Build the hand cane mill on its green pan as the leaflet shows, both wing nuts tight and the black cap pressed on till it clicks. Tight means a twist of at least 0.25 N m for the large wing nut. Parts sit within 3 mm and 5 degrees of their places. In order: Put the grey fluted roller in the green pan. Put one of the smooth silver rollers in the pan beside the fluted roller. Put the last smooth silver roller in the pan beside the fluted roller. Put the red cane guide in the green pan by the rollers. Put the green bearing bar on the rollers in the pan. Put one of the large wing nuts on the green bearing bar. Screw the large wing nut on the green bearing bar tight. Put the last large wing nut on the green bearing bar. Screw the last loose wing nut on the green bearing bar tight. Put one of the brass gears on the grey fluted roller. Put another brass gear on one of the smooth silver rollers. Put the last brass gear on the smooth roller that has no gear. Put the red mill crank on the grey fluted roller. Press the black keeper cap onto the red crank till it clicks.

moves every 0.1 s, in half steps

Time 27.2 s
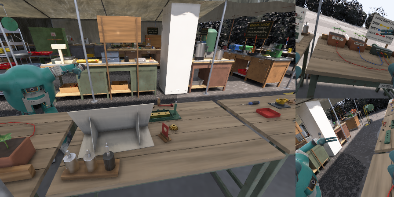C525 R237568435577509564557536426126t500425646i512574647m488574647e168628426 L318586556497508400403475501126t500575645i512426647m488426647e273594670

hold
R500494500 L500494500
R499482502e504484501 L499482502498500499500e495452503
R497466503498500499500e506470502 L499470502e492408506
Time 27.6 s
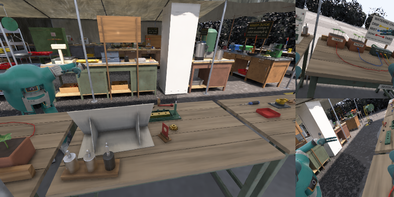C525 R236565435577509564557536426126t500425646i512574647m488574647e168626426 L318583556497507400403476501126t500575645i512426647m488426647e272591670

R497454503e506458502 L499458502e501444506
R499446502498500499500e506448499 L499446502e513504503
R499444502e503446503 L499444502498500499500e517522501
R499448502e501448506 L499448502e517510498
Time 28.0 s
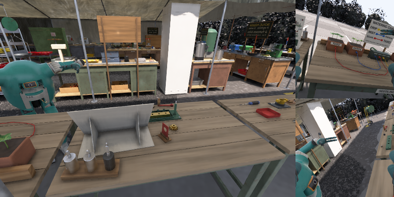C525 R236553435577508564558534426126t500425646i512574647m488574647e169616426 L317572557497506400403476501126t500575645i512426647m488426647e274586671

R497454500500500500500e501452508 L497452500e516502500
R497458500e500456510 L497458500500500500500e514496499
R499458502e498454512 L499458502e514494499
R499458502e497454513 L499458502e515496497
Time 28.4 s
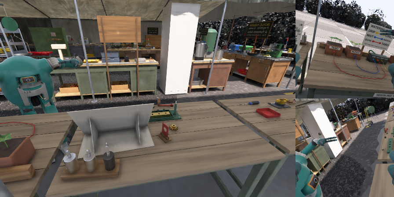C525 R235543436577508564558534426126t500425646i512574647m488574647e169605428 L317563557497506400403476502126t500575645i512426647m488426647e277586671

R500460500498500499500e496454515 L500460500501500498500e518496497
R501462498e495452516 L500462500e521498494
R503468497502500501500e495454519 L501466498e520502491
R505480497503500503500e493460525 L503476497503500503500e520504488
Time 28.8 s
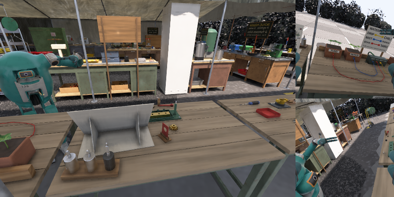C525 R236536435576508564558534426126t500425646i512574647m488574647e168595431 L317555557497506400403477502126t500575645i512426647m488426647e281586669

R508500494e490478518 L505494497e518516484
R507508495502502504500e494494508 L504504495503500503500e511520486
Re497504500 Le505512491
hold
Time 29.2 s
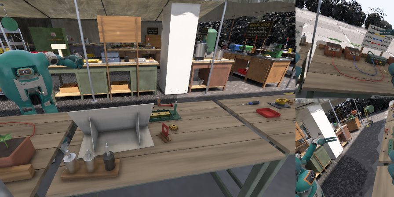C525 R237537434577509564557537426126t500425646i512574647m488574647e167593434 L318555556497507400403475501126t500575645i512426647m488426647e284589666

hold
E500533
hold
hold
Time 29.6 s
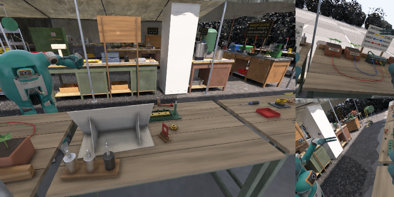C525 R237537435577509564557536426126t500425646i512574647m488574647e167592434 L318555556497507400403475501126t500575645i512426647m488426647e284589667

hold
hold
hold
hold
E511511
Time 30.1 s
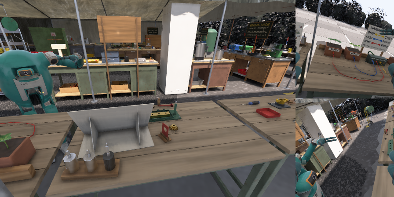C525 R237537435577509564557536426126t500425646i512574647m488574647e167592434 L318555556497507400403475501126t500575645i512426647m488426647e284589667

E536536
E568567
E594592
E601599
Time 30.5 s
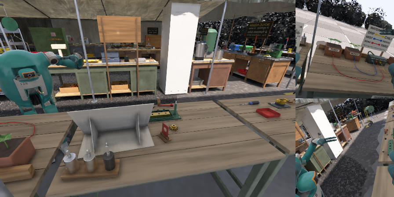C525 R237537435577509563557536426126t500425646i512574647m488574647e167592434 L318555556497507400403475501126t500575645i512426647m488426647e284589667

E586585
E554554
L500500500
hold
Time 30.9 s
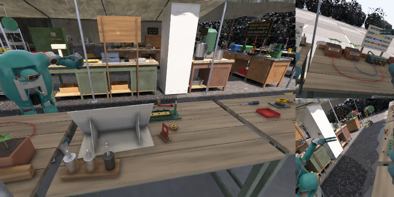C525 R237537435577509563557536426126t500425646i512574647m488574647e167592434 L318555556497507400403475501126t500575645i512426647m488426647e284589667

hold
hold
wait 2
R503504490495500504500t500505500i500495500m500495500 L498514507
R508512480490502512500t500512500i500488500m500488500 L497532514502498499500
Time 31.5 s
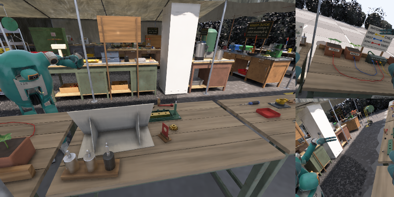C525 R237537434577511563556536426126t500426646i512573647m488573647e167591433 L318556556497507400403475501126t500575645i512426647m488426647e283590666

R516524462482504521500 L493562522504498500500
R523534447475506531500t500510499i500490499m500490499e485432476 L491588527506498500500
R529544436467508538500t500507500i500489500m500489500e477412472 L490604525508498499500
R531550429464512541500t500506500i500489500m500489500e478402476 L493612522510496498500
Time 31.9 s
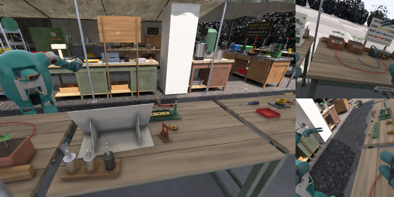C525 R241545423574537556546533418102t500440646i512558647m488558647e164578429 L316573561499511401403475499126t500575645i512426647m488426647e269599666

R533550424464514541500t500506500i500488500m500488500e493406481 L499618513510496498500
R533546422462514540500t500506500i500496500m500496500e512412485 L501618504510496498500
R534548419462514542500t500507500i500496500m500496500 L508616493511496500500
R536542418462516540500t500508500i500497500m500497500e547436489 L515612482513494500500
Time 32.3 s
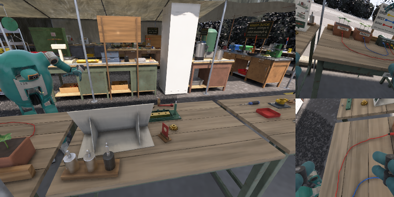C525 R248556405562571535530520407085t500447646i512549647m488549647e167560425 L316598562502517402403476494126t500575645i512426647m488426647e258606663

R534536425463516537500t500499500e547442493 L523606466515492499500
R529528436466514534500t500510500i500488499m500488499e545454496 L534594453515492499500
R521516458475510524500t500503500i500499500m500499500e538472499 L549568441515490499500
R514510475482506515500t500502500i500499500m500499500 L562544432516488498500
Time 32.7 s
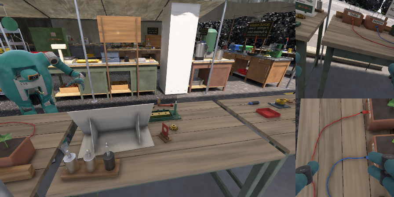C525 R253563391544589512518504402070t500454646i512541646m488541646e177550424 L324619553507526404404477486126t500575645i512426647m488426647e264612657

R507498489489504506500t500499499i500504500m500504500 L573502432518488496500
L579472438518486497500
Rt500501500 L583444452518486497500
L577424467518486496500e604462470
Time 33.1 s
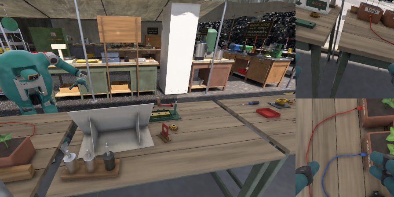C525 R253563390541591507516500401075t500453645i512545646m488545646e178549424 L341615540516538409405482475126t500575645i512426647m488426647e288608651

L573410484518484496500e592454472
L567404496518482496500
L563400509518480496500
L558400519518480496500
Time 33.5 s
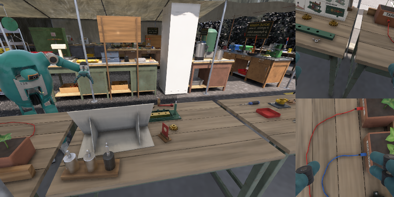C525 R253563390542591507516500401074t500454646i512545646m488545646e178549424 L356595539529549418409489461126t500575645i512426647m488426647e306596647

L550402526517480494500
L543410529516480492500
L531434525512482493500
L518460519509488497500
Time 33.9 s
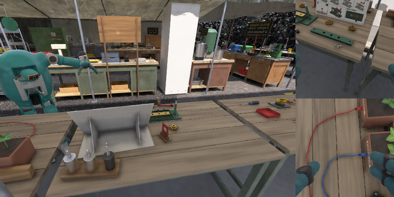C525 R253563390542591507516500401074t500454646i512545646m488545646e178549424 L365578544542556429415498448126t500575645i512426647m488426647e315580646

L508480510506494498500
R500500500
hold
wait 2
B501501500
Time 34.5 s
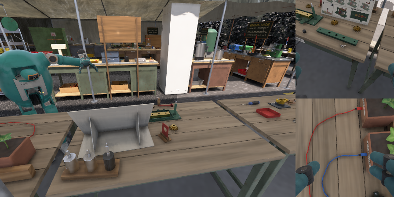C525 R253563390542591507516500401074t500454646i512545646m488545646e178549424 L367575546545558431416500445126t500575645i512426647m488426647e316577647

B503503500
B505506499
B506509499
B508511499
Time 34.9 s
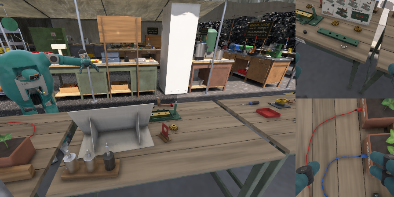C525 R256563390542591507516500401074t500454646i512545646m488545646e181549425 L369575546545558431416500446126t500575645i512426647m488426647e319577647

B510513498
B512516498
B514518498
B515520498
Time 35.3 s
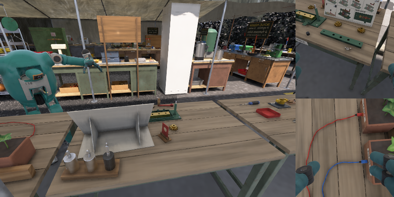C525 R263563391542591507515500401074t500454646i512545646m488545646e188549427 L377575547544558431416500446126t500575645i512426647m488426647e328577648

B517522497
B519524497
B520526497
B522528497
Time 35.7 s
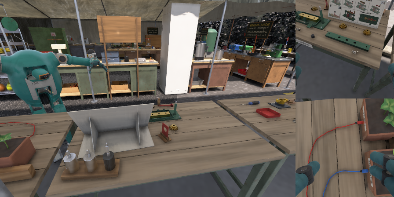C525 R274563393542591506514500401074t500454646i512545646m488545646e200549429 L390575547544558431415500447126t500575645i512426647m488426647e341577649

B523530496
B524532496
B525534496
B526534496
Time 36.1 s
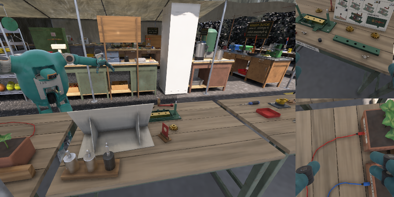C525 R289563396542591506513500401074t500454646i512545646m488545646e215549432 L407575549543557430415500448126t500575645i512426647m488426647e359577651

B527535496
B529537495
B529538495
B530538495
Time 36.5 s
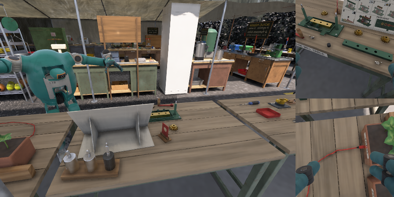C525 R307563398542591505512500401074t500454646i512545646m488545646e233549436 L426575549542558430414500449126t500575645i512426647m488426647e380577652

B530539496
B530540495
B531540495
B531540495
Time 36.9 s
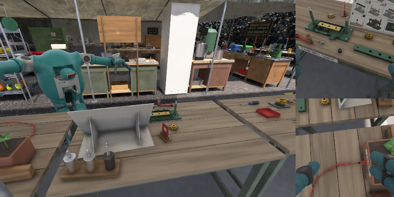C525 R325563401542591505510500401074t500454646i512545646m488545646e252549439 L447575550541557429413500450126t500575645i512426647m488426647e403577654

B531540495
B531541495
B531541495
B531541495
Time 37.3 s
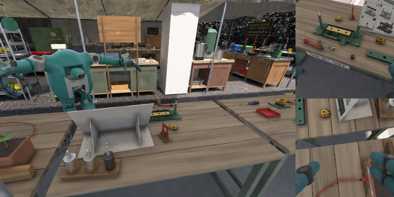C525 R345563403542591504509500400074t500454646i512545646m488545646e272549443 L469575551540558428413500452126t500575645i512426647m488426647e426577655

B531539495
B530538496
B529538496
B528537496
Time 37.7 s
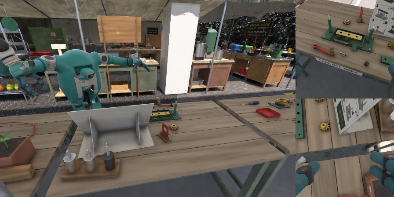C525 R364563405542591503507500400074t500454646i512545646m488545646e292549446 L489575551539558428412500453126t500575645i512426647m488426647e448577656

B528536495
B527535495
B526534496
B524532497
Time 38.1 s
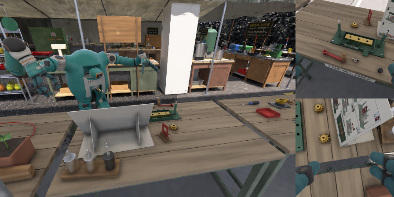C525 R381563406542591503506500400074t500454646i512545646m488545646e309549448 L508575551538558427411500454126t500575645i512426647m488426647e468577656

B523530497
B522529496
B521527496
B519525497
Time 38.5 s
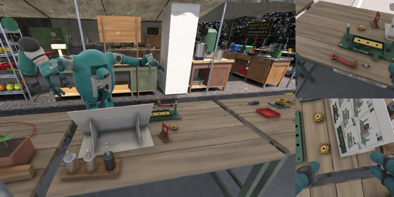C525 R395563408542591502505500400074t500454646i512545646m488545646e323549450 L524575550537558427411500455126t500575645i512426647m488426647e485577656

L500500500 B517523498
B516521498
B515518497
B513516498
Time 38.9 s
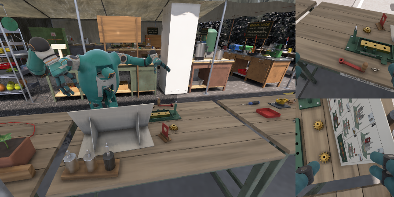C525 R405563408542591502504500400074t500454646i512545646m488545646e334549451 L535575550536557427410500456126t500575645i512426647m488426647e497577656

B510514498
B508512499
B507509499
B506507499
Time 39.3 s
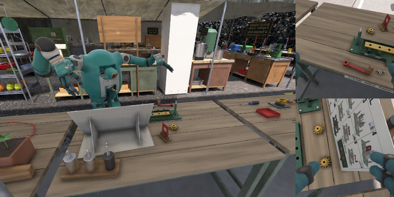C525 R411563409542591502504500400074t500454646i512545646m488545646e340549452 L542575550536557427410500456126t500575645i512426647m488426647e504577656

B504504499
hold
B505502499
B516505498
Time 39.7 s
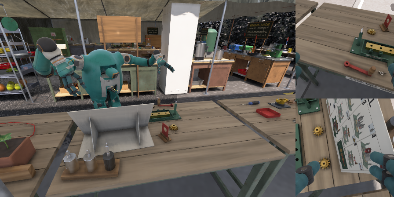C525 R412563408542591502504500400074t500454646i512545646m488545646e342549452 L543575550536557426410500456126t500575645i512426647m488426647e506577655

B529509497
B541512495
B551515494
B557516493
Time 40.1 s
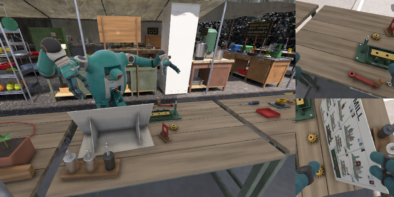C525 R424563399542591501502500400074t500454646i512545646m488545646e354549443 L557575538535557426410500457126t500575645i512426647m488426647e521577645

B560517493
B561518492
B559517493
B555515493
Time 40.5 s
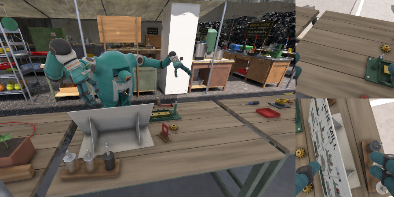C525 R443563383542591500500500400074t500454646i512545646m488545646e374549429 L579575520533558425409500459126t500575645i512426647m488426647e545577627

B548514494
B538511495
B526508497
B514504498
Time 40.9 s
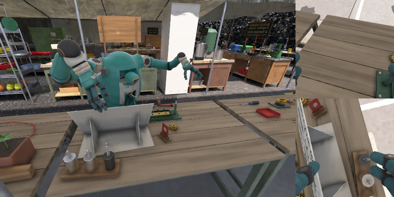C525 R456564372542591500499500400074t500454646i512545646m488545646e387549420 L594576507532558425408500461126t500575645i512426647m488426647e561577615

hold
hold
hold
hold
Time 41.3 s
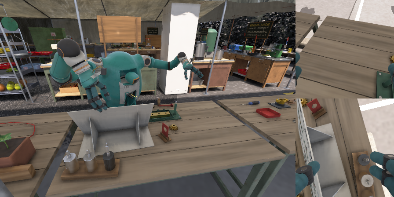C525 R455563373542591500498500400074t500454646i512545646m488545646e387549419 L593575507532557425408500461126t500575645i512426647m488426647e562577614

hold
hold
hold
hold
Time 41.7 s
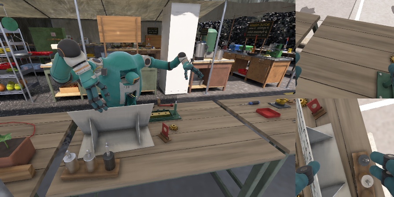C525 R455563372542591500498500400074t500454646i512545646m488545646e387549419 L594575506532557425408500461126t500575645i512426647m488426647e562577614

R500512493
R500526484501502502500
R497548472499504503500
R497566460499506503500
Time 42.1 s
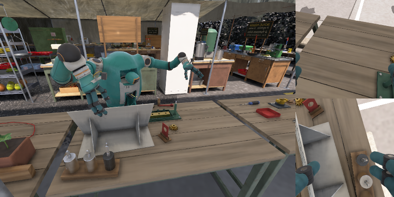C525 R455568369541591499497500400074t500454646i512545646m488545646e388551419 L594575506532558425408500461126t500575645i512426647m488426647e562577614

R498582453500506504500
R498584450500506504500
R497582451499506503500
R497574455499506503500
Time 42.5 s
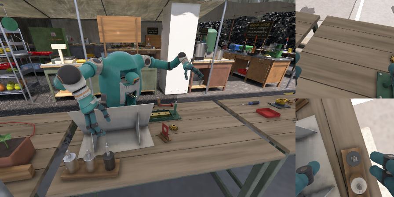C525 R454586359539592498493501400074t500454646i512545646m488545646e392556418 L594575506532558425408500461126t500575645i512426647m488426647e562577614

R497556467499506503500
R500534479
R499514491498502501500
R501504497
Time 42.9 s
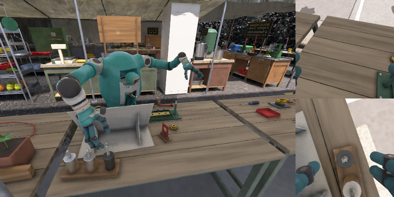C525 R454594354538593497490500400074t500454646i512545646m488545646e396558418 L594575506532557425408500461126t500575645i512426647m488426647e562577614

hold
hold
hold
Re496490500
Re491480501
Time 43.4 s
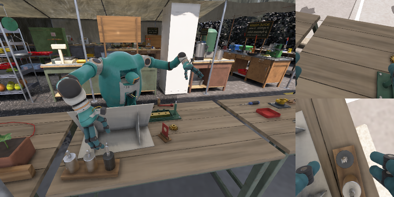C525 R454595354537593496490500400074t500454646i512545646m488545646e395558418 L594575506532558425408500461126t500575645i512426647m488426647e562577614

R500498500e488472500
Re490472499
Re493472500
Re494472501
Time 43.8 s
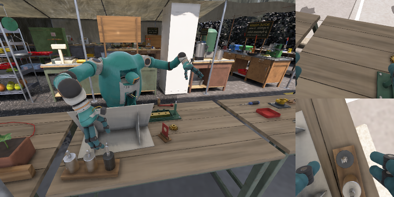C525 R454595353537593496490500400074t500454646i512545646m488545646e393552418 L594575506532557425408500461126t500575645i512426647m488426647e562577614

Re496472500
R500500500e497472502
R503500501e498472501
Re501472502
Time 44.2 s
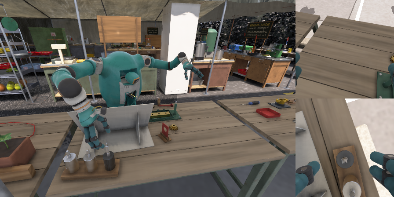C525 R454594353537593496490500400074t500454646i512545646m488545646e393546419 L594575506532557425408500461126t500575645i512426647m488426647e562577614

Re502474503
Re502472503
Re504474502
Re506474503
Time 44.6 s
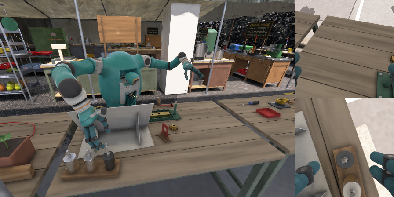C525 R454595354537593496490500400074t500454646i512545646m488545646e393540419 L594575506532558425408500461126t500575645i512426647m488426647e562577614

Re507474505
Re509474504
Re511478503
hold
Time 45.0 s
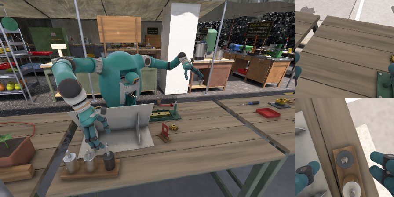C525 R454595354537593496490500401074t500454646i512545646m488545646e395535420 L594575506532558425408500461126t500575645i512426647m488426647e562577614

hold
hold
hold
hold
R500510500
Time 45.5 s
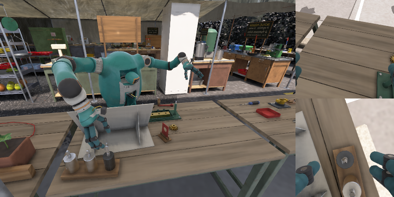C525 R454594353538593496490500401074t500454646i512545646m488545646e395535420 L594575506532557425408500461126t500575645i512426647m488426647e562577614

R501524502
R501542502
R500556500
R501564502
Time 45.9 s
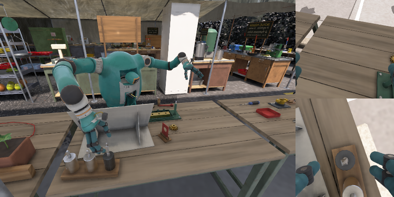C525 R454603354537593496490500401074t500454646i512545646m488545646e395538420 L594575506532558425408500461126t500575645i512426647m488426647e562577614

R501564502e506522494
R501548502e507516496
R500528500498500501500e502510496
R500512500
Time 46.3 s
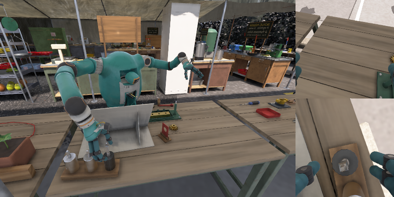C525 R454613354537593496490500400074t500454646i512545646m488545646e396542419 L594575506532557425408500461126t500575645i512426647m488426647e562577614

hold
hold
R500500500
hold
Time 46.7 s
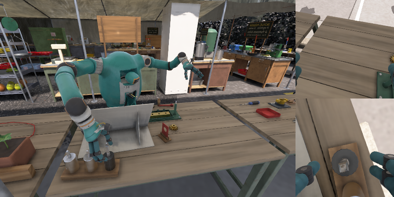C525 R454614354537593496490499400074t500454646i512545646m488545646e396542419 L594575506532557425408500461126t500575645i512426647m488426647e562577614

R500508500
R500516500
R500524500
R502528499
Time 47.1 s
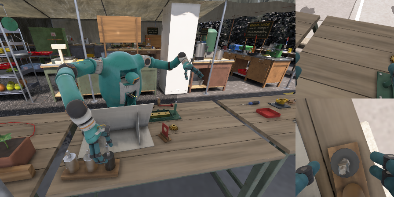C525 R454617354537593496490499400074t500454646i512545646m488545646e396544419 L594575506532558425408500461126t500575645i512426647m488426647e562577614

R502530499
R500526500t500504500i500495500m500495500
R500516500t500511500i500488500m500488500
R500508500t500511500i500488500m500488500
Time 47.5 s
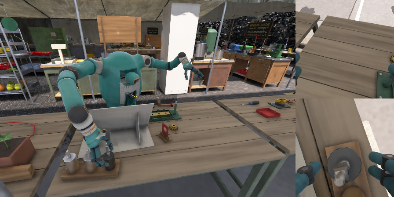C525 R454622354537593496490499400067t500457646i512541646m488541646e397547418 L594575506532557425408500461126t500575645i512426647m488426647e562577614

R500504500t500511500i500488500m500488500
Rt500512500i500488500m500488500
Rt500504499i500498500m500498500
Rt500511497i500493498m500493498
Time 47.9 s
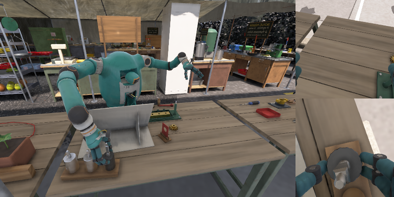C525 R454622354537593496490499400045t500468646i512530647m488530647e397547418 L594575506532557425408500461126t500575645i512426647m488426647e562577614

Rt500521493i500486496m500487496
Rt500527490i500480494m500481494
Rt500525491m500482495
Rt500527491i500478494m500480495
Rt500526491
hold
R500494500m500480494
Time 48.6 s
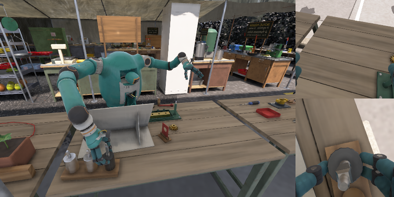C525 R454622354537593496490499400041t500470645i512529646m488528646e397547418 L594575506532557425408500461126t500575645i512426647m488426647e562577614

R500488500
R500472500
R500452500
R498428501
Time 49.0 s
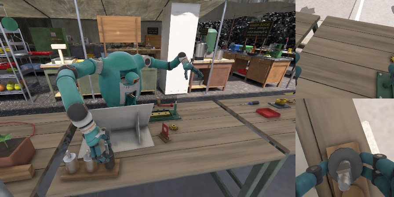C525 R454617354537593496490499400041t500470645i512529646m488528646e396544418 L594575506532557425408500461126t500575645i512426647m488426647e562577614

R499412503
R502400503498500501500
R505394509497500502500
R508396518485502506500e477428520
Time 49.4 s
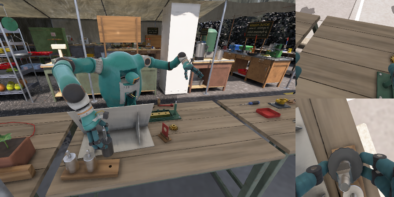C525 R455597355536593495490498401041t500470645i512529646m488528646e394534420 L594575506532557425408500461126t500575645i512426647m488426647e562577614

R515402533469504511500e460414530
R524406549460506514500e455414538
R528412560454508516500e463420540
R534414566456508512500e480430537
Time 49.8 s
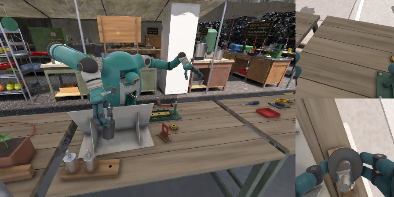C525 R459578363526591468488470405041t500470645i512529646m488528646e385517428 L594575506532558425408500461126t500575645i512426647m488426647e562577614

R539414570471504506500
R542418575487500501500
R542430580499498498500
R548434586505496497500
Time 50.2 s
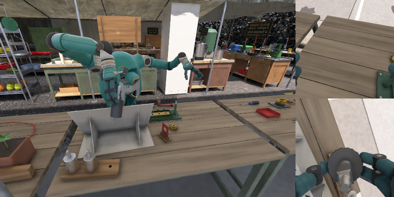C525 R468561379525586456487458410041t500470645i512529646m488528646e384507433 L594575506532558425408500461126t500575645i512426647m488426647e562577614

R549446592507496496500e517466518
R552460597509496495500e521468516
R556476599510496494500e523474512
R555494598510496494500e528480509
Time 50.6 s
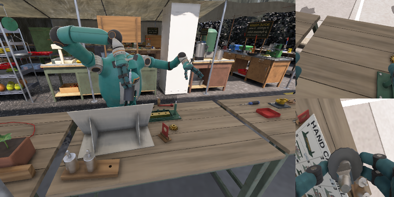C525 R479553399529588462488464408041t500470645i512529646m488528646e389501436 L594575506532558425408500461126t500575645i512426647m488426647e562577614

R557510597508494493500e532482507
R555526593508494493500e538486506
R554540591509494492500e541490504
R552548588510496494500e545496502
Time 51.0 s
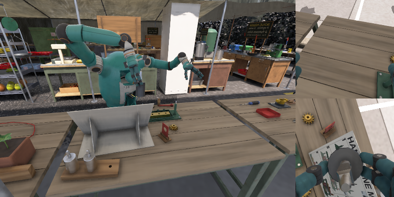C525 R491559419535588468490470405041t500470645i512529646m488528646e397498438 L594575506532558425408500461126t500575645i512426647m488426647e562577614

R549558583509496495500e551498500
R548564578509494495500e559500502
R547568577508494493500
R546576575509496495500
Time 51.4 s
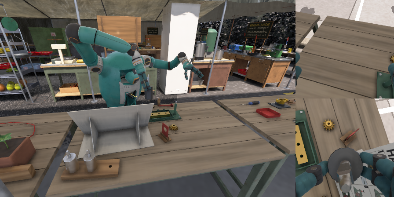C525 R502572437540588475492476403041t500470645i512529646m488528646e409498438 L594575506532558425408500461126t500575645i512426647m488426647e562576615

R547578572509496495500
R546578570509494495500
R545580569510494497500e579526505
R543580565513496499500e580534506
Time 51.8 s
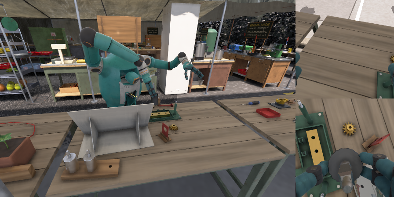C525 R512590452543589483495483402030t500477643i512522645m488525645e426503439 L594575506532558425408500461126t500575645i512426647m488426647e562576614

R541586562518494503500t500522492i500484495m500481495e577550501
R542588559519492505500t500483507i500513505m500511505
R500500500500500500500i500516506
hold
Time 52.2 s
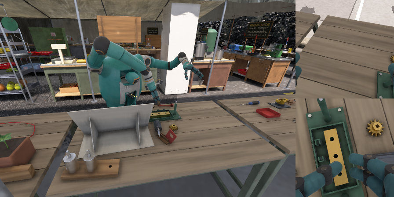C525 R518602461541591491498491400019t500482643i512518645m488518645e437510439 L594576506532558425408500461126t500575645i512426647m488426647e562577614

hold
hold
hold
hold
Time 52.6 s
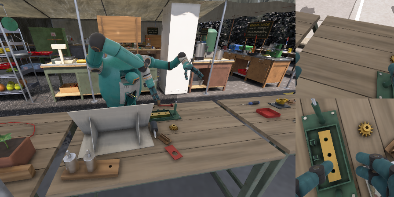C525 R517599459542590489497489401033t500474645i512524646m488524647e435508439 L594575506532558425408500461126t500575645i512426647m488426647e562577614

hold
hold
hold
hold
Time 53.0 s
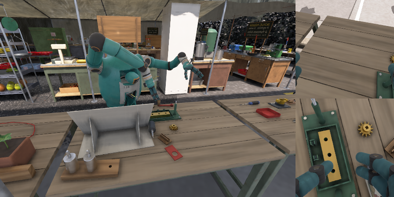C525 R517599459542590489497489401033t500474645i512524646m488524647e435508439 L594575506532557425408500461126t500575645i512426647m488426647e562577614

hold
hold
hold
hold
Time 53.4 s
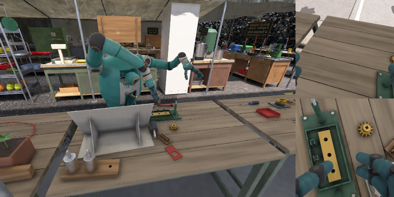C525 R517599459542590489497489401033t500474645i512524646m488524647e435508439 L594575506532558425408500461126t500575645i512426647m488426647e562577614

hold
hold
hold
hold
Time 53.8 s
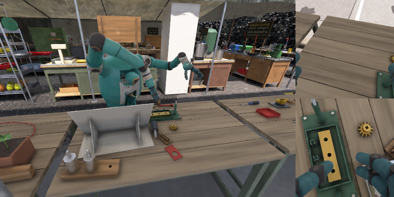C525 R517599459542590489497489401033t500474645i512524646m488524647e435508439 L594575506532558425408500461126t500575645i512426647m488426647e562577614

R500506488501500506500
R500514477502498515500t500496500i500505500m500505500
R503528457505498527500t500487500i500513500m500514500
R504540440505496536500t500479500i500521500m500521500
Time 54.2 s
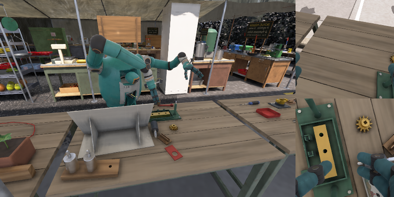C525 R517602454532594490499490400041t500470645i512528647m488528647e437512437 L594575506532557425408500461126t500575645i512426647m488426647e562577614

R503550426507496544500t500474500i500526500m500526500
R505554421507496547500i500520500m500520500
R505554425507494544500
R504548432508494542500
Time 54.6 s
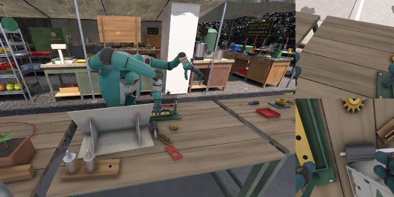C525 R517613438499600496505496400090t500446645i512553647m488553647e448528437 L594575506532558425408500461126t500575645i512426647m488426647e562577614

R503534450505498532500
R502520468502498520500t500499500
R501508486
hold
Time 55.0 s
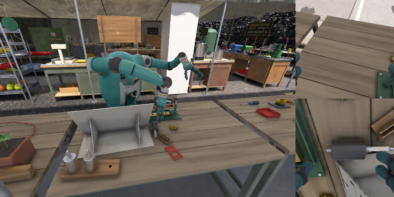C525 R517618431483598500507501400093t500444645i512554647m488554647e457538441 L594575506532558425408500461126t500575645i512426647m488426647e562577614

R501500497
hold
hold
R496510498500502500500
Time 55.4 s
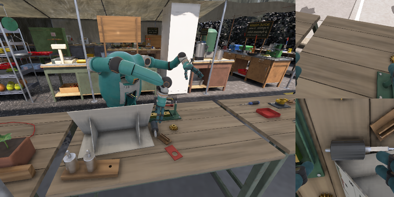C525 R517618430483599499507500400093t500444645i512554647m488554647e457538441 L594575506532558425408500461126t500575645i512426647m488426647e562577614

R493520495
R489536493500502500500
R487544489500504500500
R488544491
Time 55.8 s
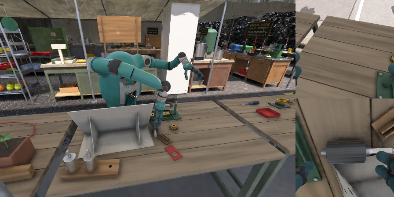C525 R515625429483598500505500400093t500444645i512554647m488554647e456542439 L594575506532558425408500461126t500575645i512426647m488426647e562577614

R490536494
R493532500
R496526500t500505500i500496500m500497500e503508501
R497518499t500513500i500488500m500489500
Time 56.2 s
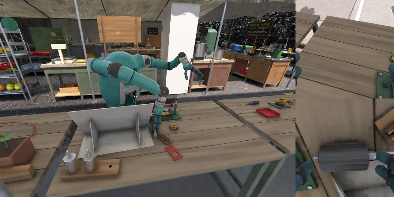C525 R513632428483598500504500400092t500445645i512554647m488554647e456545439 L594575506532558425408500461126t500575645i512426647m488426647e562577614

R499512498
Ri500488500m500489500
R498502501t500493500i500495500m500496500
Ri500495500m500495500
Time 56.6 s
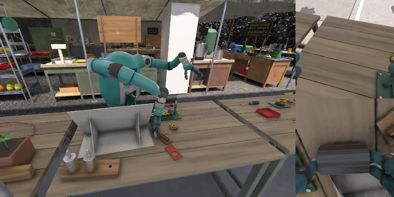C525 R513634428483599499504500400073t500453646i512543647m488543647e456546439 L594575506532557425408500461126t500575645i512426647m488426647e562577614

Rt500501500
Rt500518499i500486499m500486498
Rt500532496i500478496m500478496
Rt500531494i500475495m500476495
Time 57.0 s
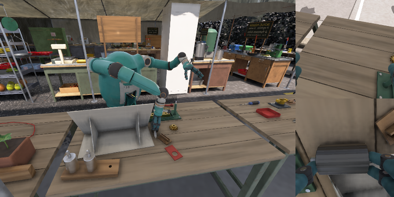C525 R513634428483599499504500400069t500454645i512540646m488540646e456546439 L594575506532558425408500461126t500575645i512426647m488426647e562577614

Rt500534493i500472494m500472494
Rt500531494i500474495m500474495
R500496500t500529495i500475496m500475496
R503488501t500527495i500476496m500476496
R505474501t500527496i500477496m500477496
R510458501t500526496m500478496
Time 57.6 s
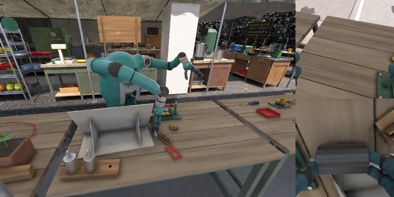C525 R513631428483598499504500400069t500454645i512540646m488540647e456545439 L594575506532557425408500461126t500575645i512426647m488426647e562577614

R514446501i500478496
R517438502t500525496
R522434506498498497500
R525434511498494492500
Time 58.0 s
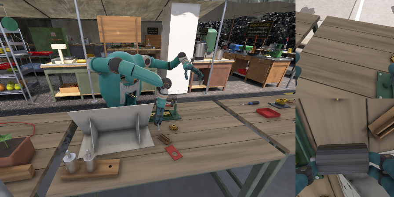C525 R518618429485599498505499400069t500454645i512540646m488540647e456539440 L594575506532557425408500461126t500575645i512426647m488426647e562577614

R527440522493484481500
R529448534487474470500
R534450547483466463500e466428497
R537450555478462459500
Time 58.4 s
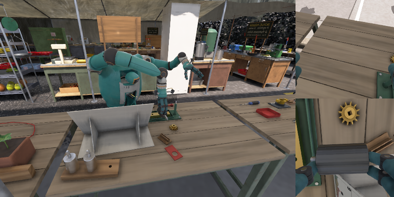C525 R525607437508599488524486404069t500454645i512540646m488540647e451526440 L594575506532557425408500461126t500575645i512426647m488426647e562577614

R539450558474462460500
R540448560471462459500
R541448562470462460500i500479496m500480496
R541448562466464462500
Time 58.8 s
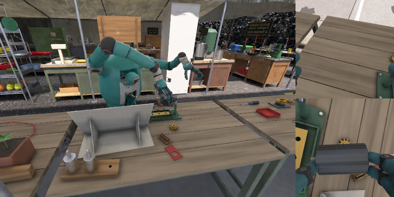C525 R535596450542587474541456420069t500453645i512539647m488539647e447512444 L594575506532557425408500461126t500575645i512426647m488426647e562577614

R543450561463466464500
R542452559459468466500
R542450559456470465500
R542452556455474466500
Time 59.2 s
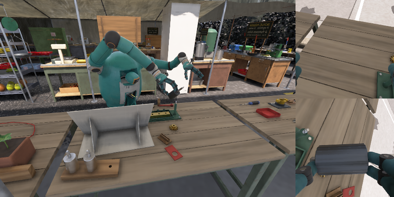C525 R544586462569563464542425449069t500453645i512539646m488539646e451505453 L594575506532558425408500461126t500575645i512426647m488426647e562577614

R539456551456478468500i500481497m500481497
R532462544458480471500t500526497
R523472531468486477500m500482497
R513484518480492486500 L497500499t500496500i500504500m500504500
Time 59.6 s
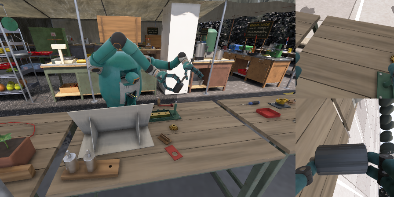C525 R551579471583539459531408476069t500452645i512538647m488538646e458507460 L594575506532558425408500461126t500575645i512426647m488426647e562577614

R504494507489496493500 L489504490501498502500t500488500i500512500m500512500
L481510479505498504500t500488500i500512500m500512500
L461516460507496508500t500490500i500511500m500511500
L440518445512494512500t500493500i500511500m500511500
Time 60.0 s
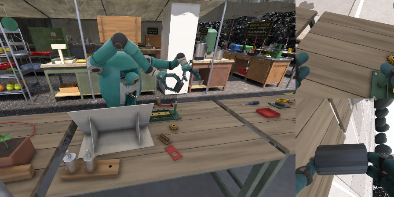C525 R551578471584536459530407479069t500452645i512538647m488538646e459507461 L587578500531562428409498459105t500562646i512440647m488440647e564574611

L426508437515490517500t500494500i500511500m500511500e542468417
L421494440518488519500t500494500i500511500m500511500e541476392
L419478445519486521500t500494500i500509500m500509500e537482369
L422462450522484522500t500493500i500504500m500504500e528472358
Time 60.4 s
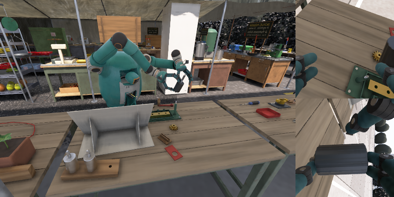C525 R551578471584536459530407479069t500452645i512538647m488538646e459507461 L571576488528575440414491450085t500555646i512452647m488452647e573569589

L426452453527480526500t500492500i500503500m500503500e519456347
L433434456529478525500t500500499i500503500m500503500e504434349
L441430455532476527500t500490500i500513499m500513499e493410361
L451420448535472528500t500481497i500522497m500522497e478384376
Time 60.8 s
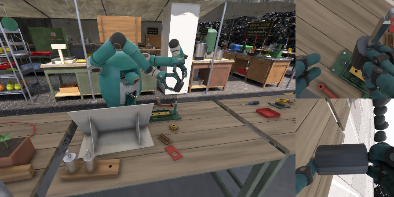C525 R550578469584536459528407476069t500452645i512539646m488538646e457507459 L558564480521591464426491434055t500531645i512459647m488459647e575556559

R503508521t500528496i500479497m500480497 L463418441537468527500t500507499i500501500m500501500e464374387
L482434441537466524500t500524501i500491500m500491500e451376408
L501456455535468521500t500520501e450396434
Rt500527497i500481497m500482497 L508472470524478514500t500509500e461428460
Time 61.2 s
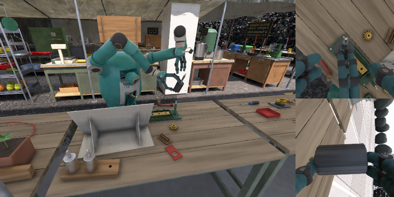C525 R551578471584536459530407479069t500452645i512538647m488538647e459507461 L555552469510599494444501417074t500547645i512456646m488456646e566530539

L507490484513486506500t500501500i500497500m500497500e476462479
L506496494e491484493
hold
hold
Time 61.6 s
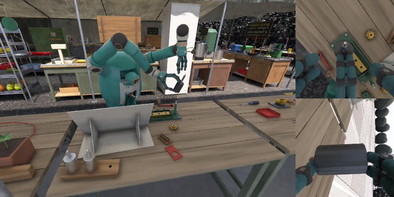C525 R551579471584536459530407479069t500452645i512538647m488538647e459507461 L556552468508600499447503415075t500547645i512455646m488455646e563525536

Rt500526497i500483497m500483497
hold
hold
L497502499
hold
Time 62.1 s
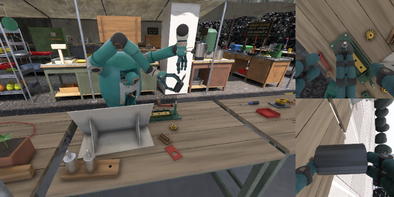C525 R551578471584536459530407479069t500452645i512538647m488538647e459507461 L555551468509600498447503415075t500547645i512455646m488455646e563525536

hold
hold
L498508501501500502500
L499518503e503498510
L499534505502500499500e507496517
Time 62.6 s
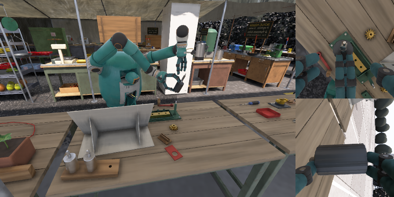C525 R551578471584536459530407479069t500452645i512538647m488538647e459507461 L555554468508600499447503415075t500547645i512455646m488455646e563526537

L500544507502502499500e508498518
L501554506503502501500e510504517
L502550503e507500517
L501550502e507502512
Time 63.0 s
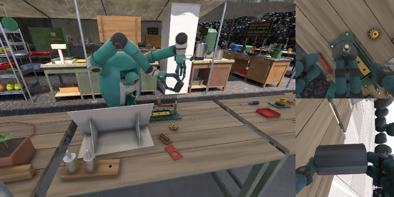C525 R551578471584536459530407479069t500452645i512538647m488538647e459507461 L555564469508600500446505416075t500547645i512455646m488455646e565526541

L503546501e508506509
L503540501
L503532501
L503524501
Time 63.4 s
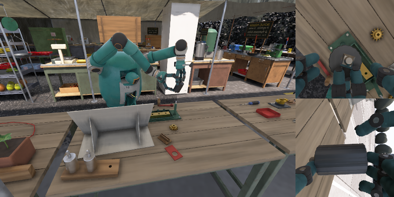C525 R551578471584536459530407479069t500452645i512538647m488538647e459507461 L556572469508600500446504416075t500547645i512455646m488455646e566528542

L503522501t500495500i500505500m500505500
L500516500t500487500i500512500m500512500
L500508500i500512500m500512500
L500504500t500488500i500512500m500512500
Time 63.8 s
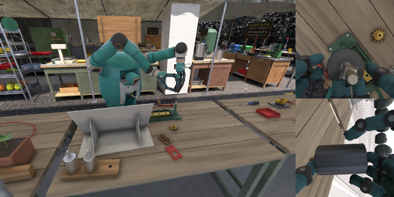C525 R551578471584536459530407479069t500452645i512538647m488538647e459507461 L556576469508600500446504416057t500537645i512463646m488463646e567529543

Lt500488500i500512500m500512500
Lt500497500i500502500m500502500
Lt500489497i500507498m500507498
Lt500478493i500514496m500515496
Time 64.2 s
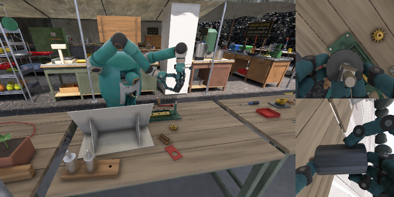C525 R551578471584536459530407479069t500452645i512538647m488538647e459507461 L556576469508600500446504416045t500532646i512470646m488469646e567530543

Lt500470488i500521493m500522493
Lt500472489i500520494m500521494
Lt500469488i500523493m500524493
R499500498t500519498i500487498m500487498
Rt500507500i500496500m500496500
R499498498t500499500i500501500m500501500
Rt500498500i500502500m500502500
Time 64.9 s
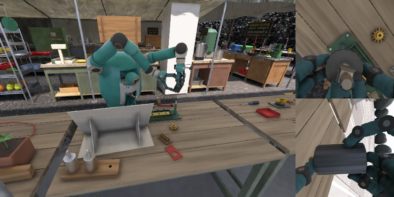C525 R551578471584536459530407479072t500449645i512539647m488539647e459507461 L556576469508600500446504416041t500529645i512471646m488471646e567530542

R497500499t500498500i500504500m500504500
Rt500497500i500505500m500505500
R495500503t500494500i500512500m500512500
R484494509t500494500i500511500
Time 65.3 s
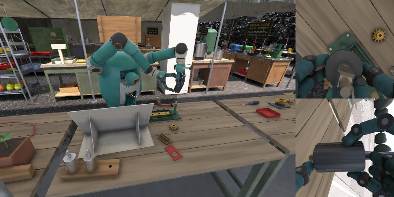C525 R550578471584536459530407479085t500444645i512546647m488546647e459507460 L556577469508600500446504416041t500529645i512471646m488471646e567530543

R472488516t500497500
R459484522t500502500
R451480524t500505500
R450478525m500501500
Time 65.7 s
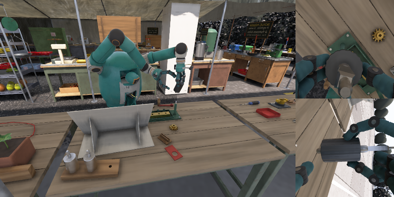C525 R541574476584536459530407479089t500445645i512552647m488551647e455503461 L556577469508600500446504416041t500529645i512471646m488471646e567530543

R451480524e479468512
R462484518
R477490511
R489498504
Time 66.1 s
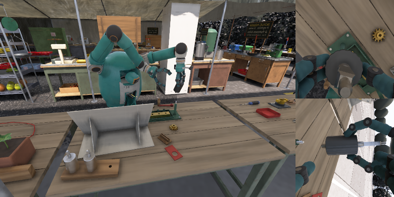C525 R534571479584536459530407479088t500447645i512552647m488552647e452498463 L556577470508600500446504416041t500529645i512471646m488471646e567530543

R497498502 L500496500
hold
hold
hold
hold
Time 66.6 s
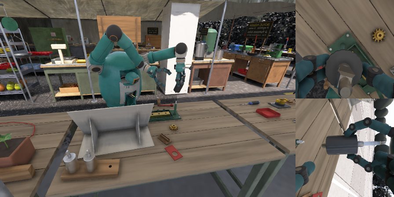C525 R534571479584536459530407479088t500447645i512552647m488552647e451497463 L556576470508600500446504416041t500529645i512471646m488471646e567530543

R488496500
R471492498
R450486494503500501500
R436482489505502504500
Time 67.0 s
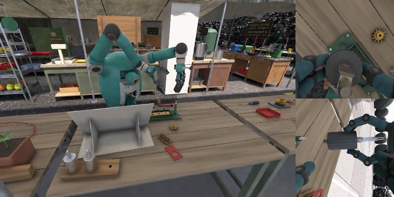C525 R529570479584537460530407478088t500447645i512552647m488552647e448495461 L556577470508600500446504416041t500529645i512471646m488471646e567530543

R436480470516504511500
R448482454527506522500e397466458 L497498499
R461486442535508533500 L491506501496502498500
R471488438539508540500 L482514501493506495500
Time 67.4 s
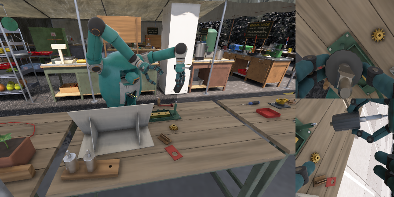C525 R517566470575555464542418461088t500447645i512552647m488552647e428489453 L555577469509600499446504416041t500529645i512471646m488471646e567530543

R478486439538510541500e422492474 L473532505484512493500
R480484438534510538500e447518461 L461544504473518490500
R475486434529512538500e463536450 L449556504469522486500
R466492418524516532500 L439570503469526486500
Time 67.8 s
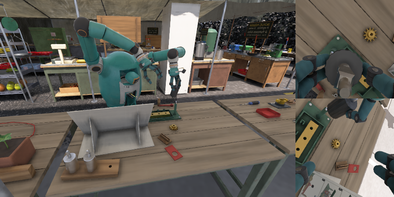C525 R512564456553581476557445439088t500447645i512552647m488552647e415491445 L548587470515597480436494424041t500529645i512471646m488470646e570534550

R458486404516520523500 L429576502471530487500
R453484396508524514500 L424578501487534489500
R450490395501524506500t500504500i500496500m500496500e456514484 L425582498502534492500
R449492393497524502500e454512490 L432584496508536490500
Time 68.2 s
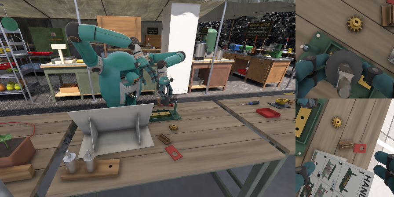C525 R502562435540588475552456427087t500447645i512552647m488551647e406497439 L532604469516592465419492442041t500529645i512471646m488470646e571543547

R449492393496526500500t500504500i500495500m500496500e454510490 L443576498507534489500
R448494396496526500500t500503500i500496500m500496500e459512489 L463552501501526490500
R447492397496524500500e459514489 L480530502498516492500
R445496398497522499500t500502500e463516492 L491512501497508495500
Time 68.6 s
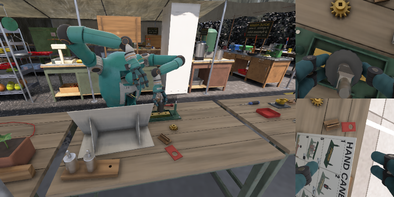C525 R490560411535588466538454420078t500452645i512547647m488547647e396500436 L524616469516592464409500458041t500529645i512471646m488470646e569549540

R442500397497522499500t500502501i500497500m500497500
R440502398496524500500t500499500i500499500m500499500
R440506401496524500500t500502500i500497500m500497500
R436510403496522498500t500501500i500501500m500501500
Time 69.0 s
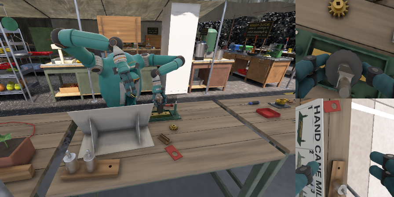C525 R477561389529587459523453415075t500452646i512545647m488545647e390504434 L523617469516592463409500460041t500529645i512471646m488470646e569550539

R433514405496522498500t500501500e473520493 L501496502
R430520409495522499500i500501500e475516496 Lt500471489i500524493m500525492
R429524414496522500500
R426534421497522499500
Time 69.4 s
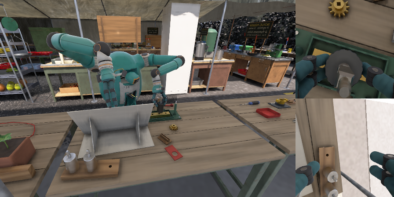C525 R462565369522585453509450414075t500453646i512545647m488545647e384509432 L523617469516592463409500459041t500529645i512471646m488470646e569550540

R425542428501520497500
R421552437509520495500
R423562448520518495500
R430568460538516494500
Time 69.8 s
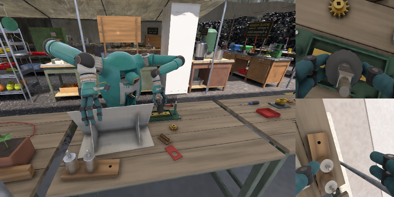C525 R446576356518588456495457410075t500453646i512545647m488545647e380516430 L523617469516592463409500459041t500529645i512471646m488470646e569550540

R440574473550514494500
R453580483553512495500
R467576491547510498500
R480560498532508500500
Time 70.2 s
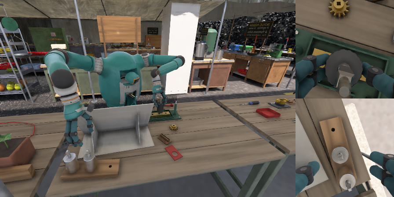C525 R435593352518598490485492401075t500453646i512545647m488546647e388528423 L523617469516592464409500459041t500529645i512471646m488470646e569550540

R491538501517506502500
R497516502
R499504503503502501500
hold
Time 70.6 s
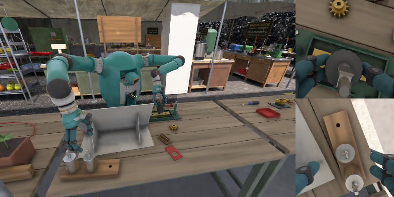C525 R434598353517598497482500402075t500453646i512545647m488546647e392532421 L523617469516592463409500459041t500529645i512471646m488470646e569550540

hold
hold
hold
L500494500
L501494502
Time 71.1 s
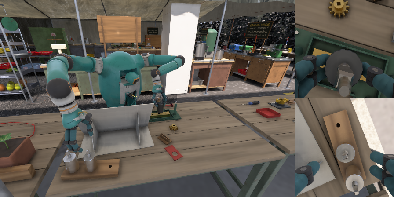C525 R434598352517598497482500402075t500453646i512545647m488546647e392532421 L523617469516592463409500459041t500529645i512471646m488471646e569550540

L501494502
hold
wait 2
L497498502500502500500
L493498504
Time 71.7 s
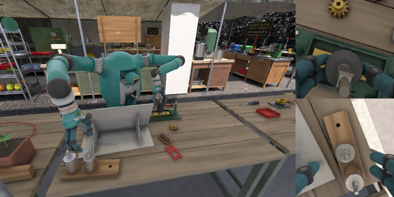C525 R434598352517598497482500402075t500453646i512545647m488546647e392532421 L523617469516592463408500460041t500529645i512471646m488471646e569549540

L491498505500504500500
L491500505
L495502503500502500500
L498506501
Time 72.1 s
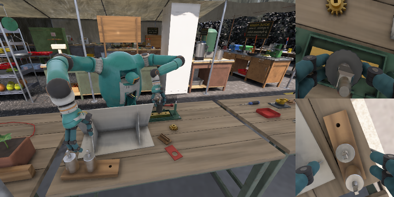C525 R434598352517598497482500402075t500453646i512545647m488546647e392532421 L522618470515592463408500462041t500529645i512471646m488471646e569550540

L500506500
L498508501
L498508501
L500508500
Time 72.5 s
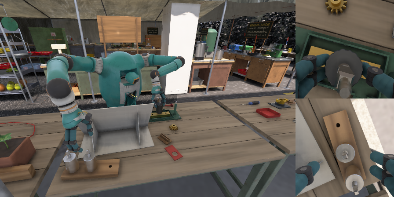C525 R434598352517598497482500402075t500453646i512545647m488546647e392532421 L522620470515592463408500462041t500529645i512471646m488470646e569551540

L500508500
L498508501
L498508501
L500506500
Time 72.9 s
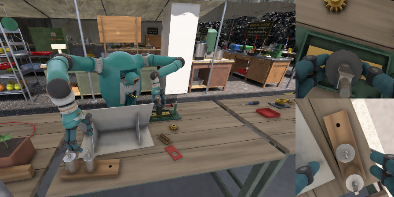C525 R434598352517598497482500402075t500453646i512545647m488546647e392532421 L522622470515592463408500462041t500529645i512471646m488470646e569553539

L500506500
L498504501
hold
hold
hold
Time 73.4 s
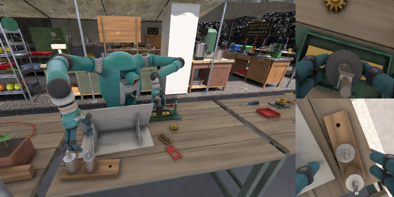C525 R434598352517598497482500402075t500453646i512545647m488546647e392532421 L522623470516592463408500462041t500529645i512471646m488470646e569554539

R499510498e504498500
R499524498
R500544500
R500562500
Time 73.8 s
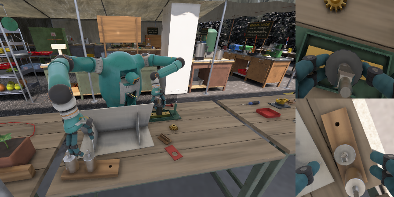C525 R434605352517598497482500402075t500453646i512545647m488546647e393533421 L522623470516592463408500462041t500529645i512471646m488470646e569554539

R500570500
R501566502
R501556502
R500544500
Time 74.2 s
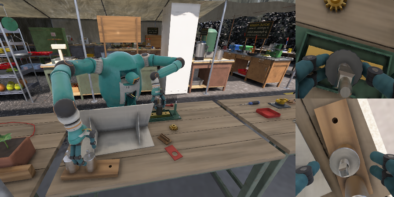C525 R434618352517599497482500402075t500453646i512545647m488546647e393540419 L522623470516592463408500462041t500529645i512471646m488470646e569554539

R500534500
R500528500t500504500i500496500m500496500
R500518500t500512500i500488500m500488500
R500510500
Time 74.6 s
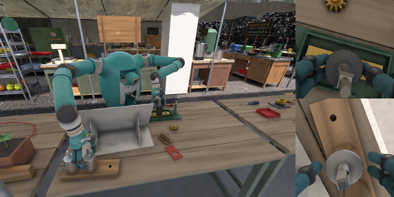C525 R434623352517598497482500402062t500460646i512539647m488539647e394543419 L522623470516592463408500462041t500529645i512471646m488470646e569554539

R500504500t500512500i500488500m500488500
Rt500512500i500488500m500488500
Rt500503499i500497499m500497499
Rt500512497i500492498m500492498
Rt500523492i500484495m500484495
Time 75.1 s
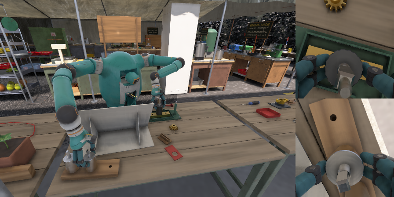C525 R434624352517598497482500402045t500468645i512530646m488530646e394544419 L522623470516592463408500462041t500529645i512471646m488470646e569554539

Rt500530488i500478493m500478493
Rm500479494
Rt500530488i500476493m500476493
Ri500475493
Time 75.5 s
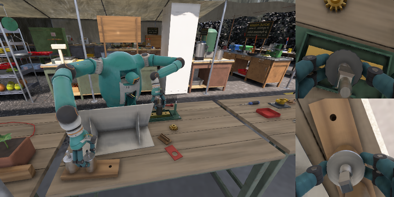C525 R434624352517598497482500402041t500471644i512529646m488529646e394544419 L522623470516592463408500462041t500529645i512471646m488470646e569554539

hold
R500496500
hold
R500496500
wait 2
R500488500 Lt500478493i500518495m500520494
R500478500 L501498502t500492498i500506499m500507499
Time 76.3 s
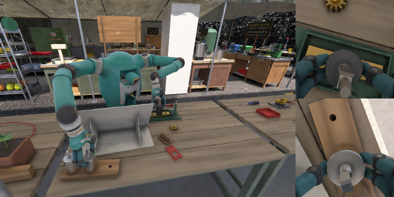C525 R434623352517599497482500402041t500471644i512529646m488529646e394543419 L522623470516592463408500462041t500529645i512471646m488470646e569554539

R500460500 L501496502t500501500i500499500m500499500
R501442502498500501500 L500490500t500502500i500498500m500498500
R512426500496500500500e496454509 L502474499t500503500i500497500m500497500
R526420501488500500500e497446511 L506460499499496498500t500503500i500496500m500496500
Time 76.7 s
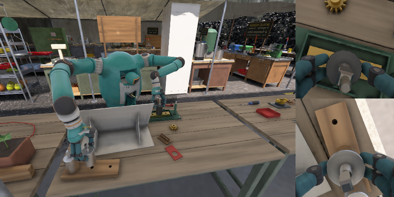C525 R434612352517598495482499402041t500471644i512529646m488529646e393537420 L522620470515592463408500462047t500532645i512469646m488468646e569552540

R549424501473502502500 L524448493497486499500t500508500i500493500m500492500
R567430503459504501500 L547440489495478503500t500508500m500494500
R582436510450504497500 L571442491490472506500t500506500
R591438514448502494500e495448519 L592444495485472506500t500502500
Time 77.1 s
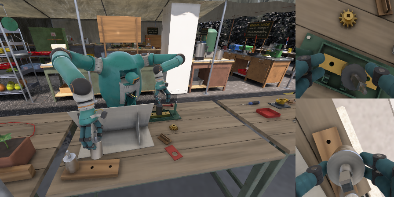C525 R448598352517593469480472406041t500471644i512529647m488529646e390523424 L531608468519590462414497449061t500540645i512462646m488462646e571546545

R597440520460500491500 L600450501485474506500e517472573
R601442522475498489500 L605454508489474504500i500499500
R604442523488496488500 L608454513491476501500
R604454527499494491500 L607462521496478500500
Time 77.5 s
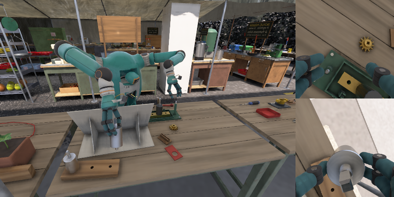C525 R470585356524583450478455413041t500471644i512529647m488529646e397517426 L553598469524588458425489434062t500540645i512462646m488462646e574540560

R605458533502494492500 L606460523496480498500
R605460541502494492500 L606462526498482497500
R606464547504494491500 L606464531500482496500
R605470552504494491500e567492512 L606464531499484494500
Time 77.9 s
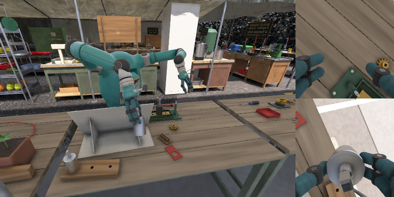C525 R493577364531583454480458411041t500471644i512529647m488529646e410515427 L577590474531587461435490425062t500540645i512462646m488462646e574537571

R602478559504492491500e564492514 L606464531500486493500
R598484565504492491500e561496513 L605464529503486494500
R595492572505492493500e560498516 L605464529506486494500
R592496578505492493500e557498518 L606462526508488493500
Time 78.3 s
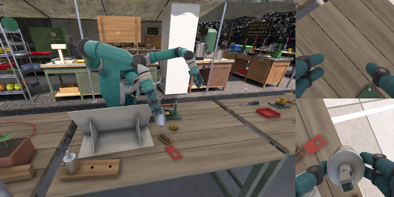C525 R514575378538583459482463409041t500471644i512529647m488529646e424515430 L599583480539586466443494418062t500540645i512461646m488462646e574535576

R584502583505492493500e551498519 L601462522509492495500
R578514589506490494500e549500520 L589468517508494498500
R567520591506490494500 L565474513505496497500
R560526595506492494500 L541484506
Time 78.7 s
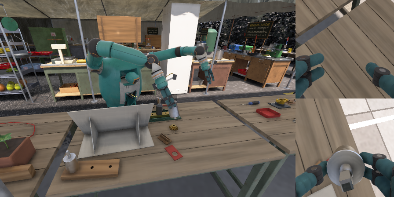C525 R532577397545582465487467406041t500471644i512529647m488529646e435515435 L618576484541587473447499415062t500540645i512461646m488462646e574534572

R551530600507492496500 L520490502
R546534605507490496500t500529489i500475491
R535540607506490499500
R527546605506490499500e536496525 L498500501
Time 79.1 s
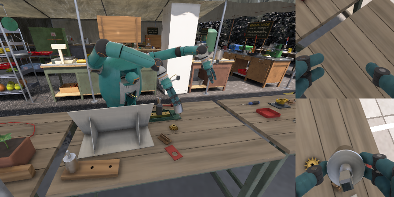C525 R542585419549583472493472404041t500471644i512529647m488529646e442515439 L621574484542587473447500415062t500540645i512461646m488462646e574534571

R517548604506490499500e531494526
R508552604507490500500e530498524
R500552602507490505500e529502522
R494554601511490510500e533510520
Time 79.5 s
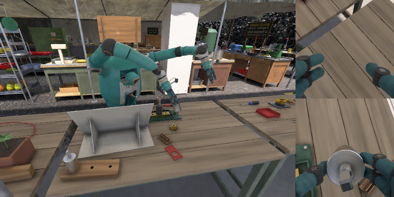C525 R544597441549585480500477403041t500471644i512529647m488529646e449515444 L621575485542587473447500415062t500540645i512461646m488462646e574534572

R488554598515488521500
R481558599520486535500
R477554592521486539500
R475548584518488536500
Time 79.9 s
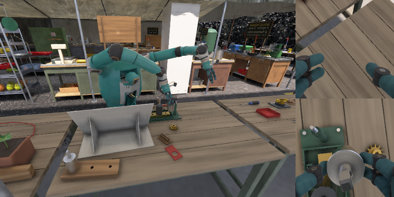C525 R541610462531595495512491401041t500471644i512529646m488528646e458523447 L621575484542587473447500415062t500540645i512461646m488462646e574534572

R476536563512490525500
R483522538505492513500
R491508517501496506500
hold
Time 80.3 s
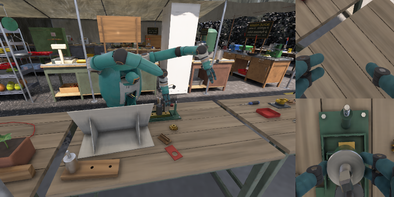C525 R537616472518598502519498402041t500471644i512529646m488528646e462528450 L621574485542587473447500415062t500540645i512461646m488462646e574534572

R500498500
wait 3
L500500500
R498498501 L500502500
hold
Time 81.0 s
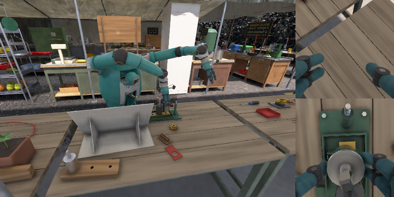C525 R537616472518598502518499402041t500471644i512529646m488528646e462528450 L621575484542587473447500415062t500540645i512461646m488462646e574534572

hold
R500496500
hold
R502498499
R500498496
R499500494498498501500
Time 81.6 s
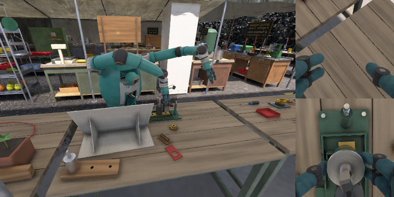C525 R537617471518598502519498402041t500471644i512529646m488528646e462528450 L621575484542587473447500415062t500540645i512461646m488462646e574534572

R500502493
R500506496
R499506498
R500508500
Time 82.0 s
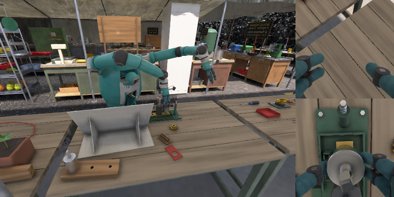C525 R537618470518598501519498402041t500471644i512529646m488528646e462529449 L621575484542587473447500415062t500540645i512461646m488462646e574534572

R501508502
R500508500
R500508500
R500508500
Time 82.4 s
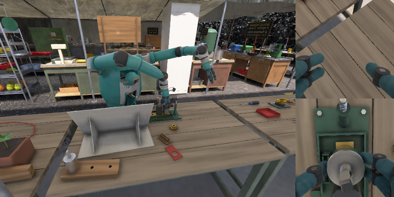C525 R537621470517598501519498402041t500471644i512529646m488528646e463531449 L621575484542587473447500415062t500540645i512461646m488462646e574534572

R498508501
R500506500
R500506500
R500504500
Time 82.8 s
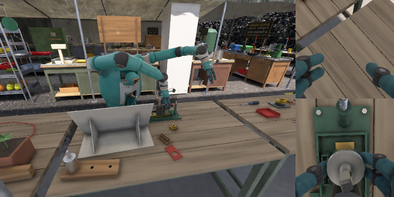C525 R537622470518598501519498402041t500471644i512529646m488528646e463532449 L621575485542587473447500415062t500540645i512461646m488462646e574534572

hold
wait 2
R500498500t500528490i500474490
hold
hold
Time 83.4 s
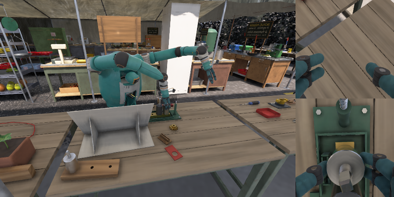C525 R537622470518598501519498402041t500471645i512529646m488528646e463532449 L621575484542587473447500415062t500540645i512461646m488462646e574534572

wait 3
R500496500t500524493i500479494m500481495
R500498500t500509498i500492498m500493498
Rt500499500i500501500m500501500
R500492500t500498500i500502500m500502500
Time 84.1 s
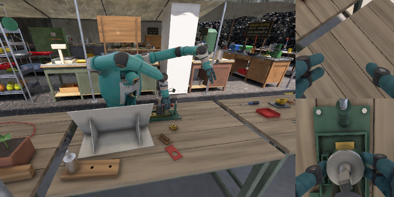C525 R537622470518598501519498402044t500469645i512530646m488530646e463532449 L621575485542587473447500415062t500540645i512461646m488462646e574534572

R500476500499500498500t500497500i500503500m500503500
R497458499498500497500t500497500i500504500m500504500
R489434493496500489500t500492500i500508500m500509500
R477416484492502482500t500493500m500507500
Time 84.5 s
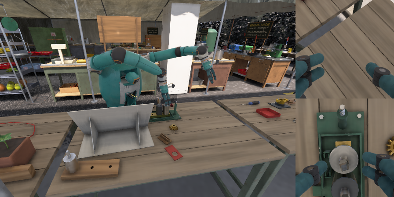C525 R536611469524597499519494402055t500463645i512536647m488536646e459526448 L621575485542587473447500415062t500540645i512461646m488462646e574534572

R461408469486506471500
R451412459482506464500
R444414452483506471500e405406493
R440420445486506480500e407430492
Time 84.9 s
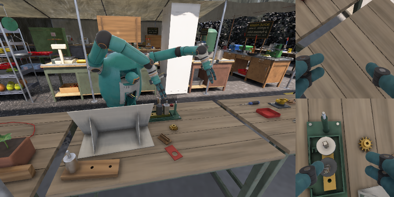C525 R525592460544589486512479403061t500460645i512539646m488538646e442505445 L621575485542587473447500415062t500540645i512461646m488462646e574534572

R438426434489506493500e410450488
R439430427491506501500
R438438423493508504500
R436440419492508507500
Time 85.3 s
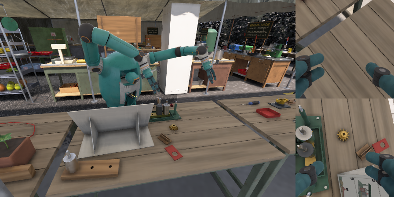C525 R512577444544587478506473404062t500460645i512539646m488538646e422497442 L621575484542587473447500415062t500540645i512461646m488462646e574534572

R435448417492506507500e424492489
R435452413492506507500t500496500i500504500m500505500e426494492
R436458410491508508500t500493500i500507500m500507500
R436464407491510508500i500506500
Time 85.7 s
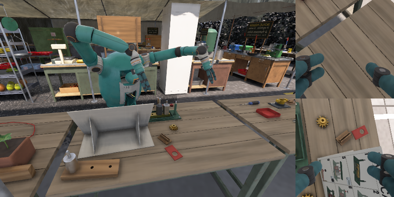C525 R498568425538588471503467405070t500456645i512543647m488543646e405496439 L621575485542587473447500415062t500540645i512461646m488462646e574534572

R435468406492510507500
R433474402492508507500e442512492
R432480403490508506500e450512497
R434484404490510506500e456514496
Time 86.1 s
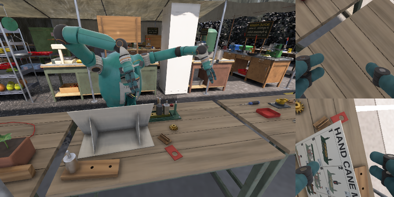C525 R483562404532587463499462408075t500453645i512545646m488545646e393499437 L621575485542587473447500415062t500540645i512461646m488462646e574534572

R433492402492510507500e461518493
R433498405492508507500e465520492
R430500404491508505500e466520494
R429508407491510505500e472522491
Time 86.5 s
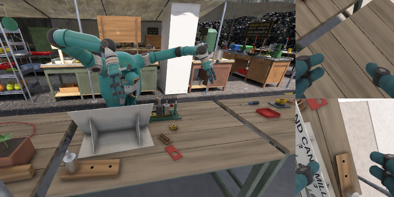C525 R468562383526586457495457410075t500453645i512545646m488545646e385503436 L621575485542587473447500415062t500540645i512461646m488462646e574534572

R430514409492510507500e474522492 L500500500
R427518411492510507500e477520493
R425530416494510506500e478526490
R423536420493510504500e471538487
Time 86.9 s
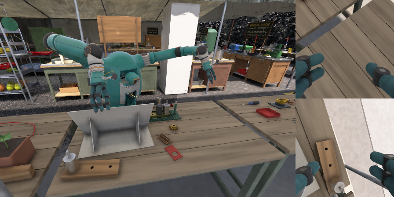C525 R452567365519585451490452413075t500453645i512545646m488545646e380509434 L621575485542587473447500415062t500540645i512461646m488462646e574534572

R419542425493510504500
R418548435498510504500
R417552445507508500500
R416564456519506496500
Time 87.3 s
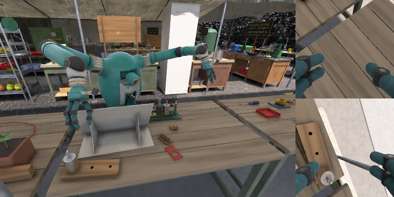C525 R434578351515587453486455412075t500453645i512545646m488545646e374516431 L621575485542586473447500415062t500540645i512461646m488462646e574535572

R416568468535504489500
R424564482547502482500
R431562497549500476500
R437560507543500475500
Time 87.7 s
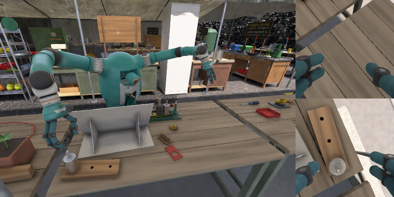C525 R418593349527595482480488403075t500453645i512545646m488545646e373526428 L621575484542587473447500415062t500540645i512461646m488462646e574535572

R452546512528500481500
R470530513515502489500
R486512508506502494500
hold
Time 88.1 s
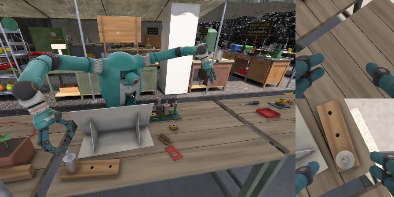C525 R412598351534594492478499402075t500453645i512545646m488545646e371531427 L621575485542587473447500415062t500540645i512461646m488462646e574535572

hold
hold
R500512500
R500526500
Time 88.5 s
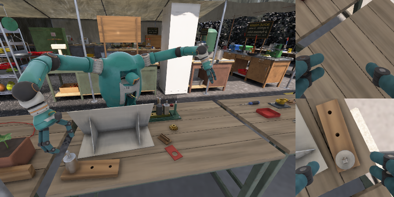C525 R412600351534594492478499402075t500453645i512545646m488545646e371532426 L621575485542587473447500415062t500540645i512461646m488462646e574535572

R500546500
R501560502
R501568502
R500566500e513524490
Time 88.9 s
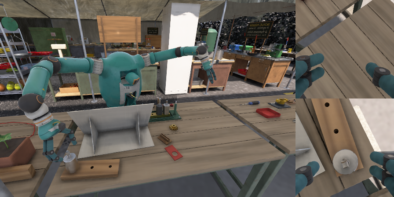C525 R412612351534594492479499402075t500453645i512545646m488545646e372536425 L621575484542587473447500415062t500540645i512461646m488462646e574535572

R500556500
R499542498
R498542501
R502528499500500500500t500505500i500496500m500495500
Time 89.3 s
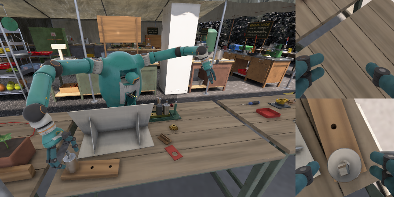C525 R412621351534594492479499402075t500453645i512545646m488545646e374541424 L621575484542587473447500415062t500540645i512461646m488462646e574534572

R500516500t500513500i500488500m500487500
R500508500i500488500
R500502500t500512500i500488500m500488500
Rt500511500i500488500m500488500
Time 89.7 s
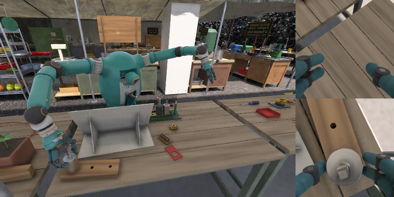C525 R412623351534594492479499402048t500467645i512533647m488532646e375542423 L621575485542587473447500415062t500540645i512461646m488462646e574534572

Rt500503500i500498500m500498500
Rt500512497i500492498m500492498
Rt500523492i500484495m500483495
Rt500530488i500478493m500477493
Rt500529489
Rt500530489i500477493m500476493
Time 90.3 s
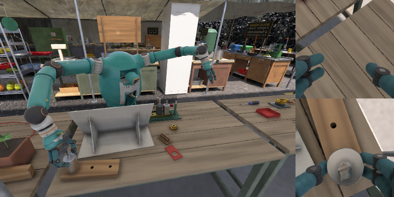C525 R412623351533594492479499402041t500470644i512529646m488529646e374542423 L621575485542587473447500415062t500540645i512461646m488462646e574534572

hold
R500492500
R500482500
R500462500
R500444500
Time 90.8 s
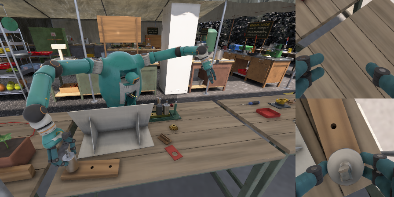C525 R412620351533594492479499402041t500471644i512529646m488529646e374540424 L621575484542587473447500415062t500540645i512461646m488462646e574534572

R500422500
R503406501
R509400499495500503500e495450515
R519402501489502509500e494448517
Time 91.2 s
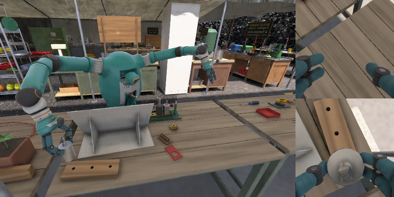C525 R413602351533594491478498402041t500471644i512529646m488529646e372532426 L621575484542587473447500415062t500540645i512461646m488462646e574534572

R534404503476504514500e483444526
R546408508464506521500
R553412515454508525500
R556412520452508521500
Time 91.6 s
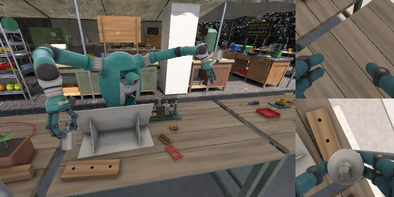C525 R421583352519592467477471407041t500471644i512529646m488529646e368521432 L621575484542587473447500415062t500540645i512461646m488462646e574534572

R561410529461504513500
R563412537476502507500
R566418545491500501500
R566424554501496497500
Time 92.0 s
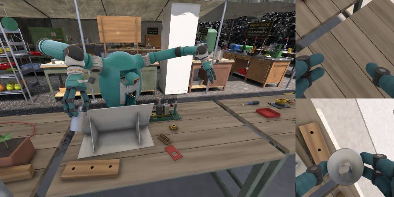C525 R435565359513585449477453415041t500471644i512529646m488529646e369514435 L621575484542587473447500415062t500540645i512461646m488462646e574534572

R566434566504494495500e521468508
R567444574506494494500e520466511
R566454582506494494500
R566468584506494494500
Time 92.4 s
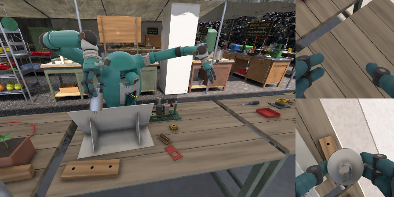C525 R449553375518586453479457412041t500471644i512529646m488529646e373508437 L621575484542587473447500415062t500540645i512461646m488462646e574534572

R563478588508492493500
R562490594509492495500
R561500596509492495500e521476508
R561508596508492493500
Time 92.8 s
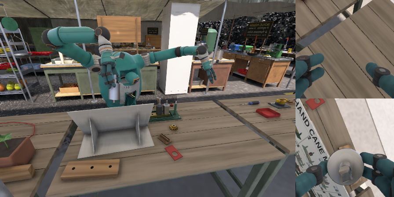C525 R463551394525588459482463409041t500471644i512529646m488529646e377503438 L621575484542587473447500415062t500540645i512461646m488462646e574534572

R557520594508492493500
R556530595509492495500
R552538592507492496500
R554544591507490496500e541486499
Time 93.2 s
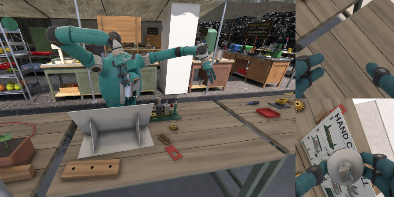C525 R475557415530589465486468406041t500471644i512529646m488529646e384501438 L621575484542587473447500415062t500540645i512461646m488462646e574534572

R550552589509490495500e547486500
R549556587509490495500e550488498
R550564585507490496500e560494495
R549566580506490494500e567496496
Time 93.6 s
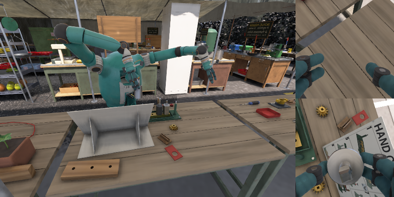C525 R487569434535589472492473404041t500471644i512529646m488529646e395498438 L621574484543586473447500415062t500540645i512461646m488462646e574534572

R546574575507490496500
R544572571507490496500
R543576570508488498500
R543582565511488498500
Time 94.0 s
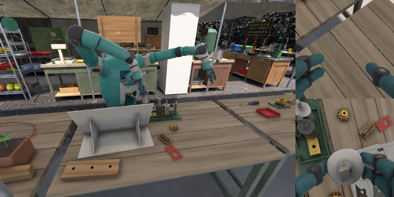C525 R497586450539590480499479402041t500471644i512529646m488528646e412500436 L621575484542587473447500415062t500540645i512461646m488462646e574534572

R543584558517486502500e577540489
R543588554524486505500e574552487
R538586545522486506500e565560485
R533580536519486505500e556564486
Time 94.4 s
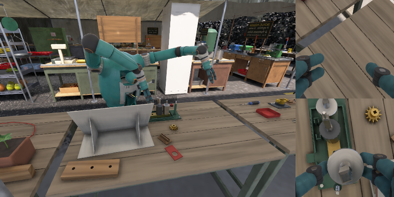C525 R506605462537593497509493401041t500471644i512529646m488528646e429511434 L621575485542587473447500415062t500540645i512461646m488462646e574534572

R523558524514488504500e539550491
R514534512505492501500
R506516506503496501500
hold
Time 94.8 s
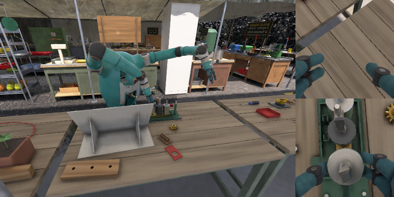C525 R509615465535594505516499401041t500471644i512529646m488528646e435519433 L621575485542587473447500415062t500540645i512461646m488462646e574534572

hold
hold
R498498501
R499500503498500504500
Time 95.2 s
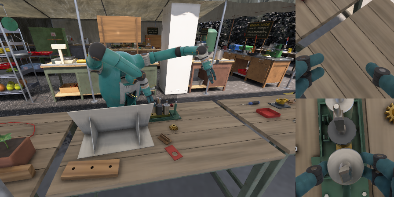C525 R509615465535594505516500401041t500471644i512529646m488528646e435519432 L621575484542587473447500415062t500540645i512461646m488462646e574534572

R500502504495498507500
R503504505
R502506503498500504500
R500508500498500504500
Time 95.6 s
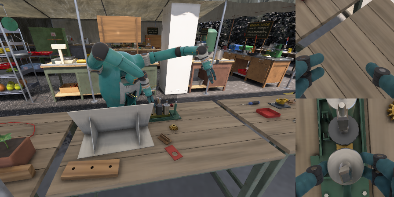C525 R510617466531595503516498401041t500471644i512529646m488528646e438519434 L621575484542587473447500415062t500540645i512461646m488462646e574534572

R500508500
R500508500
R500508500
R500508500
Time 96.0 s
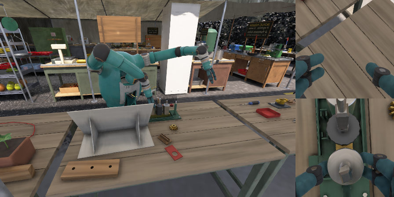C525 R510619466530595503517497401041t500471644i512529646m488528646e439520434 L621575484542587473447500415062t500540645i512461646m488462646e574534572

R498508501i500476493m500476492
R498508501
R500508500
R500506500
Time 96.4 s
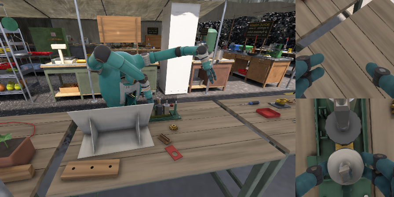C525 R510622466530595503517497401041t500471644i512529646m488528646e440522434 L621575484542587473447500415062t500540645i512461646m488462646e574534572

R500504500
R498504501
hold
R500498500
hold
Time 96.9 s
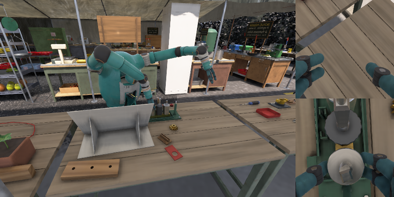C525 R510622466530595503517498401041t500471644i512529646m488528646e440522434 L621575484542587473447500415062t500540645i512461646m488462646e574534572

hold
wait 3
Rt500517496i500486497m500486497
Rt500502500i500499500m500499500
Rt500499500i500501500m500501500
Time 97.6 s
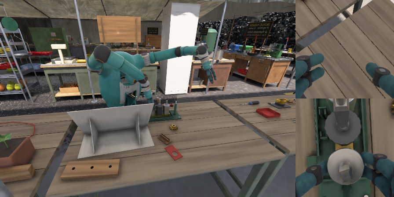C525 R510621466530595503517498401043t500470645i512530647m488530647e440522434 L621575484542587473447500415062t500540645i512461646m488462646e574534572

R498494501t500498500i500502500m500502500
R497482499500502500500t500497500i500503500m500503500
R495466496500506500500t500493500i500506500m500507500
R481450488497514499500t500491500i500507500m500508500
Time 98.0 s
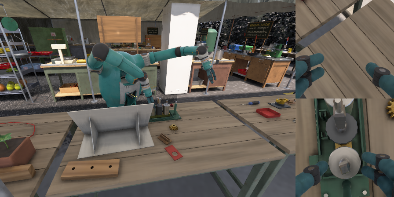C525 R509616465530595502513497401053t500465645i512535647m488534647e438520434 L621575484542587473447500415062t500540645i512461646m488462646e574534572

R464442477495524496500t500494500
R443442462490534492500i500503500
R427448447488540488500e418448499
R420454443490540487500e407458496
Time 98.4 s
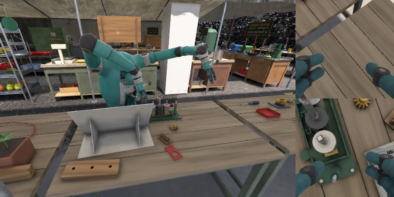C525 R496604456536592487487491401061t500460645i512539647m488539647e424509434 L621575485542587473447500415062t500540645i512461646m488462646e574534572

R417458442491538489500t500497501i500502500m500502500
R416462440495536496500 L500500500
R416458436499536498500i500502500
R414462437501534502500e391492508
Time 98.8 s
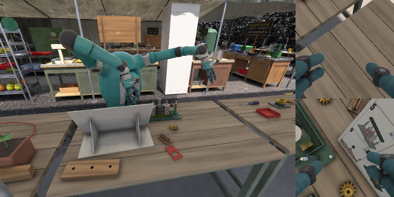C525 R478596443535590475461490408066t500458646i512540647m488540646e401505432 L621575484542587473447500415062t500540645i512461646m488462646e574534572

R413464438501534502500e392498514
R414464437501534502500e393506516
R414466437502532503500e396520519
R414462437499532503500e400524524
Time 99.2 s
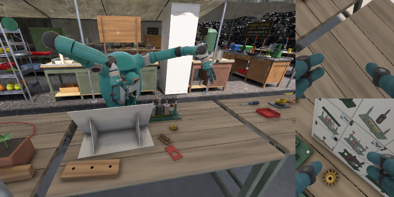C525 R459588429527591469440491420066t500458646i512541647m488540646e377507436 L621575485542587473447500415062t500540645i512461646m488462646e574534572

R414466437499532503500e406530525
R414466437498532501500
R416468436498532501500
R416466436498532501500
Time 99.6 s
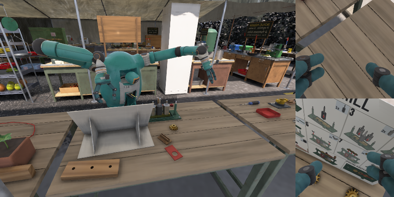C525 R441581415519591463424490436066t500458646i512541647m488540646e358515441 L621575485542587473447500415062t500540645i512461646m488462646e573534572

R414466437497532502500
R414466437497532502500
R413466435497532499500
R413466435499530498500
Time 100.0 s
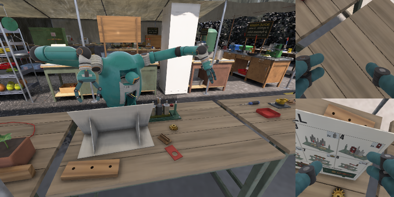C525 R422574402510590459411490456066t500458646i512541647m488540646e346525447 L621575485542587473447500415062t500540645i512461646m488462646e573534572

R414468437499530498500
R416468436502530496500
R417468437506530494500
R421468440505530493500e488518507
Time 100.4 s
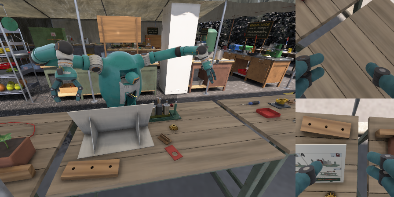C525 R403567388505592460403495476066t500458646i512541647m488540646e340531451 L621575485542587473447500415062t500540645i512461646m488462646e573534572

R428472445501528490500
R447480461499522491500
R468486477498516497500
R487494489
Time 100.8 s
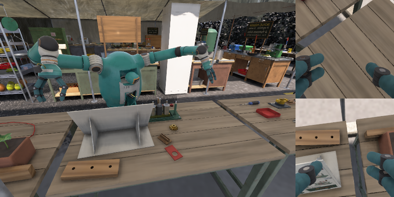C525 R393563380504591459400500491066t500458646i512541647m488540646e339533452 L621575485542587473447500415062t500540645i512461646m488462646e574534572

hold
hold
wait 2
B501502501
B502505502
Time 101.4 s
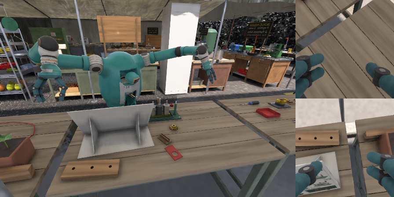C525 R393563380503591459400500491066t500458646i512541647m488540646e339533452 L621575485542587473447500415062t500540645i512461646m488462646e574534572

B504508503
B506511504
B508514506
B510518507
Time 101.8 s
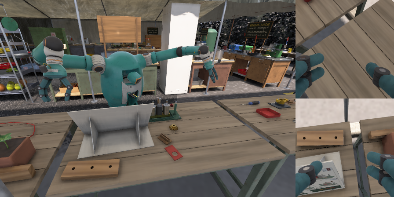C525 R400563381504591459401500490066t500458646i512541647m488540646e345533451 L627575488543587474448500415062t500540645i512461646m488462646e578534574

B511521508
R503498501 B513523509
B514526511
B515528512
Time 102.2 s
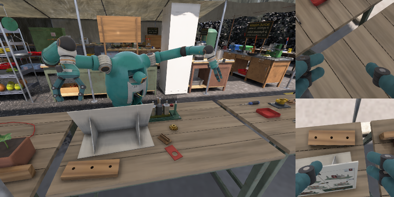C525 R416563381505591459401500487066t500458646i512541647m488540646e359533451 L639575495543587475450500413062t500540645i512461646m488462646e589534580

B516531513
B518533513
B519534513
B519536514
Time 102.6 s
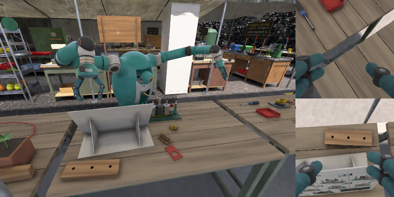C525 R438563383507591460401500483066t500458646i512541647m488540646e378533450 L657575505544587477454500411062t500540645i512461646m488462646e603534588

B519538515
B520539516
B521539516
B522540516
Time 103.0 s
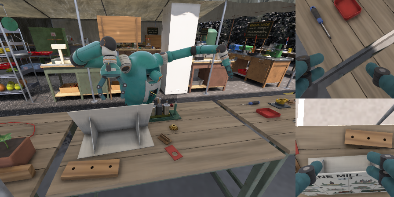C525 R463563387508591460402500479066t500458646i512541647m488540646e401533451 L676575519545587479458500409062t500540645i512461646m488462646e618534599

B522540516
B521540516
B520540516
B520539516
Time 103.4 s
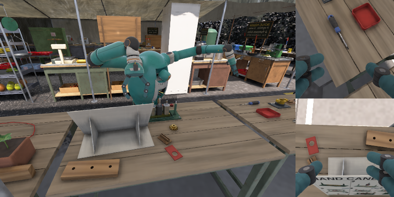C525 R490563391510591460403499474066t500458646i512541647m488540646e425533452 L697575534546587481462500407062t500540645i512461646m488462646e635534611

B520538516
B520537515
B519535514
B518534514
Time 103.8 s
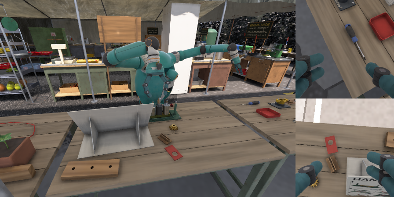C525 R515563397512591461405499470066t500458646i512541647m488540646e446533455 L714575548547587483467500406062t500540645i512461646m488462646e649534623

B517532513
B516529512
B515527511
B513525510
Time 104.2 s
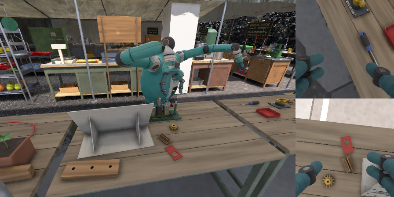C525 R534563402513591461406499466066t500458646i512541647m488540646e464533458 L728575561548587485470500405062t500540645i512461646m488462646e660534633

B512522509
B510518507
B508515506
B507513505
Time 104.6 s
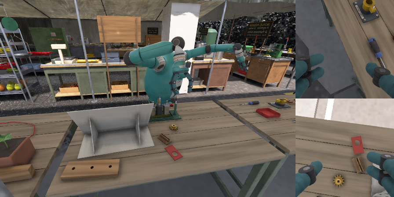C525 R547563406514591462407499464066t500458646i512541647m488540646e475533460 L737575569548587486472500404062t500540645i512461646m488462646e667534640

B505510504
B503506503
B502503501
hold
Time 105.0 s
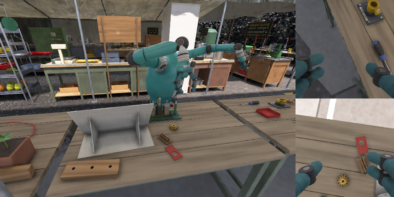C525 R551563408515591462407499463066t500458646i512541647m488540646e479533461 L740575572548587486473500404062t500540645i512461646m488462646e670534642

hold
hold
hold
E495500
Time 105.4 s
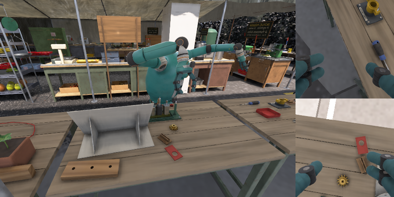C525 R551563407515591462407500463066t500458646i512541647m488540646e479533461 L740575572548587486473500404062t500540645i512461646m488462646e670534642

E475502
E444505
E409507
E382509
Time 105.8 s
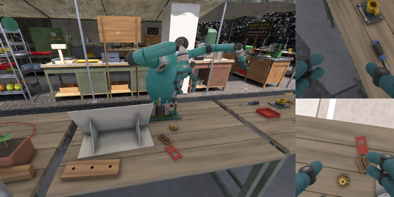C525 R551563407515591462407500463066t500458646i512541647m488540646e479533461 L740575572548587486473500404062t500540645i512461646m488462646e670534642

E369510
E372510
E392509
E425506
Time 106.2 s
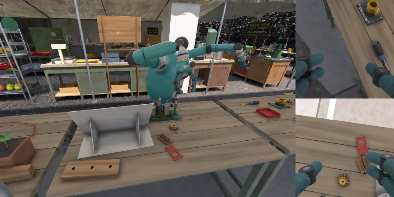C525 R551563407515591462407500463066t500458646i512541647m488540646e479533461 L740575572548587486473500404062t500540645i512461646m488462646e670534642

hold
hold
hold
hold
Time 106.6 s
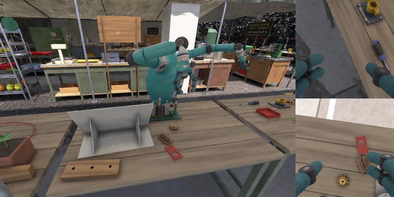C525 R551563407515591462407500463066t500458646i512541647m488540646e479533461 L740575572548587486473500404062t500540645i512461646m488462646e670534642

hold
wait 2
R497512496502500501500
R494528490505498503500
R487552480509498504500
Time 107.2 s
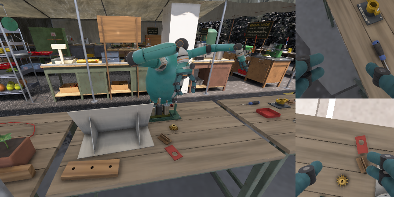C525 R551566406514592463407499463066t500458646i512541647m488540646e479533461 L740575572548587486473500404062t500540645i512461646m488462646e670534642

R482572473513496506500
R477588471515496505500
R476592468515496505500
R478594467514496507500
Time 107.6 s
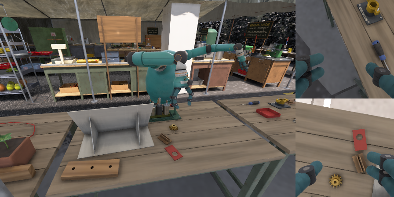C525 R546583401511596474408499460066t500458646i512541647m488540646e480532460 L740575572548587486473500404062t500540645i512461646m488462646e670534642

R478594467516496508500
R477592469517496506500
R477594469515494505500
R477594469515494505500e552500468
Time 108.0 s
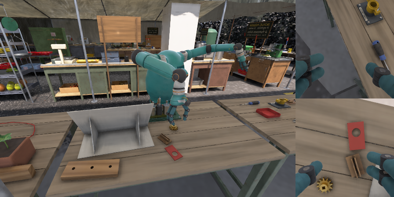C525 R541604394506599486410499457066t500458646i512541647m488540646e488529456 L740575572548587487473500404062t500540645i512461646m488462646e670534642

R476594468514496507500e557514466
R477598469516496508500e563526462
R480590472514496507500
R486562480509498504500
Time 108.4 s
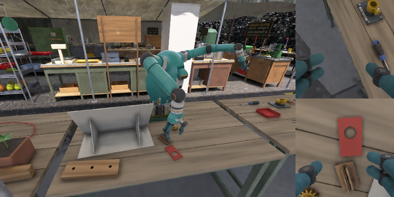C525 R536623388501600498411499454066t500458646i512541647m488540646e502534448 L740575572548587487473500404062t500540645i512461646m488462646e670535642

R491536487506498501500
R494518495
hold
hold
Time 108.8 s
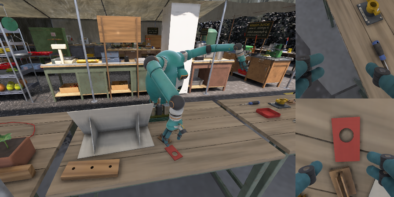C525 R534628386500600500412500453066t500458646i512541647m488540646e506537446 L740575572548587486473500404062t500540645i512461646m488462646e670534642

hold
R500506500
R498514499
R499526497
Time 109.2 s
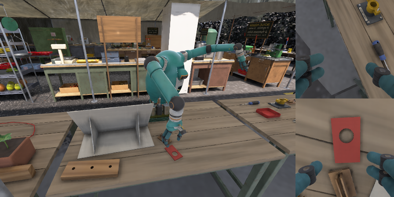C525 R534630386500600500412500453066t500458646i512541647m488540646e506538446 L740575572548587486473500404062t500540645i512461646m488462646e670534642

R497534496
R497538496
R497538496
R497528496
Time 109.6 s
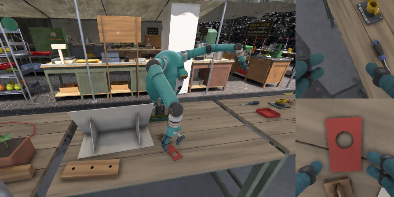C525 R534638385500600500412500453066t500458646i512541647m488540646e509542445 L740575572548587486473500404062t500540645i512461646m488462646e670534642

R498518499
R500508500
hold
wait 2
R500504500
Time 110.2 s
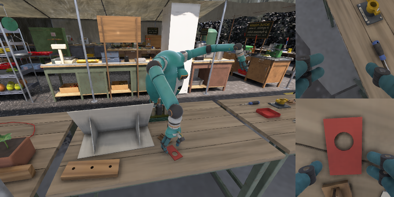C525 R534639385500600500412500453066t500458646i512541647m488540646e510543444 L740575572548587486473500404062t500540645i512461646m488462646e670534642

R500506500
R500508500
R500510500
R500512500
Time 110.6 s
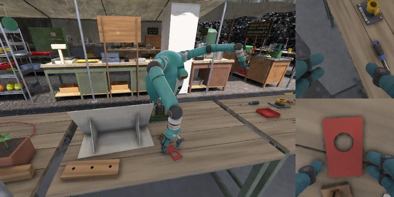C525 R534641385500600500412500453066t500458646i512541647m488540646e510544444 L740575572548587486473500404062t500540645i512461646m488462646e670534642

R500510500
R500500500
hold
hold
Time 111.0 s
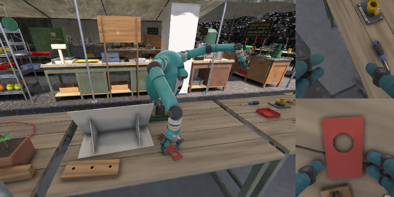C525 R534642385500600500412500453066t500458646i512541647m488541646e511544444 L740575572548587487473500404062t500540645i512461646m488462646e670534642

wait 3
Rt500502500i500498500m500498500
Rt500505500i500495500m500495500
hold
Rt500505500i500495500m500495500
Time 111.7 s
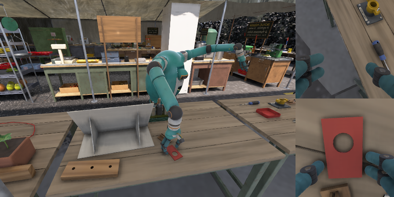C525 R534642385500600500412500453059t500461646i512538647m488537647e510544444 L740575572548587486473500404062t500540645i512461646m488462646e670534642

Rt500502499i500499500m500499500
Rt500505499i500496500m500496500
R500502500t500505499i500496500
R500504500m500496500
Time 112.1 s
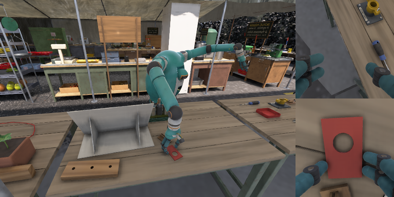C525 R533642385500600500412500453051t500466645i512535647m488533647e510544444 L740575572548587486473500404062t500540645i512461646m488462646e670534642

Rt500499500i500498500m500499500
Rt500498501m500501500
R502506501
R505506503
R512504504
R526504506
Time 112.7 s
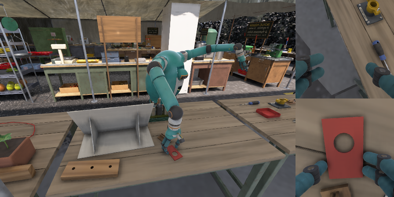C525 R534642385500600500412499453053t500465646i512535646m488535646e511544444 L740575572548587486473500404062t500540645i512461646m488462646e670534642

R539504508i500497500
R549504513
R558504518501498498500
R564504520501492498500i500496500
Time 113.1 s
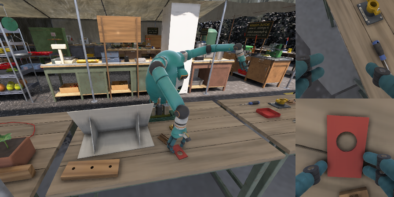C525 R543642387500600500412499452053t500465646i512535646m488535646e515544444 L740575572548587486473500404062t500540645i512461646m488462646e670534642

R562504524501484498500m500499500
R558504527500478500500
R556504527500472500500
R555504529501468498500m500498501
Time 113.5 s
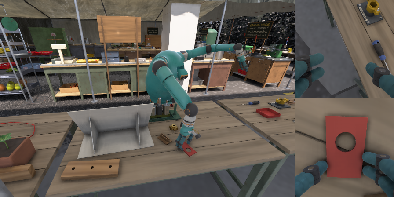C525 R556642392499600499420499440051t500465646i512533646m488534646e519543443 L740575572548587487473500404062t500540645i512461646m488462646e670534642

R552504530503466499500m500499500
R553504533503466499500
R552504535501464498500
R549502537501464498500t500500499m500497500
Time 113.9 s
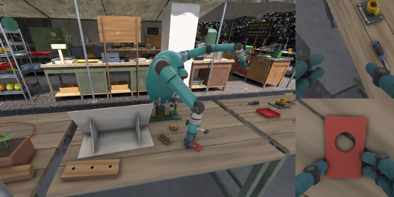C525 R566642399499600499437499422052t500465646i512533646m488535646e523542443 L740575572548587486473500404062t500540645i512461646m488462646e670534642

R548504539501464498500
R547504541501466498500
R546504543503466499500
R545504544502464501500
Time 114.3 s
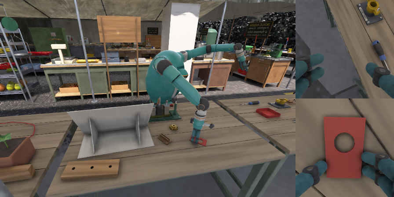C525 R576642407500600499459499409051t500465645i512533646m488534646e526542443 L740575572548587486473500404062t500540645i512461646m488462646e670534642

R544504546500464500500i500499501
R543504548501464498500t500500501i500500501
R543504548503466499500
R542504550503466499500m500501500
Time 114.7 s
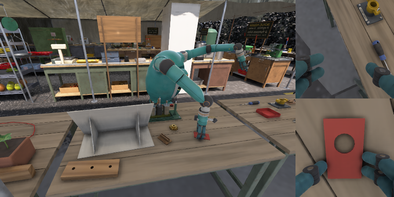C525 R585642416500600499483499401052t500465646i512534647m488533647e530541443 L740575572548587486473500404062t500540645i512461646m488462646e670534642

R541504553503464499500m500501500
R538504554502464501500i500498500
R538504554502464501500
R538504554502464501500
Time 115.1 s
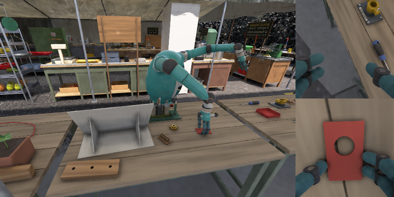C525 R593642427500600499509499400052t500465646i512534647m488533647e534541444 L740575572548587487473500404062t500540645i512461646m488462646e670534642

R535504555502466501500
R534504557502466501500i500498500
R533504556502466501500
R532504558503466499500
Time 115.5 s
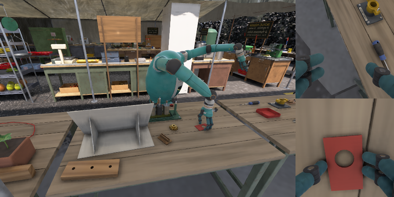C525 R600642438500600499533499406052t500465646i512534647m488534647e540541444 L740575572548587486473500404062t500540645i512461646m488462646e670534642

R531504560503466499500i500498500
R529504559502464501500
R529504559502466501500
R528504561502466501500
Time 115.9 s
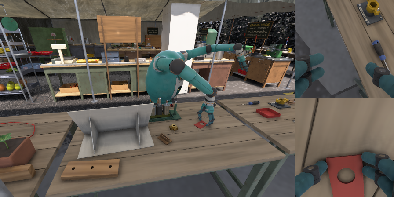C525 R607642450500600499555499417051t500465646i512533647m488534646e546541446 L740575572548587486473500404062t500540645i512461646m488462646e670534642

R526504560502466501500
R525504562502466501500i500500499
R524504561500466500500
R523504562500466500500i500501500
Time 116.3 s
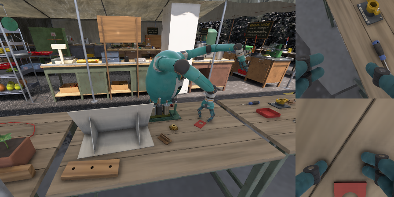C525 R612642463500600499574499433051t500465646i512532646m488534646e553542448 L740575572548587487473500404062t500540645i512461646m488462646e670534642

R523502562502466501500
R521504562502466501500
R521504562502466501500
R518504563500466500500
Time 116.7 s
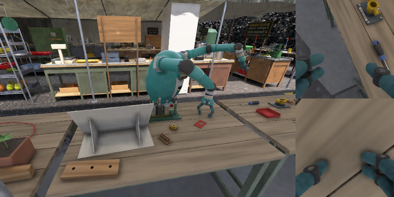C525 R617642476500600500588500453051t500465646i512533646m488533646e560543451 L740575572548587486473500404062t500540645i512461646m488462646e670534642

R518504563500466500500i500501500
R517502564502466501500
R516502563502466501500
R516502563500466500500i500500501
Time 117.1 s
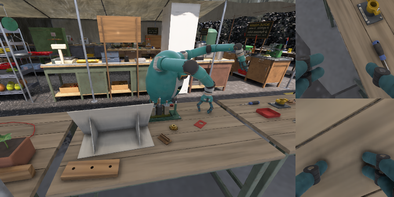C525 R621642489500600500597500476052t500465646i512534646m488533646e568544455 L740575572548587487473500404062t500540645i512461646m488462646e670534642

R514502563500466500500
R511502563502470501500
R511502563502476501500
R510502565500482500500
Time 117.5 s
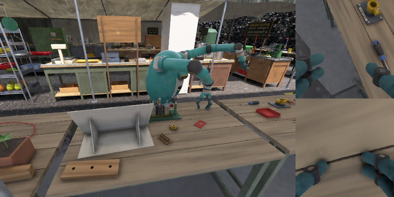C525 R623642502500600500600500497051t500465646i512533647m488534646e576545460 L740575572548587487473500404062t500540645i512461646m488462646e670534642

R508502564500488500500i500501500
R505502563
R506502561
R505502558
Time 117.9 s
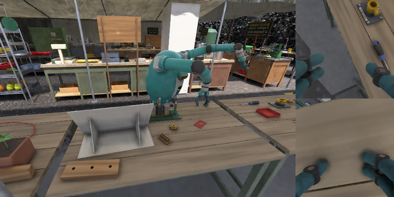C525 R625642515500600500600500503051t500465646i512533647m488534646e583546466 L740575572548587487473500404062t500540645i512461646m488462646e670534642

R504502551i500501500
R501502543
R500502536i500501500
R499502529
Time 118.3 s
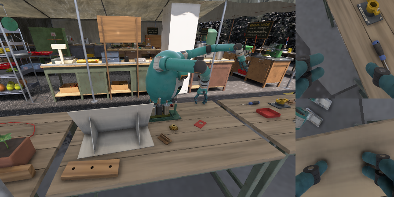C525 R625642525500600500600500503052t500465646i512534646m488534646e588547472 L740575572548587486473500404062t500540645i512461646m488462646e670534642

R500502522
R501502516t500500499
R499502511
R500502504
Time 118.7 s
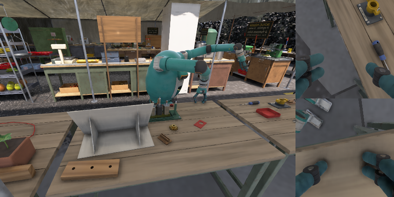C525 R625642529500600500600500503052t500465645i512534646m488534646e590548474 L740575572548587486473500404062t500540645i512461646m488462646e670534642

hold
hold
R500494500
R500486500
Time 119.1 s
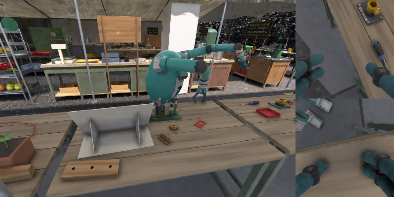C525 R625641529500600500600500503052t500465645i512534646m488534646e590547474 L740575572548587486473500404062t500540645i512461646m488462646e670534642

R500468496500506500500
R498452490500514500500
R493438479500530500500
R487430463500546500500i500499500
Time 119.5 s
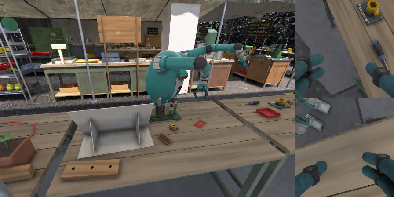C525 R624630526501600500599499486052t500465645i512534646m488534646e587541471 L740575572548587486473500404062t500540645i512461646m488462646e670534642

R479436443501556503500
R474444427501560503500i500500501m500501500
R470456416500562500500i500501500e426460450
R466462410500562500500t500500501e420462454
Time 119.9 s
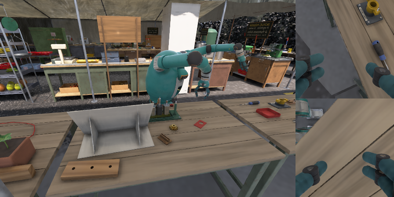C525 R618619510501600500583499444052t500465645i512534647m488534646e574532461 L740575572548587486473500404062t500540645i512461646m488462646e670534642

R464470406499562502500
R465474404499562502500
R465478400499564502500
R462484401499564502500
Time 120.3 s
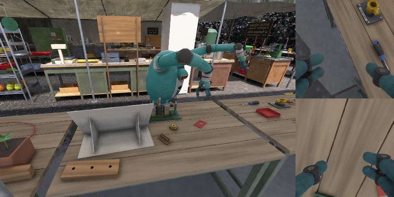C525 R611613489500600500549500413053t500465646i512535647m488534646e555527452 L740575572548587486473500404062t500540645i512461646m488462646e670534642

R464488402500562500500
R463490404500562500500e423490484
R463496404499562502500
R465500404499562502500
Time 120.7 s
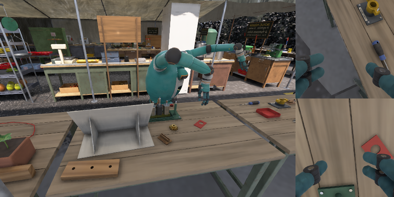C525 R603612468500600501504500400053t500465646i512535647m488534646e538526448 L740575572548587486473500404062t500540645i512461646m488462646e670534642

R466510407500562500500
R468518411500562500500
R470532421499562502500
R474542431497562501500
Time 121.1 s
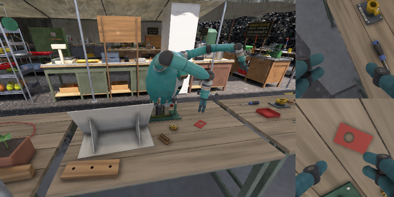C525 R596617450500600501459501409053t500465646i512535647m488534646e528529446 L740575572548587486473500404062t500540645i512461646m488462646e670534642

R478556445498560499500e494518495
R485564459500554500500
R493554479500540500500
R497534492498526499500
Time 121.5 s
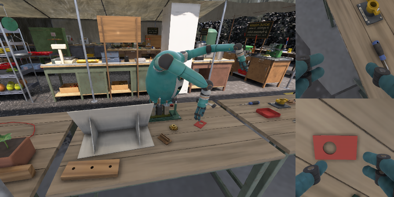C525 R593628443500600500430501429053t500465646i512535647m488534646e527534445 L740575572548587486473500404062t500540645i512461646m488462646e670535642

R499518497
R500506500500504500500
hold
hold
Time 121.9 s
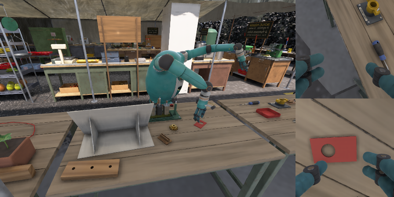C525 R593630442500600500427501432053t500465646i512535647m488534646e528534444 L740575572548587486473500404062t500540645i512461646m488462646e670534642

R500506500
R501512498
R501524498
R501532498
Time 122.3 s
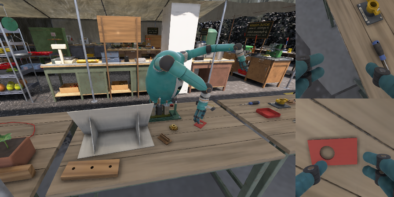C525 R593633442500600500427500431053t500465646i512535647m488534646e529536444 L740575572548587486473500404062t500540645i512461646m488462646e670534642

R499536497
R500534496
R501526498
R501516498
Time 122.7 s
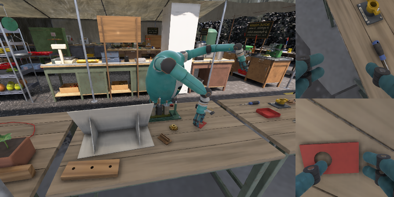C525 R593640442500600500427500431053t500465646i512535647m488534646e531539444 L740575572548587486473500404062t500540645i512461646m488462646e670535642

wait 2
R500500500
hold
R500502500
R500504500
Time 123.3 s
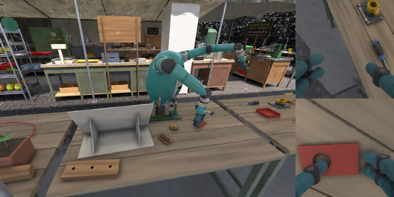C525 R593640441500600500427500431053t500465646i512535647m488534646e531540443 L740575572548587486473500404062t500540645i512461646m488462646e670534642

R500506500
R500508500
R500510500
R502510501
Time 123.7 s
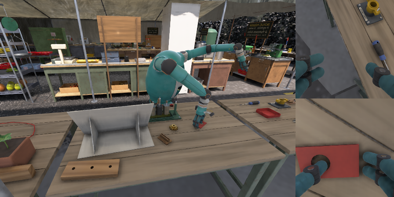C525 R593642441500600500427500431053t500465646i512535646m488534646e532541443 L740575572548587486473500404062t500540645i512461646m488462646e670534642

R500500500i500499500
hold
hold
hold
Rm500499500
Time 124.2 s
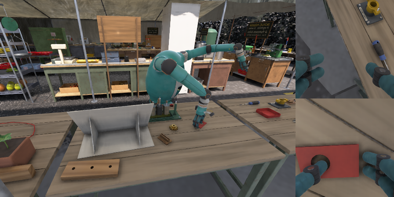C525 R593642441500600500427500431052t500465646i512534646m488535646e532541443 L740575572548587486473500404062t500540645i512461646m488462646e670535642

hold
Rt500502499i500499500
Rt500505499i500495500m500495500
Rt500505500
Rm500495500
Rt500502500m500498500
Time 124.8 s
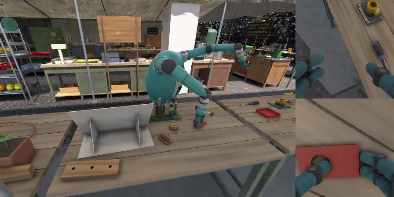C525 R593642441500600500427500431043t500470646i512530646m488530646e532541443 L740575572548587486473500404062t500540645i512461646m488462646e670534642

R502502501t500504500i500497500m500497500
R502504501t500501500i500499500m500499500
Rt500499500
R499506502t500498500m500499500
R502506505
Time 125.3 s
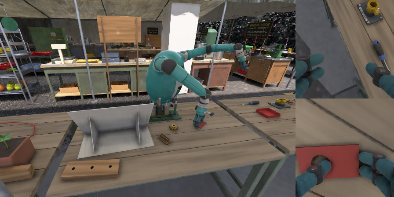C525 R593642441500600500427500431042t500470645i512529646m488530646e532541443 L740575572548587486473500404062t500540645i512461646m488462646e670534642

R504504511500498500500
R510504525500492500500
R515504537500486500500m500498501
R521504548502482501500i500499501
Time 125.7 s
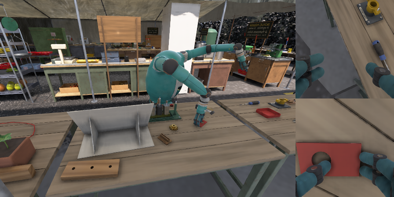C525 R595642447500600499432499427042t500470645i512530646m488530647e534541444 L740575572548587487473500404062t500540645i512461646m488462646e670535642

R524504556502480501500
R526504560501478498500i500498500m500496500
R527504562501478498500
R528504561503478499500
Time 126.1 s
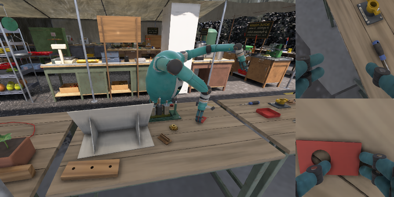C525 R601642459500600499444499417042t500470645i512529647m488529647e541541444 L740575572548587487473500404062t500540645i512461646m488462646e670535642

R528504561502478501500i500498500
R528504561500480500500
R528504561501480498500
R528504561503480499500i500498500
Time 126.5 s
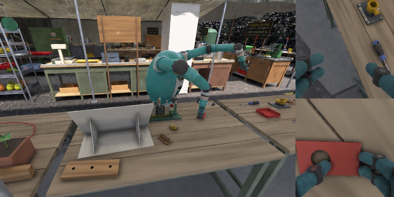C525 R607642471500600499457499410041t500470645i512529647m488528647e549542446 L740575572548587487473500404062t500540645i512461646m488462646e670534642

R528504561503480499500m500498499
R528504561503480499500
R527504558502480501500
R528504561502480501500m500501500
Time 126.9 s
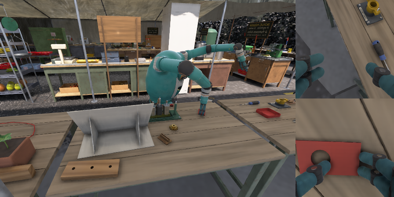C525 R613642483500600499471499404041t500470645i512529647m488527646e559544449 L740575572548587487473500404062t500540645i512461646m488462646e670534642

R527504562501480498500
R525504562501480498500m500502501
R524504561502480501500
R524504561502478501500
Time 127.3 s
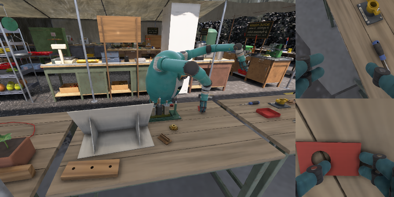C525 R618642496500600499485499401042t500470645i512529647m488529647e568545454 L740575572548587487473500404062t500540645i512461646m488462646e670534642

R524504561502478501500
R523504562503480499500
R520504563503482499500i500497499
R518504563502484501500
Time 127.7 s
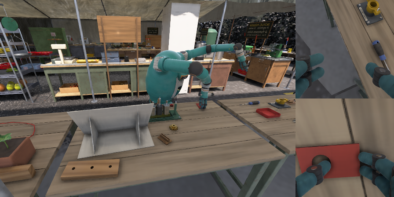C525 R623642509500600499499499400042t500470645i512528646m488530647e577547461 L740575572548587487473500404062t500540645i512461646m488462646e670534642

R517504564502488501500
R514504563i500499500m500498499
R509504558i500501500
R505504549m500497499
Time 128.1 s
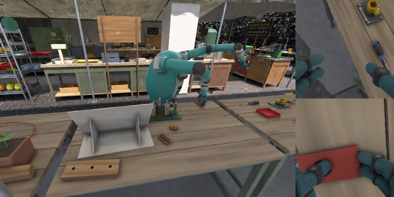C525 R625642521500600500502500400041t500470645i512527646m488530646e585549468 L740575572548587487473500404062t500540645i512461646m488462646e670534642

R503502539i500502501
R502504528m500498500
R501504516
hold
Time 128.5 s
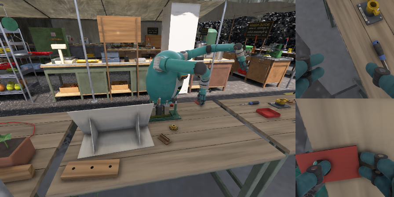C525 R626642526500600499502499400042t500470645i512532647m488528646e588550471 L740575572548587486473500404062t500540645i512461646m488462646e670534642

Rm500500501
Ri500497500
Ri500496500m500501501
Rt500498500i500498500m500503500
R499504502t500495500i500501500m500506500 L499502502495496502500
R499502502m500507500 L498506504489490504500
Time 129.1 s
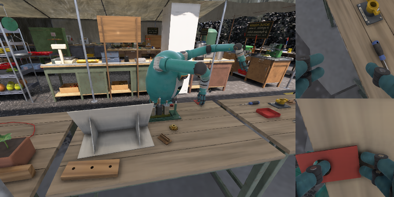C525 R626642526500600499502499400045t500469645i512532647m488530647e588550471 L740575572548587486474498403062t500540645i512461646m488462646e670535643

Rt500497500 L494516508477480506500
R500500500m500503500 L488528512463470511500
R500490500m500499500 L483538516456462516500
R500476500500500500500 L478546518455458518500
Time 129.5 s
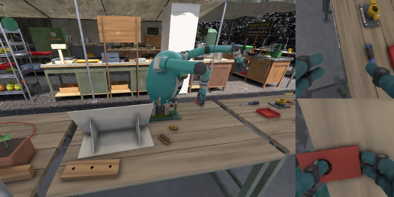C525 R626641526500600500502500400051t500466645i512533647m488535647e588549471 L737580574545586475496474403062t500540645i512461646m488461646e668537650

R497460487499502493500i500501500 L473550518454458520500
R494450471496508485500 L469554518453460524500
R491444446494514472500 L465554516454460526500
R487440427494516459500 L463554515454460526500
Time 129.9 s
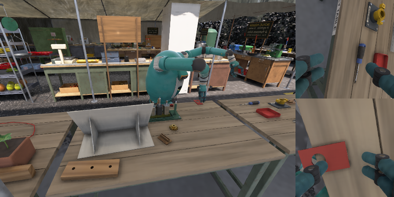C525 R625631520512599497497497400050t500466645i512533647m488534647e582541465 L731592578541582460530446421062t500540645i512461646m488461646e662539662

R484438414495518455500 L461554512455460529500
R484436410496518458500 L457554510455462532500t500498500i500502500m500502500
R485434408497518470500e392464451 L453554510456464534500t500490500i500510500m500510500
R486434406497520483500e400458468 L448556510455464536500t500488500i500512500m500512500
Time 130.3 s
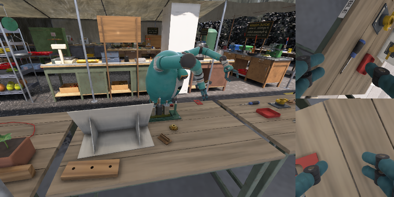C525 R622617501539592491483498401050t500466645i512533647m488533647e559533452 L721603579537575445563436455057t500538645i512464646m488464646e656540670

R488432407496520494500 L445554507456464539500t500488500i500512500m500512500
R488432407496518500500 L445550504458466540500t500489500i500511500m500511500
R489434405496518500500 L439552501460468540500t500495499i500504499m500504499
R491432406496520500500 L436548498460470540500t500500501i500500501m500501500
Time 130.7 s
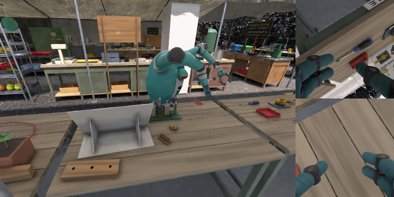C525 R620602480540590483469496405050t500466645i512533647m488533647e540525448 L709614580532566432587451493031t500524645i512477646m488477646e652540675

R490442421497518501500 L445540498467476535500t500498500i500502500m500502500
R493458443497512501500 L460530496476482526500t500486496i500511498m500511498
R495468455497508501500e485496499 L465524494480488522500t500497500i500503500m500503500e494526513
R495470460498508499500e478486505 L465522494483490521500t500491497i500507498m500507498e489536517
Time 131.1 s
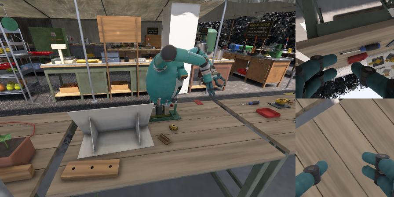C525 R618592467538590478460494409050t500466645i512533647m488533647e530522448 L699620579530558424595471515017t500517643i512482645m488482645e651543677

R494470457498510499500 L462524495482488522500t500505502i500497501m500497501e489542523
R493466452499510497500 L457524492480488528500e483552525
R493460445499510497500 L453524492479486530500t500506502
R493456441498512495500 L446528491476486531500t500503501m500498501
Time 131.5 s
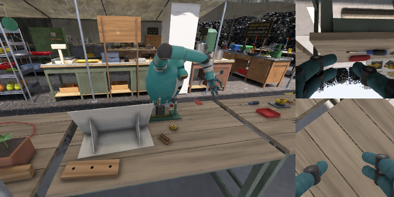C525 R617584456538589474453495412050t500466645i512533647m488533647e524520449 L690624578526552419596494527024t500521645i512480646m488480646e647553682

R492456436500514491500 L434534490472484540500
R490450430499516484500 L421536488467482548500
R491458442498512486500 L411534485464480551500
R494474463499508488500 L408532483465482554500
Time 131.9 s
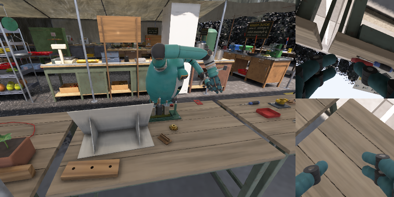C525 R615574442543585470444499417050t500466645i512533647m488533647e516520450 L674631575523540411587532537026t500522645i512479646m488479647e636573689

R498490486 L404532482466486555500
R500498496 L402530481466488555500e413594509
L397530483465490557500
R500500500 L395528482467492557500
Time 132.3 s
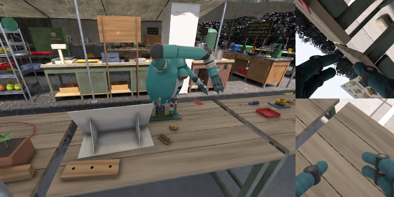C525 R615573440545584469443500418050t500466645i512533647m488533647e515521449 L653636571518525405562572531026t500522645i512479646m488479647e617594692

L393524481469494558500
L393524483469496558500
L396526484470498557500
L405524484473500554500
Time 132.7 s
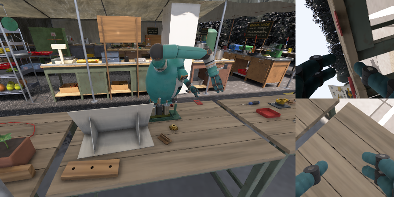C525 R615573440545584469443500418050t500466645i512533647m488533647e515521450 L631641568515509402524596512026t500522645i512479646m488479647e596606689

L428520478479502543500
L454518471484502532500
L481516462492502516500
L498514459497500505500
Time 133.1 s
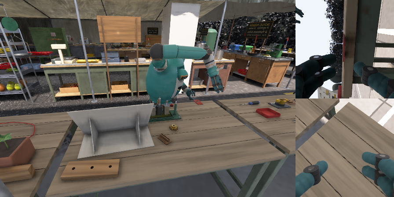C525 R615573440545584469443500418050t500466645i512533647m488533647e515521450 L621644562513500401501600500026t500522645i512479646m488479647e589613683

L503510466
L502506479
L501502489
hold
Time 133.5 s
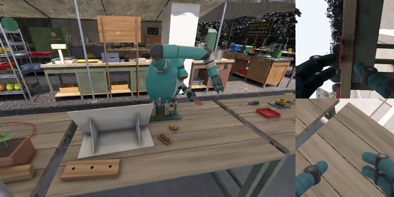C525 R615573440545584469443500418050t500466645i512533647m488533647e515521449 L621646556513500401500600500026t500522645i512479646m488479647e591617679

hold
hold
L503496495500502500500
L505494485
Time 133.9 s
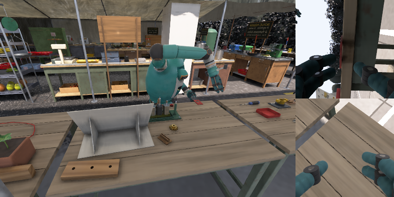C525 R615573440545584469443500418050t500466645i512533647m488533647e515521449 L621645555512500401500600500026t500522645i512479646m488479647e592617679

L508490475500502500500
L508488466502502501500
L508490466
L506496470500502500500
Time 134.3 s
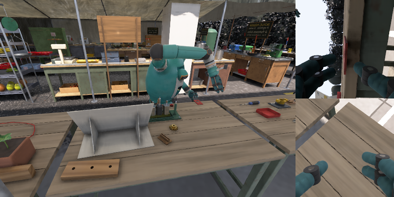C525 R615573440545584469443500418050t500466645i512533647m488533647e515521450 L623643549511500401500600500026t500522645i512479646m488479647e597619676

L503498472
L502500474t500496500i500503500m500504500
L503500481t500495500i500504500m500505500
L502500487i500504500m500505500
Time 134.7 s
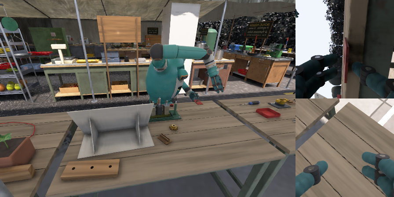C525 R615573440545584469443500418050t500466645i512533647m488533647e515521449 L623643544510500401500600500019t500518645i512482646m488482647e600622672

Lt500495500i500504500m500505500
Lt500495500i500504500m500505500
Lt500495500i500504500m500505500
L500500500t500495500i500504500m500505500
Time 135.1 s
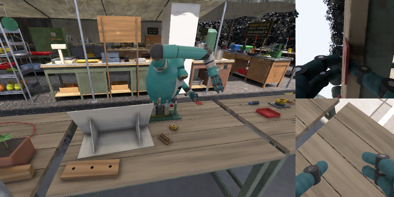C525 R615573440545584469443500418050t500466645i512533647m488533647e515521449 L624643543510500401500600500009t500513645i512486646m488488647e600622672

Lt500495500i500504500m500505500
Lt500495500i500504500m500505500
Lt500495500i500504500m500505500
Lt500501500i500505500m500501500
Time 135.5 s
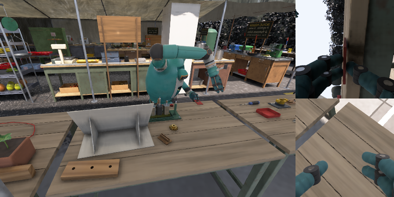C525 R615573440545584469443500418050t500466645i512533647m488533647e515521449 L624643543510500401500600500002t500509646i512490647m488491648e600622672

Li500505500
L500496500t500493496i500503498m500506497
L500490500t500480490i500510495m500515493
L500488500t500471483i500516491m500521489
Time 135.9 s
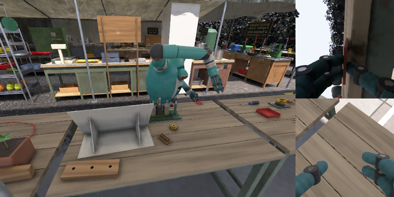C525 R615573440545584469443500418050t500466645i512533647m488533647e515521449 L624642543510500401500600500000t500508645i512492646m488493647e601622672

L500490500t500470482i500520489m500524487
L500494500t500472482
Lt500473483i500521489
hold
hold
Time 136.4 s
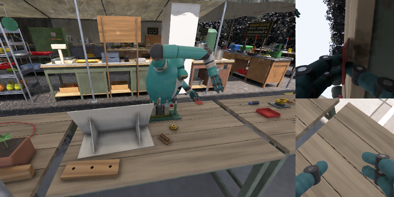C525 R615573440545584469443500418050t500466645i512533647m488533647e515521449 L624641543510500401500600500000t500507645i512492646m488493646e601622672

L499490497
L500476496
L503458490
L503444486
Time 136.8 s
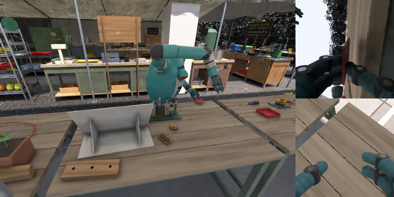C525 R615573440545584469443500418050t500466645i512533647m488533647e515521449 L624634542510500401500600500000t500507645i512492646m488493646e604621673

L508436479504498502500
L514438471509494504500
L530442457515490510500
L545448444523486516500
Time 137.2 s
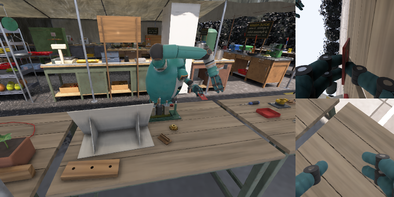C525 R614573440545584469443500418050t500466645i512533647m488533647e515521449 L628621534515509402494599508000t500507645i512492646m488493647e617620669

L554450435530484521500
L559452431533482523500e623486382
L560454432534480521500e613478366
L560452433534480521500
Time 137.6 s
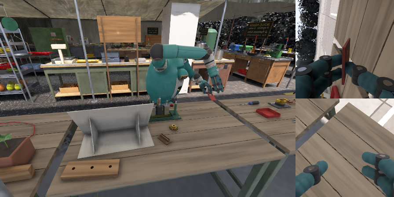C525 R615573440545584469443500418050t500466645i512533647m488533647e515521450 L641612520523535409475592529000t500507645i512492646m488493647e642617645

L558448437535480524500
L552442448537480525500
L541432471542476528500
L531420495547474532500
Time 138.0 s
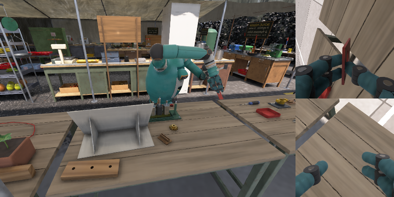C525 R615573440545584469443500418050t500466645i512533647m488533647e515521449 L651600511525564428452573548000t500507645i512492646m488493647e658605615

L523412512548474533500e553380388
L519410520550472534500e554350413
L520408523550472534500t500474484i500522488e545336435
L518416522547474532500e528350456
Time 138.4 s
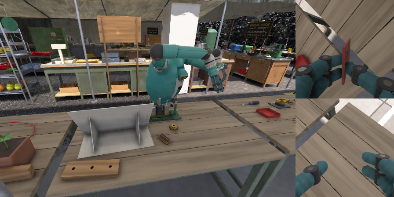C525 R615573440545584469443500418050t500466645i512533647m488533647e515521450 L655582516516590461427538557000t500507645i512492646m488493647e669576596

L514436518535480524500e514384476
L508458511523488516500e507422490
L504480506e502462496
L501494503503498504500e501490498
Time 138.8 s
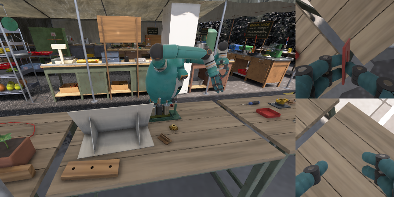C525 R615573440545584469443500418050t500466645i512533647m488533647e515521450 L656575518509597476420522556000t500507645i512492646m488493647e671558593

hold
hold
hold
hold
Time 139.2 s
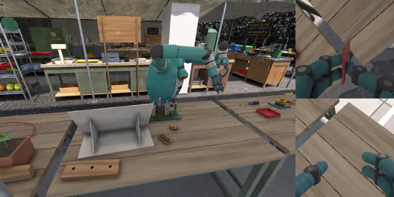C525 R615573440545584469443500418050t500466645i512533647m488533647e515521450 L656575518509597476420521556000t500507645i512492646m488493647e671558593

B499499497
B498498490
B495495478
B492493466
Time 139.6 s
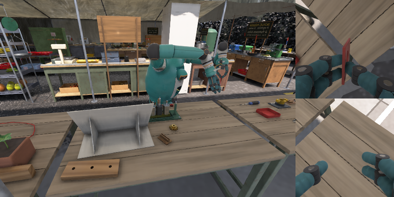C525 R607573438543584467439500420050t500466645i512533647m488533647e509521451 L652575513508597475422521559000t500507645i512492646m488493647e670558589

B489490455
B487488446
B485487438
Li500522487m500525486 B484486432
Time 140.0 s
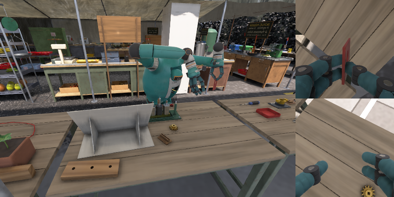C525 R575573430537584460427500432050t500466645i512533647m488533647e483521459 L631575497503597475434521572000t500507645i512492646m488493647e664558570

B482485426
B481484423
B481484420
B481484421
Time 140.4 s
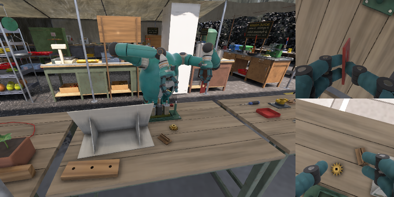C525 R530573429527584453413500451050t500466645i512533647m488533647e448521477 L600575481498597474452521585000t500507645i512492646m488493646e649558545

L502500500 B482484424
B483485428
B484487433
B485488440
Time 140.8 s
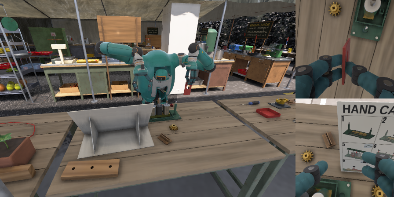C525 R490573437517584448405500470050t500466645i512533647m488533647e419521502 L570575473492597476471521593000t500507645i512492646m488493646e630558524

B488489448
B491491459
B493493469
Lt500475485 B495496480
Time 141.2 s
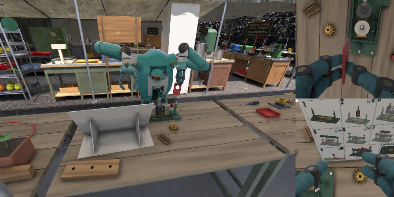C525 R469573444511584447402500481050t500466645i512533647m488533647e405521520 L553575471490597477482521596000t500507645i512492646m488493646e617558514

hold
hold
hold
hold
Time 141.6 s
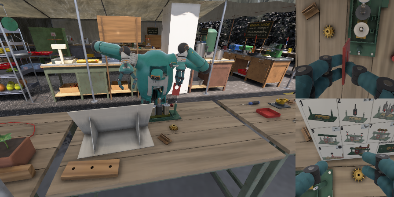C525 R469573445510584447402500482050t500466645i512533647m488533647e404521522 L552575471489597477482521596000t500507645i512492646m488493646e616558514

hold
hold
hold
hold
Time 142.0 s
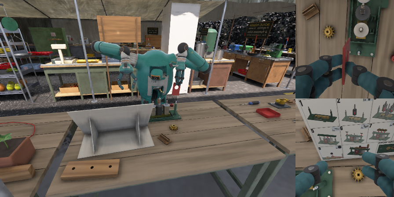C525 R468573445510584447402500482050t500466645i512533647m488533647e404521522 L552575471489597476482521596000t500507645i512492646m488493646e616558514

L489504506502500499500e499488498
L475508513503500497500e495476497
L454514521504500494500e482466491
L434520530506500494500e468456485
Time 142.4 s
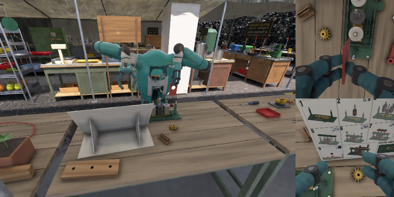C525 R468573445510584446402500482050t500466645i512533647m488533647e404521522 L545578475492597479483519597000t500507645i512492646m488493646e614554513

L422528537508500493500e456450483
L420528539508500491500e448444484
L429536534508500493500e447458486
L445546525509500495500e453492486
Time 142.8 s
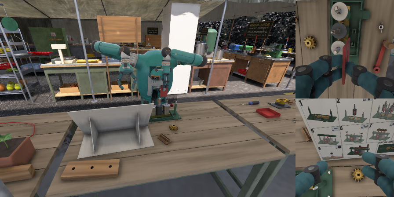C525 R468573445510584447402500482050t500466645i512533647m488533647e404521522 L529585483498599485484514598000t500507645i512492646m488493646e603544509

L468558511505500496500e472522491
L485570501e487538494
L496572495e501540497
L502570493
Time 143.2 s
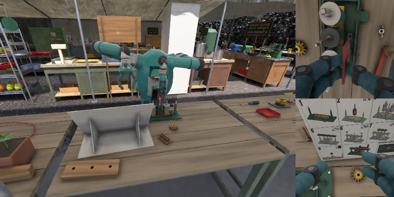C525 R468573445510584447402500482050t500466645i512533647m488533647e404521522 L526600483500599487484513598000t500507645i512492646m488493646e599550507

L502560493
L502546493
L501532496
L501520497
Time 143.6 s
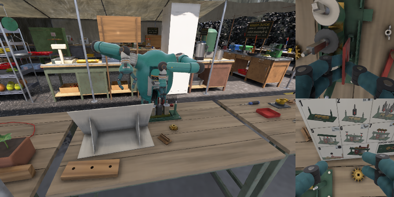C525 R468573445510584447402500482050t500466645i512533647m488533647e403521522 L526609482499599487484513598000t500507645i512492646m488493646e600556508

hold
hold
hold
L500502500t500475486i500523487m500526485
L502504499500502500500
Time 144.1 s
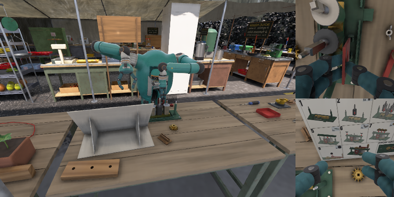C525 R468573445510584447402500482050t500466645i512533647m488533647e403521522 L526610482499599487484513598000t500507645i512492646m488493646e600557508

L504508501
L505508503499502503500
L503510503
L503510501
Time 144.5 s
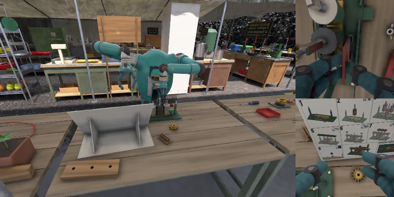C525 R468573445510584447402500482050t500466645i512533647m488533647e404521522 L527612482498599486486513598000t500507645i512492646m488493646e602558508

L503512501
L502510499
L500510500
L500510500
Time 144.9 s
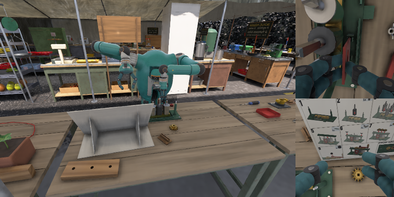C525 R468573445510584447402500482050t500466645i512533647m488533647e404521522 L527614482498599486486513598000t500507645i512492646m488493646e602559508

L500512500
L500510500
L500510500
L500512500
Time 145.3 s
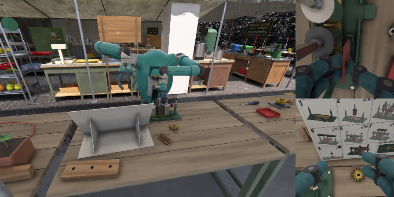C525 R468573445510584447402500482050t500466645i512533647m488533647e404521522 L527616482498599486486513598000t500507645i512492646m488493646e602561508

L500512500
L500510500
L500510500
L500510500
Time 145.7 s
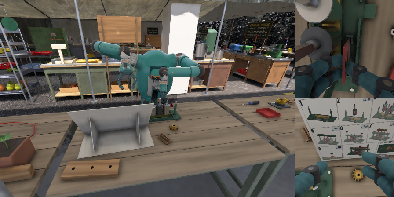C525 R468573445510584447402500482050t500466645i512533647m488533647e404521522 L527619482498599486486513598000t500507645i512492646m488493646e602562509

L500510500
L500512500
L502514499
L500500500
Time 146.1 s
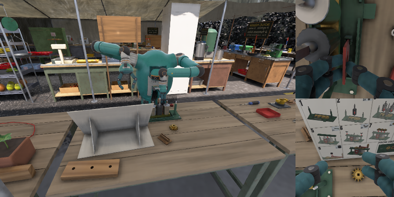C525 R468573445510584447402500482050t500466645i512533647m488533647e403521522 L527620483498599486486514598000t500508645i512493646m488494646e602563509

L503496497500500500500
hold
hold
hold
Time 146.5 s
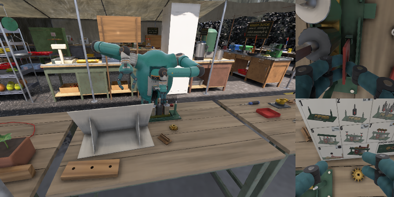C525 R468573445510584447402500482050t500466645i512533647m488533647e404521522 L527619482498599486486514598000t500508645i512492646m488494646e602563509

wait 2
L503502497
L505504496
L505506496
L506506498
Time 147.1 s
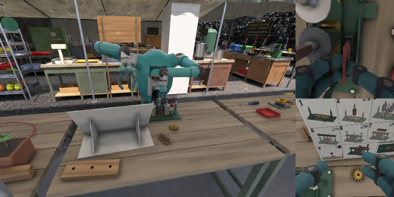C525 R468573445510584447402500482050t500466645i512533647m488533647e403521522 L527619482498599486486514598000t500508645i512493646m488494646e602563509

L504506501
L504506501
L503506501
L501506502
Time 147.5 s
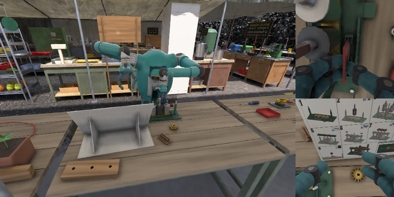C525 R468573445510584447402500482050t500466645i512533647m488533647e404521522 L527620483498599486486514598000t500508645i512493646m488494646e602563509

L498506501
L497504499
L497504497
L498504494
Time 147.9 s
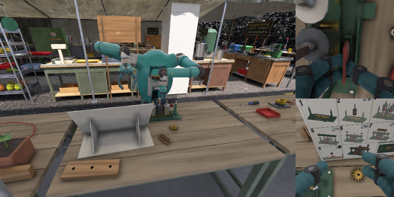C525 R468573445510584447402500482050t500466645i512533647m488533647e404521522 L527620483498599486486514598000t500508645i512493646m488494646e602563509

L500504494
L500504494
L502506493
L504506494
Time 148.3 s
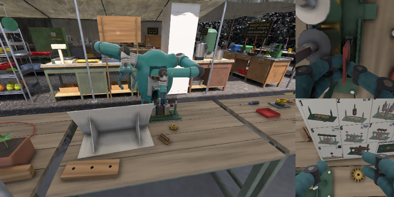C525 R468573445510584446402500482050t500466645i512533647m488533647e403521522 L527620482498599486486514598000t500508645i512493646m488494646e601563509

L507506496
hold
L506506498
L504506499
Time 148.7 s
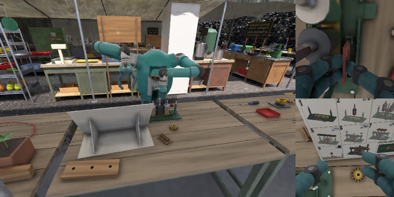C525 R468573445510584447402500482050t500466645i512533647m488533647e403521522 L527620482498599486486514598000t500508645i512493646m488494646e602563509

hold
hold
R493504504503506497500 L503504497t500483491i500515492m500517491
R485512511507516496500 L503502497t500496498i500504498m500504498
R469530527512530492500 Lt500501500i500499500m500499500
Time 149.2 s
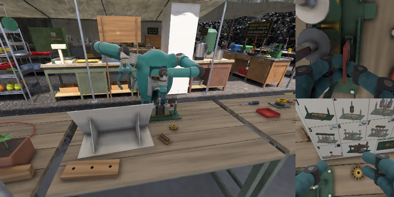C525 R466574446509585448401502487050t500466645i512533647m488533647e403521522 L527620482498599486486514598000t500509645i512493646m488494646e602563509

R453546541515542489500t500496500i500504500m500504500 L504498499t500502500i500497500m500497500
R441556549515552487500t500494500i500506500m500506500 L502484499t500503500i500496500m500496500
R435564553511556488500i500505500m500505500 L501466497m500496500
R434568554506560487500 L500440500t500502499i500498500m500496500
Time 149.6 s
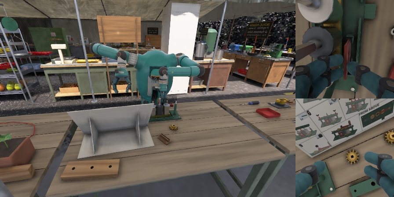C525 R455586457499589455403511523059t500461645i512538647m488538647e397525529 L528616482498599486486514598005t500512646i512489646m488490646e602561508

R435568553504560486500 L498420501m500497500
R437566552505560484500 L503406501t500501500
R441564549508558480500 L511404501i500499500
R446560546516558480500 L534416499497496499500
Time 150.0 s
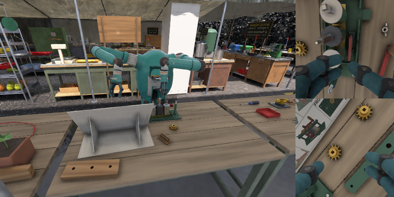C525 R441600468492592461424520562061t500460645i512538647m488538647e391529539 L529598482498599486486514598009t500514645i512488646m488488646e602551508

R451554542525556481500 L561432499495492497500
R457548535529554486500 L588450498494490496500i500499501e569456530
R460546530530554490500 L604462497492488496500e584446544
R465540527527552493500 L613472496492486496500e589460551
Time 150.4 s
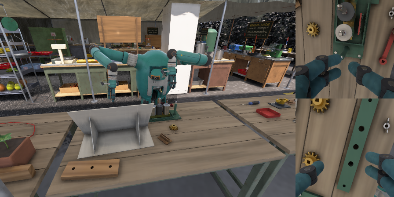C525 R431611476491598483459512590061t500460645i512539647m488538647e390530540 L546586481502598480479519596009t500514645i512487647m488488646e616542514

R470536525522548497500 L615478497492486496500
R480524517515536499500 L615486497490488495500
R490512508509524501500 L617492497488488496500
R495506504504512501500 L617498497490486495500
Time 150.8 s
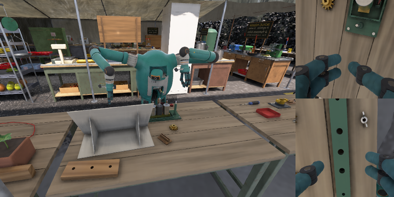C525 R426616480490599498486501599061t500460645i512539647m488538647e391531538 L571582480506596473471527592010t500514645i512487647m488487646e634539528

L619498496491486497500
L617496497489488497500
L618498499488488496500
L620498498488486496500
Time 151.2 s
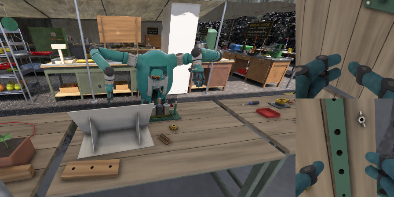C525 R426617481490599498487500599061t500460645i512539647m488538647e391531538 L596582479511593466463536586010t500514645i512487647m488487646e648540545

L617498497491486497500
L617496497491486497500
L617498497488486496500
L611498497488488496500
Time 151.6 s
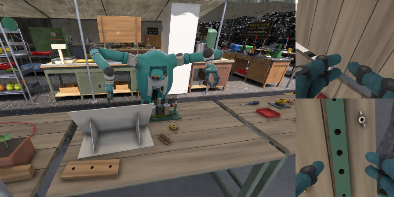C525 R426617481490599498487500599061t500460645i512539647m488538647e391531538 L622581478517590460456543579010t500514645i512487647m488487646e656539562

L604498497491488497500
L577498497493492498500
L548498499495494497500
L523498499
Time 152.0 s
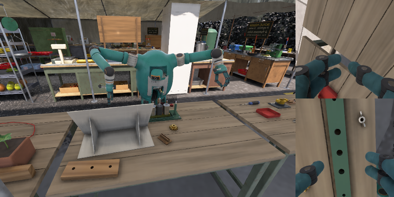C525 R426617481490599498487500599061t500460645i512539647m488538647e391531538 L639581477521588457451548573010t500514645i512487647m488487646e658537571

L506500500
hold
hold
hold
R501510497
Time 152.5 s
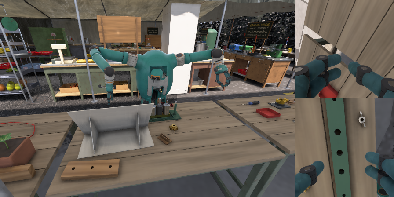C525 R426617481490599498487500599061t500460645i512539647m488538647e391531537 L640581477522587457451548573010t500514645i512487647m488487646e658537571

R503520497
R504538494500498500500e509502478
R506552492e513506470
R507560489500498500500e513508464
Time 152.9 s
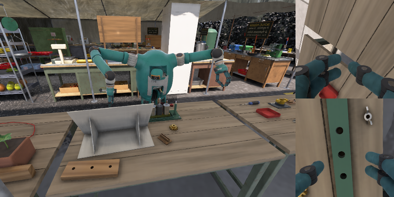C525 R427626479490599499486500599061t500460645i512539647m488538647e393532533 L640581477522587457451548573010t500514645i512487647m488487646e658537571

R506564492
R506554492498498501500
R503552497
R501536497500498500500
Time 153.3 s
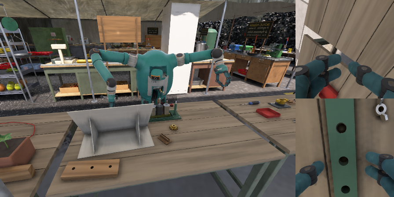C525 R428638478489599499485500599061t500460645i512539647m488538647e395536526 L640580477522587457451549573010t500514645i512487647m488487646e658537571

R502522499
hold
R500502500
hold
hold
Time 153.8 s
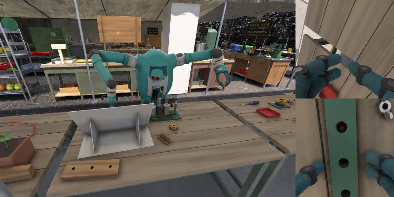C525 R428639478490599498484500599061t500460645i512539647m488538647e396537524 L640581477522587457451548573010t500514645i512487647m488487646e658537571

R498506501t500508500i500492500m500492500
R496512501t500512500i500488500m500488500
R496510501t500512500i500488500m500488500
Rt500505500i500496500m500496500
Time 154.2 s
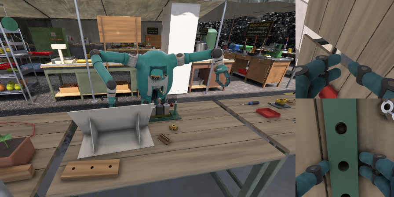C525 R427641478490599498484500599041t500470646i512528647m488528647e396537524 L640581477522587457451548573010t500514645i512487647m488487646e658537571

R500502500t500507499i500495499m500495499
Rt500517494i500489496m500489496
Rt500528489i500480493m500480493
Rt500528488i500480493m500479493
Rt500530488i500477493m500477493
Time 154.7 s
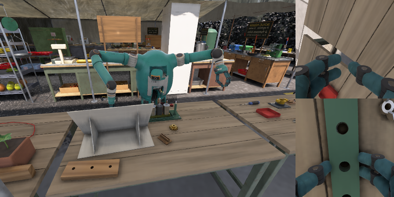C525 R427641478490599499484500599036t500473644i512526646m488526646e396537524 L640581477522587457451548573010t500514645i512487647m488487646e658537571

hold
R500496500
R502490499
R506482500498500501500
R525466498494500500500
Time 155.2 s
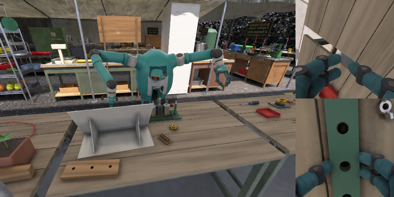C525 R428639478489599498484500599036t500474644i512526646m488527646e396537524 L640581477522587457451548573010t500514645i512487647m488487646e658537571

R545452496489500499500
R568442496483498499500
R584442499477498499500
R596446502475498496500t500528488i500476491m500476491e514486485
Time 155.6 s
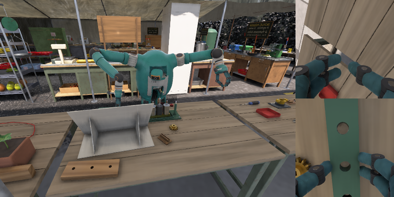C525 R444628477490598484484515598036t500474644i512527646m488527646e396534525 L640580477522587457451548573010t500514645i512487647m488487646e658537571

R598450503478498492500e525484473
R601450506487500492500
R599452507493500492500
R599454507497498492500
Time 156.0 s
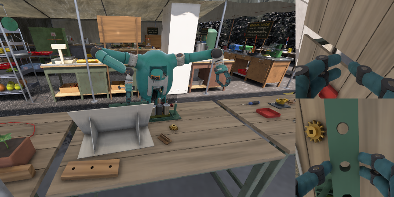C525 R465618478496597475484524596036t500474644i512526646m488526646e403531517 L640581477522587457451548573010t500514645i512487647m488487646e658537571

R600454509501498491500e551478451
R601454511501498491500e558476451
R599454511502500493500e562478452
R599456513507500496500e572478451
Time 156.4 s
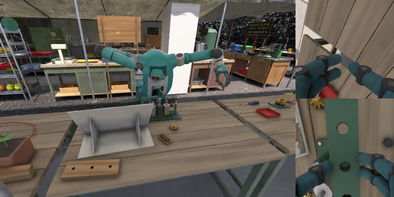C525 R487609480501597476485524596036t500474644i512526646m488526646e415527506 L640581477522587457451548573010t500514645i512487647m488487646e658537571

R601454513512500498500e583474453
R603456512518500504500e600474452
R603456512523500511500e615478453
R599460513524500515500e618484461
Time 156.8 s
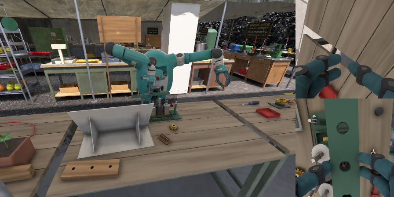C525 R509600483496599490484509598036t500474644i512526646m488526646e437522496 L640581477522587457451548573010t500514645i512487647m488487646e658537571

R589462513520500515500e607488473
R564472508513500508500e577492485
R538484506506500504500e544496494
R515490501e519496500
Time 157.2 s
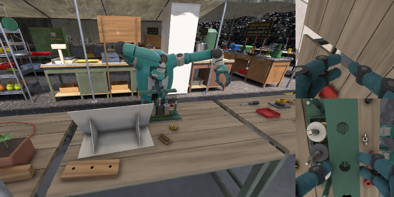C525 R521595485489599498484500599036t500474644i512526646m488526646e454520492 L640580477522587456451549573010t500514645i512487647m488487646e658537571

Re504496501
hold
R500498500
hold
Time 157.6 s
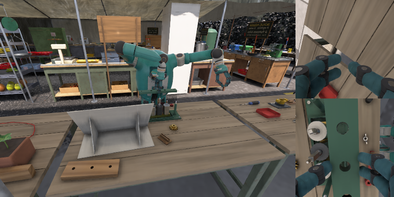C525 R521595485490599498484500599036t500474644i512526646m488526646e455520492 L640580477522587456451549573010t500514645i512487647m488487646e658537571

hold
R502498493
R503498482
R504498469
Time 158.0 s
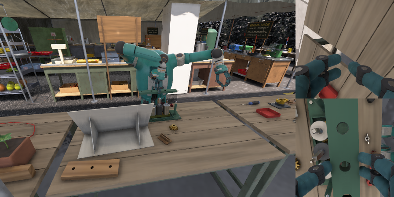C525 R521595482490599498484500599036t500474644i512526646m488526646e455520492 L640581477522587457451548573010t500514645i512487647m488487646e658537571

R508496460
R509496453
R509498453499500498500
R507500458
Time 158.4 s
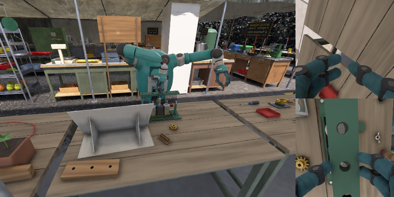C525 R523595472490600498484500599036t500474644i512526646m488526646e457523491 L640581477522587457451548573010t500514645i512487647m488487646e658537571

R505504465
R504510480500498500500
R501516491
R501514497
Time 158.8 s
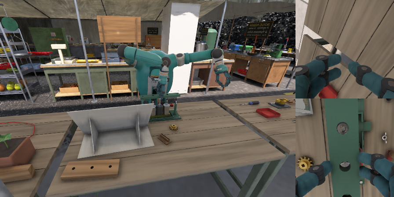C525 R523598468490600498483500599036t500474644i512526646m488526646e459525490 L640581477522587457451548573010t500514645i512487647m488487646e658537571

R500508500
hold
R501498502
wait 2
R500498500
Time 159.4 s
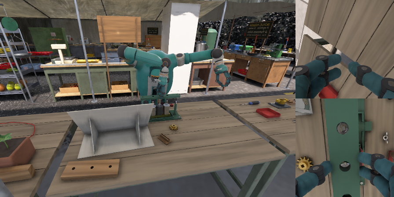C525 R524599468490600498483500599036t500474644i512526646m488526646e459526489 L640581477522587457451548573010t500514645i512487647m488487646e658537571

R500500500
R500504500
R502506499
R500508500
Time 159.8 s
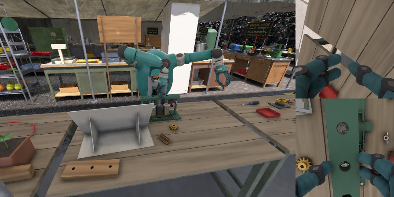C525 R524600468490600498483500599036t500474644i512526646m488526646e459527489 L640581477522587457451548573010t500514645i512487647m488487646e658537571

R500508500
R500508500
R501508502
R501508502
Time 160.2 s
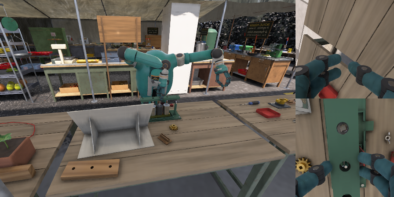C525 R524602468490600498483500599036t500474644i512526646m488526646e459528489 L640581477522587457451548573010t500514645i512487647m488487646e658537571

R500508500
R500508500
R500508500
R500508500
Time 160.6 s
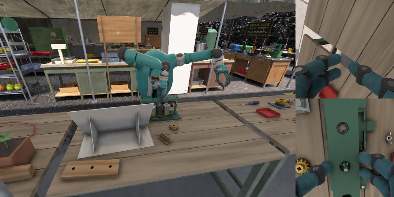C525 R524605468490600498483500599036t500474644i512526646m488526646e460529488 L640581477522587457451548573010t500514645i512487647m488487646e658537571

R500510500
R500510500
R501508502
R501508502
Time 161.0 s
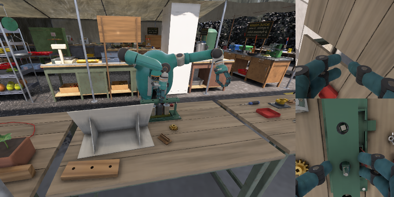C525 R524607468490600498483500599036t500474644i512526646m488526646e460530488 L640581477522587457451548573010t500514645i512487647m488487646e658537571

R500508500
R500508500
R500508500
R500508500
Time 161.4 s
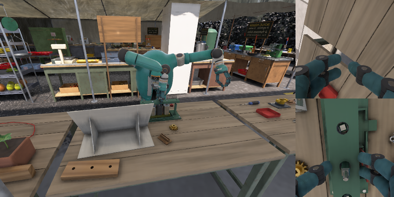C525 R524610468490600498483500599036t500474644i512526646m488526646e460532488 L640581477522587457451548573010t500514645i512487647m488487646e658537571

R500508500t500528489m500476491
R502508499
R502508499
R502512499
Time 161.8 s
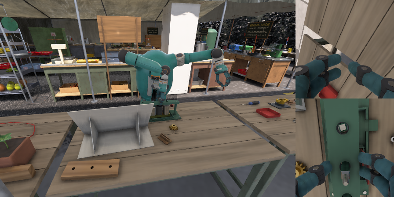C525 R524612468490599498483500599036t500474645i512526646m488526646e460533487 L640580477522587456451549573010t500514645i512487647m488487646e658537571

R500514500
R502508499
R500504500
R500504500
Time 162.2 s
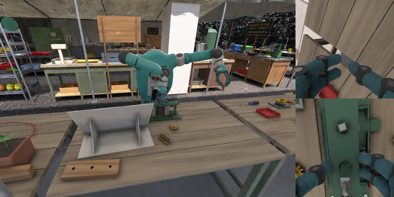C525 R524614468490599498483500599036t500473645i512526646m488526646e461534487 L640581477522587457451548573010t500514645i512487647m488487646e658537571

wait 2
R502502499t500515496i500488497m500487497
R502500499t500501500i500499500m500499500
R500498500t500499500i500501500m500501500e501492504
R500494500t500498500i500503500m500503500
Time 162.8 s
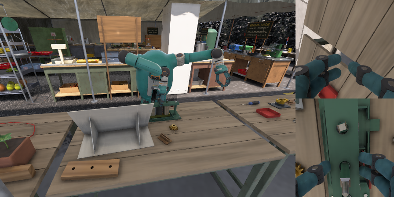C525 R524614468490600498483500599040t500471645i512528646m488528646e461534487 L640581477522587457451548573010t500514645i512487647m488487646e658537571

R500482500t500497500i500503500m500503500
R500472500t500493500i500507500m500507500
R500470500t500493500
R500478500
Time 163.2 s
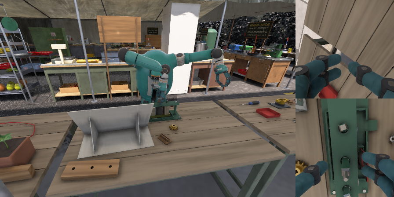C525 R524609468490600498483500599052t500465645i512534646m488534646e460531488 L640581477522587457451548573010t500514645i512487647m488487646e658537571

R500488500
hold
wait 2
Rt500498501i500502501m500502501
Rt500488504i500512503m500511503
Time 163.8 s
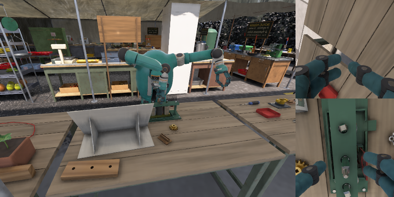C525 R524608468490600498483500599057t500463646i512536647m488536647e460530488 L640581477522587457451548573010t500514645i512487647m488487646e658537571

Rt500476504i500525503m500520503
Rt500467500i500529501m500532500
Rt500475498i500527498m500529498
Rt500485497i500518497m500520497
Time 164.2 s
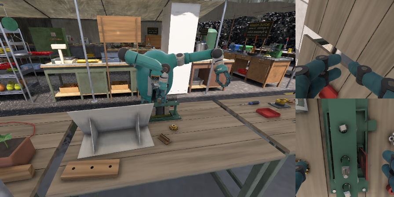C525 R524608468490600498483500599121t500430647i512568649m488569648e460530488 L640581477522587457451548573010t500514645i512487647m488487646e658537571

Rt500491497
hold
Rt500497499i500501499
R492500501497500499500t500509500i500492500m500492500
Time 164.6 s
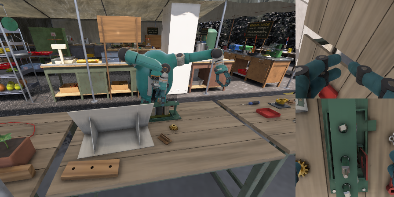C525 R524608468490600498483501599126t500424645i512574647m488574647e460530488 L640581477522587457451548573010t500514645i512487647m488487646e658537571

R479504501496498495500t500513500i500488499m500488499
R456508500488496489500t500512500i500489500
R429514501476496485500t500509499i500490499m500490499
R407516506466494480500t500507500i500489500m500489500
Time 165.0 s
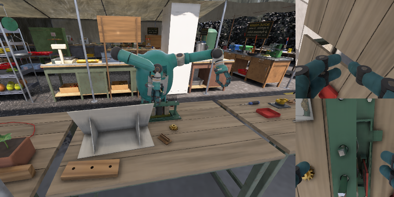C525 R512610468499599485481515597103t500439646i512559647m488559646e447529490 L640581477522587457451548573010t500514645i512487647m488487646e658537571

R396520509458492476500t500506500i500489500m500487500
R394518512460492482500t500506500i500488500m500488500
R393520515470494493500t500506500i500488497m500488496e388508563
R392518513480496503500t500507500i500488493m500488491e410504564
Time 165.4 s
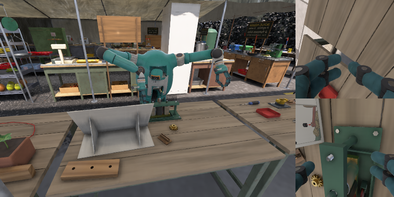C525 R490614470511591461479540589080t500447646i512544645m488544645e419530502 L640581477522587457451548573010t500514645i512487647m488487646e658537571

R392518513491496511500t500508500i500487487m500486485
R392516513497498516500t500509498i500488487m500488488
R391520515499498517500t500509494i500489490m500489492
R394518516501498516500t500509491i500490495m500490497
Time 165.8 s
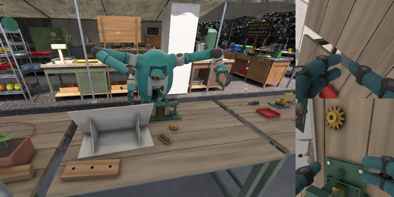C525 R466618473502591458472541587054t500458642i512529631m488528631e403531516 L640581477522587457451548573010t500514645i512487647m488487646e658537571

R394516518501498516500t500510487i500491498m500494499
R392516519501498516500t500511489i500495500m500495500
R391516522504498518500t500510492i500496500m500496500
R393514521508498516500t500508497m500497500
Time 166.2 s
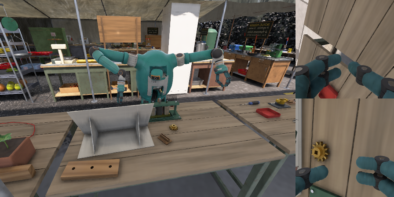C525 R443621478492591460466535587035t500470630i512522631m488522631e393532533 L640581477522587457451548573010t500514645i512487647m488487646e658537571

R392514523515498512500t500506499i500498500
R390512524527496506500t500505500
R390510524539496497500t500504500
R398508523543494490500t500505499i500498499m500497499
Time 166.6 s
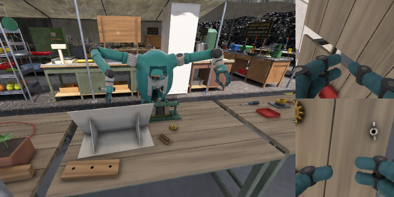C525 R420624483491598481464515592028t500476629i512521630m488521631e388532547 L640581477522587456451548573010t500514645i512487647m488487646e658537571

R404508523540492487500t500501500i500499500m500499500
R422506520529494486500t500503499i500497499m500497499
R448502515518496490500t500500501i500501501m500501501
R472502509509496495500
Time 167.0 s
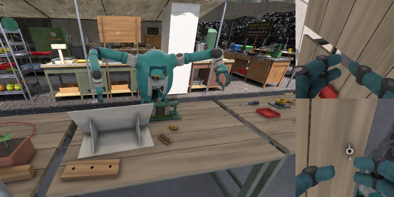C525 R405625488500600499461501592024t500479629i512520630m488519630e387532551 L640581477522587457451548573010t500514645i512487647m488487646e658537571

hold
Ri500501500m500501500
hold
hold
hold
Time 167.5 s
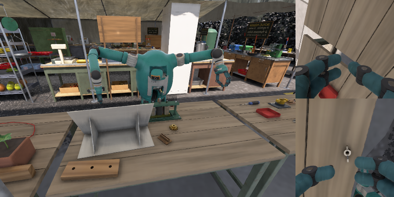C525 R405625488500600500460500592026t500478630i512521631m488521631e387532551 L640581477522587457451548573010t500514645i512487647m488487646e658537571

R500510500
R503524503
R504544507
R504560507
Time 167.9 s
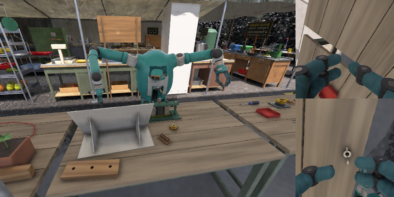C525 R405630489500600500460500592026t500478630i512521631m488521631e387532549 L640581477522587457451548573010t500514645i512487647m488487646e658537571

R504564507
R504558505
R503542503
R501526502
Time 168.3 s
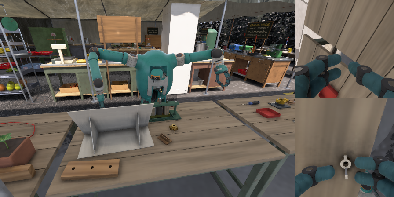C525 R406642490500600500460500592026t500478630i512521631m488521631e388535543 L640581477522587457451548573010t500514645i512487647m488487646e658537571

hold
hold
R500500500
hold
Rt500505500i500496500m500496500
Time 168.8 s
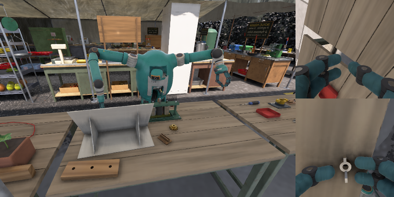C525 R406644490500600500460500592025t500478630i512521631m488521631e388535542 L640581477522587457451548573010t500514645i512487647m488487646e658537571

R500506500i500495500m500495500
R500510500t500505500i500495500m500495500
R500510500t500503500i500495500m500495500
R500508500t500503500i500495500m500495500
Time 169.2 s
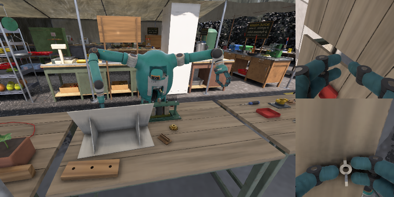C525 R406646490500600500460500592014t500484630i512515631m488515631e388536541 L640581477522587457451548573010t500514645i512487647m488487646e658537571

Ri500495500m500495500
Rt500503500i500495500m500495500
Rt500504500i500495500m500495500
Rt500499500i500500499m500495500
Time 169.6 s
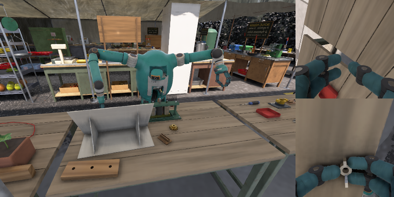C525 R406646490500600500460500592008t500486631i512511631m488510631e388536541 L640581477522587457451548573010t500514645i512487647m488487646e658537571

Rt500501499i500499499m500499499
Rt500503497i500497498m500498498
hold
hold
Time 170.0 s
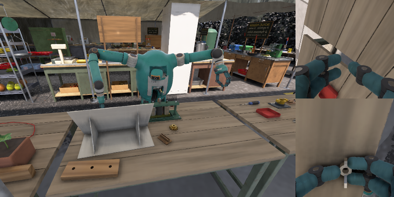C525 R406646490500600500460500592007t500486629i512511631m488509630e388536541 L640581477522587457451548573010t500514645i512487647m488487646e658537571

R500494500500498500500
R504486499500492500500t500504499i500496499m500497499
R511480494499478503500
R521478487495464504500
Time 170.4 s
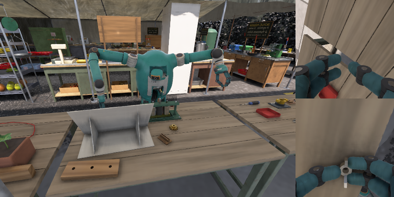C525 R407643489499600499450500586007t500486630i512511631m488509631e388535542 L640581477522587457451548573010t500514645i512487647m488487646e658537571

R534478480492452507500
R541480478487442513500
R547480476482440516500
R549480477478442518500
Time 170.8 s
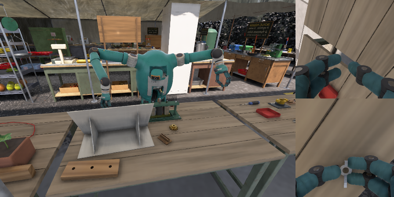C525 R416638484492599487419501559006t500486630i512511631m488509631e389535541 L640581477522587457451548573010t500514645i512487647m488487646e658537571

R551480477475442521500t500504498i500496498
R550480479476444523500
R554478478480442522500i500495497m500497498
R556476479484440522500e510498473 Le500498500
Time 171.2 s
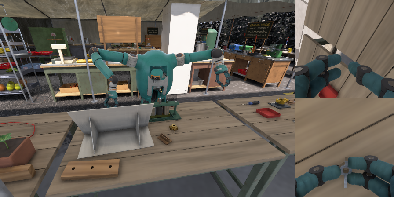C525 R428634479487593466402493519006t500486630i512511631m488509630e389535539 L640581477522587457451548573010t500514645i512487647m488487646e658537571

R558476478491438522500
R560474478496438520500i500496498m500498499
R561476480502438518500
R561474480504436520500
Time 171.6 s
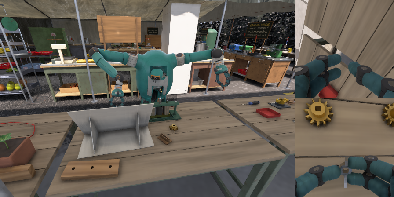C525 R440628474491591459406478474006t500486630i512511631m488509630e392535532 L640581477522587457451548573010t500514645i512487647m488487646e658537571

R561474480504436520500
R561474482503438520500
R561474482504438520500e525486462
R560474484506438519500e528482463
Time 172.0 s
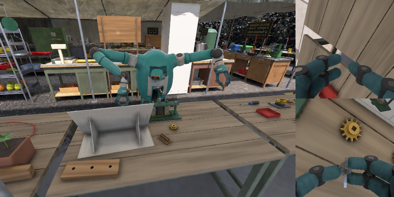C525 R454623470496591459432467434006t500486630i512511631m488509630e397533524 L640581477522587457451548573010t500514645i512487647m488487646e658537571

R560474484512438517500e532480462
R558474485518440517500
R556476484524440515500
R552476485528440514500
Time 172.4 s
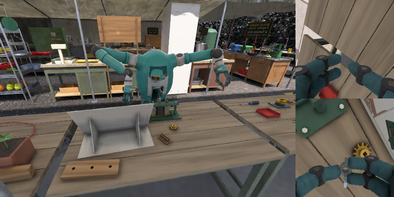C525 R466617467501596472472473408006t500486630i512511631m488509630e405529515 L640581477522587457451548573010t500514645i512487647m488487646e658537571

R552478487530440513500
R551478487529442511500
R551478487527440510500
R549480488524440509500e556494458
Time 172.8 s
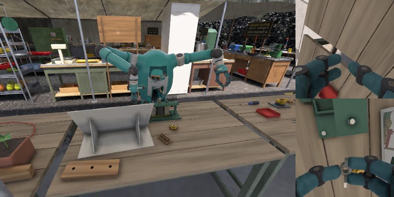C525 R477613465500600492516492402006t500486630i512511631m488509630e416527506 L640581477522587457451548573010t500514645i512487647m488487646e658537571

R543484490519440506500e552494466
R537486492512442504500
R528490495507456502500
R514496497503472501500
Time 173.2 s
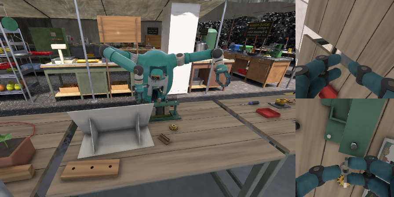C525 R484610463498600500550501414006t500486630i512511631m488509630e425526500 L640581477522587457451548573010t500514645i512487647m488487646e658537571

R504498499500486500500 L500500500
hold
R500500500
hold
R502500499
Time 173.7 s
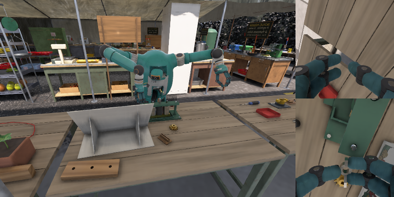C525 R484610463498600500553501416006t500486630i512511631m488509630e425527499 L640581477522587457451548573010t500514645i512487647m488487646e658537571

R506500500501498497500
R515500501503496495500
R526504502502496493500
R532506502503496491500
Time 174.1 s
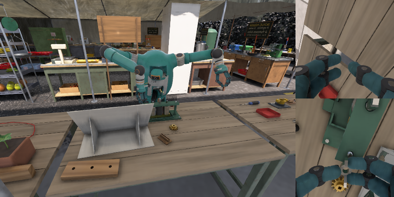C525 R488610463502600502556500417006t500486630i512511631m488509630e426527499 L640581477522587457451548573010t500514645i512487647m488487646e658537571

R526506502504496492500
R513504500
R504504501
R500502500499500498500
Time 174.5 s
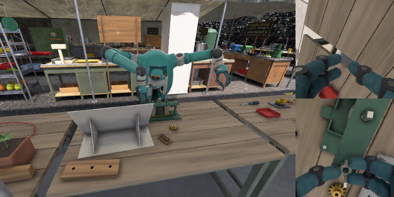C525 R491611463505600503557500418006t500486630i512511631m488509630e428529497 L640581477522587457451548573010t500514645i512487647m488487646e658537571

R500500500
hold
hold
R500504500
R500508500t500503498i500495497
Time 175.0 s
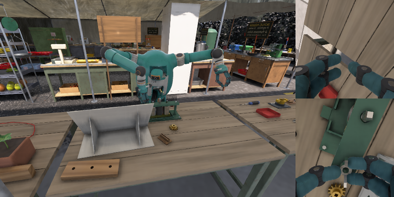C525 R491611463505600503557499418006t500486630i512511631m488509630e427529497 L640581477522587457451548573010t500514645i512487647m488487646e658537571

R500510500
R500510500
R500510500
R500510500
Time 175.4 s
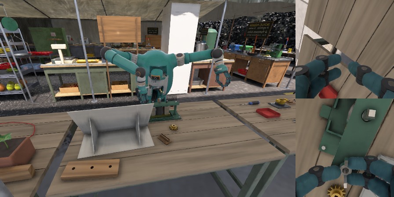C525 R491613463505600503557499418006t500486629i512510631m488509630e428530497 L640581477522587457451548573010t500514645i512487647m488487646e658537571

hold
R500500500t500504498
Rt500505498i500495497
hold
Rm500497499
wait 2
R503500501501546502500t500504498m500498499
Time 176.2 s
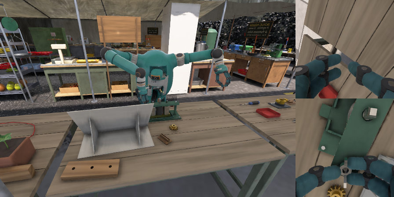C525 R491614463505600503554499416006t500486629i512510630m488509630e428530497 L640581477522587457451548573010t500514645i512487647m488487646e658537571

R503500501501594502500i500496498m500498500
R501500502500612500500e500482506
R501500502500612500500m500497499
R501502502500614500500
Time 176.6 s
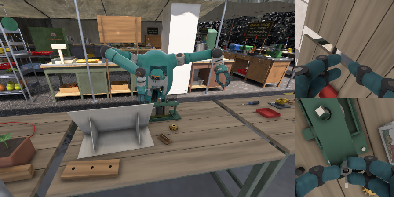C525 R491614463505600498476499403006t500486629i512510631m488510631e428527498 L640581477522587457451548573010t500514645i512487647m488487646e658537571

R503502501500614500500t500503499i500496497
R501502502500614500500e515482499
R501502502500614500500t500504498i500495497
R501502502500614500500t500505498m500496499
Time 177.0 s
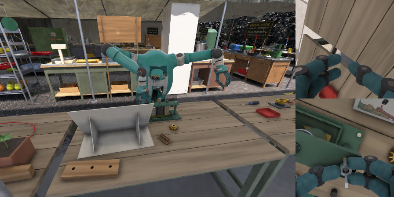C525 R491614463503600494412500453006t500486629i512510630m488510630e430524498 L640581477522587457451548573010t500514645i512487647m488487646e658537571

R501502502502614499500e520484497
R501502502503614501500
R503502501501612502500
R501502502501614502500m500496498
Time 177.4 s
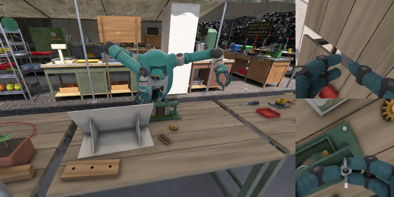C525 R491614463498600495406500534006t500486630i512510630m488509631e434521497 L640581477522587457451548573010t500514645i512487647m488487646e658537571

R501502502500606500500t500504498i500496498m500497499e522486497
R501500502500568500500t500501499i500499499m500499499
R501498504500526500500t500499500i500501500m500501500
R501488504502504499500t500498500i500502500m500502500
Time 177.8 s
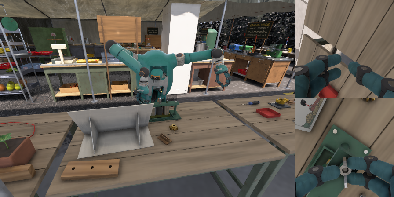C525 R491614463496600496428500569008t500485630i512511631m488510631e437519497 L640581477522587457451548573010t500514645i512487647m488487646e658537571

R501474502503500497500t500497500i500504500m500504500
R499462503504500494500t500496500i500505500m500505500
R493460504504500494500t500489500i500512500m500513500
R478472518503498495500t500483501i500519501m500520501
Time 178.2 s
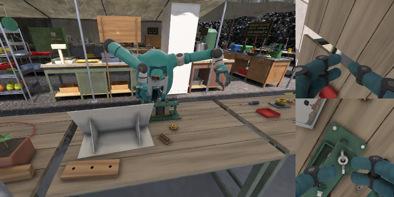C525 R491606464500600499428500569023t500478630i512518631m488518631e434517499 L640581477522587457451548573010t500514645i512487647m488487646e658537571

R464486531t500482507i500525512m500526512
R456496540t500479515i500519514m500520514
R454500540i500512511
R465508533i500508506m500507506
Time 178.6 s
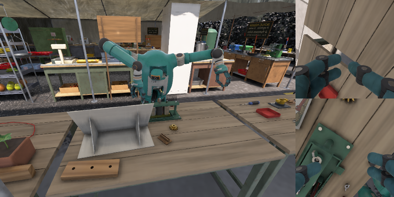C525 R481606473501600499427501568069t500455644i512541644m488541644e423516506 L640581477522587457451548573010t500514645i512487647m488487646e658537571

R476514523m500504503
R489516510t500500501m500503502
R497514503
R500508500
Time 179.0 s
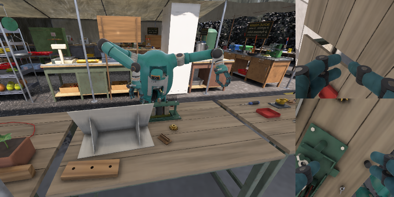C525 R479609475500600500427501568074t500454646i512546646m488545647e421517507 L640581477522587457451548573010t500514645i512487647m488487646e658537571

Rt500499500
hold
hold
R513500508
R526500515e521486493
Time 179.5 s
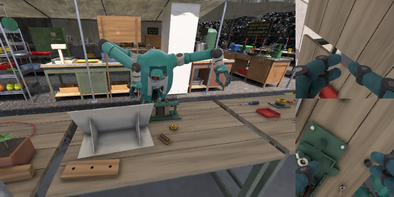C525 R481609476501600499427501568075t500453646i512546646m488545647e421517507 L640581477522587457451548573010t500514645i512487647m488487646e658537571

R536500507e531488485
R535500492
R528502476
R517500463
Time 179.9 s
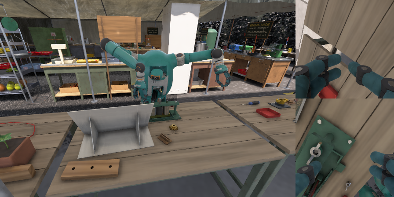C525 R487609473500600500427501568072t500456646i512546646m488545647e428516503 L640581477522587457451548573010t500514645i512487647m488487646e658537571

R500500462
R486500465t500496500
R472500472500502500500
R461502485t500496500
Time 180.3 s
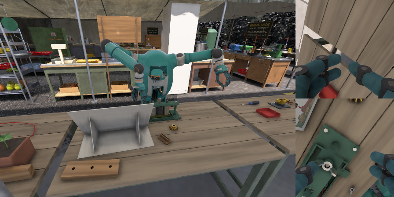C525 R484609467500600500427500568077t500452646i512546646m488545647e428518502 L640581477522587457451548573010t500514645i512487647m488487646e658537571

R459502503
R464502518t500501500
R477500531
R490500539t500505500
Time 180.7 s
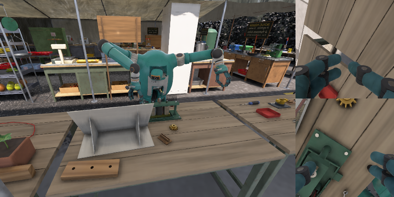C525 R478609471500600499427501569080t500448645i512546646m488545647e421518506 L640581477522587457451548573010t500514645i512487647m488487646e658537571

R505500540t500506500
R520502535t500507500e510490499
R535500522t500506499e526488489
R542500507
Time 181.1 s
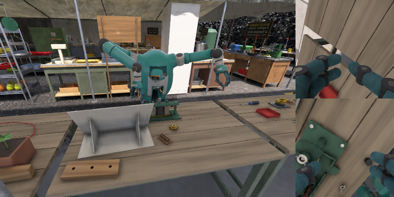C525 R482609477500600500428500569072t500457645i512546646m488545647e422516506 L640580477522587456451549573010t500514645i512487647m488487646e658537571

R540500489t500501500
R532502475t500498500
R516502465t500496501
R502500461t500494501
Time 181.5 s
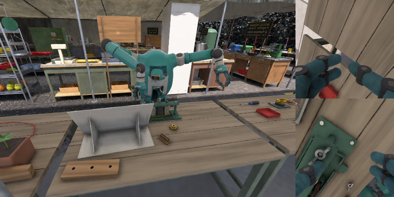C525 R488609471500600500427500569070t500459645i512546646m488545647e428517502 L640581477522587457451548573010t500514645i512487647m488487646e658537571

R486500465t500493501
R472500472t500493500
R461500484t500494500
R458502501
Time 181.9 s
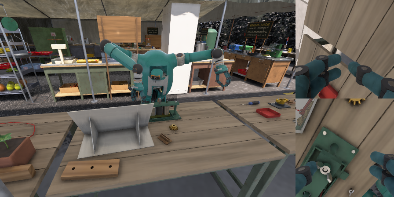C525 R482609467500600500427501569079t500449645i512546646m488545647e426518503 L640581477522587457451548573010t500514645i512487647m488487646e658537571

R462502519
R475502532t500503500
R491500537t500505500
R504500539t500507500e497486509
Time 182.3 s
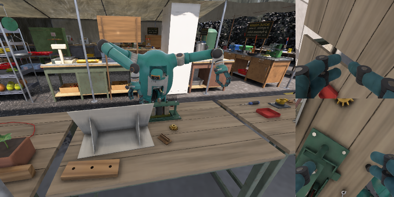C525 R478609473500600499428501569080t500448645i512546646m488545647e420518507 L640581477522587457451548573010t500514645i512487647m488487646e658537571

R522500535t500508500
R535500524t500507500
R542500505
R541500491
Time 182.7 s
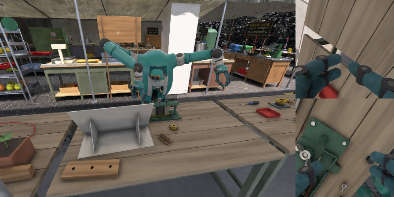C525 R485609476500600500428500569070t500458645i512546646m488545647e424516505 L640580478522587456451549573010t500514645i512487647m488487646e658537571

R532500475
R518500465t500496501
R500500462t500495501
R485500463t500493501
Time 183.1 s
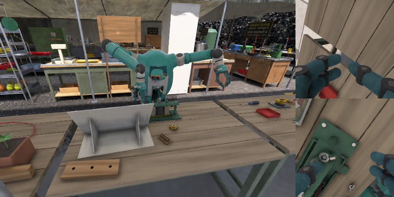C525 R487609470500600500427500569071t500457646i512546646m488545647e429517502 L640581477522587457451548573010t500514645i512487647m488487646e658537571

R472502472t500494500
R461502484t500495500
R459502503
R462500519
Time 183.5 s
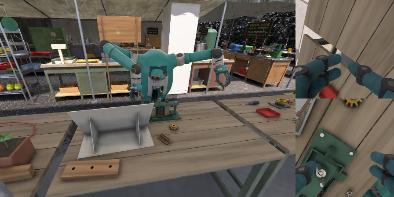C525 R480610468501600500427501569080t500449646i512546646m488545647e424519504 L640581477522587457451548573010t500514645i512487647m488487646e658537571

R475500532t500502499
R489502537t500504499
R506502538t500506500e498490507
R520500535t500507500e511484501
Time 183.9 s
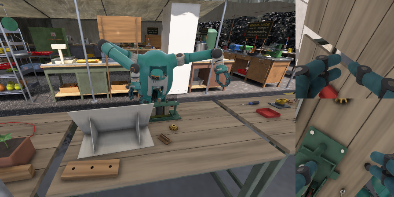C525 R479610474500600499428501569078t500451645i512546646m488545647e420518507 L640581477522587457451548573010t500514645i512487647m488487646e658537571

R535500524t500506500e522488491
R543500509t500504500
R541500491t500501500
R532502475
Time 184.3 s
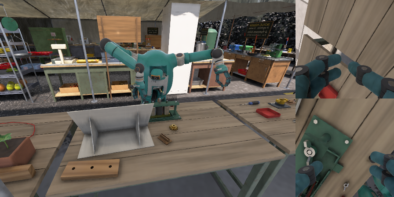C525 R486610475500600500428500569070t500459645i512546646m488545647e426516504 L640581477522587457451548573010t500514645i512487647m488487646e658537571

R515500463t500496500
R502500461t500495500
R486500465t500493500
R472500472t500493501
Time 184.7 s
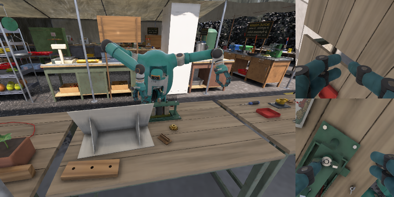C525 R486610468500600500427500568074t500454645i512546646m488545647e429518501 L640581477522587457451548573010t500514645i512487647m488487646e658537571

R462500487
R463502502t500496500i500502500m500502500
R482502497t500498500
R508502487
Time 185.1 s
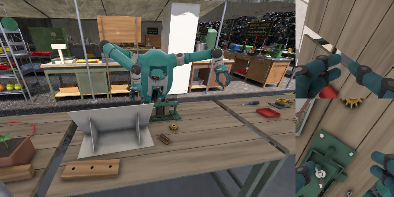C525 R481610466500600500427500569082t500448645i512547646m488547647e424519503 L640580477522587456451549573010t500514645i512487647m488487646e658537571

R529500486t500502500
R537500490t500503500
R535500492
R532500494t500505500i500495498m500496498
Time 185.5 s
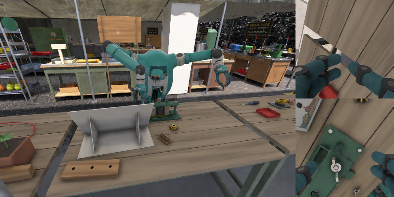C525 R488610464500600500427500569079t500451646i512547646m488547647e430519500 L640581477522587457451548573010t500514645i512487647m488487646e658537571

R524500496t500510493i500488488m500488488
R516500497t500511490i500487487m500488487e515494495
R508500497t500510489i500488487m500488487
Rt500511489i500489493m500490493
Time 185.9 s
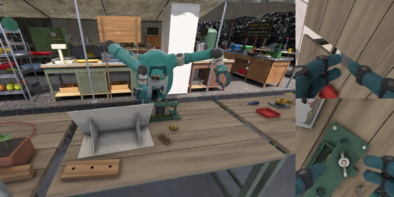C525 R491610464500600500427500569051t500463636i512532633m488532633e434519498 L640581477522587457451548573010t500514645i512487647m488487646e658537571

Ri500490497m500489497
Ri500494499m500491499
Rt500503498i500494499
R500502500500496500500t500503500i500495500m500495500
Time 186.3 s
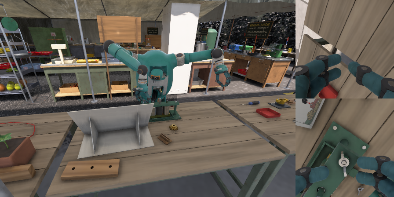C525 R491610464500600500427500569035t500471629i512523631m488522631e434519498 L640581477522587457451548573010t500514645i512487647m488487646e658537571

R500508500500492500500t500506501i500495500
R500514500500490500500t500506500i500495500m500494499
R500516500500490500500t500505500i500495500m500494500
R499514498t500504500i500495500m500494500
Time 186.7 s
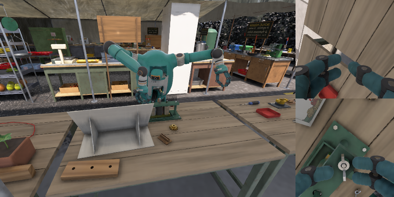C525 R491613464500600500423500563023t500477630i512517631m488516631e434520498 L640581477522587457451548573010t500514645i512487647m488487646e658537571

R500512500500498500500t500504500i500495500m500495500
R498508501t500504500i500495500m500495500
Rt500505500i500495500m500495500
Rt500505500i500495500m500495500
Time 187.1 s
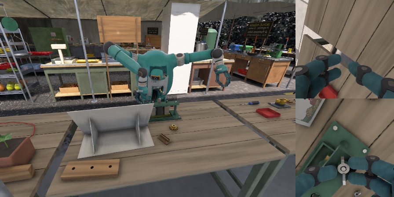C525 R491614464500600500422500563012t500482630i512512631m488511631e434521497 L640581477522587457451548573010t500514645i512487647m488487646e658537571

Rt500505500i500495500m500495500
Rt500505500i500495500m500494500
R500500500500506500500t500500499i500495500
R501502502500526500500t500504497i500497498m500497498
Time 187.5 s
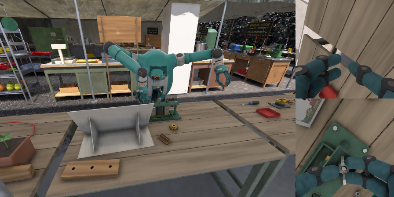C525 R491614463500600500425500566007t500484630i512508632m488507632e434521497 L640581477522587457451548573010t500514645i512487647m488487646e658537571

R501502502500548500500
R502502499500556500500t500506498i500497498m500496498
R500502500500556500500m500496498
R500500500500556500500e511488501
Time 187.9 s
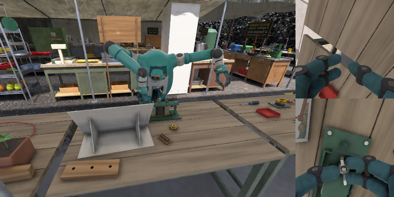C525 R491614463501600499457501590006t500485630i512508631m488507631e435520497 L640581477522587457451548573010t500514645i512487647m488487646e658537571

R501502502500558500500
R501502502500556500500
R501502502502556499500
R500502500503556501500
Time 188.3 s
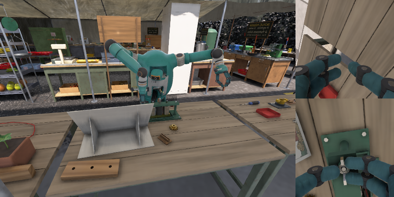C525 R491614463501600500498500600006t500485630i512508631m488507631e436518498 L640581477522587457451548573010t500514645i512487647m488487646e658537571

R498502501501556502500
R499502503500558500500
R499502503500556500500e511488503
R499502503501556502500i500496497m500494496
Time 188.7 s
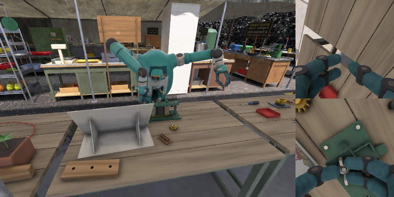C525 R491614463500600499538501592006t500485630i512507631m488508632e438516498 L640580477522587457451549573010t500514645i512487647m488487646e658537571

R498502501501558502500
R498502501500558500500
R498502501500556500500t500507497i500499500m500491495e500500500
R498502501500556500500i500498499
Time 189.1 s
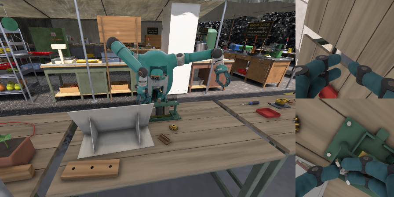C525 R491614464500600499572501569005t500485630i512504629m488510632e440514499 L640581477522587457451548573010t500514645i512487647m488487646e658537571

R498504501502558499500
R498504501502558499500i500498499m500488494
R498504501500558500500e495508497
R498504501501558502500t500508496i500498499m500486492
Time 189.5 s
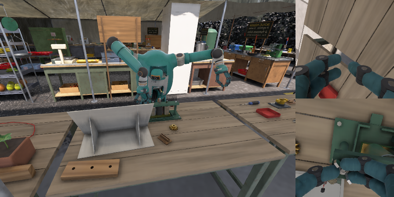C525 R491614464500600499594500534006t500485630i512502628m488512633e440513499 L640581477522587457451548573010t500514645i512487647m488487646e658537571

R497504499502554499500
R497504499500540500500t500510495i500498499m500484491
R497504499500528500500
R497504499500522500500i500498499m500483490
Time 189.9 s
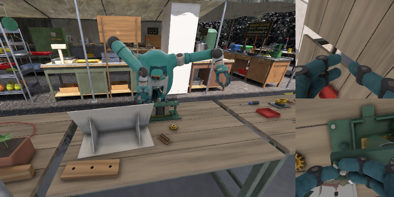C525 R492614464500600499600501509005t500485630i512501627m488513633e441513499 L640581477522587457451548573010t500514645i512487647m488487646e658537571

R497504499502520499500
R496504499502520499500t500511494m500482489
R500500500500496500500
Rt500512493i500499499m500481488
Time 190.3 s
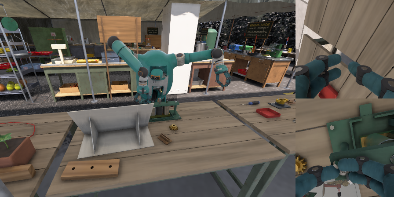C525 R492614464499600500600501506004t500485630i512500627m488512633e442512499 L640581477522587457451548573010t500514645i512487647m488487646e658537571

hold
Rt500513492i500497498m500481487
hold
R499500498500500500500t500509495i500498499m500486492
R499500498500496500500t500502499i500499500m500496499
R499498498499490498500t500499500i500501500m500501500
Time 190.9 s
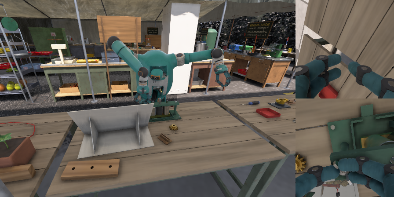C525 R492614464499600500600501508004t500485630i512500627m488512633e442513499 L640581477522587456451549573010t500514645i512487647m488487646e658537571

R499496498499482498500t500497500i500503500m500503500
R500492500500478500500t500496500i500504500m500504500
R501478502500480500500t500494499i500508500m500506499
R504468507498478501500t500490500i500519502m500510498
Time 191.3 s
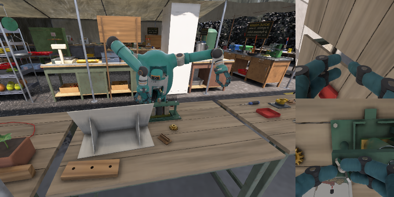C525 R491611464500600499598501522012t500481630i512504627m488516633e440512499 L640581477522587457451548573010t500514645i512487647m488487646e658537571

R512468517496468499500t500494500i500518503m500508498
R521478531491458499500t500497500i500514503
R525496544482448497500t500501499m500502499
R528514554475442496500t500503499i500501501m500498499
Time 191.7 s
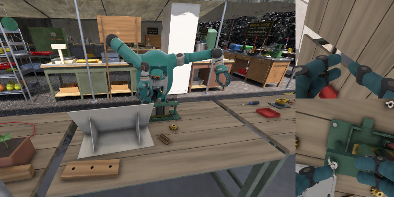C525 R496607470502600492587503549030t500475630i512521630m488523631e438509502 L640581477522587457451548573010t500514645i512487647m488487646e658537571

R526524559471440495500
R525528561473442496500m500498500e494504500
R525530561484442501500e503516489
R523532558494440508500e520514483
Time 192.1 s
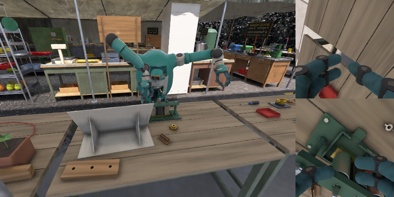C525 R501612483511597477558513581026t500478629i512521630m488521631e438509502 L640581477522587457451548573010t500514645i512487647m488487646e658537571

R522532554507440515500e540508480
R522534552519442519500e552506478
R521536550523442520500
R520532546520442516500
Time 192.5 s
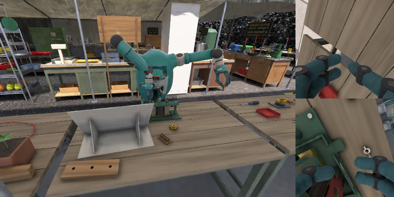C525 R506620494506599491516508598026t500478629i512521630m488521631e448511498 L640581477522587457451548573010t500514645i512487647m488487646e658537571

R516532543515442512500
R514528535511446507500
R511518526506460504500
R506510513503476501500
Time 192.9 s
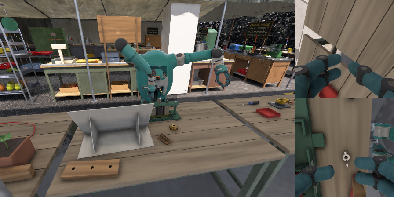C525 R509625502500600500478500598026t500478629i512521630m488521631e455516494 L640581477522587457451548573010t500514645i512487647m488487646e658537571

R504504505e511496501
R501502502500498500500e507496502
hold
hold
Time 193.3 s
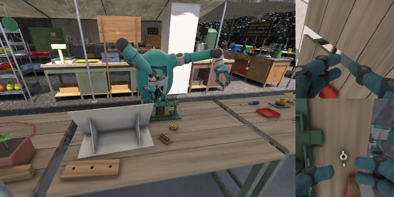C525 R509626503500600500474500596026t500478629i512521630m488521631e457515494 L640580477522587456451549573010t500514645i512487647m488487646e658537571

R502512499
R506524500
R513542500
R517556501
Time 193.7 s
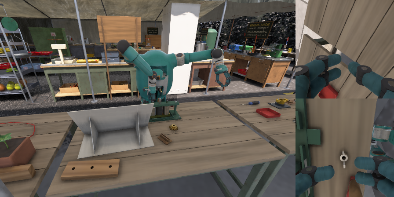C525 R511631503500600500474500596026t500478629i512521630m488521631e460519492 L640581477522587457451548573010t500514645i512487647m488487646e658537571

R515562501500498500500
R513556500
R506540500e522528491
R503524501
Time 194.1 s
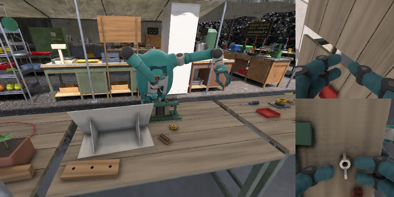C525 R513643503500600500473500596026t500478629i512521630m488521631e466528489 L640581477522587457451548573010t500514645i512487647m488487646e658537571

R500510500
hold
R500500500
hold
Rt500503500i500496500m500496500
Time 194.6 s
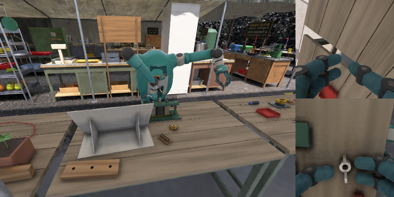C525 R513644503500600500473500596026t500478629i512521630m488521631e467529488 L640581477522587457451548573010t500514645i512487647m488487646e658537571

R500504500t500504500i500495500m500495500
R500510500t500504500i500495500m500495500
R500510500t500504500i500495500m500495500
R500506500t500503500i500495500m500495500
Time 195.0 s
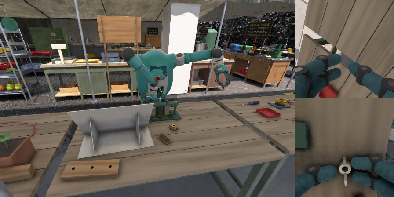C525 R513645503500600500473500596017t500482629i512516630m488516631e467530488 L640581477522587457451548573010t500514645i512487647m488487646e658537571

Rt500503500i500495500m500495500
R500502500t500503500i500495500m500495500
Rt500504500i500495500m500495500
Rt500499500i500499500m500495500
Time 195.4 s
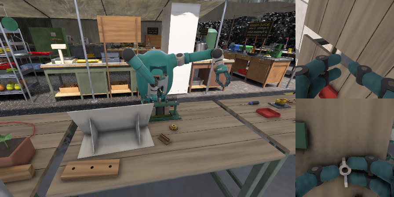C525 R513646503500600500473500596009t500485630i512511631m488510631e467531488 L640581477522587457451548573010t500514645i512487647m488487646e658537571

Ri500500499m500495500
Rt500501499i500498499m500499499
Rt500505498i500497499m500499499
Rt500506497i500496498m500499498
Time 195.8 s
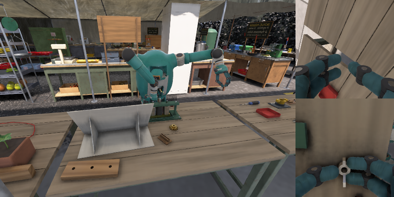C525 R513646503500600500473500596008t500484630i512510631m488508631e467531488 L640581477522587457451548573010t500514645i512487647m488487646e658537571

R500498500t500505498
R500494500500498500500
R501486497500494500500i500496498m500497499
R504476494499482498500
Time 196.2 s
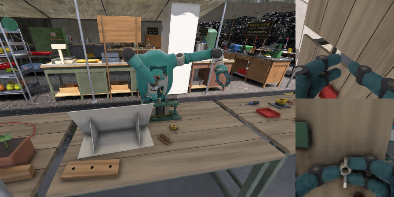C525 R513644503500600500471500596006t500486629i512510631m488508630e467530488 L640581477522587457451548573010t500514645i512487647m488487646e658537571

R509466491497466497500
R514462485492452494500e500462513
R517458482487444494500
R518458479481440494500
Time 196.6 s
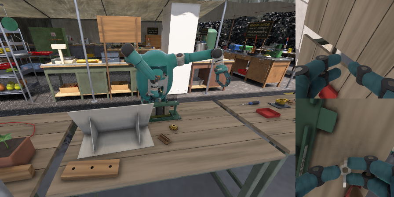C525 R516636500504600495442506581006t500486629i512510631m488508630e466522491 L640581477522587457451548573010t500514645i512487647m488487646e658537571

R521456480476440491500
R519456481473442490500i500495498
R519456481470442491500m500498499e491464518
R520456483469444496500e497464518
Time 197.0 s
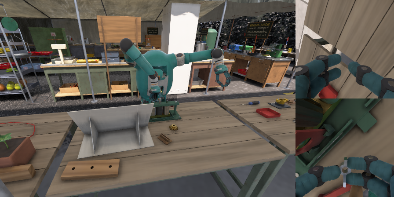C525 R521627495516597480414524546006t500486629i512510631m488508630e464515494 L640581477522587457451548573010t500514645i512487647m488487646e658537571

R522456482470444497500e498464520
R522456482473444503500e503460522
R522454482475442508500i500495497e512450530
R522456484477440514500e525444538
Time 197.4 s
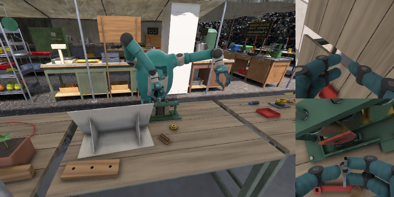C525 R525617491525592470404527501006t500486629i512510631m488508630e465506499 L640581477522587457451548573010t500514645i512487647m488487646e658537571

R524452484480442515500t500503499
R524454484480442517500e516454537
R524458484481442519500e503474522
R525458481482440521500e495480516
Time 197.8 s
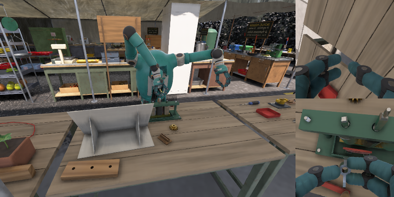C525 R531608488528590467411512456006t500486630i512510631m488508630e468496506 L640581477522587457451548573010t500514645i512487647m488487646e658537571

R525456481482440521500e497484516
R528462484486440522500e494492506
R528470484489440523500t500504498e497504497
R529474480491440524500e487520481
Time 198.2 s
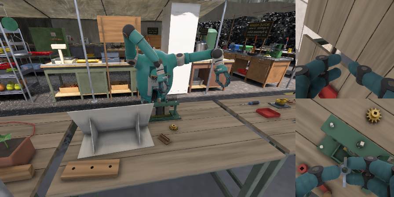C525 R537599484527591469438492422006t500486630i512510631m488508630e467494508 L640581477522587457451548573010t500514645i512487647m488487646e658537571

R530478477496440527500e495532472
R528490476501442527500e508540468
R530494475501440527500
R528506476504440526500
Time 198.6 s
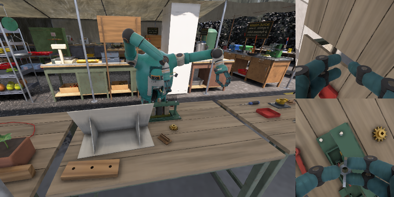C525 R543596479520596478478483404006t500486629i512510631m488508630e468502502 L640581477522587457451548573010t500514645i512487647m488487646e658537571

R528514476506440525500
R524520477508440523500t500504498i500494496
R522524478509438520500i500495497
R518528479510438518500i500494496
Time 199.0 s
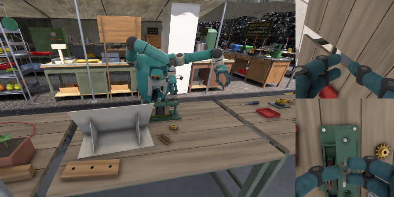C525 R548600474509599491524489404006t500486629i512510631m488508630e475514495 L640581477522587457451548573010t500514645i512487647m488487646e658537571

R517534482509438516500t500505498m500497498
R512536485506440513500e534546487
R509534489504446507500i500493496e525536492
R504526492503458503500t500505498m500497499
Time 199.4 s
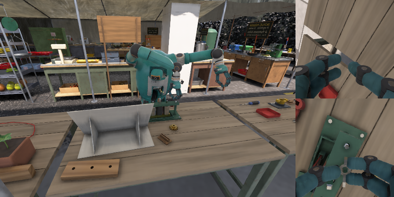C525 R550608471502600499563498423005t500486629i512510630m488508630e482525492 L640581477522587457451548573010t500514645i512487647m488487646e658537571

R503514497501472502500t500504498i500494496
R500508500t500503499i500494497m500498500
R500504500500496500500
hold
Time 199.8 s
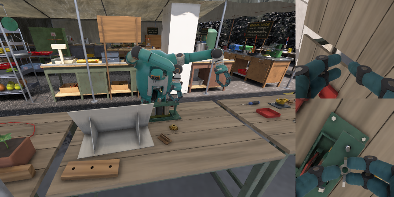C525 R550610471501600500573499432006t500486630i512510631m488507631e483527491 L640581477522587457451548573010t500514645i512487647m488487646e658537571

Rm500498499
R502498499
R505500503502500499500
R511502507504498501500
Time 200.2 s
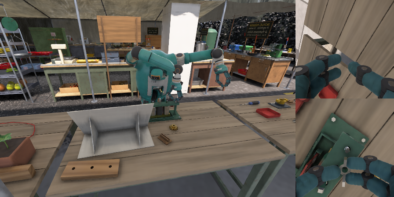C525 R551610471501600501573500432006t500486630i512510631m488507631e483528491 L640581477522587457451548573010t500514645i512487647m488487646e658537571

R519506513507496502500
R523506513509496501500
R516506511507498502500
R508506506504500501500
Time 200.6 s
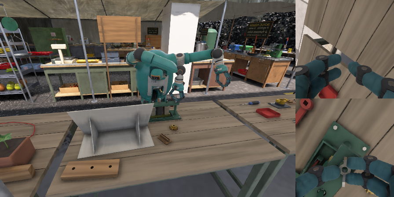C525 R555611474499600506575504433006t500486630i512510631m488507631e487531491 L640581477522587457451548573010t500514645i512487647m488487646e658537571

hold
hold
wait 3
R500502500
R500506500
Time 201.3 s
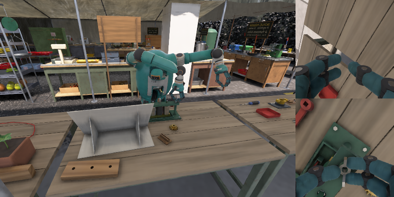C525 R555612474500600507574505433006t500486630i512510631m488507631e488531491 L640581477522587457451548573010t500514645i512487647m488487646e658537571

R501510502
R500510500
R500510500
R500508500
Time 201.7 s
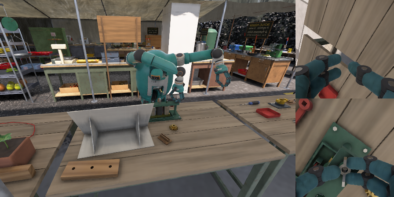C525 R555614474500600507574505433006t500486630i512510631m488507631e488533491 L640581477522587457451548573010t500514645i512487647m488487646e658537571

R500500500
Rt500505498i500494496
hold
hold
hold
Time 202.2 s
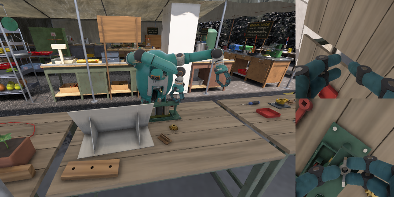C525 R555614474500600507574505433005t500486630i512510631m488507631e488533491 L640581477522587457451548573010t500514645i512487647m488487646e658537571

hold
R500500500500546500500
R500500500501592502500
R500500500501612502500e496474508
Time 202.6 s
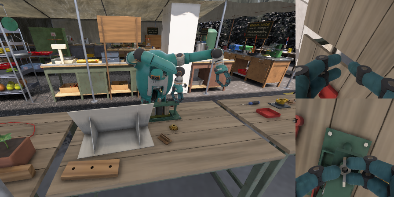C525 R555614474502600506540505409006t500486630i512510630m488508631e487531491 L640581477522587457451548573010t500514645i512487647m488487646e658537571

R500500500500614500500
R500500500498614501500
R501502502501614502500e509466514
R501502502501614502500
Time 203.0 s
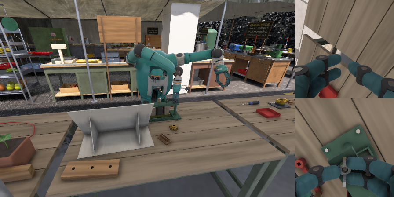C525 R555613474506600502459505409006t500486630i512510630m488508631e488524494 L640581477522587457451548573010t500514645i512487647m488487646e658537571

R501502502501614502500i500493496
R501502502501614502500t500505498m500497499
R501502502501614502500i500493495m500496498e530464528
R501502502501612502500
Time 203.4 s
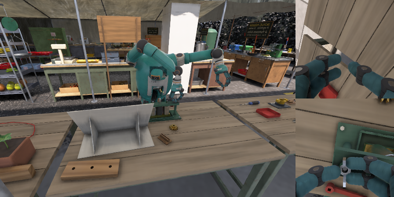C525 R555613474506600497405505470006t500486630i512509630m488508631e492517498 L640581477522587457451548573010t500514645i512487647m488487646e658537571

R501502502501614502500
R501502502499614503500
R501504502499606503500t500504499i500495497m500497499e544480536
R501502502500568500500t500501500i500498499m500499500
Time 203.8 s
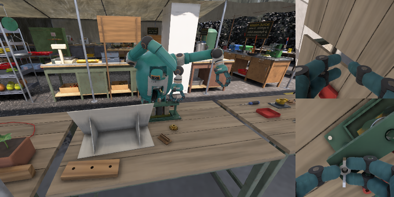C525 R555613474502600494411505545006t500486630i512510630m488508631e500512505 L640580477522587456451549573010t500514645i512487647m488487646e658537571

R501498502500526500500t500499500i500501500m500501500
R501490502503504501500t500498500i500502500m500502500
R499478503505498503500t500497500i500504500m500504500
R496466501507498502500t500496500i500505500m500505500
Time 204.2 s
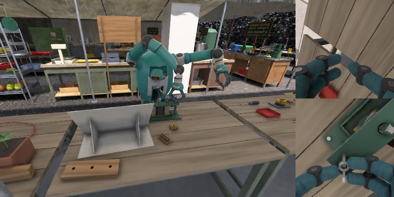C525 R555610474501600496413503549011t500483630i512512630m488510631e501511506 L640581477522587457451548573010t500514645i512487647m488487646e658537571

R489464506509500501500t500489500i500513500m500515500
R473476513507500502500t500483501i500519501m500520501
R457490523t500482507i500525512m500527512
R450496527t500479515i500524516m500524516
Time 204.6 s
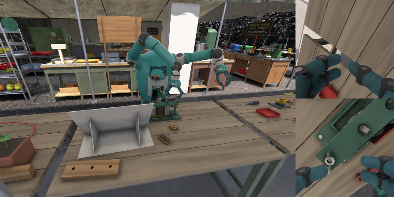C525 R548606478500600500413500550051t500466634i512534637m488533638e495506506 L640581477522587457451548573010t500514645i512487647m488487646e658537571

R449500530t500486513i500516513
R461508521m500508506
R475514515m500502501
R489514506
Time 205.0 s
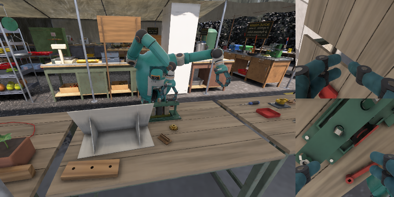C525 R541608482500600500413500549074t500454646i512545647m488545647e490502507 L640581477522587457451548573010t500514645i512487647m488487646e658537571

R496512501
R498510501t500499500
hold
R500500500
hold
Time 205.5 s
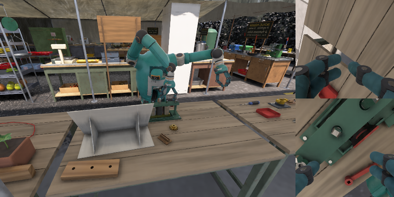C525 R541609482500600500413500549075t500453646i512545647m488545646e490502507 L640581477522587457451548573010t500514645i512487647m488487646e658537571

R503500501
R510500511
R522498520
R533498516
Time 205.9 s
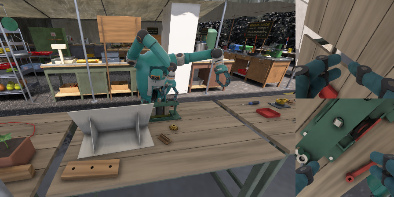C525 R544609485500600500413500549075t500453646i512545647m488545646e492502508 L640581477522587457451548573010t500514645i512487647m488487646e658537571

R537500504
R534502489
R527502474
R513500464e511520490
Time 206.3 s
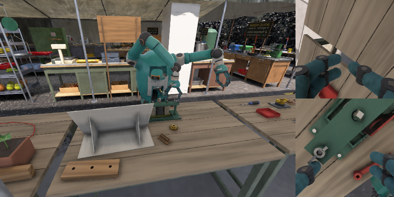C525 R550609482500600500413500549073t500455646i512545647m488545646e496506507 L640581477522587457451548573010t500514645i512487647m488487646e658537571

R502500461t500497500
R486500465
R472500472
R464502487t500498499
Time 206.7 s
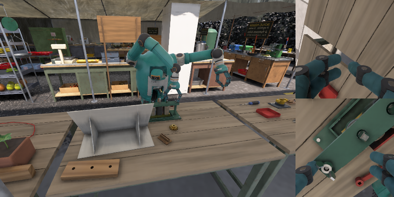C525 R547609475500600500413500549077t500451646i512545647m488545646e495508505 L640581477522587456451548573010t500514645i512487647m488487646e658537571

R462502500
R465500516
R472500528t500504500
R487502538t500506501
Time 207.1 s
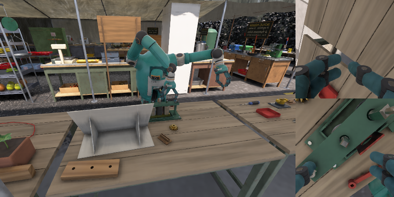C525 R541609478500600499413501550080t500448645i512545647m488545646e490504505 L640581477522587457451548573010t500514645i512487647m488487646e658537571

R501502542t500507501
R520502542t500508501
R533502535
R541500516t500502500
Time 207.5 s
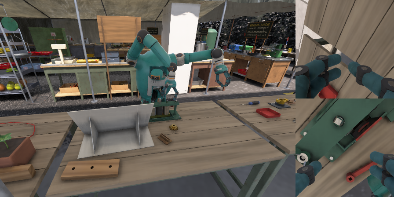C525 R545609485500600500413500550071t500457646i512545647m488545646e493502508 L640581478522587457451548573010t500514645i512487647m488487646e658537571

R541500497
R534502480t500497500
R522502470t500496500
R507500464t500495500
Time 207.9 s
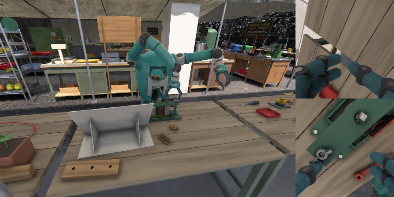C525 R551610481500600500413500549071t500457646i512545647m488545646e497506507 L640581477522587457451548573010t500514645i512487647m488487646e658537571

R494500462t500494500
R479500469
R468502479t500496500
R462500494t500498500e479486501
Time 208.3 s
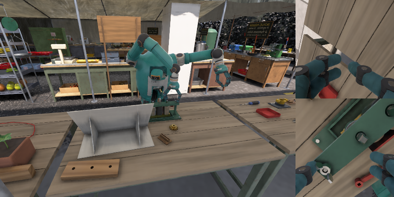C525 R546610475500600500413500549078t500450645i512545647m488545646e494508504 L640581477522587457451548573010t500514645i512487647m488487646e658537571

R460500507
R470500523t500502500
R478504535t500504500
R494502540t500506500
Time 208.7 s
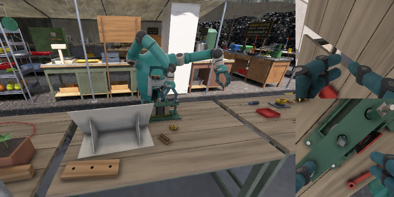C525 R540610479500600499414501550081t500447645i512545647m488545646e490504506 L640581477522587457451548573010t500514645i512487647m488487646e658537571

R510502543t500507500
R529502543t500508500
R538500525
R542500505
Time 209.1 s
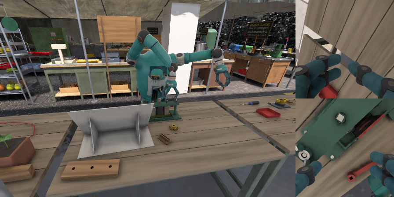C525 R546610485500600500413500550071t500457645i512545647m488545646e494502508 L640581478522587457451549573010t500514645i512487647m488487646e658537571

R538502487
R529502473t500497500
R514500466t500496500
R500500462t500495500
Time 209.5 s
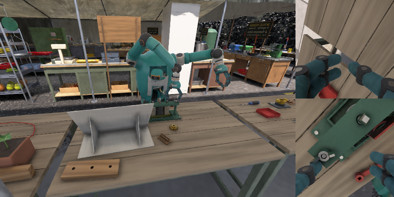C525 R551610480500600500413500549071t500457645i512545647m488545646e497507507 L640581477522587457451548573010t500514645i512487647m488487646e658537571

R486500465t500495500
R472502473t500495500
R463502485
R461502503t500499501
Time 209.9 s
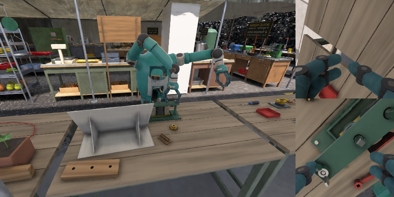C525 R545610475500600500413500549078t500450645i512545647m488545646e493508504 L640581477522587457451548573010t500514645i512487647m488487646e658537571

R465500516
R476500529t500503501e492474515
R487502538t500506500
R503502541t500508500
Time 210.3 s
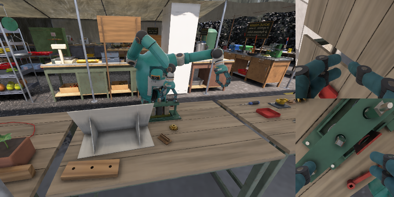C525 R540610479500600499414501551080t500448646i512545647m488545646e490503506 L640581477522587457451548573010t500514645i512487647m488487646e658537571

R521502544t500508500
R536502539t500507500
R541500516t500502500
R540500495
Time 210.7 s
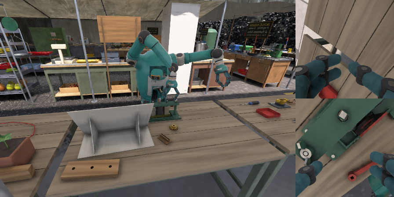C525 R547610485500600500413500550070t500458645i512545647m488545646e495503509 L640581478522587456451549573010t500514645i512487647m488487646e658537571

R535502480t500497500
R523500467t500495500
R509500463
R490500463t500494500
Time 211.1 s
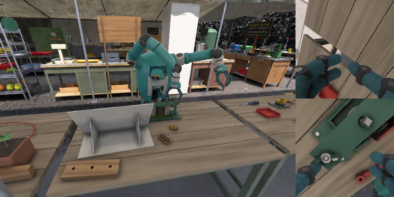C525 R551610479500600500413500549072t500456646i512545647m488545646e497508506 L640581477522587457451548573010t500514645i512487647m488487646e658537571

R477502468t500495500
R468500481t500496500
R466500494t500496500i500502500m500502500
R488500496
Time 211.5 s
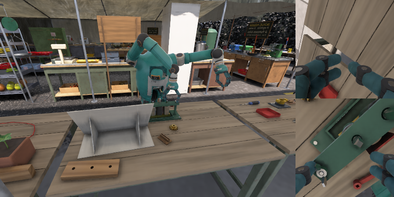C525 R545610475500600500413500549080t500448645i512546647m488546646e493508504 L640581477522587457451548573010t500514645i512487647m488487646e658537571

R512502492i500502500
R530502494t500502500
R537500498t500503500
R538500500
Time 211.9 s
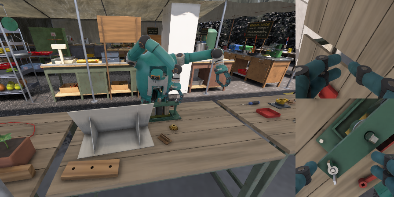C525 R551610474500600500413500549080t500450645i512547647m488547646e496510504 L640581477522587457451548573010t500514645i512487647m488487646e658537571

R534500501t500505500i500496498m500496498
R524500503t500510493i500488488m500488488
R515500501t500511490i500488487m500487487
R508500499t500510488i500488487m500488487
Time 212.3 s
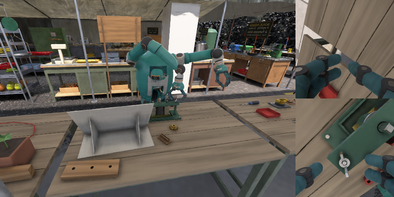C525 R556610474500600500413500550056t500461639i512534636m488534636e500513504 L640581477522587457451548573010t500514645i512487647m488487646e658537571

Rt500511489i500490493m500490493
Ri500489497m500490497
Ri500491499m500491499
Rt500503499
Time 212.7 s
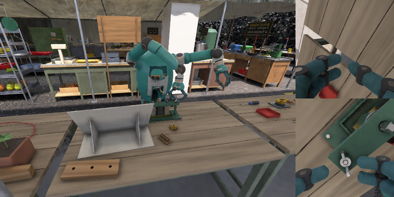C525 R556610474500600500413500549035t500471629i512523631m488523631e500513504 L640581477522587457451548573010t500514645i512487647m488487646e658537571

R497504499500492500500t500503500i500495500m500495500
R496508499500480500500i500496500m500496500
R496514499500476500500t500506500i500495500m500495500
R497516499500478500500i500494500m500495500e501508496
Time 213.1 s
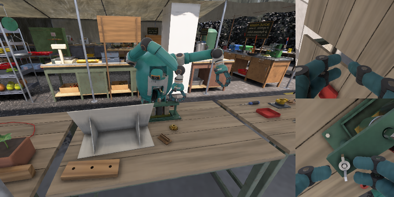C525 R555612474500600500407500537026t500475630i512518631m488518631e499514503 L640581477522587457451548573010t500514645i512487647m488487646e658537571

R498516501500484500500t500505500i500495500m500495500
R499512503t500505500i500494500m500495500
R500508500t500504500i500494500m500495500
Rt500505500i500494500m500495500
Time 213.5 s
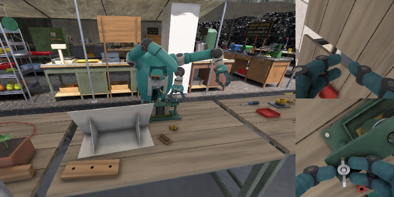C525 R555615474500600500405500533015t500480630i512512631m488513631e500516503 L640581477522587457451549573010t500514645i512487647m488487646e658537571

Rt500505500i500494500m500495500
Rt500505500i500494500m500495500
Rt500500499i500500499m500495499
R500500500500514500500t500501499i500498498m500499499
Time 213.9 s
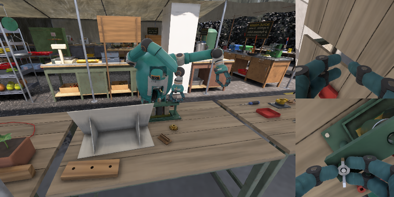C525 R555615474500600500406500534009t500483630i512510632m488508631e500516503 L640581477522587457451548573010t500514645i512487647m488487646e658537571

R500502500500536500500t500507496i500493496m500496498
R500500500500552500500t500514492i500488493m500492494
R501500502500556500500t500519488i500484490m500486491
R501500502500556500500t500517490i500486492m500487492
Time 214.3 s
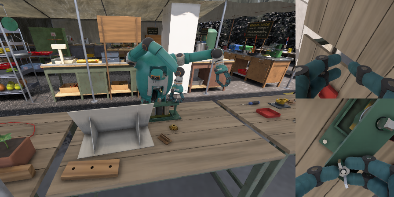C525 R555615474500600500425500566006t500485629i512508631m488508630e502514504 L640581477522587457451548573010t500514645i512487647m488487646e658537571

R501500502500556500500t500513492i500489493m500490494
R501500502501556502500t500513492i500488493e506498504
R501500502501554502500i500489493
R500500500500556500500t500514491i500488492m500489493e497500499
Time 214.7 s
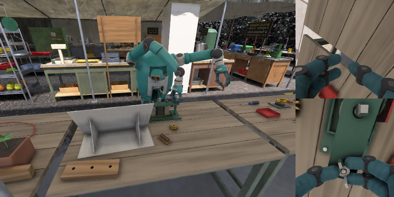C525 R555615474500600500458500591006t500485629i512508631m488508630e503514506 L640581477522587457451548573010t500514645i512487647m488487646e658537571

R500500500500556500500t500516490i500486491m500487492
R500500500500556500500e497502497
R501500502501556502500t500517490m500486492
R501500502500556500500t500514493i500490495m500488494e501498502
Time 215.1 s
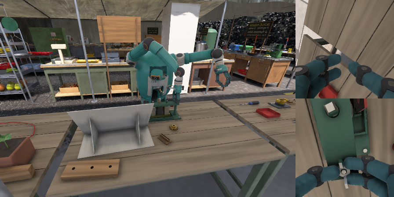C525 R555615474500600500498500600005t500485629i512507630m488508630e503514506 L640581477522587457451548573010t500514645i512487647m488487646e658537571

R499500503500556500500t500515491i500488494m500487493e500498500
R498500501500556500500t500517489i500487492m500485491e497502497
R498500501501558502500t500519487i500486491m500484490e499502498
R498500501501558502500i500487491
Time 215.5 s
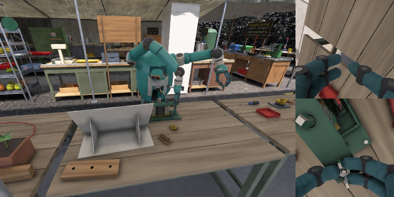C525 R555615474500600500539500592004t500485630i512505630m488509631e503514506 L640581477522587457451548573010t500514645i512487647m488487646e658537571

R498500501501558502500m500483489e503500501
R498500501501558502500i500489492e500500500
R498500501500556500500e497502497
R498500501500558500500i500491494m500482488
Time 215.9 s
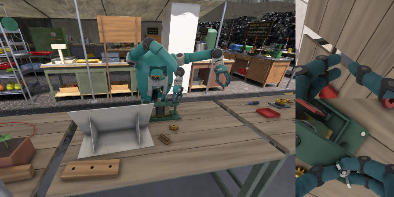C525 R555615474501600500573500569003t500486629i512502629m488510631e503513506 L640581477522587457451548573010t500514645i512487647m488487646e658537571

R500500500501558502500e503500503
R500500500501548502500
R500500500500534500500t500517488i500493495m500479487e496502495
R500500500500524500500
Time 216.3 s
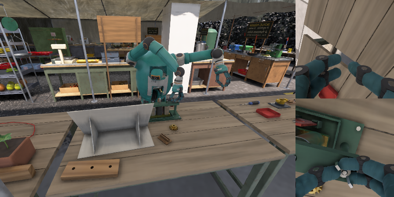C525 R555615474500600500590500544003t500486629i512501629m488512631e503513506 L640581477522587457451548573010t500514645i512487647m488487646e658537571

R500502500500522500500
R500502500500522500500
R500500500500494500500i500495496m500477485 L500502500
hold
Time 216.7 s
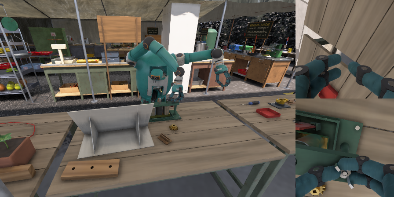C525 R555615474500600499590500543003t500486629i512500629m488512631e503513506 L640581477522587457451548573010t500514645i512487647m488487646e658537571

R501500497502494499500
hold
hold
R501500497500498500500t500509494i500498498m500487493
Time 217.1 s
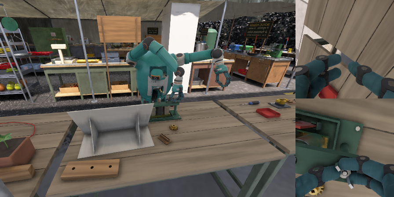C525 R555615474500600500590500543003t500486629i512501629m488512631e503513506 L640581477522587457451548573010t500514645i512487647m488487646e658537571

R501498497500492500500t500501500i500499500m500499500
R501496497500484500500t500498500i500502500m500501500
R501494497500480500500t500497500i500503500m500503500
R502482499500480500500t500496499i500504499m500503499
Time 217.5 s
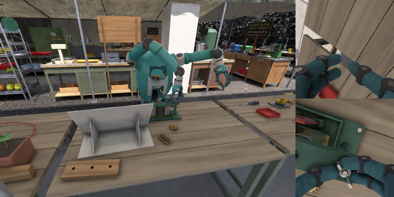C525 R555614474500600500585500553008t500484629i512503631m488514632e502514505 L640581477522587457451548573010t500514645i512487647m488487646e658537571

R501470497499478498500t500493500i500512499m500507499
R500462494497472499500t500490500i500521499m500510499
R497466491496464499500t500494501i500517501m500508500
R496472482491452499500m500504500
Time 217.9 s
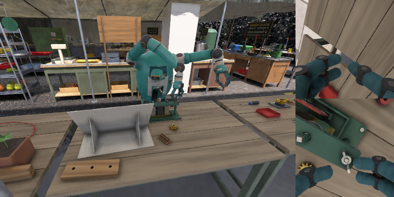C525 R555607472501600497570501571029t500475629i512521630m488523631e499510505 L640581477522587457451548573010t500514645i512487647m488487646e658537571

R492480477487444498500
R491484472482440496500
R489486468479440494500t500499500i500502501m500502500
R489490466477440493500t500496500i500505501m500505500
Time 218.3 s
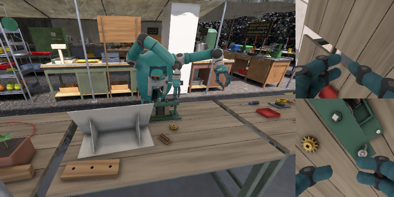C525 R553603466508599485533512594031t500475630i512523631m488524631e493507504 L640581477522587457451548573010t500514645i512487647m488487646e658537571

R488496464473440494500i500505500
R487498462469442496500
R487502460467444496500
R486506458468444500500
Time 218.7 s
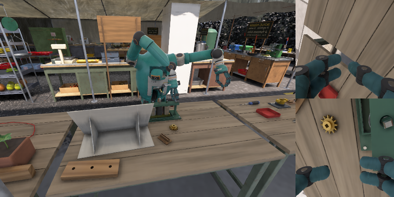C525 R551603457520593469491533594039t500472630i512528631m488528631e486505503 L640581477522587457451548573010t500514645i512487647m488487646e658537571

R486510458468444504500
R485512456472446509500
R489514453478446518500
R491518453487448530500
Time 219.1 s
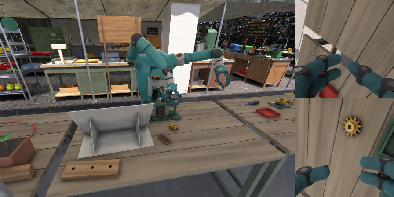C525 R548606448525589462452545575039t500472630i512528631m488528631e482508500 L640581477522587457451548573010t500514645i512487647m488487646e658537571

R492520450493450536500
R495520453501452540500
R496524455505450540500
R497528454507448540500
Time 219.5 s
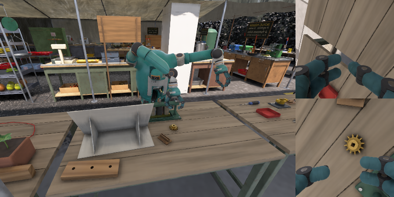C525 R546611437510595470418525551039t500472630i512528631m488528631e483522493 L640581477522587457451548573010t500514645i512487647m488487646e658537571

R499532454506448536500
R501534458504450532500
R500532462503452527500
R499526473502462518500
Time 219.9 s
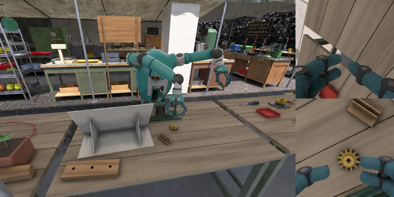C525 R546618429498597475402503519039t500472630i512528631m488528631e493539492 L640581477522587457451548573010t500514645i512487647m488487646e658537571

R501518483499474511500
R501508491497486505500
hold
hold
hold
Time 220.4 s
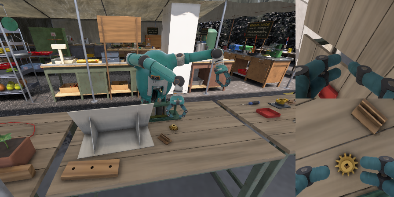C525 R546619428497597474401499510039t500472630i512528631m488528631e496543492 L640581477522587457451548573010t500514645i512487647m488487646e658537571

R499512503499498498500
R498528507499494498500
R498548513500490500500 L500500500
R499562517500488500500
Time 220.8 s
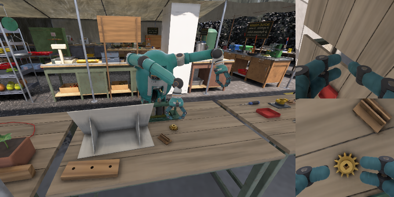C525 R546625429498597474400500506039t500472630i512528631m488528631e494544491 L640581477522587457451548573010t500514645i512487647m488487646e658537571

R500568519500486500500
R499564515500488500500
R499550511500492500500
R499532504
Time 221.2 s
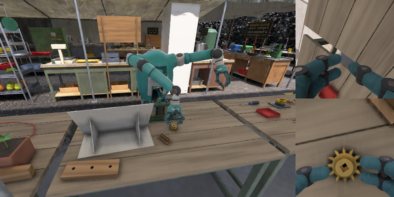C525 R545638432500597474400500498039t500472630i512528631m488528631e493550490 L640581477522587457451548573010t500514645i512487647m488487646e658537571

R501514502
hold
R500500500
hold
Rt500506500i500496500m500495500
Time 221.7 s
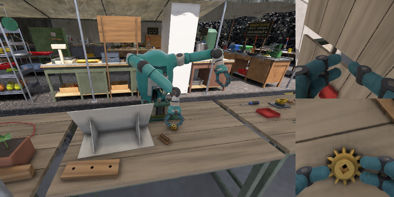C525 R546640432501597474400500497039t500472630i512528631m488528631e493552491 L640581477522587457451548573010t500514645i512487647m488487646e658537571

R501506502t500513500i500488500m500487500
R499512503i500488500
R498510501t500500499i500500499m500499499
Rt500498498i500501499m500501498
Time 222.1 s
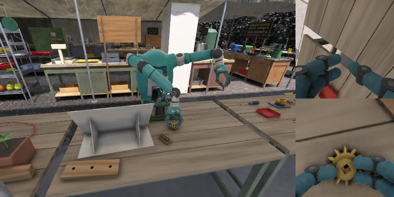C525 R546641433501597474400500497023t500480629i512520630m488520631e493552491 L640581477522587457451548573010t500514645i512487647m488487646e658537571

Rt500499499
Rt500503499i500498499m500497499
Rt500504499i500497499
R500500500t500504498i500496499m500496499
Rt500504499m500496499
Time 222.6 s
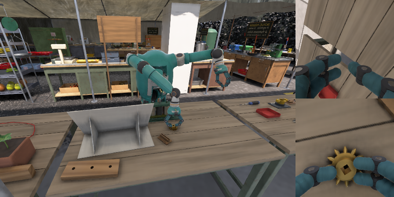C525 R545641433501597474400500498021t500481628i512519629m488519630e493553491 L640581477522587457451548573010t500514645i512487647m488487646e658537571

Rt500504498i500496499
R500500500t500505498m500495498
R500494500500498500500t500506498i500495499m500494498
R501484502500494500500
R498464507499482498500t500507497i500494497m500493497e479454494
R494446515496470495500t500508497i500493497m500492497e459430491
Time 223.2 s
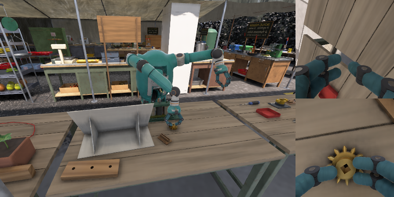C525 R545638433503597474400500491020t500481629i512518630m488518630e491548490 L640581477522587457451548573010t500514645i512487647m488487646e658537571

R487432523487458492500t500509496
R483426531480450492500i500492496m500491496
R480424536477446493500t500511494
R477428539478446497500i500491496m500490496
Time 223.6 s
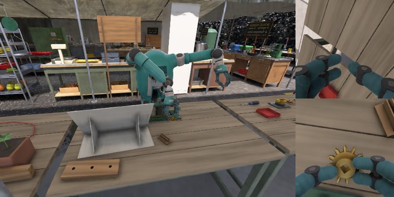C525 R542623439518592465410502457019t500481630i512518630m488518631e477528490 L640581477522587456451548573010t500514645i512487647m488487646e658537571

R477428539489448506500t500512493m500490495
R476428535501450515500
R475430534512450517500i500490495m500489495
R475432534518448517500t500513492
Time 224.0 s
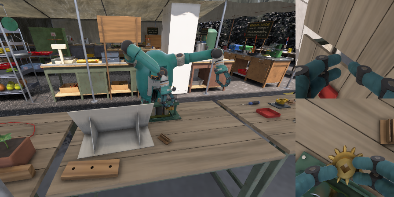C525 R537607447524593471432495427019t500481630i512518631m488518631e464518492 L640581477522587457451548573010t500514645i512487647m488487646e658537571

R477436531519446513500
R480442530517448507500
R486460522511462501500
R492476513504476499500e484498503
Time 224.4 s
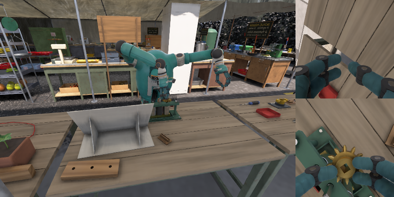C525 R533596453525596489461500408019t500481630i512518631m488518631e455519492 L640581477522587457451548573010t500514645i512487647m488487646e658537571

R496490506502488499500
R499496503
hold
hold
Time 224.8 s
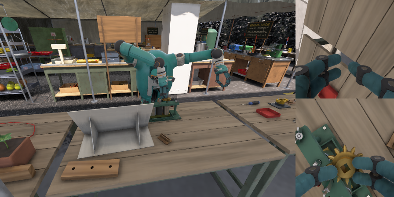C525 R533595454526596491466501406019t500481630i512518631m488518631e454519493 L640581477522587457451548573010t500514645i512487647m488487646e658537571

R496498506
R492498513503500501500
R483498525503502503500
R478500535505504503500
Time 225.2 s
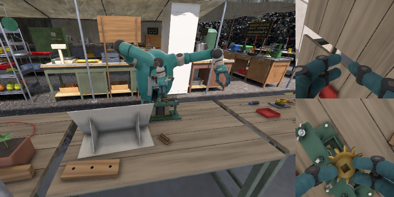C525 R531595457525597492466501406019t500481630i512518631m488518631e452518493 L640581477522587457451548573010t500514645i512487647m488487646e658537571

R473500540505504503500t500512493m500490495
R473500539505502503500
R474500536505502503500
R479502532505502503500
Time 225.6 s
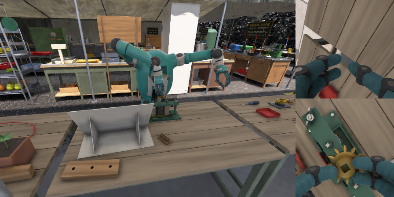C525 R525595465523597495464504407019t500481630i512518631m488518631e446515496 L640581477522587457451548573010t500514645i512487647m488487646e658537571

R487502523503502503500
R494502513
R497502503e501496502
Re503496501
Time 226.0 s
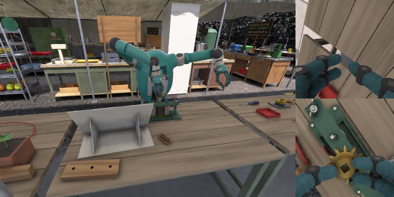C525 R523596469522597496463505407019t500481630i512518631m488518631e445514497 L640581477522587457451548573010t500514645i512487647m488487646e658537571

hold
hold
hold
R501500502
R499504503
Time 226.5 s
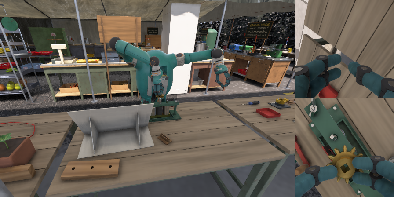C525 R523596469522597496463505407019t500481630i512518631m488518631e445514497 L640581477522587457451548573010t500514645i512487647m488487646e658537571

R498508501
R500510500
R500510500
R500510500
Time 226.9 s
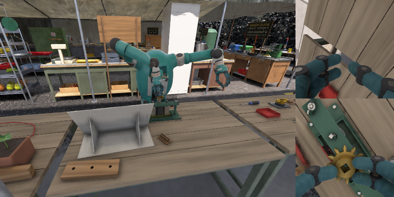C525 R523599469522598497463505407019t500481630i512518631m488518631e445515496 L640581477522587457451548573010t500514645i512487647m488487646e658537571

R500510500
R500510500
R500510500
R500510500
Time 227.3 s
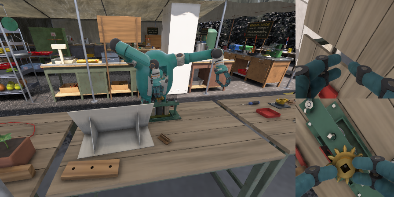C525 R523601469522597497463505407019t500481630i512518631m488518631e446516496 L640581477522587457451548573010t500514645i512487647m488487646e658537571

R501510502
R501510502
R500510500
R500510500
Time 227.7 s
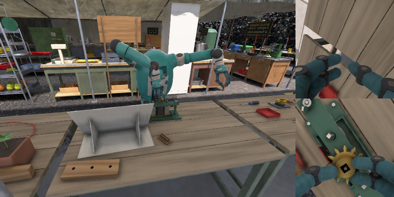C525 R523603469522597497463505407019t500481630i512518631m488518631e446517495 L640581477522587457451548573010t500514645i512487647m488487646e658537571

R500510500
R500510500
R500510500
R500508500
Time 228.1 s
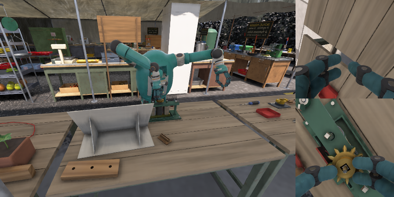C525 R523606469522598497463505407019t500481630i512518631m488518631e446518494 L640581477522587457451548573010t500514645i512487647m488487646e658537571

R500508500
R500510500
R500512500
R500510500
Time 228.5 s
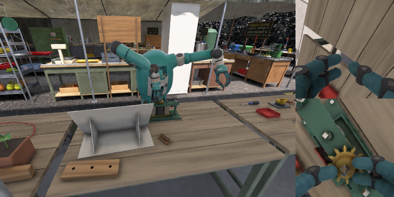C525 R523608469522597497463505407019t500481630i512518631m488518631e447520494 L640581477522587457451548573010t500514645i512487647m488487646e658537571

R500510500
R500510500e504500499
R500510500e504500499
R500508500500498500500e504502499
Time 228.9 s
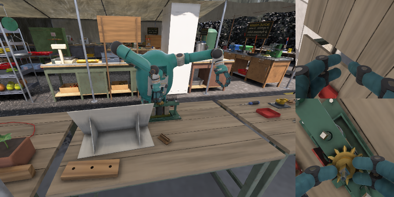C525 R523610469522597497463505407019t500482630i512518631m488518631e448520493 L640581477522587457451548573010t500514645i512487647m488487646e658537571

R498508501
R498510501
R500500500t500513492 L500500500
hold
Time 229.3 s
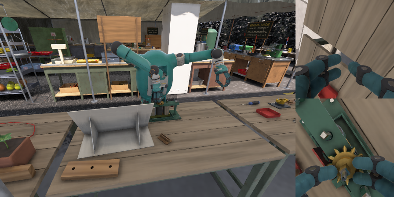C525 R523610469522598497464505407019t500482630i512518631m488518631e448520493 L640581477522587457451548573010t500514645i512487647m488487646e658537571

hold
hold
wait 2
R498498501t500512493i500491496m500490496
Rt500506497i500496498m500495498
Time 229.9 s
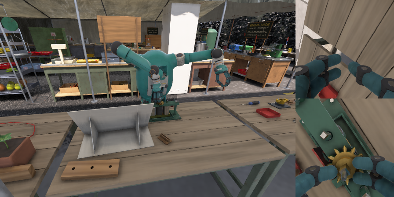C525 R523610469522598497464505407019t500482630i512518631m488518631e448520493 L640581477522587457451548573010t500514645i512487647m488487646e658537571

R498496501t500499500i500501500m500501500
R500492500t500498500i500502500m500502500
R496480501500504500500t500496500i500504500m500504500
R485470501500508500500t500493500i500506500m500506500
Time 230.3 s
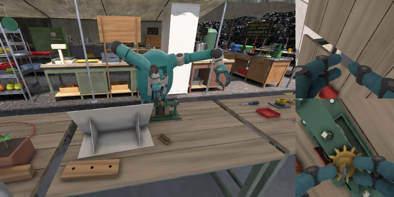C525 R523608469522597497463505407022t500480630i512520631m488519631e447519494 L640581477522587457451548573010t500514645i512487647m488487646e658537571

R460470501492516501500t500493500i500506500m500507500
R432478499484526501500
R406494496472534503500
R391506494463538502500t500498500i500502500e437464551
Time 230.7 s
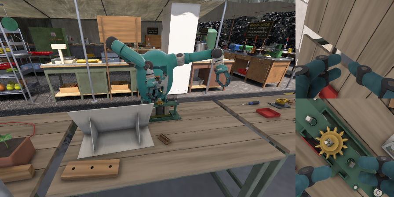C525 R509604468519596481447494415035t500473630i512525631m488526631e436512501 L640581477522587457451548573010t500514645i512487647m488487646e658537571

R387512491465538501500t500498500i500502500m500502500
R390512486473536501500e420518537
R385516477484536501500e415540535
R386518473492536501500e418544538
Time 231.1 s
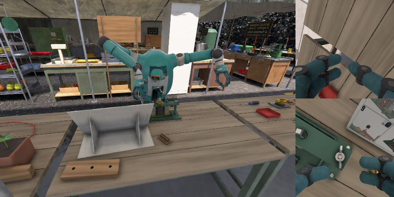C525 R485606465511590458427479435039t500472630i512527631m488527631e419514510 L640581478522587457451548573010t500514645i512487647m488487646e658537571

R387516470496534501500e427540541
R386516466498534501500
R387520464498532501500
R388518461496532499500e456532538
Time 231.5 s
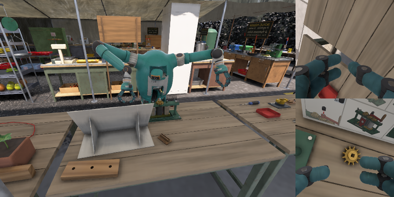C525 R460610458500589455413478456039t500472630i512527631m488528631e405522519 L640581477522587457451548573010t500514645i512487647m488487646e658537571

R390520461497532499500e461532534
R389520459499534496500e473522526
R392518456504532494500e486512515
R396518454515532493500
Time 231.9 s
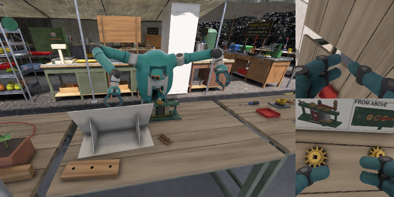C525 R437615449492590457404481478039t500472630i512527631m488528631e399527524 L640581478522587457451548573010t500514645i512487647m488487646e658537571

R401518457530530488500
R413518461539526483500e518524460
R427512463539524483500e526528451
R432512468537524484500e535532442
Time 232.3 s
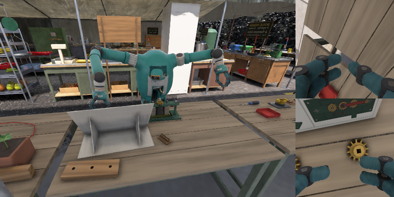C525 R417618441495598482400494495039t500472630i512527631m488528631e403531518 L640581477522587457451548573010t500514645i512487647m488487646e658537571

R439510470532522487500
R454508477521518493500
R467506484511514496500
R481502494504508499500
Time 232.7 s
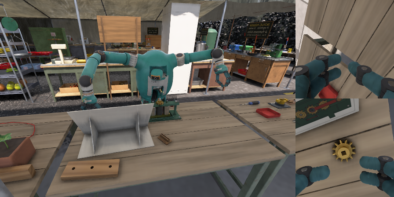C525 R407620436501600500400501508039t500472630i512527631m488528631e410538507 L640581477522587457451548573010t500514645i512487647m488487646e658537571

R493500498
hold
hold
hold
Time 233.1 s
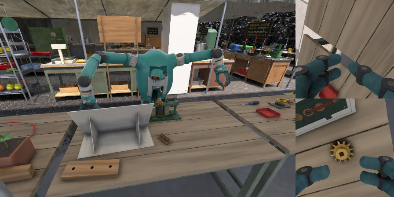C525 R406620436501600500400501510039t500472630i512527631m488528631e410538507 L640581477522587457451548573010t500514645i512487647m488487646e658537571

R500502500
R501512502
R502528506
R505548509
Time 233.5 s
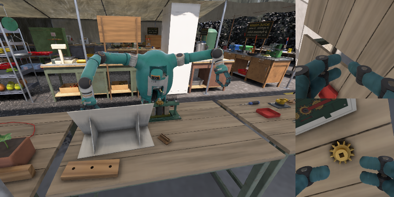C525 R406624437500600500400500510039t500472630i512527631m488528631e410539507 L640581478522587457451548573010t500514645i512487647m488487646e658537571

R508564512
R508570512500502500500
R506566511
R504550507
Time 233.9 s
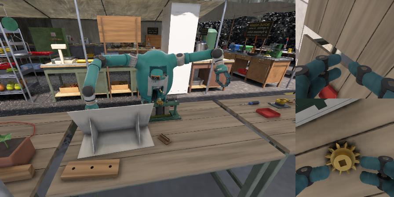C525 R408638439500600500401500510039t500472630i512527631m488528631e410545506 L640581477522587457451548573010t500514645i512487647m488487646e658537571

R503530503
R501512502
R501504502
R500500500
hold
R499502498t500506500i500495500m500495500
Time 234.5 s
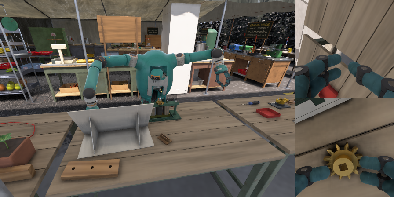C525 R408641440500600500401500510039t500472630i512527631m488528631e410547505 L640581477522587457451548573010t500514645i512487647m488487646e658537571

R501506497t500513500i500488500m500488500
R502510499i500488500m500488500
R502508499t500502499i500498499m500498499
Rt500502496i500499497m500499497
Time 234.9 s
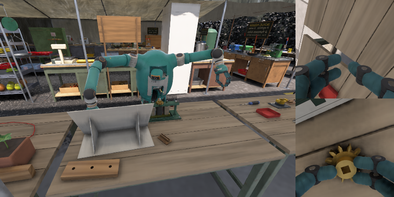C525 R408642439500600499401500510021t500481630i512519632m488518631e411548505 L640581478522587457451548573010t500514645i512487647m488487646e658537571

Rt500506494i500494495m500497496
Rt500508495i500493496m500494496
Rt500510496i500490496m500492497
hold
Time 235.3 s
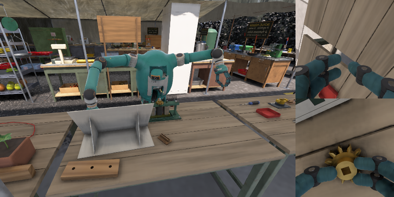C525 R408643439500600500401500510020t500481627i512520629m488518629e411548505 L640581477522587457451548573010t500514645i512487647m488487646e658537571

Rt500510496i500489496m500492497
Rt500507498i500492498m500494498
hold
R502494499500498500500
R506484500498494501500
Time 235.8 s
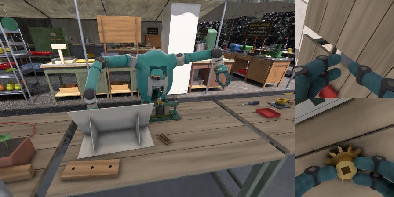C525 R408642439500600500400500510020t500482629i512520631m488518630e411548505 L640581477522587457451548573010t500514645i512487647m488487646e658537571

R521468506493484504500e490460514
R535456511484474509500t500508496i500491495m500493496
R551454519475466513500t500509496i500490495m500492496
R560458522466462518500t500510495i500489494m500491495
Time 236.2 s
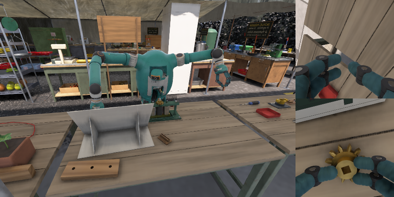C525 R415634441495599488400494492020t500482629i512520631m488518630e406537511 L640581477522587457451548573010t500514645i512487647m488487646e658537571

R570462525460460520500
R577462529460458520500
R582458532470456518500
R587454532480454517500e488492521
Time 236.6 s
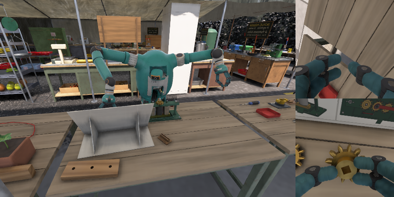C525 R431626447490591460409475467019t500482629i512519631m488518630e401530519 L640581477522587457451548573010t500514645i512487647m488487646e658537571

R592450535491452516500
R588448536501452515500
R592448537504448513500
R592448537504448513500
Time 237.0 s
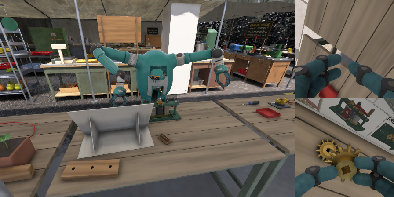C525 R451615454496589454430465437019t500482629i512519631m488518630e402527521 L640581477522587457451548573010t500514645i512487647m488487646e658537571

R594452534506448513500e531470479
R597456531509448514500
R597464525516450511500
R593470520527452510500
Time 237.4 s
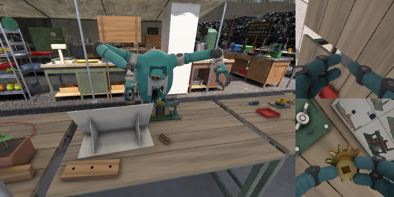C525 R472606461504592461462465414019t500482629i512519631m488518630e410521515 L640581477522587457451548573010t500514645i512487647m488487646e658537571

R590478512537456511500t500509496m500490494
R587486507544458511500
R585496503542458511500
R579504503535458509500e589508445
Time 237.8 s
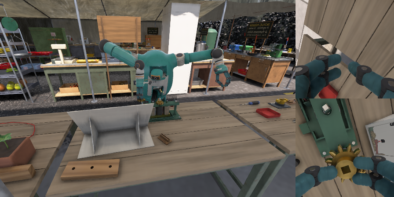C525 R491603463504599490495490401019t500482629i512519631m488517630e427518502 L640581477522587457451548573010t500514645i512487647m488487646e658537571

R561508505523466505500
R537508503511478501500
R515506501504488501500
R504502501
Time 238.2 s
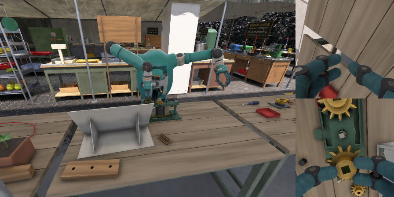C525 R500605464501600502513502401019t500482629i512519631m488517630e437521496 L640581477522587457451548573010t500514645i512487647m488487646e658537571

hold
hold
R504498501
R513498502499500498500
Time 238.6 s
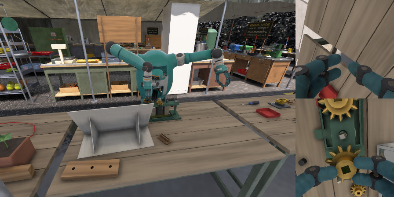C525 R500605464501600502513502401019t500482629i512519631m488517630e438521496 L640581477522587457451548573010t500514645i512487647m488487646e658537571

R525498504
R532500508499498498500
R537500509499498496500
R532502508
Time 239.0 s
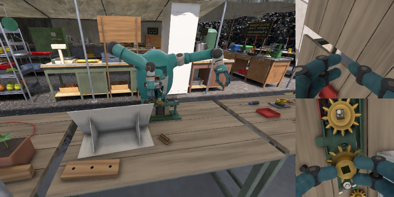C525 R507605466503600501514501401019t500482629i512519631m488517630e441521495 L640581477522587457451548573010t500514645i512487647m488487646e658537571

R521502506
R509502501
R502502499
hold
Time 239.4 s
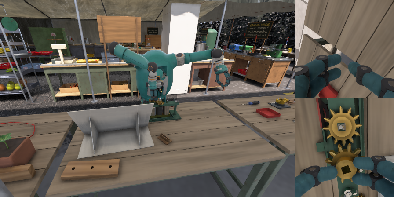C525 R509606466504600501514501401019t500482629i512519631m488517630e443521494 L640581477522587457451548573010t500514645i512487647m488487646e658537571

R501498502m500490493
hold
hold
hold
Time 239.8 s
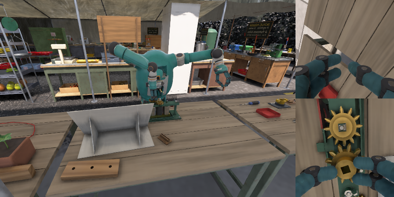C525 R510605466504600501514501401020t500482629i512519631m488517629e443521494 L640581477522587457451548573010t500514645i512487647m488487646e658537571

R500500500
R500502500
R500504500
R500508500
R500510500
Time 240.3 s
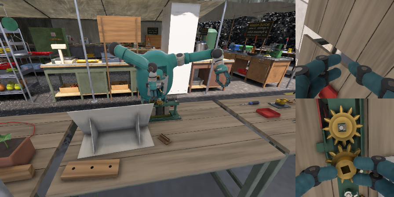C525 R509607466504600501514501401020t500482629i512519631m488517629e444522494 L640581477522587457451548573010t500514645i512487647m488487646e658537571

R500510500
R500510500
R500510500
R500508500e504498499
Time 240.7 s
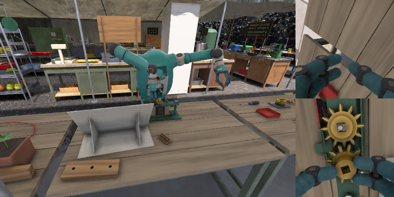C525 R509609466504600501514501401020t500482629i512519631m488517629e444523493 L640581477522587457451548573010t500514645i512487647m488487646e658537571

R500508500e504498499
R501510502e504502499
R500510500
R500508500
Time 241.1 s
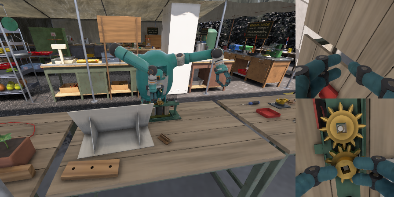C525 R510611466504600501515500401020t500482629i512519631m488517629e445523493 L640580477522587456451549573010t500514645i512487647m488487646e658537571

R500508500
R500506500
hold
R500498500
hold
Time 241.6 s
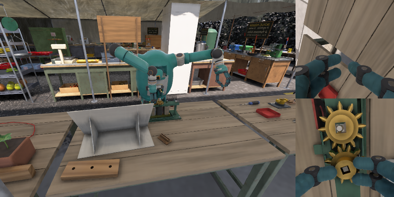C525 R509612466504600501514501401020t500481629i512519630m488517629e445524493 L640581477522587457451548573010t500514645i512487647m488487646e658537571

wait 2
Rt500509497i500491496m500490493
hold
R500500500t500507498i500493497m500493495
Rt500502499i500498499m500498499
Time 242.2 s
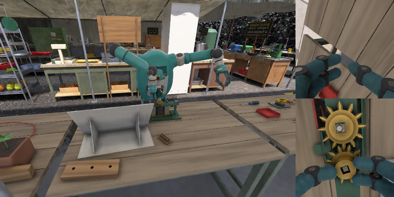C525 R509612466504600501514501401020t500481629i512519631m488517629e445524493 L640581477522587457451548573010t500514645i512487647m488487646e658537571

R500498500t500499500i500501500m500501500
Rt500497500i500502500m500502500
R500494500t500496500i500504500m500504500
R496482499500502500500t500495500i500505500m500505501
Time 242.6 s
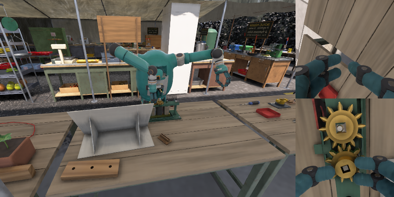C525 R509611466504600501514501401026t500478629i512522631m488520629e445523493 L640581477522587457451548573010t500514645i512487647m488487646e658537571

R487474498497504499500t500494500i500505500m500506501
R460478494489508497500t500496500m500505501
R434488491475514496500t500497500i500503500m500504501
R411502485461518492500t500498500m500504501
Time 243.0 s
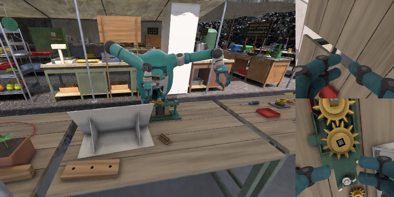C525 R499607464506599488506487401035t500473629i512526631m488525630e435520497 L640581477522587457451548573010t500514645i512487647m488487646e658537571

R399514483455520492500e404492555
R399520481463520496500e418502551
R403524473480518498500e435512540
R405530462509518503500
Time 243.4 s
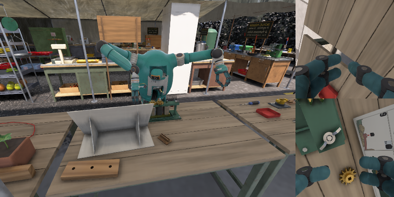C525 R478611459506594467492468406038t500472629i512527631m488527630e418520508 L640581478522587457451548573010t500514645i512487647m488487646e658537571

R407534455534518508500
R417534452546518506500
R427534453543516503500
R448526463530512501500
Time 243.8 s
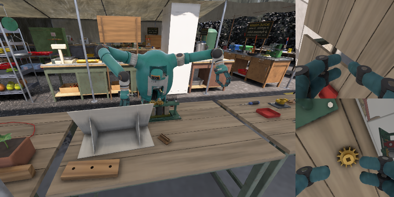C525 R460619450500600496480496402038t500472629i512527631m488527630e418526505 L640581477522587457451548573010t500514645i512487647m488487646e658537571

R467518477515508499500
R484508491504506501500
hold
hold
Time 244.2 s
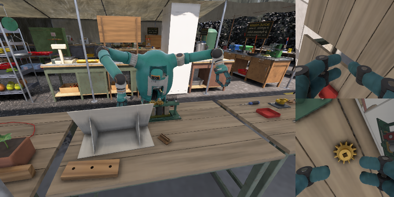C525 R457620448500600500477500403038t500472629i512527631m488527630e419529503 L640581478522587456451549573010t500514645i512487647m488487646e658537571

R500502500
R498512501
R494528502
R491548503
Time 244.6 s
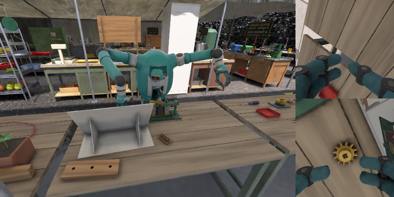C525 R456624448500600500477500403038t500472629i512527631m488527630e419530502 L640581478522587457451548573010t500514645i512487647m488487646e658537571

R487562504e505524490
R487568504e506526487
R489564504
R493552504
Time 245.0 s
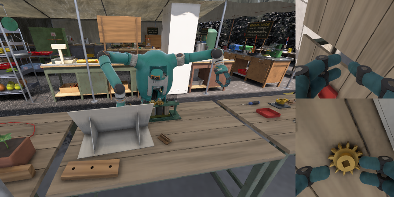C525 R454639449500600501477501403038t500472629i512527631m488527630e420537500 L640581477522587457451548573010t500514645i512487647m488487646e658537571

R496528499
R498514501
hold
hold
R502506499t500506500i500495500m500496500
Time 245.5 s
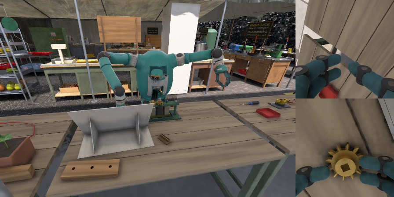C525 R453641449500600500477500403038t500472629i512527631m488527630e420539499 L640581477522587457451548573010t500514645i512487647m488487646e658537571

R503512497t500512500i500488500m500488500
Rt500512500
Rt500500499i500499499m500500499
Rt500500497i500500497m500501498
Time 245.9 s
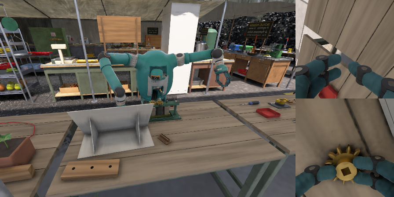C525 R454643449500600500477500403021t500480630i512519632m488519631e421540499 L640581477522587457451548573010t500514645i512487647m488487646e658537571

Rt500506495i500496496m500497497
Rt500512494i500490495m500491496
Rt500510496i500491497
Rt500510496i500490496m500491497
Ri500489496
hold
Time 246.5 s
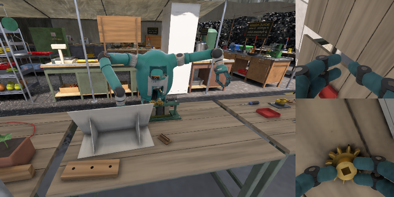C525 R454642449500600500477500403020t500482628i512519630m488519630e421539499 L640581478522587457451548573010t500514645i512487647m488487646e658537571

R501492502t500511495m500491496
R501478502498498501500
R506448504487496500500
R512422511473496503500
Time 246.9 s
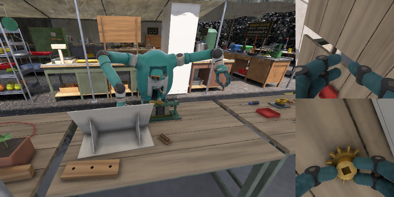C525 R455635449500600493479494402020t500482628i512519631m488519630e419536501 L640581477522587457451548573010t500514645i512487647m488487646e658537571

R523406520459494503500
R538402525450492502500e466436556
R556406528453492499500e475450546
R570412525463492496500e491464528
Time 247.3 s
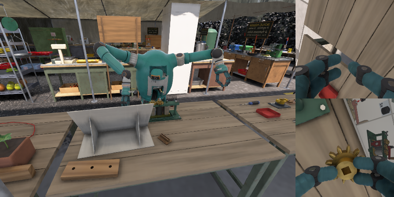C525 R464614454501592461484462409020t500482628i512519631m488519630e411523512 L640580478522587456451549573010t500514645i512487647m488487646e658537571

R580422520479492494500
R589432515494490494500
R599440511499490492500
R604450508499490492500
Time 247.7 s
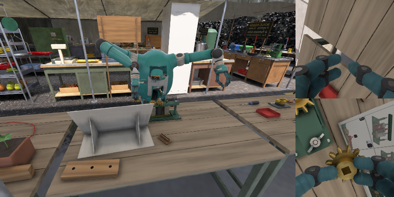C525 R484600457509589456488457411020t500482628i512519631m488519630e416517511 L640581477522587457451548573010t500514645i512487647m488487646e658537571

R608458502501488491500e565472468
R611468499504488492500e575476465
R614478496509490495500e585486459
R614490494516490499500e595496456
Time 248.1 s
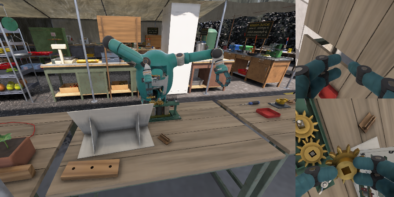C525 R509594457516591461494461408020t500482628i512519631m488519630e432512503 L640581478522587457451548573010t500514645i512487647m488487646e658537571

R611502491530490507500
R604512495543490515500
R585530509546488518500
R564542521540488518500
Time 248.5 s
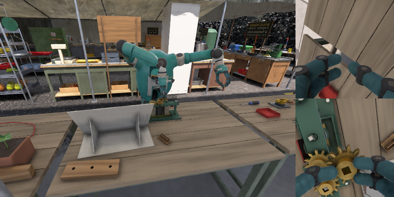C525 R528599458507599490504490401020t500482628i512519631m488519630e457518493 L640581477522587457451548573010t500514645i512487647m488487646e658537571

R535540522527490512500
R513528519513494506500
R499514511
R497504505500500500500
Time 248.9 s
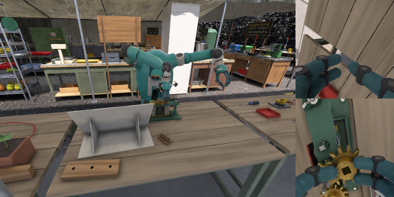C525 R531605461502600499508499400020t500482628i512519631m488519630e465524490 L640580477522587457451549573010t500514645i512487647m488487646e658537571

hold
hold
R504498505500500500500
R508498512
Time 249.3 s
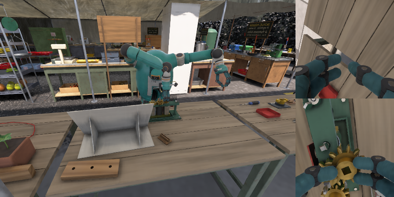C525 R532605462502600500508500400020t500482628i512519631m488519630e465524490 L640581477522587457451548573010t500514645i512487647m488487646e658537571

R515498525500498500500
R518498534
R518500536500498500500
R517500532e512488504
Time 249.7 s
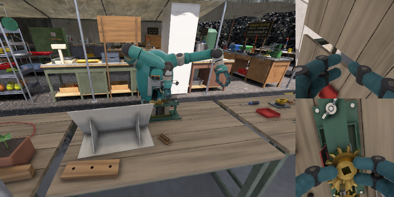C525 R535605469502600500509499400020t500482629i512519631m488519630e467523491 L640581477522587457451548573010t500514645i512487647m488487646e658537571

R511502522e509490503
R506502511e505496503
R501502504
hold
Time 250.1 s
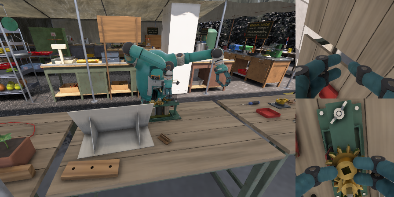C525 R537605471502600500509499400020t500482629i512519631m488519630e468521491 L640580477522587456451549573010t500514645i512487647m488487646e658537572

R500502500t500510496i500489494m500490495
hold
hold
R500500500
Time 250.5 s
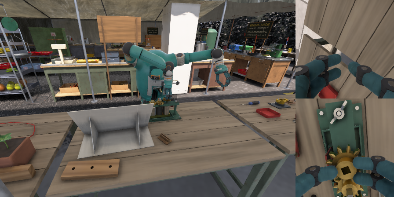C525 R537605471502600500509500400020t500482629i512519631m488519630e468522491 L640581477522587457451548573010t500514645i512487647m488487646e658537571

R500504500
R500508500
R500510500
R500510500
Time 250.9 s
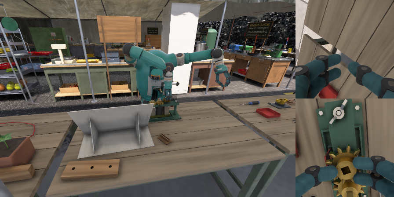C525 R537607471502600500509500400020t500482629i512519631m488519630e469523491 L640581477522587457451548573010t500514645i512487647m488487646e658537571

R500510500
R500508500
R500508500
R500508500
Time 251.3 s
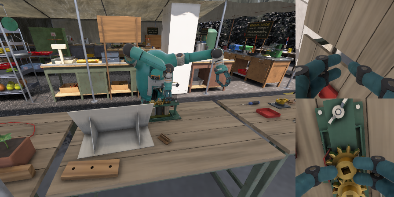C525 R537609471502600500509500400020t500482629i512519631m488519630e469524490 L640581477522587457451548573010t500514645i512487647m488487646e658537571

R500510500
R500510500
R500508500
R500506500
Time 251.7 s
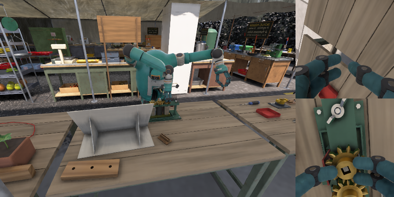C525 R537611471502600500509500400020t500482629i512519631m488519630e469525490 L640581477522587457451548573010t500514645i512487647m488487646e658537571

R500506500
R500506500
R500500500
hold
hold
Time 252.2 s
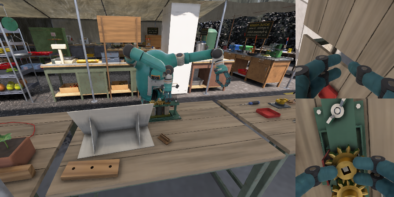C525 R537611471502600500509500400020t500482629i512519631m488519630e469525490 L640581477522587457451548573010t500514645i512487647m488487646e658537571

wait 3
Rt500510495m500491495
Rt500505498i500495498m500495498
R500498500t500499500i500500501m500500501
Rt500498500i500502500m500502500
R500496500t500497500i500503500m500503500
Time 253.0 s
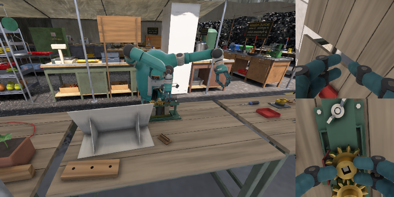C525 R537611471502600500509500400022t500481629i512519631m488519631e469525490 L640581477522587457451548573010t500514645i512487647m488487646e658537571

R501486502t500496500i500504499m500505499
R504476505499500498500t500493500i500506500m500506500
R511474522494500496500i500505500
R518480542489502491500t500498500i500501500m500501500
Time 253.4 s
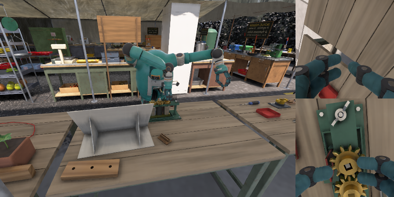C525 R538607473504600498509498400033t500475629i512525631m488525630e468522491 L640581477522587457451548573010t500514645i512487647m488487646e658537571

R527494563479504482500
R533512580472504473500m500499500
R539528590478504472500
R540538590489504478500
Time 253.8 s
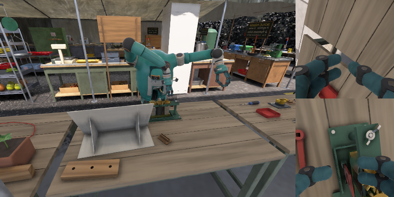C525 R545609488520596481505480402032t500475629i512524631m488524630e470514494 L640581478522587457451549573010t500514645i512487647m488487646e658537571

R543546585506504500500e573510505
R543548578522504520500e592528503
R545544571528504528500e594544504
R543542566527502529500
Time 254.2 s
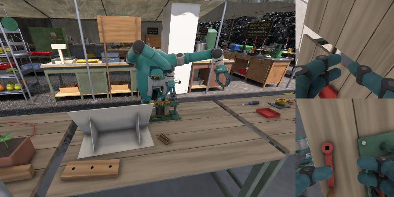C525 R554619506511599492503492400032t500475629i512524631m488524630e488520495 L640581477522587457451548573010t500514645i512487647m488487646e658537571

R533528548517502520500
R520518534508502512500
R509508514
hold
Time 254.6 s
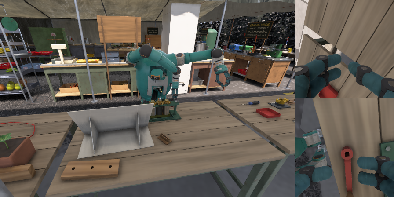C525 R559623514500600499502499400032t500475629i512524631m488524630e498526497 L640581478522587457451548573010t500514645i512487647m488487646e658537571

hold
hold
hold
R494508500
R485518499
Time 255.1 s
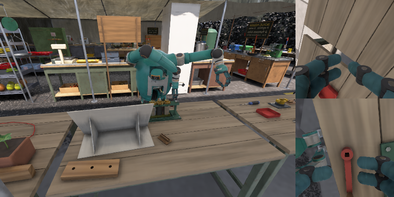C525 R559624514500600499502499400032t500475629i512524631m488524630e498526497 L640581477522587457451548573010t500514645i512487647m488487646e658537571

R473532496502498499500
R465544495
R460552494500498500500
R460554494
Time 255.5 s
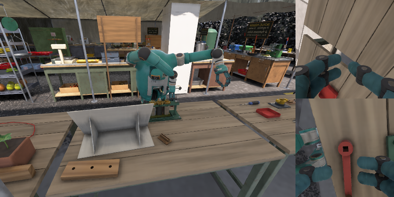C525 R552632513500600500504500400032t500475629i512524631m488524630e494530494 L640581477522587457451548573010t500514645i512487647m488487646e658537571

R467554496
R474548498
R485534499
R496522499
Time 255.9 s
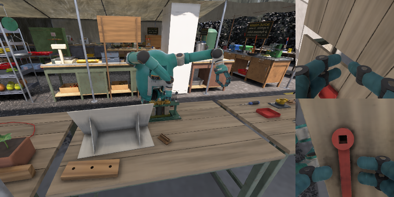C525 R546642512500600500504500400032t500475629i512524631m488524630e493535493 L640581477522587457451548573010t500514645i512487647m488487646e658537571

hold
hold
R499500498
hold
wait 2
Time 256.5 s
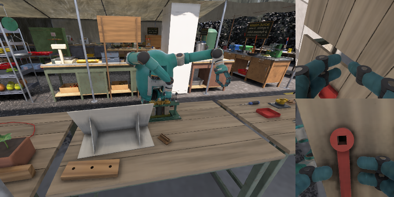C525 R546644512500600500504500400032t500475629i512524631m488524630e493536492 L640581477522587457451548573010t500514645i512487647m488487646e658537571

R501506502t500504500i500495500m500496500e508498504
R501512502
R501510502i500495500m500495500
Rt500503500i500495500m500496500
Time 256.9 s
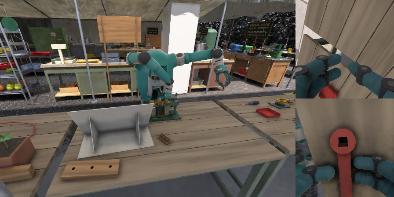C525 R546646512500600500504500400024t500479629i512519631m488520630e495537493 L640581477522587457451548573010t500514645i512487647m488487646e658537571

Ri500495500m500496500
Rt500503500i500495500m500496500
Rt500503500i500495500m500496501
Rt500504500i500495500m500496501
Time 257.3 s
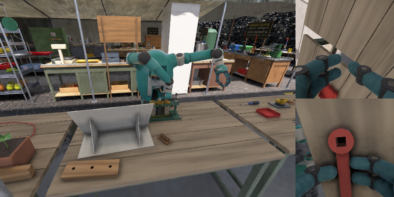C525 R546646512500600500504500400016t500482630i512514631m488516631e495537493 L640581477522587457451548573010t500514645i512487647m488487646e658537571

Rt500504500i500495500m500495500
Rt500499500i500499500m500495500
Rt500503498i500496498m500497498
Rt500510493i500491494m500492495
Rt500517489i500486491m500488492
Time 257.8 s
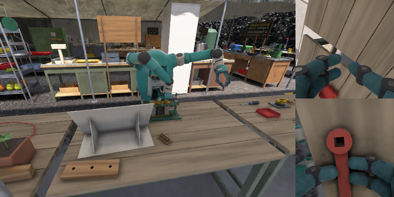C525 R546646512500600500504500400012t500483629i512511631m488512630e495537493 L640581477522587457451548573010t500514645i512487647m488487646e658537571

R500498500t500517489i500486491m500487492
R500494500t500517490i500485492m500486493
R496484495499500498500
R492472488497500497500t500516491
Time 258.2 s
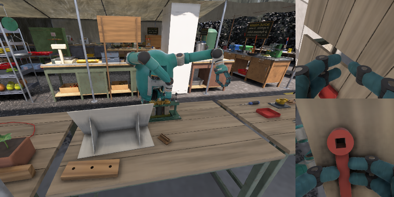C525 R546644512501600500504500400010t500485628i512511630m488512631e494535493 L640581477522587457451548573010t500514645i512487647m488487646e658537571

R481454475490498489500m500486492
R467438465483498480500t500515492i500486493m500487492
R458428455474500473500t500514492
R453422453466500469500i500487493m500488492
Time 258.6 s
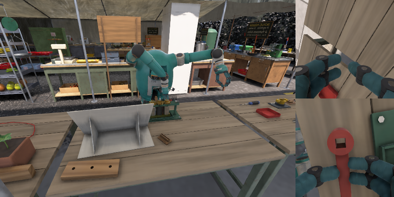C525 R540632504514598487504487401010t500485628i512511630m488512631e481523493 L640581477522587457451548573010t500514645i512487647m488487646e658537571

R453420453468498473500t500513493m500488493
R452420451475498483500m500489493
R451420447490498501500i500488494
R453422446501496516500t500513493
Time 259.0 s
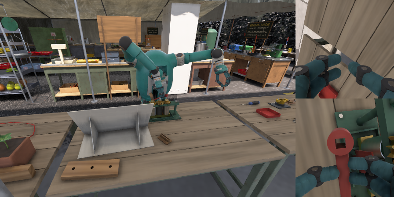C525 R529615494526592472503470405010t500485629i512511630m488512631e461510497 L640581477522587457451548573010t500514645i512487647m488487646e658537571

R461432448512496523500e460444539
R465448453522496527500e459494509
R465456451528496527500e459524491
R457464447530494526500e472532484
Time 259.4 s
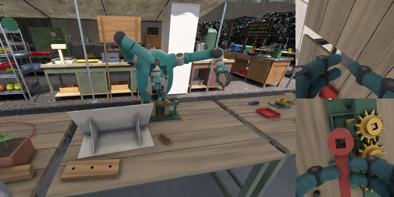C525 R521602483510598484509484402010t500485629i512511630m488512631e452506500 L640581478522587457451548573010t500514645i512487647m488487646e658537571

R457472447527494523500
R468486460518494517500
R481496475509496509500
R490500489
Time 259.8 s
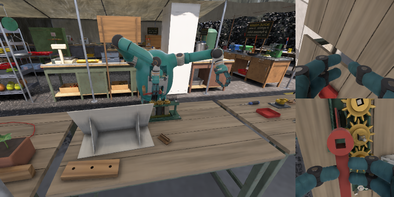C525 R513599474499600499514499401010t500485629i512511630m488512631e450511498 L640581477522587457451548573010t500514645i512487647m488487646e658537571

hold
hold
hold
hold
R501500497
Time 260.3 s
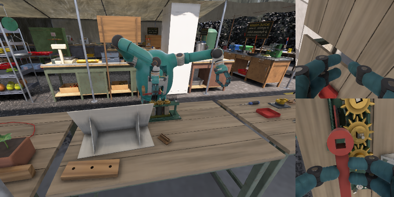C525 R513599474498600499514499401010t500485629i512511630m488512631e450511498 L640581477522587457451548573010t500514645i512487647m488487646e658537571

R501500491499500503500
R503502482496498508500
R503504472494498513500
R505506465493498517500
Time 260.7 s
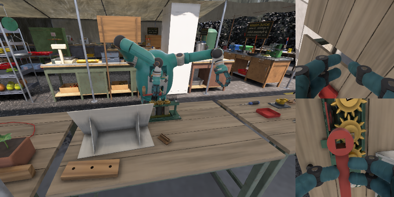C525 R513599469492600496515497401010t500485629i512511630m488512631e453511497 L640581477522587457451548573010t500514645i512487647m488487646e658537571

R503506472494498513500
R501506483496498508500
Rt500512494
hold
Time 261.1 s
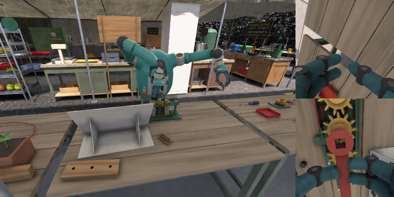C525 R513600466487599494516496401010t500484629i512511630m488512631e458512496 L640581477522587457451548573010t500514645i512487647m488487646e658537571

R500500500498500501500
hold
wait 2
R501500502
R501502502
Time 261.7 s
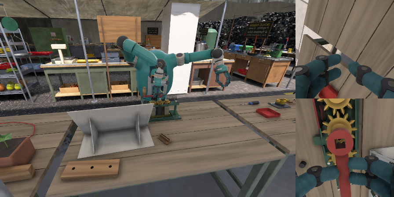C525 R513601466487599493516495401010t500484629i512511630m488512631e458512496 L640581477522587457451548573010t500514645i512487647m488487646e658537571

R501506502
R500510500
R500510500
R500510500
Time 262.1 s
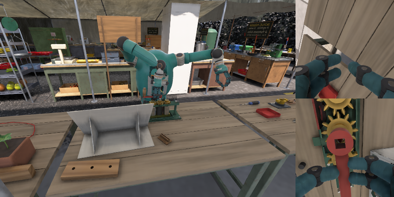C525 R513602466487599493516495401010t500484629i512511630m488512631e459513495 L640581477522587457451548573010t500514645i512487647m488487646e658537571

R501510502
R501510502
R500510500
R500510500
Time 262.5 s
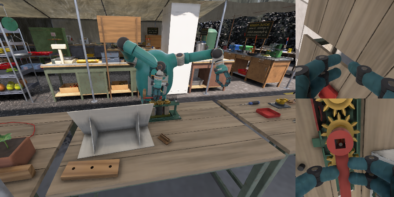C525 R513605466487599493516495401010t500484629i512511630m488512631e459514495 L640581477522587457451548573010t500514645i512487647m488487646e658537571

R500510500e506500500
R500510500
R500508500
R500510500
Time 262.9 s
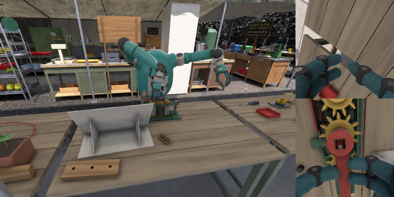C525 R513607466487599493516495401010t500484629i512511630m488512631e460514494 L640581477522587457451548573010t500514645i512487647m488487646e658537571

R500510500
R501510502
R501510502
R501508502
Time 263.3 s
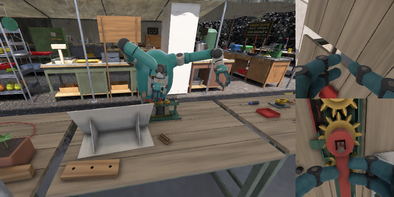C525 R513609466487599493516495401010t500484629i512511630m488512631e460515494 L640581477522587457451548573010t500514645i512487647m488487646e658537571

hold
hold
hold
Rt500506497i500494498m500494497
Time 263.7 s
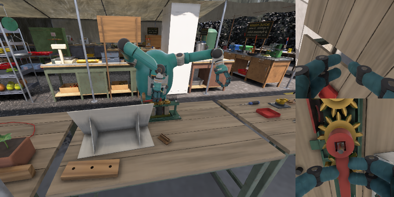C525 R513609466487599493516495401010t500484629i512511630m488512631e460516494 L640581477522587457451548573010t500514645i512487647m488487646e658537571

R502500499t500501500i500499500m500499500
R500498500t500498500i500501500m500501500
R501496502t500497500i500502500m500503500
R499486503t500497499i500503499m500504499
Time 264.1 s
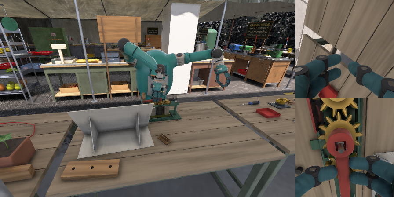C525 R513609466487599493516495401015t500481629i512513631m488514631e460516494 L640581477522587457451548573010t500514645i512487647m488487646e658537571

R496474508t500493499i500509499m500509499
R486472522496500495500t500493500i500513499m500510499
R473478539492500490500t500499501i500505501m500503500
R454498558484498482500t500497501i500506501m500505500e425464534
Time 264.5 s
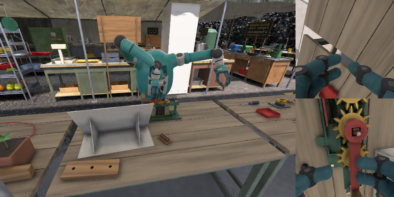C525 R509604472492599489516490402029t500476629i512523630m488522630e453511497 L640581477522587457451548573010t500514645i512487647m488487646e658537571

R441518570477498476500
R438540573480498479500t500497500
R440550566489498487500m500502500
R441562564508500497500
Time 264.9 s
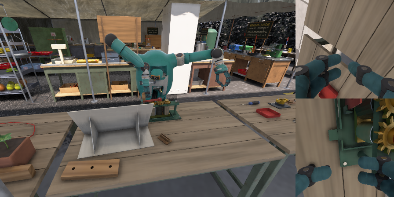C525 R496613487505597478516477404034t500474630i512525631m488525630e436509503 L640580478522587456451549573010t500514645i512487647m488487646e658537571

R444562559523500507500e477528495
R448556558528500509500e485524494
R453546556528500508500e480526496
R465532546520500504500e470532497
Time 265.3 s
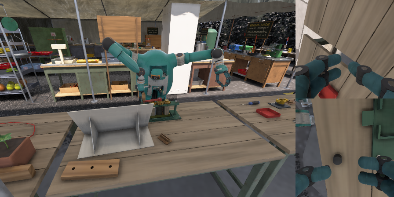C525 R486624500500600497516497401035t500473630i512525631m488525630e431515502 L640581478522587457451548573010t500514645i512487647m488487646e658537571

R478516530511500501500e465530501
R490506514
R497502503502500499500
hold
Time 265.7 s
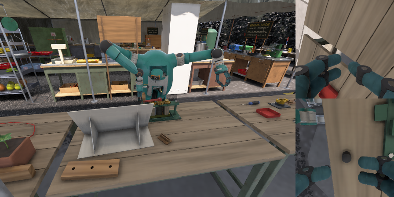C525 R484625503500600500516500401035t500473630i512525631m488525630e426519502 L640580478522587456451549573010t500514645i512487647m488487646e658537571

hold
R497510499500508500500
R493524498500518500500
R489544497500532500500
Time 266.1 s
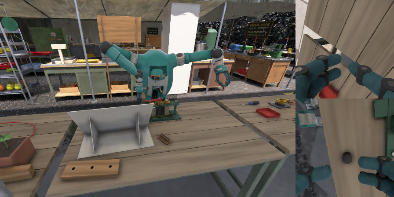C525 R483629502500600500507500400035t500473630i512525631m488525630e426521502 L640581478522587457451548573010t500514645i512487647m488487646e658537571

R484558495500542500500
R484562495500542500500
R489558497498536501500
R493542498498520501500
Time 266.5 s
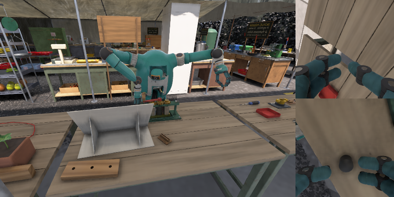C525 R480641502500600500479500402035t500473630i512525631m488525630e426530498 L640581477522587457451548573010t500514645i512487647m488487646e658537571

R497524499500508500500
R500510500
R500504500
L500500500
hold
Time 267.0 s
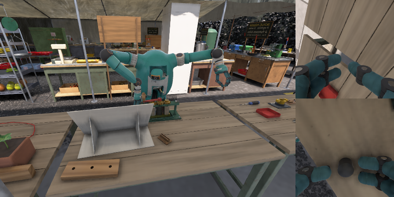C525 R480644501500600500477500403035t500473630i512525631m488525630e426533497 L640581477522587457451548573010t500514645i512487647m488487646e658537571

Rt500505500i500496500m500496500
R498506501t500506500i500495500m500495500
R497512499i500495500e503504497
Rt500503500i500495500m500495500e501502497
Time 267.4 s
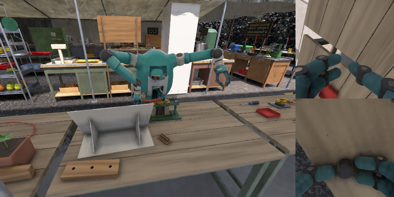C525 R479645501500600500477500403025t500479630i512521631m488521630e427534497 L640580477522587457451548573010t500514645i512487647m488487646e658537571

Rt500502500i500495500m500495500
Rt500502500i500495500m500495500
Rt500503500i500495500m500495500
Rt500503500i500495500m500495500
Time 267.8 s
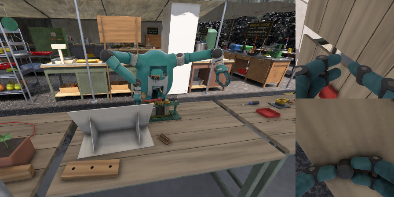C525 R479645501500600500477500403017t500481630i512515631m488515630e427534497 L640581477522587457451548573010t500514645i512487647m488487646e658537571

Rt500504500i500495500m500495500
Rt500499500i500500499m500495500
Rt500505496i500495497m500496498
R500500500t500511492i500490494m500492495
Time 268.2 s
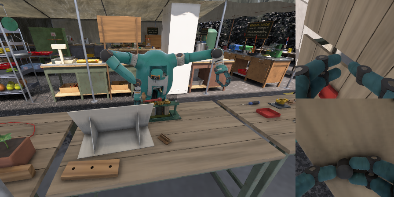C525 R479645501500600500477500403014t500482629i512514630m488512630e427534497 L640581477522587457451548573010t500514645i512487647m488487646e658537571

R500494500500502500500t500513492
R505484496499504498500t500513494i500488495m500491496
R517466488497514499500
R529448480493524498500m500491495e510466505
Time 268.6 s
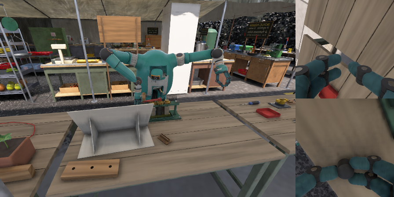C525 R482640499501600499470499405012t500484629i512514631m488511631e426532497 L640581477522587457451548573010t500514645i512487647m488487646e658537571

R545432470488532496500i500487493e515458506
R556424465485536492500e517458507
R561420463486536490500e519458506
R561420463488532489500e525458506
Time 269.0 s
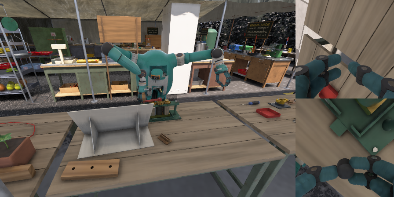C525 R494623492505599488447492416012t500484629i512514631m488511630e430522499 L640581478522587457451548573010t500514645i512487647m488487646e658537571

R563422460496528493500t500511494i500488493m500492495
R565422460503524497500
R564432458511520503500
R566438451516516505500
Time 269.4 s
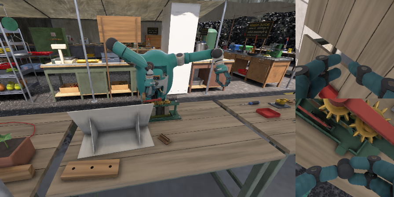C525 R507608483504599491433496426012t500484629i512514631m488511630e438515499 L640581478522587457451548573010t500514645i512487647m488487646e658537571

R565448447519512506500
R559458449517508507500
R544470460510504505500
R525484475505502503500
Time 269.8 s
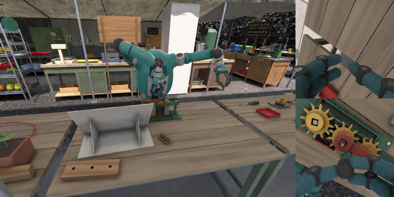C525 R518599473499600501429500429012t500484629i512514631m488511630e451516495 L640581477522587457451548573010t500514645i512487647m488487646e658537571

R513494487
hold
R499500498
hold
hold
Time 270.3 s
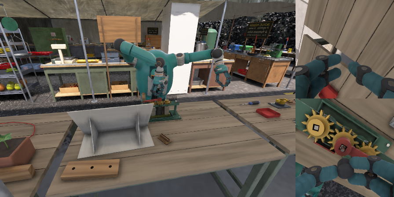C525 R519599472499600501429500430012t500484629i512514631m488511630e453516494 L640581477522587457451548573010t500514645i512487647m488487646e658537571

R505500496496500501500
R510500492
R515502487495500504500
R518502485494500506500
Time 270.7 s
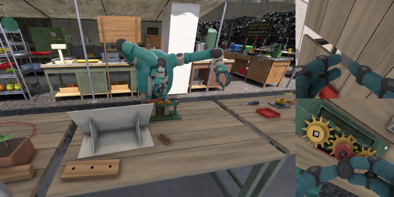C525 R521599470497600498429496430012t500484629i512514631m488511630e456516494 L640581478522587457451548573010t500514645i512487647m488487646e658537571

R515504489493500504500
R508504493
R501502497498500501500
hold
hold
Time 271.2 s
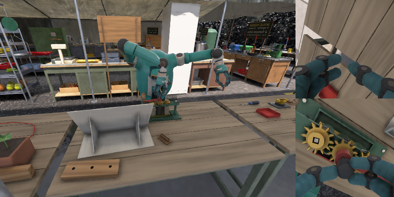C525 R523600469495600495429493430012t500484629i512514631m488511630e459516494 L640581477522587457451548573010t500514645i512487647m488487646e658537571

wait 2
R500502500
R501504502e505496503
R501508502
R502508499
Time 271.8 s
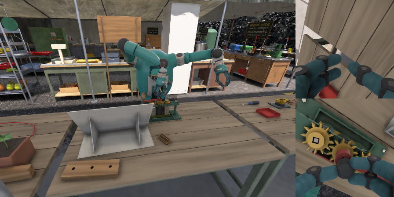C525 R523600469495600495429493430012t500484629i512514631m488511630e460516494 L640580477522587456451549573010t500514645i512487647m488487646e658537572

R500514500t500510495i500487492m500493496
R500512500
R500510500
R500510500
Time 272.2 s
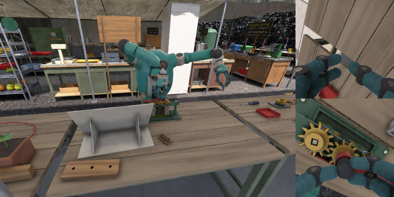C525 R523603469495600495429494430012t500483629i512514631m488511630e460517493 L640581477522587457451548573010t500514645i512487647m488487646e658537571

R500510500
R500510500
R500514500t500512494i500486491m500492495
R500514500t500514492i500484490m500490494
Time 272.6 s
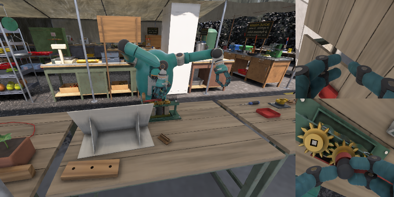C525 R523604469496600495429493430012t500483629i512514631m488511630e460518493 L640581478522587457451548573010t500514645i512487647m488487646e658537571

Rt500516491i500482489m500488493
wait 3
R500506500
R500504500
R500498500
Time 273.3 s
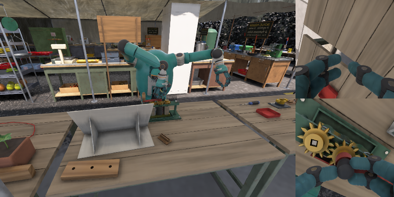C525 R523604469496600495429494430012t500484629i512514630m488511630e460518493 L640581478522587457451548573010t500514645i512487647m488487646e658537571

R501496502
R501492502t500515492i500483489m500489494
Rt500511494i500485491m500492495
R502492499t500512493m500491494
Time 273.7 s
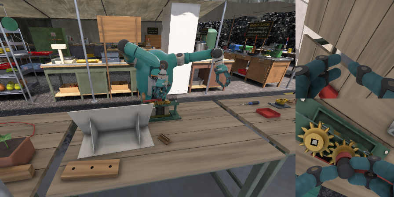C525 R523603469495600496429494430012t500484630i512514631m488511630e460517493 L640581477522587457451548573010t500514645i512487647m488487646e658537571

Rt500513492i500483489m500490494
Rt500515491m500489493
hold
Rt500509495i500489494m500493496
R501494502t500501499i500498499m500499499
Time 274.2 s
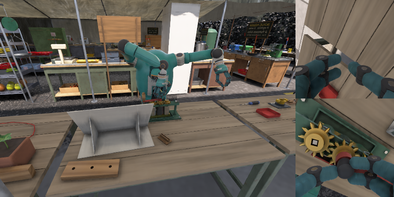C525 R523603469495600495429494430012t500484630i512514631m488511631e460517493 L640580477522587456451549573010t500514645i512487647m488487646e658537572

Rt500499500i500501500m500501500
Rt500497500i500503500m500503500
R500492500t500496499i500504499m500504499
R497482499t500494499i500506499m500508499
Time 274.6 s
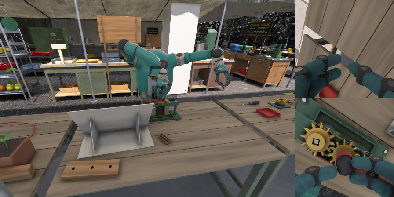C525 R523602469496600495429493430017t500481630i512517632m488513631e460517493 L640580478522587456451549573010t500514645i512487647m488487646e658537571

R494470494497504497500t500492500i500509499m500512500
R488460483487512492500t500494500i500507499
R477456470478520486500t500497500
R469458458472528478500i500501500e440466528
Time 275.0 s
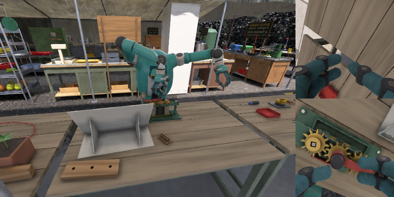C525 R521594465501599487423492436034t500474629i512525630m488524631e454512496 L640581477522587457451548573010t500514645i512487647m488487646e658537571

R466460448468532473500
R463460441470534472500
R461458433475538475500
R459456427485544480500
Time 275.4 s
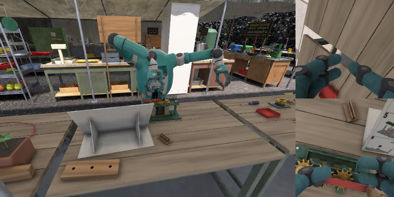C525 R513585452513592464409498460034t500474629i512525631m488525631e441508502 L640581478522587457451548573010t500514645i512487647m488487646e658537571

R458458425492546482500
R458462430493546479500
R464472442491538480500
R475482462491526484500e486496509
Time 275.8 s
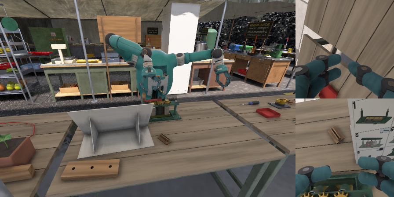C525 R505576437514588454401511490034t500474629i512525631m488525631e436508504 L640581477522587457451548573010t500514645i512487647m488487646e658537571

R485490480494514489500
R496494493496506495500
hold
hold
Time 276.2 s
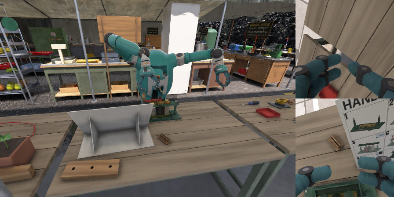C525 R503575435515586451401515497034t500474629i512525631m488525631e435508505 L640581477522587457451548573010t500514645i512487647m488487646e658537571

hold
hold
R500500500
hold
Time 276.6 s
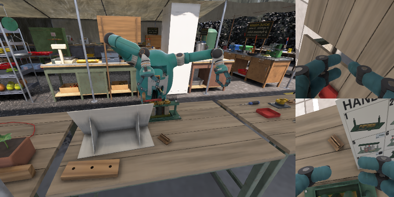C525 R503575435515586451401515496034t500474629i512525631m488525631e435507505 L640581477522587457451548573010t500514645i512487647m488487646e658537571

hold
hold
hold
hold
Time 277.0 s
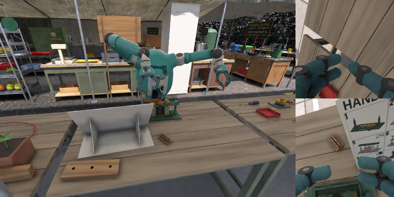C525 R503575435515586451401515496034t500474629i512525631m488525631e435508505 L640581477522587457451548573010t500514645i512487647m488487646e658537571

done
